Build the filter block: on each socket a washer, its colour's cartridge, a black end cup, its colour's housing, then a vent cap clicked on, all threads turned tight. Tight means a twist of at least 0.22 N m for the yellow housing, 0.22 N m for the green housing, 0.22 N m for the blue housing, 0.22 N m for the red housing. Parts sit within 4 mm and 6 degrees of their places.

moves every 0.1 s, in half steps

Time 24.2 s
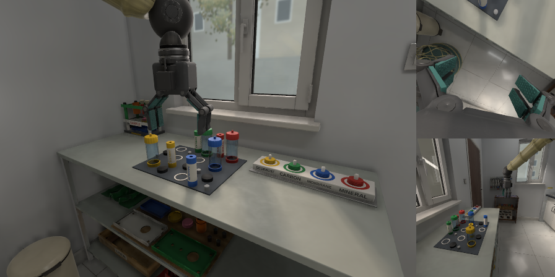C519 R481532365501600500594499465112e374426341

hold
R500496500
R500488500e500488500
R498478501e500476500
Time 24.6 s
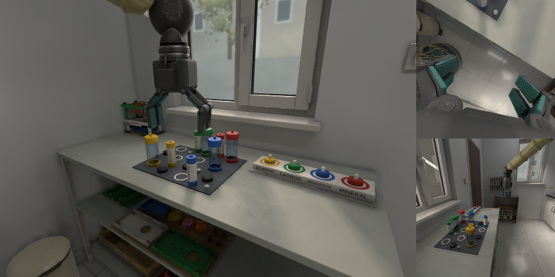C519 R481531365501600500594499465112e374425341

R497468500e500466500
R497458500e497462500
R500448500e496460498
R500450500e497460497
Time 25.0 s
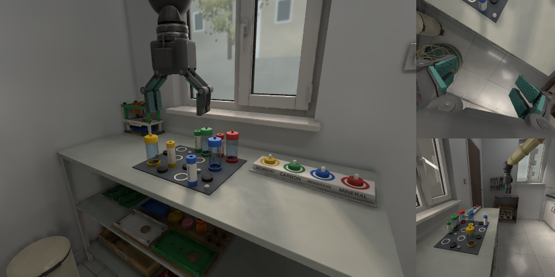C519 R481520365501600500594499465112e373417341

R500458500e499460498
R500460500e500460500
R498462501e501460502
R497460500e500460500
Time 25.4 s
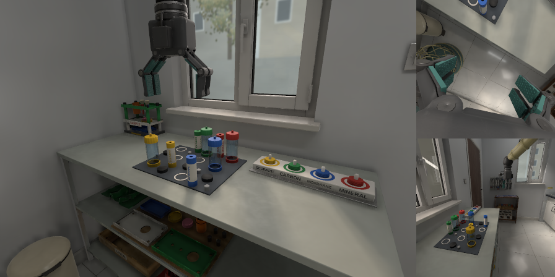C519 R481512365501600500594499465112e373408341

R497458500e500460500
R500460500e501460502
R500460500e501460502
R500460500e500460500
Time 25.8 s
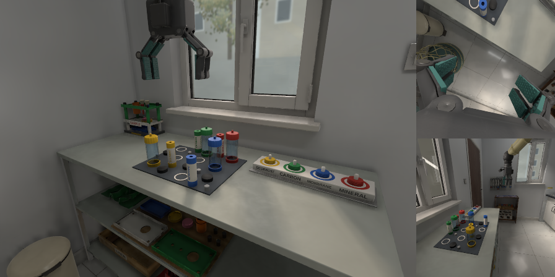C519 R481502365501600500594499465112e373399341

R498462501e500460500
R498462501e500460500
R500458500e500460500
R499460498e500460500
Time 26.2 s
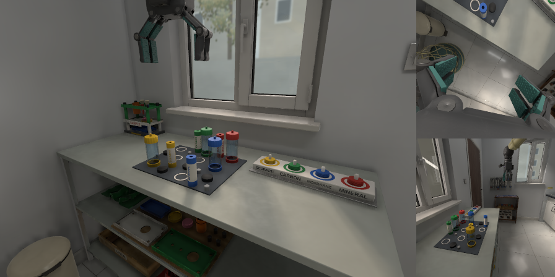C519 R481493365501600500594499465112e373390341

R499458498e500460500
R498458501e500460500
R498462501e500460500
R500466500e503460500
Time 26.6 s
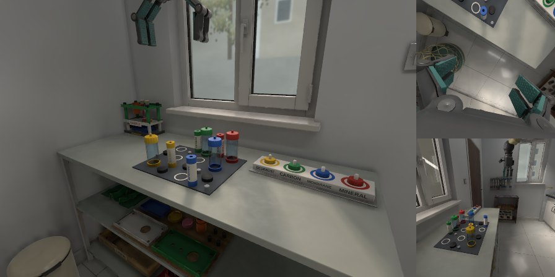C519 R481485365501600500594499465112e373381341

R500472500e505460503
R500482500e503474503
hold
hold
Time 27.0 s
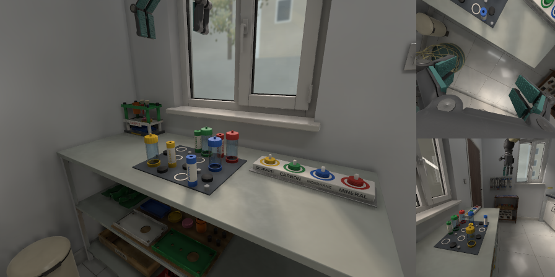C519 R481482365501600500594499465112e374376342

hold
R497498500
hold
B500500499
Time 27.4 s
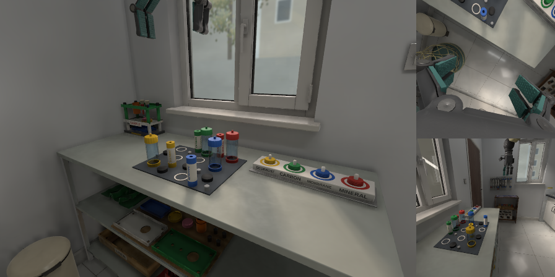C519 R481482365501600500594499465112e373376341

B500500494
B501500486
B501500477
R500500497 B501500468
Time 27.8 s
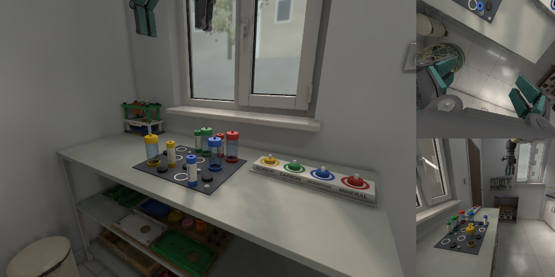C519 R483482356501600500592499460112e374376339

B502500460
R500498497 B503500453
B503500446
B503500439
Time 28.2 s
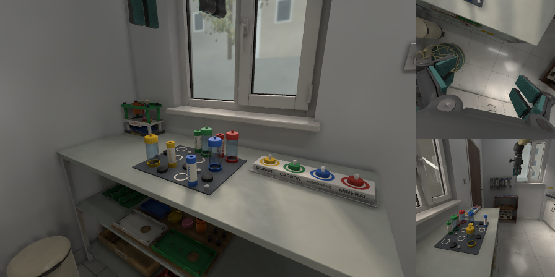C519 R488482330501600500585499447112e377376330

R497498497 B503500433
B503500428
R499500498 B503500425
B504500422
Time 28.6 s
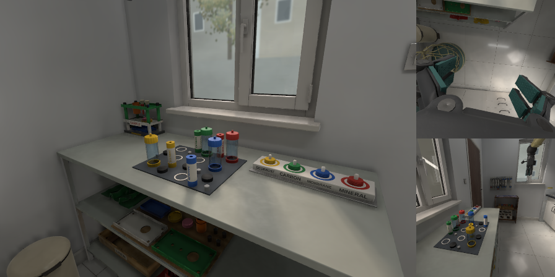C519 R487482290501600500571500430112e379376315

B504500420
B504500418
B504500418
B504500420
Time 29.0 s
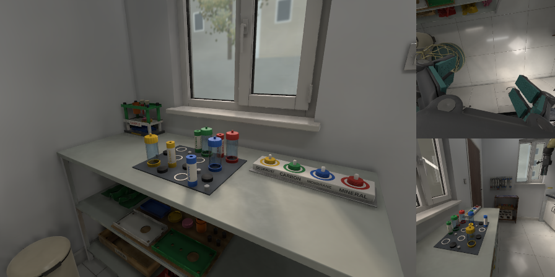C519 R475482247501600500551500414112e377376299

R498498501 B503500422
B503500425
B504500429
B504500434
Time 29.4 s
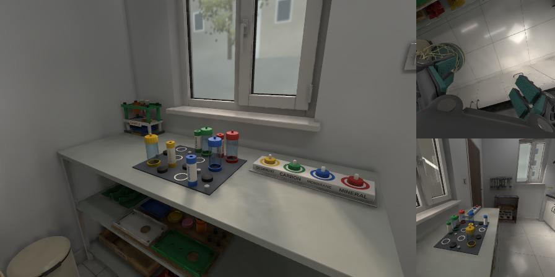C519 R456482212501600500531500405112e372376284

B503500439
B502500445
R498498501 B502500452
R500498503 B502500460
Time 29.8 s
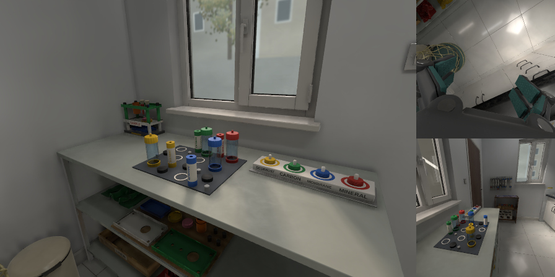C519 R437482191501600500515500401112e365376274

R504500505 B502500468
B501500476
B501500484
R500498503
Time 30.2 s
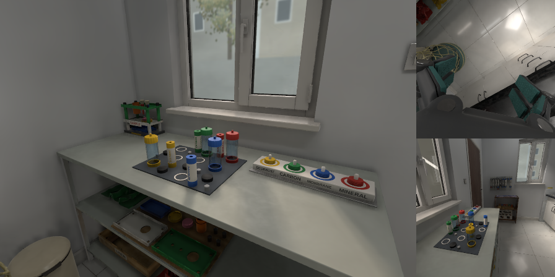C519 R429482183501600500508500400112e362376271

B505500505
B513500518
B522500530
R510502505 B532501541
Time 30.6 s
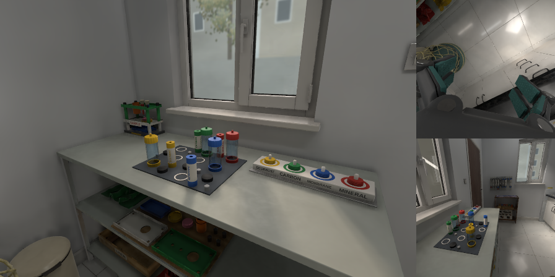C519 R441482190501600500513500401112e370376274

B541502552
R507500505 B547502560
B552503566
R500498503 B556504573
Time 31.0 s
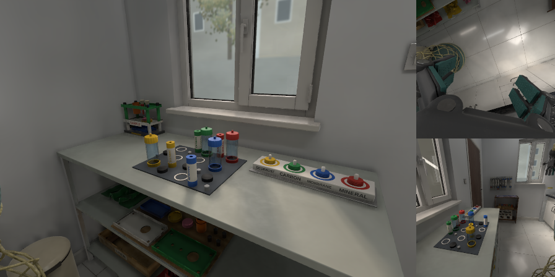C519 R483482219501600500531500405112e398376289

B558504574
B558504573
R497498503 B556504571
B552503567
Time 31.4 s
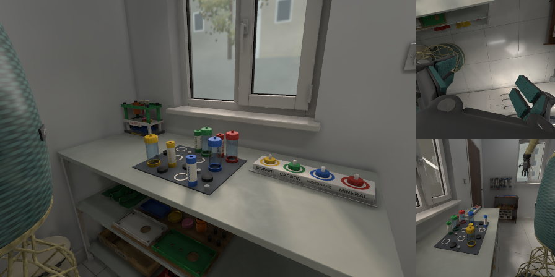C519 R531482272500600500554499416112e428376314

B547503560
B541502552
B533502541
R496498495 B523501530
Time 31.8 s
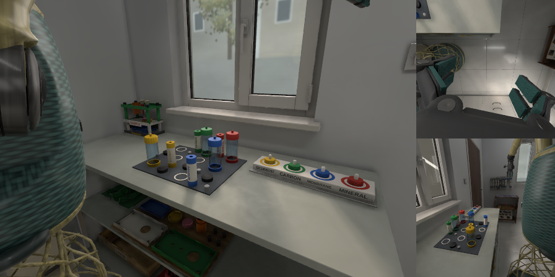C519 R553482308500600499566499425112e445376337

B514501517
R494496492
R495498494
hold
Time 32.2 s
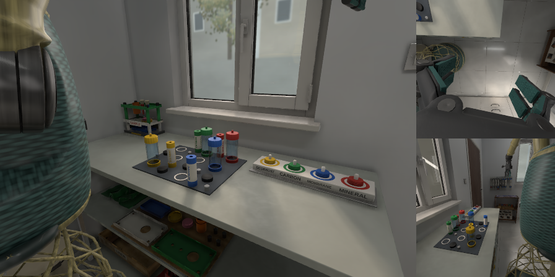C519 R554482311501600500567499426112e448376340

hold
hold
hold
hold
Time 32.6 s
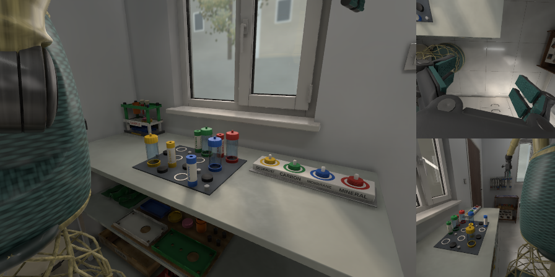C519 R554482312501600500567499426112e448376340

hold
hold
B500500500
R498500501
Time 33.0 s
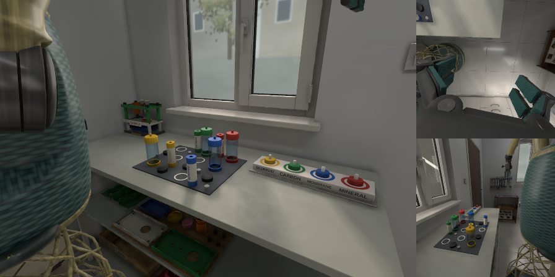C519 R554482312501600500567499426112e448376340

R500506506498498501500
R500514516497494503500
R499522524495490504500e511502501
R499528533492488506500e516502500
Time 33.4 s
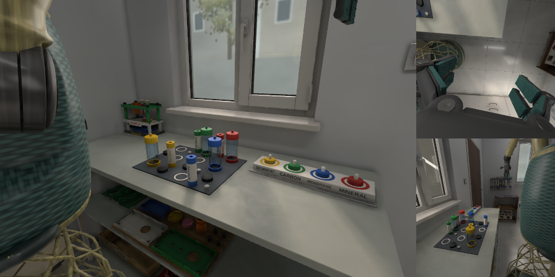C519 R554486316498600497571499430112e450376341

R497536539492484509500e519504504
R496544548492482509500e525508508
R496550554491478511500e528508508
R492556562491474511500e532508510
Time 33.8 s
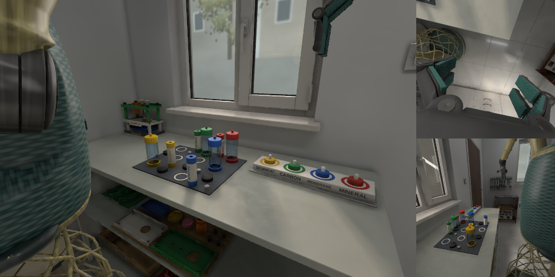C519 R554496326491599489581500442112e455378343

R489562567491470511500e533510511
R483566572489468512500e536512511
R478570576489466512500e539512512
R475570582491462511500e540514510
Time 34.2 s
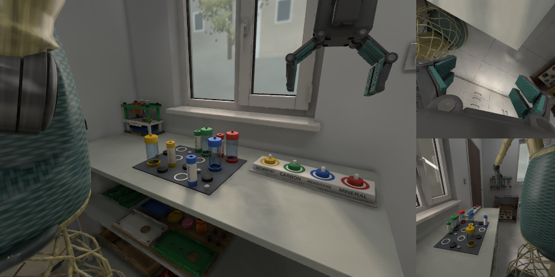C519 R550511343487597477593504464112e463380346

R470572586491460511500e542516512
R463572589491458511500e543518511
R457572592493456511500e545518509
R450570592498454510500e545518509
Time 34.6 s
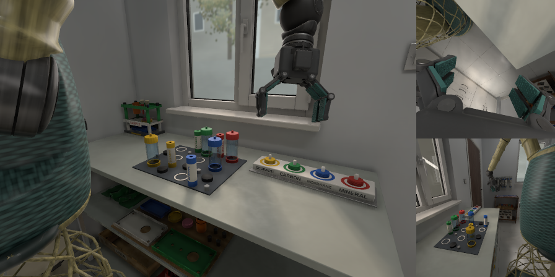C519 R542528363489593466599510496112e472384350

R444568595501452510500e543520508
R438562594502452509500e543522508
R432558597505452509500e542522506
R427552596506452510500e544522505
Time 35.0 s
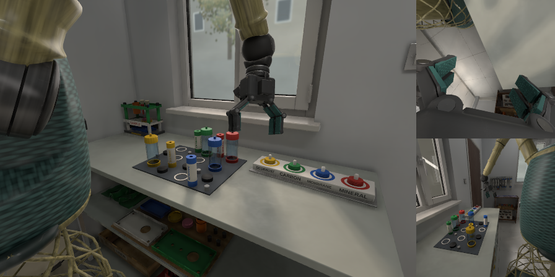C519 R528541384496593464593517532112e481389354

R424546593509454508500e542524504
R419540590512454508500e544522502
R415532585512456508500e543522501
R414526584515458508500e540524500
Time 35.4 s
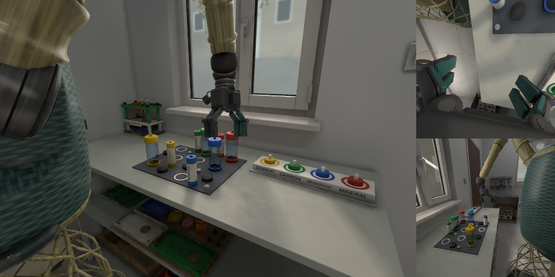C519 R512549401502595469578519560112e490394356

R414520578518460509500e536524499
R415512572518462509500e536522499
R417506565516466507500e536522499
R421500562516468507500e531520497
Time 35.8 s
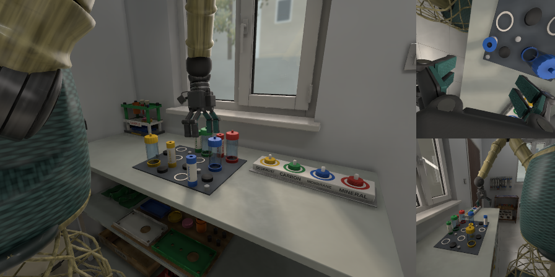C519 R491552419504598482553513584112e496399358

R427496554518470509500e529518497
R432492547516474507500e527516495
R439492539515478506500e523516496
R446492532512482505500e520516496
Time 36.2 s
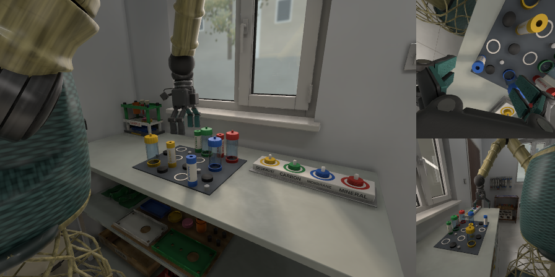C519 R476551429503600494535505593112e501402358

R455490528511484507500e517512496
R466492521510488505500e516510497
R475494514508492504500e513508497
R484496509e509506498
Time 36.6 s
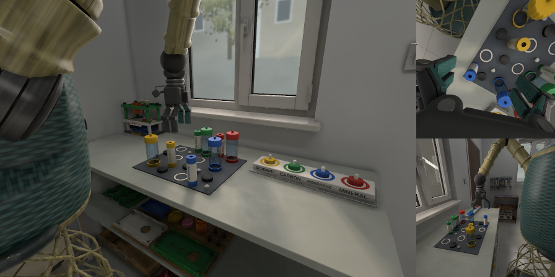C519 R469549433500600500527500596112e504404358

R493498504501498502500
hold
hold
R500500500500500500460
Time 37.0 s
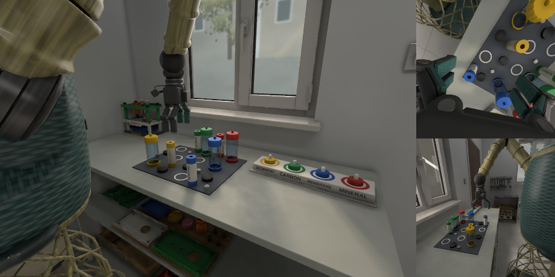C519 R469549433500600500527500596112e504405358

R503510500500500500460
R503526500500500500460
R501550502500500500467
R500574500
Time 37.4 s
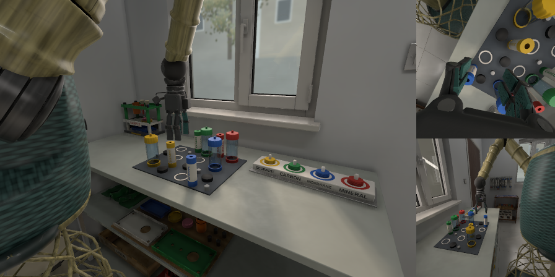C519 R469557434500600500527500596068e504407363

R500592500
R500602500e479536596
R500602500e473540599
R500596500e465540595
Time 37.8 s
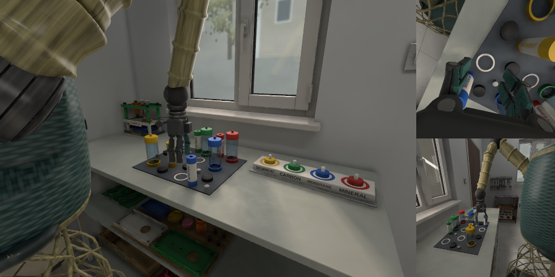C519 R469580434499600500527500596068e500415383

R499580498e465536582
R499562498e466530568
R500542500e470520549
R500526500e479512531
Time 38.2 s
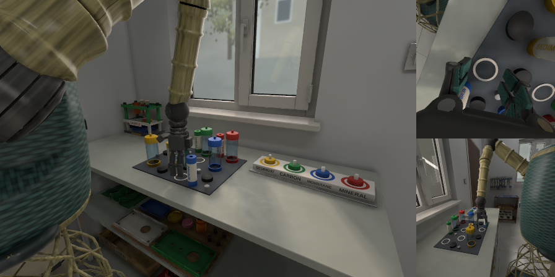C519 R469592434500600500526500596068e494422397

R500510500e489504515
Re494500505
hold
hold
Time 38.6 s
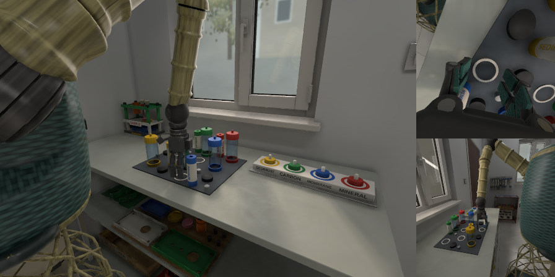C519 R469593434500600500526500596068e492422399

R500508500
R500516500e483506520
R498520501500500497500e479510525
R498518501e483510523
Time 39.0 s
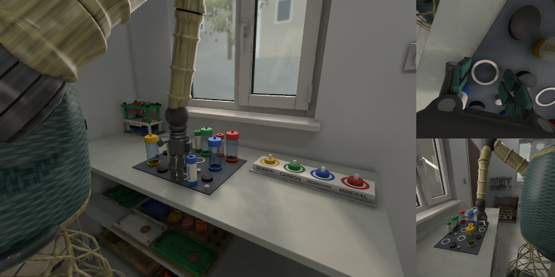C519 R469596434501600500526499596068e490424403

R500512500e487506516
R500508500e491504511
Re494502505
hold
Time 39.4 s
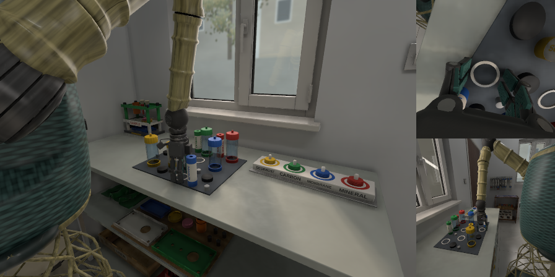C519 R469598434501600500526499596068e488425405

hold
R499500498500500500487
hold
R500500500
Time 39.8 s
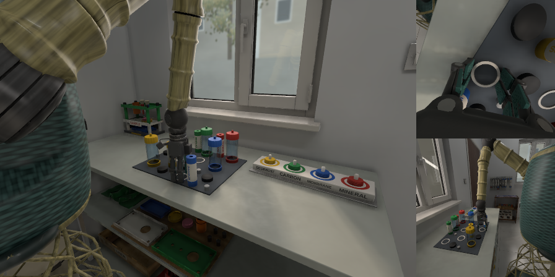C519 R469598434501600500526499596057e488425405

hold
hold
hold
R500486500
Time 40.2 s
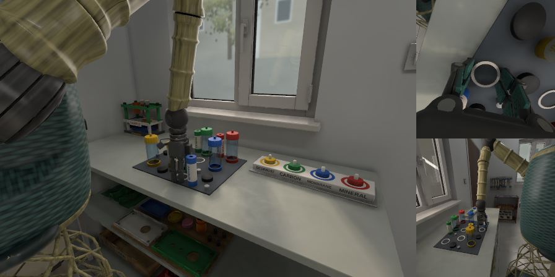C519 R469598434501600500526500596057e488425405

R500470500
R500446500
R500424500500498500500
R500406500
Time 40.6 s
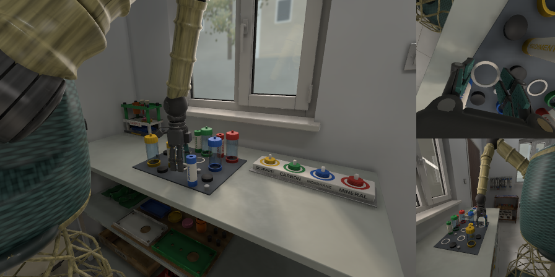C519 R469584434501600501526499597057e494418393

R499402498
R500414500
R504430499e534480426
R526448496498498501500e541492431
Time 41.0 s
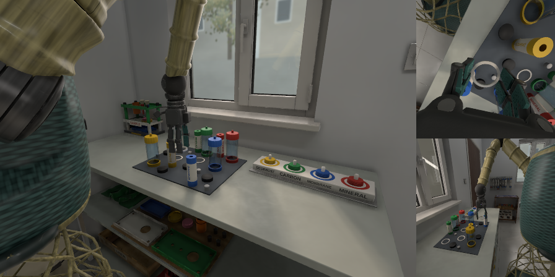C519 R469568433501600501525499597057e501410374

R550466491e545502433
R578480487e553512429
R598490483500498500500e560520426
R607496480e559524427
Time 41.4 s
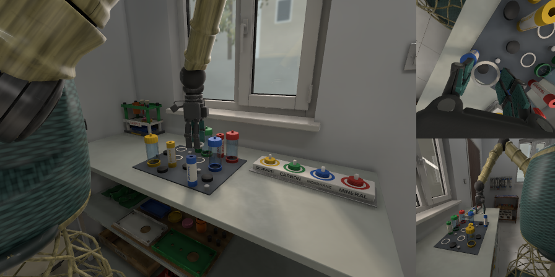C519 R488562430500600500524500597057e512412358

R608500479e552526432
R608500482e549528435
R608500482500498497500e544528437
R607502480
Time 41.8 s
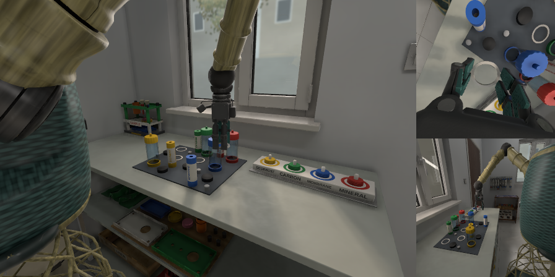C519 R512562426501600501523499597057e524419343

R608500479
R609498481499498498500
R608500482
R608502482e529536454
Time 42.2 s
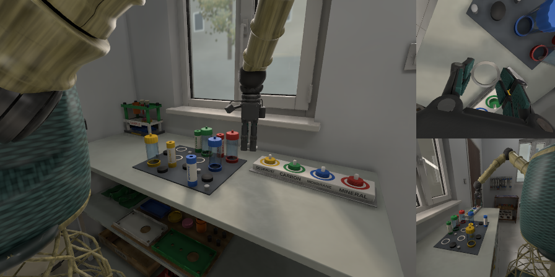C519 R536562421500600500522500598057e531425331

R608500482e529538454
R608498482502498499500
R608498482
R608500482
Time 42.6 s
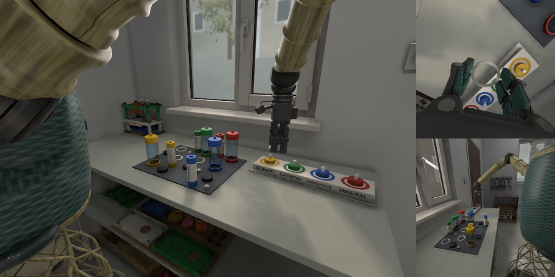C519 R560562417500600501521499598057e538434321

R606500483499498498500
R605500482
R607500480e520536486
R608498482500498497500e521538488
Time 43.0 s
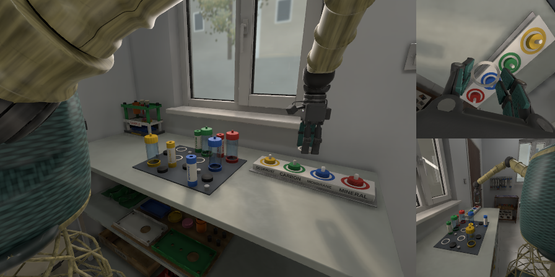C519 R584562412500600500520500598057e542442317

R606500483e520538496
R605500482
R605502482
R604514483500498497500
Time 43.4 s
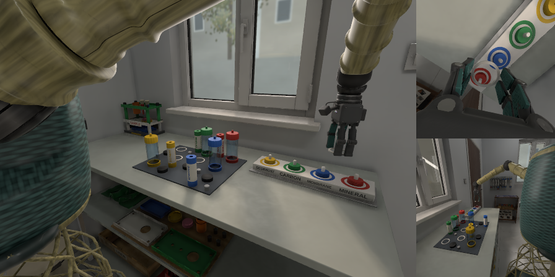C519 R608562408500600500519500598057e546451318

R595532485
R572558489500498497500
R546576495e519558523
R523576499e517552520
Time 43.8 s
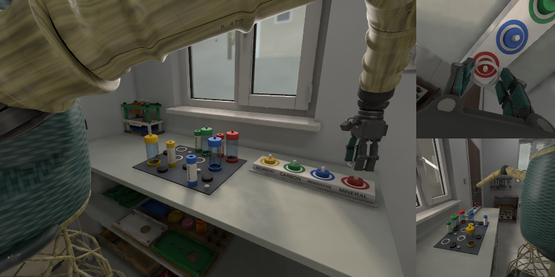C519 R622576405501600500518500598057e551463323

R506564500
R497544503
R497526503
R498510501
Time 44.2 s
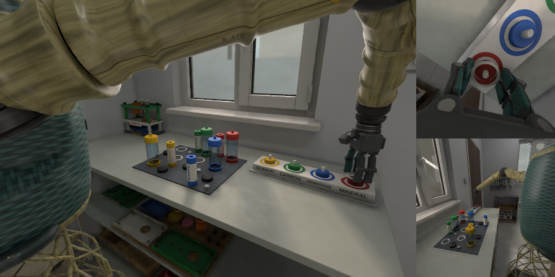C519 R623585406501600500518499598057e553469326

hold
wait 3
R498498501
R497498503
hold
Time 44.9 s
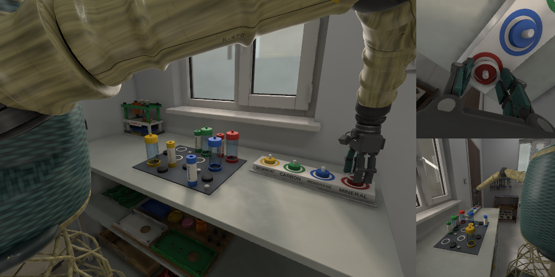C519 R623585406502600501518499598057e553469326

hold
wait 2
R499500498
R499504498
R497508500
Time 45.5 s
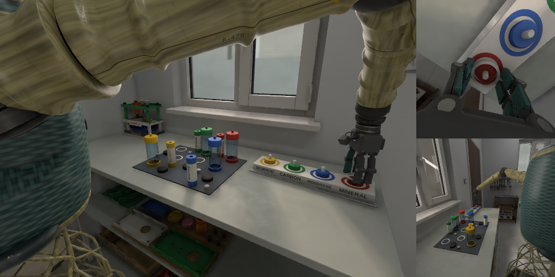C519 R622585406502600501518499598057e553469326

R498510501
R498508501
R497508500
R499510498
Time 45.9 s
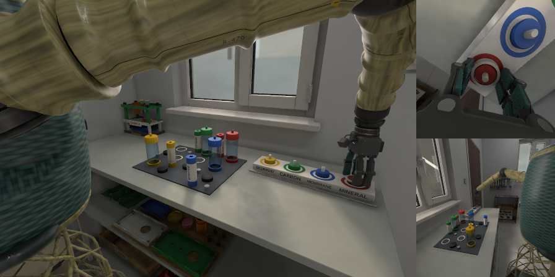C519 R622587406501600501518499598057e553470326

R500510500
R498508501
R498506501
hold
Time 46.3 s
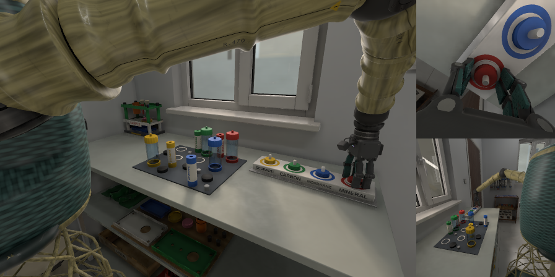C519 R622589406501600500518499598057e553471327

hold
hold
R498498501500500500511
hold
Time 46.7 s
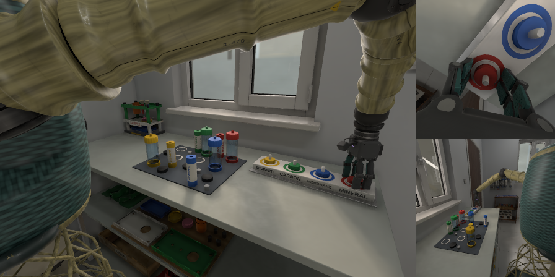C519 R622590406501600501518499598068e553471327

hold
hold
R500492500
R498478501
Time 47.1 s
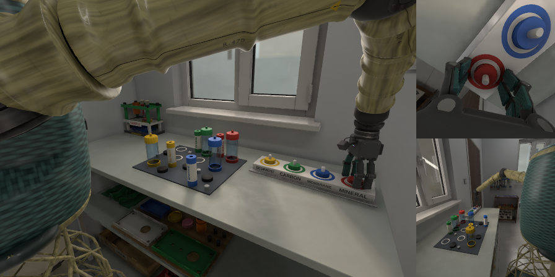C519 R622589406501600501518499598068e553471327

R494458502
R488438508498502501500
R475424516498504501478e488458489
R458418531500504500500e484450490
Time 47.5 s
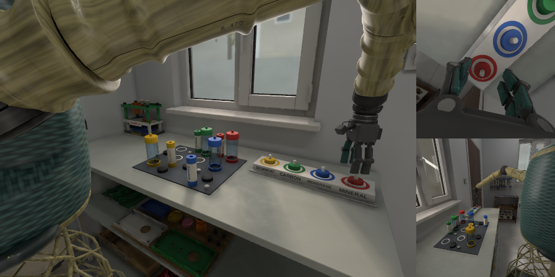C519 R619575408501600500520499598058e551464325

R444422539500504500500e480444498
R432430550500506500500e479444510
R424442556498506501500e479448518
R419454559498504501500e478454524
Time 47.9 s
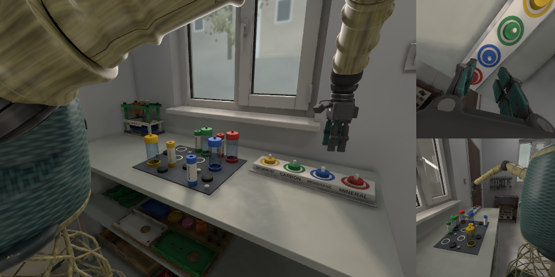C519 R606562417502600500523499597046e547451326

R417464560500504500500e478458527
R415468561501506502500e479462531
R414472562500506503500e479464537
R413478561498506501500e478468542
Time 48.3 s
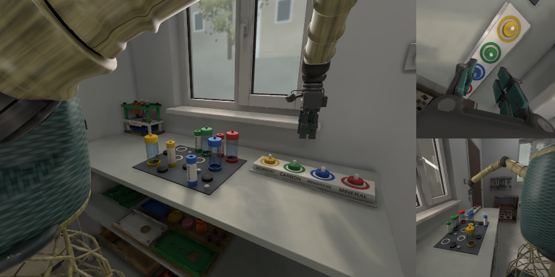C519 R585554432501600500528500596046e542442333

R414482562500504500500
R414484562501504502500
R413486561501506502500
R411490562500506500500
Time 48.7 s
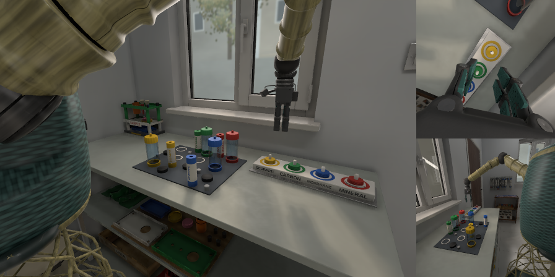C519 R566551446501600500532499595046e536435344

R412490564500504500500e474480553
R411492565500504503500e476486552
R413496561500504503500e473486557
R413498561500504500500e468484558
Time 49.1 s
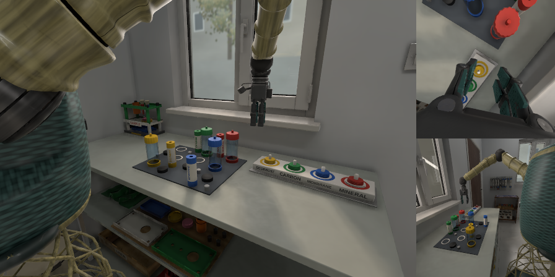C519 R546550460501600500535500594046e530431356

R410496563500506500500e467486560
R411496565501506502500
R414502562501504502500
R414510560500504500500
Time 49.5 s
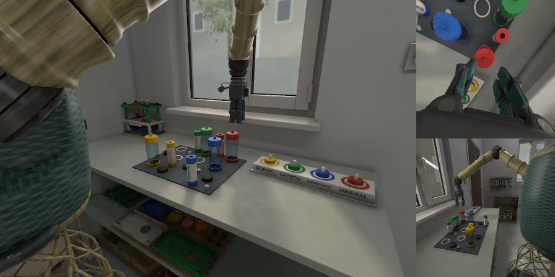C519 R527550474501600500538500592046e521428370

R417520560500506500500
R422532556e469514566
R441544542501504502500
R465552524501504502500
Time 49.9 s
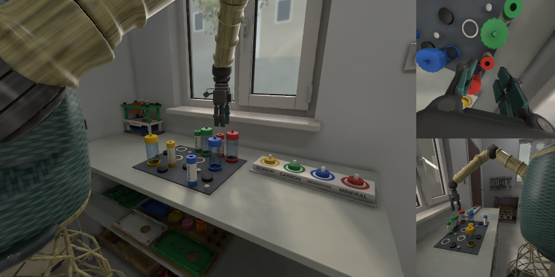C519 R512558484500600500542500591046e514430385

R485548510
R494534502
R498518501
hold
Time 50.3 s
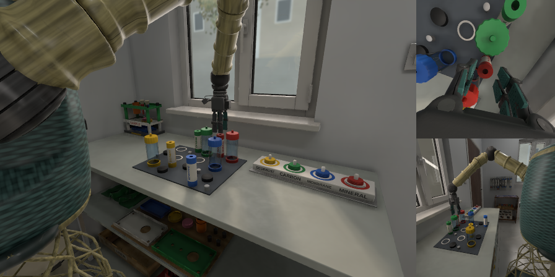C519 R511565485500600500542500591046e514434389

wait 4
R500500497
hold
hold
R500500500
hold
R500502500
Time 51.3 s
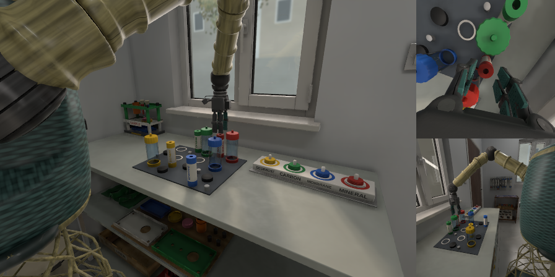C519 R511565485500600500542500591046e514434389

R500510500
R500520500
R501526502
R498526501
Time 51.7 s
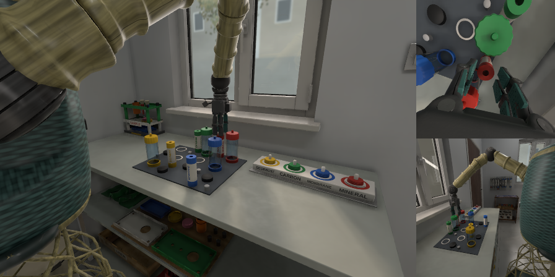C519 R511569485500600500542500591046e514436391

R498522501
R500518500
R500512500
R500508500
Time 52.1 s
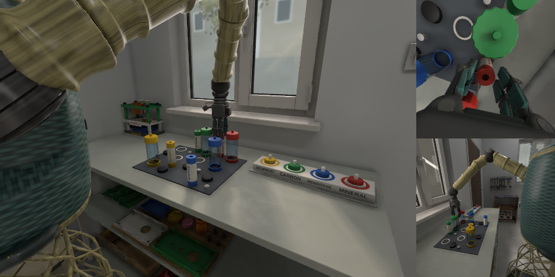C519 R511573485500600500542500591046e514438392

hold
hold
R500500500500500497480
hold
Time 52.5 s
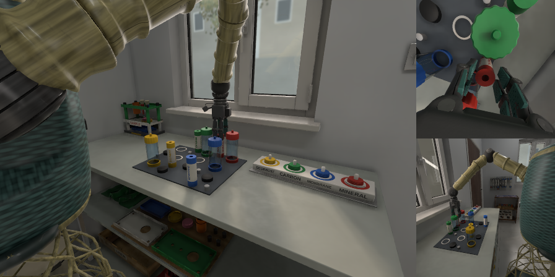C519 R511573485501600500542499591046e514438393

R497498500500500500500
hold
R502500499
hold
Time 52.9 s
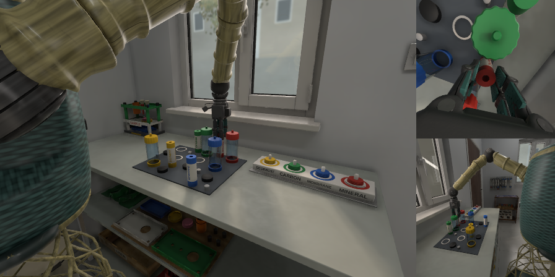C519 R511573485501600500542499591034e514438393

hold
hold
R500486500500502500500
R498470501500506500500
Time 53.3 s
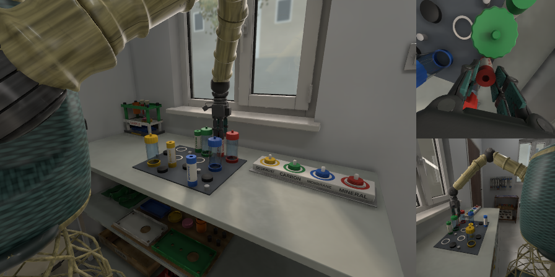C519 R511572485501600500543499590034e514437393

R497446500500512500500e494472481
R499424498500520500500e488460473
R500404500500528500500e480448470
R498394501500532500500
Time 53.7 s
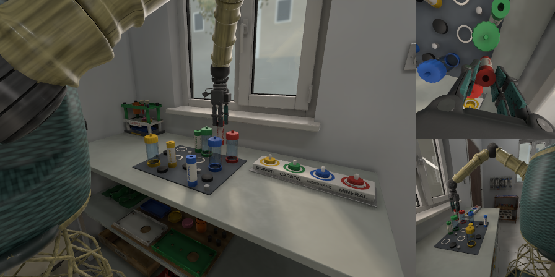C519 R511554485501600501558499581034e511429387

R502390499498532501500
R508394494498532501500
R527408480500532500500
R550424466500532500500
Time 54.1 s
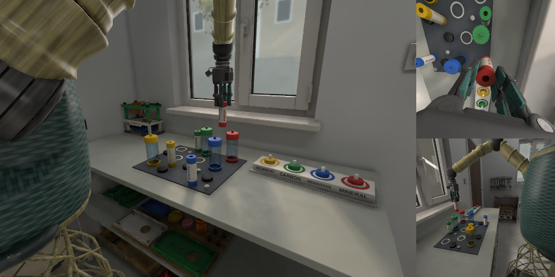C519 R515532482501600500576499565034e505416379

R569448452500532500500
R583468443498532501500e517484446
R586484438498532501500e524492448
R588494436499532498500e522496452
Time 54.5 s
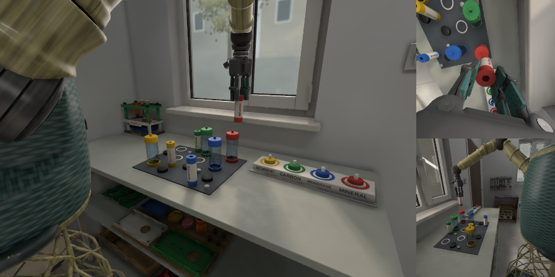C519 R533526469500600500590500544034e508412367

R588498436499532498500
R587500439499532498500
R589502438499532498500
R588502436499532498500
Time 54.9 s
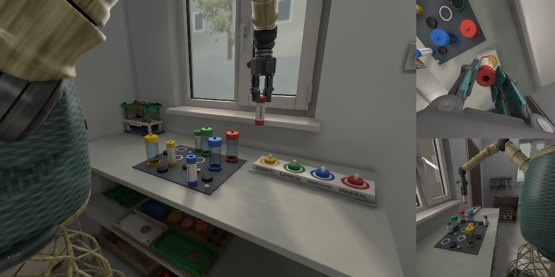C519 R553526455500600500598500521034e513412358

R586502438500532500500
R586504438500534500500
R589506438499532498500e524512469
R589508438499532498500e525514471
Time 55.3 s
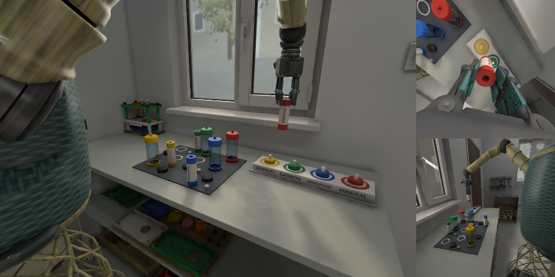C519 R570527443500600500600500499034e518414350

R588510436499532498500e523516475
R586512438499532498500
R585514439499532498500
R585518439499532498500
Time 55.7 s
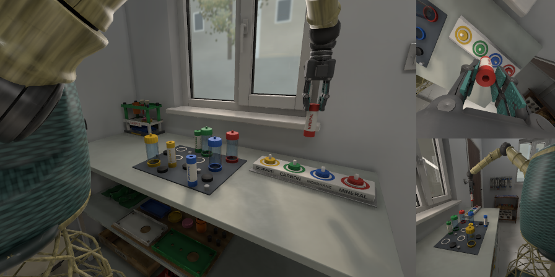C519 R592530427500600499596500471034e523418345

R585522439499532498500
R585526439502534499500
R581534441502534499500e532538486
R578542444499532498500e535544492
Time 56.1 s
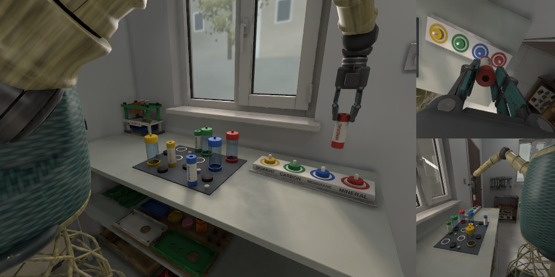C519 R611537414500600500585500448034e529425342

R571552451499530498500
R559560461499528498500
R538562471499526498500
R518556484500520497500
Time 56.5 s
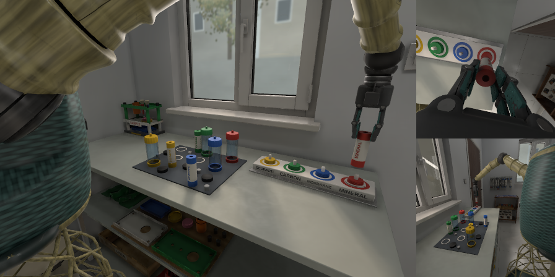C519 R622551406500600499573500431034e536435343

R505540496500510497500
R498524501
R497510503500500500500
hold
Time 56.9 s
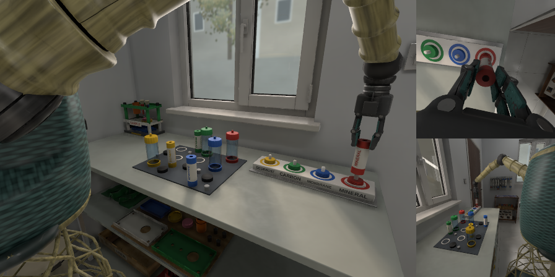C519 R622556406500600499571499429034e538438344

hold
hold
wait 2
R497496500
hold
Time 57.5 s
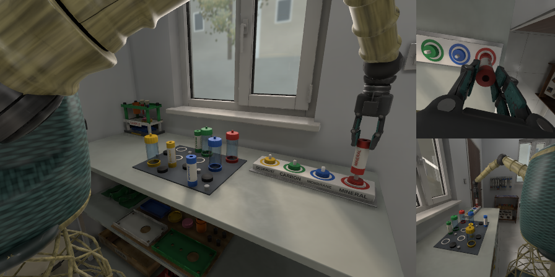C519 R622555406500600499571499429034e538438344

hold
hold
R498500501
hold
R498500501
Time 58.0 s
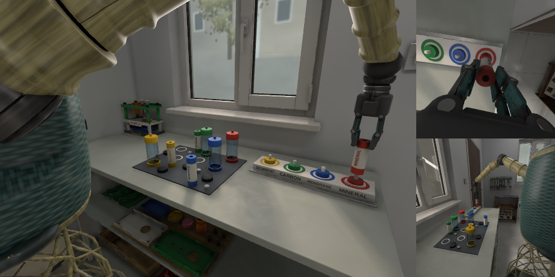C519 R622556406500600499571499429034e538438344

R500504500
R500508500
R500510500
R498508501
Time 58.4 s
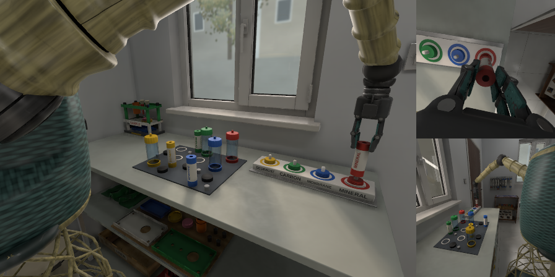C519 R622558406500600499571499429034e538439345

R498506501
R498508501
R498508501
R498508501
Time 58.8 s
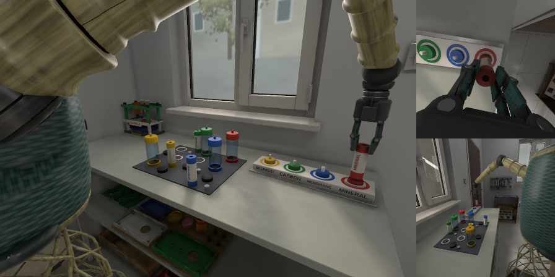C519 R622560406500600499571499429034e539440345

R497508500
R497508500
hold
R498502501
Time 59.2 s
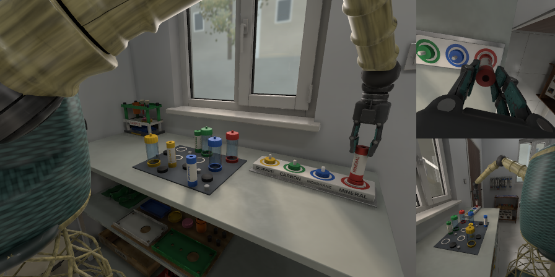C519 R622561406500600499571499429034e539441346

hold
hold
R500498500500500500512
hold
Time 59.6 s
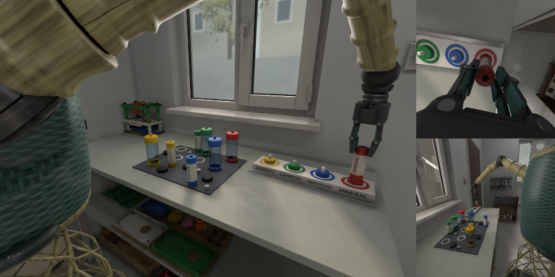C519 R622561406500600499571499429044e539441346

hold
hold
R498496501
R498486501
R496474501
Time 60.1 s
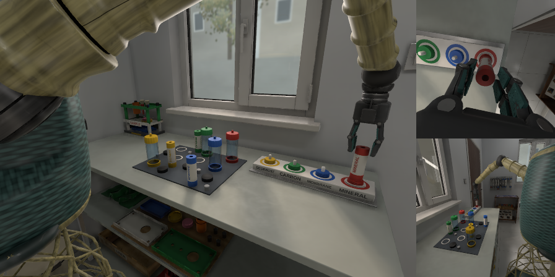C519 R623560406500600499571499429046e539441346

R490464503
R479458510500500500509
R457464523
R430474535e470456507
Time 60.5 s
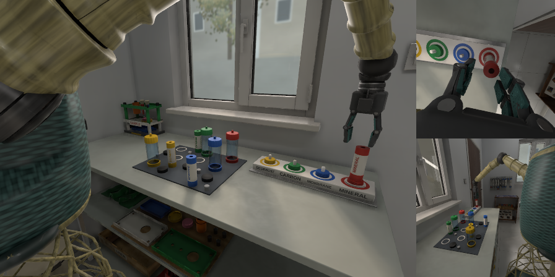C519 R618553408500600499571499429056e535434345

R411484547e463452515
R404488550e460452524
R401492550e458456528
R401496550e459460529
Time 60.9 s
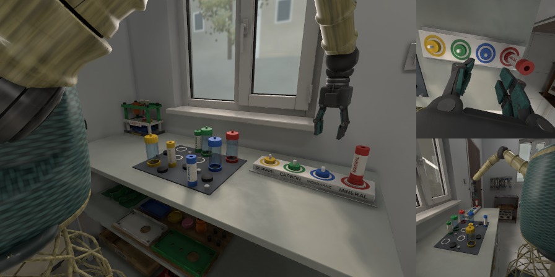C519 R597550418501600499571499429055e526424350

R401498550e459464532
R401500550e459468535
R399500551e457470536
R399500551e457472536
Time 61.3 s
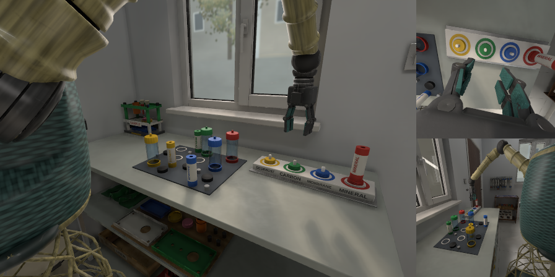C519 R575551429501600499571499429055e516416358

R402500549
R402500551
R401502550
R401504550
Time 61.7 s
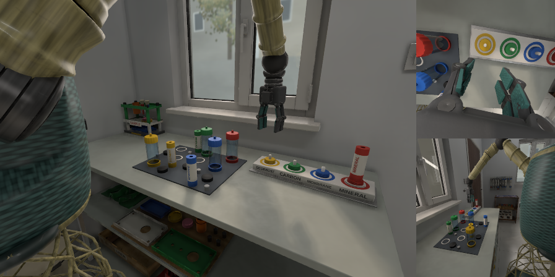C519 R554551440501600499571499429055e506411368

R401504550
R401504550
R401506550e456490540
R401508550
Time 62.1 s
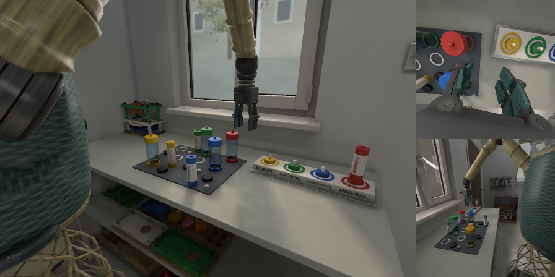C519 R532552451501600499571499429055e494407378

R404508550501500502500
R401508550
R401508550
R402510549
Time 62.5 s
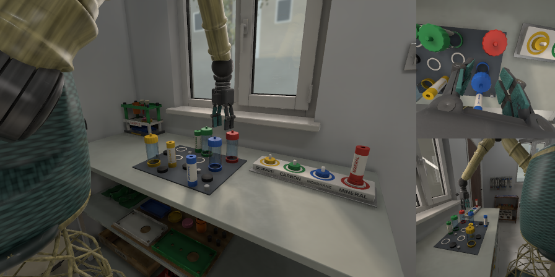C519 R510554463501600499571499429055e482406389

R402514549
R402516549
R402518549
R402520549e450514543
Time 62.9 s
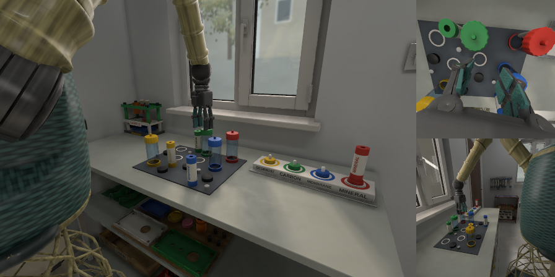C519 R489558473501600499571499429055e469408399

R402524549e465520540
R407526548e489526533
R407532548e507534533
R408536546e514540535
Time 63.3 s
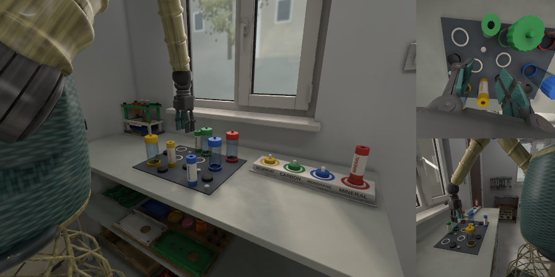C519 R467564484500600499571499429055e464414408

R413544545e518548540
R416552543e519558544
R424564538e523568546
R441570529e529572544
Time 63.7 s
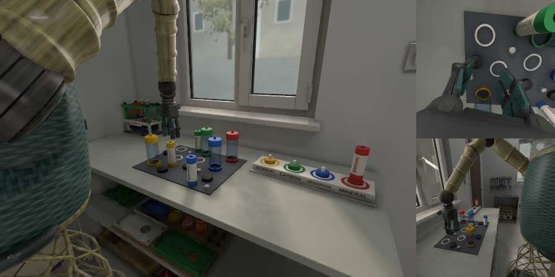C519 R449576493500600499571499429055e468426418

R461568520503500500500e535570536
R479560510e538562526
R493544504e531546515
R498528501e521528509
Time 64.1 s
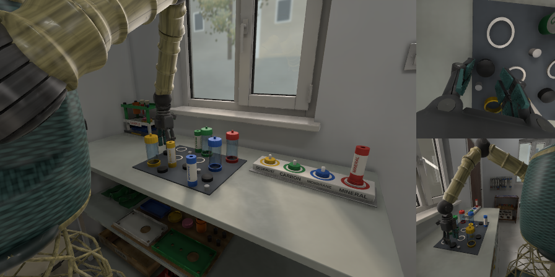C519 R443589496500600500571500429055e475440424

R499512498
R499502498
hold
hold
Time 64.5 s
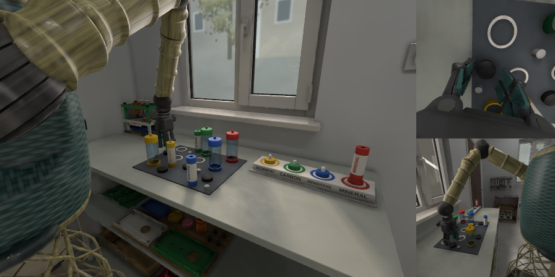C519 R443590496500600500571500429055e476441425

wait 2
R502502499
R503502497
R502500499
hold
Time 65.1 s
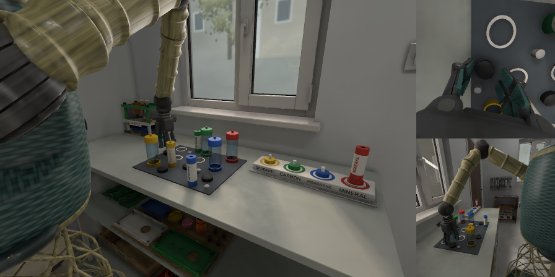C519 R443590496500600500571500429055e476441425

hold
R500488500
R502474499500502500500
R503452495500508500500
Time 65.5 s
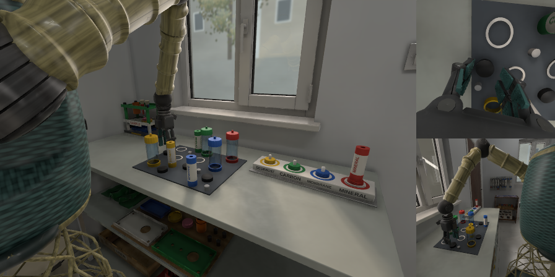C519 R444586496500600500570500428055e476439423

R505436490500512500500e508456467
R516422479500516500500
R527420461498520501500
R538428446498520501500
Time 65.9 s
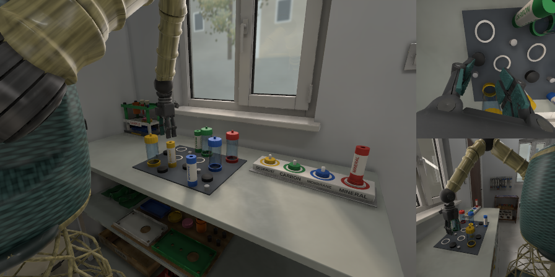C519 R448570490500600500560500420055e478427414

R548442433500520500500e527440430
R556458427500520500500
R559470421498520501500
R559482418497520500500e525460437
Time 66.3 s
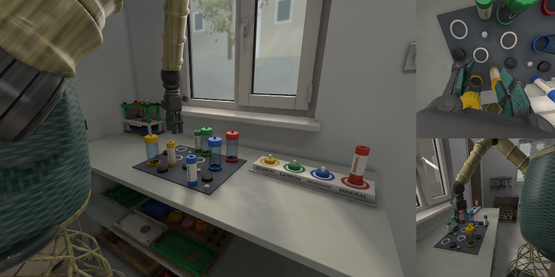C519 R460561473500600501547501412055e483414398

R556492421499518498500e523468444
R553504426499518498500
R546520437498516501500
R535548455498516501500
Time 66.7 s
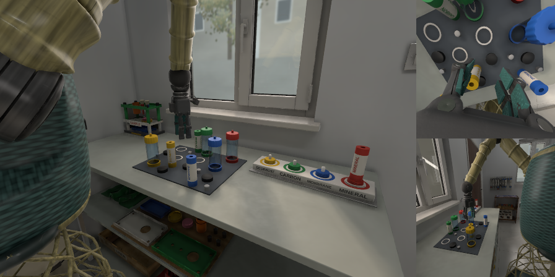C519 R471564458499600501535501406055e487409388

R524576469499516498500
R513588484499514498500e485538560
R502588493499510498500e489546564
R500574497e488544557
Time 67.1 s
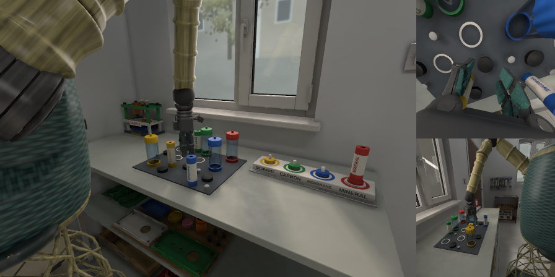C519 R474583455500600500526500403055e486417399

R500558500500502500500e486536546
R498538501e489524530
R500522500e493514519
R500508500e496506508
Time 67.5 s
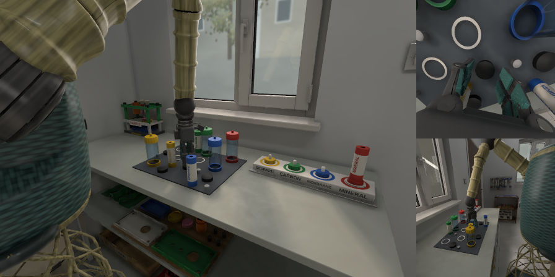C519 R474590455500600500525500403055e484423406

R500502500e497502503
Re497500500
hold
R500500500
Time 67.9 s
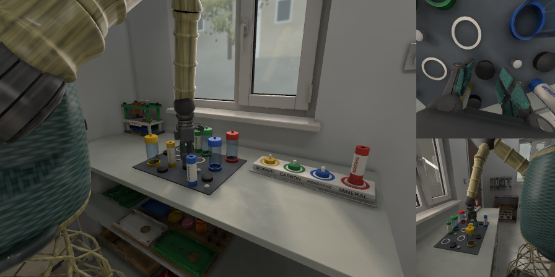C519 R474590455500600500526500403055e484423406

R500510500
R498522501
R498526501
R499524498
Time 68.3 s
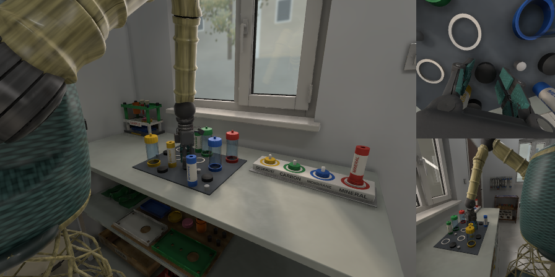C519 R474595455500600500526500403055e483426409

R499516498
R500510500
hold
hold
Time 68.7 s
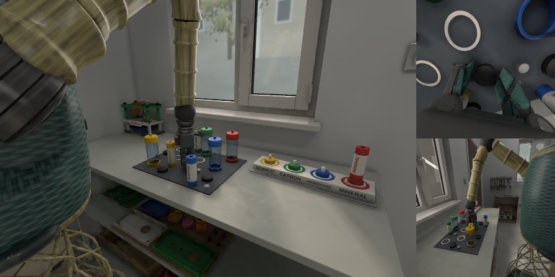C519 R474597455500600500526500403055e482427411

R500500500502500499480
hold
hold
hold
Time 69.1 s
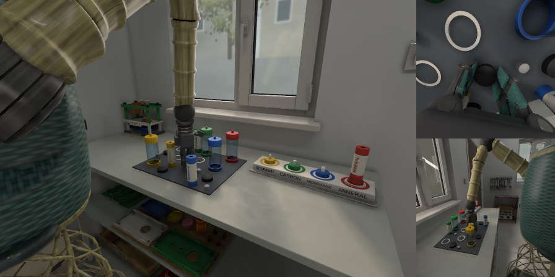C519 R474597455500600501526501403043e481427412

hold
hold
hold
R499486498e511492488
R500470500e513482476
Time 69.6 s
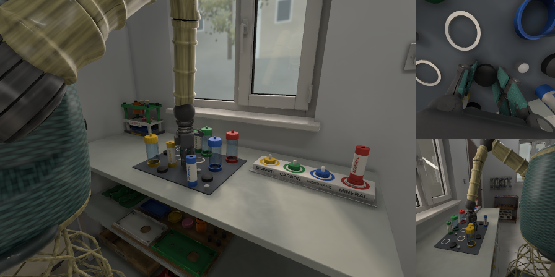C519 R473596455501600501526500403043e482426411

R503448500500498500500
R506430498498494501500
R512412495498494501500
R522406492500494500500e534448416
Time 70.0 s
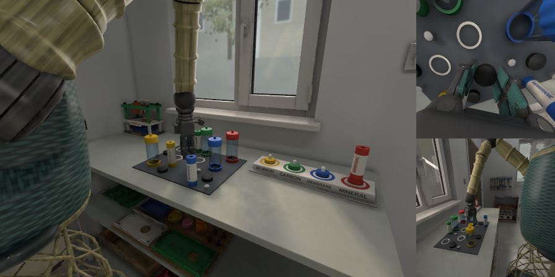C519 R475581454500600500529500404043e486417399

R535404489500494500500
R545406485498492501500
R557414481498492501500
R568424479500494500500e549478406
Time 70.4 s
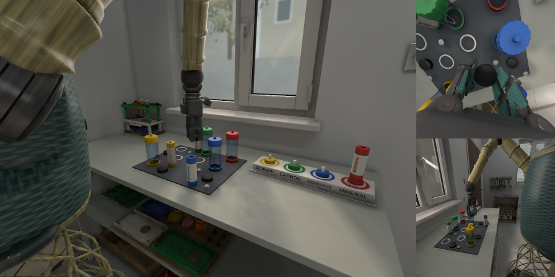C519 R485561451500600500534500406043e495408378

R577434477500494500500e552488409
R582442473499494498500e547494416
R589450472499492498500
R593460471500492500500
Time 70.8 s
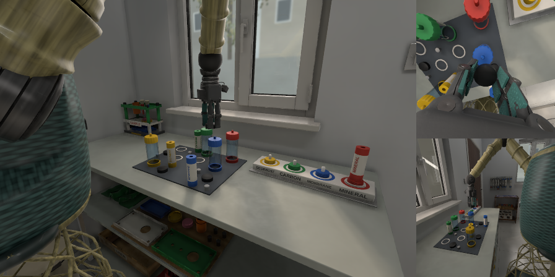C519 R503547445500600501539500408043e506406358

R595468470500494500500
R596474468499494498500e539516435
R596480468499494498500e540522439
R599484468499494498500e538524446
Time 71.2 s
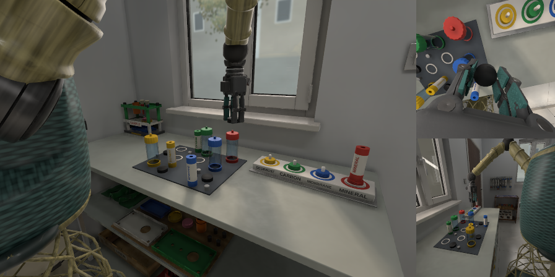C519 R524541438500600500543500410043e515410343

R601490467499492498500
R599494468499492498500
R601496467502494499500e535530457
R599498468502494499500e535534457
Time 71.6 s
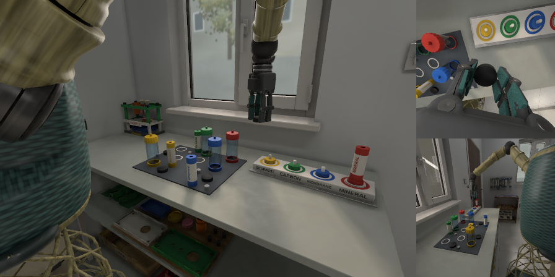C519 R547539431500600500548500412043e523416332

R601500467499494498500e533534464
R601500467499492498500e529534470
R599502468499492498500e529534473
R599502468500494497500e529536475
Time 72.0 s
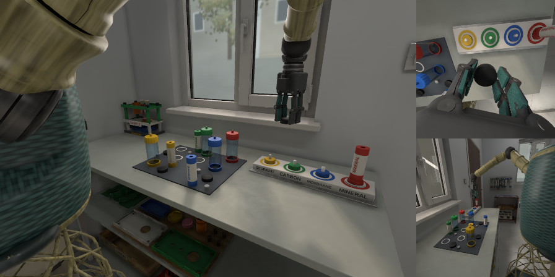C519 R569539423500600500553500415043e531424325

R599504468502494499500
R599506468500494500500
R599508468499494498500
R598510470500492497500e526542491
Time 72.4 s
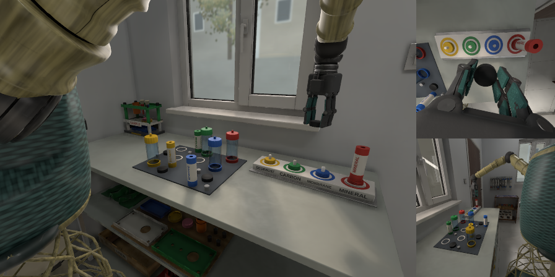C519 R588540417499600500556500417043e537433321

R598512470500492497500e528546492
R596516468500494497500e526544499
R592524469500494500500e525546505
R583530474500494500500e525548511
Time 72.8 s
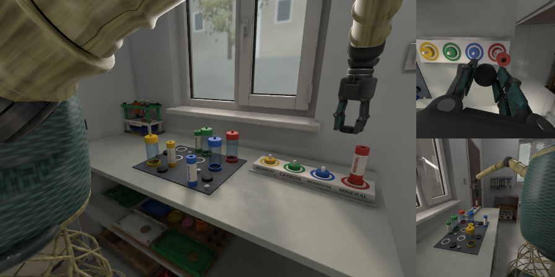C519 R610544409500600500561500421043e543443321

R563536481500494497500e520542512
R538540489e515534508
R516532497500498497500
R503520500
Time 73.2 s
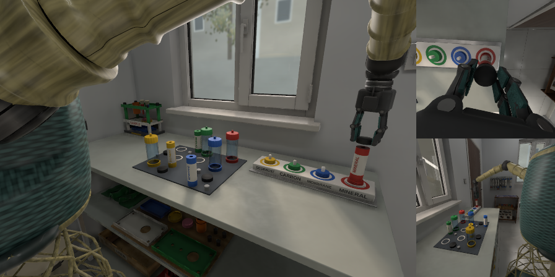C519 R623552405500600500564500423043e546451323

R497508503
hold
R498500501
hold
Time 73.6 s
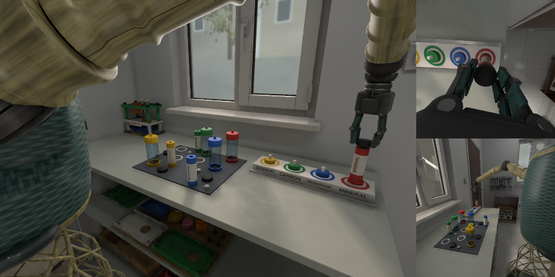C519 R623554406501600500564500423043e547451323

hold
hold
R496498501
hold
hold
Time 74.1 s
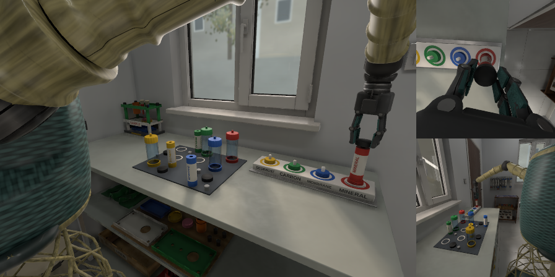C519 R622554406501600500564500423043e547451323

R498498501
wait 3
R498502501
R498504501
R500508500
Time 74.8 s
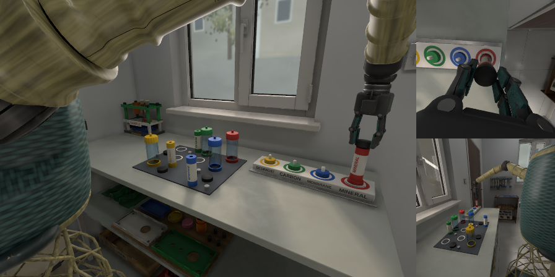C519 R622555406501600500564500423043e547452323

R500508500
R498508501
R498508501
R497510500
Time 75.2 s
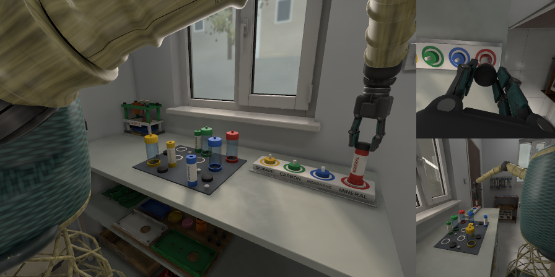C519 R622557406501600500564500423043e547453324

R498508501
R498508501
R498506501
hold
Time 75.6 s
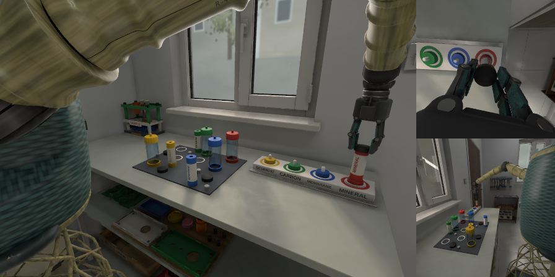C519 R622559406501600500564500423043e547453324

hold
hold
R498500501500500500513
hold
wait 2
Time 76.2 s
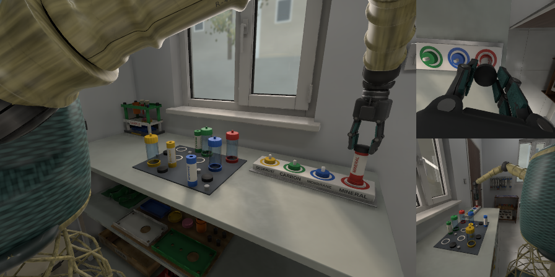C519 R622559406501600500564500423043e547453324

hold
hold
hold
hold
R499492498
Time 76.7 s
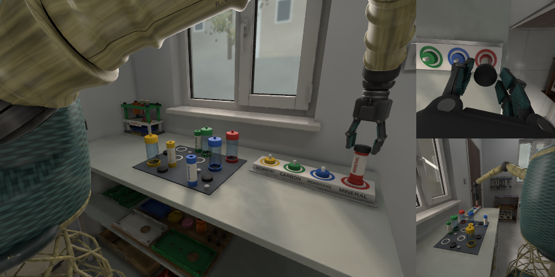C519 R622559406501600500564500423056e547453324

R497480500500498500500
R488464508500490500500
R473448518500480500500
R450448534500472500513e488470495
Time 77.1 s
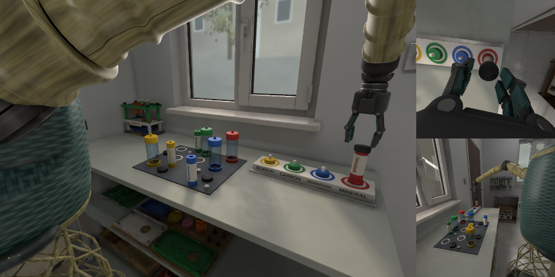C519 R620552408500600501570500428056e546450323

R426460549500468500500e487472500
R414478557497464500500e486474509
R408490562498462501500e489478515
R408496562500462500500e490482519
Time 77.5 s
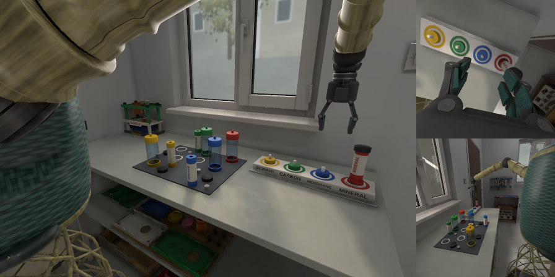C519 R602547419501600500586499450069e543444325

R408500562501464502500e491484523
R409500559501464502500e492486528
R408500562500462500500e492488531
R407500563500462500500e492492533
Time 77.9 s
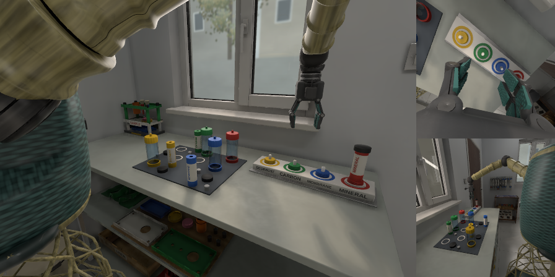C519 R585547431501600500596499472069e541440331

R408500562501464502500e491492539
R409502559500464503500e491494542
R410504561498462501500e491496545
R408506562500462500500e490498547
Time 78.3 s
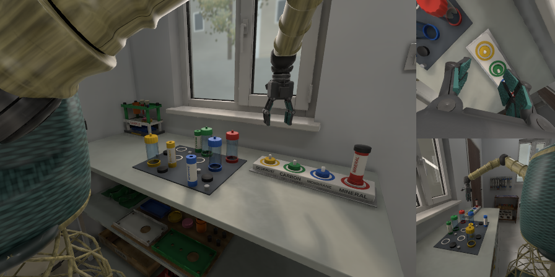C519 R562547446501600500600499504069e538438340

R408506562501464502500e489498549
R407506560501464502500e489500552
R407508560501462502500e488504554
R410514561500462500500e487508558
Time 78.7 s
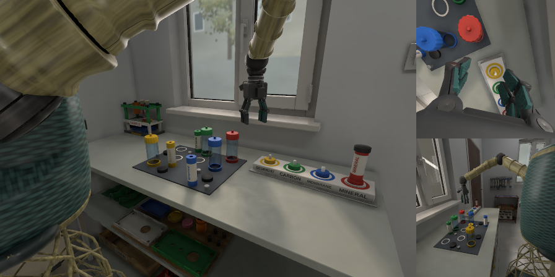C519 R544549458501600500596499529069e536438352

R416518558500464500500e487510558
R426522549501470502500e489512552
R444526537501476502500e494516542
R466528521501482502500
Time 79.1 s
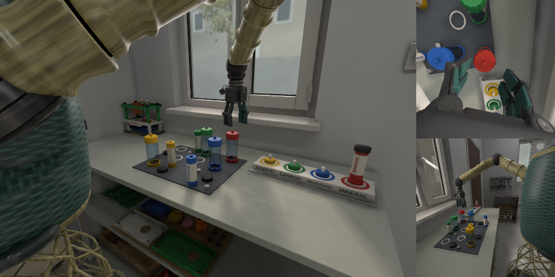C519 R527553470501600500585500552069e533441364

R486524509
R496518501500498500500
hold
hold
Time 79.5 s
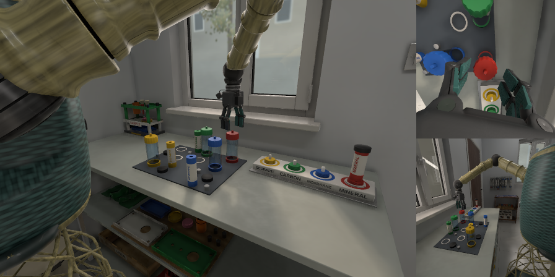C519 R524558472500600500582500557069e533442366

hold
R500500500
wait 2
R500500500
R502502499
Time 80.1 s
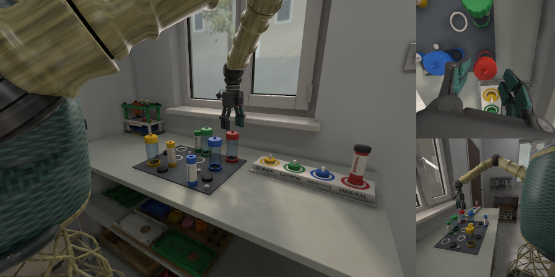C519 R524558472500600500582500557069e533442366

hold
hold
hold
R498510501
R498520501
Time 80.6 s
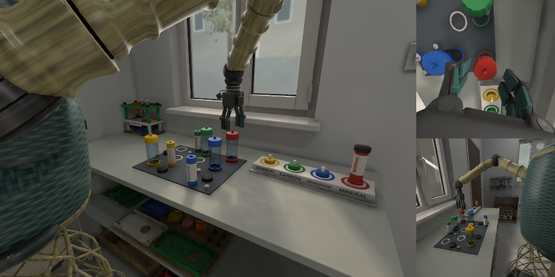C519 R524559472500600500582500557069e533443367

R500526500
R499526498
R499526498
R500524500502500499500e507516502
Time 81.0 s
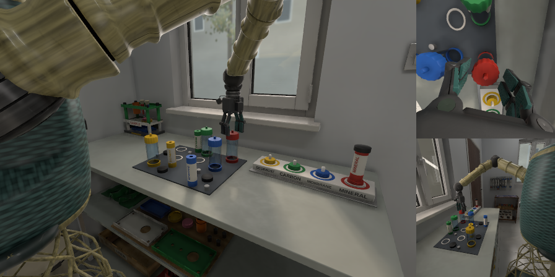C519 R524565472500600500582500557069e533445369

R500520500e507514502
R500514500
R498510501
R497508500
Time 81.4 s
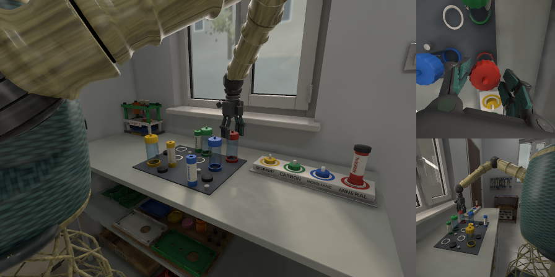C519 R524568472501600501582499557069e534447369

hold
hold
R500498500500500500478
hold
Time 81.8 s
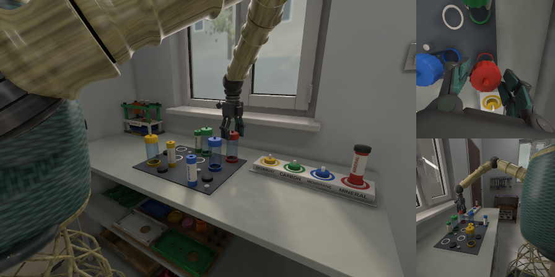C519 R524569472501600501582499557068e534448369

hold
hold
hold
hold
R500488500500498500500
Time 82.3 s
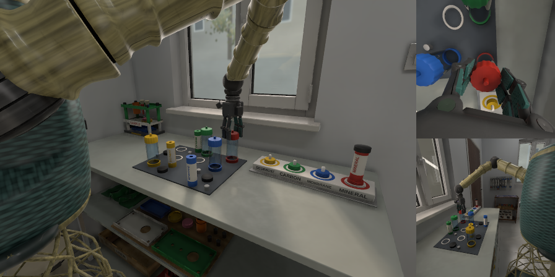C519 R524569472501600501582499557056e534448369

R500472500500496500500
R503450497500488500500
R508430494500478500500e503480466
R518416487500470500500e507480452
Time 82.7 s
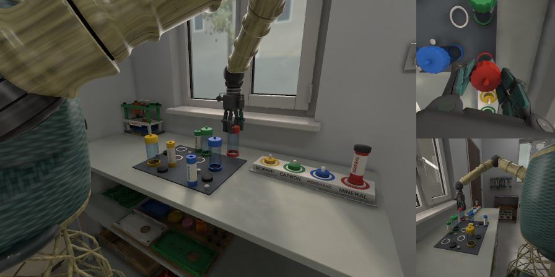C519 R525559471501600501576499565056e534444365

R532410478500466500500e510480444
R545412470500464500500e514484436
R554422462498464501500e514490436
R563432457498466501500e515498435
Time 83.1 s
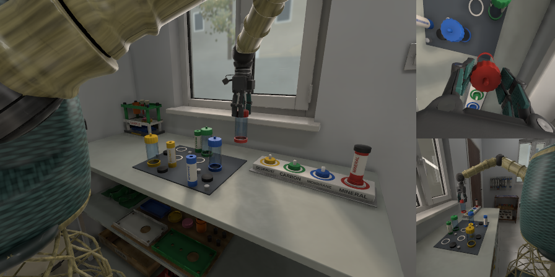C519 R534540464500600501556499583056e537440351

R571442453499466498500e518504435
R576452451499464498500
R581460447500464500500
R581468444500464500500
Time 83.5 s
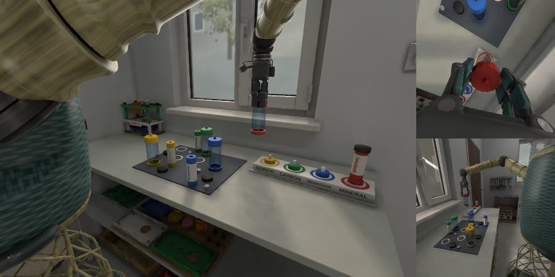C519 R551529454500600501532499595056e541442337

R583470443499464498500e516520442
R584476445499466498500e517524446
R586482443500466500500e514524449
R586484443500464500500e512522453
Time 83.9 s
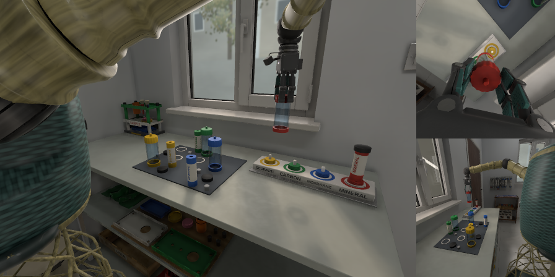C519 R570524441500600501506499600056e544447324

R586486443499464498500e511524457
R584488445500464497500e510522463
R584492445499464498500e509524464
R584494442500464500500e510524468
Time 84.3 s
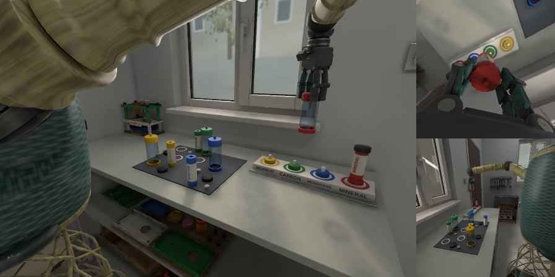C519 R586521430500600501481499598056e547452315

R584498442500464500500e508524472
R586498443500464497500e508524475
R584498445500466497500e507524481
R578502447499468498500e507522486
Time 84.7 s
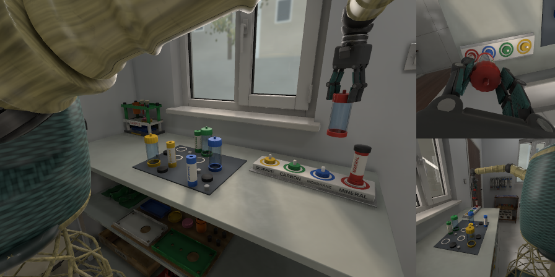C519 R608521415500600501453499588056e549458309

R571506453499470498500
R557510462499474498500
R539514472500480500500
R520516486
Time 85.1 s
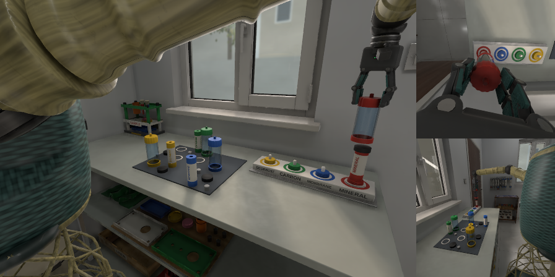C519 R621524406500600501436499577056e550462309

R506516498
hold
hold
hold
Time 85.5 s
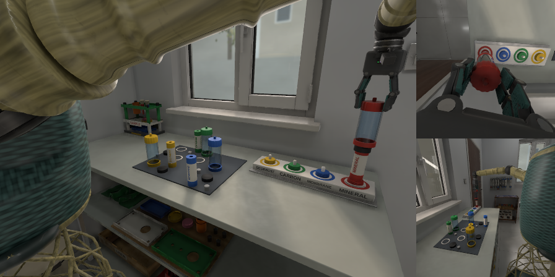C519 R622526406500600501436499576056e550462309

hold
hold
hold
R496498501
hold
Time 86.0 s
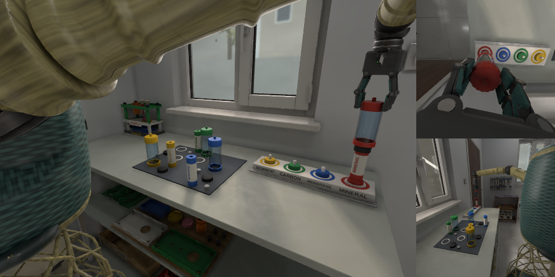C519 R622526406500600501436499577056e550462308

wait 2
R497500503
R496502501502498499500
R496508501
R497512500
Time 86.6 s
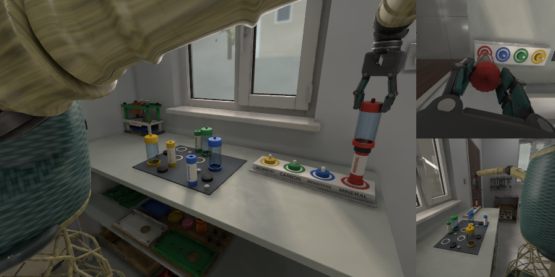C519 R622527406500600502435499576056e550463308

R500518500
R500526500
R499542498e506520498
R499556498e509528498
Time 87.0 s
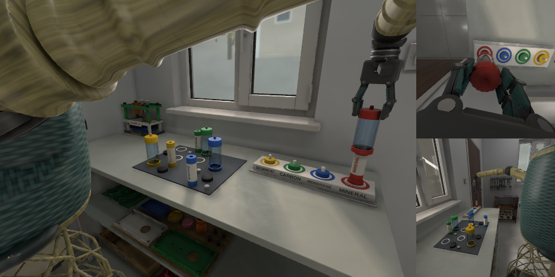C519 R622533406500600501435499576056e551465307

R500564500e509530498
R498564501
R497564500
R497562500
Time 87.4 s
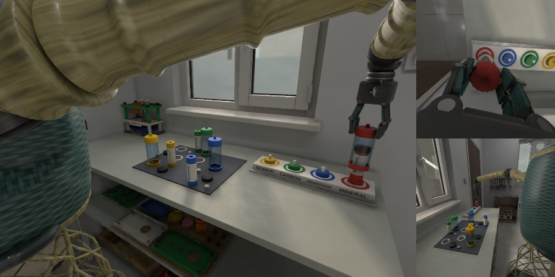C519 R622548406500600501435499576056e553471308

R498546501
R498530501
R499516498
R497510500
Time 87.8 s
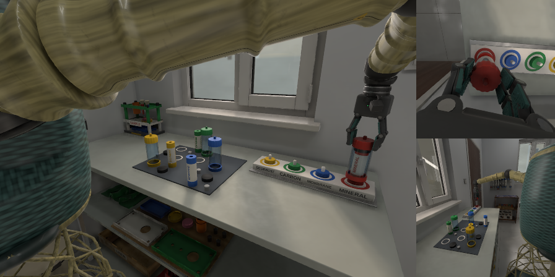C519 R622556406500600501435499576056e553474308

R498506501
R498506501
hold
R496500501
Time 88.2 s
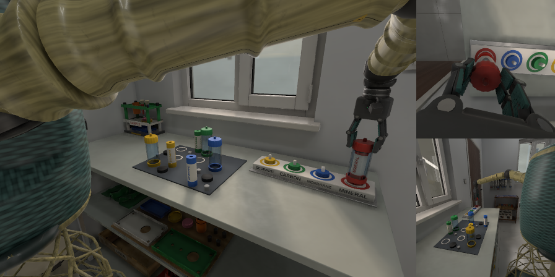C519 R622558405501600501435500576055e553474309

hold
hold
R497500503500530500500e500502500
R497500503500560500500
R497500503500582500500
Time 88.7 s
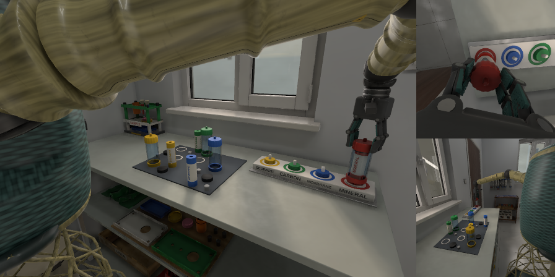C519 R622558405501600501453500588055e553474309

R497500503500594500500e498490504
R497500503501600502500
R497500503501600502500
R497500503500600500500e496486508
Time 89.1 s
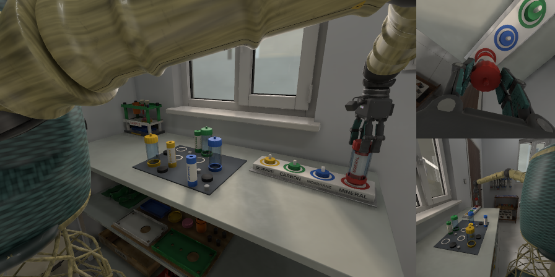C519 R622558406501600501525499597055e553470311

R497500503500604500500
R498500501500606500500
R498500501500604500500e496486511
R498500501500604500500
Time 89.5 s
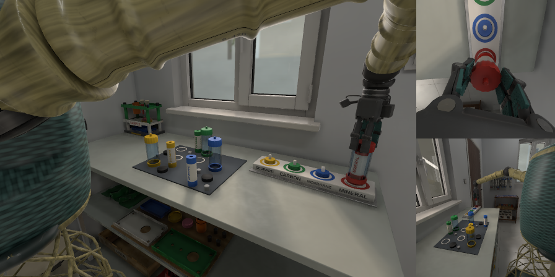C519 R622558406501600500581499559055e552467313

R498500501500604500500
R498500501500604500500e495482512
R498500501500604500500
R498500501500604500500e495482512
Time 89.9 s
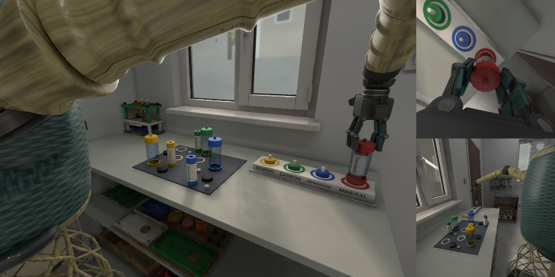C519 R622558406501600500596499474055e551463316

R498500501500604500500
R498500501500604500500
R498500501500604500500e493480516
R498500501500604500500
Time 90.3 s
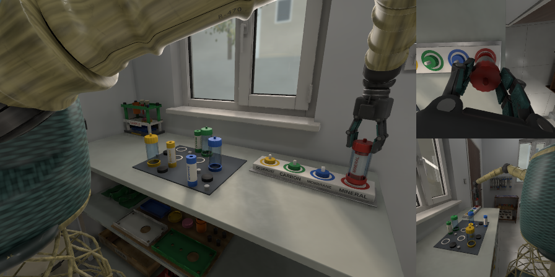C519 R622558406500600500549499413055e549458320

R498500501500606500500e493480519
R498500501500604500500
R498500501500604500500
R498500501500606500500e489476525
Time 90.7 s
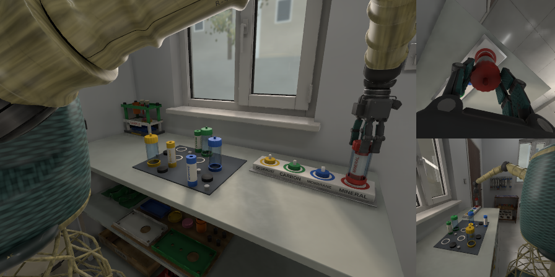C519 R622558405500600500472500404055e547453325

R497500503500606500500
R497500503500604500500e486476527
R497500503500604500500
R497500503500604500500e486476533
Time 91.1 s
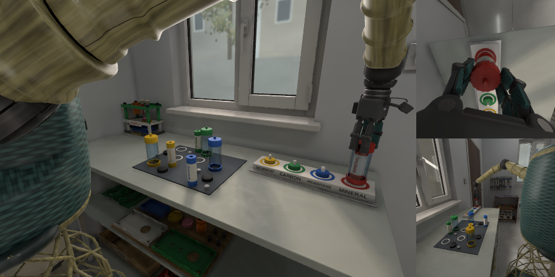C519 R622558405500600501411500454055e544447331

R497500503500604500500
R497500503500590500500
R497500503498568501500e489486527
R497500503498540501500
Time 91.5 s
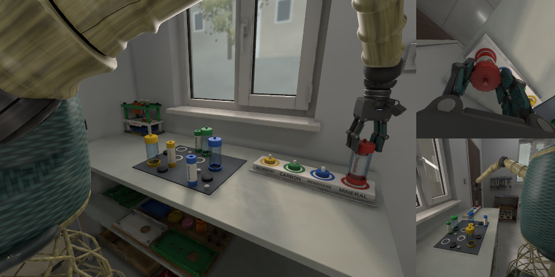C519 R622558405500600501402500519055e541442337

hold
R497500503500502500500
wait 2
R498498501500500500500
hold
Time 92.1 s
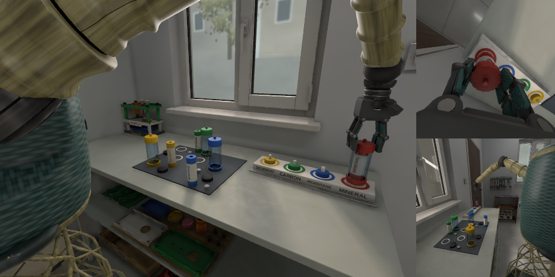C519 R622558405500600501403500526055e541442338

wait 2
R498498501500498500513
hold
R498498501500500500500
hold
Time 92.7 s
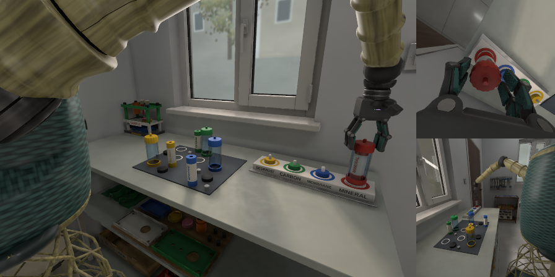C519 R622558405500600501403500525068e541442338

hold
R498500501500480500500
R498500501500452500500
R498500501499428498500e514518473
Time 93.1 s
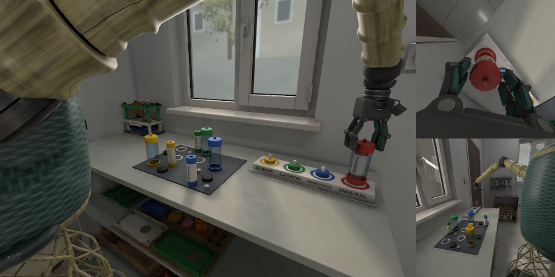C519 R622558406500600501400500501068e542443337

R498500501499408498500
R499500498500398500500
R498500501500396500500e517530465
R498500501500396500500
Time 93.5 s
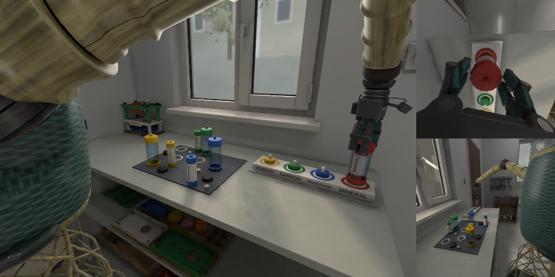C519 R622558406500600501427501432068e545448329

R500498500500396500500e514528470
R498498501500396500500
R497500500500396500500e512526474
R498498501500396500500
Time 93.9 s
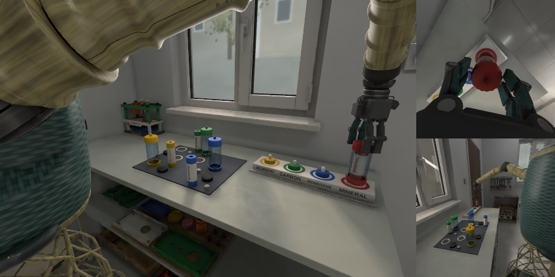C519 R622558406500600500498500400068e548454323

R499500498500396500500e511526475
R498500501500396500500
R500500500500396500500e509526479
R498498501502396499500
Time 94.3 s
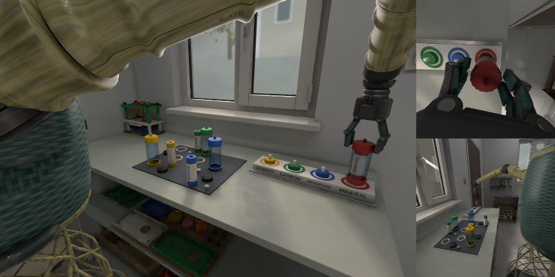C519 R622559406500600500570500429068e550459319

R497500500500396500500e507524481
R497498500500396500500
R498500501500396500500
R498498501500394500500e506522485
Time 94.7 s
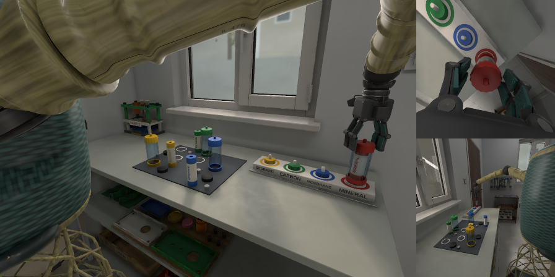C519 R622559406500600500600500500068e551464315

R498498501500396500500
R500500500500398500500
R498500501500396500500e505522488
R498498501500394500500
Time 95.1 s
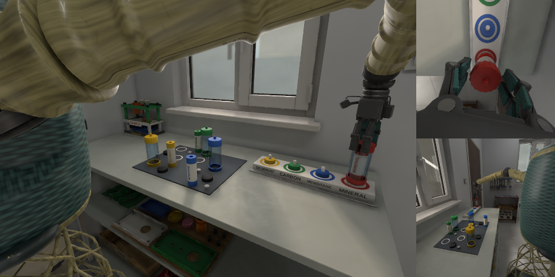C519 R622559406500600500570500571068e552469313

R497498500500396500500
R497498500500396500500e504516489
R498498501500396500500
R500500500500396500500
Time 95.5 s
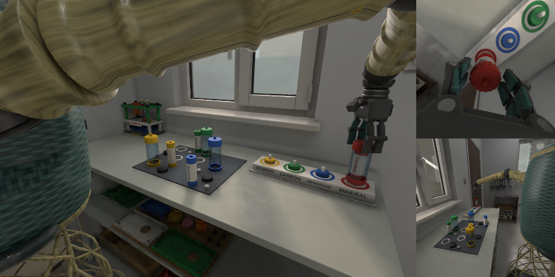C519 R622558406501600500498500600068e553472311

R498500501500396500500e502514493
R498498501500408500500
R498498501500426500500
R498498501500454500500e501512492
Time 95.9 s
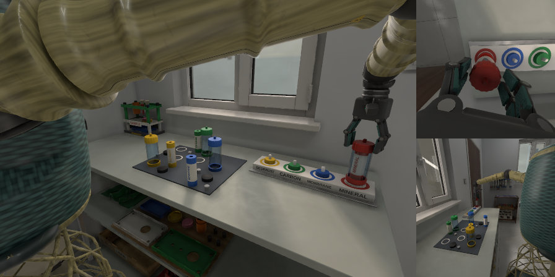C519 R622558406501600500439501579068e554474310

R498500501500480500500
hold
R500498500500500500478
hold
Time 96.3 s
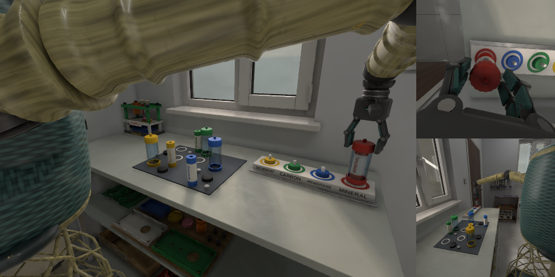C519 R622559406501600500435500576062e554476309

hold
hold
hold
hold
R497498500500530500500
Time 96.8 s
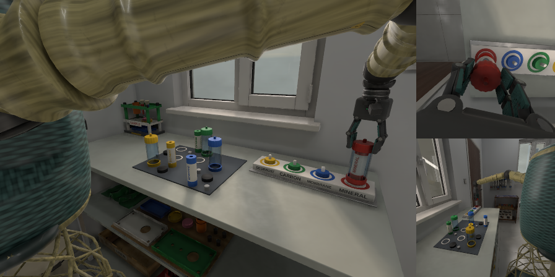C519 R622559406501600500438500578055e554476309

R497498500500562500500
R497498503500584500500
R497498503500596500500e497488505
R497498503500604500500
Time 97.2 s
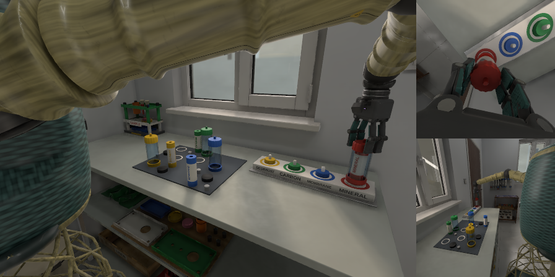C519 R622559406500600500499500600055e553473310

R497498503500604500500
R497498503500604500500e497486505
R497498503500604500500
R498498501500604500500e495484507
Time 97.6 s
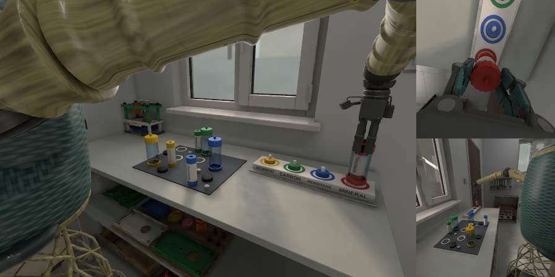C519 R622559405500600500571500570055e553469312

R497498503500604500500
R497498503500604500500e495482510
R497498503500604500500
R497498503500604500500e496484511
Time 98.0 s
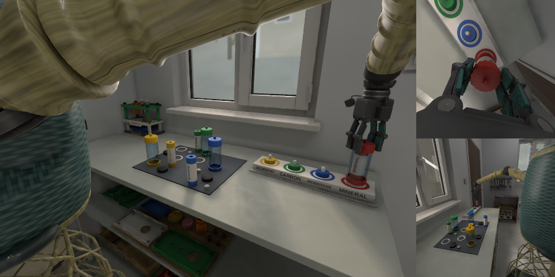C519 R622559405500600500600500509055e552465314

R497498503500604500500
R497498503500604500500e494480515
R498498501500604500500
R498498501500604500500e494480518
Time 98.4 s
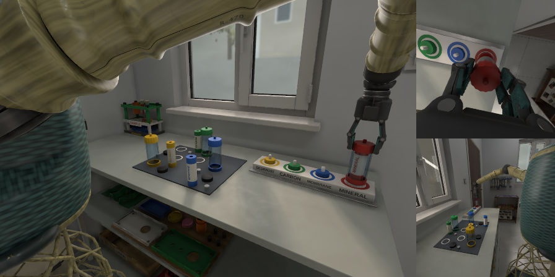C519 R622559405500600500569500428055e550461317

R498498501500606500500
R498498501500604500500e493478519
R498498501498604501500
R497498503498604501500e491478523
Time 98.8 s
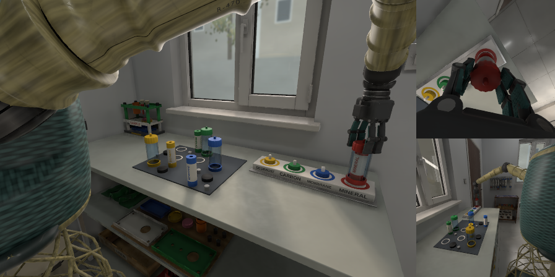C519 R622559405501600500497500400055e548456322

R497498503500606500500
R498498501500604500500e491476526
R498498501498604501500
R498498501498604501500e487476532
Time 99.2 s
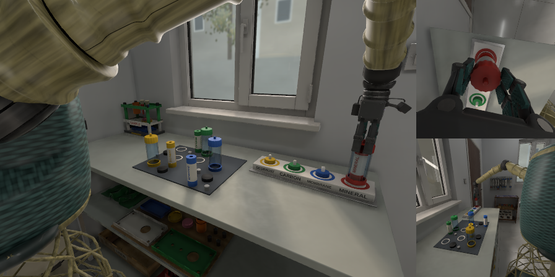C519 R622559405501600501426501433055e546450327

R497498503500604500500
R498498501498604501500e484474537
R498498501498600501500
R498498501498584501500e486482536
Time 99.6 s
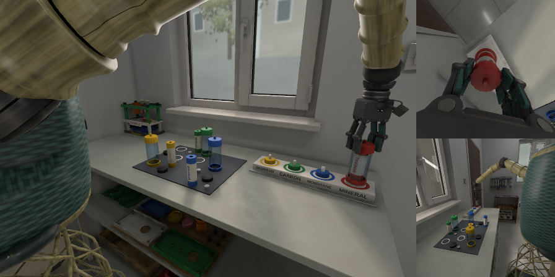C519 R622559405501600501400501503055e543444335

R497498503498564501500
R498498501498536501500
hold
hold
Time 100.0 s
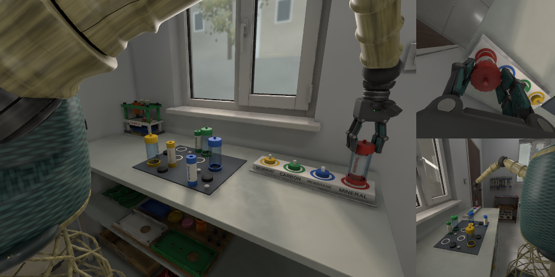C519 R622559405501600501403501525055e541442338

R498498501498500501513
hold
hold
hold
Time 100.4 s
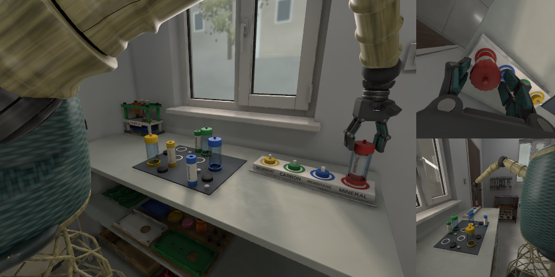C519 R622559406501600500403500525068e541442339

R497500500500494500500
R497500500500470500500e509510482
R498498501500442500500
R500500500500418500500
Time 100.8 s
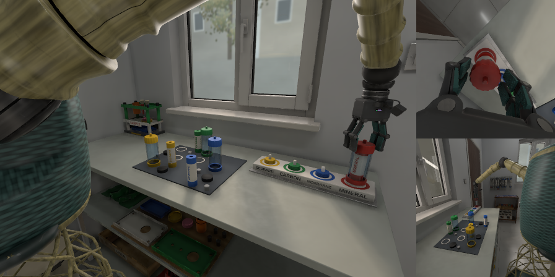C519 R622559406501600500400501495068e542444336

R500500500500404500500e516524463
R498500501500398500500
R499498498500396500500e516528463
R498498501500396500500
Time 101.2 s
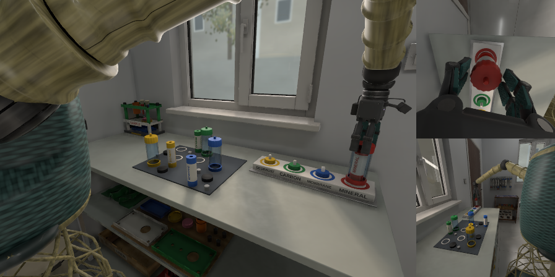C519 R622559406501600500433500426068e546449328

R498500501500396500500e514530470
R498500501500396500500
R499500498500396500500
R500498500500396500500e512528474
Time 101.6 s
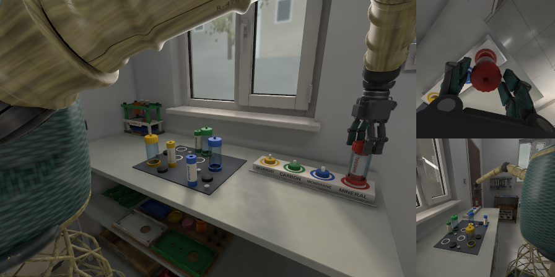C519 R622559406501600500506500400068e548455322

R498498501500396500500
R498500501500396500500
R497500500500396500500e509524482
R498498501500396500500
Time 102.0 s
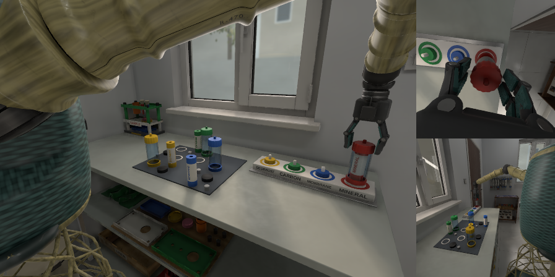C519 R622559406501600500575500434068e550461318

R500498500500396500500e507524484
R498500501500396500500
R497500500500396500500e506522482
R498498501500396500500
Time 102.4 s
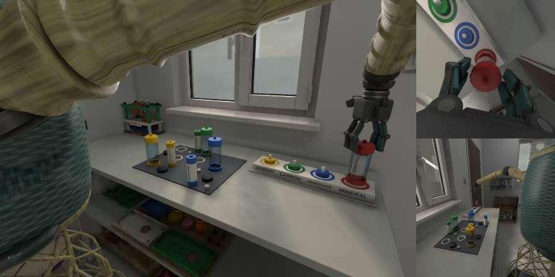C519 R622559406501600500600499498068e552465314

R498500501500396500500
R498500501500394500500e504520486
R497498500500396500500
R499498498500396500500
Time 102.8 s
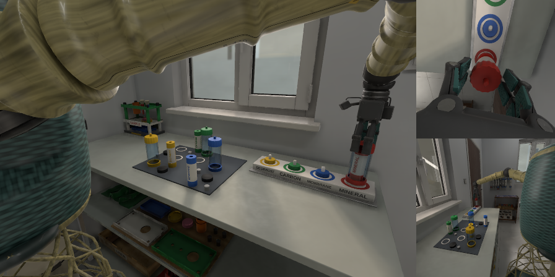C519 R622559406500600500564500577068e553469312

R498498501500396500500e504518492
R498498501500396500500
R498500501500396500500
R498500501500396500500e504518492
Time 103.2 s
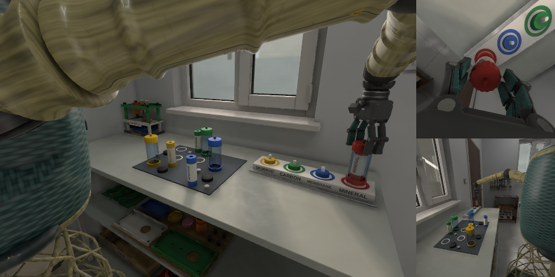C519 R622559406501600500490500599068e553472311

R498498501500400500500
R500498500500414500500
R498500501500436500500
R497500500500464500500
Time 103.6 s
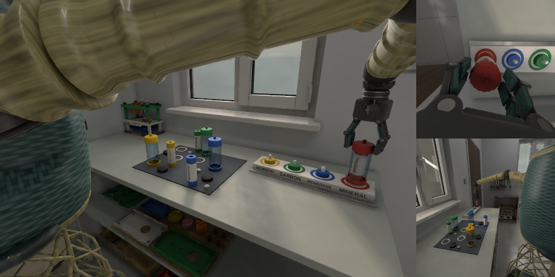C519 R622559406500600500440500580068e554475310

R497498500
hold
R498498501500502500478
hold
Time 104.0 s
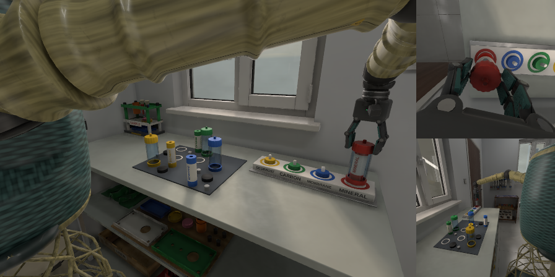C519 R622559406501600500436500577055e554475310

R498498501500500500500
hold
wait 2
R498500501500528500500e500504497
R498500501500560500500
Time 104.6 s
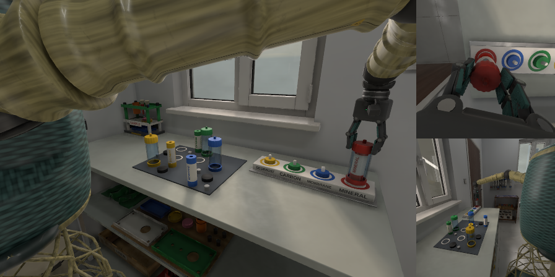C519 R622559406500600500442500582055e554475309

R498500501500584500500
R498500501500598500500e498492504
R498500501500604500500
R498500501500604500500
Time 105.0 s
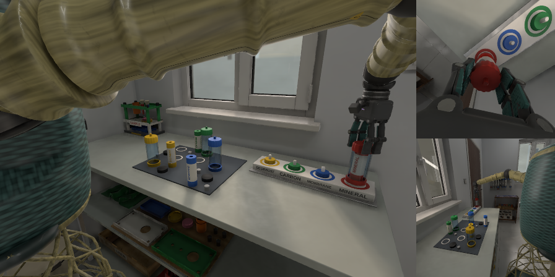C519 R622559406500600500509500600055e553473311

R498500501500604500500e497486505
R498500501500604500500
R498500501500604500500
R498500501500604500500e496484508
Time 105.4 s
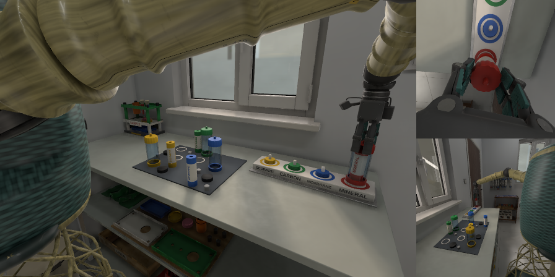C519 R622559406500600500577500563055e553469313

R498500501500606500500
R498500501500604500500e495484510
R498500501500604500500
R498500501500604500500e496482514
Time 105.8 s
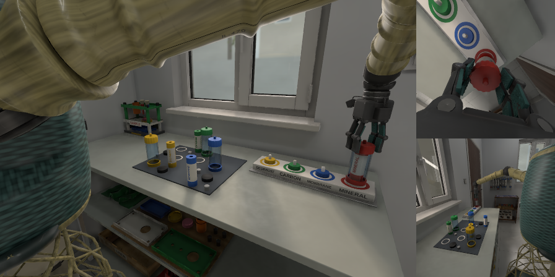C519 R622559406500600501599500489055e551465315

R498500501500604500500
R498500501498604501500e494482515
R497500500498604501500
R497500500500604500500e494480515
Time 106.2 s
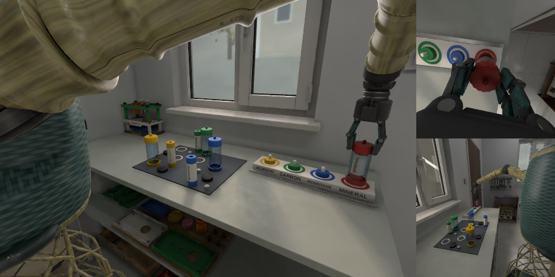C519 R622560406501600501569500428055e550460318

R497500503498606501500
R497500503498606501500e491478523
R497500503500604500500
R497500503500604500500
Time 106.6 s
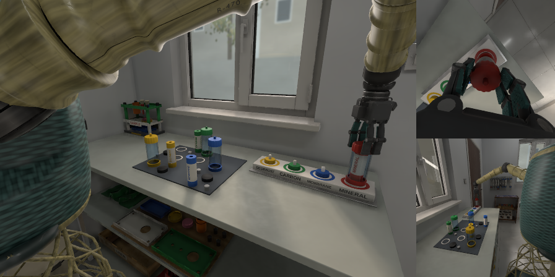C519 R622560405501600500486500401055e548455322

R497500503500604500500e489476525
R497500503500604500500
R497500503500604500500e488476529
R497500503500604500500
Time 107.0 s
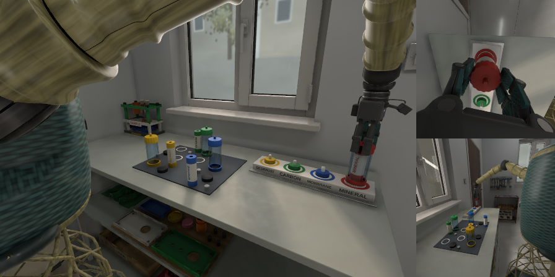C519 R622560405501600500419501441055e546450328

R497500503500604500500e486476536
R497500503498602501500
R497500503498584501500
R497500503498564501500e491486526
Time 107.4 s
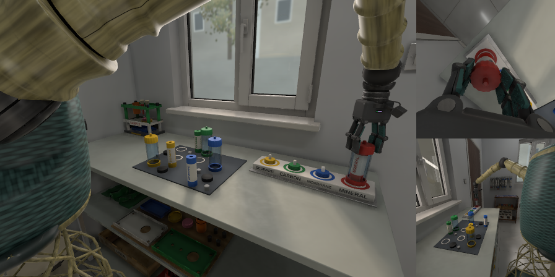C519 R622560405501600501400501510055e542444336

R497498503498536501500
hold
hold
R497498503498500501513
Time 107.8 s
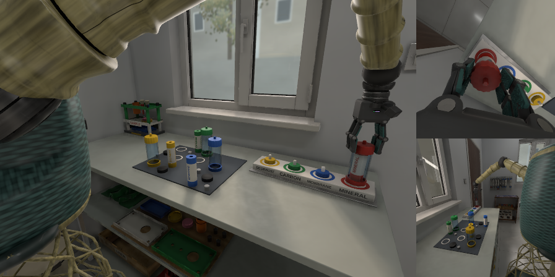C519 R622560405501600500403501526055e542443337

hold
hold
hold
R500500500500494500500
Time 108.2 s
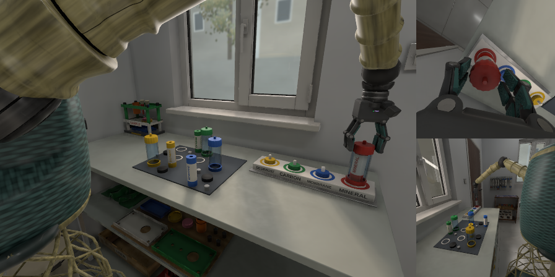C519 R622560406500600500403500526068e542443338

R500500500500470500500
R498500501500444500500e511516475
R498500501500424500500
R499500498500416500500
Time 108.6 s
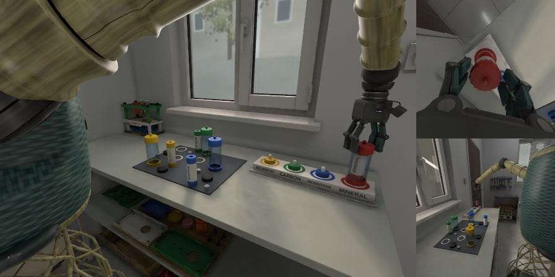C519 R622560406500600500401500488068e544446334

R500498500500412500500e514522467
R500498500500410500500
R500498500501410502500
R497500500501412502500e512526471
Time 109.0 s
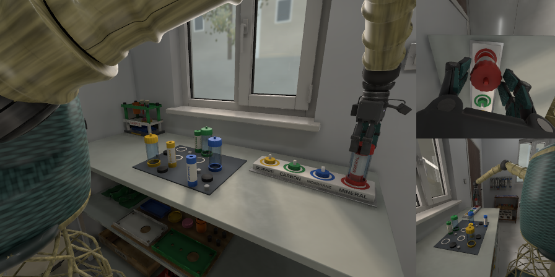C519 R622560406500600500430500428068e546451328

R498500501500412500500
R498498501500412500500e511524475
R498498501500412500500
R499500498500414500500
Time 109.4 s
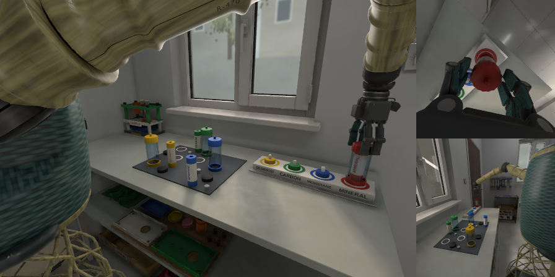C519 R622560406500600500490500400068e549456322

R498500501500422500500e506520482
R498498501500438500500
R497500500500466500500
hold
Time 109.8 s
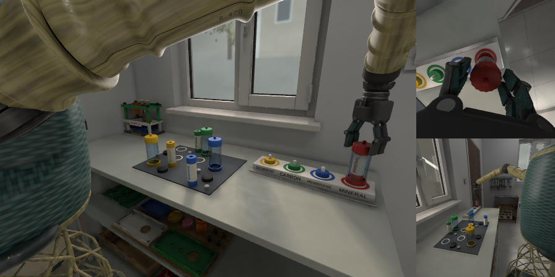C519 R622560406500600500535500406068e550459320

R498498501
R500498500500500500479
hold
hold
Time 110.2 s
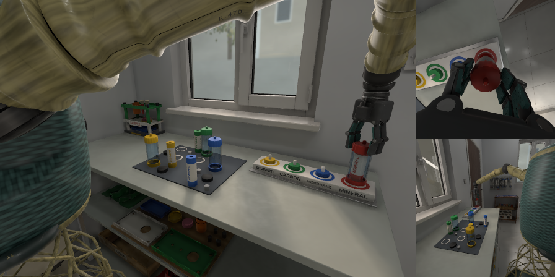C519 R622560406500600500535500406057e550459320

hold
hold
hold
R498500501500528500500
R498500501500560500500
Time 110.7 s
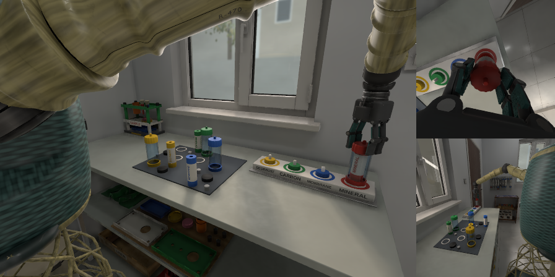C519 R622560405500600500521500402055e549458320

R498500501500580500500e495486512
R498500501500590500500
R498500501500594500500
R498500501500594500500e490478522
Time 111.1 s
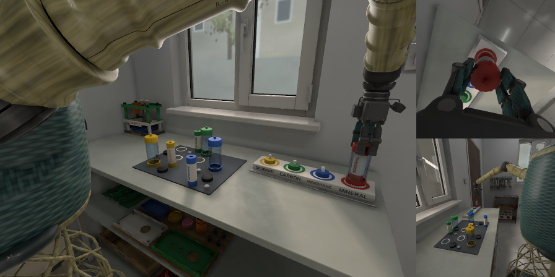C519 R622560405500600500454500411055e548454324

R498500501500594500500
R498500501500594500500e489478525
R498500501500582500500
R498500501500568500500
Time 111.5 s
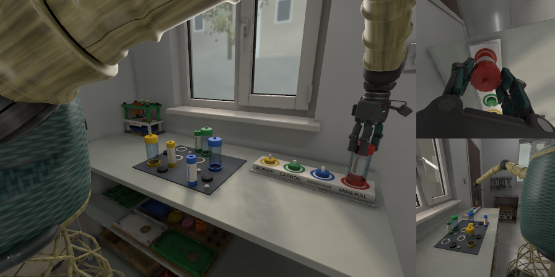C519 R622560405500600501410500457055e545449329

R498500501497554500500e493488519
R498500501497544500500
R498500501498536501500
R498500501500530500500
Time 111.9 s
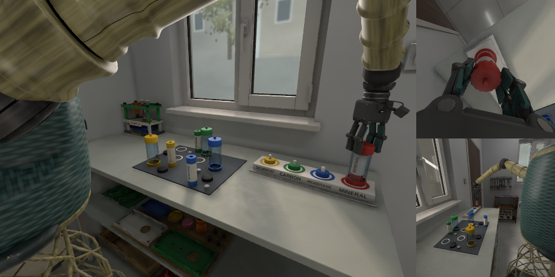C519 R622560405500600501401500488055e544447333

R498500501500524500500
R498500501500518500500
R498500501500510500500
hold
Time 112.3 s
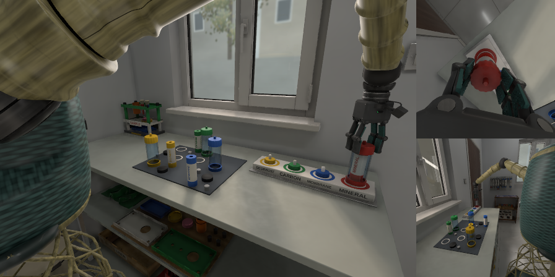C519 R622560405500600501400500498055e543446334

hold
R498500501498504501513
hold
hold
hold
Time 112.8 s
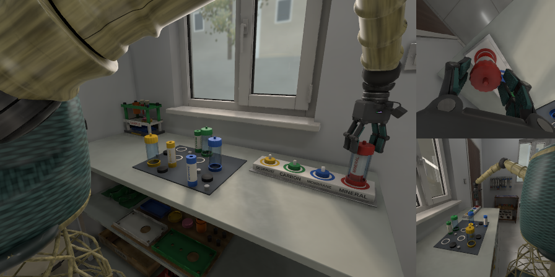C519 R622560406500600500400500499068e543446335

R498490501
R498478501500498500500
R498462501500494500500e496488485
R497448500500488500500
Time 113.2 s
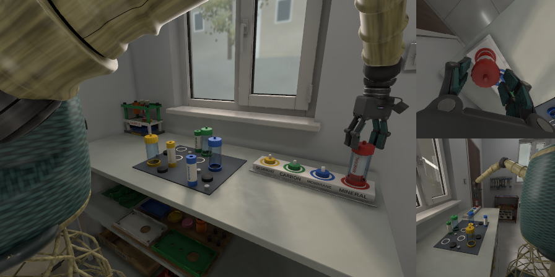C519 R622556406500600500400500497068e543444334

R489446499500484500500
R470456502500484500500
R443470504500480500462
R415480504500476500500e476456463
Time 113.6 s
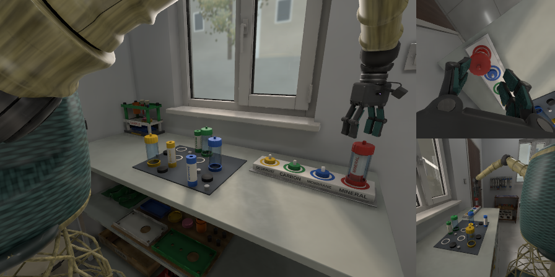C519 R618547406500600500401500486068e539437329

R396488504500472500500e474454459
R390492504500470500500e472456466
R387496506500470500500e473460471
R387500506498470501500e475466474
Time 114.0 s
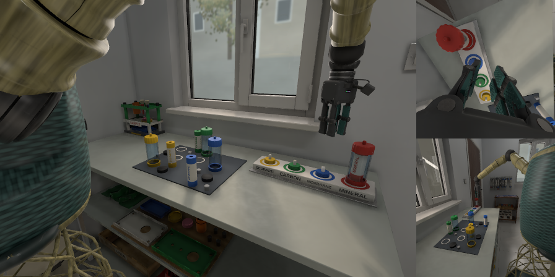C519 R592545407501600500407501463030e533427321

R387502506500470503500
R389504505500470503500
R389506505500470500500e478474487
R387508506500470500500
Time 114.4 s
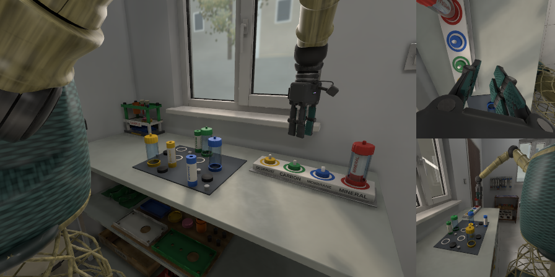C519 R568546408501600500418501443030e527419318

R387510506500470503500
R389514505500470503500e484482503
R390518507500470503500e488486508
R392522505498470501500e489486518
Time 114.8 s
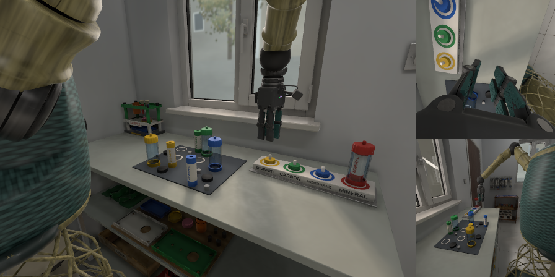C519 R544549409501600500434501425030e523414319

R392526505500470500500e488488526
R392532505501470502500e489490533
R395536505500470503500e491492545
R399544504498470501500e492496559
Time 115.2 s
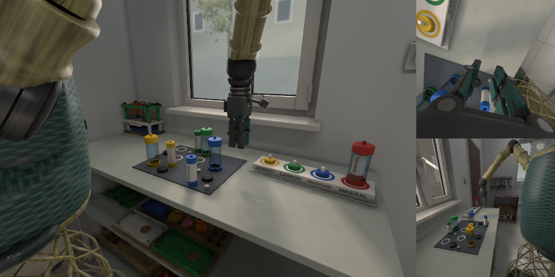C519 R520556410501600500453501412030e519411327

R406556504500470500500e494502573
R413568506501470502500e493508587
R424578504500470503500e495518599
R443584504500472503500e495528606
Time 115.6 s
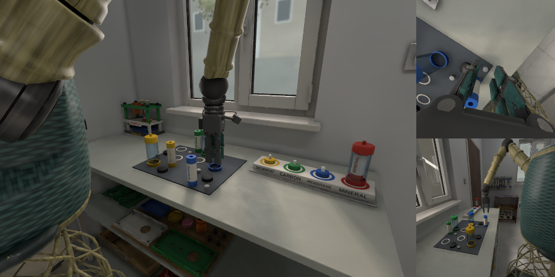C519 R501571411501600500474500403030e517413347

R463582503501474502500e496532600
R479572500500478500500e497534584
R489554499500486500500e499530561
R497536500e498520541
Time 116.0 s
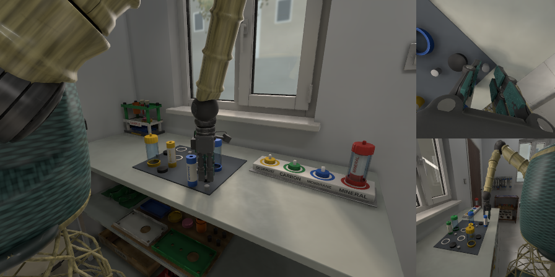C519 R495587411500600500490500401030e516420366

R500520500502498499500e498510523
Re499504508
hold
hold
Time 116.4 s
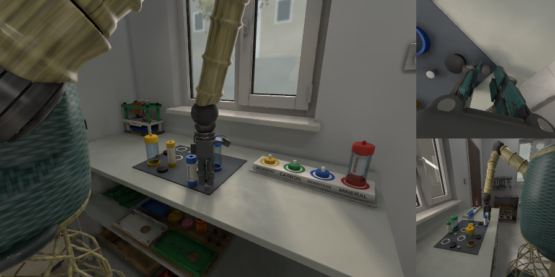C519 R495589411501600500491500400030e516421369

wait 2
R500500500
R502500499
hold
R500500500
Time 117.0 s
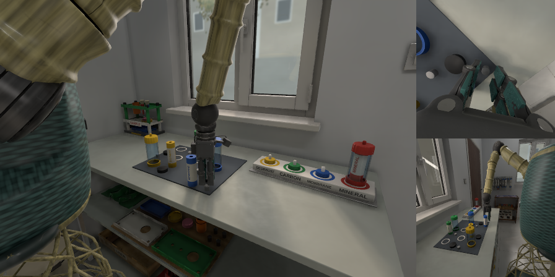C519 R496590411501600500491500400030e516421369

hold
hold
R497512500
R497522500500500503500
R498526501
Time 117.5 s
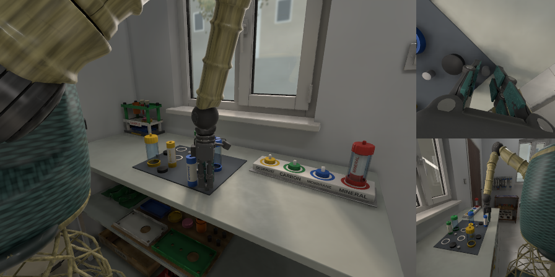C519 R495593411499600500491500400030e517423371

R500522500500500500500
R499516498
R500510500
hold
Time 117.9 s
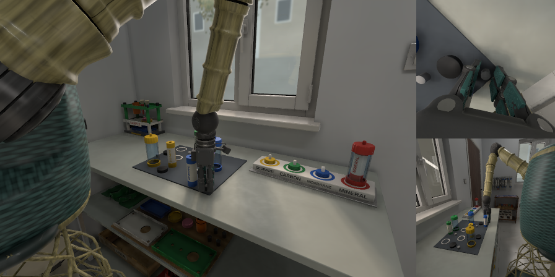C519 R495596411500600500491500400030e516425375

R500502500
R500500500500500500469
hold
hold
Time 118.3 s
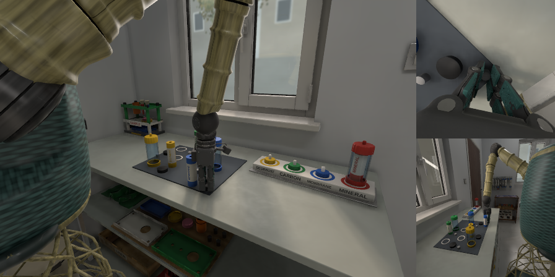C519 R495596411500600500491500400015e516425375

hold
hold
hold
R498486501
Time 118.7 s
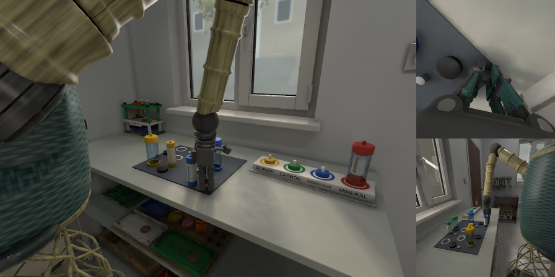C519 R495596411500600500491500400014e516425375

R500470500500498500500
R504450499500494500500
R509434498500490500500e515468416
R520418499500488500500e524470386
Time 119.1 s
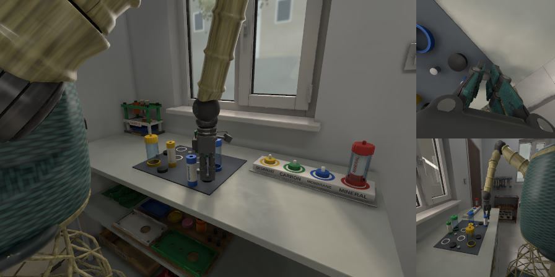C519 R497583411500600500496500400014e517419364

R533410498500486500500e525476372
R547412497498484501500e526486370
R561418498498484501500e526496379
R572428499500484500500e525508390
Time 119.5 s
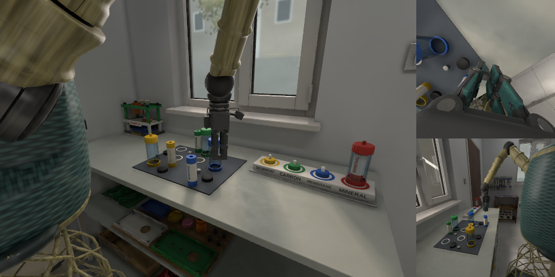C519 R508564410499600500508500400014e523416336

R582436498499484498500e521514404
R590446497499486498500e520520418
R592454498500486500500
R598460498500484500500
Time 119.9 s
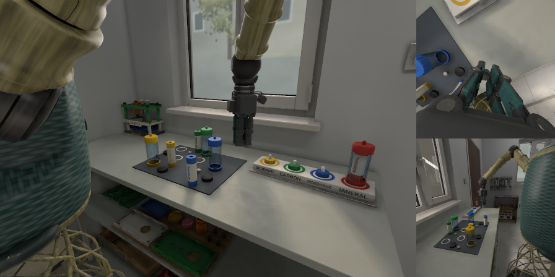C519 R528553409499600500520501402014e527420316

R600466497499484498500e519526455
R601474496500484497500e520530465
R602478497500484497500e518530472
R602480497500486497500e519532479
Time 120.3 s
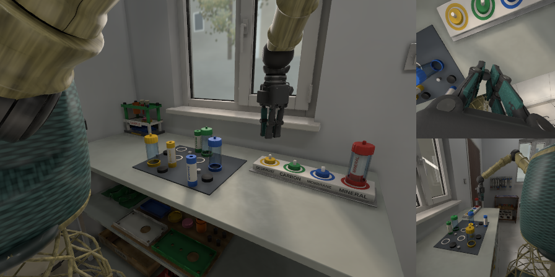C519 R550547408500600500532500405014e532427307

R602484497499486498500e520530486
R604488496499484498500e520530493
R605490497500484497500e520532499
R605492497502484499500e521532503
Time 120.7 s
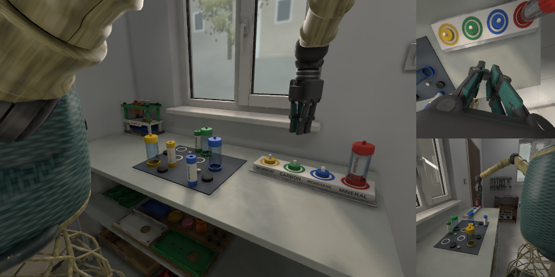C519 R574544407499600500542500409014e536434305

R605494497502484499500e521532509
R602496497500486497500e520532514
R602498497500486497500e521534519
R604500499500484497500e522536523
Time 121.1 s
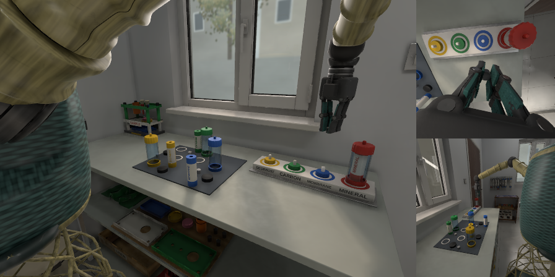C519 R597543406499600500553501415014e541442307

R602502497500484497500e522536529
R597504497500486497500e520534533
R588506499500488497500e518534534
R569510501500490497500e517534530
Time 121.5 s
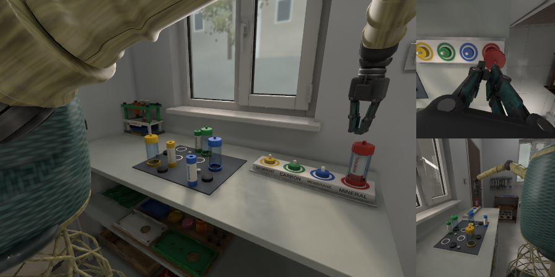C519 R617544405499600500561501421014e546450314

R550516500499492498500
R527518501
R507518502500498497500
hold
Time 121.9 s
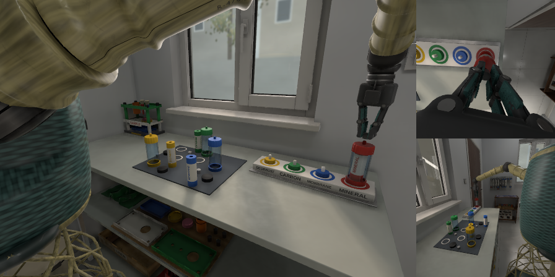C519 R623548405500600500564500423014e548454318

hold
hold
R498500501
hold
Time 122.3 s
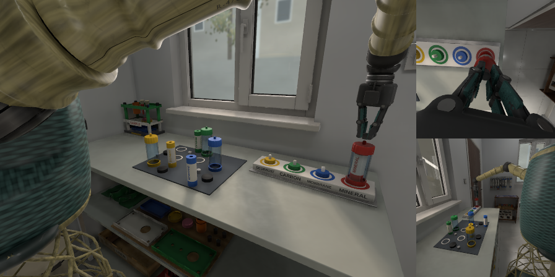C519 R623548406501600500564500423014e548454317

hold
hold
R496498501
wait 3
R500500500
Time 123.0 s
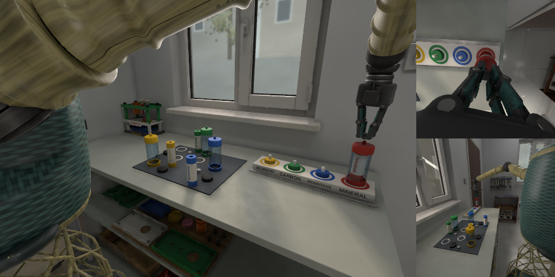C519 R622548406501600500564500423014e548454317

R500504500
R500508500
R498512501
R498512501
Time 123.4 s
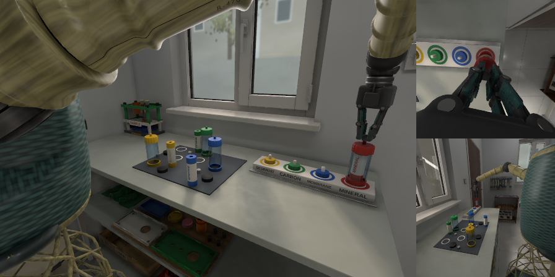C519 R622550405500600500564500423014e548455318

R498512501
R498512501
R498512501
R498512501
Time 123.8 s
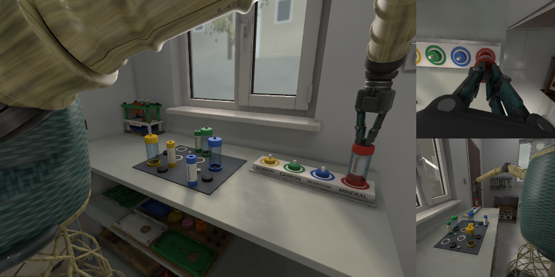C519 R622552406500600500564500423014e549456318

R498514501
R500518500
R500522500
R500524500
R500526500
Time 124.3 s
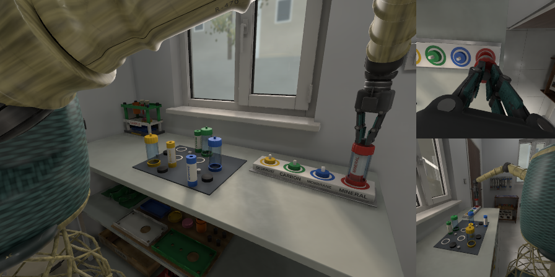C519 R622552406501600500564500423014e549456319

R500528500
hold
hold
hold
R500522500
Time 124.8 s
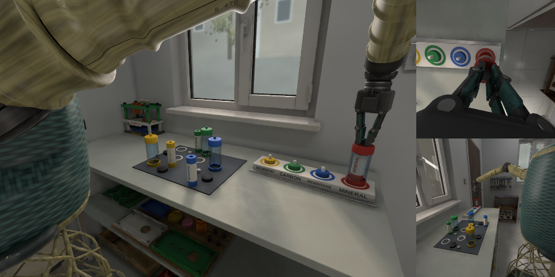C519 R622553405501600500564499423014e549456319

R500516500
R500510500
R498506501
R498500501e503506495
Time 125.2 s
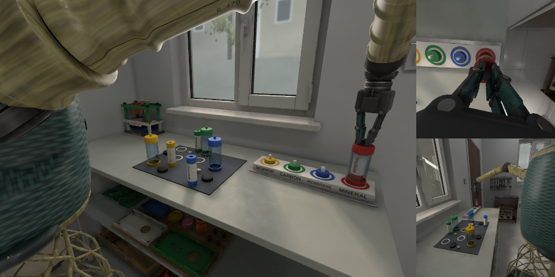C519 R622553405501600500564500423014e548456319

R498496501e502504493
R498494501
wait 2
R498498501
hold
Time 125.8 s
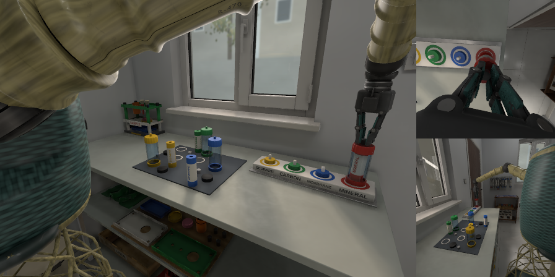C519 R622553405500600500564500423014e549456318

hold
hold
R497498500500500500517
hold
hold
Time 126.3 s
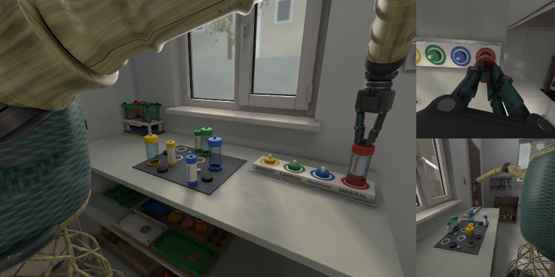C519 R622553405500600500564500423028e549456318

hold
R498494501
R501482502
R497470503500496500500
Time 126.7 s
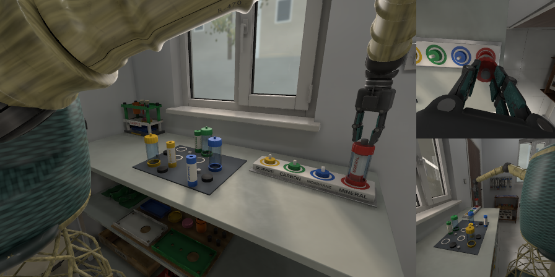C519 R622551405500600500564500423031e548456318

R485464507500492500500
R466466516500490500537
R440474528500486500500e490478488
R419484537500482500500e488476489
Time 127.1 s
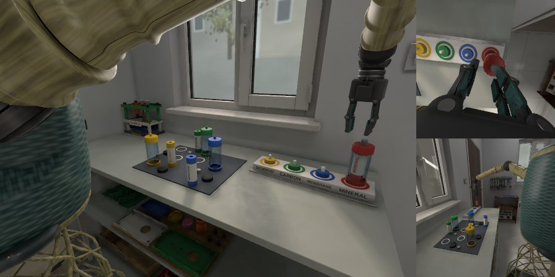C519 R615544409500600500570500428047e546451316

R406488543500480500500e488472495
R400490546500478500500e488472502
R398492547500478500500e488474508
R397494548501478502500e488476513
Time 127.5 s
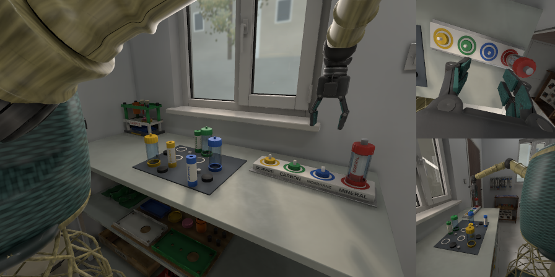C519 R594542418501600500580499441068e544445316

R398494547500478503500e489480518
R400496546498480501500e491482521
R398498547500480500500
R399496548501478502500
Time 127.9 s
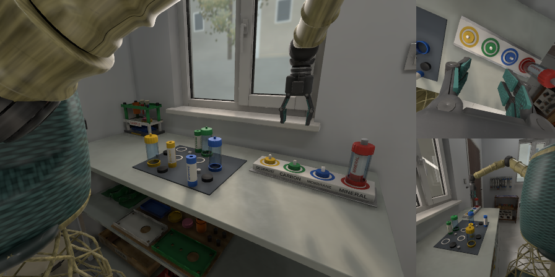C519 R572542429501600500589499454068e541440321

R398496547500478503500e489484533
R398498547500478503500e490486535
R398498547501478502500e488484539
R398498547501480502500e487484543
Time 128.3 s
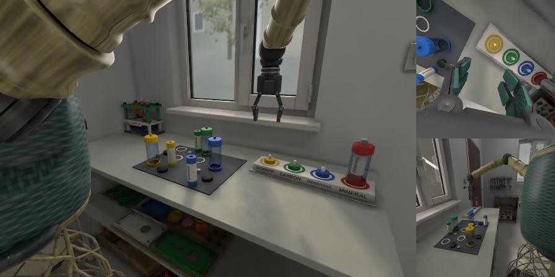C519 R549541439501600500595499470068e538435329

R398498547500480500500e486486549
R398498547500478500500e484486553
R398498547501478502500e483486554
R400498546500478503500e481488555
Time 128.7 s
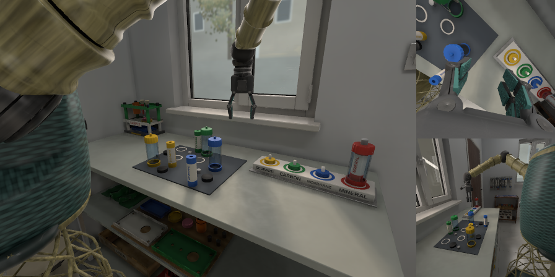C519 R527541449501600500599499486068e534432341

R400498546500478503500e479490559
R401500547500480500500e478492561
R400500546500480500500e475492563
R398500547501478502500e473494564
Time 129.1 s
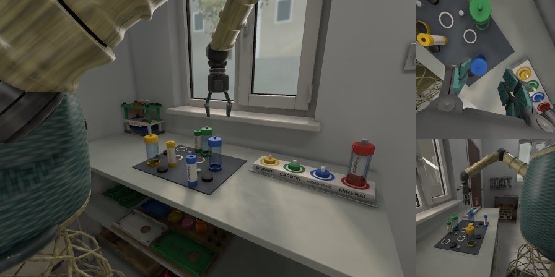C519 R505541459501600500600499502068e529429355

R398500547501478502500e472494566
R401504544500478500500e470498570
R403512546500478500500e469504571
R404524545501480502500e467512575
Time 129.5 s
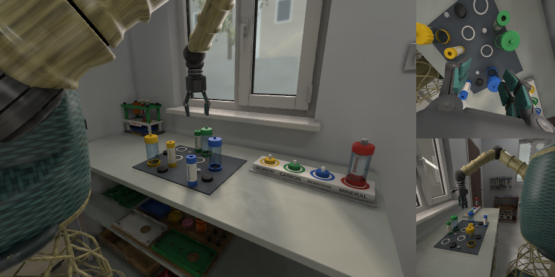C519 R483542469501600500598499519068e522428371

R411542541501480502500e471520577
R419560537501478502500e473530580
R432578531501478502500e478542576
R445592525501478502500e483550572
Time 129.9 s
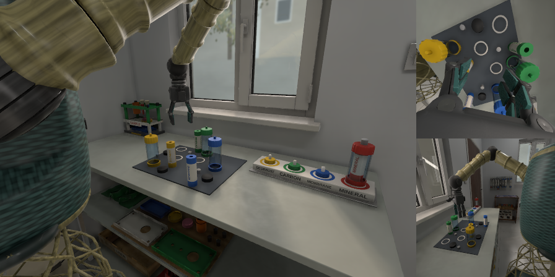C519 R465555478500600500594500535068e515435388

R460600518500480500500e487556566
R473604512500480500500e492560559
R484606509501480502500e497562549
R491596505503480500500e498558541
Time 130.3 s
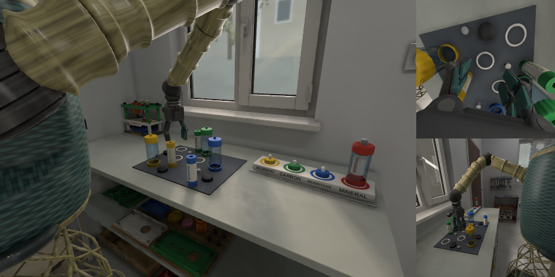C519 R458577481500600499587500549068e513448402

R496580501502484499500e500550531
R497560500500488500500
R500540500
R502522499
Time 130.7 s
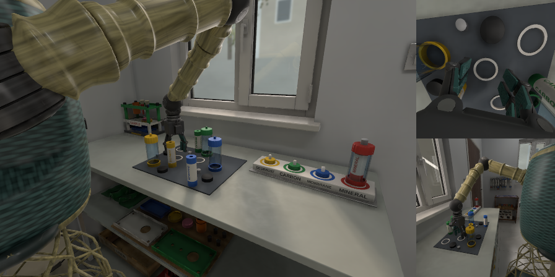C519 R457592481500600499582500557068e513457408

R499508498
hold
R500500500
hold
hold
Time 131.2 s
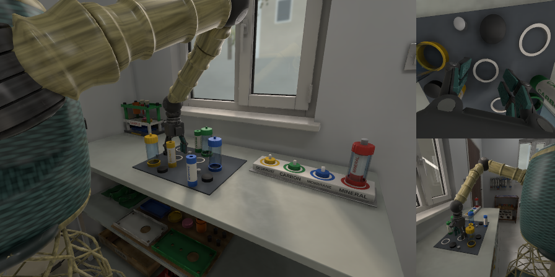C519 R457593481500600500582500557068e512457408

hold
hold
R502500499
hold
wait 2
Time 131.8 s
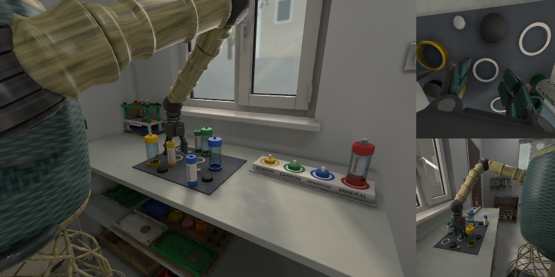C519 R457593481500600500582500557068e513457408

R498508501
R500516500
R500520500
R500518500
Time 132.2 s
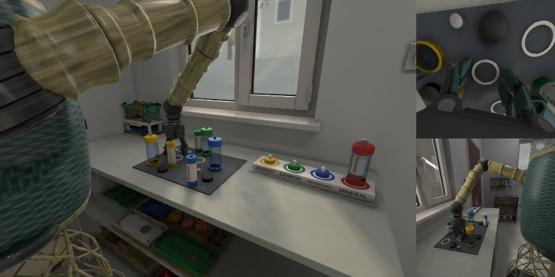C519 R457596481500600500582500557068e512459409

R500512500
R500508500
hold
hold
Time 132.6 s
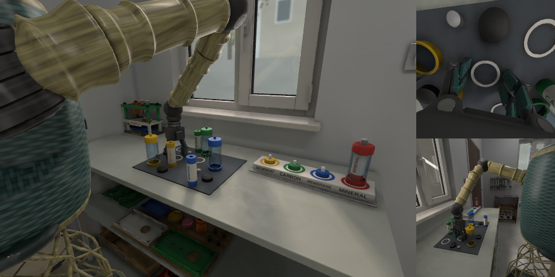C519 R457598481500600500582500557068e512460410

R498500501502500499486
hold
R499498498
hold
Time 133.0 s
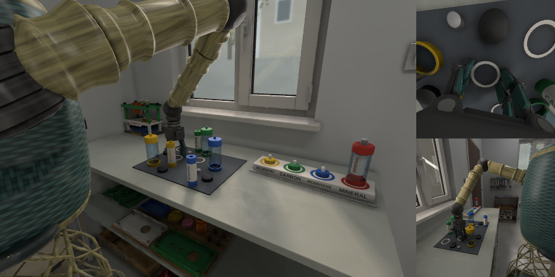C519 R457598481501600500582499557056e511459410

R500500500
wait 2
R500488500e506498492
R500472500500502500500
R500446500500508500500
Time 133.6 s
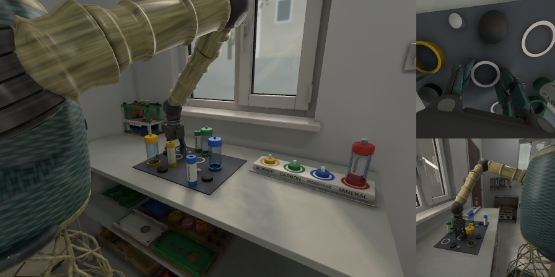C519 R457595481501600500583499556056e512458409

R500424500500512500500e502454472
R502408499500516500500e506448464
R509398495500520500500e507440455
R529402488498520501500
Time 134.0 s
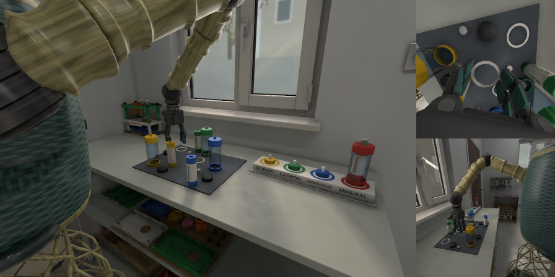C519 R458579481501600501588499548056e513446401

R550414479498520501500
R572432470498520501500e533462425
R585446464500520500500e541472418
R593460461500520500500e539480422
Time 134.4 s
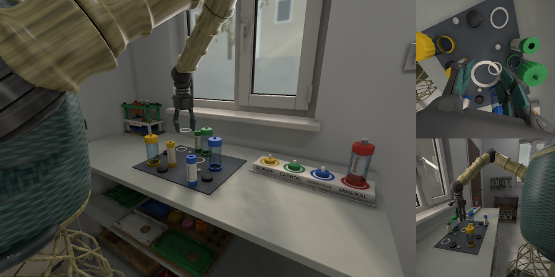C519 R473560475500600501595499532056e519437384

R594470460497520500500e537486426
R597476460497520500500e536492428
R600482460500520500500e533494428
R600486460500520500500e531498429
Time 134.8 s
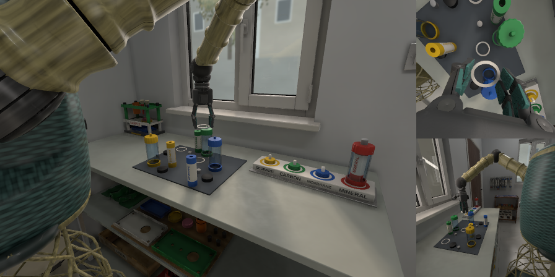C519 R494554466500600500599500517056e528434368

R599488459499520498500e530502433
R599492459499520498500e527504436
R599494459499522498500e524504438
R599496459500520500500e523508441
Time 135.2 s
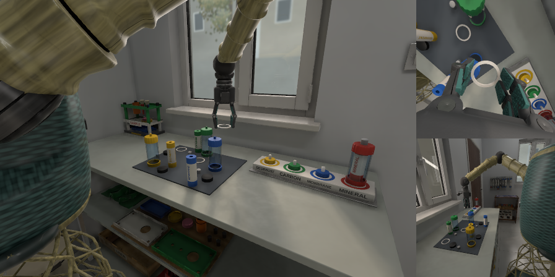C519 R516552456500600500600500501056e534436353

R599498459500520500500e520510444
R599498459499520498500e519512448
R599500459499520498500e518514450
R600500460499520498500e518514453
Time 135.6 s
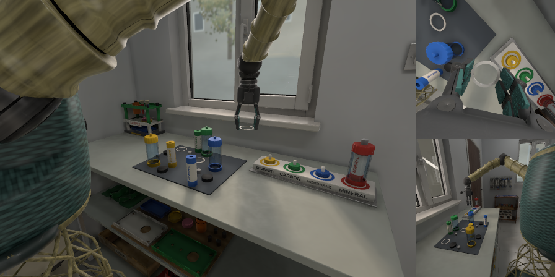C519 R538552447500600500599500486056e539438340

R599504459499520498500e516516457
R599504459500520497500e513516460
R597506460500520497500e513518463
R599506459500520500500e513520468
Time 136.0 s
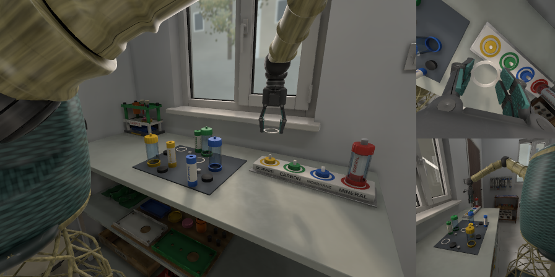C519 R560553438500600500596500471056e542443331

R599510459500520500500e514522473
R597512460499520498500e513524478
R597516460499520498500e514526483
R595524461499520498500e514530486
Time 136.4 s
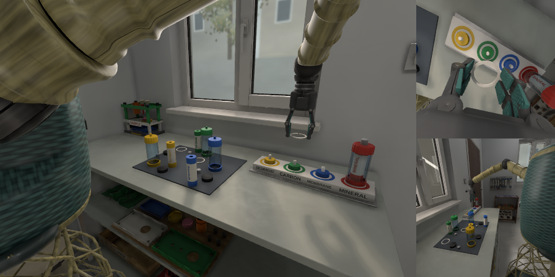C519 R582555429499600500590500456056e545448325

R591530462500520497500e515532493
R581544466500520497500e514536498
R566554473499518498500
R538572486500516500500
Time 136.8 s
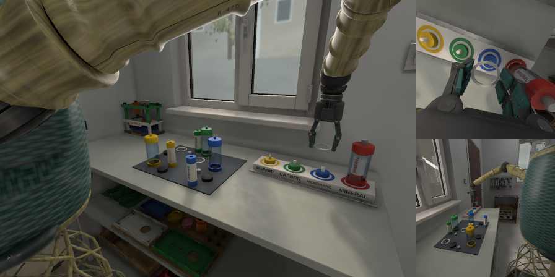C519 R601565421500600499582500443056e549456325

R513580497502516499500
R500576500500512497500e511534517
R496562501499508498500
R497544500
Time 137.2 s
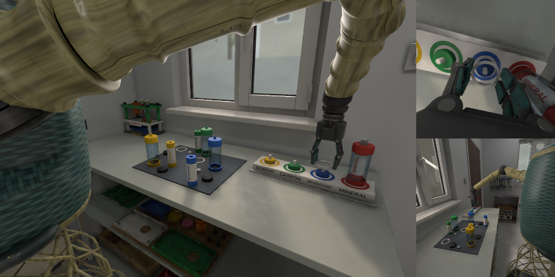C519 R602581420500600500577500436056e551464329

R498526501
R498510501502500499500
hold
hold
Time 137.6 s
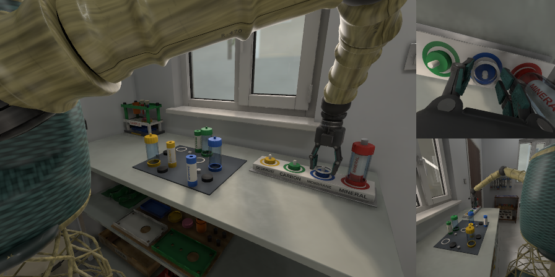C519 R602585420500600500576500435056e551465330

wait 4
R498498501
hold
hold
R498500501
R498502501
R498504501
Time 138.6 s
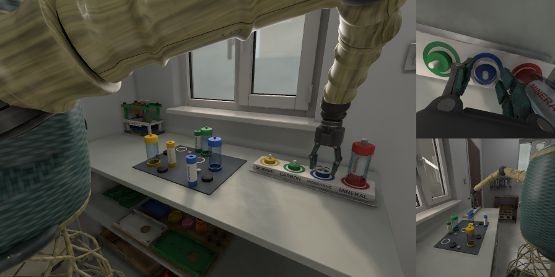C519 R602585421500600500576500435056e551465330

R498508501
R498510501
R500510500
R500508500
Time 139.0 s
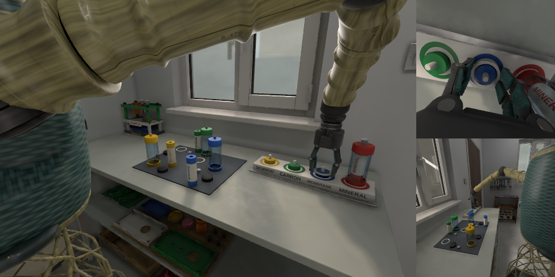C519 R602587421500600500576500435056e552467331

R498510501
R498510501
R498510501
R497508500
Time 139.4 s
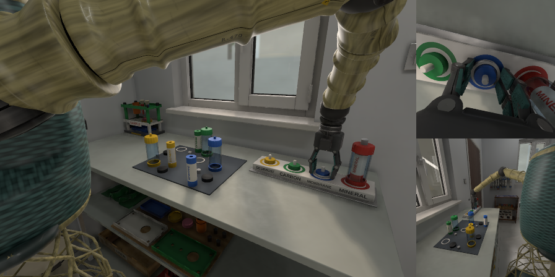C519 R602589421500600500576500435056e552468332

hold
hold
hold
R498498501500500500512
hold
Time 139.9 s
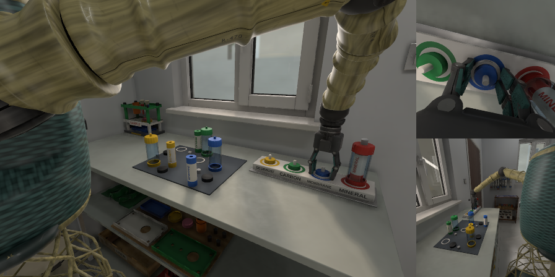C519 R602590421500600500576500435057e552468332

hold
hold
R500492500
R498480501
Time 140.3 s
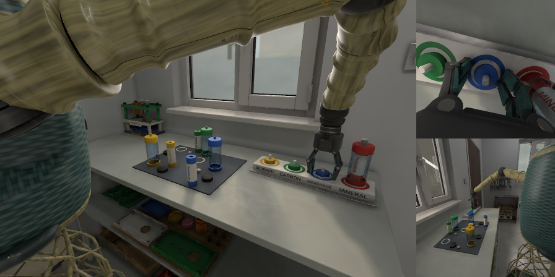C519 R602589421500600500576500435068e552468332

R492462499e497482487
R479442500e492468478
R460430500500500500477e486452475
R436430499e482444473
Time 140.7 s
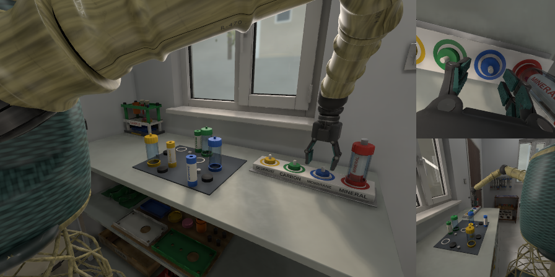C519 R598578420500600500576500436065e550460327

R418438502e480444473
R405450502e478446474
R399462499e479450481
R395470500e480454486
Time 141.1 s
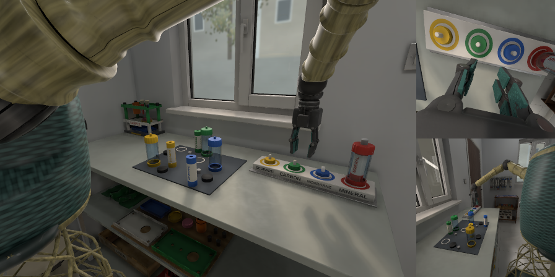C519 R578567420501600500576500435045e545448322

R393476501e479458491
R393480501e479460497
R392484500e479462500
R392486500e480464504
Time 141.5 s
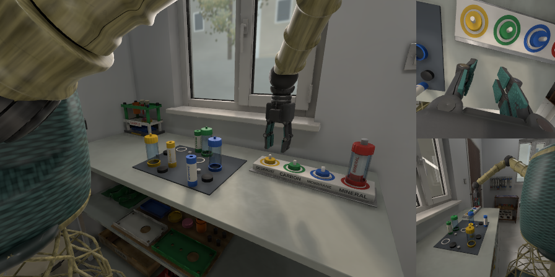C519 R555562420501600500576500435045e540439321

R393490501e481466511
R391492501e479466515
R391494501e478468521
R391494501e477468525
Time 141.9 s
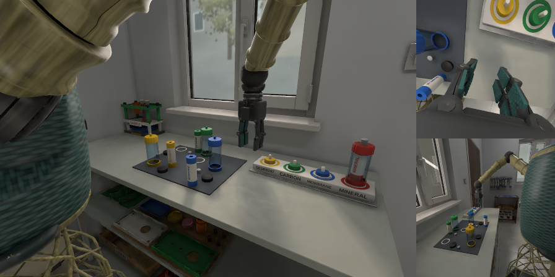C519 R532560420501600500576500435045e535431324

R392496500e476468531
R392498500e476468536
R393498501e472468542
R391500501e469470547
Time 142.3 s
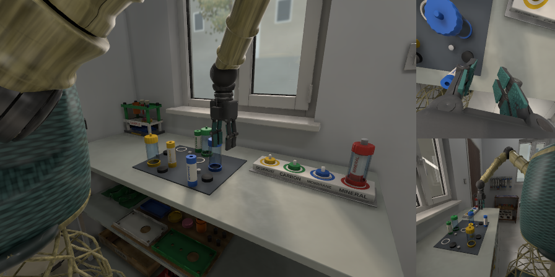C519 R508560420501600500576500435045e529423332

R395502500e469472550
R401504500e469474553
R416508500e473480552
R435514500e479490549
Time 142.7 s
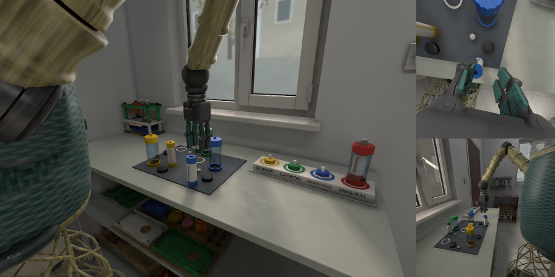C519 R487561420501600500576499435045e522417345

R459518501e488498539
R483520501e497506524
R497514500e503508510
R500506500e504504502
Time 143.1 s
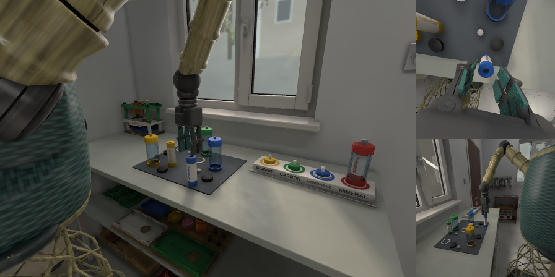C519 R481565420500600500576500435045e520417351

Re503502500
hold
hold
hold
hold
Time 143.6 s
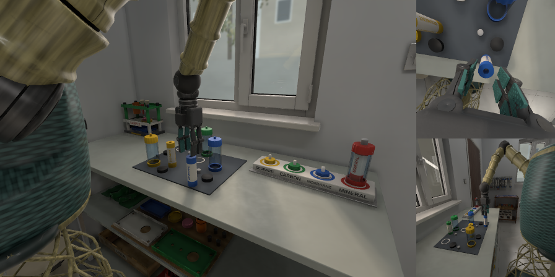C519 R481565420500600500576500435045e520417351

R502500499
hold
hold
hold
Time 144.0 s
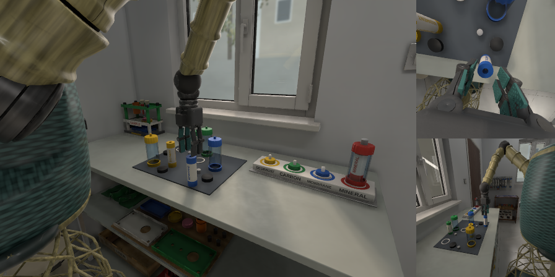C519 R482565420500600500576500435045e520417351

R498512501
R498522501
R500526500
R500524500e500510521
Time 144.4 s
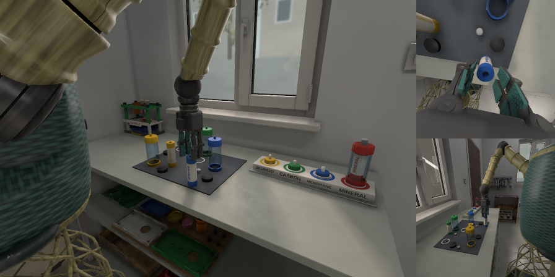C519 R482570420500600500576500435045e520418354

R500522500e501510520
R500518500e501508517
R498512501e500506513
R498508501e499504508
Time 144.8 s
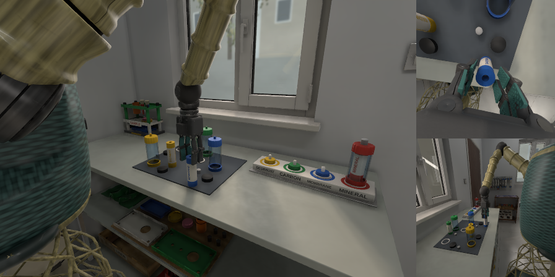C519 R482573420500600500576500435045e521420358

Re500502503
hold
R500500500502500499481
hold
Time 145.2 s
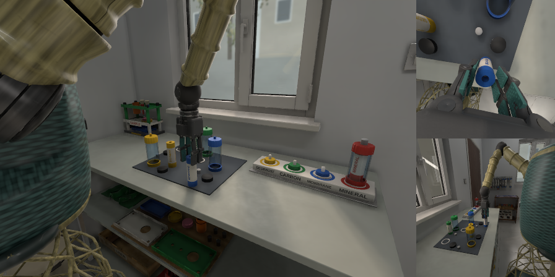C519 R482574420500600501576500435034e520420358

hold
hold
hold
hold
R500486500500500500504
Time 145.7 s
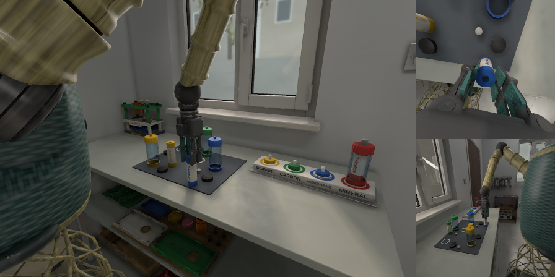C519 R482574420500600500576500435033e520420359

R503472500e502492472
R514454498e509490448
R531440500e513488429
R558438501e520496415
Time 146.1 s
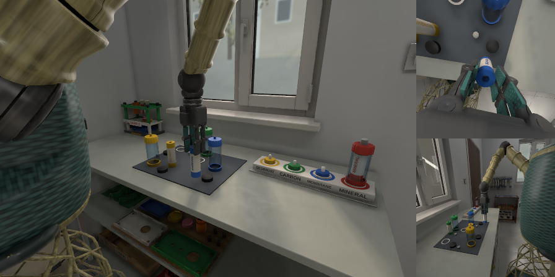C519 R487563420500600501576500436033e522417348

R579446501e524508414
R593458502e527516420
R598468501e524520432
R601474501e523522444
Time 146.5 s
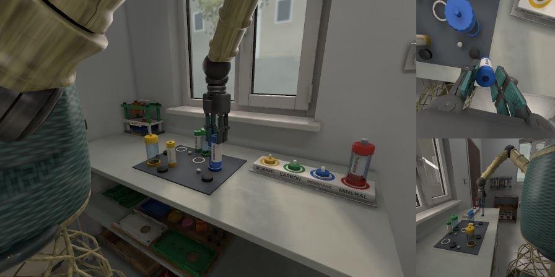C519 R508554420500600501576501435033e528420329

R603478501e522524452
R603484501e519524460
R603486501e518526466
R603488501e519526473
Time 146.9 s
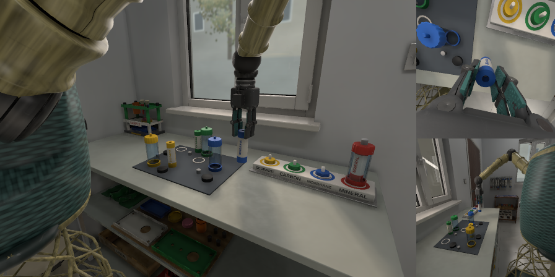C519 R531550420500600501576501435033e533426319

R605492500e517526480
R605494500e517528486
R603494501e518528490
R603494501e519528497
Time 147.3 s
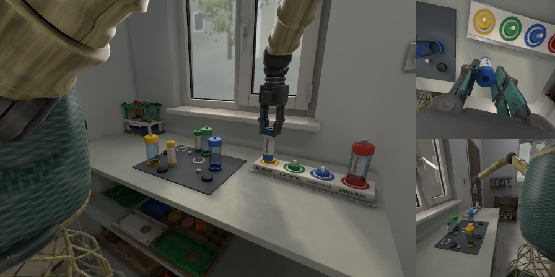C519 R551549420500600500576501435033e537433315

R603496501e517528501
R603498501e516528507
R603500501e518530511
R605500503e519532516
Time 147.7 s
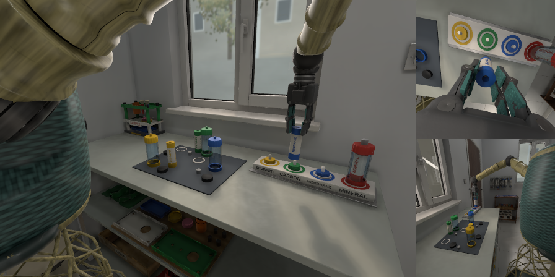C519 R577548420499600500576501435033e541440316

R603502501e518532519
R599508503e517532523
R589514503e516534525
R568522503e515532524
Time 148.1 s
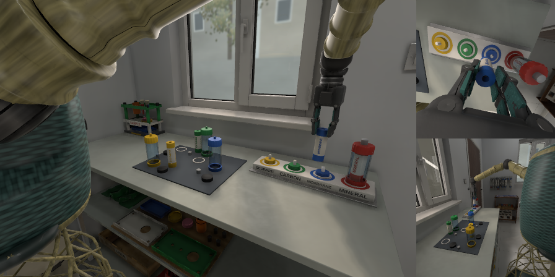C519 R598550420499600500576501435033e545448320

R544528502e511526519
R521528503e509520514
R505520503
R497510503
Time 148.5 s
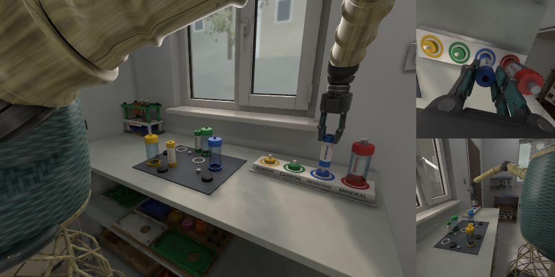C519 R603556420500600500576500435033e547452323

hold
hold
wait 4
R498496501
hold
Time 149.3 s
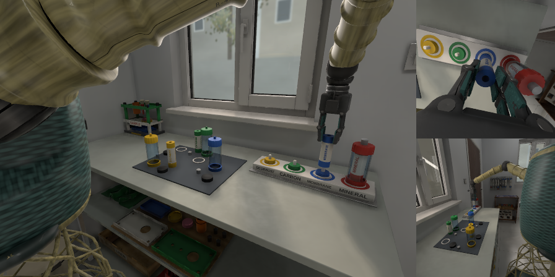C519 R602556420500600501576500435033e547452323

hold
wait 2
R497500500
R497504500
R500506500
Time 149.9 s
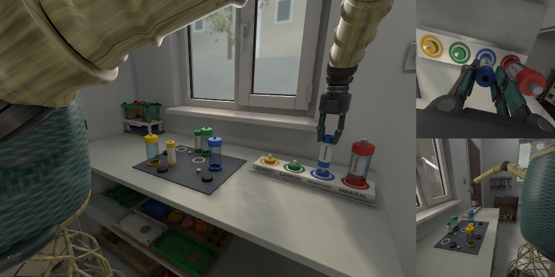C519 R602557420500600501576500435033e547452324

R500508500
R498510501
R497510500
R497508500
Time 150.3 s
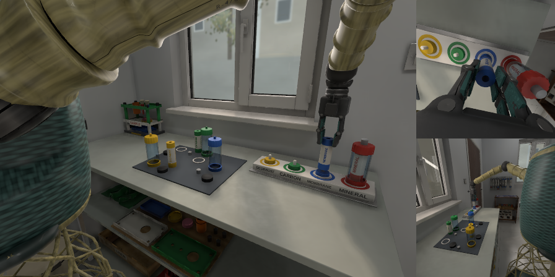C519 R602559420500600500576500435033e547453324

R500508500
R500508500
R498510501
R498508501
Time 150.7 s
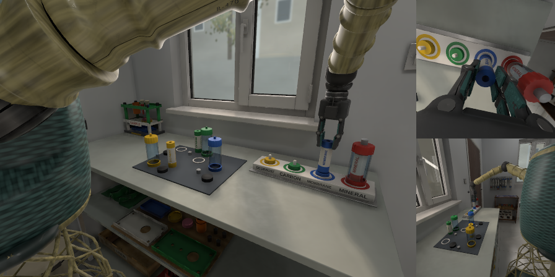C519 R602561420500600500576500435033e548454325

R498506501
hold
hold
R499498498500500500512
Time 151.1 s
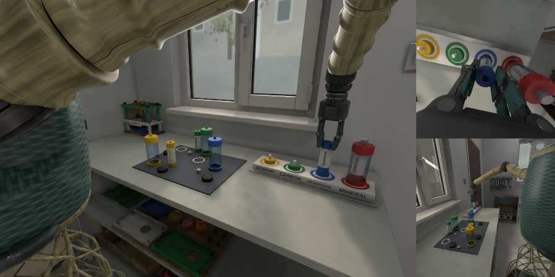C519 R602562421501600501576500435033e548454325

hold
hold
R498500501
R498498501
R498486501
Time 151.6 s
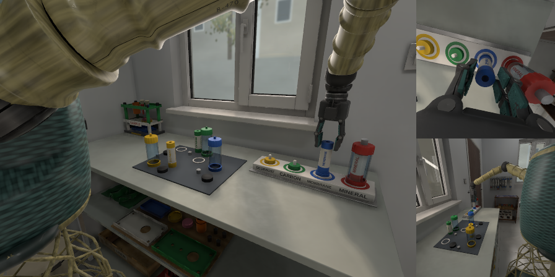C519 R602562420500600501576500435046e548454325

R498472501
R496460501500496500500e495488488
R490454501500494500510e494486484
R467462502500492500500
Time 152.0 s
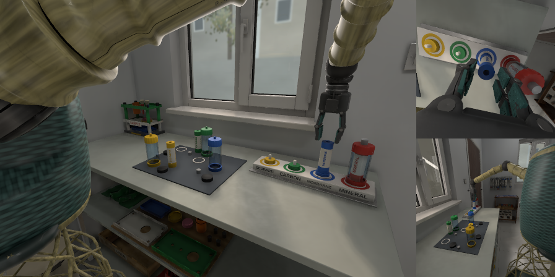C519 R601554420500600501578500437046e547451322

R440476506500490500500
R413488508500488500500
R396492510500486500500e486470483
R390496509498486501500e487474485
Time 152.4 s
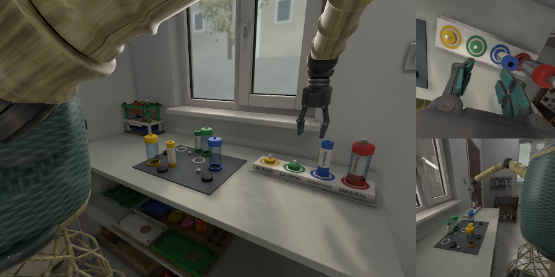C519 R584551422501600501583500445056e543444319

R389500508498486501500e487476490
R389502508498484501500e486474496
R388504511500484500500e487476503
R388508511501486502500e488478508
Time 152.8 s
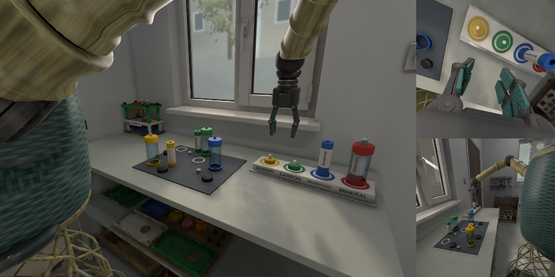C519 R560551424501600501589499455056e540438318

R389512508500486503500e489480515
R390514509498486501500e490482522
R390518509498484501500
R390522509500484503500
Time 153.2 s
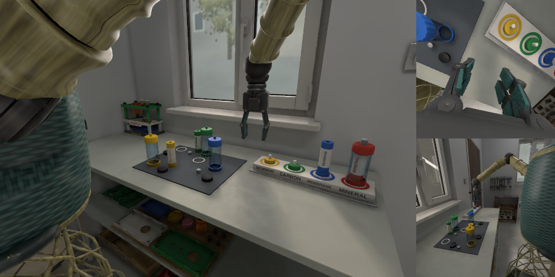C519 R536555425501600500594499465056e537434323

R393526510501486502500e490488540
R397534508500486500500e492494549
R399544507500486503500e494498560
R407556508500486503500e496504569
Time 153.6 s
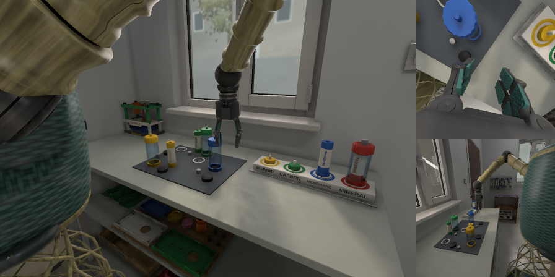C519 R513562427501600500597499475056e535431335

R416566509500486500500e495514578
R431578506501486502500
R449582504501486502500
R470576502501488502500e505536561
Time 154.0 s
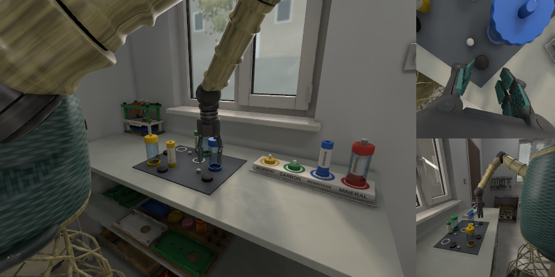C519 R497579429501600500599499486056e534436352

R484564500500490500500e509538545
R494546500
R497528500
R500512500
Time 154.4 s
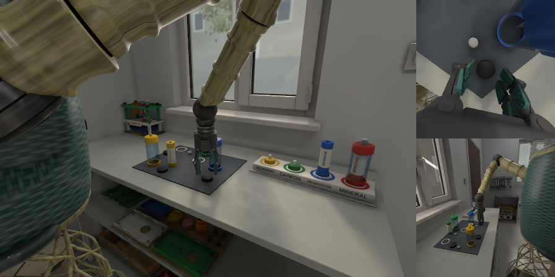C519 R495589429501600500600499490056e535442360

hold
R500498500
hold
R498500501
R500510500
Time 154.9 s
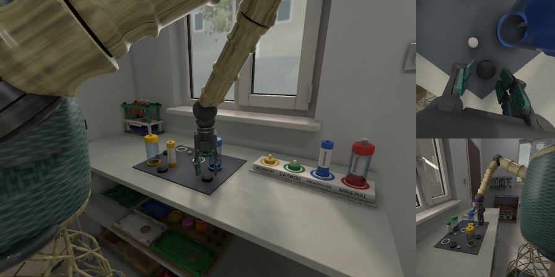C519 R495590429501600500600499490056e535442360

R500522500
R500526500
R500524500
R500516500
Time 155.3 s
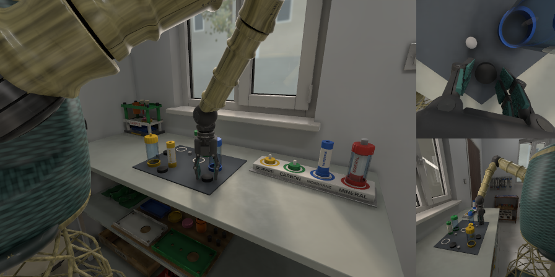C519 R495595429501600500600500490056e535445364

R500510500
Re507508496
hold
hold
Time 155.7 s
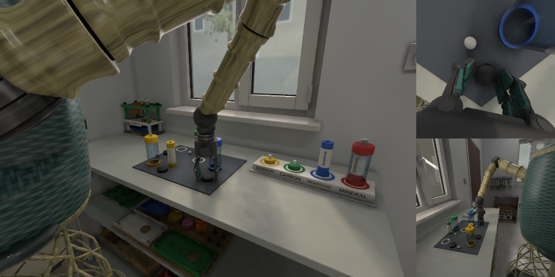C519 R495597429501600500600499490056e536446364

R500500500500500500479
R498500501
hold
hold
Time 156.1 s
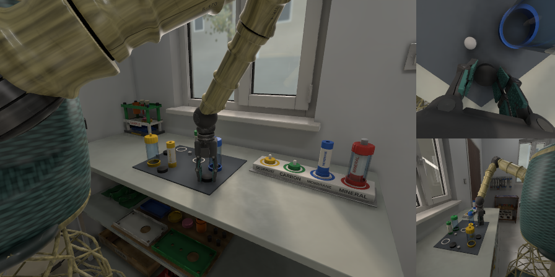C519 R495597429501600500600499490043e536446364

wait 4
R502502499
hold
hold
hold
R500490500
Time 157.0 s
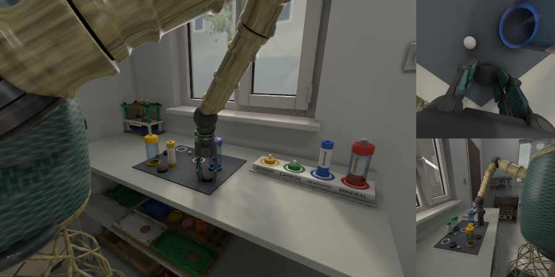C519 R495597429501600500600499490043e536446364

R500474500
R504448499500504500500
R510428499500508500500e494460450
R520416499500510500500e498462433
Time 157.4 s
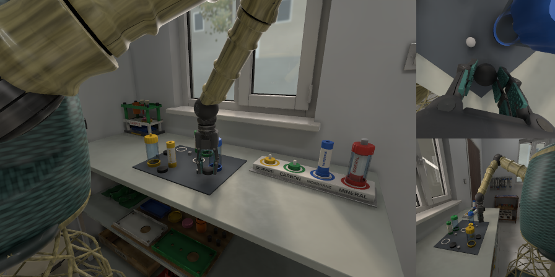C519 R497586428501600501599499487043e535440357

R536410496500512500500
R553412497498512501500
R566420497498512501500e504478418
R578432497500512500500e508492423
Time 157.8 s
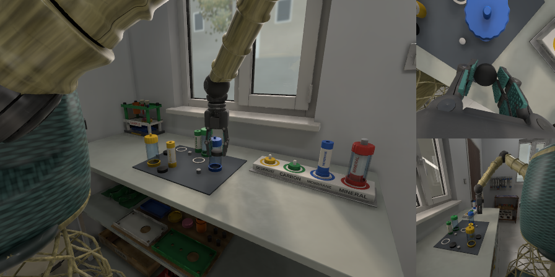C519 R507567428500600501598500478043e535432339

R587442494500512500500e507496431
R593452492499512498500e506502442
R597458494499512498500e507506449
R600468494499512498500e509510458
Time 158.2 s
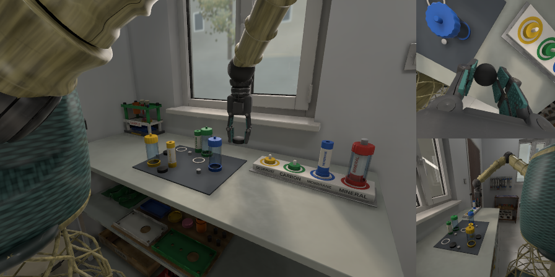C519 R528556426500600500595500470043e537433325

R601474493499512498500e508512467
R603480492500514500500e510516471
R601484493502514499500e510518478
R603486494500512497500e510518487
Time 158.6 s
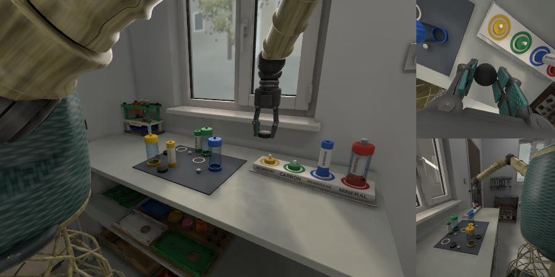C519 R550551424499600501592501460043e539437318

R605490495499512498500e510520494
R605492495499512498500e513522500
R604494493500512497500e513522502
R603498492500512497500e514524507
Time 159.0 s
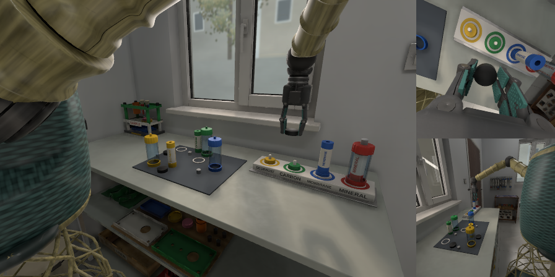C519 R574549423500600500588500452043e542442317

R604500493500512497500e515526511
R597504494499512498500
R590506495500510500500
R570512496502508499500
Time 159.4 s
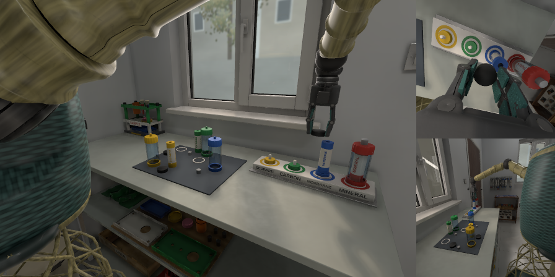C519 R595550421499600500583501445043e545448321

R550516497500506497500
R524518501
R505516503
R497510500
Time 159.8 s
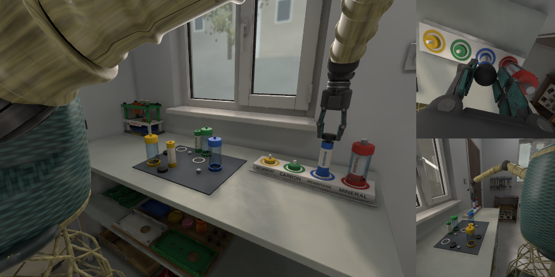C519 R602554421500600500582500442043e547451323

R497502500
hold
hold
hold
hold
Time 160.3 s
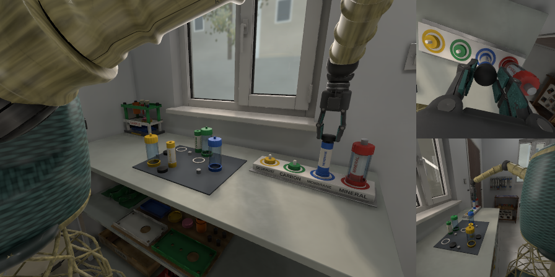C519 R602554420500600500582500443043e547451323

hold
R498498501
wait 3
R497502500
R497506500
R500508500
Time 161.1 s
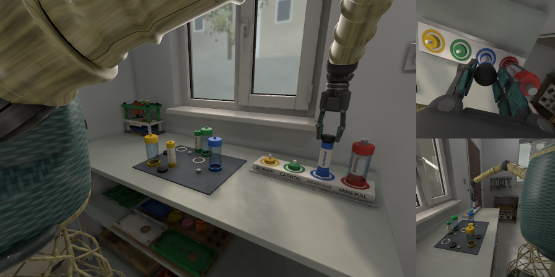C519 R602555420500600500582500443043e547451324

R500508500e505512496
R498510501e503510497
R498510501
R498508501
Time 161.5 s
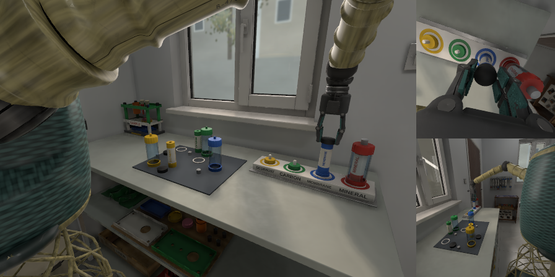C519 R602557420500600500582500443043e547453324

R498508501
R497508500
R499508498
hold
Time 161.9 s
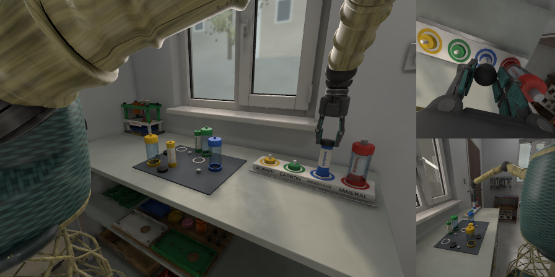C519 R602559420500600500582500443043e547453324

R498500501
hold
hold
R500498500500502500512
hold
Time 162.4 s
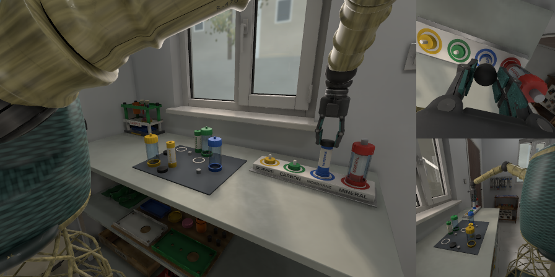C519 R602559420500600500582500442043e547453324

hold
hold
R497492500500498500500
R497482500500496500500
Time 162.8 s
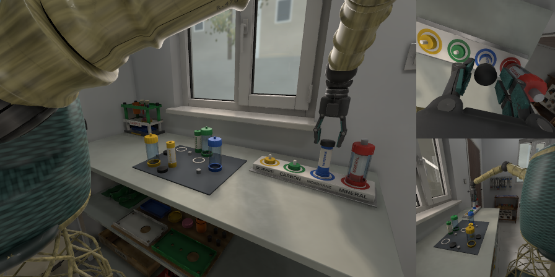C519 R602559420500600500581500442055e547453324

R490462503500490500500
R477442509500480500500e491478484
R456434516502472499513e489472481
R432440521500466500500e484468485
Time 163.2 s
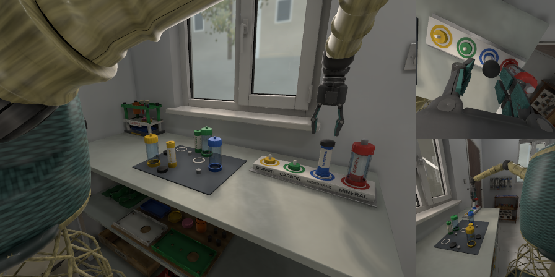C519 R597548422501600501589500454056e546448321

R415452527500464500500e484468490
R408466531500464500500e486474496
R404476529498464501500e488478502
R402484530498462501500e490480506
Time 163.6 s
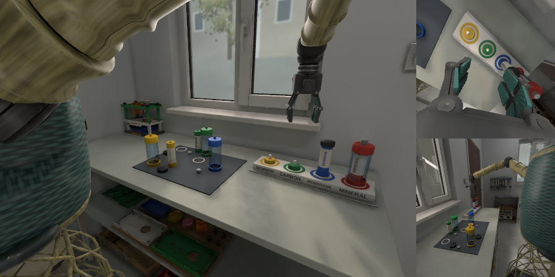C519 R578540428501600501598499480068e542442320

R401488532500462500500e492482512
R399494533498464501500e492486515
R401496532500464503500e493488519
R401498532501462502500e492488522
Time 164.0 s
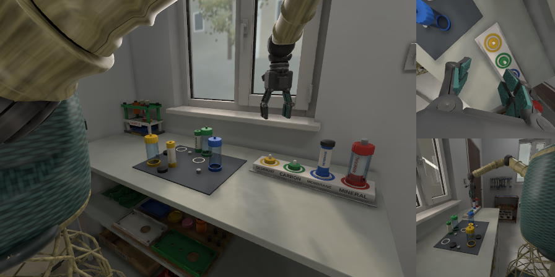C519 R556538435501600500600499509068e540438323

R401498532501462502500e494490526
R401502532498464501500e493492532
R401508532498464501500e494494536
R401512532501464502500e494496542
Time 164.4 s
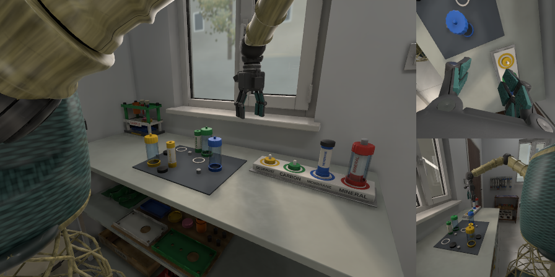C519 R534539442501600500593499537068e538436330

R404516532501464502500e493498545
R405522530501464502500e494502552
R411534528500464500500e497508555
R420544526500464500500
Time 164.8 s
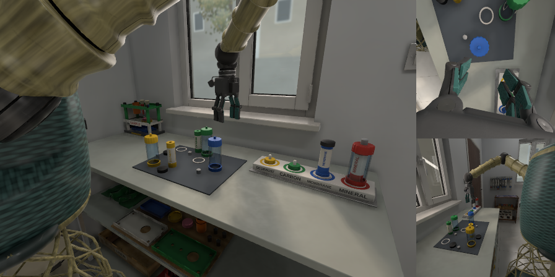C519 R513544448501600500579499561068e537436342

R436554520500468503500
R461556512500474503500
R481548506501482502500e509528523
R493532501e508522512
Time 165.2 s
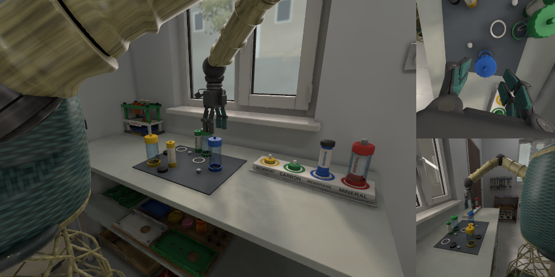C519 R504556451500600500565500576068e537440351

R499518498
R500506500500500500500
hold
hold
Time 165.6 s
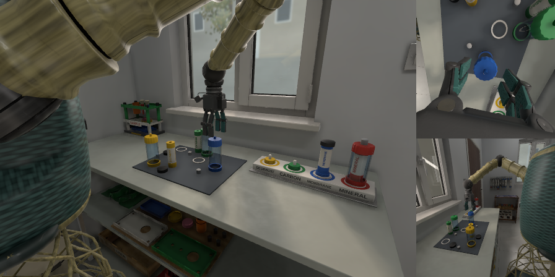C519 R503558451500600500565500576068e538442352

hold
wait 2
R500500500
R502500499
hold
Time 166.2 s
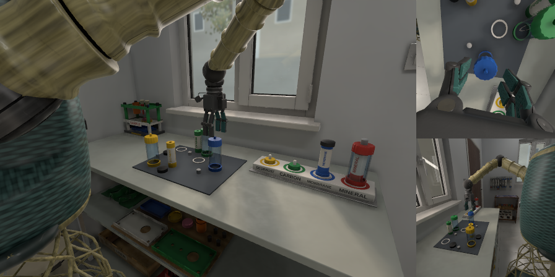C519 R504558451500600500565500576068e538442352

hold
hold
R498510501
R498522501
R500528500
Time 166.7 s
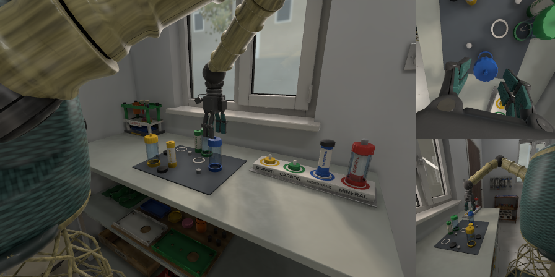C519 R504560451500600500565500576068e538443353

R500528500
R499524498
R499522498e507514505
R498518501
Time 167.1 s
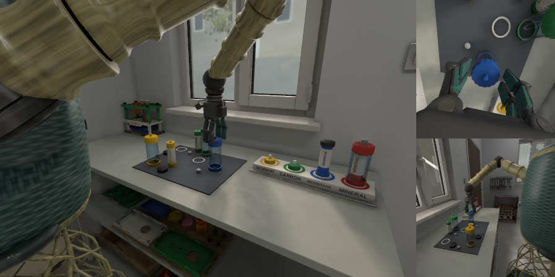C519 R504566451500600500565500576068e539445355

R498516501
R500512500
R500506500
R500502500
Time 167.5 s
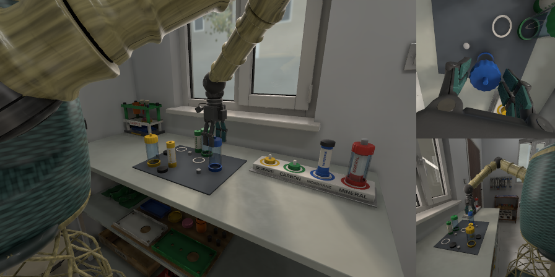C519 R504569451500600500565500576068e539447356

R497502500500500500479
R497500500
hold
R500500500
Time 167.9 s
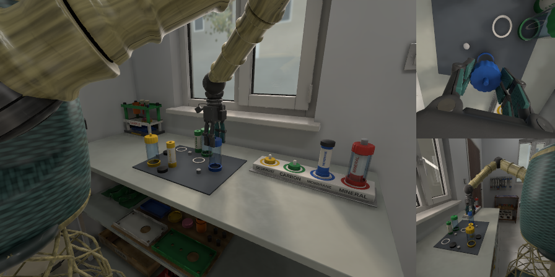C519 R504569451500600500565500576055e539447356

hold
hold
R500486500500498500500
R500468500500494500500
R503446500502486499500e500484472
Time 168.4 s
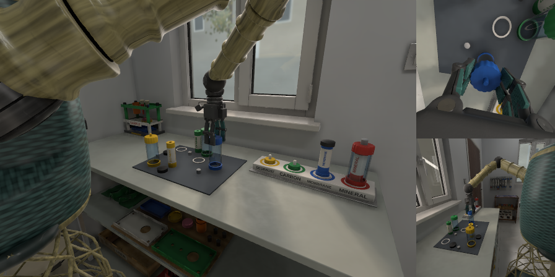C519 R504566451500600500563500577055e539445355

R509426498502476499500e502482459
R518410493500470500500e501478452
R526404491498466501500e502478446
R539406488498464501500e503484442
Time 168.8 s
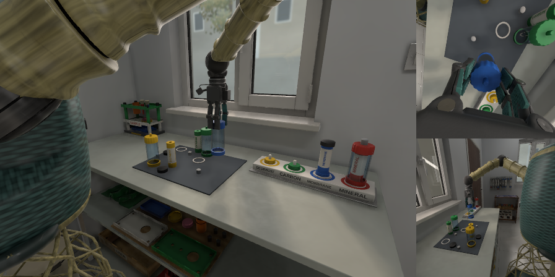C519 R508547450500600501545499589055e539441344

R552410484500464500500e506492440
R565420481500464500500e508498438
R574430476499464498500e509506443
R583440474499464498500
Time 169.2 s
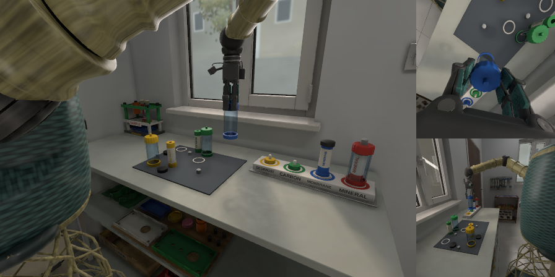C519 R521529445500600500519500598055e541440330

R590448473500462500500
R595458472500462500500
R596466471499464498500e512522456
R598472470500464497500e513526460
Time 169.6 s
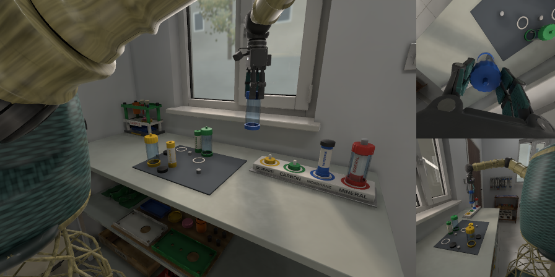C519 R542520439500600500490500600055e543444320

R599478468500464497500e511526464
R599484468499464498500e511524473
R602488469500462500500e510526478
R603492470500462500500e510524481
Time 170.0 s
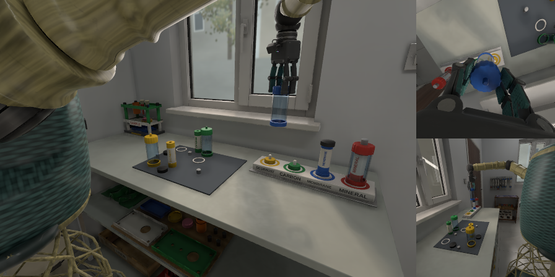C519 R564515432499600500463499593055e546450313

R602494469500464497500e508524485
R600496470500464497500e509524492
R599502468499464498500e509524495
R595512472500464497500e510524499
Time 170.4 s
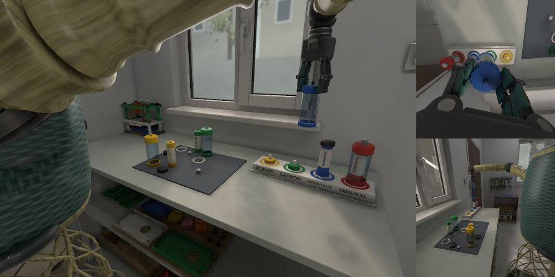C519 R587515425499600500439499579055e548456311

R586526474500466497500e510528499
R561538482499472498500
R536544490499478498500
R514536498500488497500
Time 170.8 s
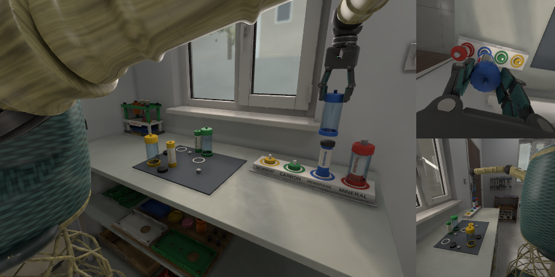C519 R602523420500600500423500564055e550461311

R500524500502496499500
R496510501
hold
hold
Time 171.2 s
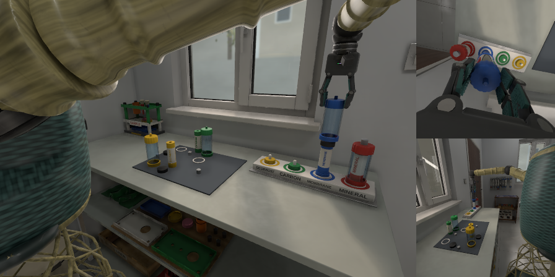C519 R602526420500600500422500562055e550462311

hold
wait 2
R497496503
hold
hold
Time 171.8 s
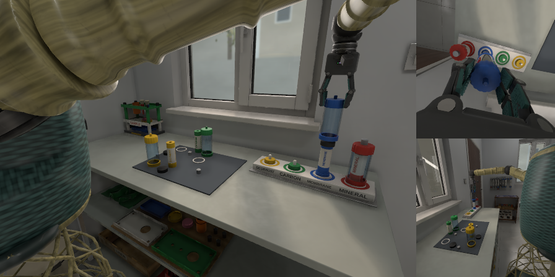C519 R602526420500600501422500562055e550462311

hold
R497500500
R497504500
R497508500
R497514500
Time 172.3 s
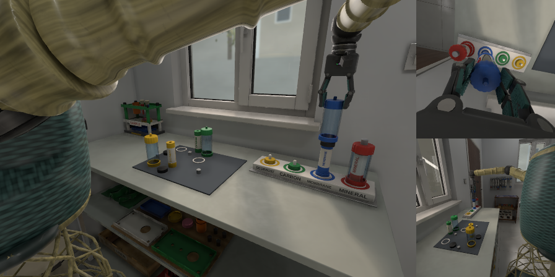C519 R602527420500600500422500562055e551463311

R500520500
R500526500
R500542500e507520502
R500558500e508528501
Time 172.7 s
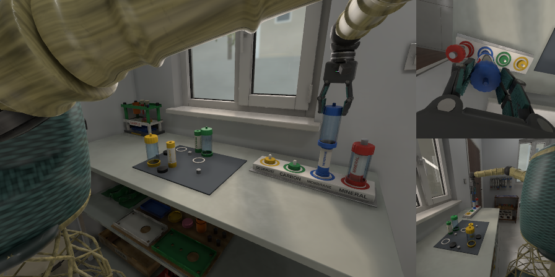C519 R602533420500600500422500562055e551465311

R500566500e508528501
R498564501e508526504
R496564501e507524502
R497560500e506524500
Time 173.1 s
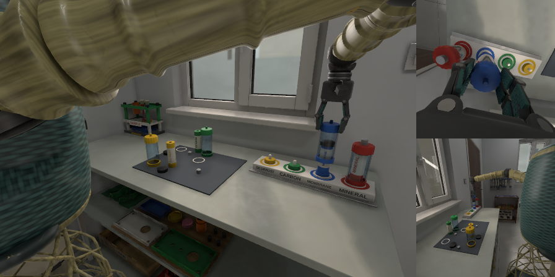C519 R602548420500600500422500562055e553471311

R500546500
R500530500
R498516501
R496510501
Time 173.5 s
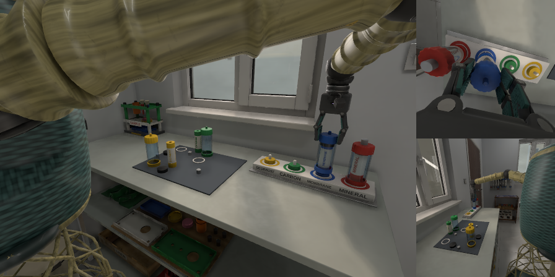C519 R602556420500600500422500562055e554474312

R496508501
R498508501
hold
hold
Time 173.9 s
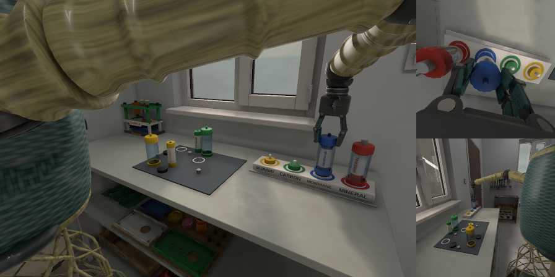C519 R602558420500600501422500562055e554475312

hold
R497500500499528498500
R497500500499560498500e498494501
R497500500499582498500
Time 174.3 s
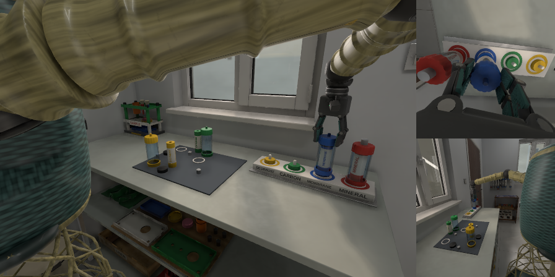C519 R602558420500600501437500578055e554474312

R497500500500596500500e498488507
R496500501500602500500
R496500501498602501500e496484508
R496500501498600501500e498490507
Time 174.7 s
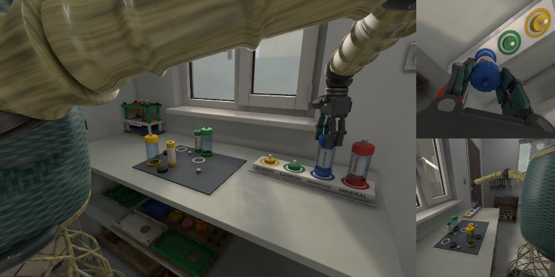C519 R602558420501600501507499600055e553471314

R496500501498600501500
R496500501498602501500e496484511
R497500503498602501500
R497500503498602501500e496486511
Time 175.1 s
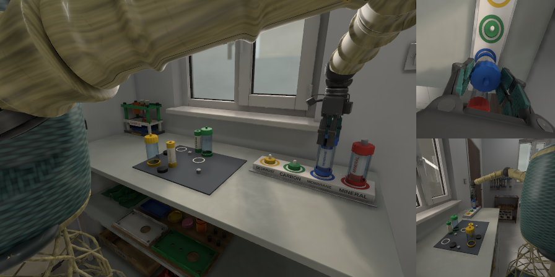C519 R602558420501600500574499567055e552467315

R497500503498602501500
R497500503500602500500
R497500503500602500500e495482510
R497500503501602502500
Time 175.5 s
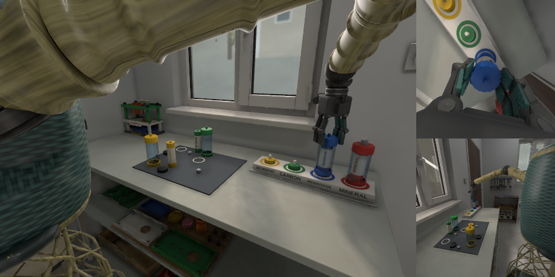C519 R602558420501600500600499496055e551463317

R498500501501604502500
R498500501501606502500e493480514
R497500503501606502500
R498500501501608502500e493480514
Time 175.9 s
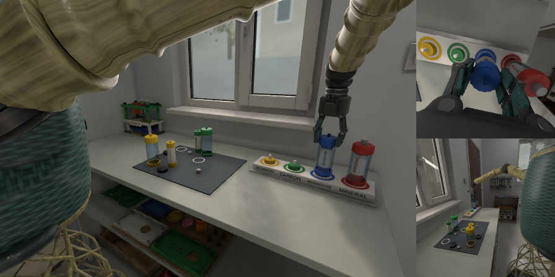C519 R602558420501600500567500426055e549458321

R498500501501608502500
R498500501501606502500e491478518
R498500501501606502500
R498500501501606502500e488474520
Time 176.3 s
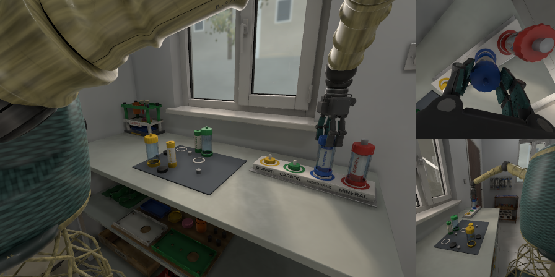C519 R602558420501600500502500400055e547452325

R498500501501606502500
R498500501500606500500e485472523
R498500501500606500500
R498500501500608500500e481468527
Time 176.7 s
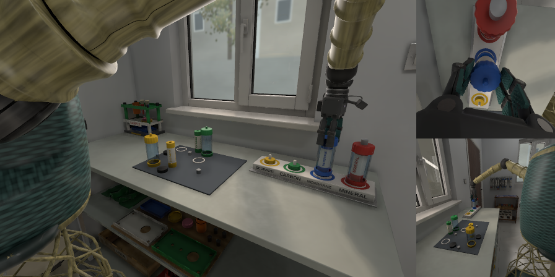C519 R602559420500600501422500437055e544446330

R498500501500606500500
R498500501499596498500e480470535
R497500500499578498500
R497500500499554498500
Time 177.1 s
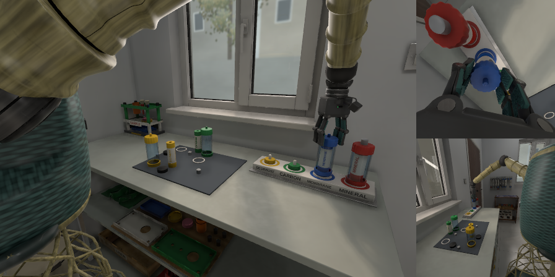C519 R602559420501600501400501503055e540439337

R498500501499526498500
hold
hold
R498500501500498500513
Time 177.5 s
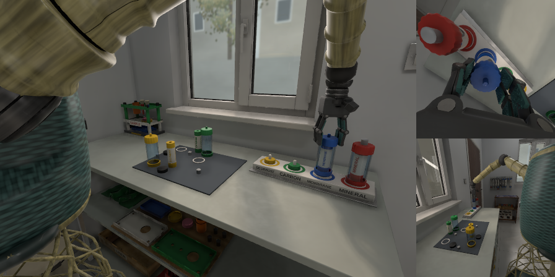C519 R602559420501600501401500515055e539438339

hold
R498500501499500498500
hold
R499498498500496500500
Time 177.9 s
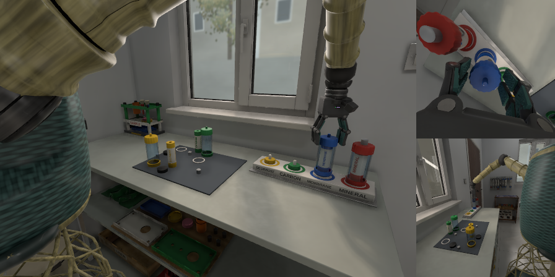C519 R602559420501600500401501515068e539438339

R499498498500474500500e508512485
R500498500500446500500
R500500500500420500500e519526470
R498498501500402500500
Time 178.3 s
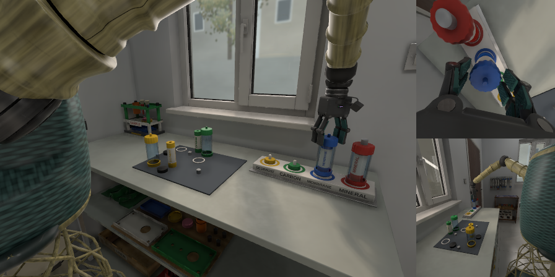C519 R602559420501600501403501477068e541442334

R498500501500398500500e521534466
R498498501500396500500
R500500500500396500500e518534472
R498498501500396500500
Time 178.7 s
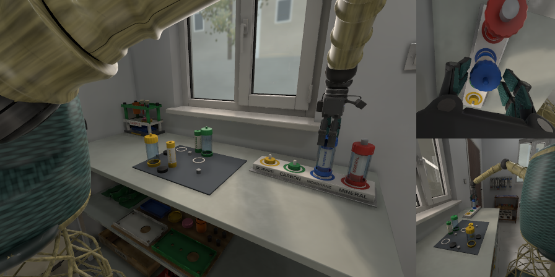C519 R602559420500600500448500415068e545449328

R498498501500396500500e515532474
R498500501500396500500
R500500500500396500500e513530478
R497500500500396500500
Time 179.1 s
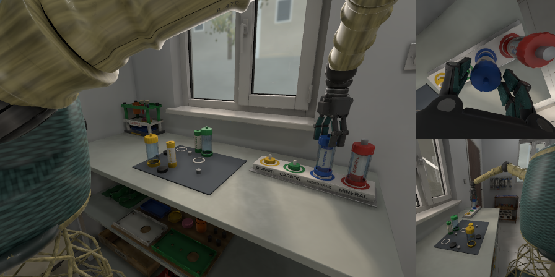C519 R602558421500600500524500403068e548455323

R497500500500396500500e510526481
R498498501500396500500
R498500501500396500500e508526485
R500498500500396500500
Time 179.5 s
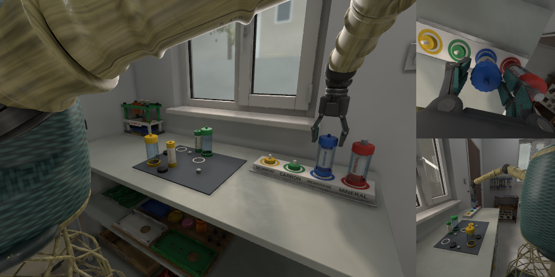C519 R602558421500600500587500450068e550461319

R500500500500396500500e507524484
R498498501502396499500
R497500500500396500500e507524486
R498500501500396500500
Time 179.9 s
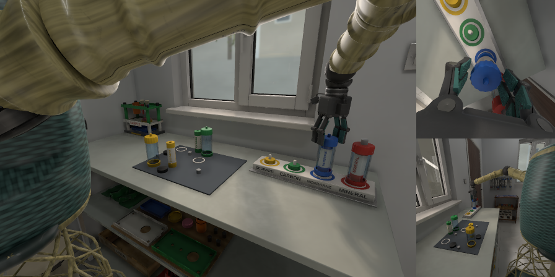C519 R602558420500600500596500527068e552466316

R498500501500396500500
R498498501500396500500e505518490
R498498501500396500500
R500500500500396500500e504518492
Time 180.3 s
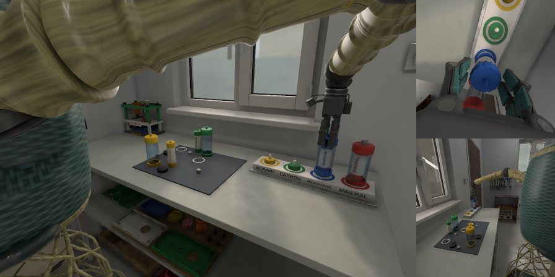C519 R602558421500600500548500587068e553469315

R497500500500396500500
R497500500500396500500e504516492
R498496501500396500500
R500498500500398500500e503516495
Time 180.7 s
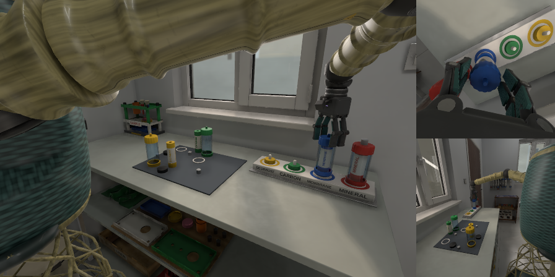C519 R602558421500600500472500596068e554472313

R500500500500412500500
R500502500500432500500
R498498501500462500500
R498498501500488500500
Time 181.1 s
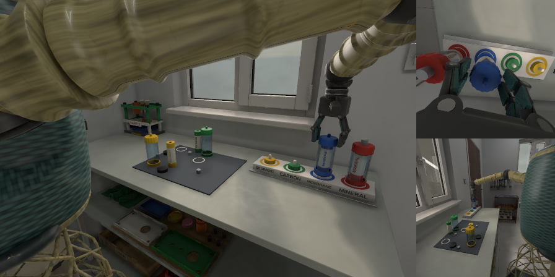C519 R602559420500600500428500570068e554474313

R498498501
R498498501500500500479
hold
hold
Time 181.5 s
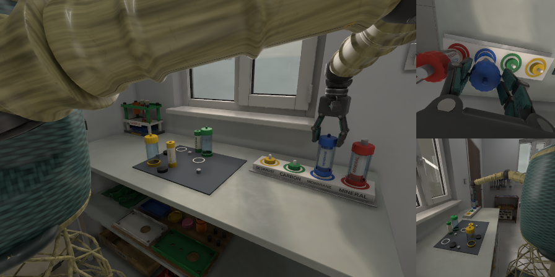C519 R602558420500600500428500569056e554474313

hold
hold
hold
R497500500500530500500e500502497
R498500501500562500500
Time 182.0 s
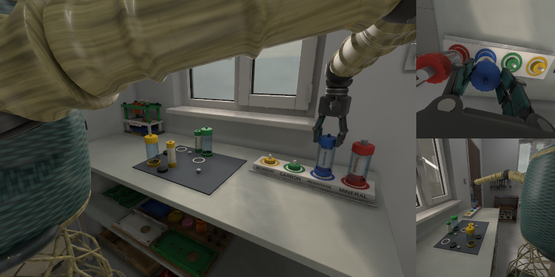C519 R602558420500600500434500575056e554474313

R498500501500582500500e498492501
R497500503500594500500
R497500503500600500500e497486505
R497500503500602500500
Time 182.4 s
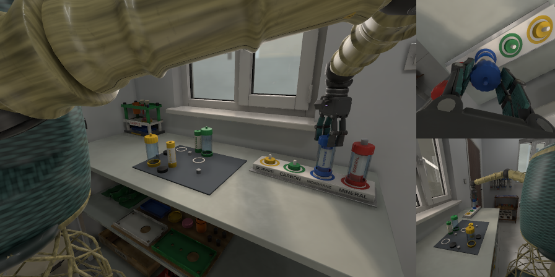C519 R602559420500600500496500600056e553472314

R497500503500604500500e497486505
R497500503500604500500
R497500503500604500500e496486508
R497500503499606498500
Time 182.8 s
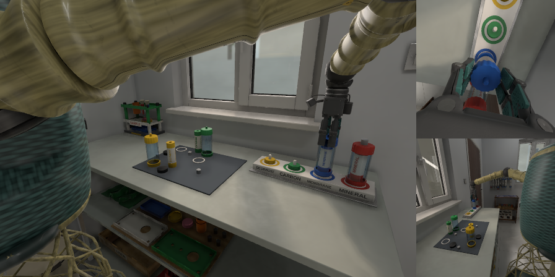C519 R602559420500600500569500573056e553468315

R498500501500606500500e496482511
R498500501500604500500e496484508
R498500501500604500500
R498500501500604500500e494480515
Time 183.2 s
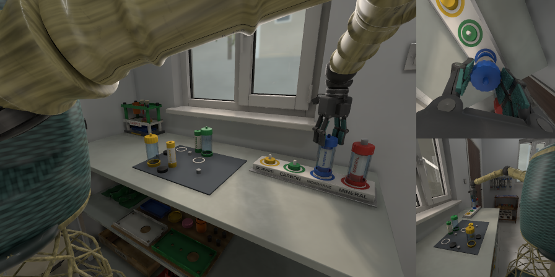C519 R602559420500600500600500501056e551464317

R497500503498604501500
R498500501498606501500e493480514
R498500501498604501500
R498500501498604501500e493480516
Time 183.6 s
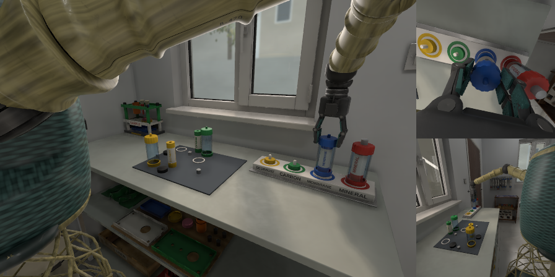C519 R602559420500600500577500437056e550459320

R498500501498604501500
R498500501498606501500e491478518
R498500501498604501500
R498500501498604501500e488474523
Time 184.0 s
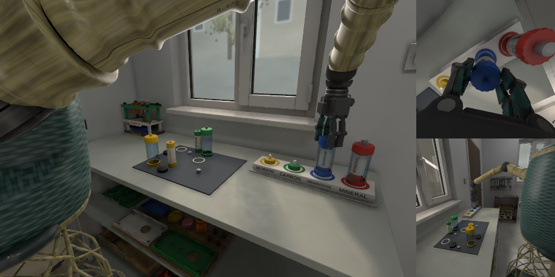C519 R602559420500600500499500400056e548453324

R498500501500604500500
R498500501500604500500e487474524
R498500501500604500500
R498500501500604500500e483470530
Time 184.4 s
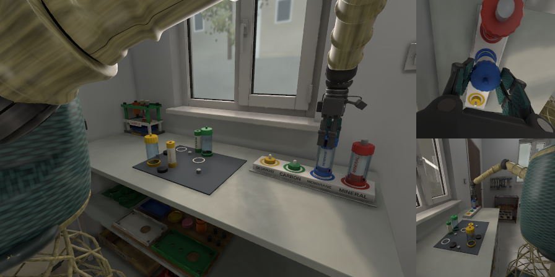C519 R602559420500600500435501424056e544447329

R497500503498604501500
R497500503498602501500e482472534
R497500503498588501500
R498500501498566501500
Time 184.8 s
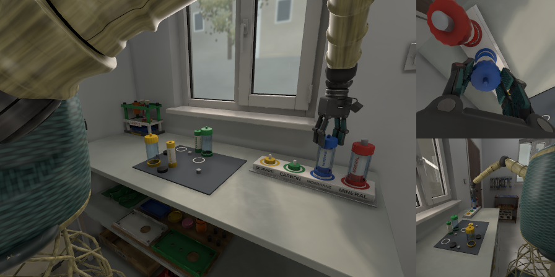C519 R602559420501600501400501491056e540441336

R498500501498538501500e494492515
hold
hold
hold
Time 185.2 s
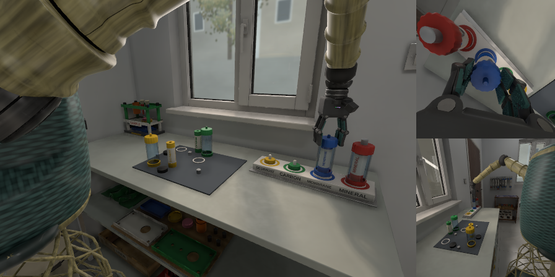C519 R602559420501600501401501515056e539439338

R497500503498500501512
hold
hold
hold
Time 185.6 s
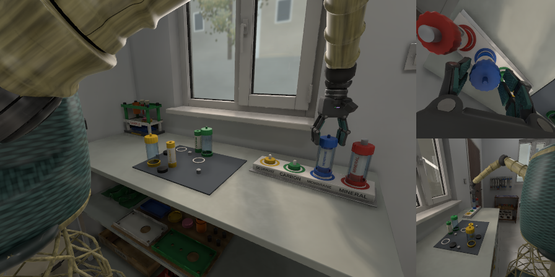C519 R602559421500600500401500515068e539439338

R499500498500486500500
R499500498500458500500
R500500500500432500500e515522471
R501498502500412500500
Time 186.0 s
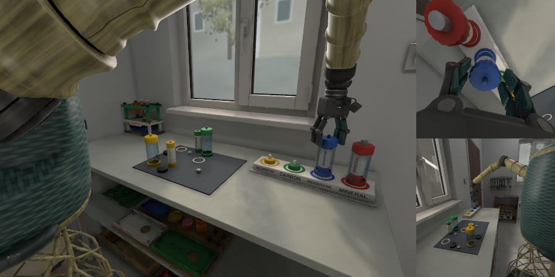C519 R602559421500600500401500486068e541442335

R500498500500400500500e520532465
R498498501500396500500
R497500500500396500500e518534469
R498500501500396500500
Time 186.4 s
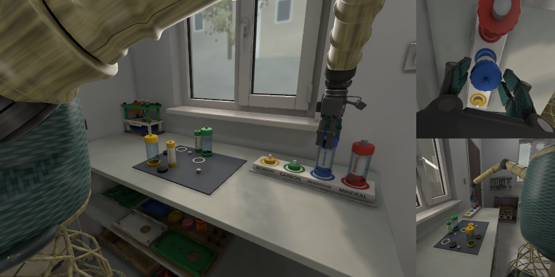C519 R602559421500600500432500427068e545449328

R500500500500396500500e516532476
R500500500501396502500
R498498501501396502500e513530478
R497500500500396500500
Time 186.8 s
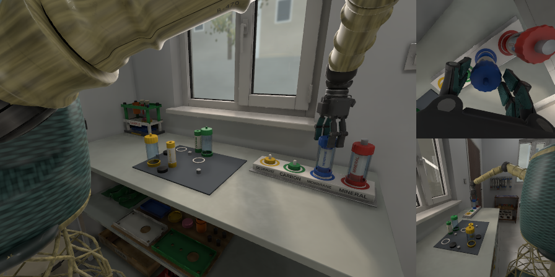C519 R602559421500600500514500401068e548455323

R498500501500396500500e510526481
R498498501500394500500
R500500500500396500500e508526485
R498500501500396500500
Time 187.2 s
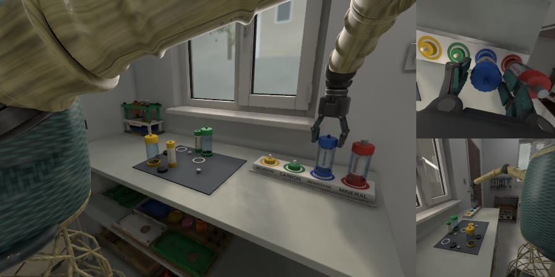C519 R602559421500600500581500441068e550461320

R497500500500396500500e507524484
R498498501502396499500
R500498500500396500500e507522489
R498500501500396500500
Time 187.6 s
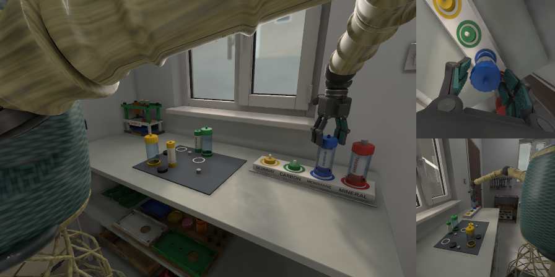C519 R602559421500600500599500517068e552466317

R498500501500396500500e505520490
R497498500500396500500
R497498500500396500500e505520490
R500498500500396500500
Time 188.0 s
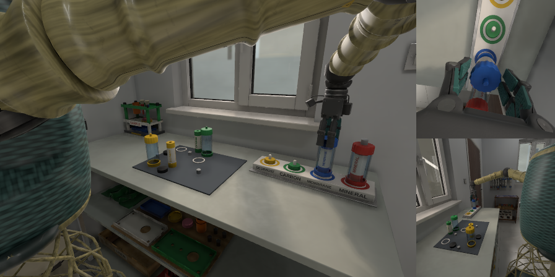C519 R602559421500600500557500582068e553470315

R500500500500396500500
R498500501500396500500e505518493
R498498501500396500500
R498500501500400500500e503516495
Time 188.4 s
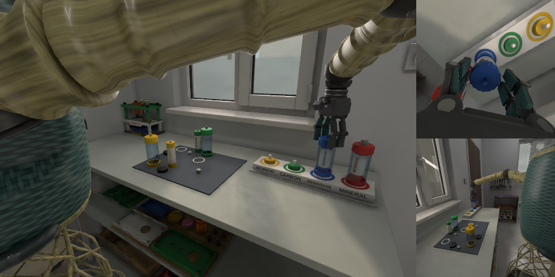C519 R602559421500600500481500598068e554473314

R498500501500408500500
R498500501500422500500
R500498500500444500500
R499498498500474500500e502508496
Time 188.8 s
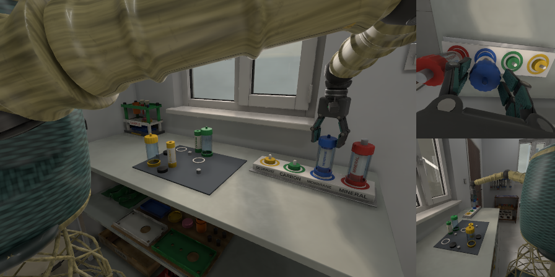C519 R602559421500600500430500571068e554475313

hold
R498500501500500500500
R498500501500500500479
hold
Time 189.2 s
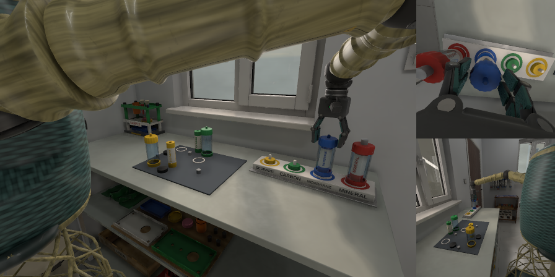C519 R602559421500600500428500569067e554476313

hold
hold
hold
hold
R498498501500528500500
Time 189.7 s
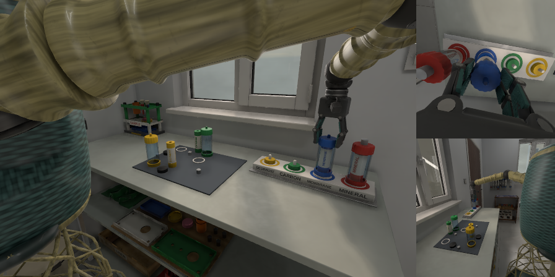C519 R602559420500600500428500569055e554476313

R498498501500560500500
R498500501500582500500e498492504
R498500501500594500500
R498500501500600500500e498490504
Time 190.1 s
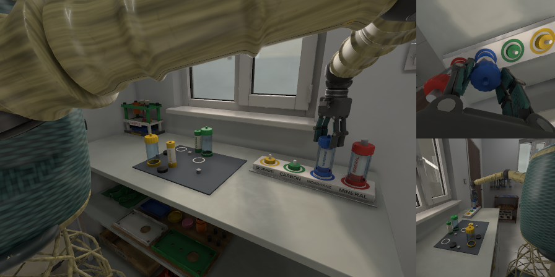C519 R602559420500600500477500597055e554473314

R498500501500604500500
R498500501500604500500e497486505
R498500501500604500500
R498500501500604500500e495482507
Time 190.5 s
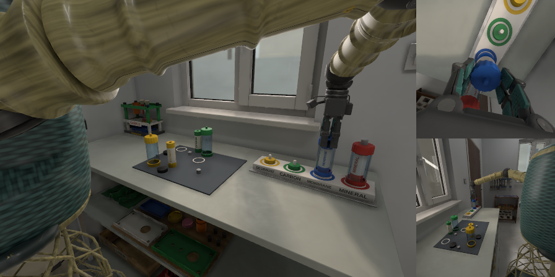C519 R602559420500600500553500585055e553470315

R498500501500604500500e497486505
R498500501500604500500
R498500501500604500500e495484507
R498500501500604500500
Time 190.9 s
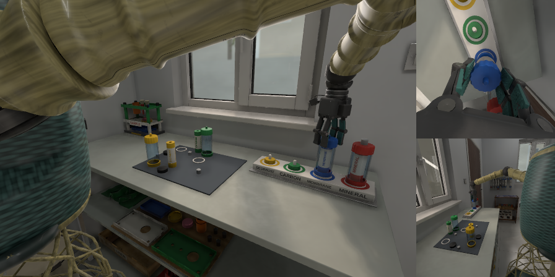C519 R602559420500600500598500521055e552466316

R498500501500604500500e493478511
R497500503500604500500e495480512
R498500501500606500500
R498500501500606500500e493478514
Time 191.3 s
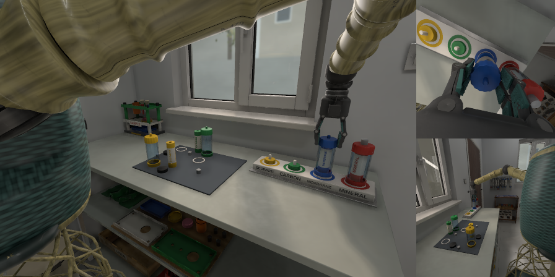C519 R602560420500600501583500445055e550461319

R498500501498604501500
R498500501498604501500e491478518
R497500503498604501500
R497500503498604501500e491478521
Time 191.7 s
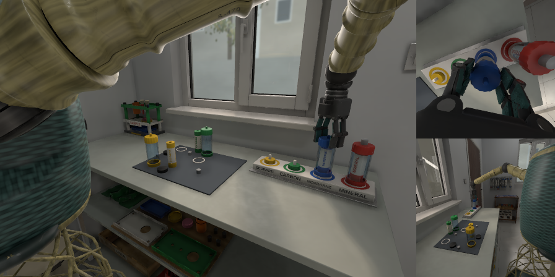C519 R602560420501600500519500402055e548456322

R497500503498604501500
R498500501498604501500e488474523
R497500503498604501500
R497500503498604501500e485472529
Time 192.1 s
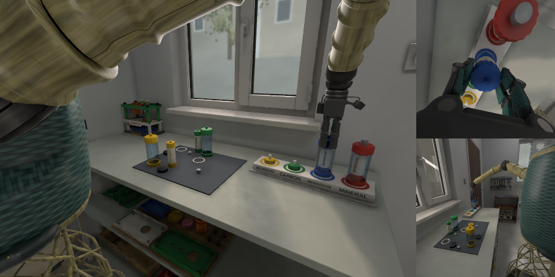C519 R602560420500600501452501413055e546450327

R497500503498604501500
R497500503498604501500e483472533
R497500503498604501500
R497500503498588501500e484476534
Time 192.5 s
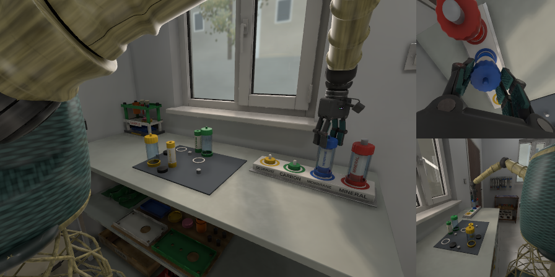C519 R602560420501600501401501483055e542443334

R497500503498566501500
R497500503498538501500
hold
hold
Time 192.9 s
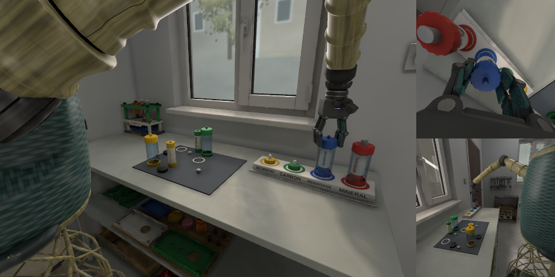C519 R602560420501600501401501515055e540440337

R497500503498500501513
hold
R498500501498498501500
hold
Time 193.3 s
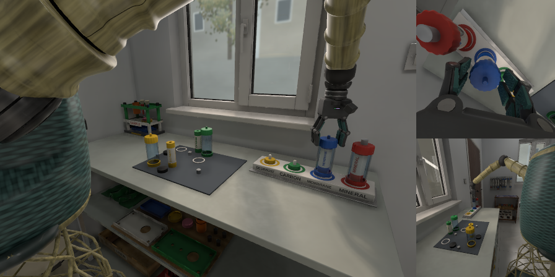C519 R602560421500600500401500515068e540440338

R498498501500496500500
R498498501500474500500e510512487
R498498501500446500500
R500500500500420500500e517526470
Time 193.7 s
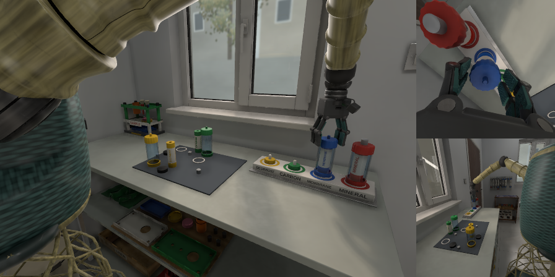C519 R602560421500600500400500495068e541442335

R500500500500402500500
R500500500500396500500e518532466
R499500498500396500500
R499500498500396500500e517532470
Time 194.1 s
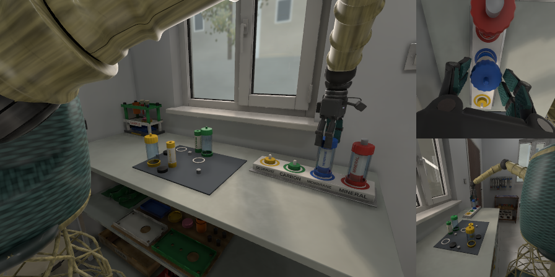C519 R602560421500600500432500427068e545449329

R498500501500396500500
R498500501500394500500e513530476
R498498501500398500500
R500500500500414500500e510526481
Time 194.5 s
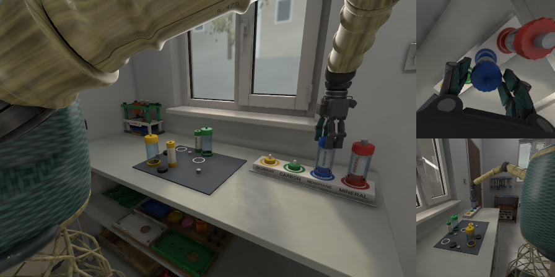C519 R602560421501600500505500400068e548455323

R498498501500434500500
R498500501500462500500
R498498501500486500500
hold
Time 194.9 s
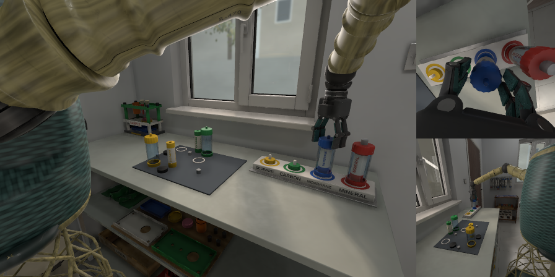C519 R602560421501600500537500407068e549458322

R497498500500502500479
hold
R498500501500500500500
hold
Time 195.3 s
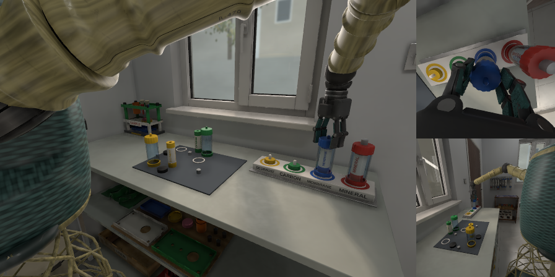C519 R602560420501600500536500407055e549458322

hold
hold
R498500501500530500500
R498500501500560500500e496490508
R500500503500576500500
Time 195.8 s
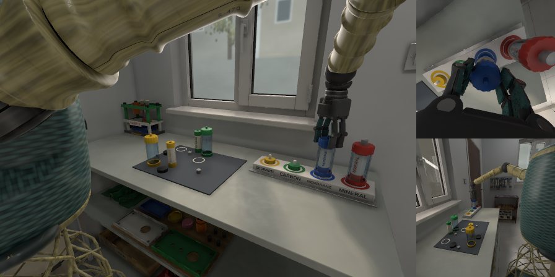C519 R602560420501600500515500401055e549456323

R500500503500584500500
R500500503500586500500e490478516
R498500501500586500500
R498500501500588500500e490478519
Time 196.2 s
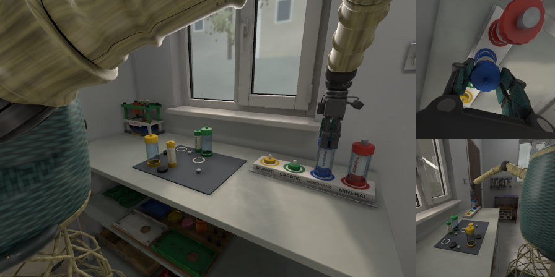C519 R602560420500600500453500412055e547451326

R498500501500586500500
R498500501500578500500
R498500501500566500500e490482519
R498500501500554500500
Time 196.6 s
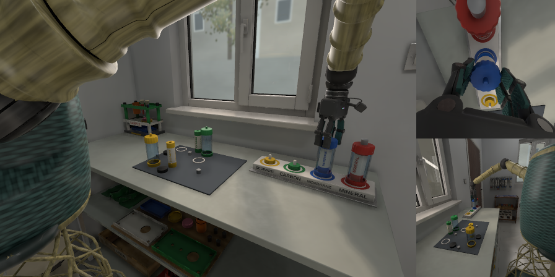C519 R602560420500600501412500453055e544447331

R498500501500544500500
R498500501500536500500e495490512
R498500501500530500500
R498500501500524500500
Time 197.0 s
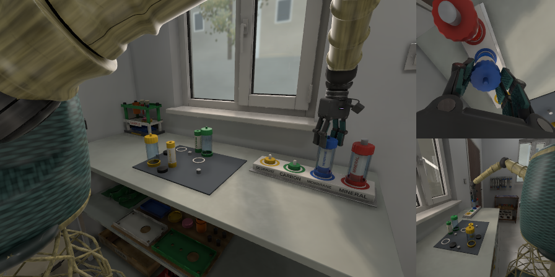C519 R602560420500600501402500480055e543444333

R498500501498518501500
R498500501498510501500
hold
hold
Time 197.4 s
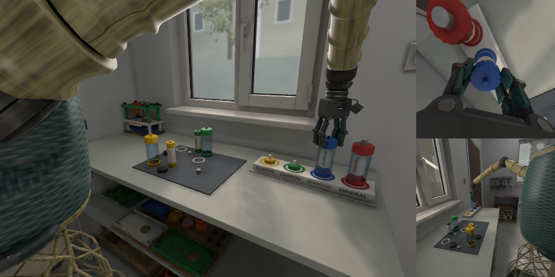C519 R602560420500600501401500487055e542443334

R498500501500504500513
hold
hold
hold
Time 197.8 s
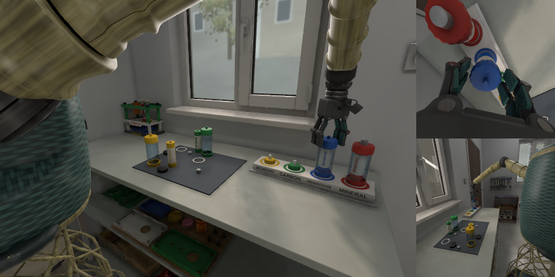C519 R602560421500600501401500489068e542443334

R500492500
R500482500500498500500e499498493
R497462500500492500500e497490487
R496440501500482500500e492480481
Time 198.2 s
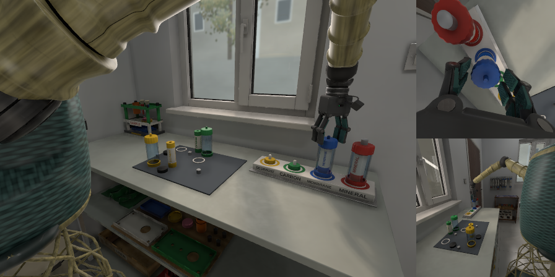C519 R602556420500600501401500486068e541442333

R484430503500476500463e488474479
R461436507500472500500e483468477
R435448513499470498500e482464479
R413464518499466498500e480464483
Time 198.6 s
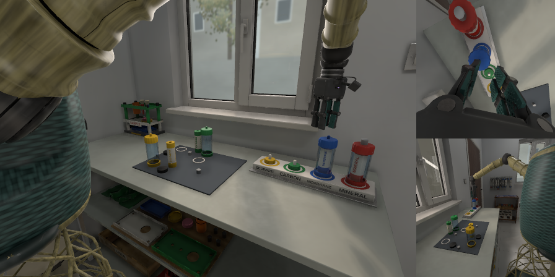C519 R594543422501600501406501466031e538435328

R401482519498464501500e481470487
R395492521500464503500e484474490
R395498521501464502500e485478494
R393502520500464500500e486482499
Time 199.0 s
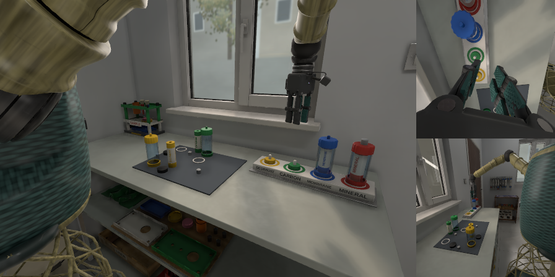C519 R572540426501600501419501442031e534428325

R395504521498464501500e488486505
R395506521498464501500e489486509
R396510520500466503500e492488512
R396512520501464502500e491490518
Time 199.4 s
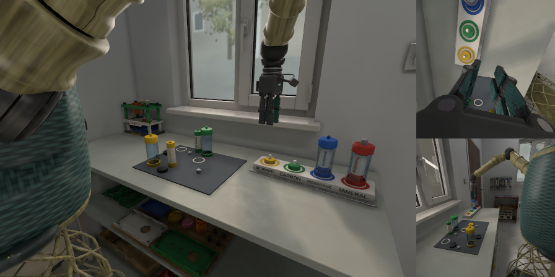C519 R549542431501600500437500422031e531425327

R396514520501464502500e491492523
R396518520500464500500e492494528
R397522521500464500500e494496536
R399528520500464503500e494498542
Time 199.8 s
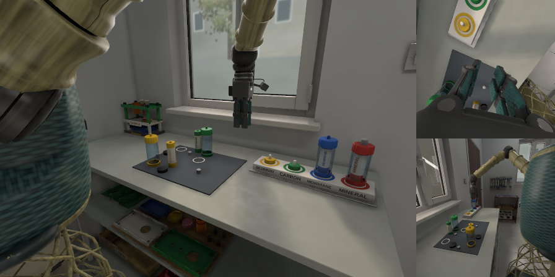C519 R529545434501600500458501409031e529422334

R401534519500464503500e495504546
R402542517500466500500e496508554
R408548518501464502500
R415556517500464503500
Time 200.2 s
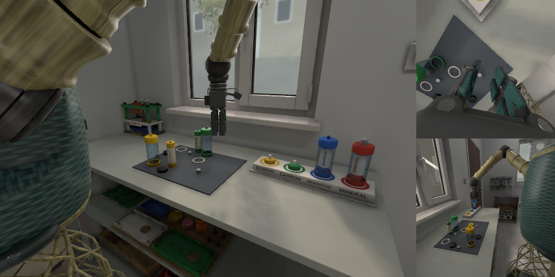C519 R507553438501600500484500401031e527423346

R422566516501464502500e497524574
R431578514500466500500e499534577
R445584510500466500500e501542575
R461588507501466502500e504546567
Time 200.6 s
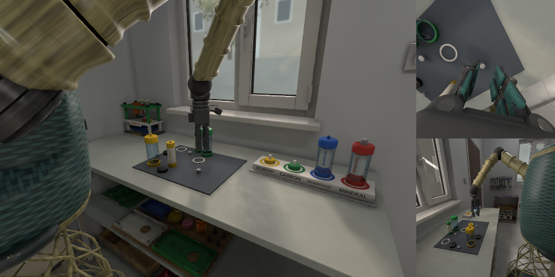C519 R490572442501600500515500401031e526430364

R474582504501470502500e507546557
R486570502500476500500e506542545
R494552500500484500500
R500532500
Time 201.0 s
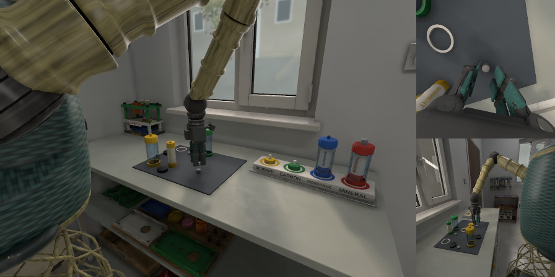C519 R486587442500600500533500406031e527439374

R500514500
hold
hold
R500500500
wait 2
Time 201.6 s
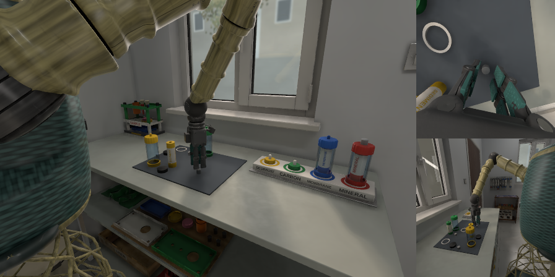C519 R486589442500600500533500406031e527440376

hold
R500502500
R502502499
hold
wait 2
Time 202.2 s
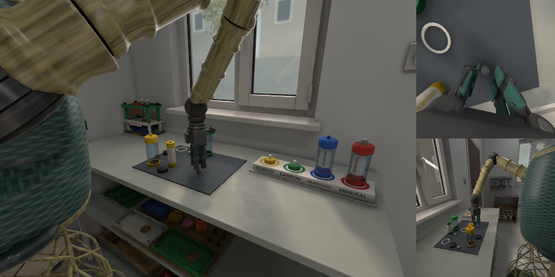C519 R486590442500600500533500406031e527440376

R498510501
R498522501
R500526500500498500500e504520515
R500524500e506518510
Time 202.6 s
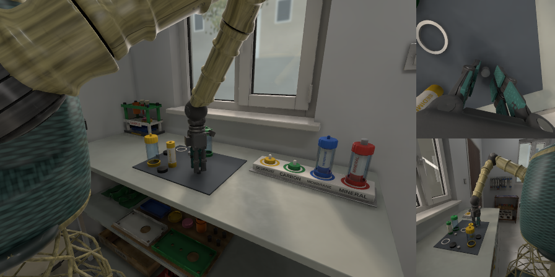C519 R486593442500600500533500406031e527443378

R500516500
R498510501
R498504501
hold
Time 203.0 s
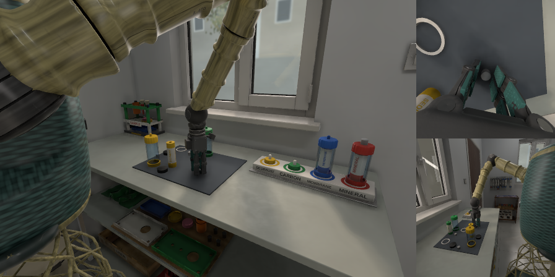C519 R486596442500600500534500406031e528445380

hold
R500500500500500500469
hold
hold
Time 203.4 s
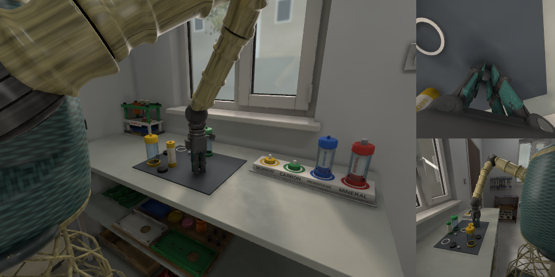C519 R486596442500600500534500406014e528445380

hold
hold
hold
R500486500
R500470500
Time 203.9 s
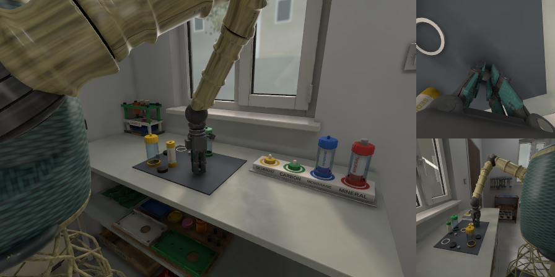C519 R486595442500600500534500406014e528444379

R503448497500498500500e503472463
R509430498500496500500e507466447
R521414498500494500500e508460433
R532406494500492500500e511460420
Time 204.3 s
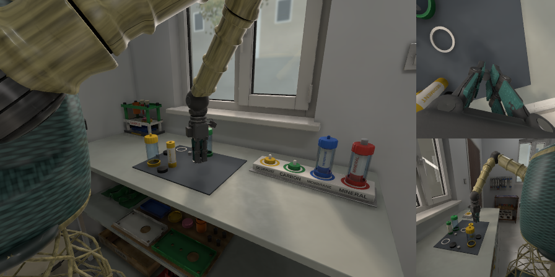C519 R489581442500600501537500407014e528436368

R545408491500492500500e516468413
R559416489500492500500e517478412
R573426488498492501500e520488412
R584436484498494501500e520498415
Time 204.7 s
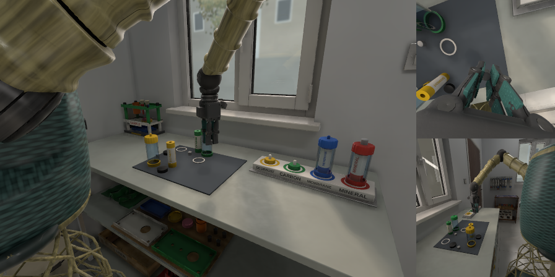C519 R501562440500600501542501409014e532431348

R589446482499494498500e519504424
R594452484499492498500e517508430
R596460484499492498500e516512439
R599468481499492498500e516516445
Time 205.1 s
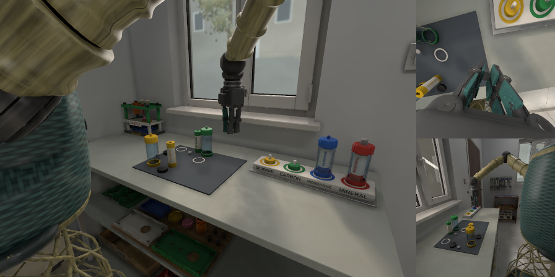C519 R522551436500600500547501412014e536433332

R602474482499492498500e515518450
R602478482499494498500e515520456
R602482482500494497500e515522461
R602486482502492499500e514524467
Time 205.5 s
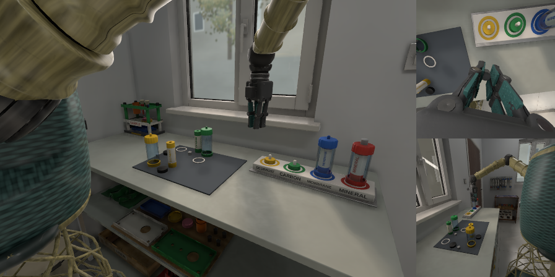C519 R545545431500600500552500415014e540438321

R602490482500492500500e512524474
R604492480499494498500e513526481
R605494482500494497500e514526486
R605496482500492497500e514526488
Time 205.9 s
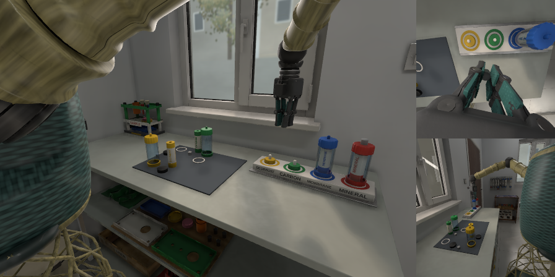C519 R568544427500600500557501418014e543444316

R602498482499492498500e513526497
R601500483499492498500e511526501
R596504484500494497500e511526504
R589506485500494497500e511526507
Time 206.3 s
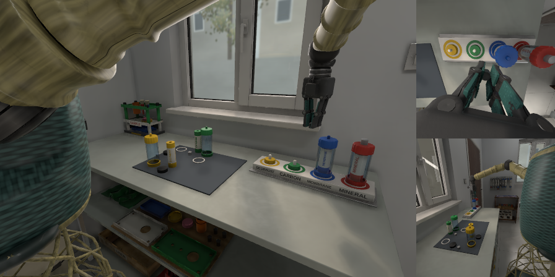C519 R590544423500600500561500421014e546450316

R572510486
R550516491500496497500
R526518496
R506516500
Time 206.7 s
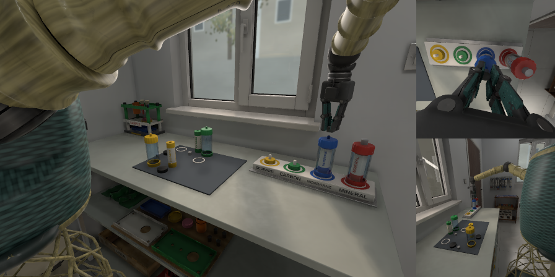C519 R602547420500600500564500423014e548454318

R498510501500500500500
hold
hold
hold
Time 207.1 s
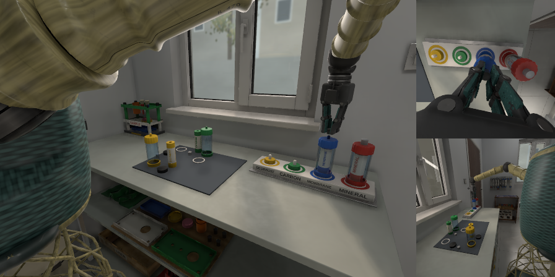C519 R602548420500600500564500423014e548455319

hold
hold
R497498503
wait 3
R498502501
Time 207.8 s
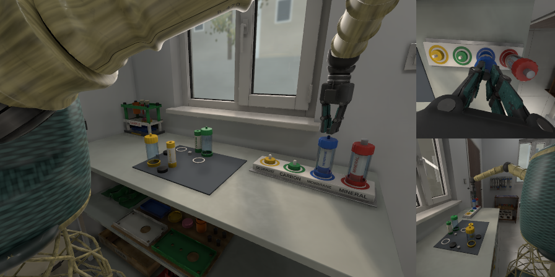C519 R602548421500600500564500423014e548455319

R498504501
R497508500
R497512500
R500512500
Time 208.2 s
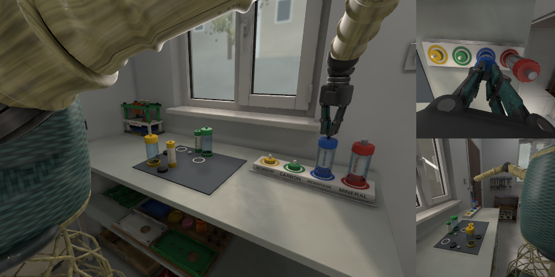C519 R602550421500600500564500423014e548455319

R500512500
R498512501
R498512501
R498512501e504510499
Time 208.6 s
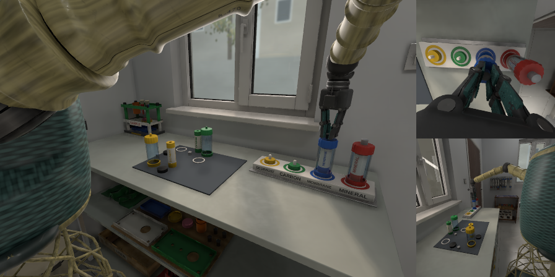C519 R602553420500600500564500423014e549456320

R498516501
R498522501
R500526500
R498528501
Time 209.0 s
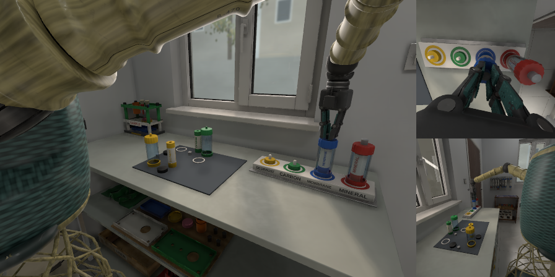C519 R602553420501600500564500423014e549457319

R498530501
R498532501
R498534501
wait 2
R498528501
R498522501
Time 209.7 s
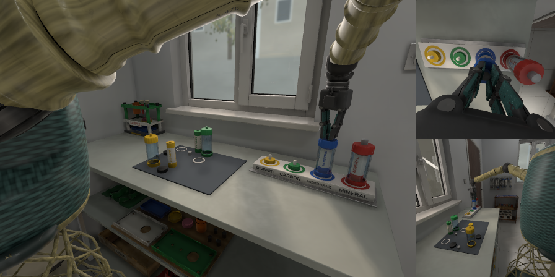C519 R602553420501600500564499423014e549457320

R498514501
R498508501
R498502501
R498496501
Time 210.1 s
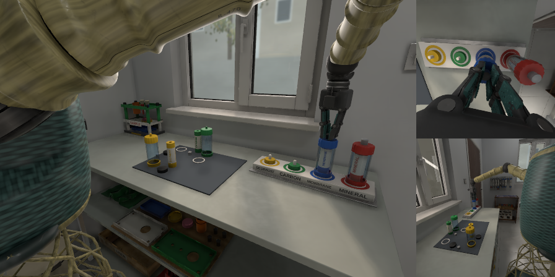C519 R602553420500600500564500423014e549457319

hold
hold
R498496504500500500517
hold
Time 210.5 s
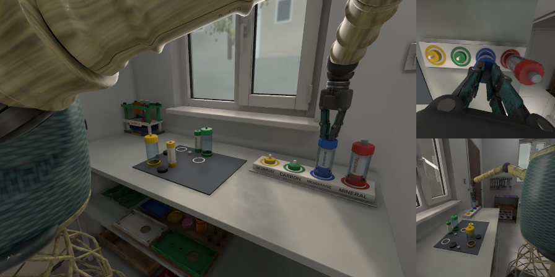C519 R602553420500600500564500423016e549456319

R498496501
hold
R499492498
R498482501e499498493
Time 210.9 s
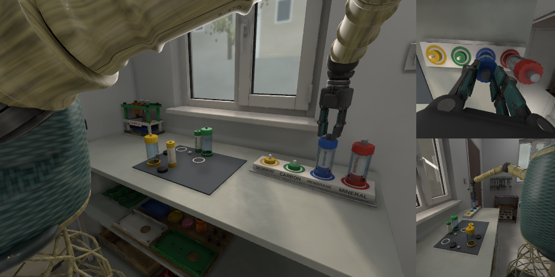C519 R602551420500600500564500423031e549456319

R495470504e496494493
R490462506e493486495
R472460516500498500537
R446470532
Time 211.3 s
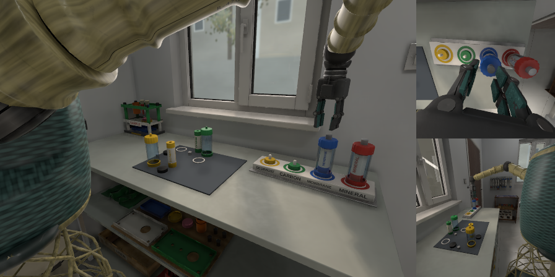C519 R598544423500600501564500423047e547453318

R425480548e488474520
R412486557e489476527
R407492558500498500500e489476533
R407496558e488476539
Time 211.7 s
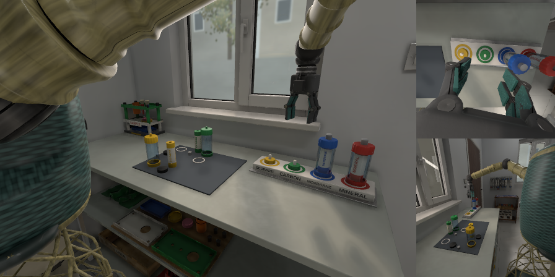C519 R579541435501600500565500424068e545447324

R406498559e488480542
R406500559e486480546
R407502558500498500500e485482550
R407500558e484482553
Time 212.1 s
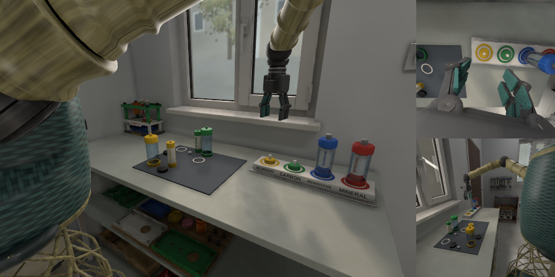C519 R558542448501600500566499425068e542442335

R406502559501498502500e484484555
R409502559e481484558
R406504559e478486561
R406504559500498500500e476488562
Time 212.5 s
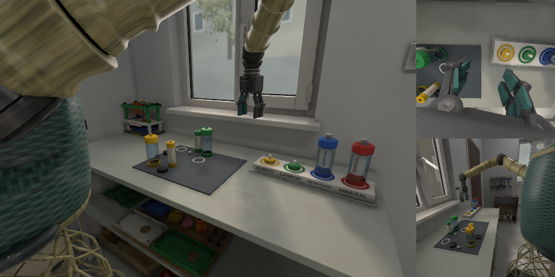C519 R538542461501600500566500425068e537438348

R407506558e476490565
R407506558501498502500e473490564
R407506558e470492567
R407508558e469496568
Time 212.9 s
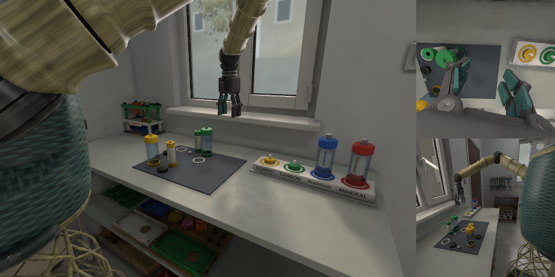C519 R517544473501600500567500426068e531436363

R407510558500498500500e466498571
R409512556e463500571
R409514556501498502500e461502572
R409516556501498502500e460506570
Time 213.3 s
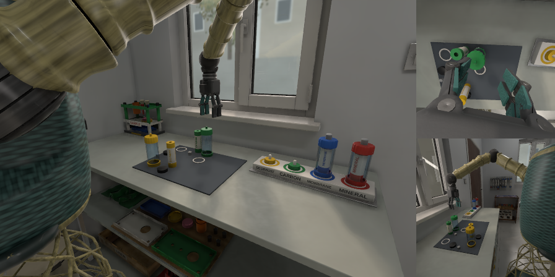C519 R497547486501600500568500427068e522436379

R409520556e457510573
R409522556e454512573
R410526555500498500500e454516573
R412532554e454522573
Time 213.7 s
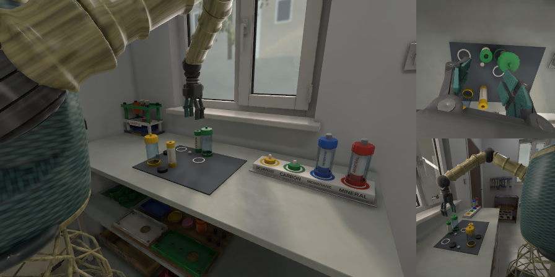C519 R477552498501600500569499427068e512438395

R416542553501498502500e453528571
R421552552e453534568
R433568541e459542563
R454582529502498499500e470548554
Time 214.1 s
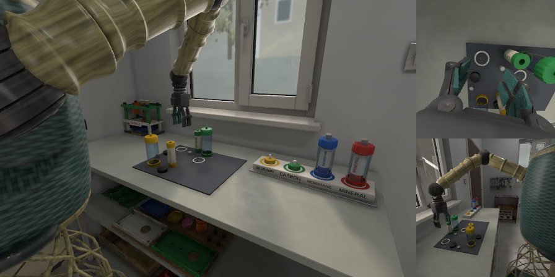C519 R461565509500600500569500428068e502446411

R475594516e485554544
R491598505e494554534
R500592500
R502576499501498502500
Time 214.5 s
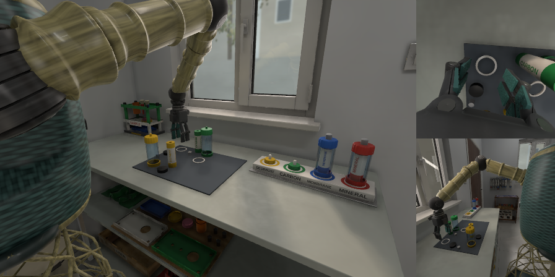C519 R459586510500600500570500429068e499458419

R502554499
R502534499
R500518497
hold
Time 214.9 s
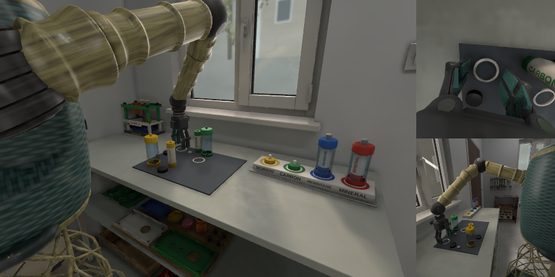C519 R459593510500600500570500429068e499463422

R500500500
Re504504499
hold
hold
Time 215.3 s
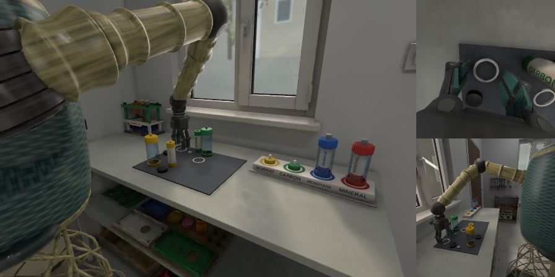C519 R459593510500600500570500429068e499463422

R500508500
R498516501
R498520501
R500518500
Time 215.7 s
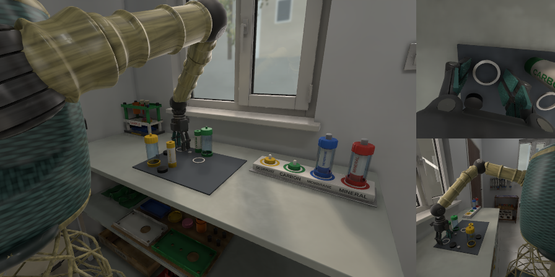C519 R459596510500600500570500429068e499465423

R500512497
R499508498
R500504500
hold
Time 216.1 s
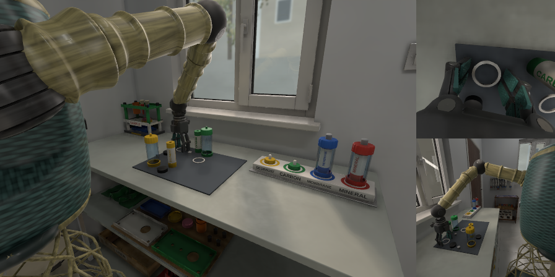C519 R459598510500600500570500429068e499466423

R500500500500500500486
hold
hold
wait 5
R502500499
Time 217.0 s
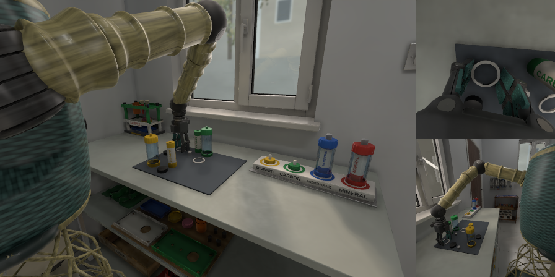C519 R459598510500600500570500429057e499466423

hold
hold
hold
R500488500e502494496
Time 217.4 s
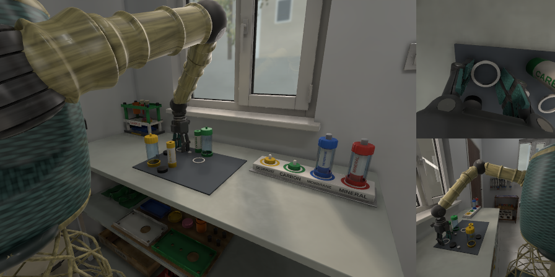C519 R459598510500600500570500429057e499466423

R499472498e504484492
R499446498e506470485
R500424500e503454479
R500406500e504446473
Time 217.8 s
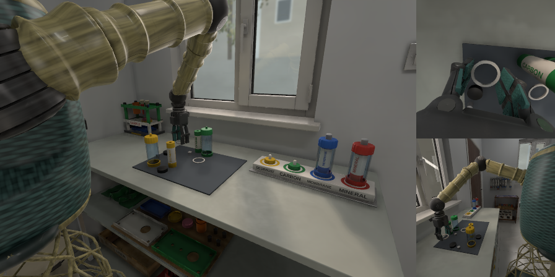C519 R459587510500600501570501429057e499459420

R500398500e505446469
R502402499e505450469
R510412494e507452468
R533428480e522460458
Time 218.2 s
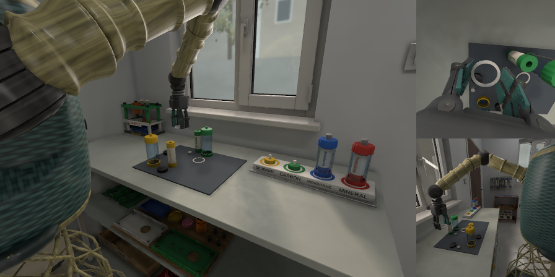C519 R461564509500600501570500429057e501447413

R557442465e538466446
R576456454e549472437
R587470448e552480432
R590480445e552486432
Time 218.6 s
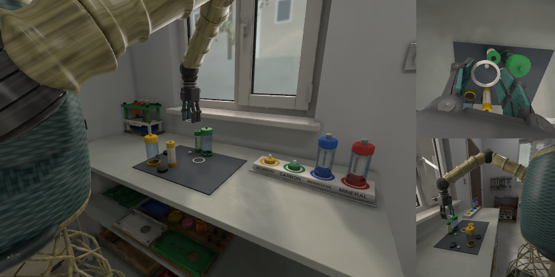C519 R478555498500600501570501429057e511441399

R591484447499500498500e550488432
R593488445e550492432
R591490444e547496432
R591492444e544498431
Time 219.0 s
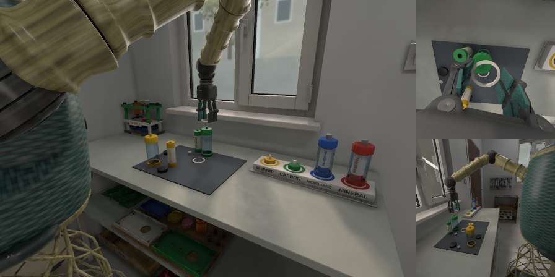C519 R498552486500600501570500429057e522439383

R594494444e541502431
R591498444e540504432
R591500444e538506434
R591500444e535508433
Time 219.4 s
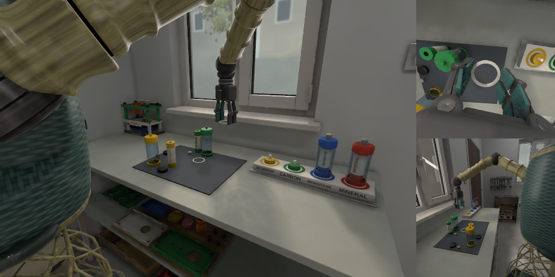C519 R519552473500600501570500429057e531440368

R591500444e532510436
R591502444e531514437
R593504445e529516439
R593508445e526518441
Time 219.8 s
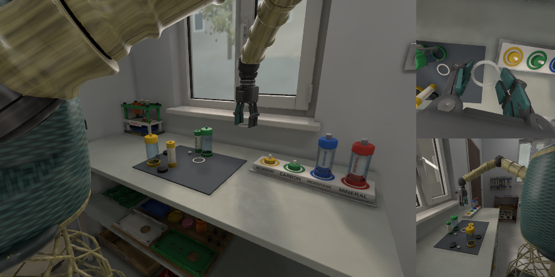C519 R540553461500600501570500429057e538443353

R591510444e523518444
R590514445e523522447
R590520445e523524449
R588528446e522528455
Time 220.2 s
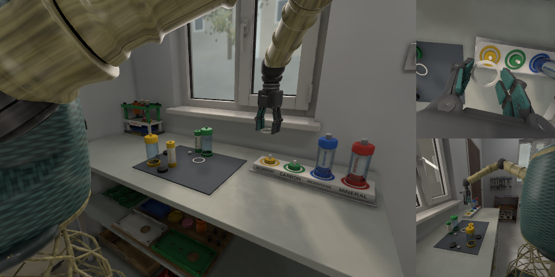C519 R560556448500600500570500429057e543448341

R587532448e520532459
R584544450e520536468
R576556454e519540476
R560570462e518542487
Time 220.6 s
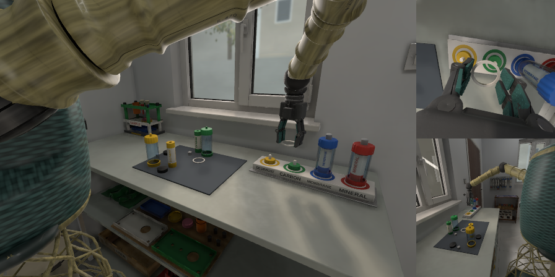C519 R577567438500600500570500429057e548456333

R542578475e516544497
R522572486e514540507
R508562494
R502542499
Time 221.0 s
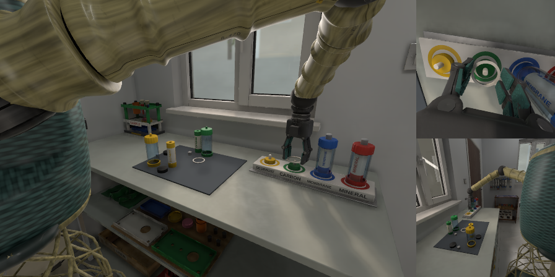C519 R582583435500600500570500429057e551465334

R498524501
R497510503
hold
hold
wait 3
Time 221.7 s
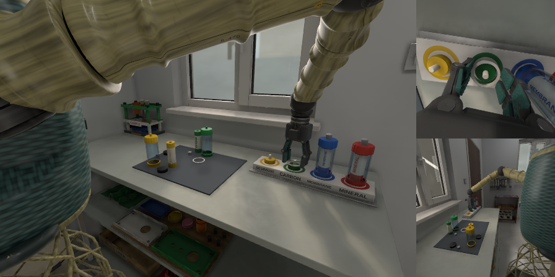C519 R582585435500600500570500429057e551466335

hold
R498498501
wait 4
R500502500
R500506500
R500508500
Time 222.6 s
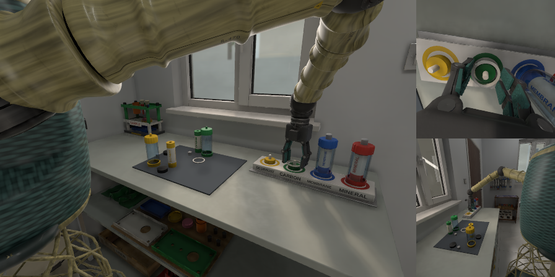C519 R582586435500600500570500429057e551467336

R498508501
R497510500
R497510500
R500510500
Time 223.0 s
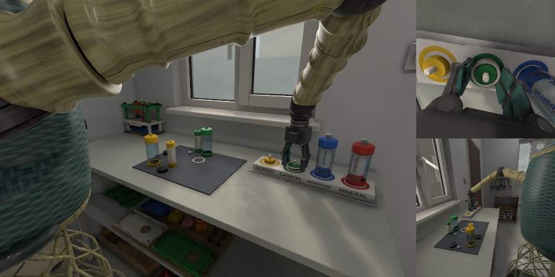C519 R582588435500600500570500429057e551468336

R500510500
R498510501
R498508501
hold
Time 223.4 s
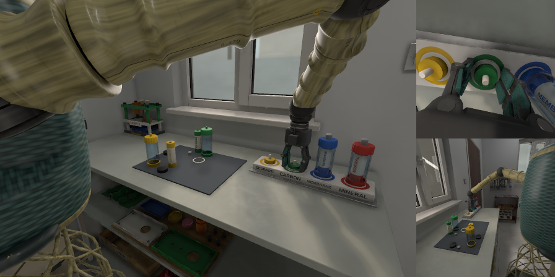C519 R582590435500600500570500429057e552468337

hold
hold
R499498498500500500511
hold
R498500501
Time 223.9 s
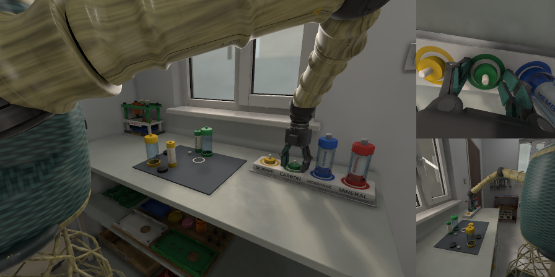C519 R582590435500600500570500429068e552468337

hold
R498492501
R498478501500498500500e499496490
R494458502500490500500e498488486
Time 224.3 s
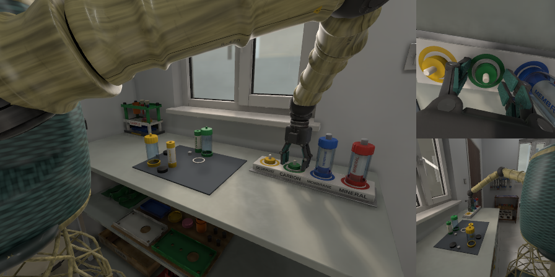C519 R582587435500600500572500430068e552468336

R488438508500480500500e494474484
R473422520500474500478e489462491
R452420530498468501500e487462500
R437424543500464500500e486464512
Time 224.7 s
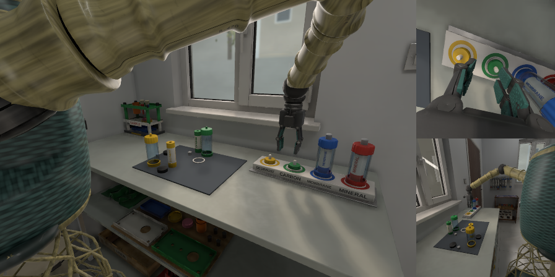C519 R574571440500600500585500447046e550461335

R428438551500464500500e485468523
R417450554498464501500e484472534
R414460557498464501500e484476540
R413468561500464500500e485482544
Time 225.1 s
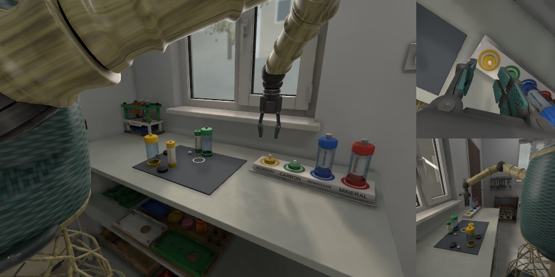C519 R556560453500600500596500473046e546454341

R411474559500466500500e486488549
R410480561501464502500e484490553
R410484561501464502500e481492555
R410486561500466500500e481496558
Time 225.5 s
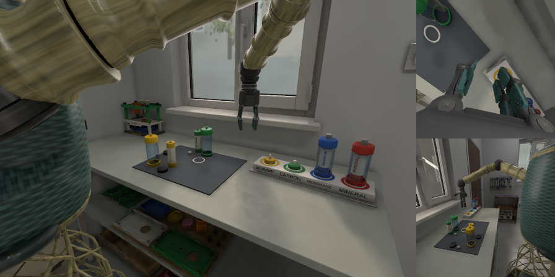C519 R537556466500600500600500499046e542452353

R408488562500464500500e479498562
R408490562500464500500e478498563
R409494559501464502500e476502565
R409496559501464502500e473504567
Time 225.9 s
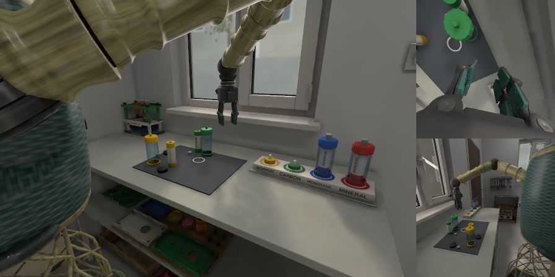C519 R519554478500600500597500524046e537451367

R410498561500466500500e470506567
R408498562500464500500e467508570
R410500561501464502500e467512570
R411508559501466502500e467518570
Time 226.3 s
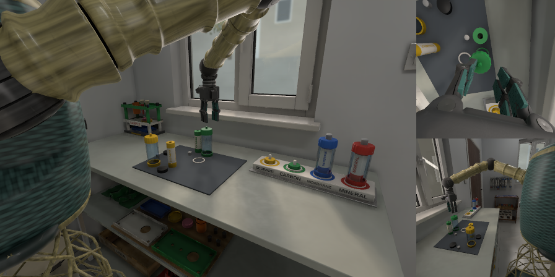C519 R496554493500600500585500552046e530453383

R416520555500466500500e466524568
R432530547500470500500e471528559
R453542532501476502500e482532544
R475540516503484500500e492526525
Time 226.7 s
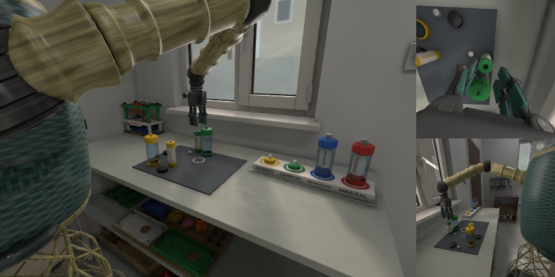C519 R483562502500600500573500569046e524459396

R491532505503492500500
R497518500
R500506500500500500500
hold
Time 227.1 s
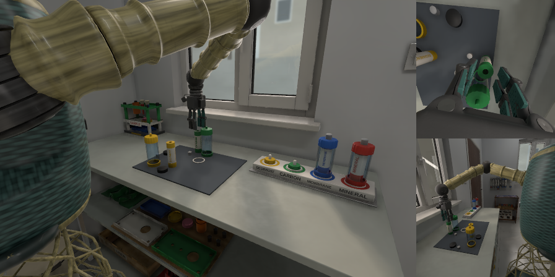C519 R483565502500600500571500570046e523461398

hold
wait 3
R500500497
hold
hold
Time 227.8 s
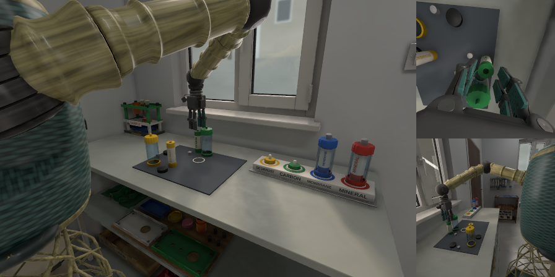C519 R483565502500600500571500570046e524461398

hold
R500510500
R500520500
R500526500
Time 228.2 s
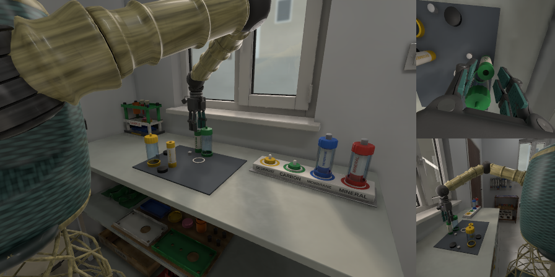C519 R483567502500600500571500570046e524462398

R500526500
R500522500e504516505
R500518500e503514503
R500512500e500506503
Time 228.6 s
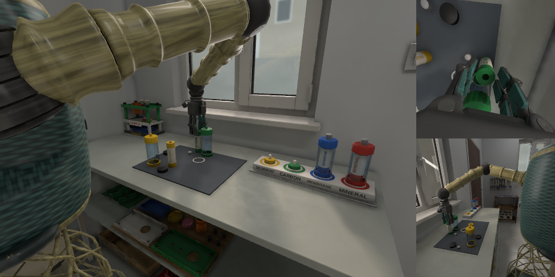C519 R483573502500600500571500570046e524465399

R500508500e500506503
hold
hold
R500500500500500500480
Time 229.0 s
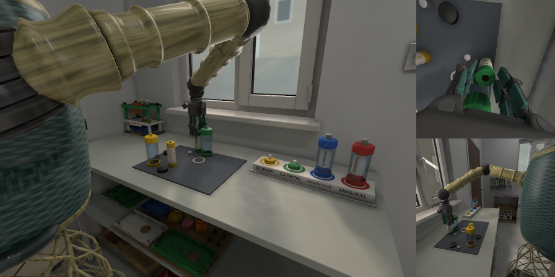C519 R483573502500600500571500570046e524466400

hold
hold
hold
hold
hold
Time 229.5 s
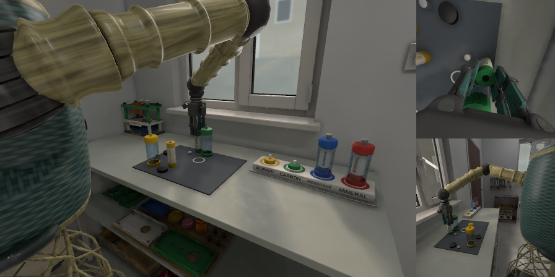C519 R483574502500600500571500570034e524466400

R499488498
R499472498500502500500
R500446500500510500500
R498426501500516500500e496460485
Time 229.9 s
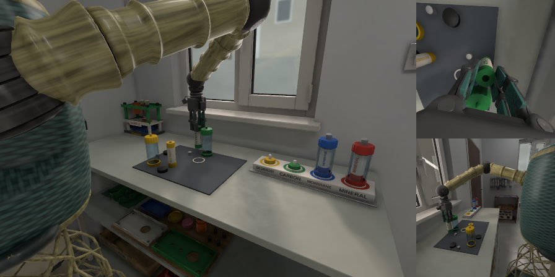C519 R483567502500600500574500568034e523462398

R498408501500520500500e494454481
R500400500500524500500e490446479
R500396500500524500500e488444479
R500398500500524500500e486446480
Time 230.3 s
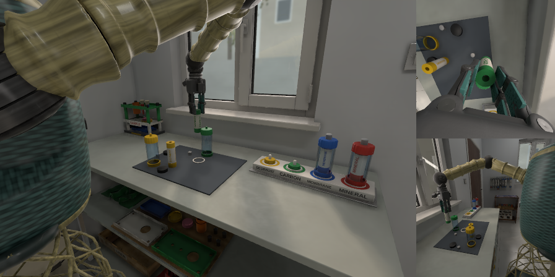C519 R483546502500600501584499554034e522450393

R500412500500520500500e486454483
R505428496498518501500e490464482
R524446485498518501500e502472472
R548460470500518500500e516478457
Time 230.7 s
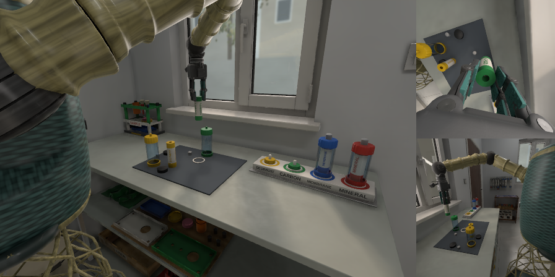C519 R486529499500600500592500540034e520442388

R568474453500520500500e527482443
R581484444500522500500e534488435
R587492442499524498500e534492432
R589498441499526498500e533494433
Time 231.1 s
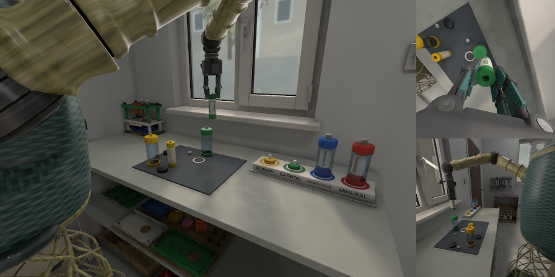C519 R505526487500600501597500523034e527439374

R586502440500524500500e531498434
R587502442500524500500e529500436
R587502442497524500500e527502436
R587504442497526500500e524504438
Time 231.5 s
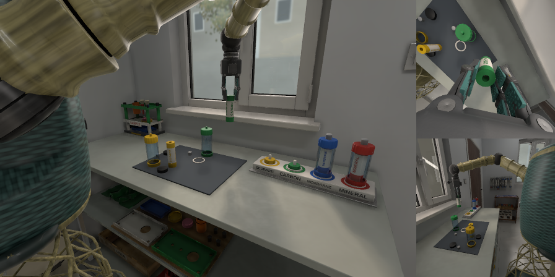C519 R524527474500600500600500504034e534439359

R587506442500526500500e524506438
R586506440500524500500e522506439
R586508440499524498500e519508442
R587512442499524498500e517510446
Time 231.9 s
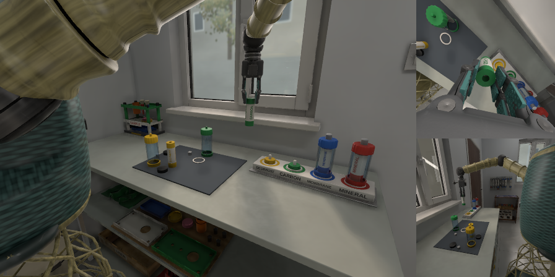C519 R543528461500600500599500485034e539441346

R586516443500524500500e517512449
R586518443500526500500e517514449
R584522442499526498500e517518455
R581528444499524498500e515520459
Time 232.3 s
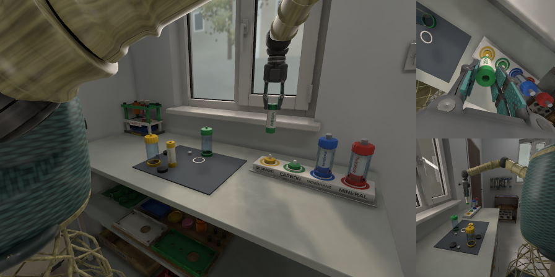C519 R560532450500600500595500468034e543444334

R580536446499524498500e514522464
R578544450500524500500e514526467
R566556457500524500500e515530477
R551562465499522498500e514530486
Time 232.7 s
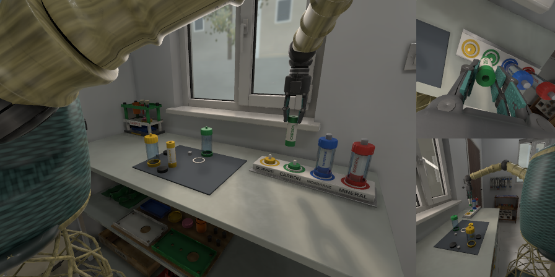C519 R578544438499600500586501450034e546450327

R533562477499518498500
R517556489500514497500
R505538496500508497500
R500522500
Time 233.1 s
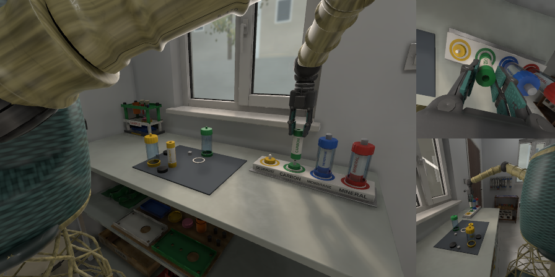C519 R582555435501600500582500442034e548454328

R497510500
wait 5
R498498501
hold
hold
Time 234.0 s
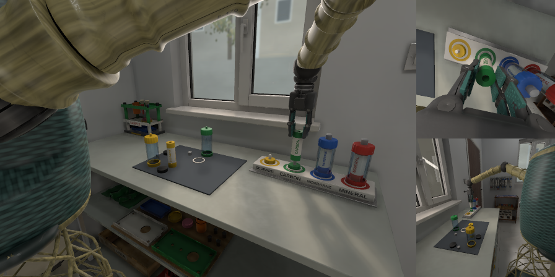C519 R582556435501600500582500442034e548455328

hold
R498502501
R498504501
R498508501
R498508501
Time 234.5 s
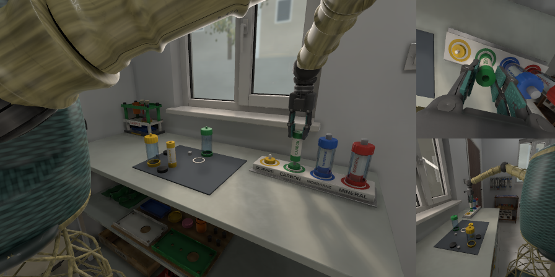C519 R582557435501600500582500442034e548455328

R500508500
R500508500e505510496
R498508501
R498508501
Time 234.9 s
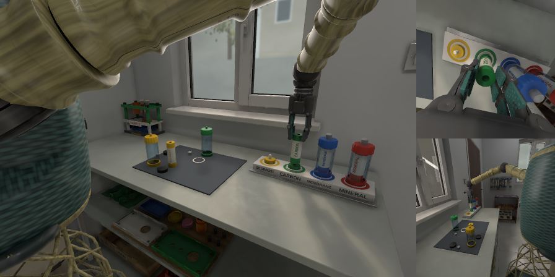C519 R582559435501600500582500443034e549457328

R497508500
R497508500
R500508500
R500506500
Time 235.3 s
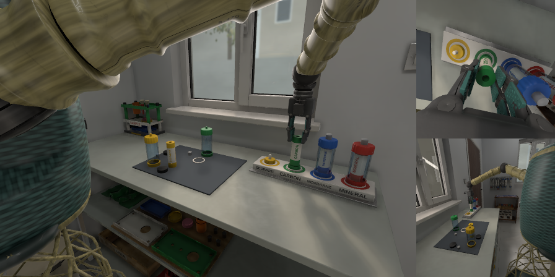C519 R582561435501600500582500442034e549458329

hold
hold
R498500501500500500511
hold
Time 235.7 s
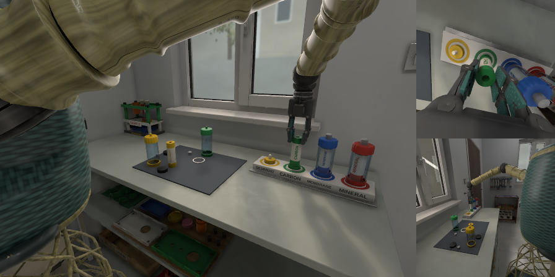C519 R582562435500600500582500442041e549458329

hold
hold
R497496500
R497486500
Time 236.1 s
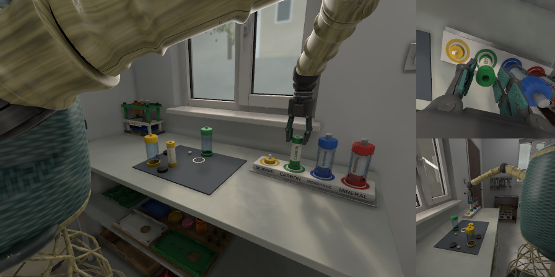C519 R582561435500600500582500442045e549458329

R500474500
R498462501
R493454504500500500510
R471462512e493484498
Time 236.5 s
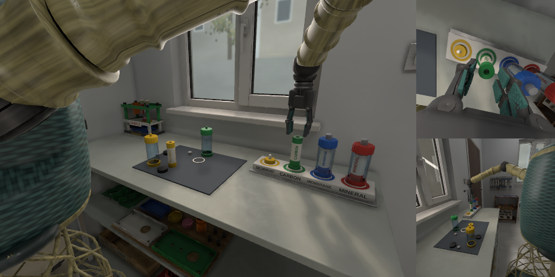C519 R581553436501600500582500442050e548454328

R444478524e492484506
R425488535e490480522
R410490542e486474530
R401494544e486476536
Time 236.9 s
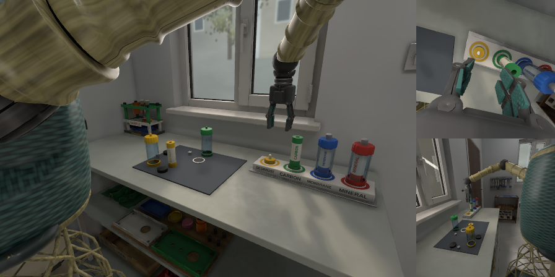C519 R566551443501600500582500442055e545449332

R400498543e485478539
R403500543e484480543
R403500543e482480547
R401500544e482482550
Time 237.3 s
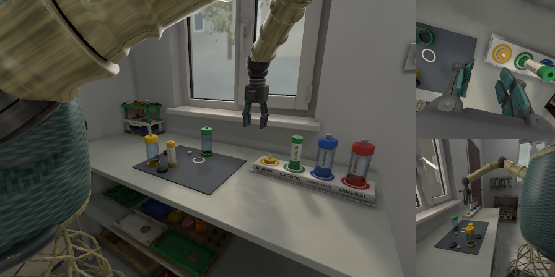C519 R542551453501600500582499442055e542445342

R401502544e480482551
R403504543e477484556
R403504543e475484558
R403504543e474486559
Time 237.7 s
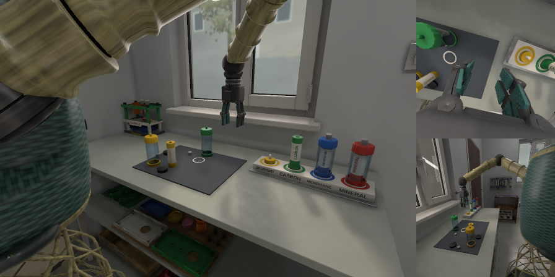C519 R520552463501600500582499442055e536440354

R400508543e471488561
R403508543e469490563
R403510543e466492565
R403512543e465494567
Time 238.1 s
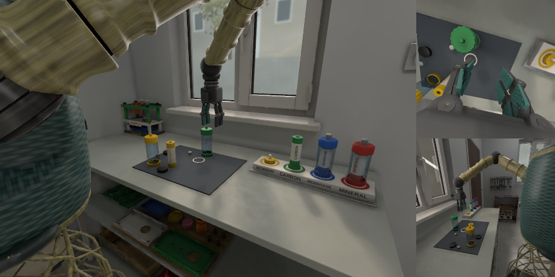C519 R499554472501600500582499442055e529438369

R403514543e462498569
R404516542e459500572
R404522542e457504570
R404526542e456508572
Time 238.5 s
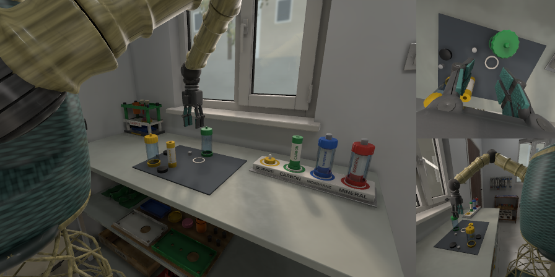C519 R477558482501600500582499442055e520438385

R406530540e454512570
R409534541e452514570
R412538538e450520571
R416548537e452526570
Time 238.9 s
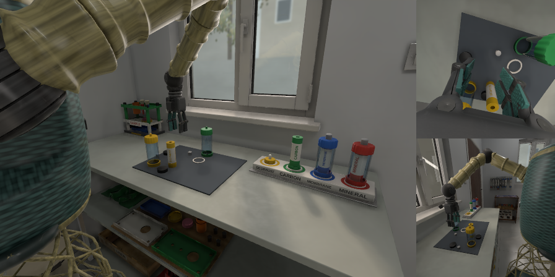C519 R457566490501600500582499442055e509441401

R422560535e452536570
R435570529e456540563
R450574521e464544554
R469568513e477542541
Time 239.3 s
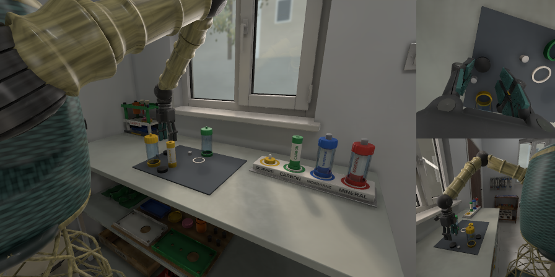C519 R445580496500600500582499442055e499450416

R485560504
R494540502
R497526500
R500512500
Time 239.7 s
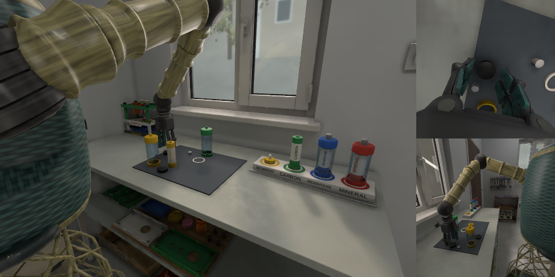C519 R443590497500600500582500442055e496456420

hold
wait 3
R502500499
hold
hold
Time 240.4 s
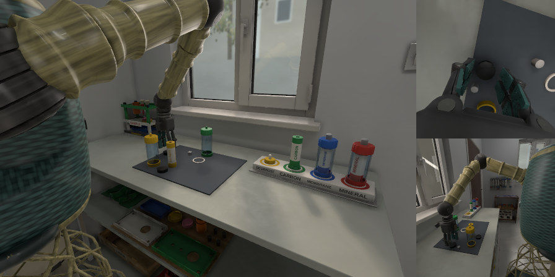C519 R443590496500600500582500443055e496456420

hold
R499510498
R499522498
R499526498e501518507
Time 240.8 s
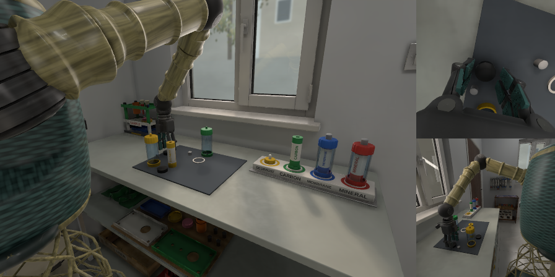C519 R443593496500600500582500443055e496457421

R500522500e502518506
R502516499
R500510500
R500506500
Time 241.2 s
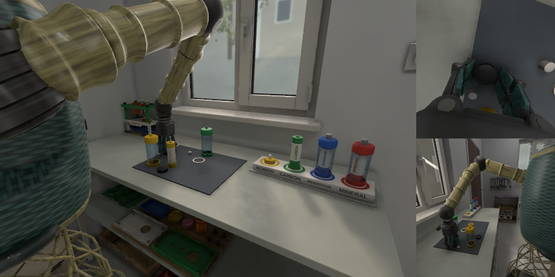C519 R443597496500600500582500443055e496460422

hold
hold
R500498500500500500479
hold
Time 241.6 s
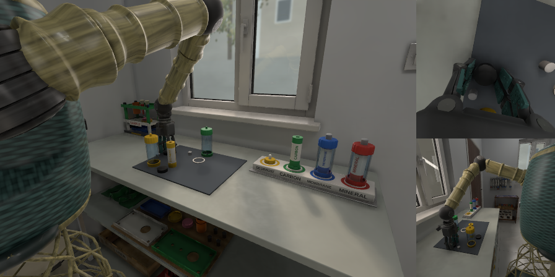C519 R443597496500600500582500443044e496460422

hold
hold
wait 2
R500486500
R502470499
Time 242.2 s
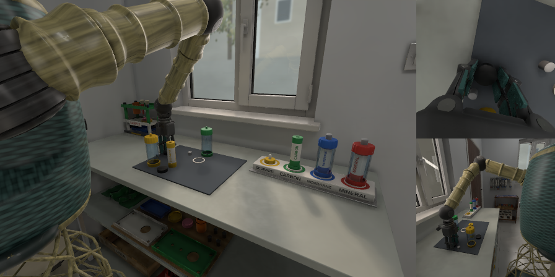C519 R443596496500600500582500442043e496459422

R507448496e513470478
R512430492e520460468
R528416487e527450454
R546412480e537450442
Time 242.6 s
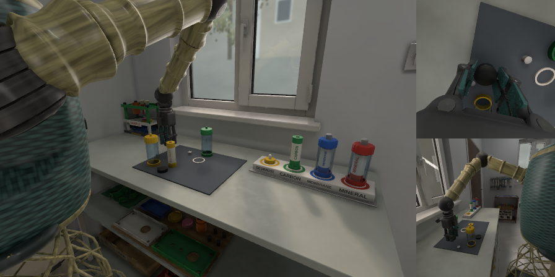C519 R447581495500600501582500442043e500450415

R562418474e545454433
R574430469e548462430
R582442464e553470426
R588448462e552474425
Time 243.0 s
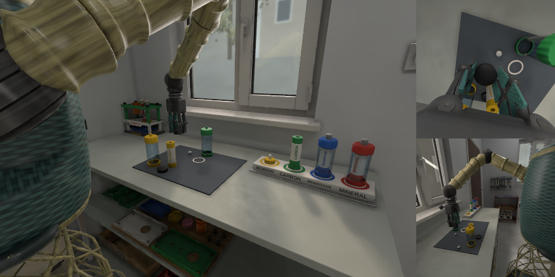C519 R462565488500600501582500442043e510441399

R591456459e550480426
R591464459e547486426
R594470460e546490427
R596474458e544494426
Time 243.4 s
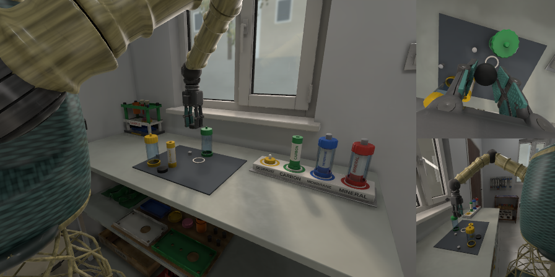C519 R483557479500600500582500442043e521438382

R596476458e543498427
R597480457e539502428
R597484457e536504431
R597486457e536508431
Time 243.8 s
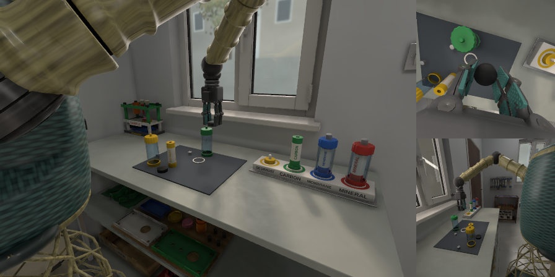C519 R504552469500600500582500443043e531438366

R597488457e533508433
R600492457e529510436
R600492457e526514438
R600494457e525516440
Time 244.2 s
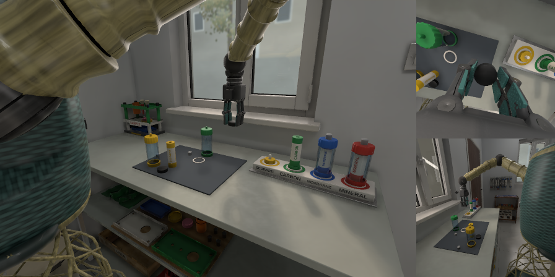C519 R526550460500600500582500442043e538441351

R597496457e523516444
R597496457e520516446
R597496457e518518450
R599498459e517520455
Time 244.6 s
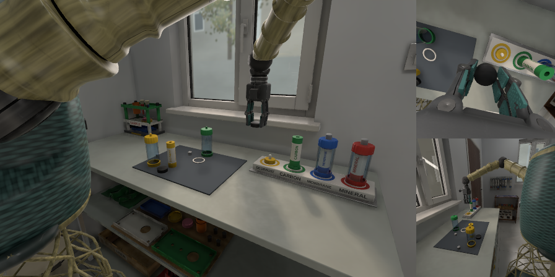C519 R548549450500600500582500443043e542445339

R599500459e516522457
R597502457e515522459
R591502459e513520466
R585506462e512522471
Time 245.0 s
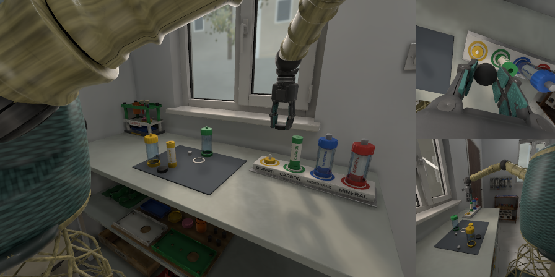C519 R570549441500600500582500443043e546450330

R572510468
R554516478
R528516490
R506516498
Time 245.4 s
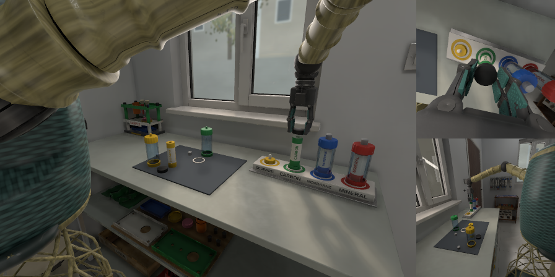C519 R582553435500600500582500443043e548454327

R498510501
hold
hold
hold
R497500500
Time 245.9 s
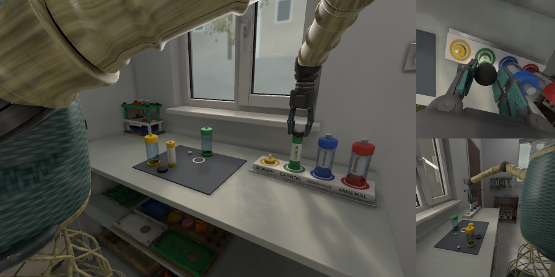C519 R582554435500600500582500442043e548454328

R497502500
R497506500
R498510501
R498510501
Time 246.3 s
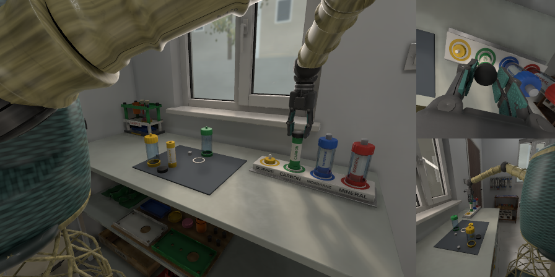C519 R582555435500600500582500442043e548455328

R498510501
R499510498
R499510498
R500508500e503510495
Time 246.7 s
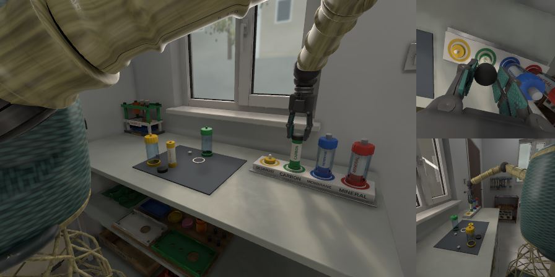C519 R582558435500600500582500442043e548455328

R498508501
R498506501
hold
hold
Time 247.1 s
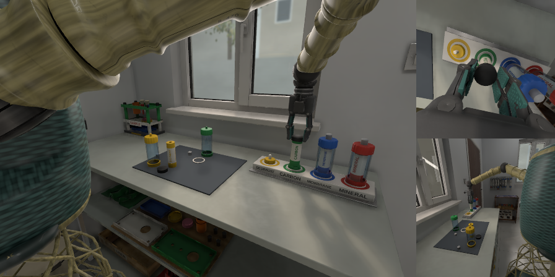C519 R582559435500600500582500442043e549457328

R500500500500502500513
hold
hold
hold
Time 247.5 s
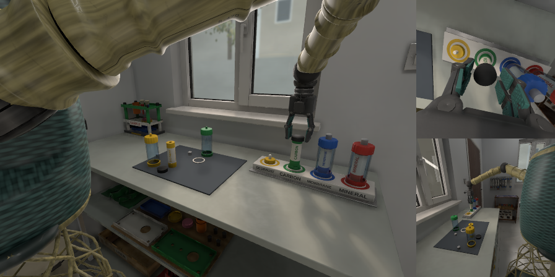C519 R582559435500600500581500442056e549457328

R498492501500498500500
R498480501
R494462502500492500500
R487442506500480500500
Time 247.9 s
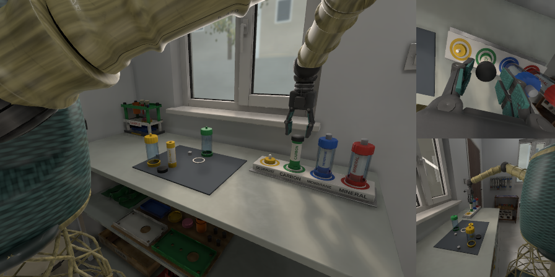C519 R582553436500600500584500446056e548455328

R473430518500472500512e490476495
R452430530500468500500e490476503
R437438540500464500500e488474513
R427452546500464500500e487476524
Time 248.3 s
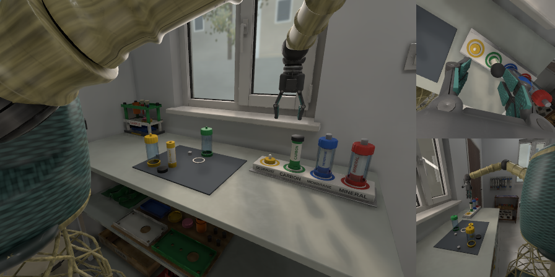C519 R571539442500600501595500469068e546449328

R419462550500464500500e489480533
R418472551500464500500e490484537
R416482553500464500500e489488543
R416490553498464501500e489492546
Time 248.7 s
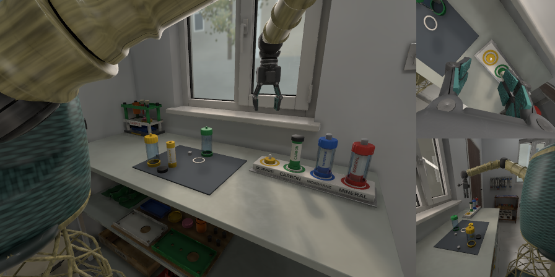C519 R552534454501600500600499496068e543445336

R416492553500466503500e489494549
R415494554501466502500e487494550
R415498554500464500500e487498553
R415502554500464500500e485500557
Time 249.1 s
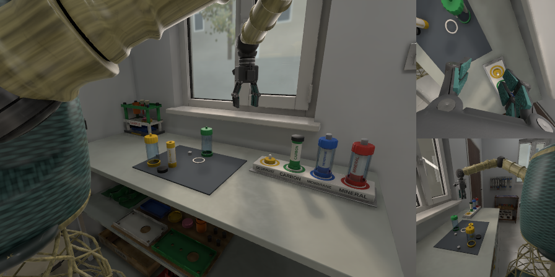C519 R534533465500600500597500523068e540444348

R415506554500464500500e485502557
R415508554501464502500e484504558
R416512553501464502500e484508561
R416518553500464500500e482512562
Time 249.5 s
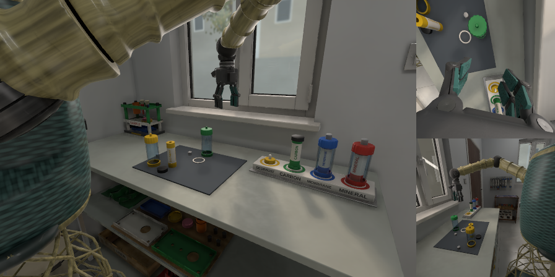C519 R515536477500600500587500549068e536445361

R418526551500464500500e482516565
R421536549501464502500e482522565
R430548544501466502500e485528560
R443560535500466500500e490536556
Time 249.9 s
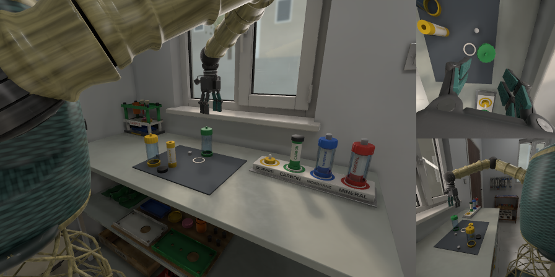C519 R499545487500600500571500571068e532449376

R459564526500470500500e495538544
R476562515501474502500e500538528
R491548505501484502500e504530515
R497532500e505518506
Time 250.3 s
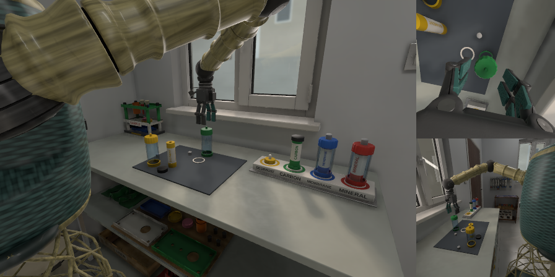C519 R494557490500600500558500581068e532457383

R500516500502498499500
hold
hold
hold
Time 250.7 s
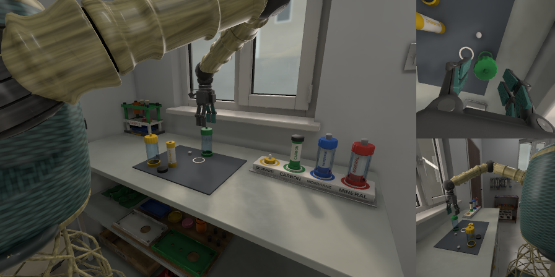C519 R494558490500600500558500582068e532458384

hold
R498512501
R497522500
R500526500
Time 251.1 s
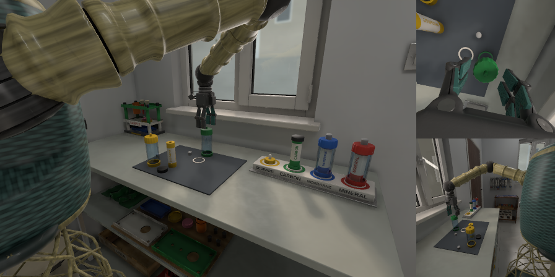C519 R494561490500600500558500582068e532459384

R502526499
R502526499
R500524500e505518503
R500520500
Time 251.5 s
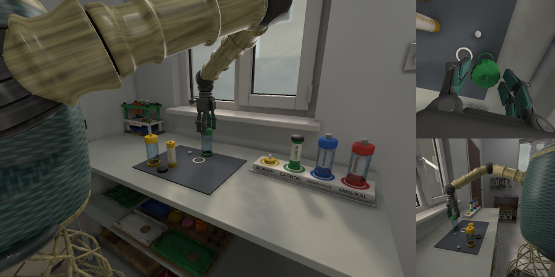C519 R494567490500600500558500582068e532462386

R500516500
R500510500
R498506501
hold
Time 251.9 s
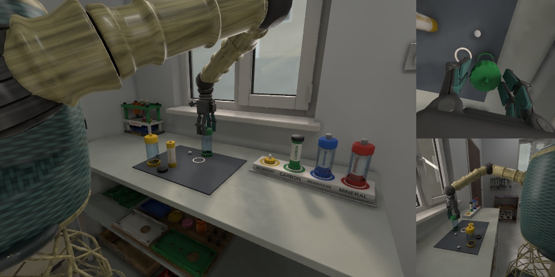C519 R494569490500600500558500582068e532463386

hold
R499500498500500500479
hold
hold
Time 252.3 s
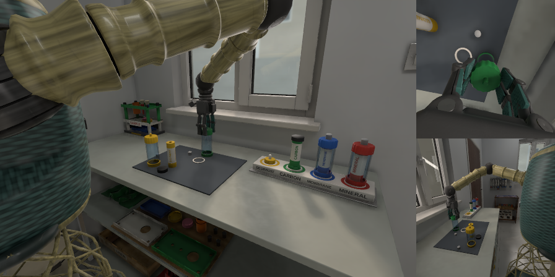C519 R494569490500600500558500582055e532463386

hold
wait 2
R500486500500498500500
R500470500500496500500
R502450499500488500500e503484485
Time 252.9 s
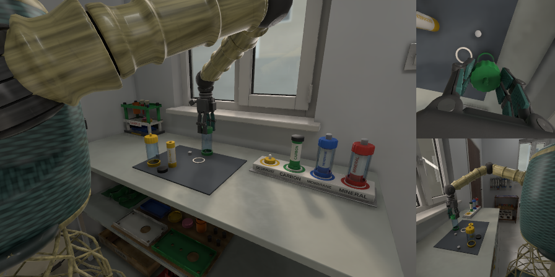C519 R494566490500600500557500582055e532462386

R505432496500478500500
R512414492500472500500
R518404487500468500500e507468462
R529404481500464500500e514474454
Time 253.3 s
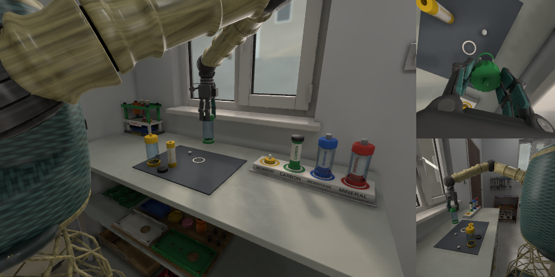C519 R497548489500600501539499592055e534455379

R539408475498464501500e514476451
R551414470498466501500e516478445
R557422465500466500500e519484442
R563432460500464500500e521490438
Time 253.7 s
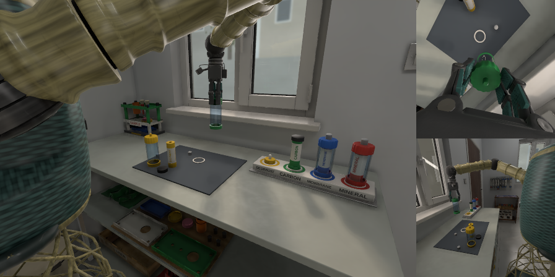C519 R507529482500600500513500599055e537451367

R570440456500464500500e521494438
R578450453499466498500e522500437
R581458450499466498500e522504437
R582466449500466500500e521510438
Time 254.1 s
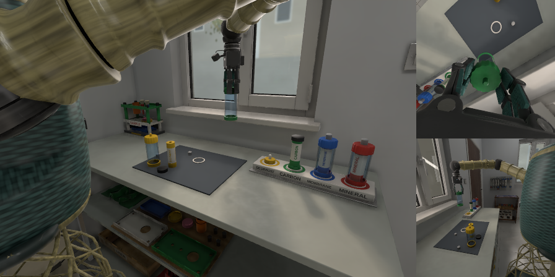C519 R524518471500600500486500599055e542451352

R582470449500466500500e519512439
R585476446499464498500e518514440
R585482446499464498500e517516443
R585486446500466500500e516518445
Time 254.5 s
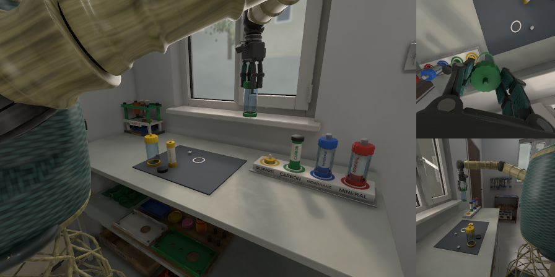C519 R543513460500600500460500591055e546454339

R587490445500466500500e514518446
R585494446500464500500e513520450
R585496446499464498500e511520454
R585502446499466498500e511522457
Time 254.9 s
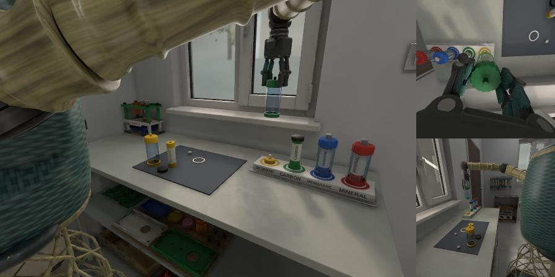C519 R562511447500600500437500577055e549458327

R584510447499466498500e510526460
R576528451500466500500
R564544461502468499500
R540552476500474497500
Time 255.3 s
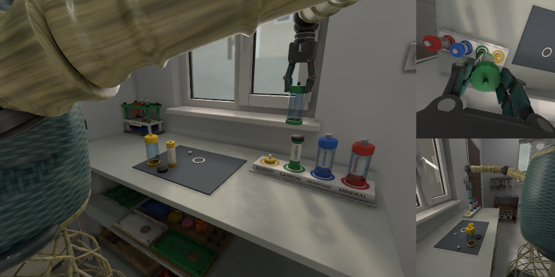C519 R579517437500600501419499559055e552465319

R518548487499480498500
R503536497499488498500
R498522501
R498510501e503512497
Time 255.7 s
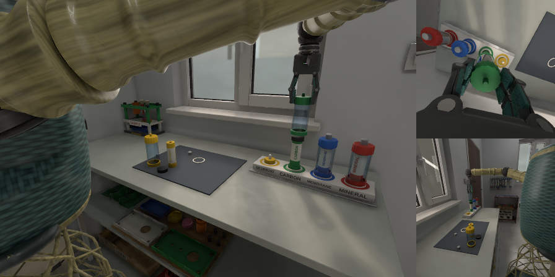C519 R582526435501600500414501550055e553468318

hold
hold
hold
R497498500
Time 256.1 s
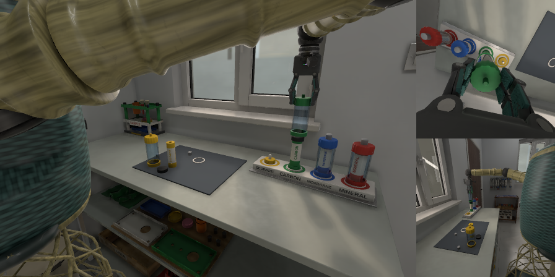C519 R582526435501600500414500551055e553469318

hold
hold
R498498501
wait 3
R497500500
R496504501
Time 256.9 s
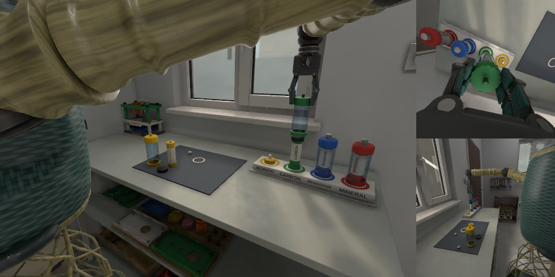C519 R582526435501600500414500551055e553469318

R497510500
R498514501
R498518501
R498526501
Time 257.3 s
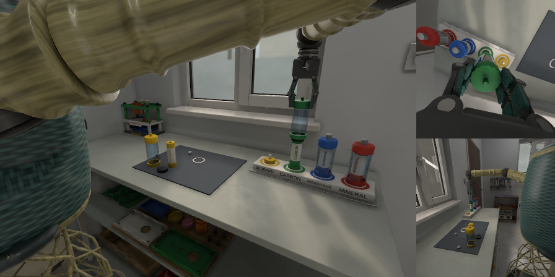C519 R582529435501600500414501551055e553470318

R498542501
R497556500e506526498
R499564498e507530499
R500566500e506528500
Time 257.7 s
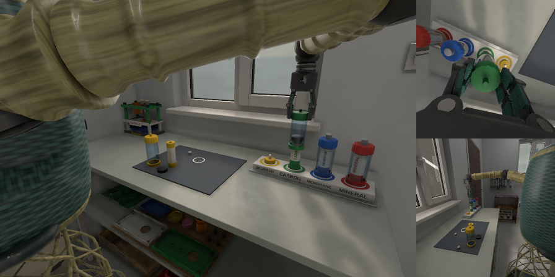C519 R582541435500600500414501551055e554475318

R498564501e505526503
R497562500e505526503
R498546501
R500530500
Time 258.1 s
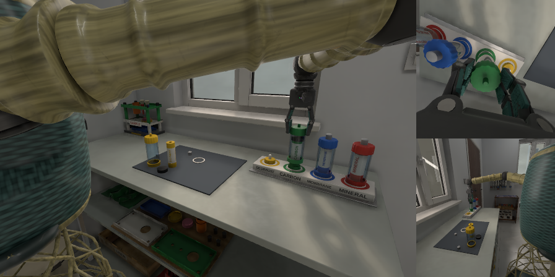C519 R582554435500600500414501551055e555480319

R498516501
R497510500
R497508500
R500508500
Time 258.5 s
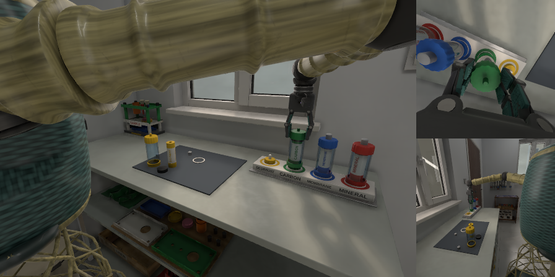C519 R582558435501600500414501551055e555481319

hold
R497500500
hold
hold
R497500500500528500500
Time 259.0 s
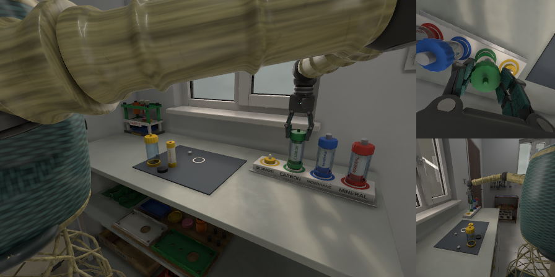C519 R582558435500600500414500551055e555481319

R497500500500560500500e500496503
R497502500500584500500
R497502500500598500500e500496503
R496502501500602500500
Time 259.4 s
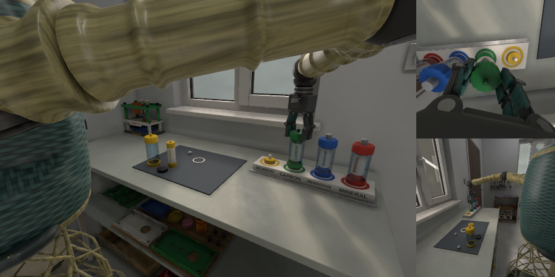C519 R582558435500600500456500590055e555480319

R496502501500604500500e498490504
R497502503500602500500e498492504
R497502503500602500500
R498502501500604500500e498490504
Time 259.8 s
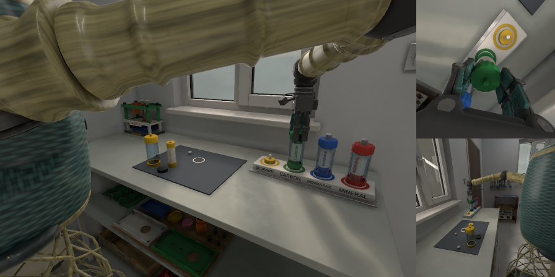C519 R582558435500600500521500598055e555477320

R498502501500604500500
R498502501500604500500e498490504
R498502501500604500500
R498502501500602500500e498492504
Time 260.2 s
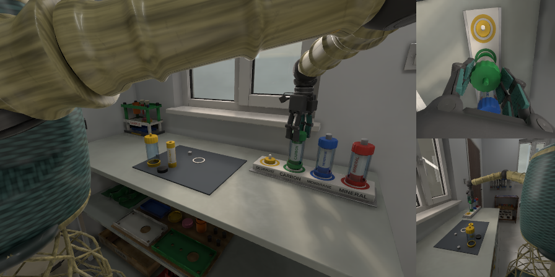C519 R582558435500600500585500553055e554474321

R498502501500602500500
R498502501500602500500e497488505
R498502501500602500500
R498502501500602500500e497486505
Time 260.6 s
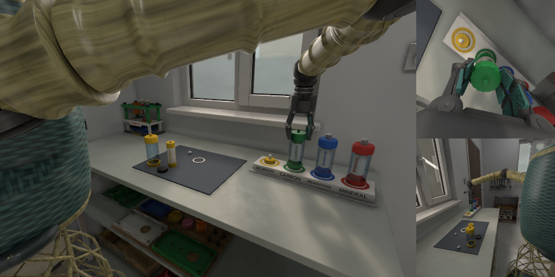C519 R582558435500600500595500469055e553471322

R498502501500602500500
R498502501500602500500e497486505
R498502501500602500500
R498502501500602500500e495484507
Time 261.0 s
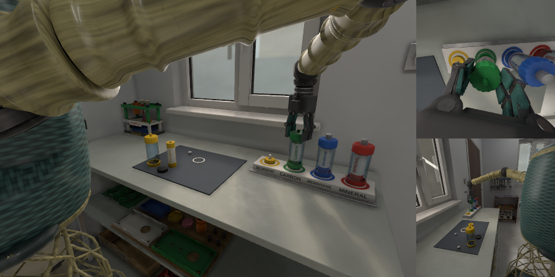C519 R582558435500600501546500411055e552467323

R498502501500602500500
R500502500500602500500e495484507
R500502500500602500500
R497502500500602500500e494482508
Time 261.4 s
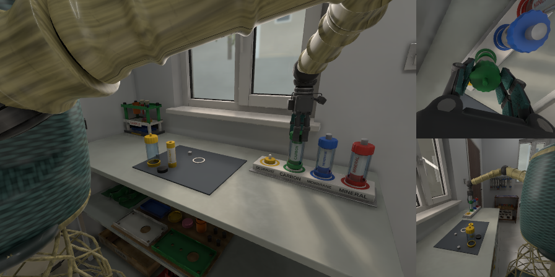C519 R582559435501600500471501404055e551463325

R497502500500602500500
R497502500500602500500e492480509
R497502500500600500500
R497502500500586500500e493482511
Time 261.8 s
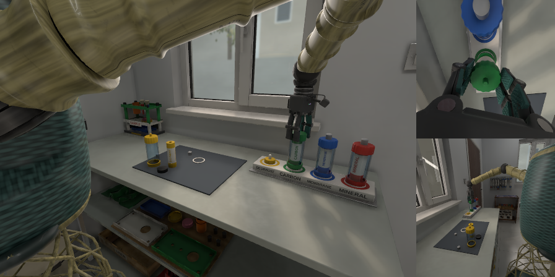C519 R582559435501600500417501444055e549458327

R497502500500564500500
R497502500500534500500
R497502500500512500500
hold
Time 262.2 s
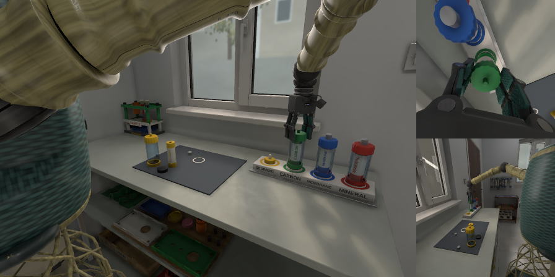C519 R582559435501600500402501481055e548456328

hold
R498498501500500500500
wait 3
R498500501500500500513
hold
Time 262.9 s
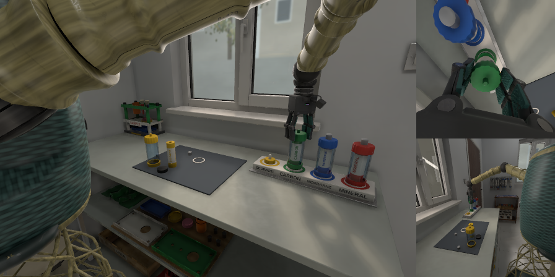C519 R582559435501600500402501482056e548456328

hold
R500498500
R499498498500496500500
R499500498500474500500
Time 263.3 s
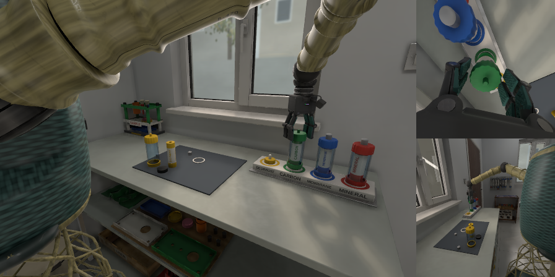C519 R582559435501600500402501481068e548456328

R498500501500446500500e506516492
R498500501500422500500
R498500501500406500500e509524489
R498500501500400500500
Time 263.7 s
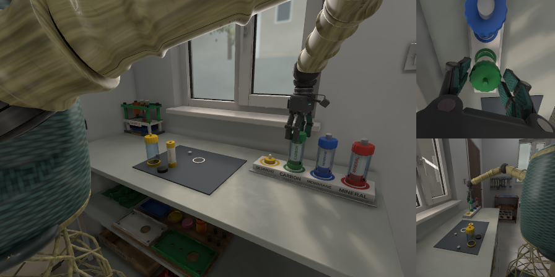C519 R582559435500600500427501432068e550460326

R498500501500398500500e508522491
R498498501500398500500e509526489
R500500500500398500500
R500498500500398500500e506520492
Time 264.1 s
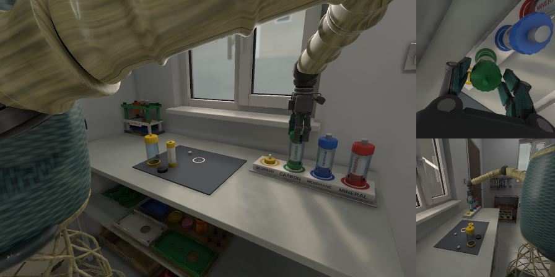C519 R582559435500600500486500401068e551464324

R498500501499396498500
R498500501500398500500e505518493
R498498501500398500500e506522492
R499500498500398500500
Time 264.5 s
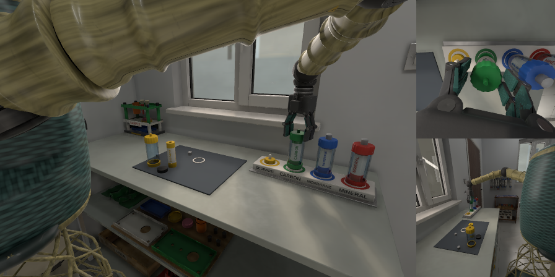C519 R582559435500600500567500426068e553469323

R497500500500396500500e505518493
R498498501500396500500
R498500501500398500500e505518496
R498498501500398500500
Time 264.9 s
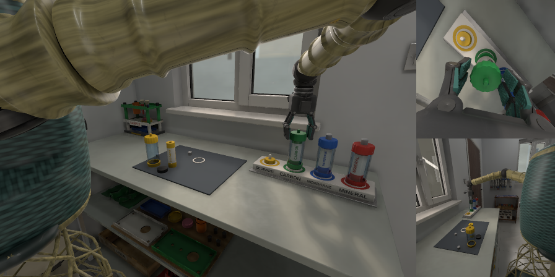C519 R582559435500600500599500486068e554472322

R500500500500398500500e503514495
R500498500500398500500e505518496
R498500501500398500500
R498500501500398500500e503514497
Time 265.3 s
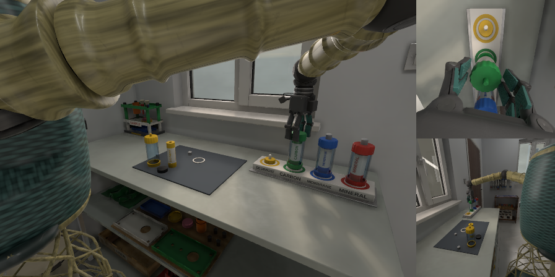C519 R582559435500600500574500567068e554475321

R498498501500398500500
R499500498500398500500e503514497
R498498501500396500500
R498500501500398500500e502514493
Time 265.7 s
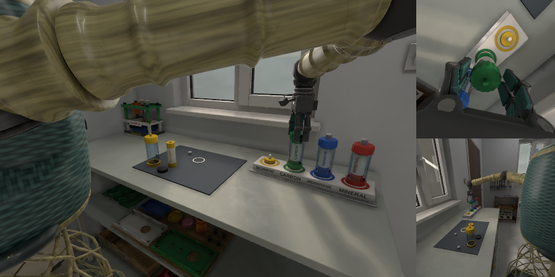C519 R582559435500600500505500600068e555478320

R498498501500398500500
R499500498500398500500e503514497
R500500500500398500500
R500500500500412500500e502510499
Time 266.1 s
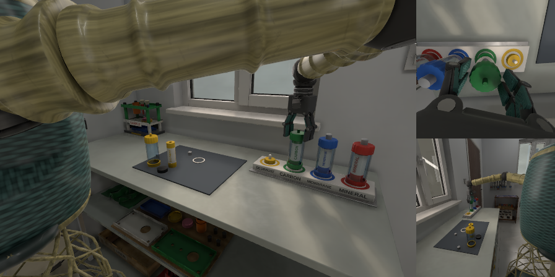C519 R582559435500600500433500574068e555481319

R498498501500432500500
R497498500500458500500
hold
hold
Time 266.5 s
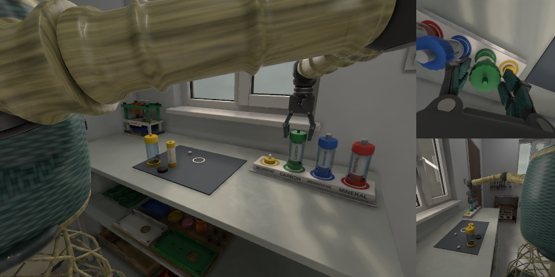C519 R582558435501600500412501548068e555481319

R498500501500500500479
hold
hold
hold
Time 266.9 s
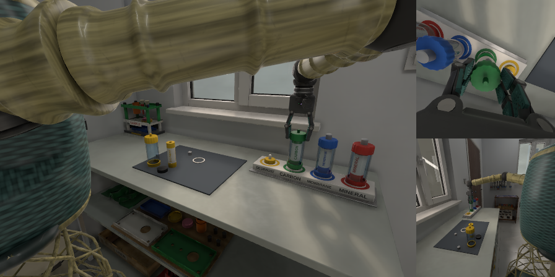C519 R582559435501600500412501547056e555481319

hold
hold
R498500501500530500500e500500500
R498500501500562500500
R498500501500582500500e500496503
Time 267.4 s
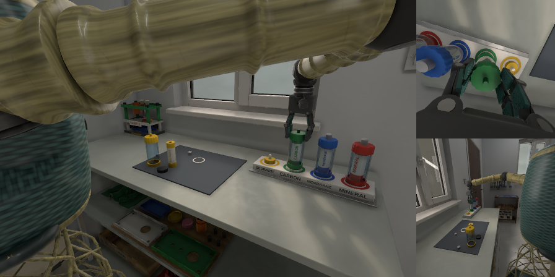C519 R582559435501600500425501566056e555480319

R497500503500596500500
R498500501500602500500e498492501
R498500501500602500500
R498500501500602500500e498492501
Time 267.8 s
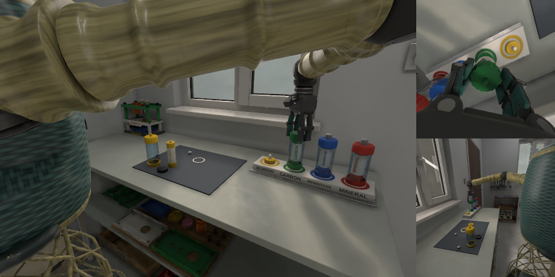C519 R582559435500600500491500600056e555478320

R497500503500602500500
R497500503500604500500e497490500
R497500503500602500500
R497500503500602500500e497490500
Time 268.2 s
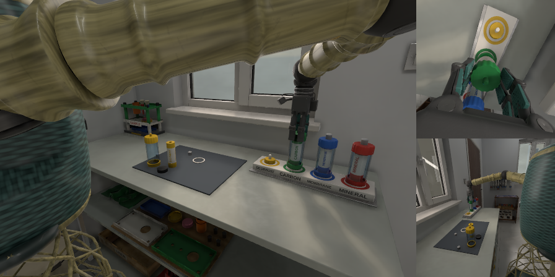C519 R582559435500600500556500583056e555476321

R498500501500604500500
R498500501499604498500e497488503
R498500501499602498500
R498500501499602498500e497486505
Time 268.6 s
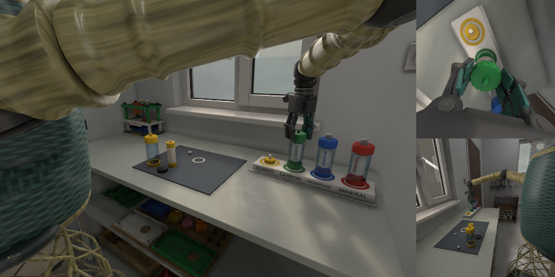C519 R582559435500600500598500519056e554473321

R498500501499602498500
R498500501499602498500e495482507
R498500501499604498500
R498500501499604498500e496486508
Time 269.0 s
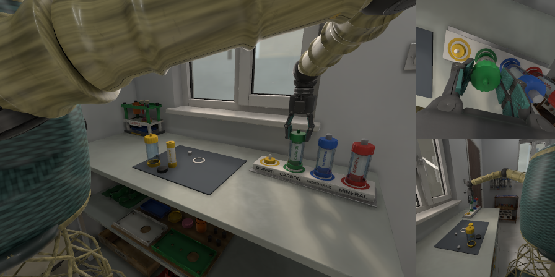C519 R582559435500600501577500437056e553469322

R498500501499604498500
R498500501499602498500e495482510
R498500501499602498500
R498502501497602500500e493480511
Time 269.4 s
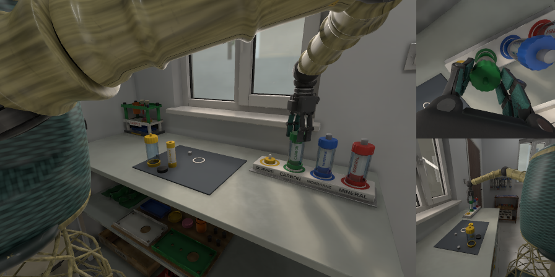C519 R582559435500600501510501401056e552466324

R498502501497604500500
R498502501498604501500e493480514
R498502501498602501500e493482511
R498502501498602501500e492480512
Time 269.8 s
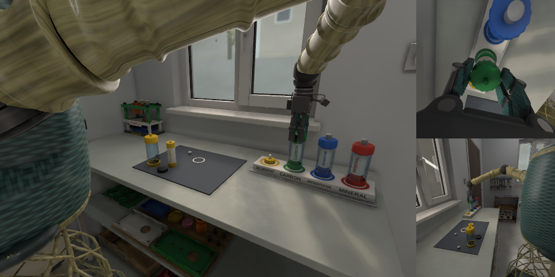C519 R582559435501600501437501423056e550461326

R498502501498600501500e492480515
R498502501498584501500
R498502501498564501500e493486511
R498500501498536501500
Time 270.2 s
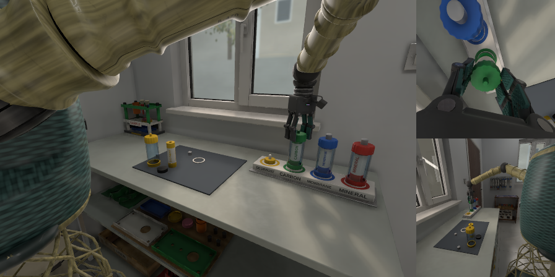C519 R582559435501600500403501475056e549457328

hold
hold
R497500500498500501512
hold
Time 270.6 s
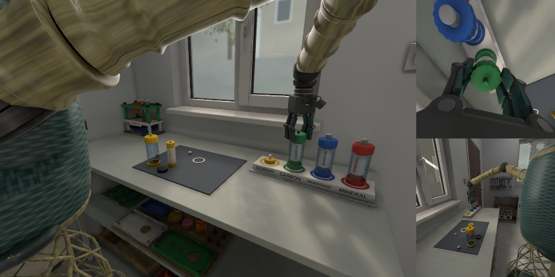C519 R582559435501600500402501481062e548456328

R498500501
hold
R500500500500494500500
R500498500500470500500
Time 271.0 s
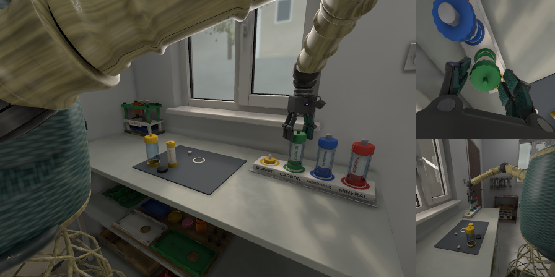C519 R582559435500600500402500479068e548457329

R498498501500442500500e508516491
R498500501500420500500
R500502500500404500500e510526487
R498498501500398500500
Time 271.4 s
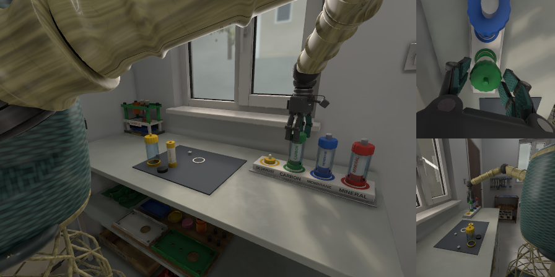C519 R582559435501600500429500429068e550461327

R497498500500398500500e510528487
R498500501500398500500
R500502500500398500500e508524491
R498500501500398500500
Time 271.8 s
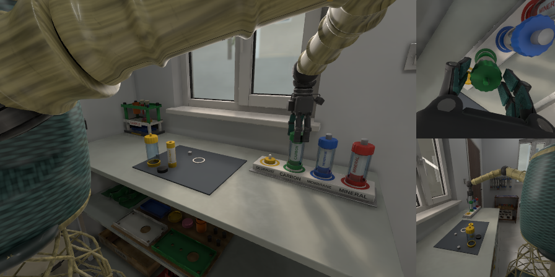C519 R582559435501600500490500400068e552466324

R500500500500398500500e505516493
R500498500500398500500e506520495
R499500498498396501500
R498498501500396500500e505518493
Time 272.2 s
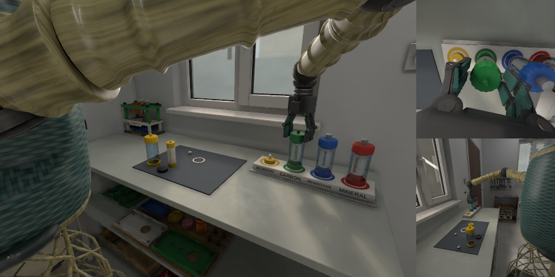C519 R582559435500600500571500429068e553469323

R498498501500398500500
R498500501500398500500e505518496
R498500501500398500500
R498500501500398500500e505518496
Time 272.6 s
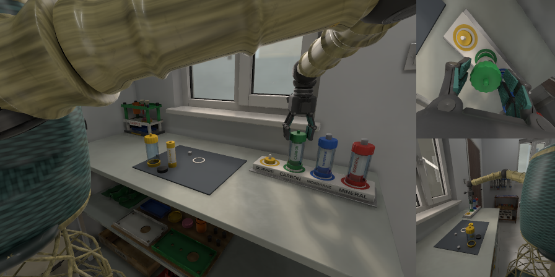C519 R582559436500600500600500499068e554473322

R500498500500398500500
R499500498500398500500e503516495
R498498501500398500500
R498500501500396500500e503514497
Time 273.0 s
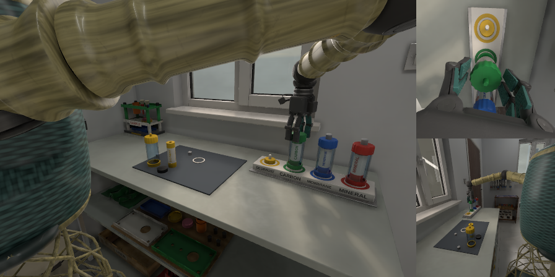C519 R582559435500600500572500570068e554476321

R498498501500396500500
R499500498500396500500e504518499
R498498501500398500500
R498500501500398500500e502510496
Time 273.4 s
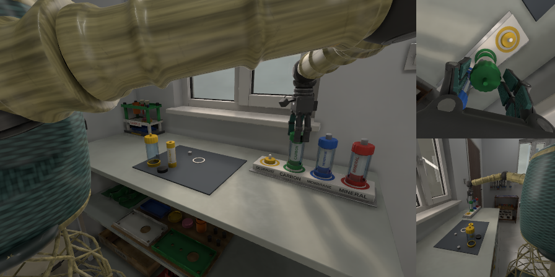C519 R582559435500600500501500600068e555479320

R498498501500398500500
R499500498500398500500e503514497
R500500500500400500500
R500500500500414500500e502510499
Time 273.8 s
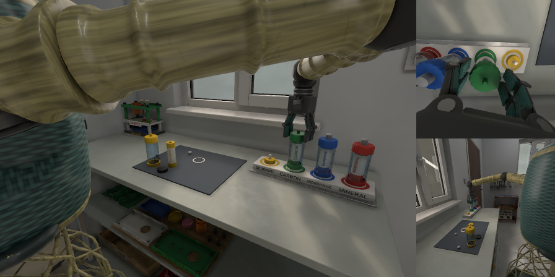C519 R582559435500600500431500572068e556481319

R498498501500436500500
R497500500500466500500
hold
R498500501500498500500
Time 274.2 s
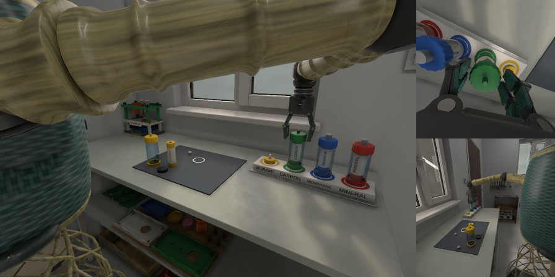C519 R582559435501600500412500548068e556482319

R498500501500500500479
hold
R500498500
hold
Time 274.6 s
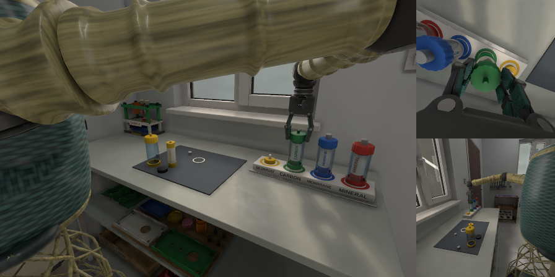C519 R582559435501600500412501548055e556482319

hold
hold
R498498501500528500500e500500500
R498498501500560500500
R498498501500584500500e498492501
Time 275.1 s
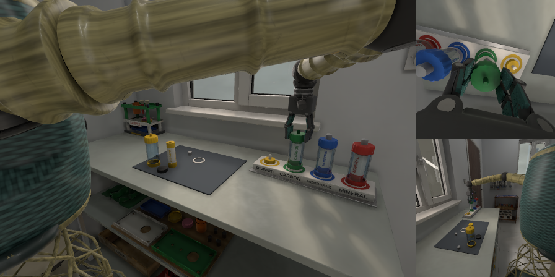C519 R582559435501600500430500572055e555481319

R497498500500596500500
R497498500500602500500e499494498
R497498500500602500500
R497498500500602500500e498492501
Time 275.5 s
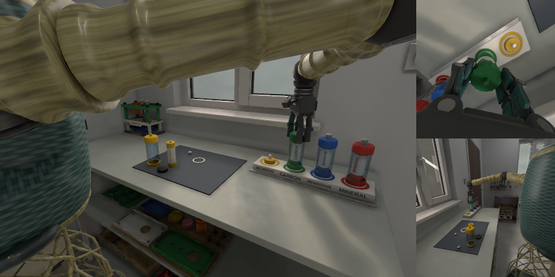C519 R582560435500600500500500600055e555479320

R496500501500602500500
R497500503500604500500e497488503
R497500503500604500500
R497500503500602500500e498490504
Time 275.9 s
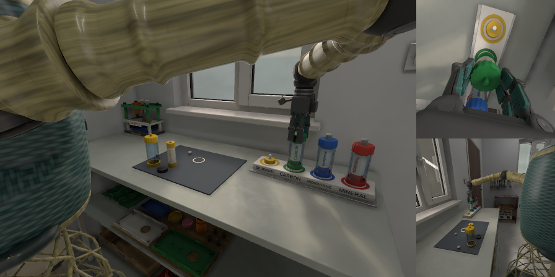C519 R582560435500600500571500570055e555476321

R497500503500602500500
R497500503500604500500e497488503
R497500503499604498500
R497500503499602498500e497488503
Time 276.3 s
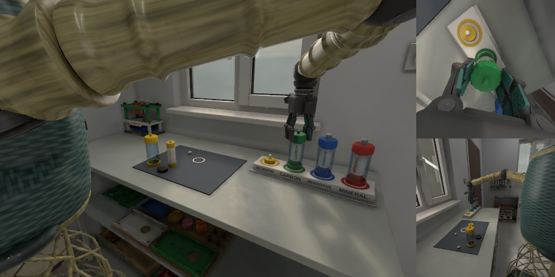C519 R582560435500600500600500500055e554473321

R497500503499602498500
R498500501499602498500e497486505
R497500503499602498500
R497500503499604498500e495482507
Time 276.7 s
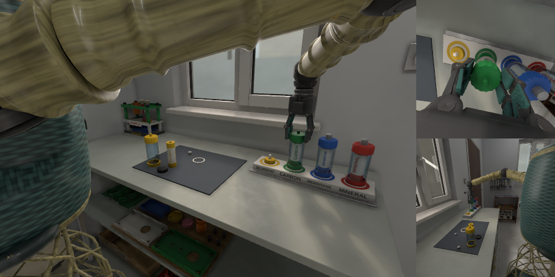C519 R582560435500600500571500429055e553470322

R497500503499602498500
R497500503499602498500e495482510
R497500503499602498500
R498500501499602498500e493480511
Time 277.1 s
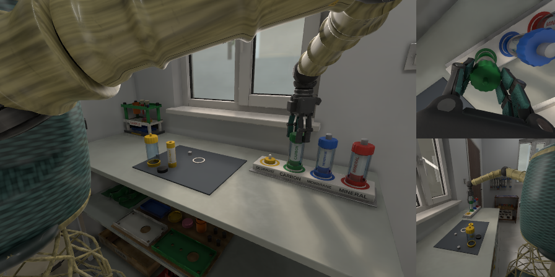C519 R582560435500600501500501400055e552466324

R498500501499604498500
R498500501497604500500e493480514
R498500501497602500500
R498500501497602500500e492478515
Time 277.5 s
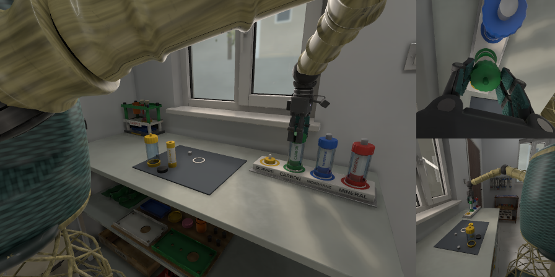C519 R582560435500600501430501429055e551462326

R498500501497600500500
R498500501498584501500e493482514
R498500501498564501500
R498500501498536501500
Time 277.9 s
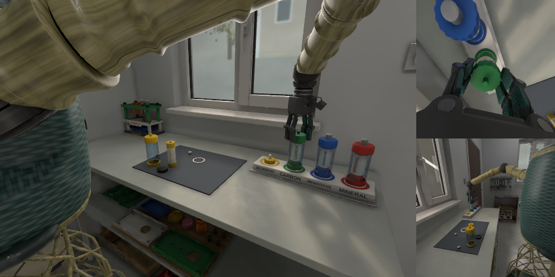C519 R582560435501600500402501478055e549458328

hold
hold
R498500501498500501513
hold
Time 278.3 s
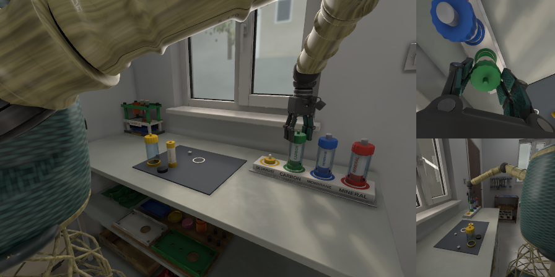C519 R582560435500600500402501481068e549457329

hold
hold
R499498498500496500500
R499498498500470500500e505512493
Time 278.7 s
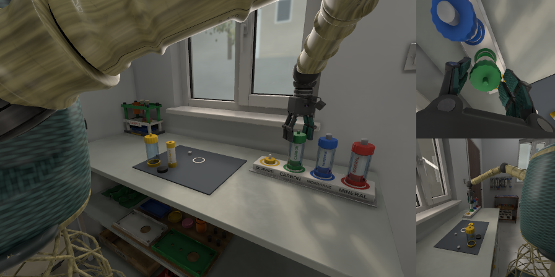C519 R582560435500600500403500476068e549457329

R498498501500442500500
R500500500500420500500e508522488
R500498500500404500500
R498500501500398500500e509526489
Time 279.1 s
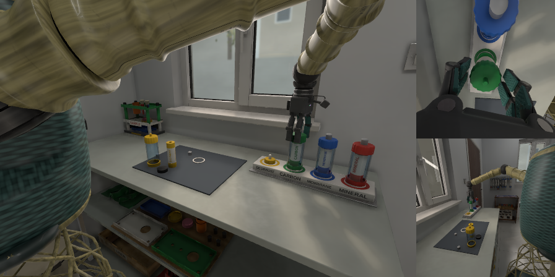C519 R582560435500600500429500430068e550461326

R498500501500396500500
R500500500500396500500e508524488
R498498501500396500500
R498500501500396500500e506522492
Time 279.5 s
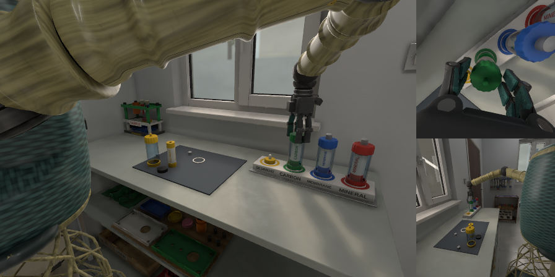C519 R582560436500600500510500401068e552466324

R498498501500396500500
R499500498500396500500e506520492
R498498501500400500500
R498500501500416500500e505518496
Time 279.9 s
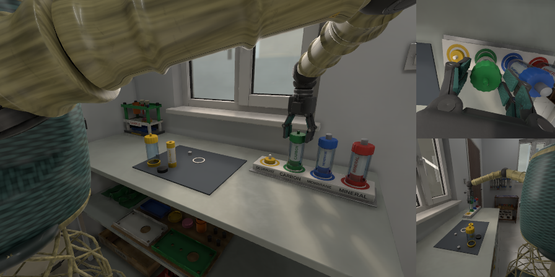C519 R582560435500600500571500429068e553470323

R498500501500436500500
R500500500500464500500
hold
hold
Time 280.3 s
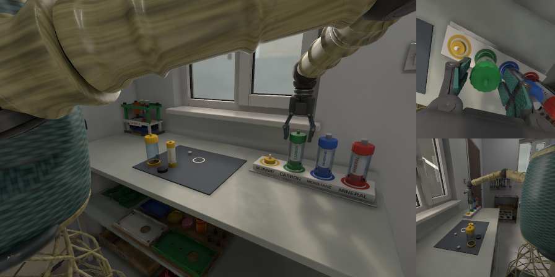C519 R582560436500600500589500454068e554472322

R497500500500502500478
hold
hold
hold
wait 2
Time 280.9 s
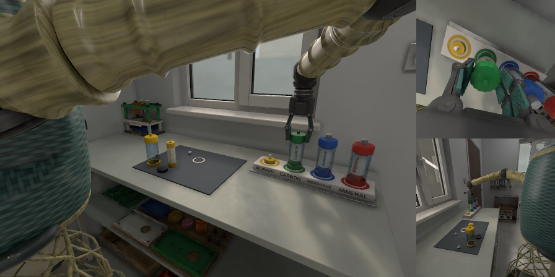C519 R582560435501600500589500454055e554472322

R498498501500528500500
R498498501500560500500e498492504
R498498501500578500500
R498500501500584500500e497488505
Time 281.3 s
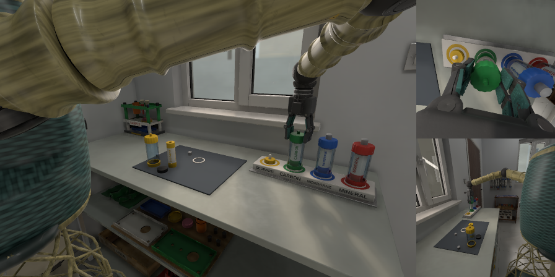C519 R582560435501600500565500424055e553470323

R498500501500588500500
R498500501500590500500e496488508
R498500501500590500500
R498500501500588500500e495484507
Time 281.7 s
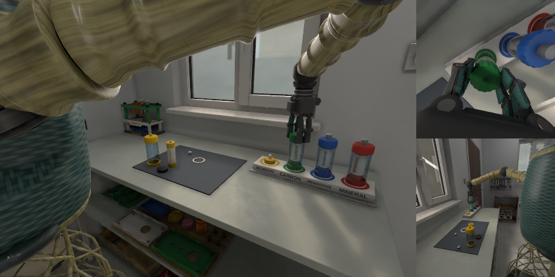C519 R582560435500600500503500400055e552466324

R498500501500588500500
R498500501500588500500e495486507
R498498501500580500500
R498498501500568500500
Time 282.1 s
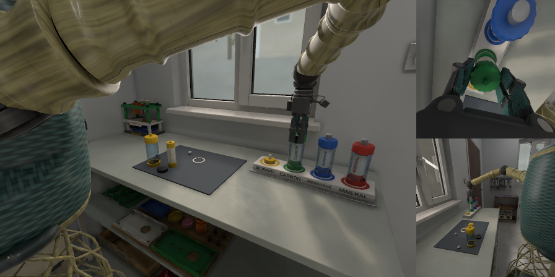C519 R582560435500600500442500418055e551463326

R498498501500554500500e497490505
R498498501500544500500
R498498501500536500500
R498498501500530500500
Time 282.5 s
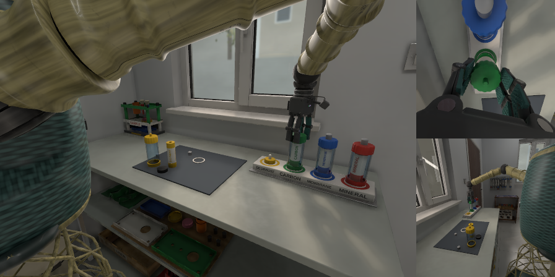C519 R582560435500600500417500444055e550460327

R498498501500524500500e500498500
R498498501500518500500
R498498501500510500500
hold
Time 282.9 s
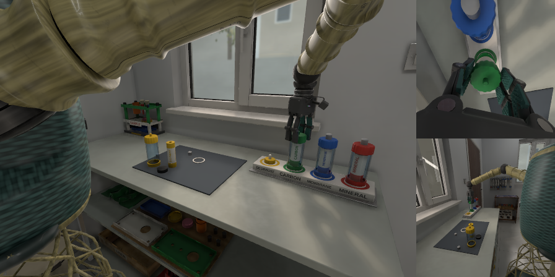C519 R582560435500600500411500454055e550460327

R498498501500506500500
hold
R498498501500504500513
hold
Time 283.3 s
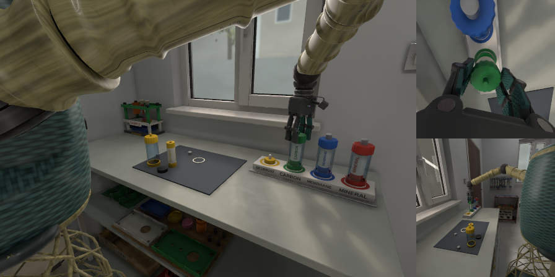C519 R582560435500600500411500454063e550460327

R498498501500504500500
R500500500
R500498500
R500488500500500500500
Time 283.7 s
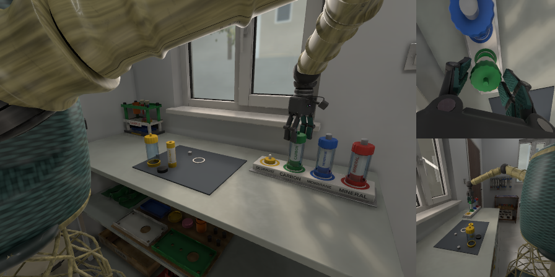C519 R582560435500600500410500456068e550460327

R498474501500498500500
R496458501500490500500
R488446505500482500463e495486491
R467450517500476500500e493484498
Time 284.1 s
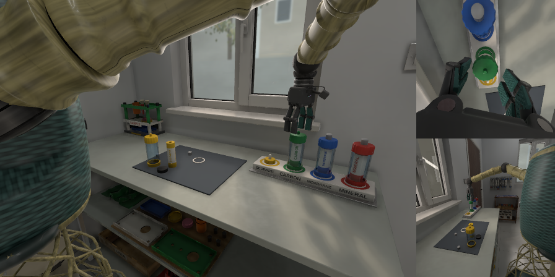C519 R580550436500600500415500447065e549457326

R444460529500474500500e491478511
R421472540500470500500e491480523
R408484546500466500500e492486531
R407494548500466500500e493490538
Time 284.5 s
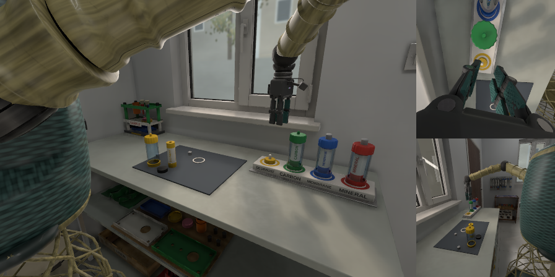C519 R563545445500600501430501429031e547452330

R405498549500466500500e492490543
R405502549500466500500e492492546
R405502549500464500500e490494550
R407504548500466503500e490498550
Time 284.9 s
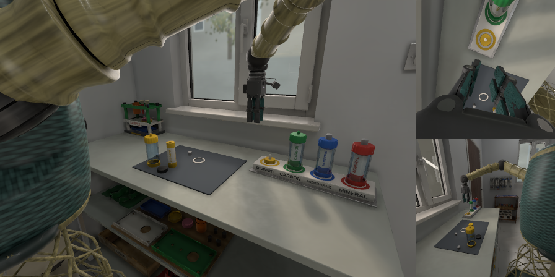C519 R542546456501600500451501413031e545450340

R404506547500466503500e488498554
R407510548500466500500e488500557
R407510548500466500500e485502560
R405514549501466502500e483504564
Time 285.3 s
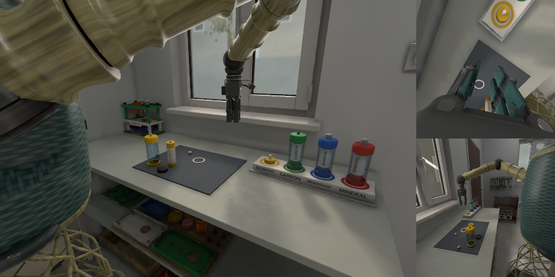C519 R521548466500600500476500403031e542450353

R407518548501466502500e482506565
R408522546500464500500e482510565
R408524546500464500500e479514568
R408530546501466502500e479520571
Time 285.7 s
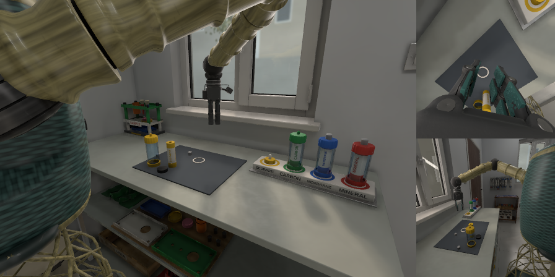C519 R501553477500600500503500400031e537452368

R411536547501466502500e477522572
R416544543500466500500e474526572
R419552540500466500500e473530570
R424562538501466502500e476542568
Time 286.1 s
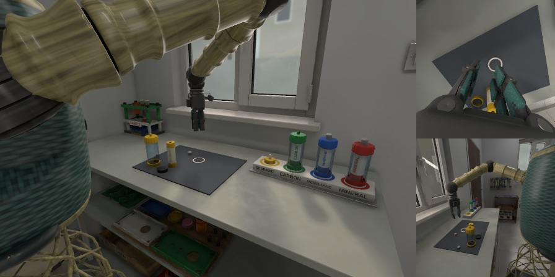C519 R483564486500600500528499404031e531458384

R435570534501466502500e479548562
R451580526503466500500e483552554
R466582518502470499500e488554544
R479574510500474500500e495552531
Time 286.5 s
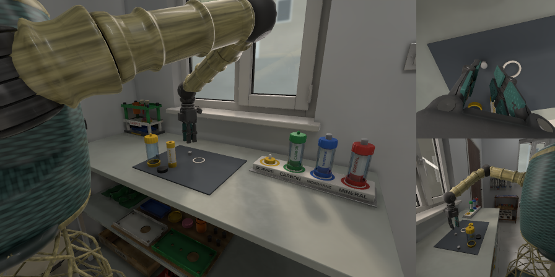C519 R473581491501600500551499414031e527469397

R490562503501480502500
R497542500503490500500
R499524498502496499500
R499510498
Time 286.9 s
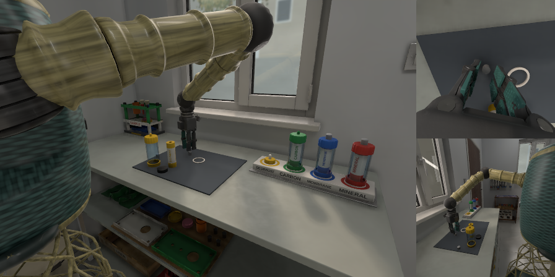C519 R472589491500600500557500418031e527475400

hold
hold
hold
hold
hold
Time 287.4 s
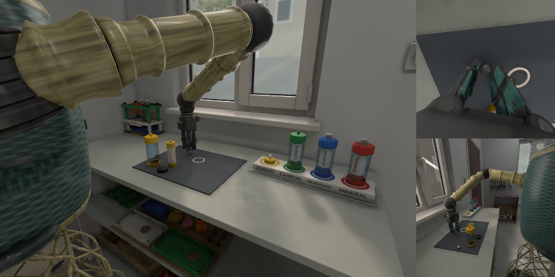C519 R472589491500600500557500418031e527475400

R501500502
hold
hold
hold
R499512498
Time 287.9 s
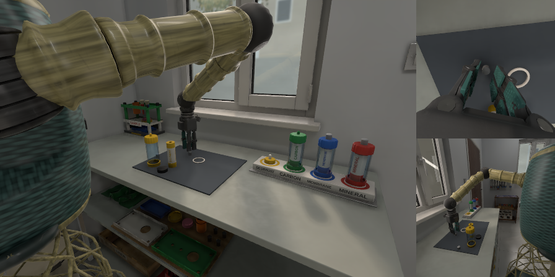C519 R472589492500600500557500418031e527475400

R502522499e503518503
R502526499
R500524500
R500518500
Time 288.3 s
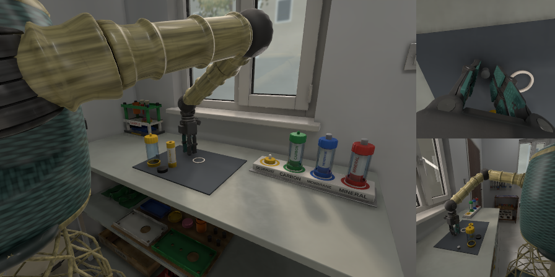C519 R472595491500600500557500418031e527478401

R500510500
R500504500
hold
R500500500500500500469
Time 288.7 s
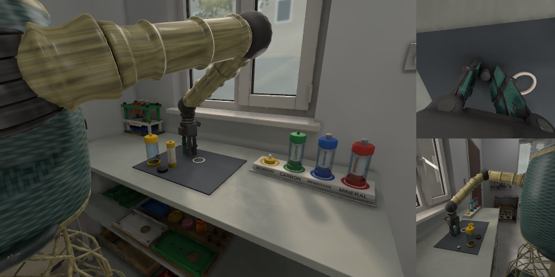C519 R472596491500600500557500418031e526479401

hold
hold
hold
hold
hold
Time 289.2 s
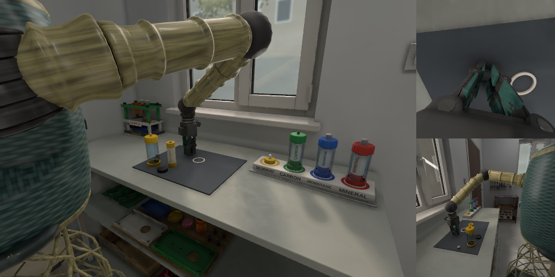C519 R472596491500600500557500418014e526479401

R500486500
R500468500e504488492
R503444497e509472479
R508426494e508460475
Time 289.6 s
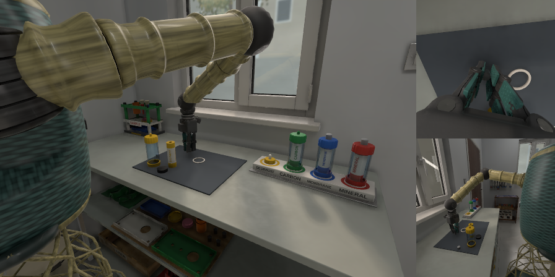C519 R473590491500600501557500418014e527475399

R521412490500498500500e511450464
R534406484e518450453
R547408476498498501500e523452444
R558414469498498501500e527458436
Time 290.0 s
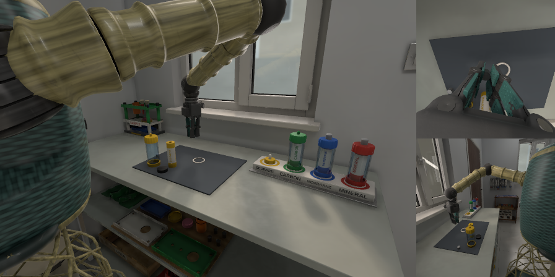C519 R480569488500600501558500418014e531464389

R570428465e529464429
R577436461499498498500e529472429
R584444457e530480424
R587454455498498501500e531486422
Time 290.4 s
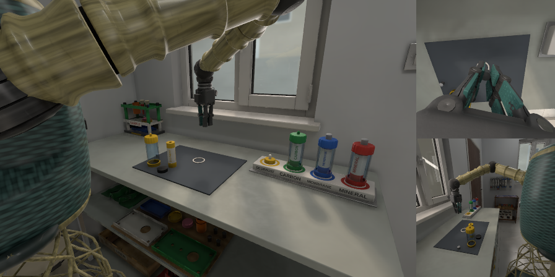C519 R496555479501600501559500419014e538458372

R592464454498498501500e529492423
R593468452499498498500e526496426
R593474452499498498500e525500427
R593478452e521502429
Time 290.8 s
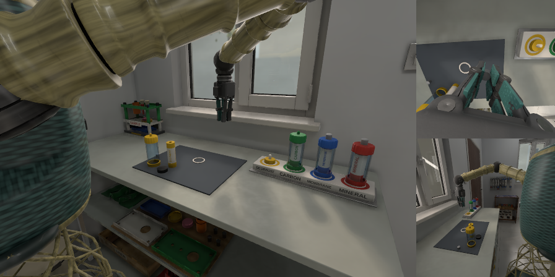C519 R517548468500600500560500420014e544457355

R596482453500498500500e520506434
R596486453e517506436
R596488450499498498500e515508437
R596492450e515512440
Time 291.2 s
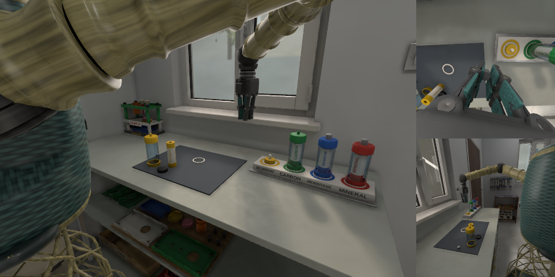C519 R539544458500600500561500421014e548459340

R595494451499498498500e513514444
R596496453e510514447
R598498451500498500500e508516451
R595500451e508516457
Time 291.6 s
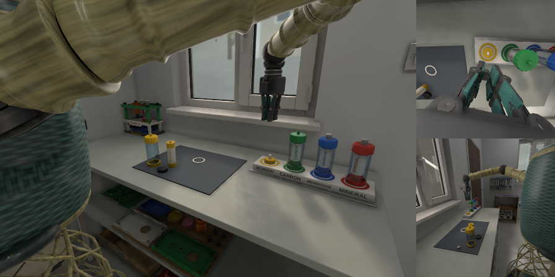C519 R560543447500600500563501422014e551462328

R592502454500498497500e507516462
R584506457500498497500e506514466
R567512464e505514478
R549514474e504514486
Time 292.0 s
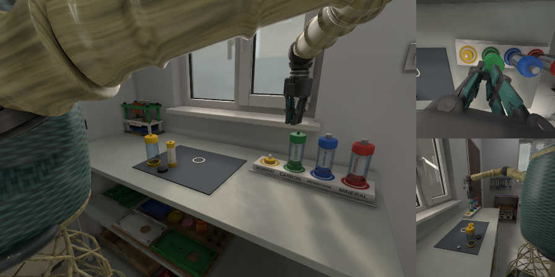C519 R579545437500600500563501423014e552466321

R525516489
R506518498
hold
hold
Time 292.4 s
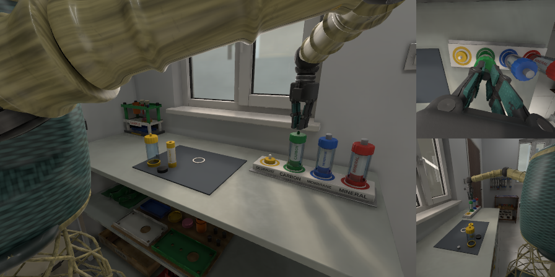C519 R582548435500600500564500423014e552468320

hold
hold
R498502501
R498504501
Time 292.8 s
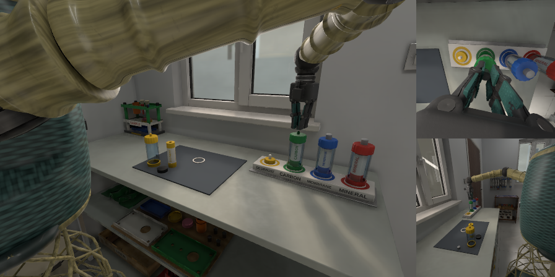C519 R582548435500600500563500423014e552468320

R498508501
R500512500
R500514500
R498512501
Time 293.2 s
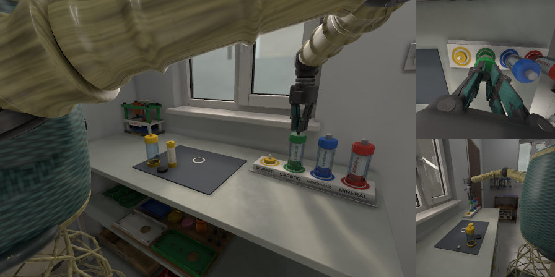C519 R582551435500600500563500423014e553468321

R498514501
R498514501
R500512500
R500516500
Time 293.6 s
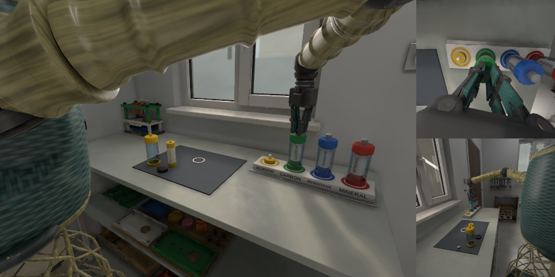C519 R582553435501600501563500423014e553469321

R500520500e504514502
R500524500
R501526502
R501530502
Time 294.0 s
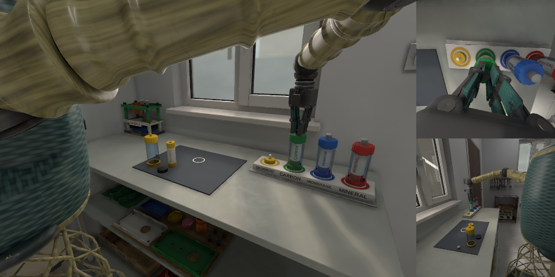C519 R582553435501600501563500423014e553470321

hold
R501532502
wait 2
R501526502
R501520502
R501514502
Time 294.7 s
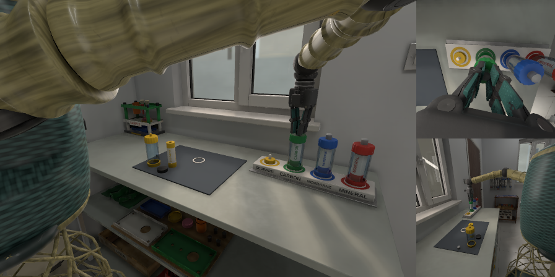C519 R582553435501600500564500423014e553470321

R501508502
R500502503
R500498503
R500496503
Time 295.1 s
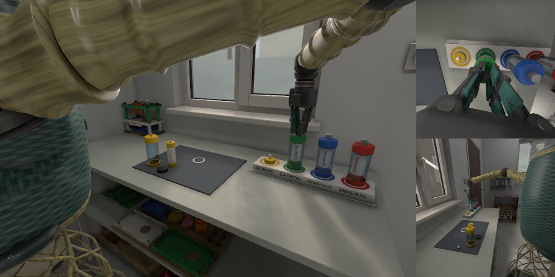C519 R582553435500600500564500423014e553469321

hold
hold
R500496503500500500517
hold
hold
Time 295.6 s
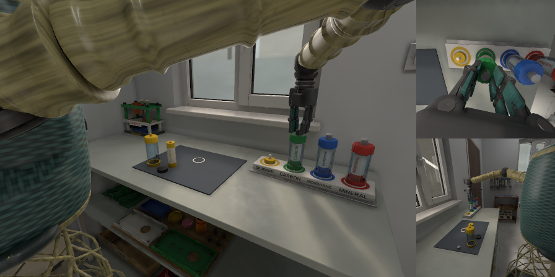C519 R582553436500600500564500423031e553469322

hold
R499492498
R500480500
R494466502e499494496
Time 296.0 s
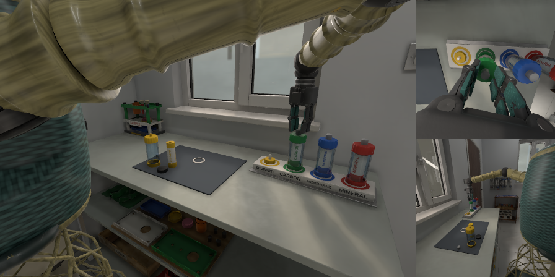C519 R582551435500600500564500423031e552468321

R485458504500498500500
R466460513500498500537
R435468526
R412480535500498500500e493480519
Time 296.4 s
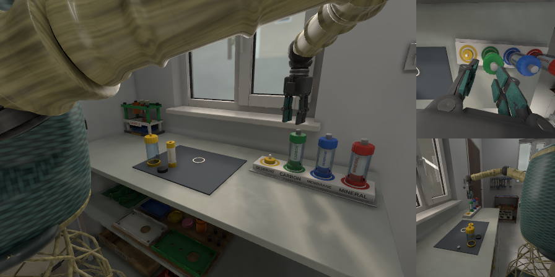C519 R575543438500600500564500423049e551464322

R400490540e495486525
R397498540500498500500e494486534
R397502540e493484538
R395506540500498503500e492486543
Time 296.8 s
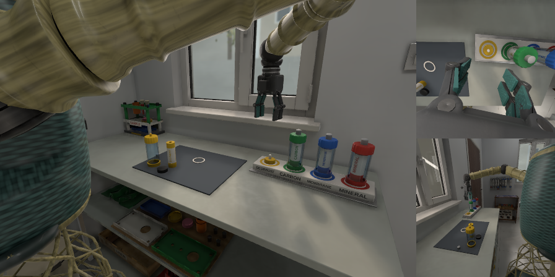C519 R552542447501600500565500424068e550460329

R393508541e490486547
R396512541500498500500e490488553
R399516541500496500500e490492556
R397522540e488494560
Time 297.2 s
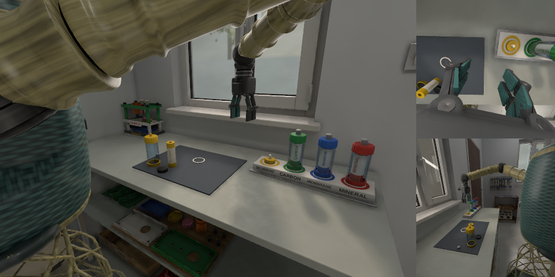C519 R529544456501600500567499426068e548457340

R399528538e486498561
R402534539501498502500e484502568
R405542536e484506568
R409552535501498502500e484514571
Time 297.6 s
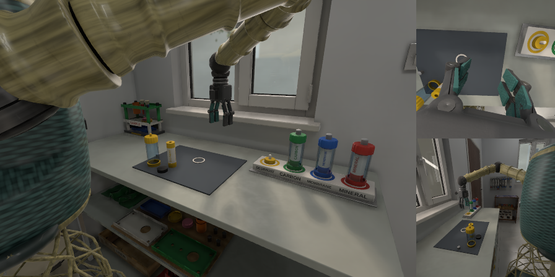C519 R508552464501600500568500426068e544457355

R413562534e484522571
R425572529500498500500e484530571
R434584524500496500500e484536568
R449592520e488544560
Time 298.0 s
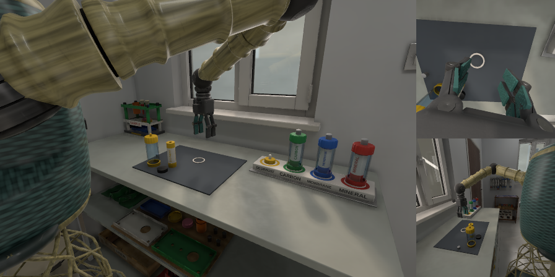C519 R491568471501600500569499428068e540463372

R463596515501498502500e491552552
R477588509e495548538
R488576502e498542525
R494556500502498499500e500532516
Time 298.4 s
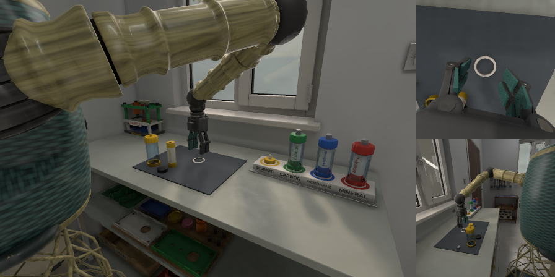C519 R485587473500600500570500428068e539473381

R497538500
R500518500
R500508500
hold
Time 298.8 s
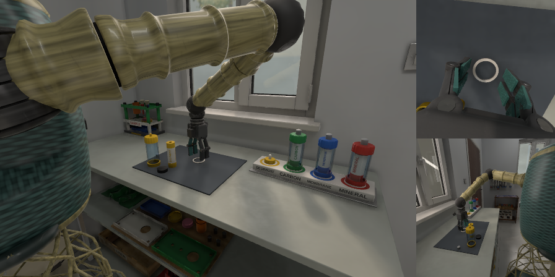C519 R485593473500600500570500429068e539476383

hold
hold
R500506500
R500516500
R500520500
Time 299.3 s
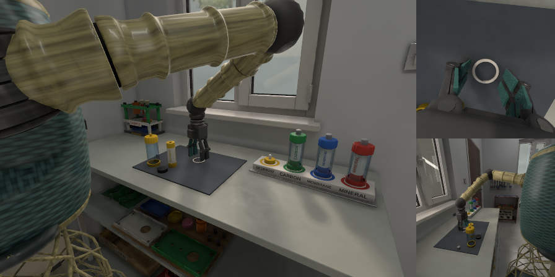C519 R485595473500600500570500429068e538477383

R500516500
R500512500
R499508498
hold
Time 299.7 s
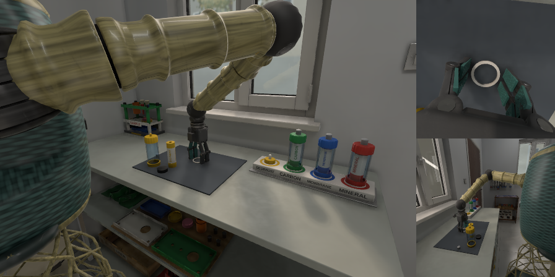C519 R485598473500600500570500429068e538478384

hold
R498500501500500500486
hold
R500500500
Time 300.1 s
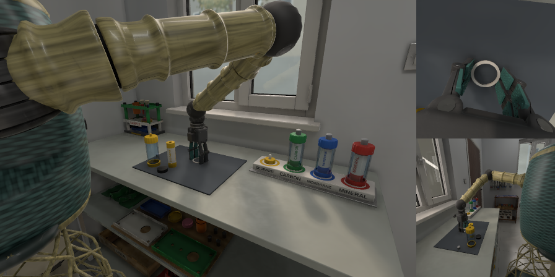C519 R485598473500600500570500429056e538479384

hold
hold
hold
R500486500e503502495
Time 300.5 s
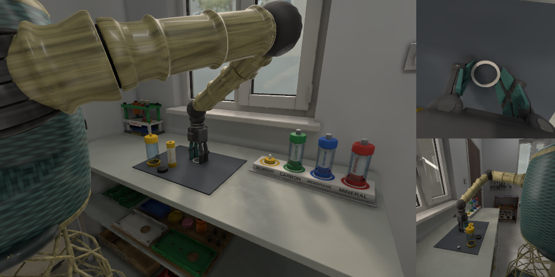C519 R485597473500600500570500429056e538479384

R503470500
R516450494
R532434491e512462461
R557432483e520470444
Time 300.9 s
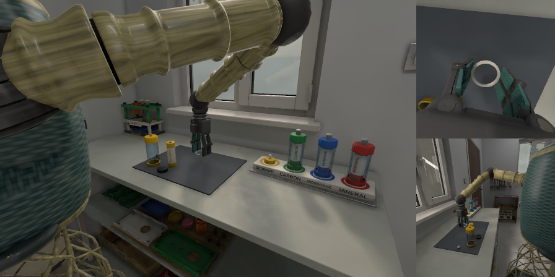C519 R488587472501600501570500429056e540473379

R581442476e526472428
R596456471e527486427
R600466470e526492428
R603476470e524498430
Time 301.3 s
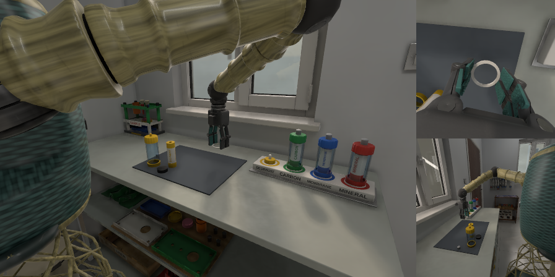C519 R511576465500600501570500429056e546469363

R605484469e521502435
R605490469e519506439
R605492469e516506445
R606494468e514508449
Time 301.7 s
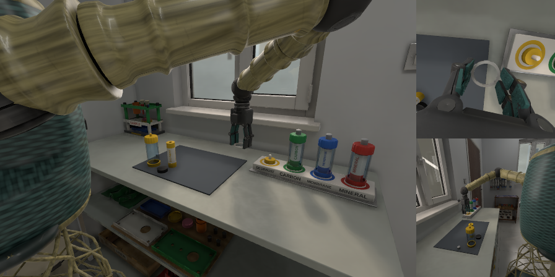C519 R534574458500600501570500429056e550471349

R605496469e512512453
R602500472e510512460
R595504472e508512469
R577512477e508516478
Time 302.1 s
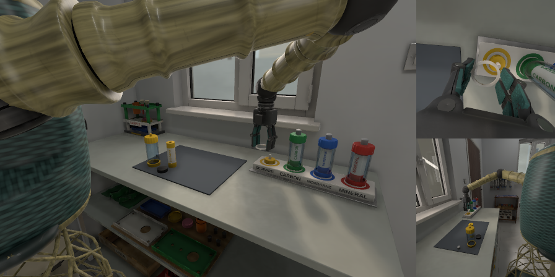C519 R556574452500600500570500429056e553473340

R555520482e507520486
R529534491e504520499
R509542498e504522507
R498538501
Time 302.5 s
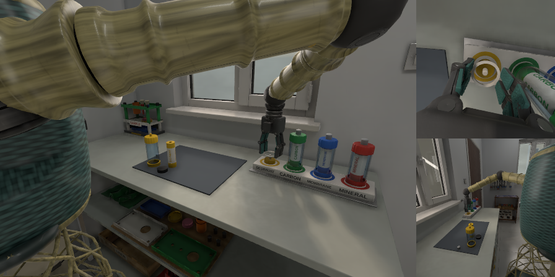C519 R562582450500600500570500429056e554478338

R498524501500500500500
R498512501
hold
hold
hold
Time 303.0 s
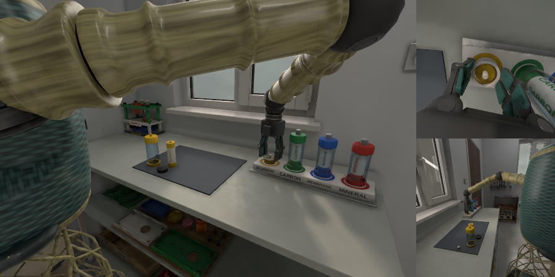C519 R562585450500600500570500429056e554480339

hold
R497502500
R497506500
R498508501
R500510500
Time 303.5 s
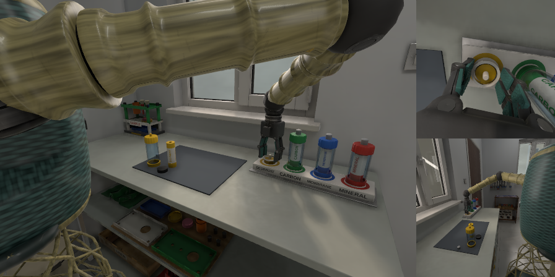C519 R562586450500600500570500429056e554480340

R500510500
R498510501
R498510501
R500510500
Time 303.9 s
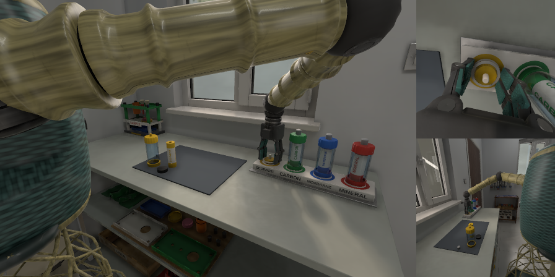C519 R562589450500600500570500429056e554481340

R500510500
hold
R497502500
hold
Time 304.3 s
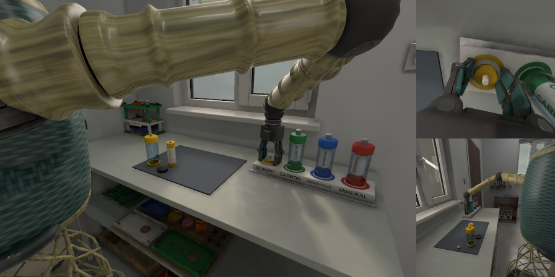C519 R562590450500600500570500429056e554482341

hold
hold
R500500500500500500512
hold
hold
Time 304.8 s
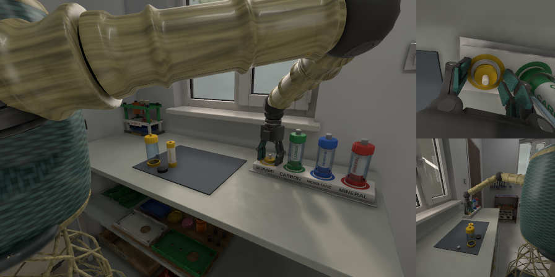C519 R562590450500600500570500429068e554482341

hold
R498492501
R498480501
R493462501e499486490
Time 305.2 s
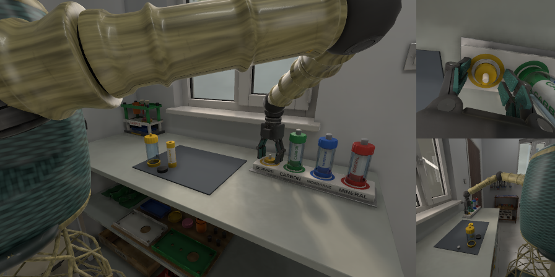C519 R562587450500600500570500429068e554481340

R483444501500498500500e497474487
R464432504500496500478e494464490
R440428506500496500500e492460494
R420436508500496500500e492462499
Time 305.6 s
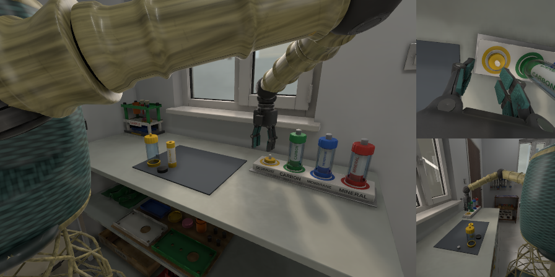C519 R552572451500600501572500431046e553474338

R410448508500496500500e489462509
R403460509498496501500e489468515
R398470510498496501500e490476522
R397476511500494500500e488476529
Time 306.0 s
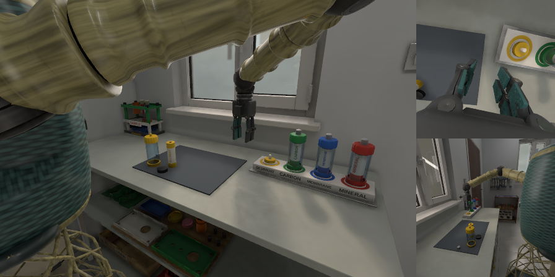C519 R530564453501600500574500433046e550466341

R397480511e486476533
R394486511498496501500e485478539
R396488510498494501500e485480541
R394490511e483482545
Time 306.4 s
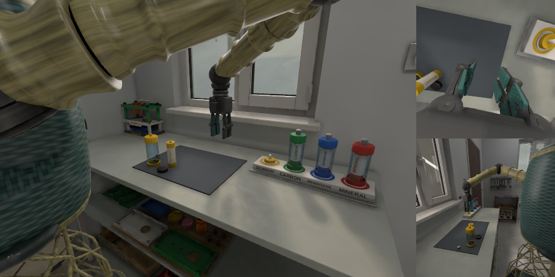C519 R507561455501600500577499436046e547461349

R394492511501496502500e480484548
R396496510500494503500e479484552
R396496510e475486558
R394496511500496500500e474486559
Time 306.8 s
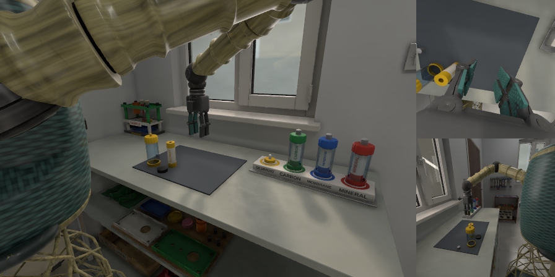C519 R484560457500600500579500438046e542457360

R393498510500494500500e471486561
R398500510e469488563
R406504509501496502500e468492561
R421510506e471498553
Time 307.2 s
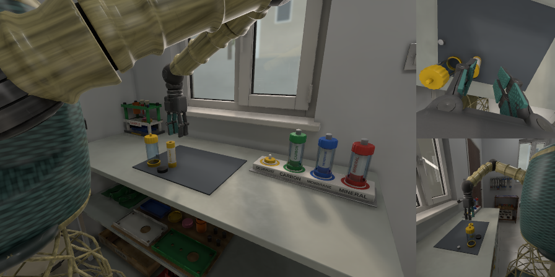C519 R462561459501600500581500441046e535454375

R439514505500498503500e478506545
R461518504498498501500
R484520503
R497514500
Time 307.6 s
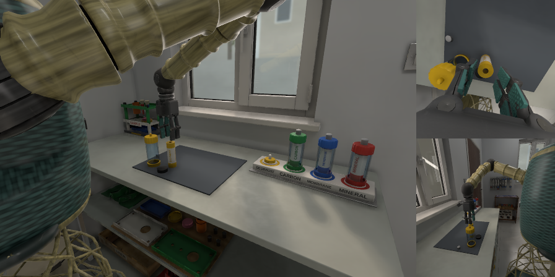C519 R455565460500600500581499442046e531455382

hold
hold
hold
R498512501
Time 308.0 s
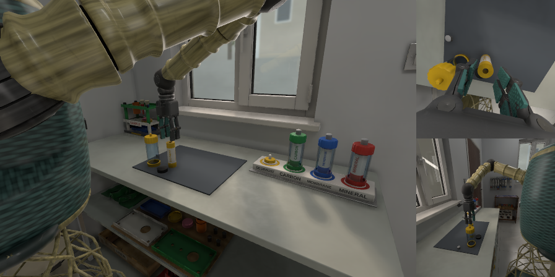C519 R455565460500600500581500442046e531455382

R500524500
R500528500e504518507
R498524501e504520507
R498522501
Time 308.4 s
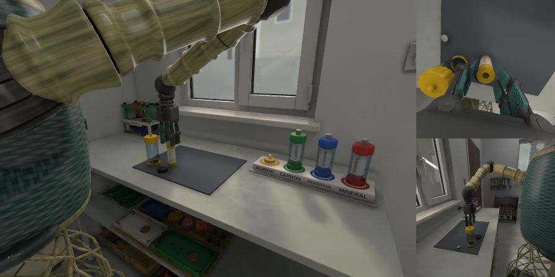C519 R455571460500600500581500442046e532459384

R500518500
R500514500
R500508500
R500504500
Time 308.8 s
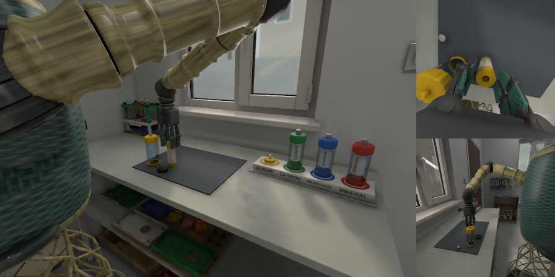C519 R455574460500600500581500442046e531460386

hold
R499500498500500500480
hold
hold
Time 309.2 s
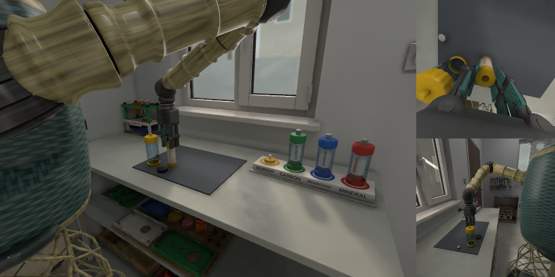C519 R455574460500600500581500442033e531460385

hold
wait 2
R500486500500500500504
R506470500
R520450499e511478467
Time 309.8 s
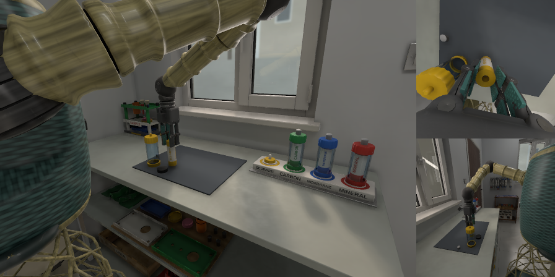C519 R456571460500600500581500442033e531458384

R541438496e520478449
R570442493e528480431
R592452491e533488422
R603462492500500500500e533496422
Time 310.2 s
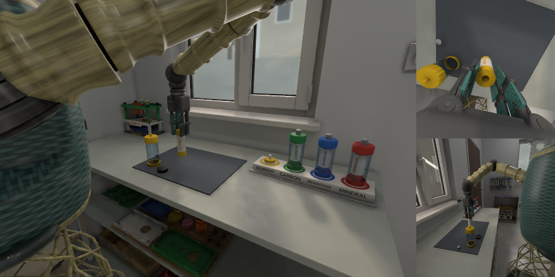C519 R470559459500600500582500442033e537454370

R607470490e532500423
R607480490e527506433
R607484490e524510438
R609488489e522512439
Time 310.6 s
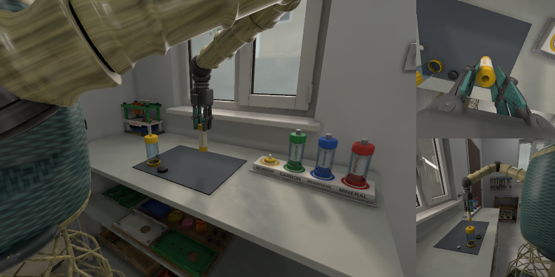C519 R491554457499600500582500442033e544456354

R610490491e520514444
R610492491e517514449
R609494492e515516456
R610496491e513516460
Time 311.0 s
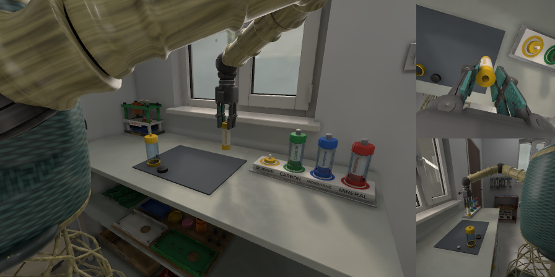C519 R516552454499600500582501442033e548459342

R609496489e511516464
R607498490e510516468
R607498490e509518474
R603502492
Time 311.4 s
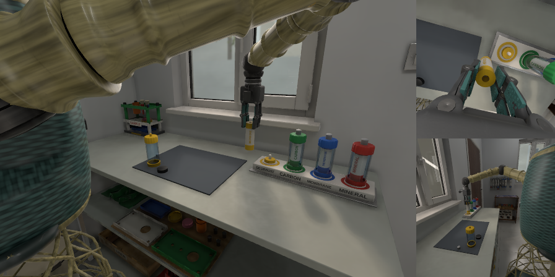C519 R540551452499600500582501442033e550463335

R597506494
R579510494
R556514495e506518495
R527518498
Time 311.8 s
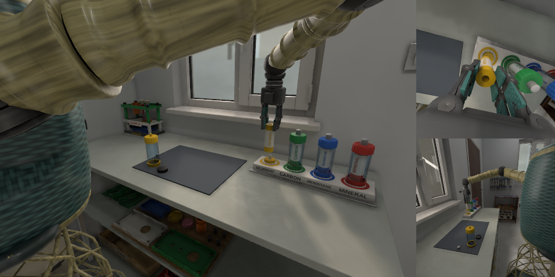C519 R561553450499600500582500442033e552467333

R508518501500500500500
R498512501
hold
hold
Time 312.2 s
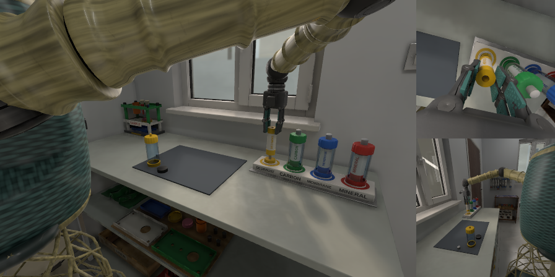C519 R562556450499600500582500442033e552468334

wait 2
R498500501
R498504501
R500506500
R500508500
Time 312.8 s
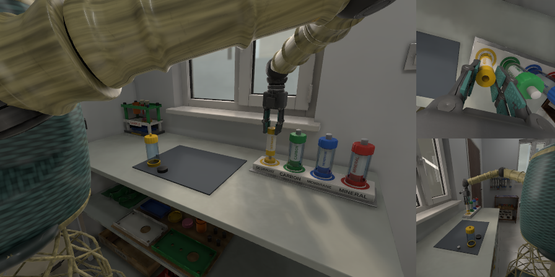C519 R562557450499600500582500442033e552469334

R498508501
R497508500
R497508500
R500508500
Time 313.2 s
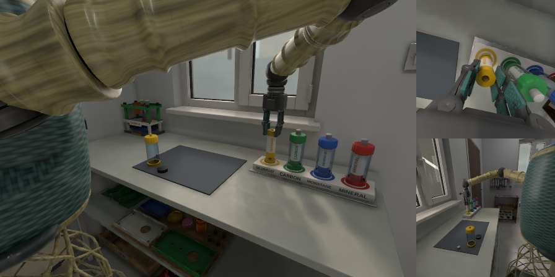C519 R562559450499600500582500442033e552469334

R500508500
R498508501
R497510500
R497508500
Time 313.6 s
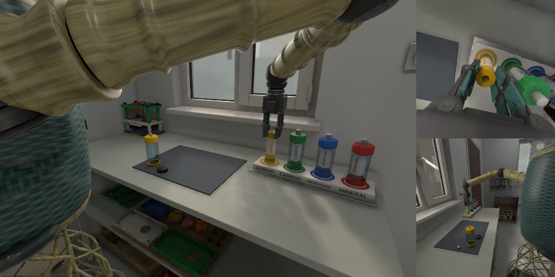C519 R562561450499600500582500442033e552470335

R500504500
hold
R498500501
hold
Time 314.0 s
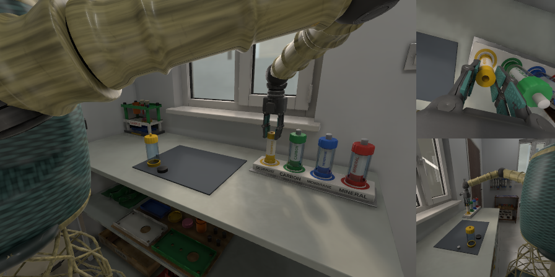C519 R562562450499600500582500442033e552470335

hold
hold
R500500500500500500513
hold
hold
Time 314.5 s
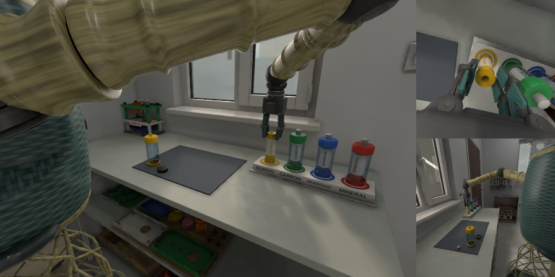C519 R562562450500600500582500442047e552470335

hold
R497492500e502506496
R497482500e500500494
R497468500500498500500
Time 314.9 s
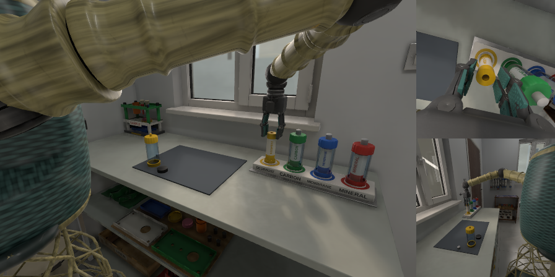C519 R562561450499600500582500442046e553471334

R497454500500494500500
R482456500500492500509
R459470501500492500500
R432484500500492500500e496488495
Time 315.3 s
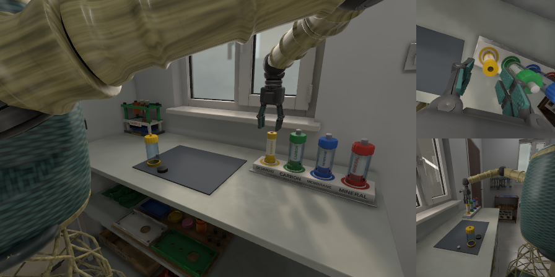C519 R557552450500600500584501446055e551466333

R409490501500490500500e496488498
R397494499500486500500e495486504
R392496500500486500500e495486512
R392500500500486500500e493484516
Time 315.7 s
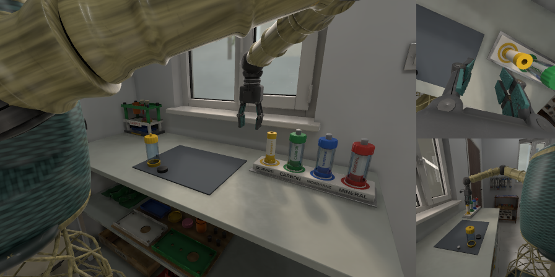C519 R536551450500600500589500454055e550463334

R392502500498486501500e492486522
R391504498498486501500e492488528
R392506500501488502500e492488531
R392508500501486502500e490490537
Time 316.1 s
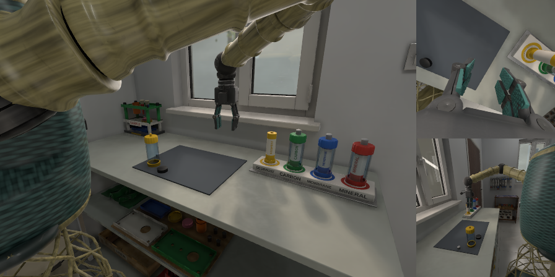C519 R512552450501600501593500464055e548459340

R392510500498486501500e489494546
R392514500498486501500
R392518500500486503500
R394522498501486502500e484498558
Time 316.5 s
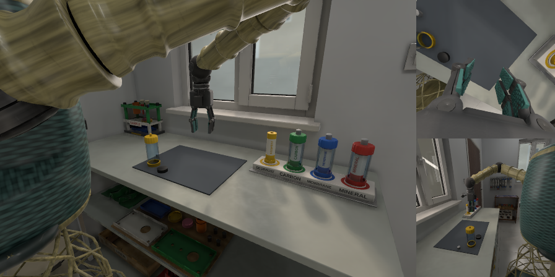C519 R488555449500600500597500474055e545457351

R397526499500486500500e483504564
R399532499500486500500e479506571
R401540500498488501500e477510575
R405550499500488503500e475516576
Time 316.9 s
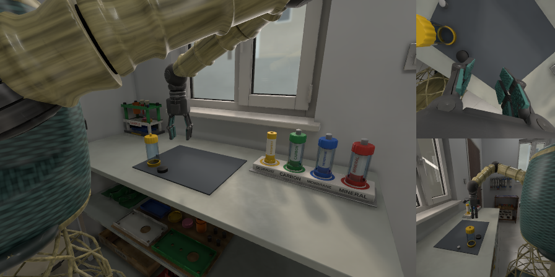C519 R466562449501600500599499484055e540458367

R413560500501486502500e475528579
R426568500501486502500e477538575
R442578499500488500500e479544568
R462578498500488500500e484544553
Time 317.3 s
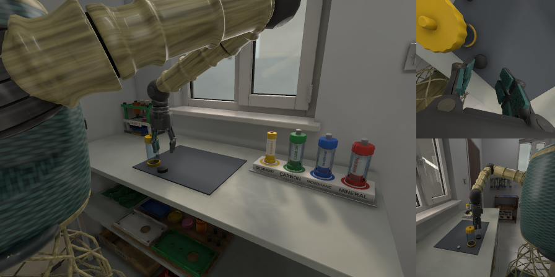C519 R450577449501600500600499494055e535465384

R479568500501490502500e493544535
R492550499501494502500e498534520
R497534500e499524511
R499518498e500514506
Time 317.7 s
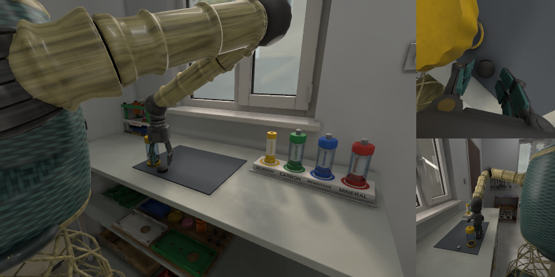C519 R447589449500600500600500499055e533473389

R500506500
hold
hold
R500512500
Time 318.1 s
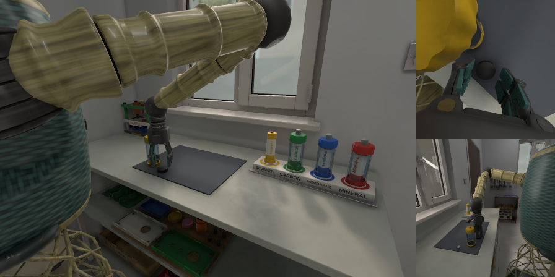C519 R447590449500600500600500499055e534473390

R500522500
R499526498
R497522500
R500518500e500516506
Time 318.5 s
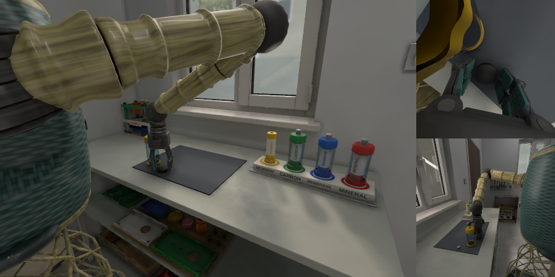C519 R447595449500600500600500499055e533476391

R500512500e501512502
Re503508500
hold
hold
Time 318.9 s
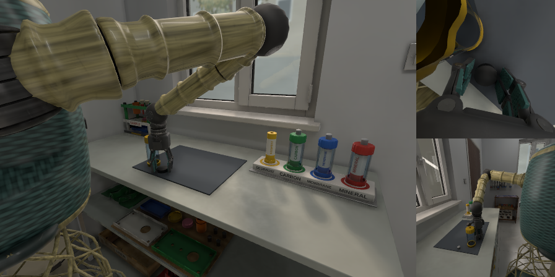C519 R447597449500600500600500499055e534478392

R500502500500500500480
hold
hold
hold
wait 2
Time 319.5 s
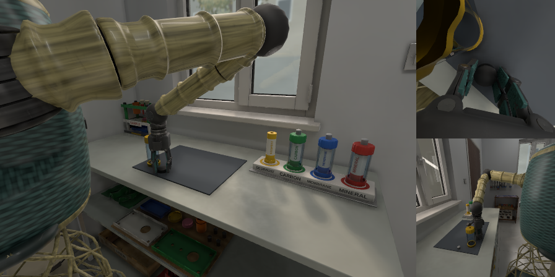C519 R447597449500600500600500499043e534478392

R500484500
R501468502499502498500
R506446500499506498500e503466482
R512426498500508500500e509454464
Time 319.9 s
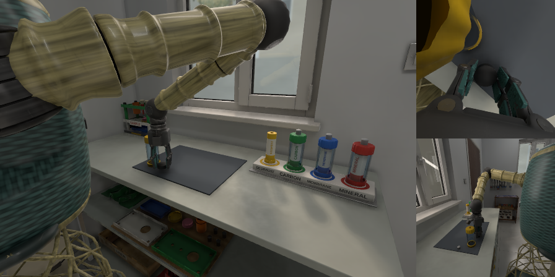C519 R447590449501600500600499497043e534473389

R527412498500510500500e514444449
R543406501500514500500e519444436
R561412504498514501500e522450427
R575422502498514501500e525460418
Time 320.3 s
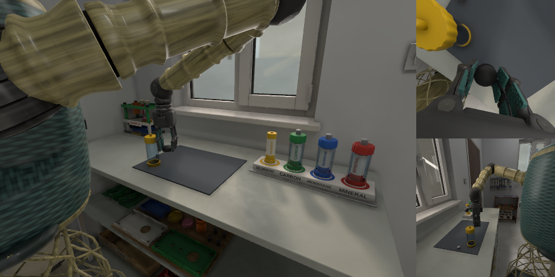C519 R456571449500600500599500488043e538461376

R588434502500514500500e525472418
R595446501499514498500e523480422
R599454503499514498500e522488427
R602462503500514500500e520492428
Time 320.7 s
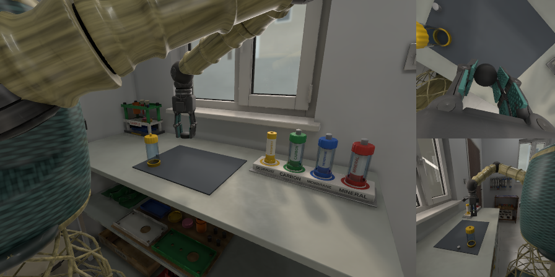C519 R477558449500600500597500477043e543457358

R605468503500514500500e518498435
R606474502500514497500e516504442
R608482500500514497500e513506447
R609486502499514498500e512508453
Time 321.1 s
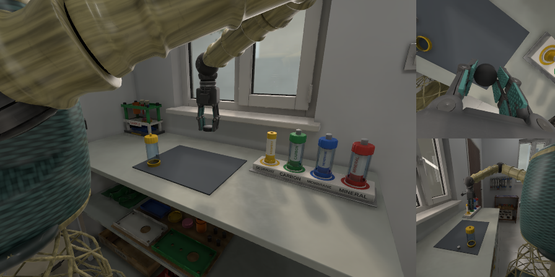C519 R500552449500600500594500467043e547457344

R610488503500514500500e510510460
R609490502500514497500e510510465
R609492502500514497500e508512472
R608496503500514500500e506510476
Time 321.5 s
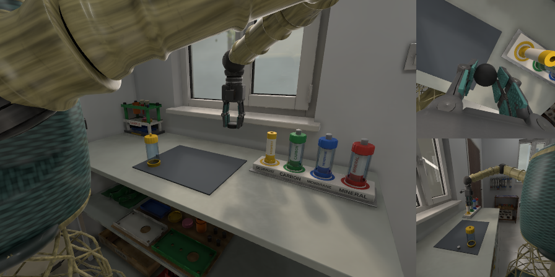C519 R525549450500600500590500457043e549460336

R609500502500514500500e506512482
R609500502500514497500e507516486
R602502503500514497500e506516492
R595504504500512497500e506516498
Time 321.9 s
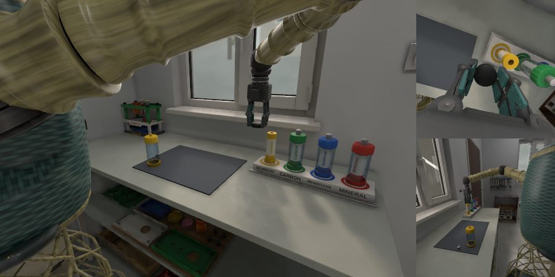C519 R549550450499600500585501447043e551464333

R578510502500510497500
R557516502500508497500
R528518502
R507518502500502500500
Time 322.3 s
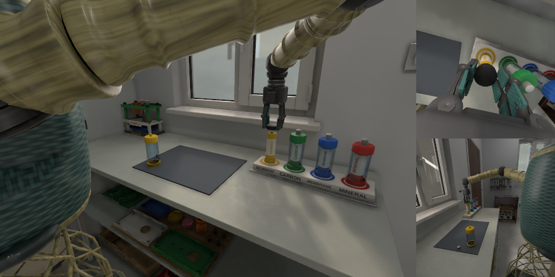C519 R562553450500600500582500443043e552466333

hold
R497502500
hold
R498500501
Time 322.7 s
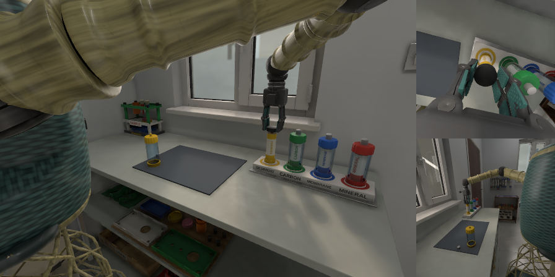C519 R562554450500600500582500442043e552467334

hold
hold
hold
R498500501
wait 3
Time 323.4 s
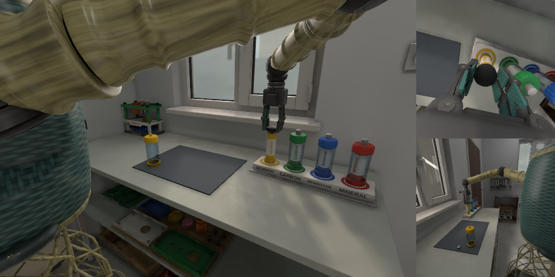C519 R562554451500600500582500442043e552467334

R497500500
R497502500
R499506498
R500508500
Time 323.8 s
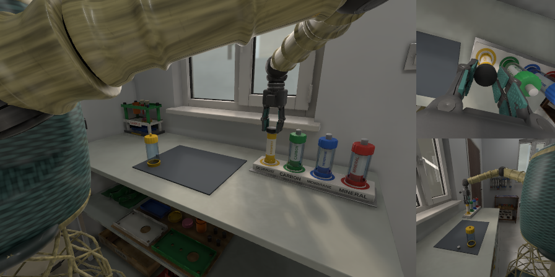C519 R562555450500600500582500442043e552467334

R500510500
R498510501
R498510501e503512500
R498508501
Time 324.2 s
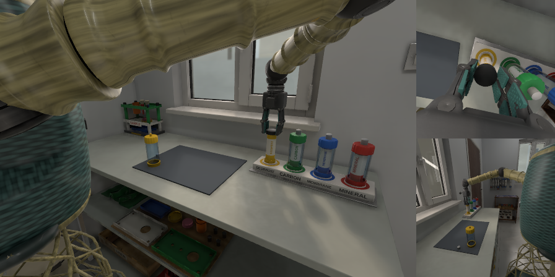C519 R562558450500600500582500442043e552469334

R500508500502500499500
R500508500
R497508500
hold
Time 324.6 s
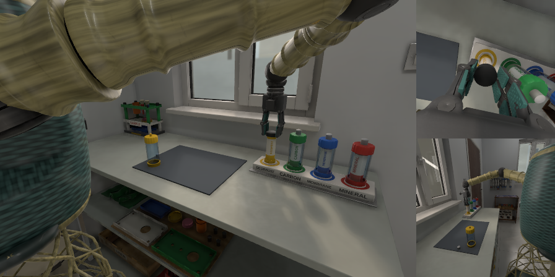C519 R562559450500600501582500442043e552470334

hold
hold
R500500500500500500513
hold
hold
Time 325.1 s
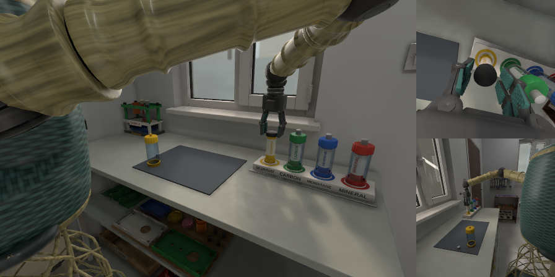C519 R562560450500600501582500442056e552470334

hold
R498492501
R498480501500498500500
R487466500500492500500
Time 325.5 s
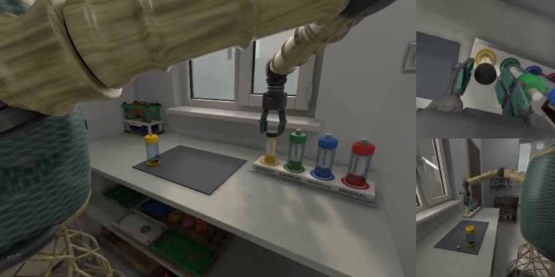C519 R562557451500600501582500443056e552469334

R466452503499484498500e495480497
R440450506499476498512
R415462511500472500500
R398478513498470501500e492480515
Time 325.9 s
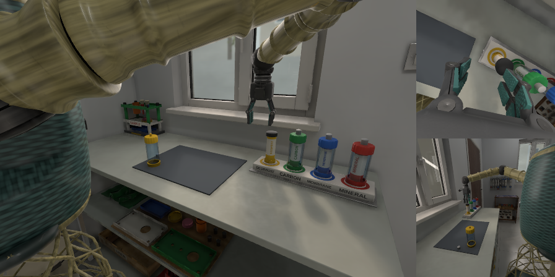C519 R547548452501600501591500460068e550463334

R391490514498468501500e494488521
R391496514500468500500e494490526
R393498512500468500500e492490531
R393500512498468501500e491492536
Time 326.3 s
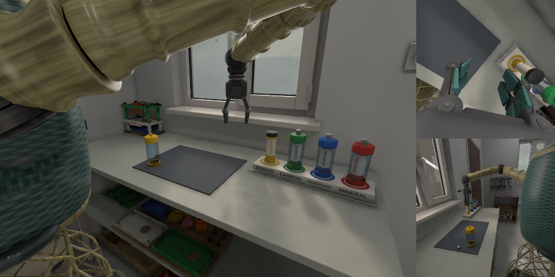C519 R523547455501600500599499483068e549460340

R391500514500468503500e490492540
R391502514500468503500e488490544
R393502512500468500500e486492549
R391502514500468500500e486494551
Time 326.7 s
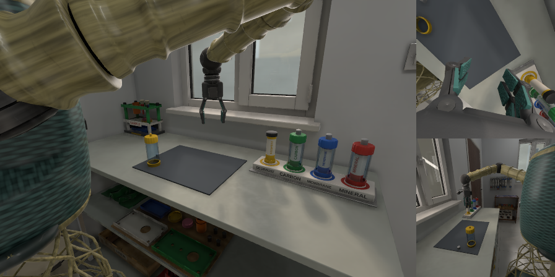C519 R499548458501600500600499508068e546458350

R391502514500468503500e483494557
R393502512500468503500e479494559
R393504512500468500500e476496565
R391506514500468500500e473500570
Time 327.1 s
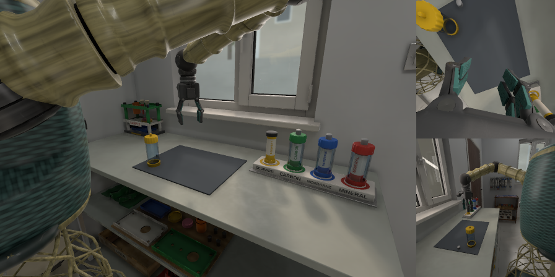C519 R475548460501600500595499532068e541457363

R391506514500468503500e470498570
R393508512500468503500e466500571
R393510512500468500500e462504576
R395512513500468500500e460506576
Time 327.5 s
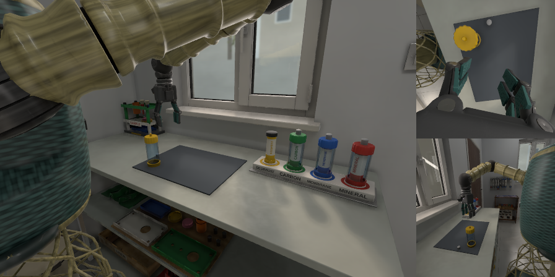C519 R451550463501600500584499554068e533456380

R398514513501470502500e459506572
R414522510501474502500e462512564
R434528506500478503500e471520553
R459528504500486503500e481518537
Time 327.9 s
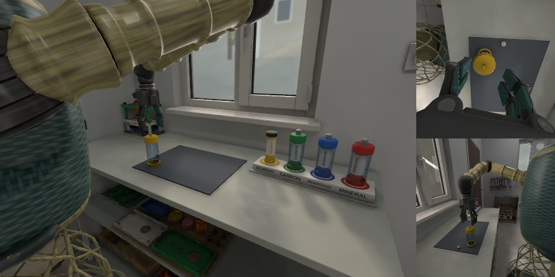C519 R434556465500600500572500569068e525459394

R483524504500494500500e493514519
R496516501
hold
hold
hold
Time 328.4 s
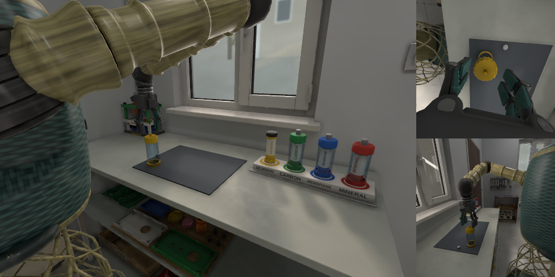C519 R433558465500600500571500570068e524461397

hold
hold
R502500499
hold
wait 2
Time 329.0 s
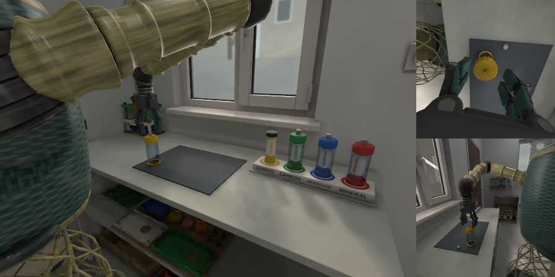C519 R433558465500600500571500570068e524461397

R500510500
R502522499
R502528499
R500526500
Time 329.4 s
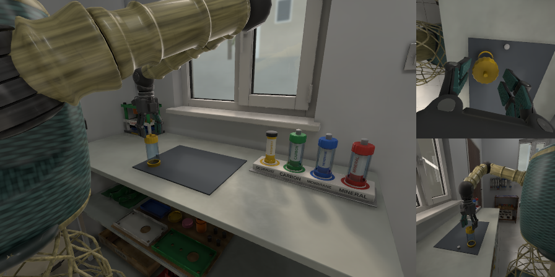C519 R433563465500600500571500570068e524462398

R498524501e502516506
R500522500e504520505
R500520500
R500516500
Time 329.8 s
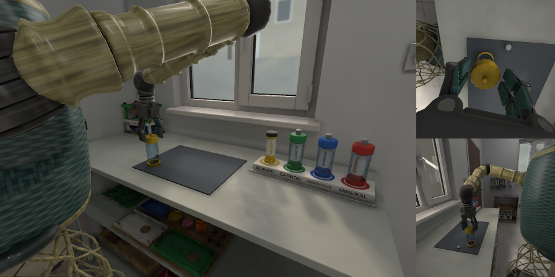C519 R433568465500600500571500570068e524466399

R500512500
R500506500
hold
R499500498501500502479
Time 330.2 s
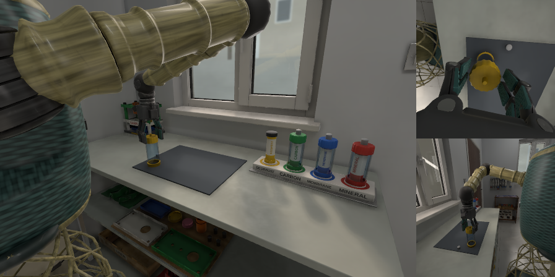C519 R434569465500600500571500570068e524466400

hold
R498500501
hold
hold
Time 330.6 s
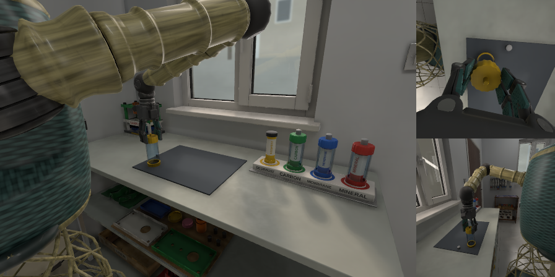C519 R433569465500600500571500570056e524466399

R500500500
hold
hold
R500486500500498500500
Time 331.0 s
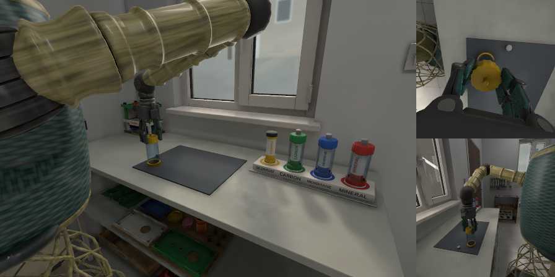C519 R433569465500600500571500570056e524466399

R500470500499494498500
R503448500499486498500e504478486
R507430499500476500500e511476475
R519416497500470500500e516468463
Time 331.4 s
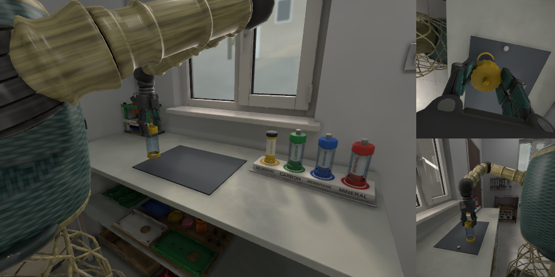C519 R435556465500600500561500579056e525462396

R530408495500466500500e518466453
R540408495500464500500e523472447
R550414494500464500500e527478443
R563422494500464500500e532486439
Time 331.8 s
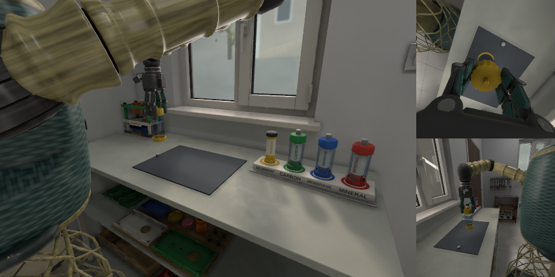C519 R445537464500600501537499593056e530455384

R573428493500464500500e532492436
R580438490499464498500e532498436
R586446490499464498500e532504436
R592456491499464498500e534512438
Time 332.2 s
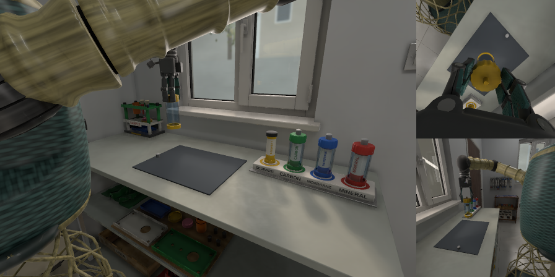C519 R463523462500600500510500599056e538455370

R594460491499464498500
R596466490500464500500
R597470488500464500500e526518441
R599476490500464497500e524520445
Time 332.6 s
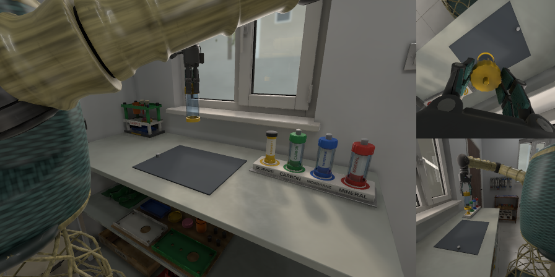C519 R484516459499600500483500598056e544458356

R599480490500464497500e521522451
R599484490500464500500e520522452
R600486488500464500500e518522453
R600488488499464498500e515520459
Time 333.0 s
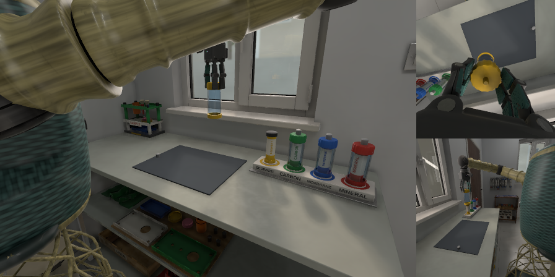C519 R507512457499600500456499590056e549463345

R599492490500464497500e513520463
R600494491500464497500e511520467
R602494490500462500500e511520470
R600496488500464500500e509518474
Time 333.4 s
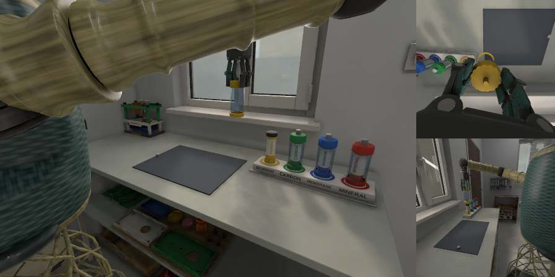C519 R529511454499600500433500574056e552468337

R600500488502464499500e508518475
R599506490500464497500e507522481
R599512490500464497500
R590528492499464498500
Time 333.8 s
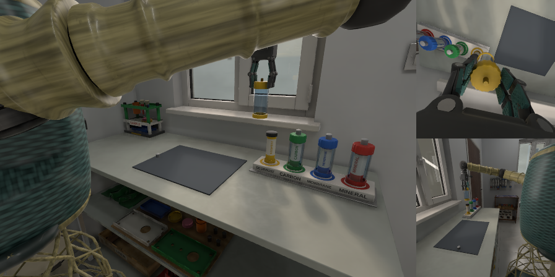C519 R551513451500600500415500553056e553473332

R577542492500466500500
R551550496502472499500e508532494
R527550498500478497500e507534496
R508540501500486497500e504520499
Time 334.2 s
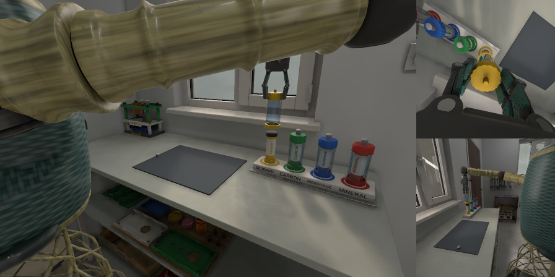C519 R562524450500600500407500536056e555479331

R500524503
R496510501500500500500
R497502500
hold
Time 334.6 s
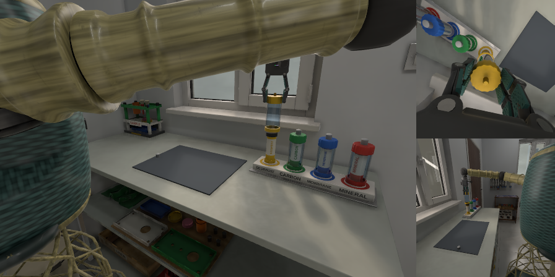C519 R562526450500600500406500535056e555480330

hold
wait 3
R496498501
hold
hold
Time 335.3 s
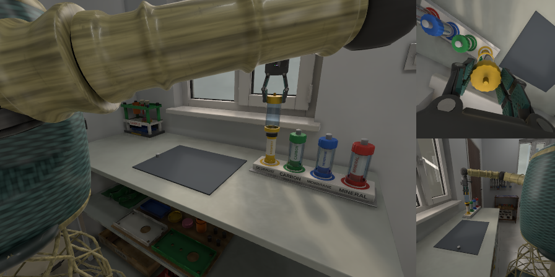C519 R561526451500600500406500535056e555480331

hold
R500500500
R500504500
R500510500
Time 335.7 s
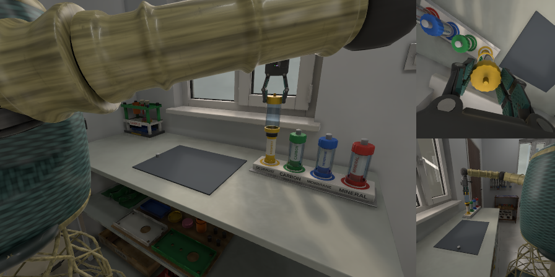C519 R561526451500600500406500535056e555480331

R500514500
R500520500
R498526501
R497540500e504524502
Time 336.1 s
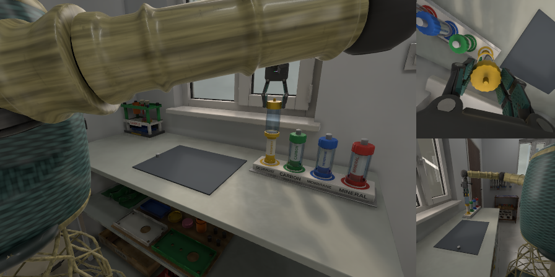C519 R562532451500600500406500535056e555482330

R499556498
R502566499
R500564500500500500500e503528497
R497564500e504534502
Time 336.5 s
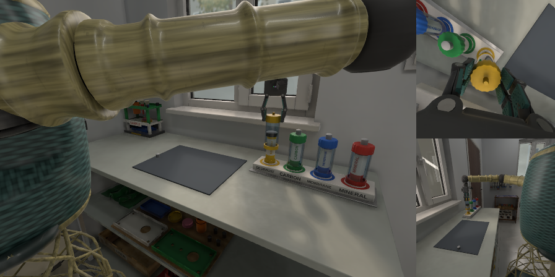C519 R562547450500600500406500535056e556488330

R498562501
R500546500
R499532498
R499516498
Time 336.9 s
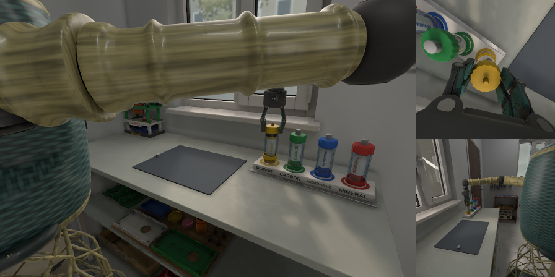C519 R562556450500600500406500535056e557492330

R498510501
R498508501
R500508500
hold
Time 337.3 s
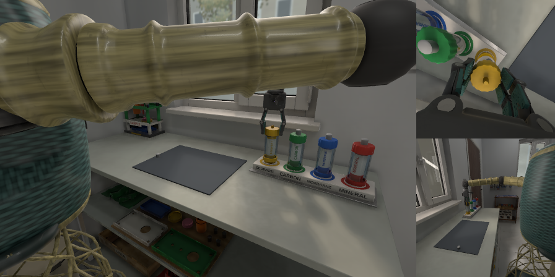C519 R562558450500600500406500535056e557493330

hold
R500500500500528500500e500504500
R500500500500560500500
R499500498500582500500e500500500
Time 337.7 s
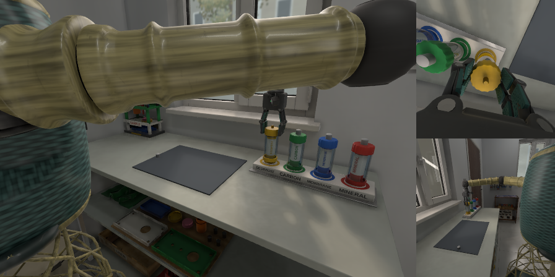C519 R562558450500600500421500561056e557493330

R499500498500596500500
R499502498500602500500e500498500
R497502500500604500500e500502497
R497502500500602500500
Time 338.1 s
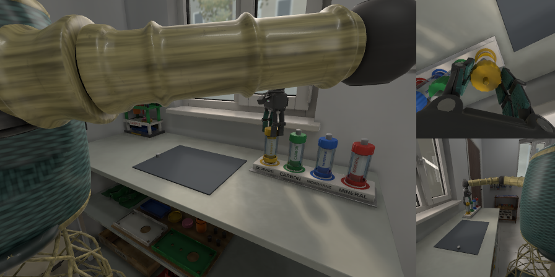C519 R562558450500600500486500599056e557493330

R497502500500600500500e500496500
R497502500500598500500
R497502500500598500500e500498500
R497502500500600500500
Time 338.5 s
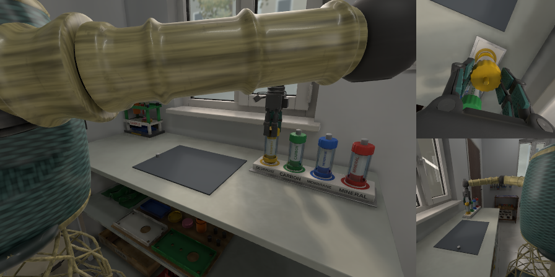C519 R562558450500600501558500582056e557491329

R497502500500600500500e500498500
R497502500500598500500
R496502501500598500500e500500500
R496502501500598500500
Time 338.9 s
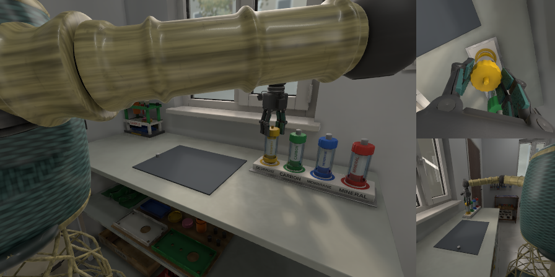C519 R562558450500600501598500520056e556490329

R497502503500598500500e500496503
R497502503500598500500
R497502503500598500500e500498503
R497502503500598500500
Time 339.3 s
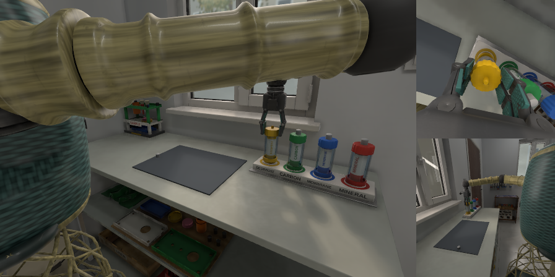C519 R562558450501600501586500448056e556489329

R497502503500598500500e498494501
R497502503500600500500e498494501
R500502503500600500500e500498503
R500502503500600500500
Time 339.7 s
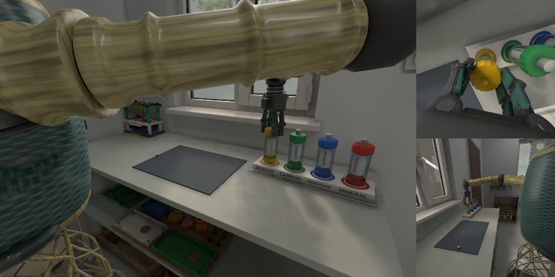C519 R561559450501600501527500404056e556488330

R500502503500602500500e500496506
R500502503500604500500
R500502503500604500500e498492504
R500502503500604500500e498494504
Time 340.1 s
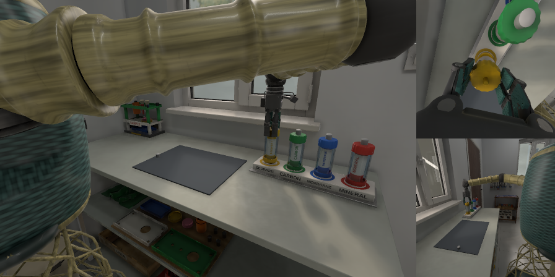C519 R562559450501600500450500413056e556485331

R500502503500598500500e498494501
R500502503500582500500
R501502502500562500500e500498503
R500500500500532500500
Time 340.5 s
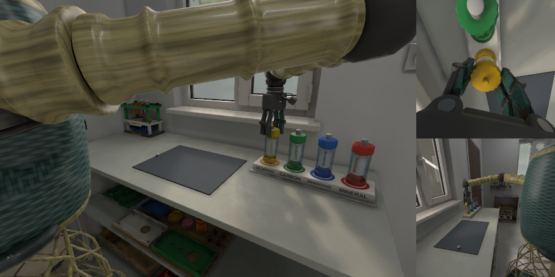C519 R562559450501600500412500452056e556484331

R500500500500510500500
hold
hold
R498502501500500500512
hold
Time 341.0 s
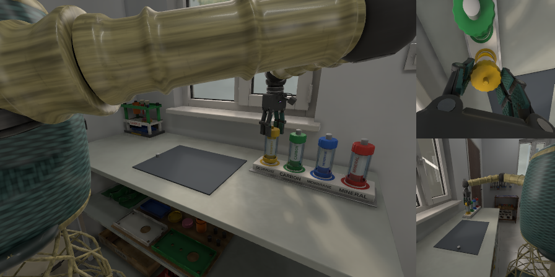C519 R562559450501600500411500454056e556484331

hold
hold
R500498500500492500500
R500498500500468500500
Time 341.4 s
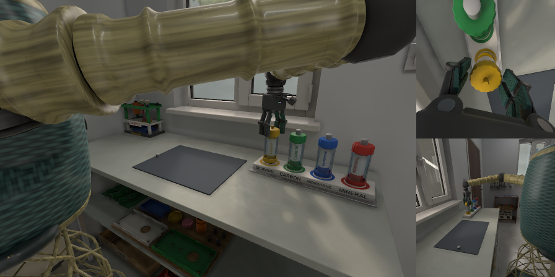C519 R562559450501600500412500452068e556484331

R498498501500440500500e502508499
R498498501500418500500
R500500500500404500500e502510499
R499498498500398500500
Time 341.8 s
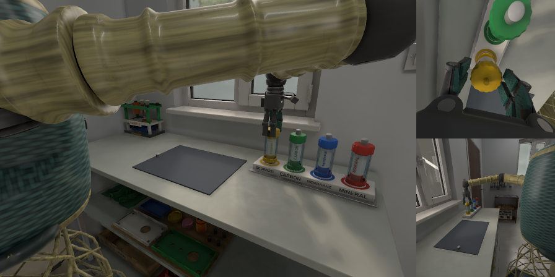C519 R562559451501600500453500412068e556486331

R497498500498396501500e502512499
R498498501498396501500
R500502500500398500500e502510499
R498498501500398500500
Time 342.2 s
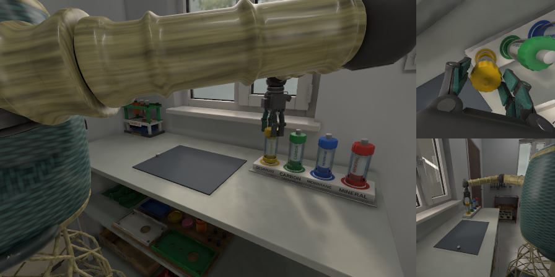C519 R562559450501600500530500405068e556487330

R497498500500398500500e502510499
R498498501500398500500
R500500500500396500500e502512499
R500498500500396500500
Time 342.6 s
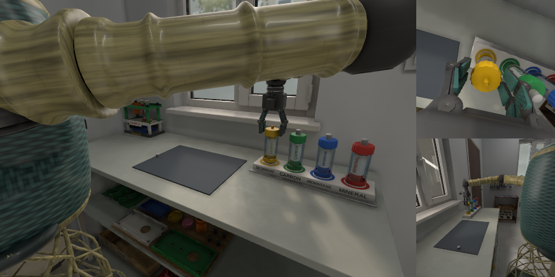C519 R562558450501600500589500454068e556489330

R499500498500398500500e500506497
R497498500500398500500
R498500501500398500500e501510502
R500498500500398500500
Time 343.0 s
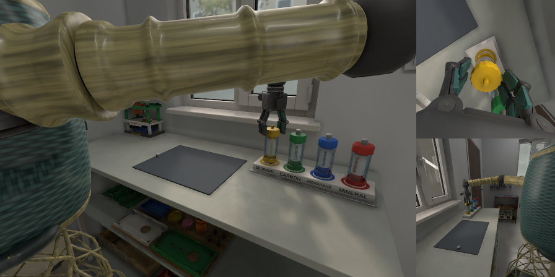C519 R561558450500600500596500530068e556490330

R500502500500398500500e500506497
R500500500500396500500e500510497
R499500498500398500500
R498498501500398500500e501508502
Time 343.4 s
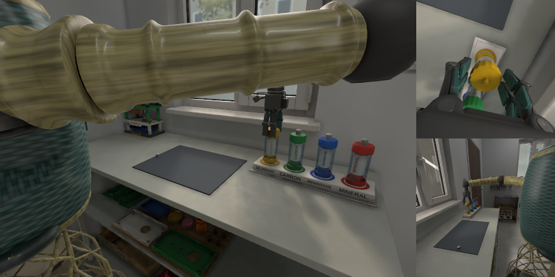C519 R562559450500600500547500588068e556491330

R498498501500398500500
R498500501500396500500e500506497
R500500500500396500500
R499500498500398500500e500506497
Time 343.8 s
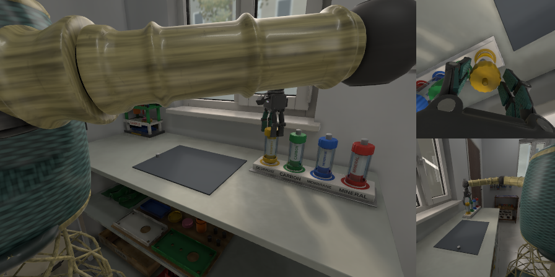C519 R562559450500600500471500596068e557493330

R498498501500398500500
R498500501500400500500e501510502
R500498500500414500500
R499500498500434500500
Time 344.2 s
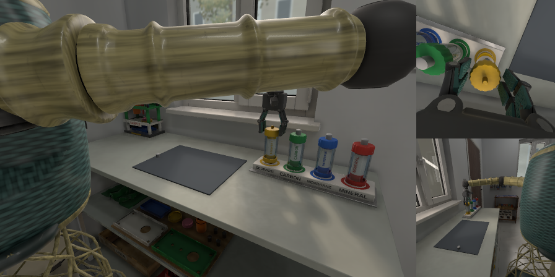C519 R562558450500600500414500552068e557494330

R498500501500462500500
hold
R500500500500498500500
R499500498500500500479
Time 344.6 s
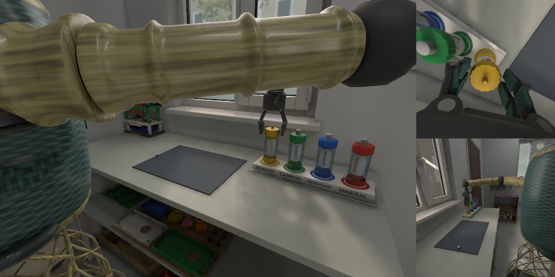C519 R562559450500600500407500536068e557493330

hold
hold
hold
hold
hold
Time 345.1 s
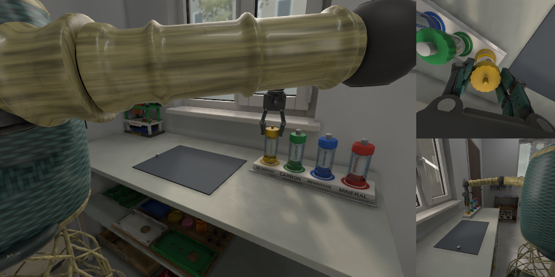C519 R562559450500600500407500536055e557493330

R498500501500530500500e500504500
R498500501500560500500e500504500
R498500501500582500500e500502500
R498500501500596500500
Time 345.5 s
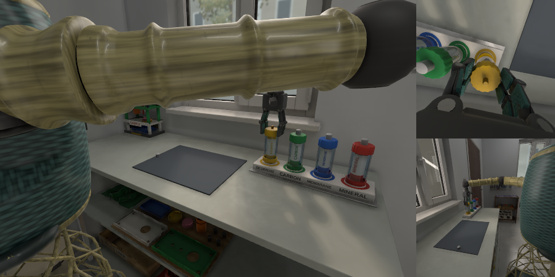C519 R562559450500600500428500569055e557494330

R498500501499602498500e500496503
R498500501499604498500
R498500501499602498500e500498503
R498500501499602498500
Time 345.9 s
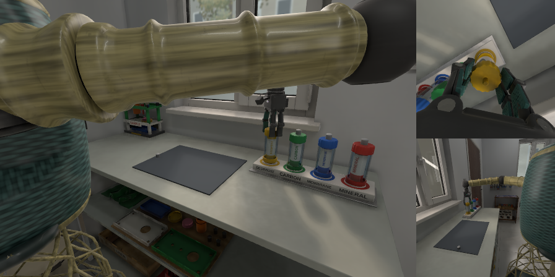C519 R562559450500600500497500600055e557493330

R498500501499604498500e500496506
R498500501499604498500
R498500501499602498500e500496506
R498500501499602498500
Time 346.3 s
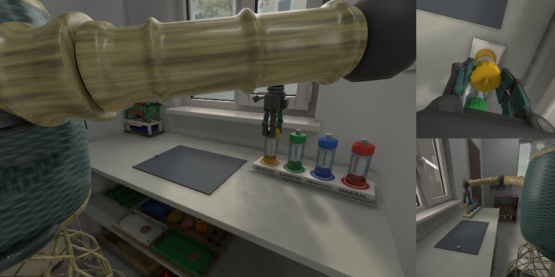C519 R562559450500600500569499572055e557491330

R498500501500602500500e500498506
R498500501500604500500
R498500501500602500500e500494506
R498500501500604500500e500496503
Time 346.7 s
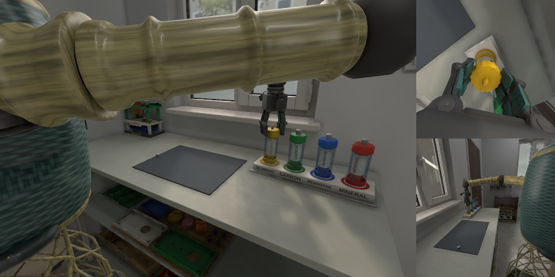C519 R562559450500600500600500503055e556490330

R498500501500604500500e500498503
R498500501500602500500
R498500501500602500500e498492501
R498500501500604500500e500500503
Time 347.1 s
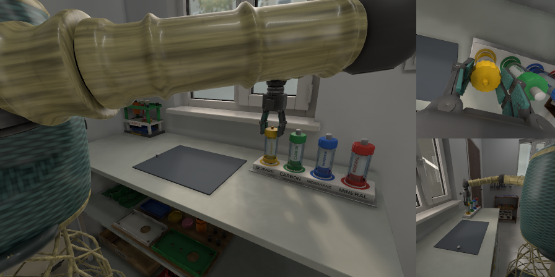C519 R562559450500600500573500432055e556488330

R498500501500604500500
R498500501500604500500e500494503
R498500501500602500500
R498500501500602500500e498492501
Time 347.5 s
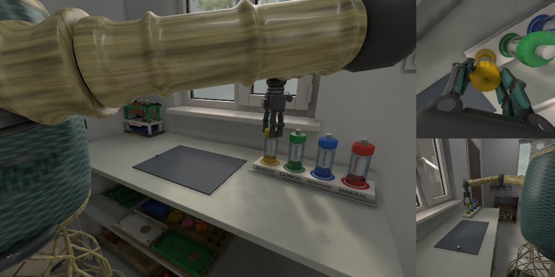C519 R562559450500600500503500400055e556487330

R498500501500604500500e498494501
R498500501500602500500e500498503
R498500501500602500500
R498500501500588500500e498490501
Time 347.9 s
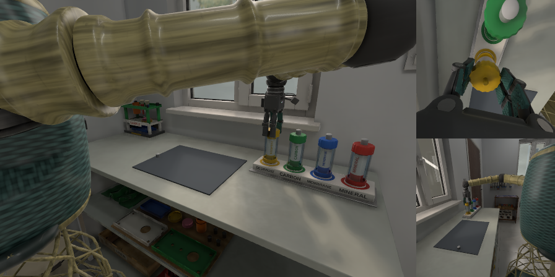C519 R562559450500600500432500427055e556485331

R498500501500570500500
R498500501500540500500e500500500
R498500501500514500500
hold
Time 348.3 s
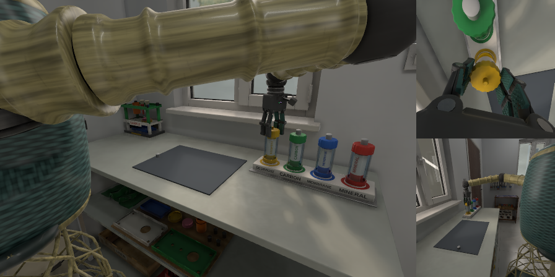C519 R562559450500600500411500454055e556485331

hold
R498500501500500500513
hold
hold
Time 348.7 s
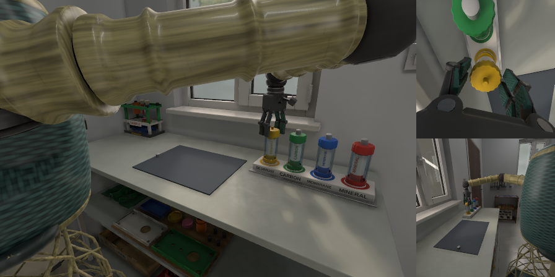C519 R562559450500600500411500454069e556485331

hold
R498498501500488500500
R498498501500462500500
R500498500500436500500e502510499
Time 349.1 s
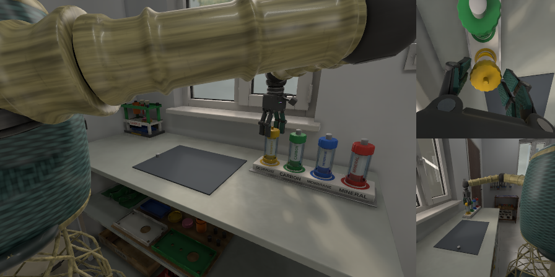C519 R562559450500600500418500443068e556485331

R500500500500414500500
R500502500500402500500e502510499
R498498501500398500500
R497500500500396500500e502510499
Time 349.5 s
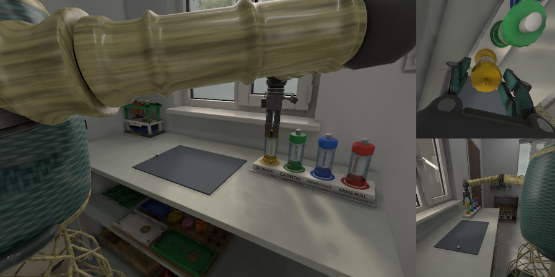C519 R562559450500600500475500403068e556486331

R498498501500396500500
R500500500500398500500e501512502
R498498501500398500500
R497500500500398500500e502510499
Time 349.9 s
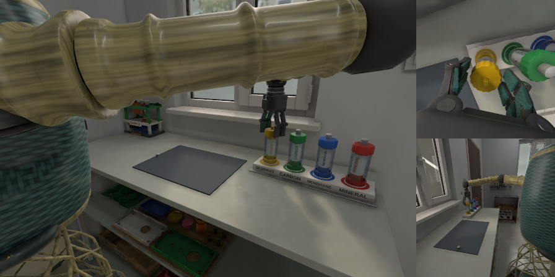C519 R562559450500600500551500414068e556488330

R498500501500398500500
R500502500500396500500e501510502
R500498500500396500500
R500498500500398500500e500506497
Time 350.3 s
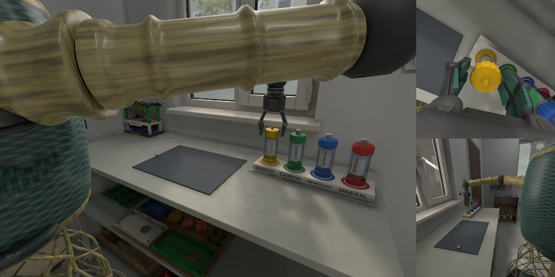C519 R562559450500600500597500475068e556490330

R498498501500398500500e500508497
R497500500500398500500e500506497
R500500500500396500500e500504497
R500500500500396500500e501508502
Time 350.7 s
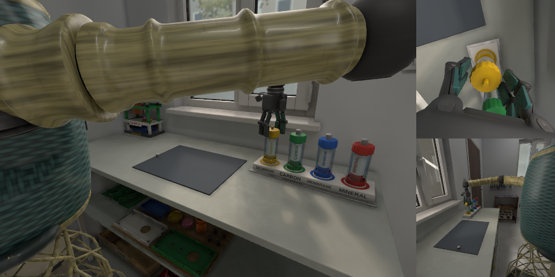C519 R562559450500600500586500551068e556491330

R498500501500398500500
R498500501500398500500e500506497
R497498500500398500500
R499498498500398500500e500506497
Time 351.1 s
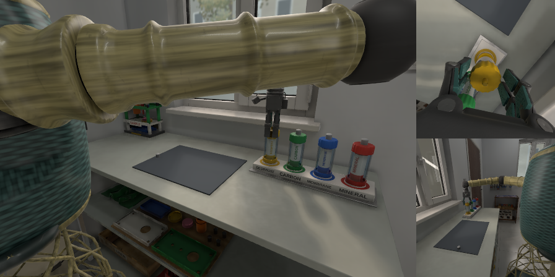C519 R561560450500600500525500597068e557492330

R500498500500396500500
R498502501500398500500e501510502
R500498503500398500500
R500500500500398500500e500506497
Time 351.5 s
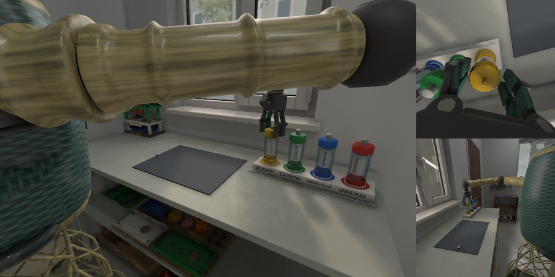C519 R562559451500600500450500586068e557493330

R499500498500402500500
R499500498500416500500e500506497
R498496501500438500500
R498500501500468500500
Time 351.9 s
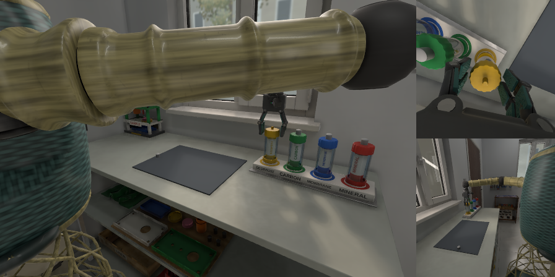C519 R562559450500600500408500540068e557494330

hold
hold
R500498500500500500478
hold
hold
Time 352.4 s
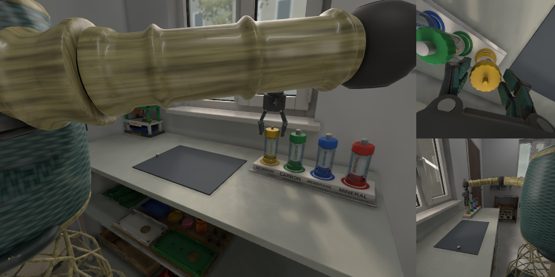C519 R562559450500600500407500536069e557494330

hold
hold
hold
hold
hold
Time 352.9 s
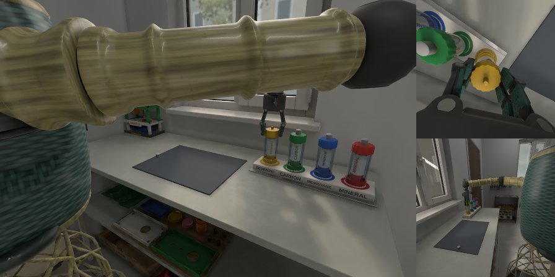C519 R562559450500600500407500536055e557494330

R498500501500530500500e501504504
R498500501500560500500
R498500501500582500500e500500500
R498500501500596500500
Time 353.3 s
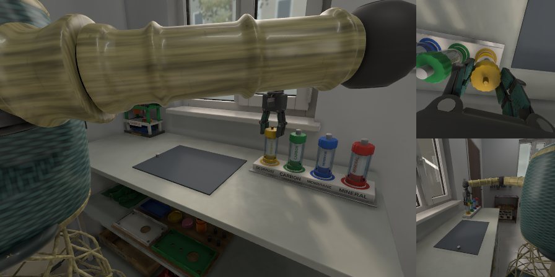C519 R562559450500600500434500576055e557494330

R498500501500602500500e500498503
R498500501500604500500
R498500501500604500500e500498503
R498500501500602500500
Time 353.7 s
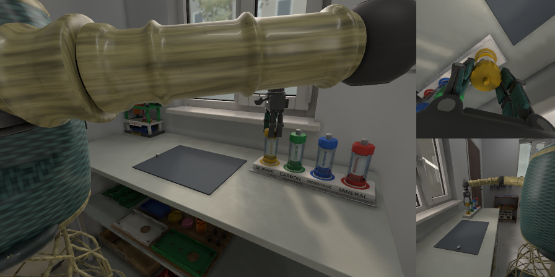C519 R562559450500600500507500600055e557493330

R498500501500602500500e500500500
R498500501500602500500
R498500501500604500500e500498503
R497500503500604500500
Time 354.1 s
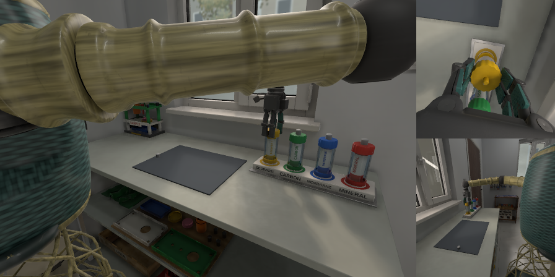C519 R562559450500600500576500565055e557492330

R497500503500602500500e500496503
R497500503500602500500
R498500501500604500500e500496503
R500500503500602500500
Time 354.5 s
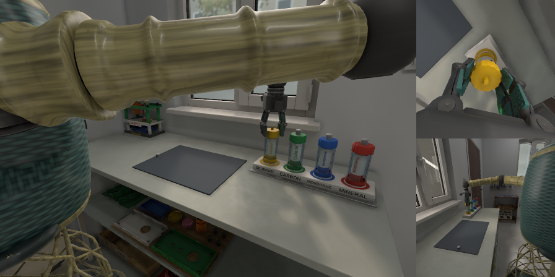C519 R562560450500600500600500493055e556490330

R500500503500602500500e500498506
R500500503500602500500
R500500503500604500500e500498503
R500500503500604500500
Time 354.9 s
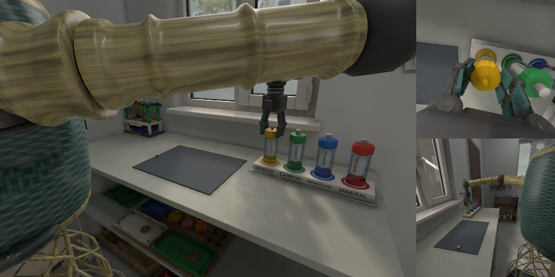C519 R562560450500600500565500424055e556489330

R500500503500604500500e500498503
R500500503500602500500
R498500501500602500500e500496506
R498500501500602500500
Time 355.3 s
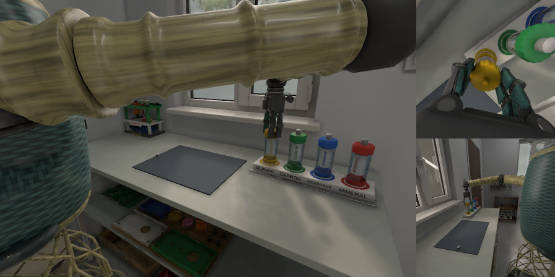C519 R562560450500600500493500400055e556488330

R498500501500602500500e498490504
R498500501500604500500e500498506
R498500501500602500500
R498500501500588500500e498490504
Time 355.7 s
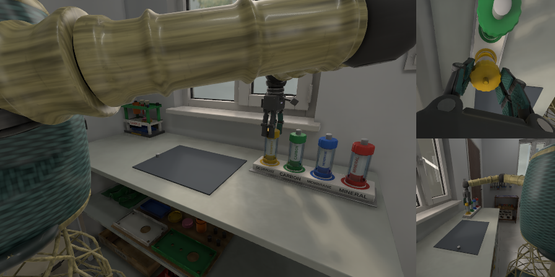C519 R562560450500600501426501433055e556486330

R498500501498568501500
R498500501498540501500e500500503
R498500501498516501500
hold
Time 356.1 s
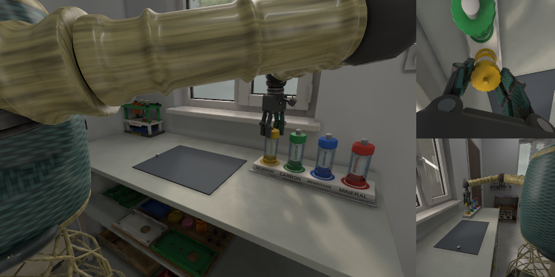C519 R562560450500600500411501454055e556485331

hold
R498500501498500501513
hold
hold
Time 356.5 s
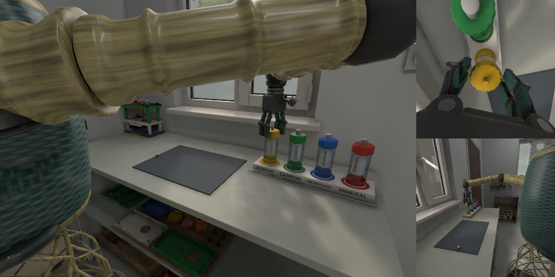C519 R562560450500600500411500454068e556485331

hold
R499500498500488500500
R499500498500462500500e500502497
R500498500500436500500e502508499
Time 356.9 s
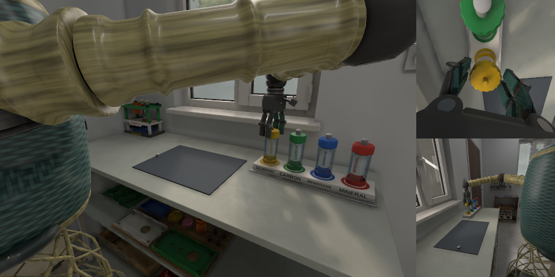C519 R562560450500600500422500438068e556485331

R498498501500416500500
R498500501500406500500e502510499
R498500501500402500500
R500500500500400500500e500506497
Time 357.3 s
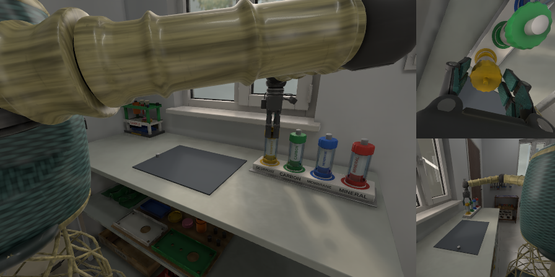C519 R562560450500600500482500402068e556487331

R500498500500400500500e500506497
R498498501500402500500e502512499
R498498501500402500500
R498500501500400500500e500504497
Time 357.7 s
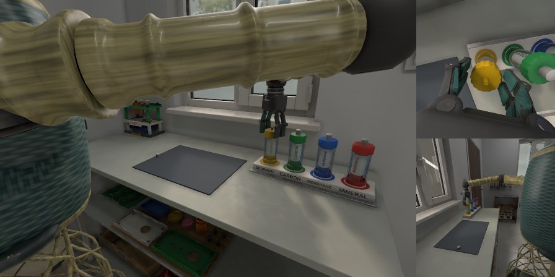C519 R562560450500600500554500416068e556488331

R498500501500400500500e502512499
R500500500500402500500
R500500500500402500500e500502497
R499498498500402500500e500506497
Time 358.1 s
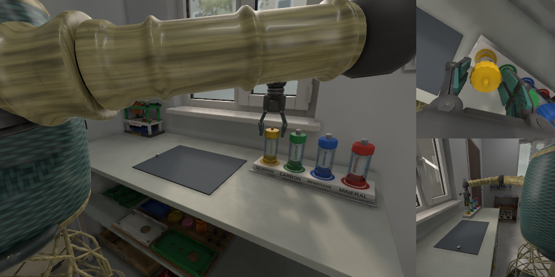C519 R562560450500600500597500476068e556490330

R498498501500414500500
R498498501500430500500e500506497
R498500501500456500500
R500500500500482500500
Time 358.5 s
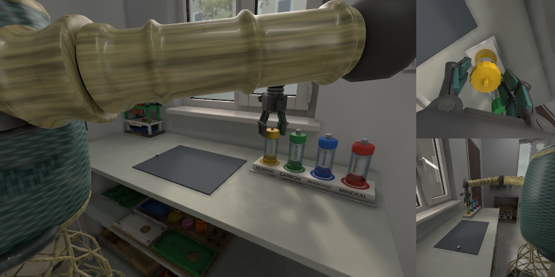C519 R562560451500600500598500520068e556491330

hold
R499500498500500500479
hold
hold
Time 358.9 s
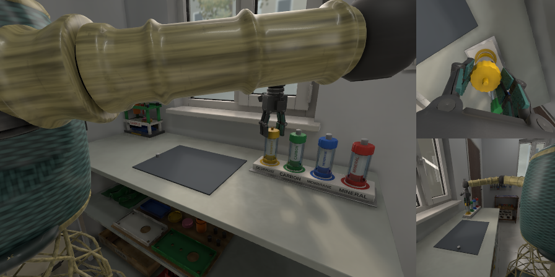C519 R562560450500600500598500521056e556491330

hold
hold
hold
R498500501500530500500
R498500501500560500500e500498500
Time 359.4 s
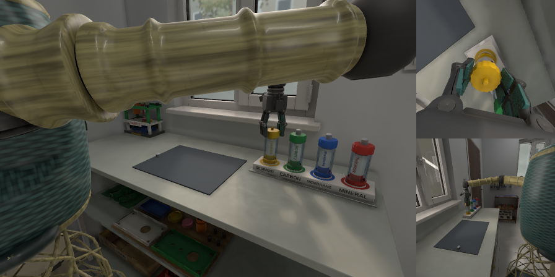C519 R562560450500600500600500505056e556490330

R498500501500578500500
R498500501500588500500e500496503
R498500501500592500500e500498503
R498500501500592500500e500498503
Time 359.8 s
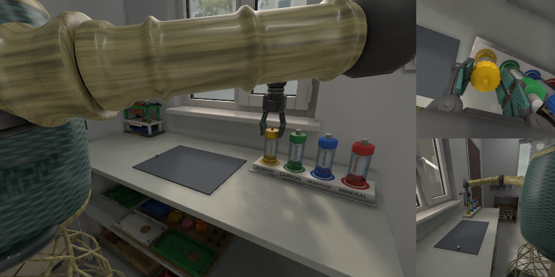C519 R562560450500600500582500442056e556490330

R498500501500592500500
R498500501500592500500e500496503
R498500501500592500500
R498500501500594500500e500498503
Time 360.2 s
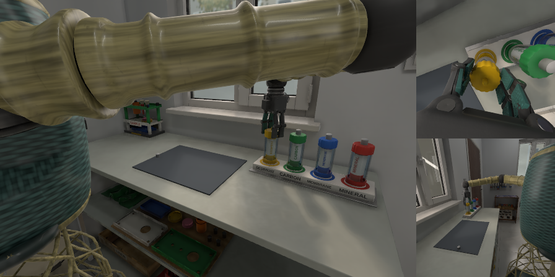C519 R562560450500600500533500406056e556488330

R498500501498592501500
R498500501498590501500e498492501
R498500501500582500500e500498503
R498500501500570500500
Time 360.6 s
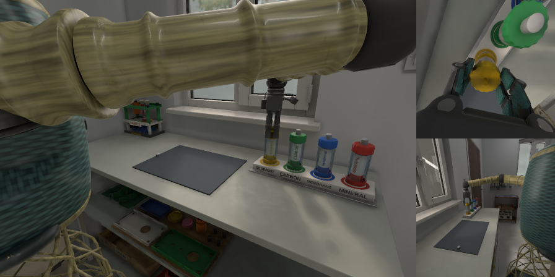C519 R562560450500600501461501408056e556487330

R498498501500554500500
R497498503500544500500e500498503
R497498503500536500500
R497498503500528500500
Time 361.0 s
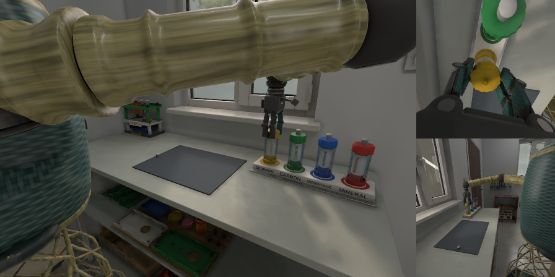C519 R562560450500600501434501425056e556486330

R497498503500524500500
R497498503500518500500
R497498503500510500500
hold
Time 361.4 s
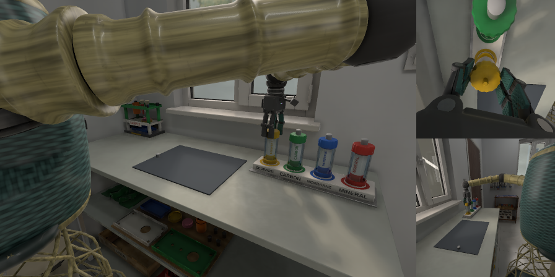C519 R562560450500600500427501431056e556485330

hold
R498498501500500500500
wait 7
R498500501500500500512
hold
hold
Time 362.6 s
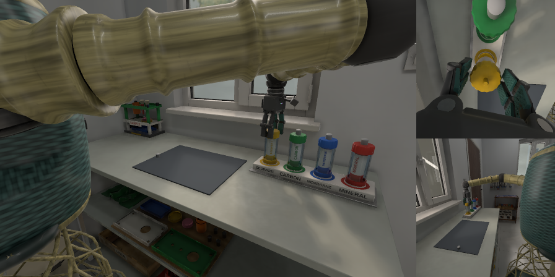C519 R562560450500600500427501432068e556485331

hold
hold
R500490500
R498478501
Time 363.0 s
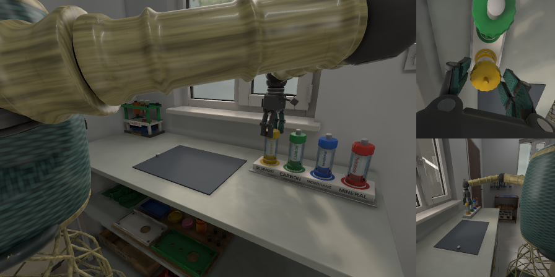C519 R562560450500600500427500432068e556485331

R496464501500496500500
R494454502500490500463
R475458508500484500500e498488507
R449472514498480501500e498492513
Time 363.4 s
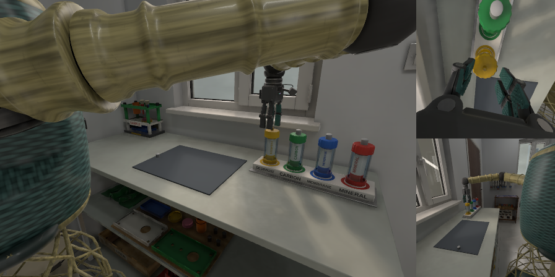C519 R558550451500600500434500425042e555481331

R423486523500476500500e497492524
R404492529500472500500e495490531
R394494530500470500500e494492539
R392496531500470500500e492490546
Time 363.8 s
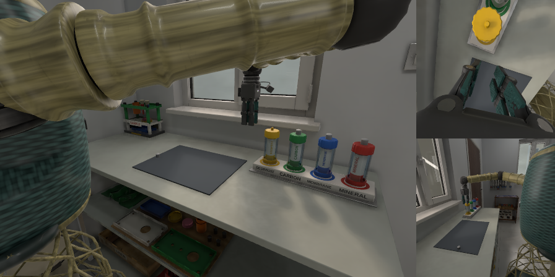C519 R537549457500600500451500413031e554479337

R392500531500470500500e492494549
R392502531500470500500e490498553
R392504531498470501500e488498557
R392504531500468503500e485496560
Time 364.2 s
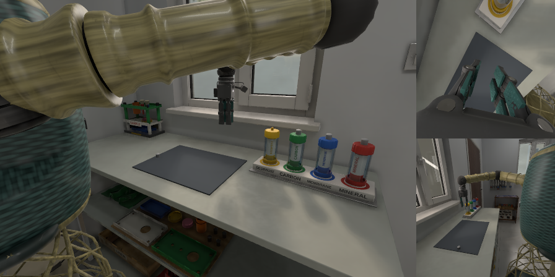C519 R516549463501600500470500405031e552478349

R392506531501468502500e484498561
R394508530500470500500e480502566
R394510530500470500500e477504572
R392512531500470503500e476504570
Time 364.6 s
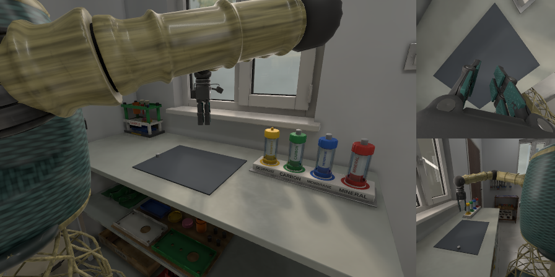C519 R490551471501600500496500400031e547478364

R392516531500470503500e471506574
R394520530500468500500e468510577
R395522531500468500500e465512577
R397526530501470502500e461514578
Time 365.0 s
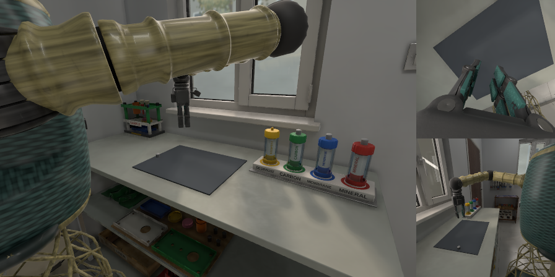C519 R466556477500600500520500402031e540479381

R398532528501470502500e458522577
R400538527500468500500e455526577
R404550526500468500500e456528572
R411560525501470502500e455532567
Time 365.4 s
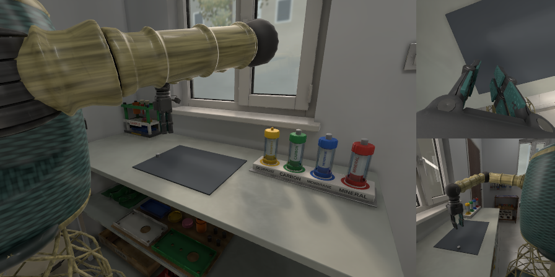C519 R445566483500600500543500410031e530484398

R424570522501472502500e460542558
R440578516500472500500e465548548
R459578511501474502500e474550535
R477570507501478502500e487542519
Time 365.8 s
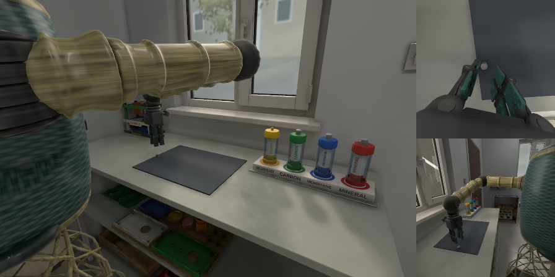C519 R433583487500600500560500420031e522494410

R490554501501486502500e493532511
R497536500502494499500e497522503
R500518500
hold
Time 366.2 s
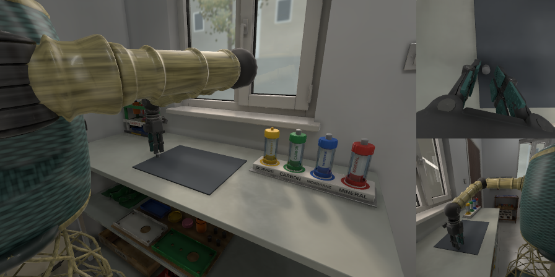C519 R432590487500600500564500423031e520500411

hold
R500500500
hold
hold
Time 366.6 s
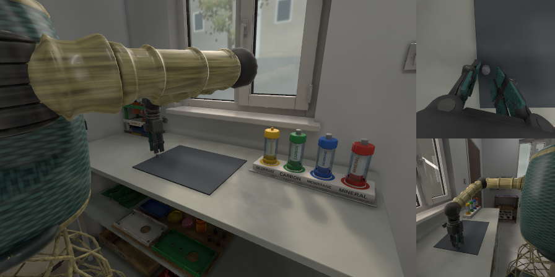C519 R432590487500600500564500423031e521499411

hold
R502500499
hold
hold
R500502500
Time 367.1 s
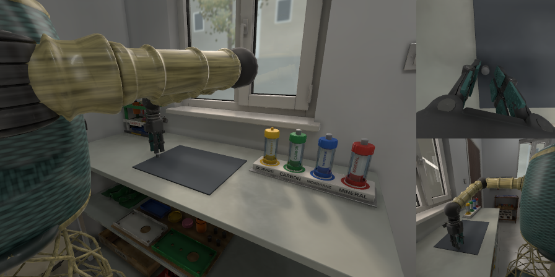C519 R433590487500600500564500423031e521499411

R500510500
R500522500
R500526500
R500524500e500520503
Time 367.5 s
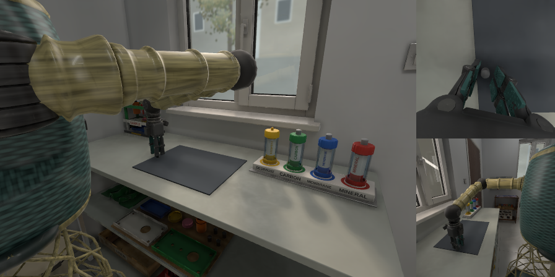C519 R433594487500600500564500423031e520501412

R499516498
R499512498
hold
hold
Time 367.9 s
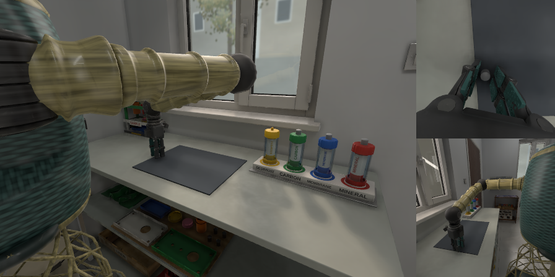C519 R433596487500600500564500423031e520503412

R500498500500500500469
hold
hold
hold
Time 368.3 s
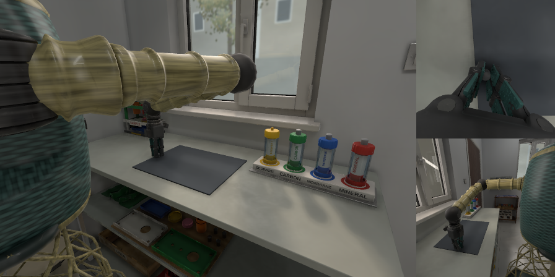C519 R433596487500600500564500423014e520503412

hold
hold
R500486500
R500470500
R504446499e508474491
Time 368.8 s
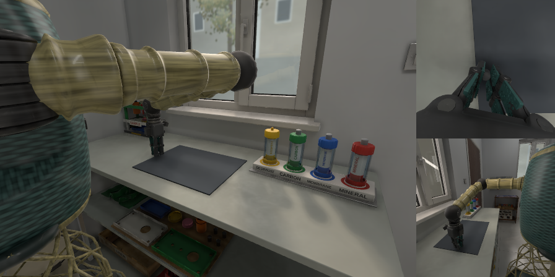C519 R433593487500600500564500423014e520501411

R510430497e514466486
R523414493e521452475
R539406490e527442464
R550412484e535450452
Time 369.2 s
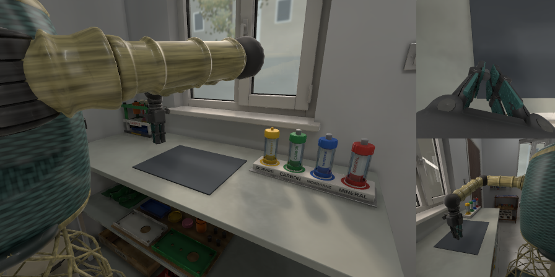C519 R438575485500600501564500423014e525491406

R565416481e540450442
R576430478e540464439
R586438477e542468433
R590446476e541476431
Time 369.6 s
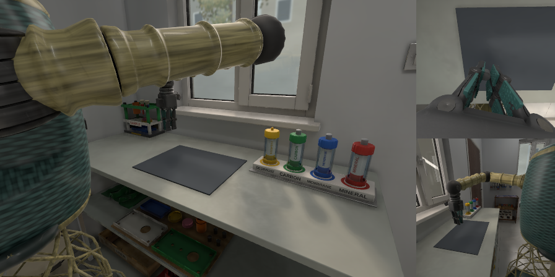C519 R454559481500600501564500423014e534482392

R593454474e542478425
R595462472e539482425
R597468473e538488424
R600474473e533494428
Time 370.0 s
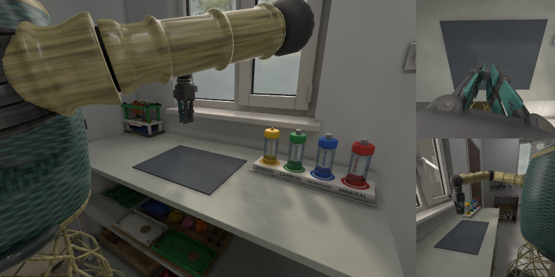C519 R475550475500600501564500423014e543479375

R602478472e530496427
R602480472e529498426
R603482470e524498430
R603488470e521500432
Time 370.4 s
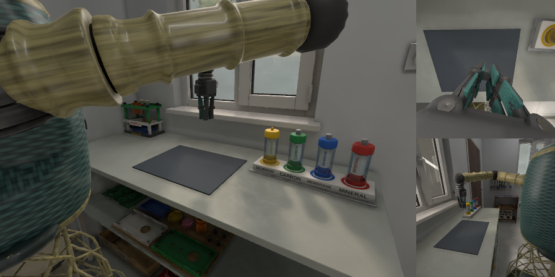C519 R498545468500600500564500423014e549478359

R602490472e518502438
R603492473e516506442
R605494472e515508443
R603498470e512506446
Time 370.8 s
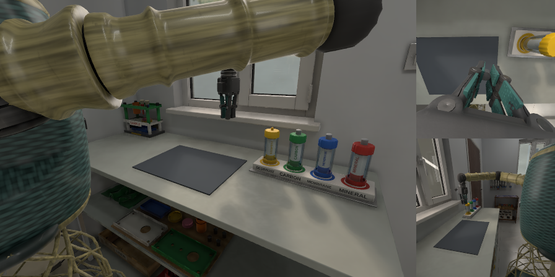C519 R518544463500600500564500423014e553480345

R602498472e510506450
R602498472e508506454
R602500472e506506461
R597504473e506510464
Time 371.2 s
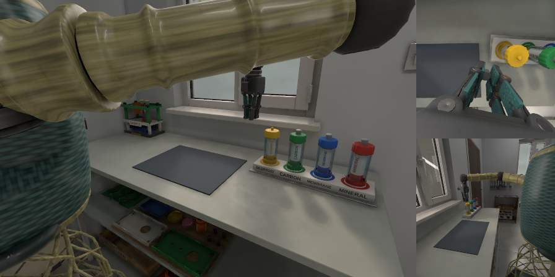C519 R544543455500600500564500423014e555481335

R590506473e505512469
R574510479e504514481
R554514486
R528518492
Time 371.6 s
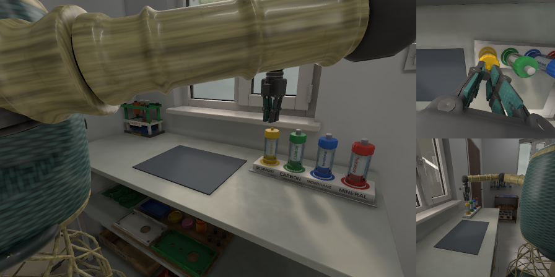C519 R561546451500600500564500423014e556484330

R506518498
R498510501500500500500
hold
hold
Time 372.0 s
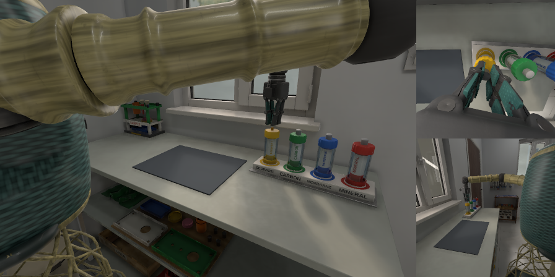C519 R562548450500600500564500423014e556485330

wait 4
R496498501
hold
R498500501
R500500500
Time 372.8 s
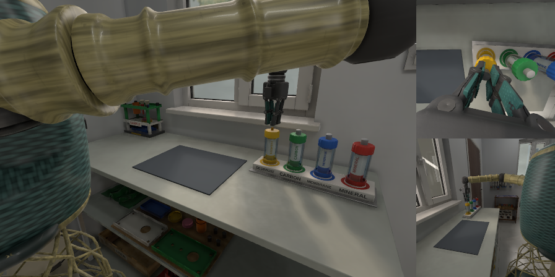C519 R562548450500600500564500423014e556485330

hold
R500500500
R500502500
R500508500
R500514500
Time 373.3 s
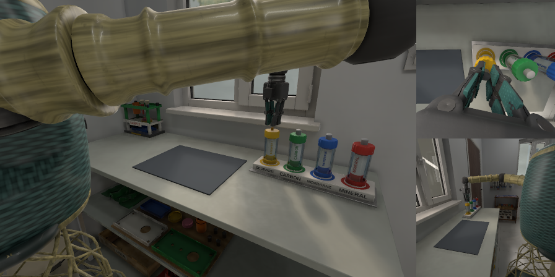C519 R562549450500600500564500423014e556485330

R498516501
R497512500
R498514501
R500514500
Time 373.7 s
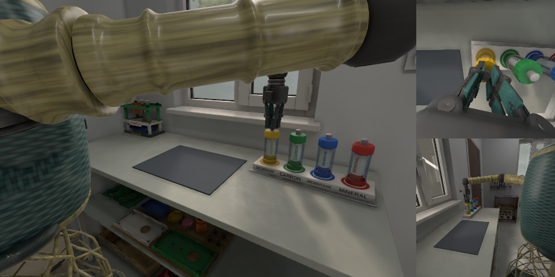C519 R562552450500600500564500423014e556486330

R500512500
R498514501e501512502
R498520501
R498524501
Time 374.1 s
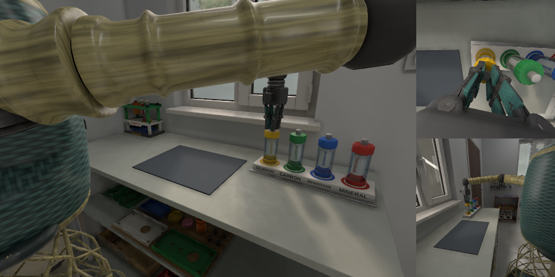C519 R562553450501600500564500423014e556487330

R500524500
R500528500
hold
R501530502
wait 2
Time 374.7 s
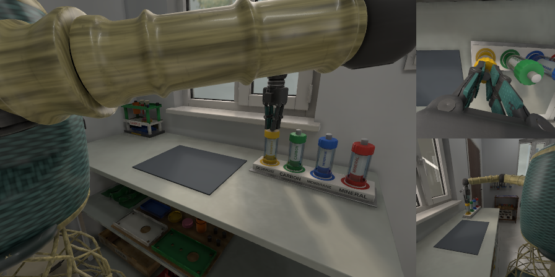C519 R562553450501600501564500423014e556487330

R498524501
R498518501
R500512503
R500508503
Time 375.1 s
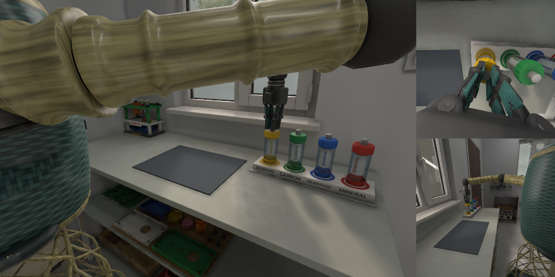C519 R562553450500600500564500423014e556487330

R498502501
R498496501
hold
hold
R500496503500500500517
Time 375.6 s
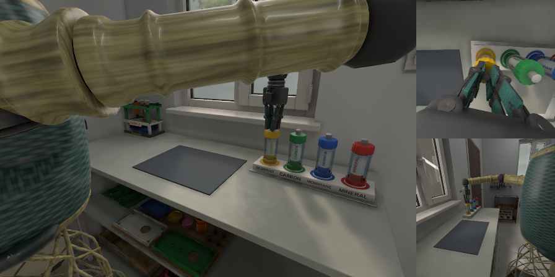C519 R562553450500600500564500423014e556486330

hold
hold
hold
R499494498500500500539e500502497
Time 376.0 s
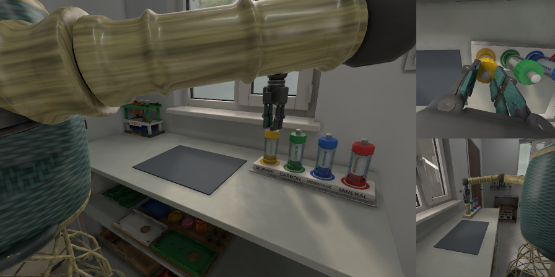C519 R562553451500600500564500423031e556486330

R499482498e500500497
R499466498e499490498
R497452500e497480497
R488440492e497474490
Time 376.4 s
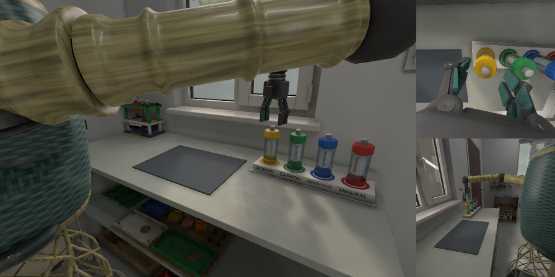C519 R562546450500600500564500423070e556484329

R476434478e498474479
R467440467
R465456464
R468474472
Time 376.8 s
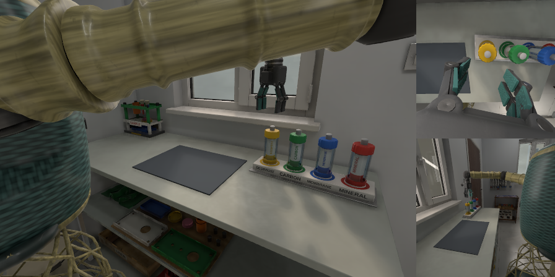C519 R555533444500600500564500423070e555478323

R477488483
R487496490
hold
hold
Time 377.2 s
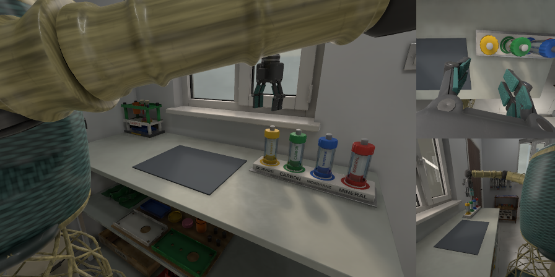C519 R552532441500600500564500423070e555477320

hold
hold
hold
hold
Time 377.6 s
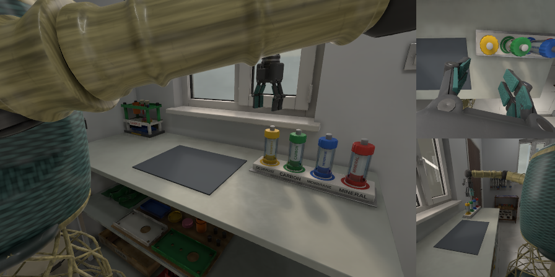C519 R552532441500600500564500423070e555477320

hold
hold
hold
hold
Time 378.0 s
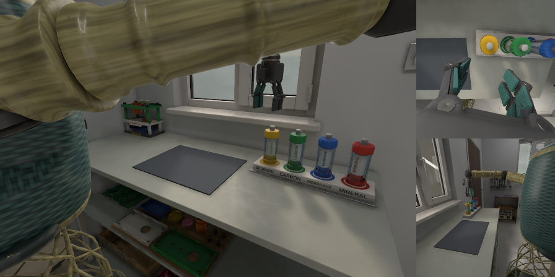C519 R552532441500600500564500423070e555477320

done
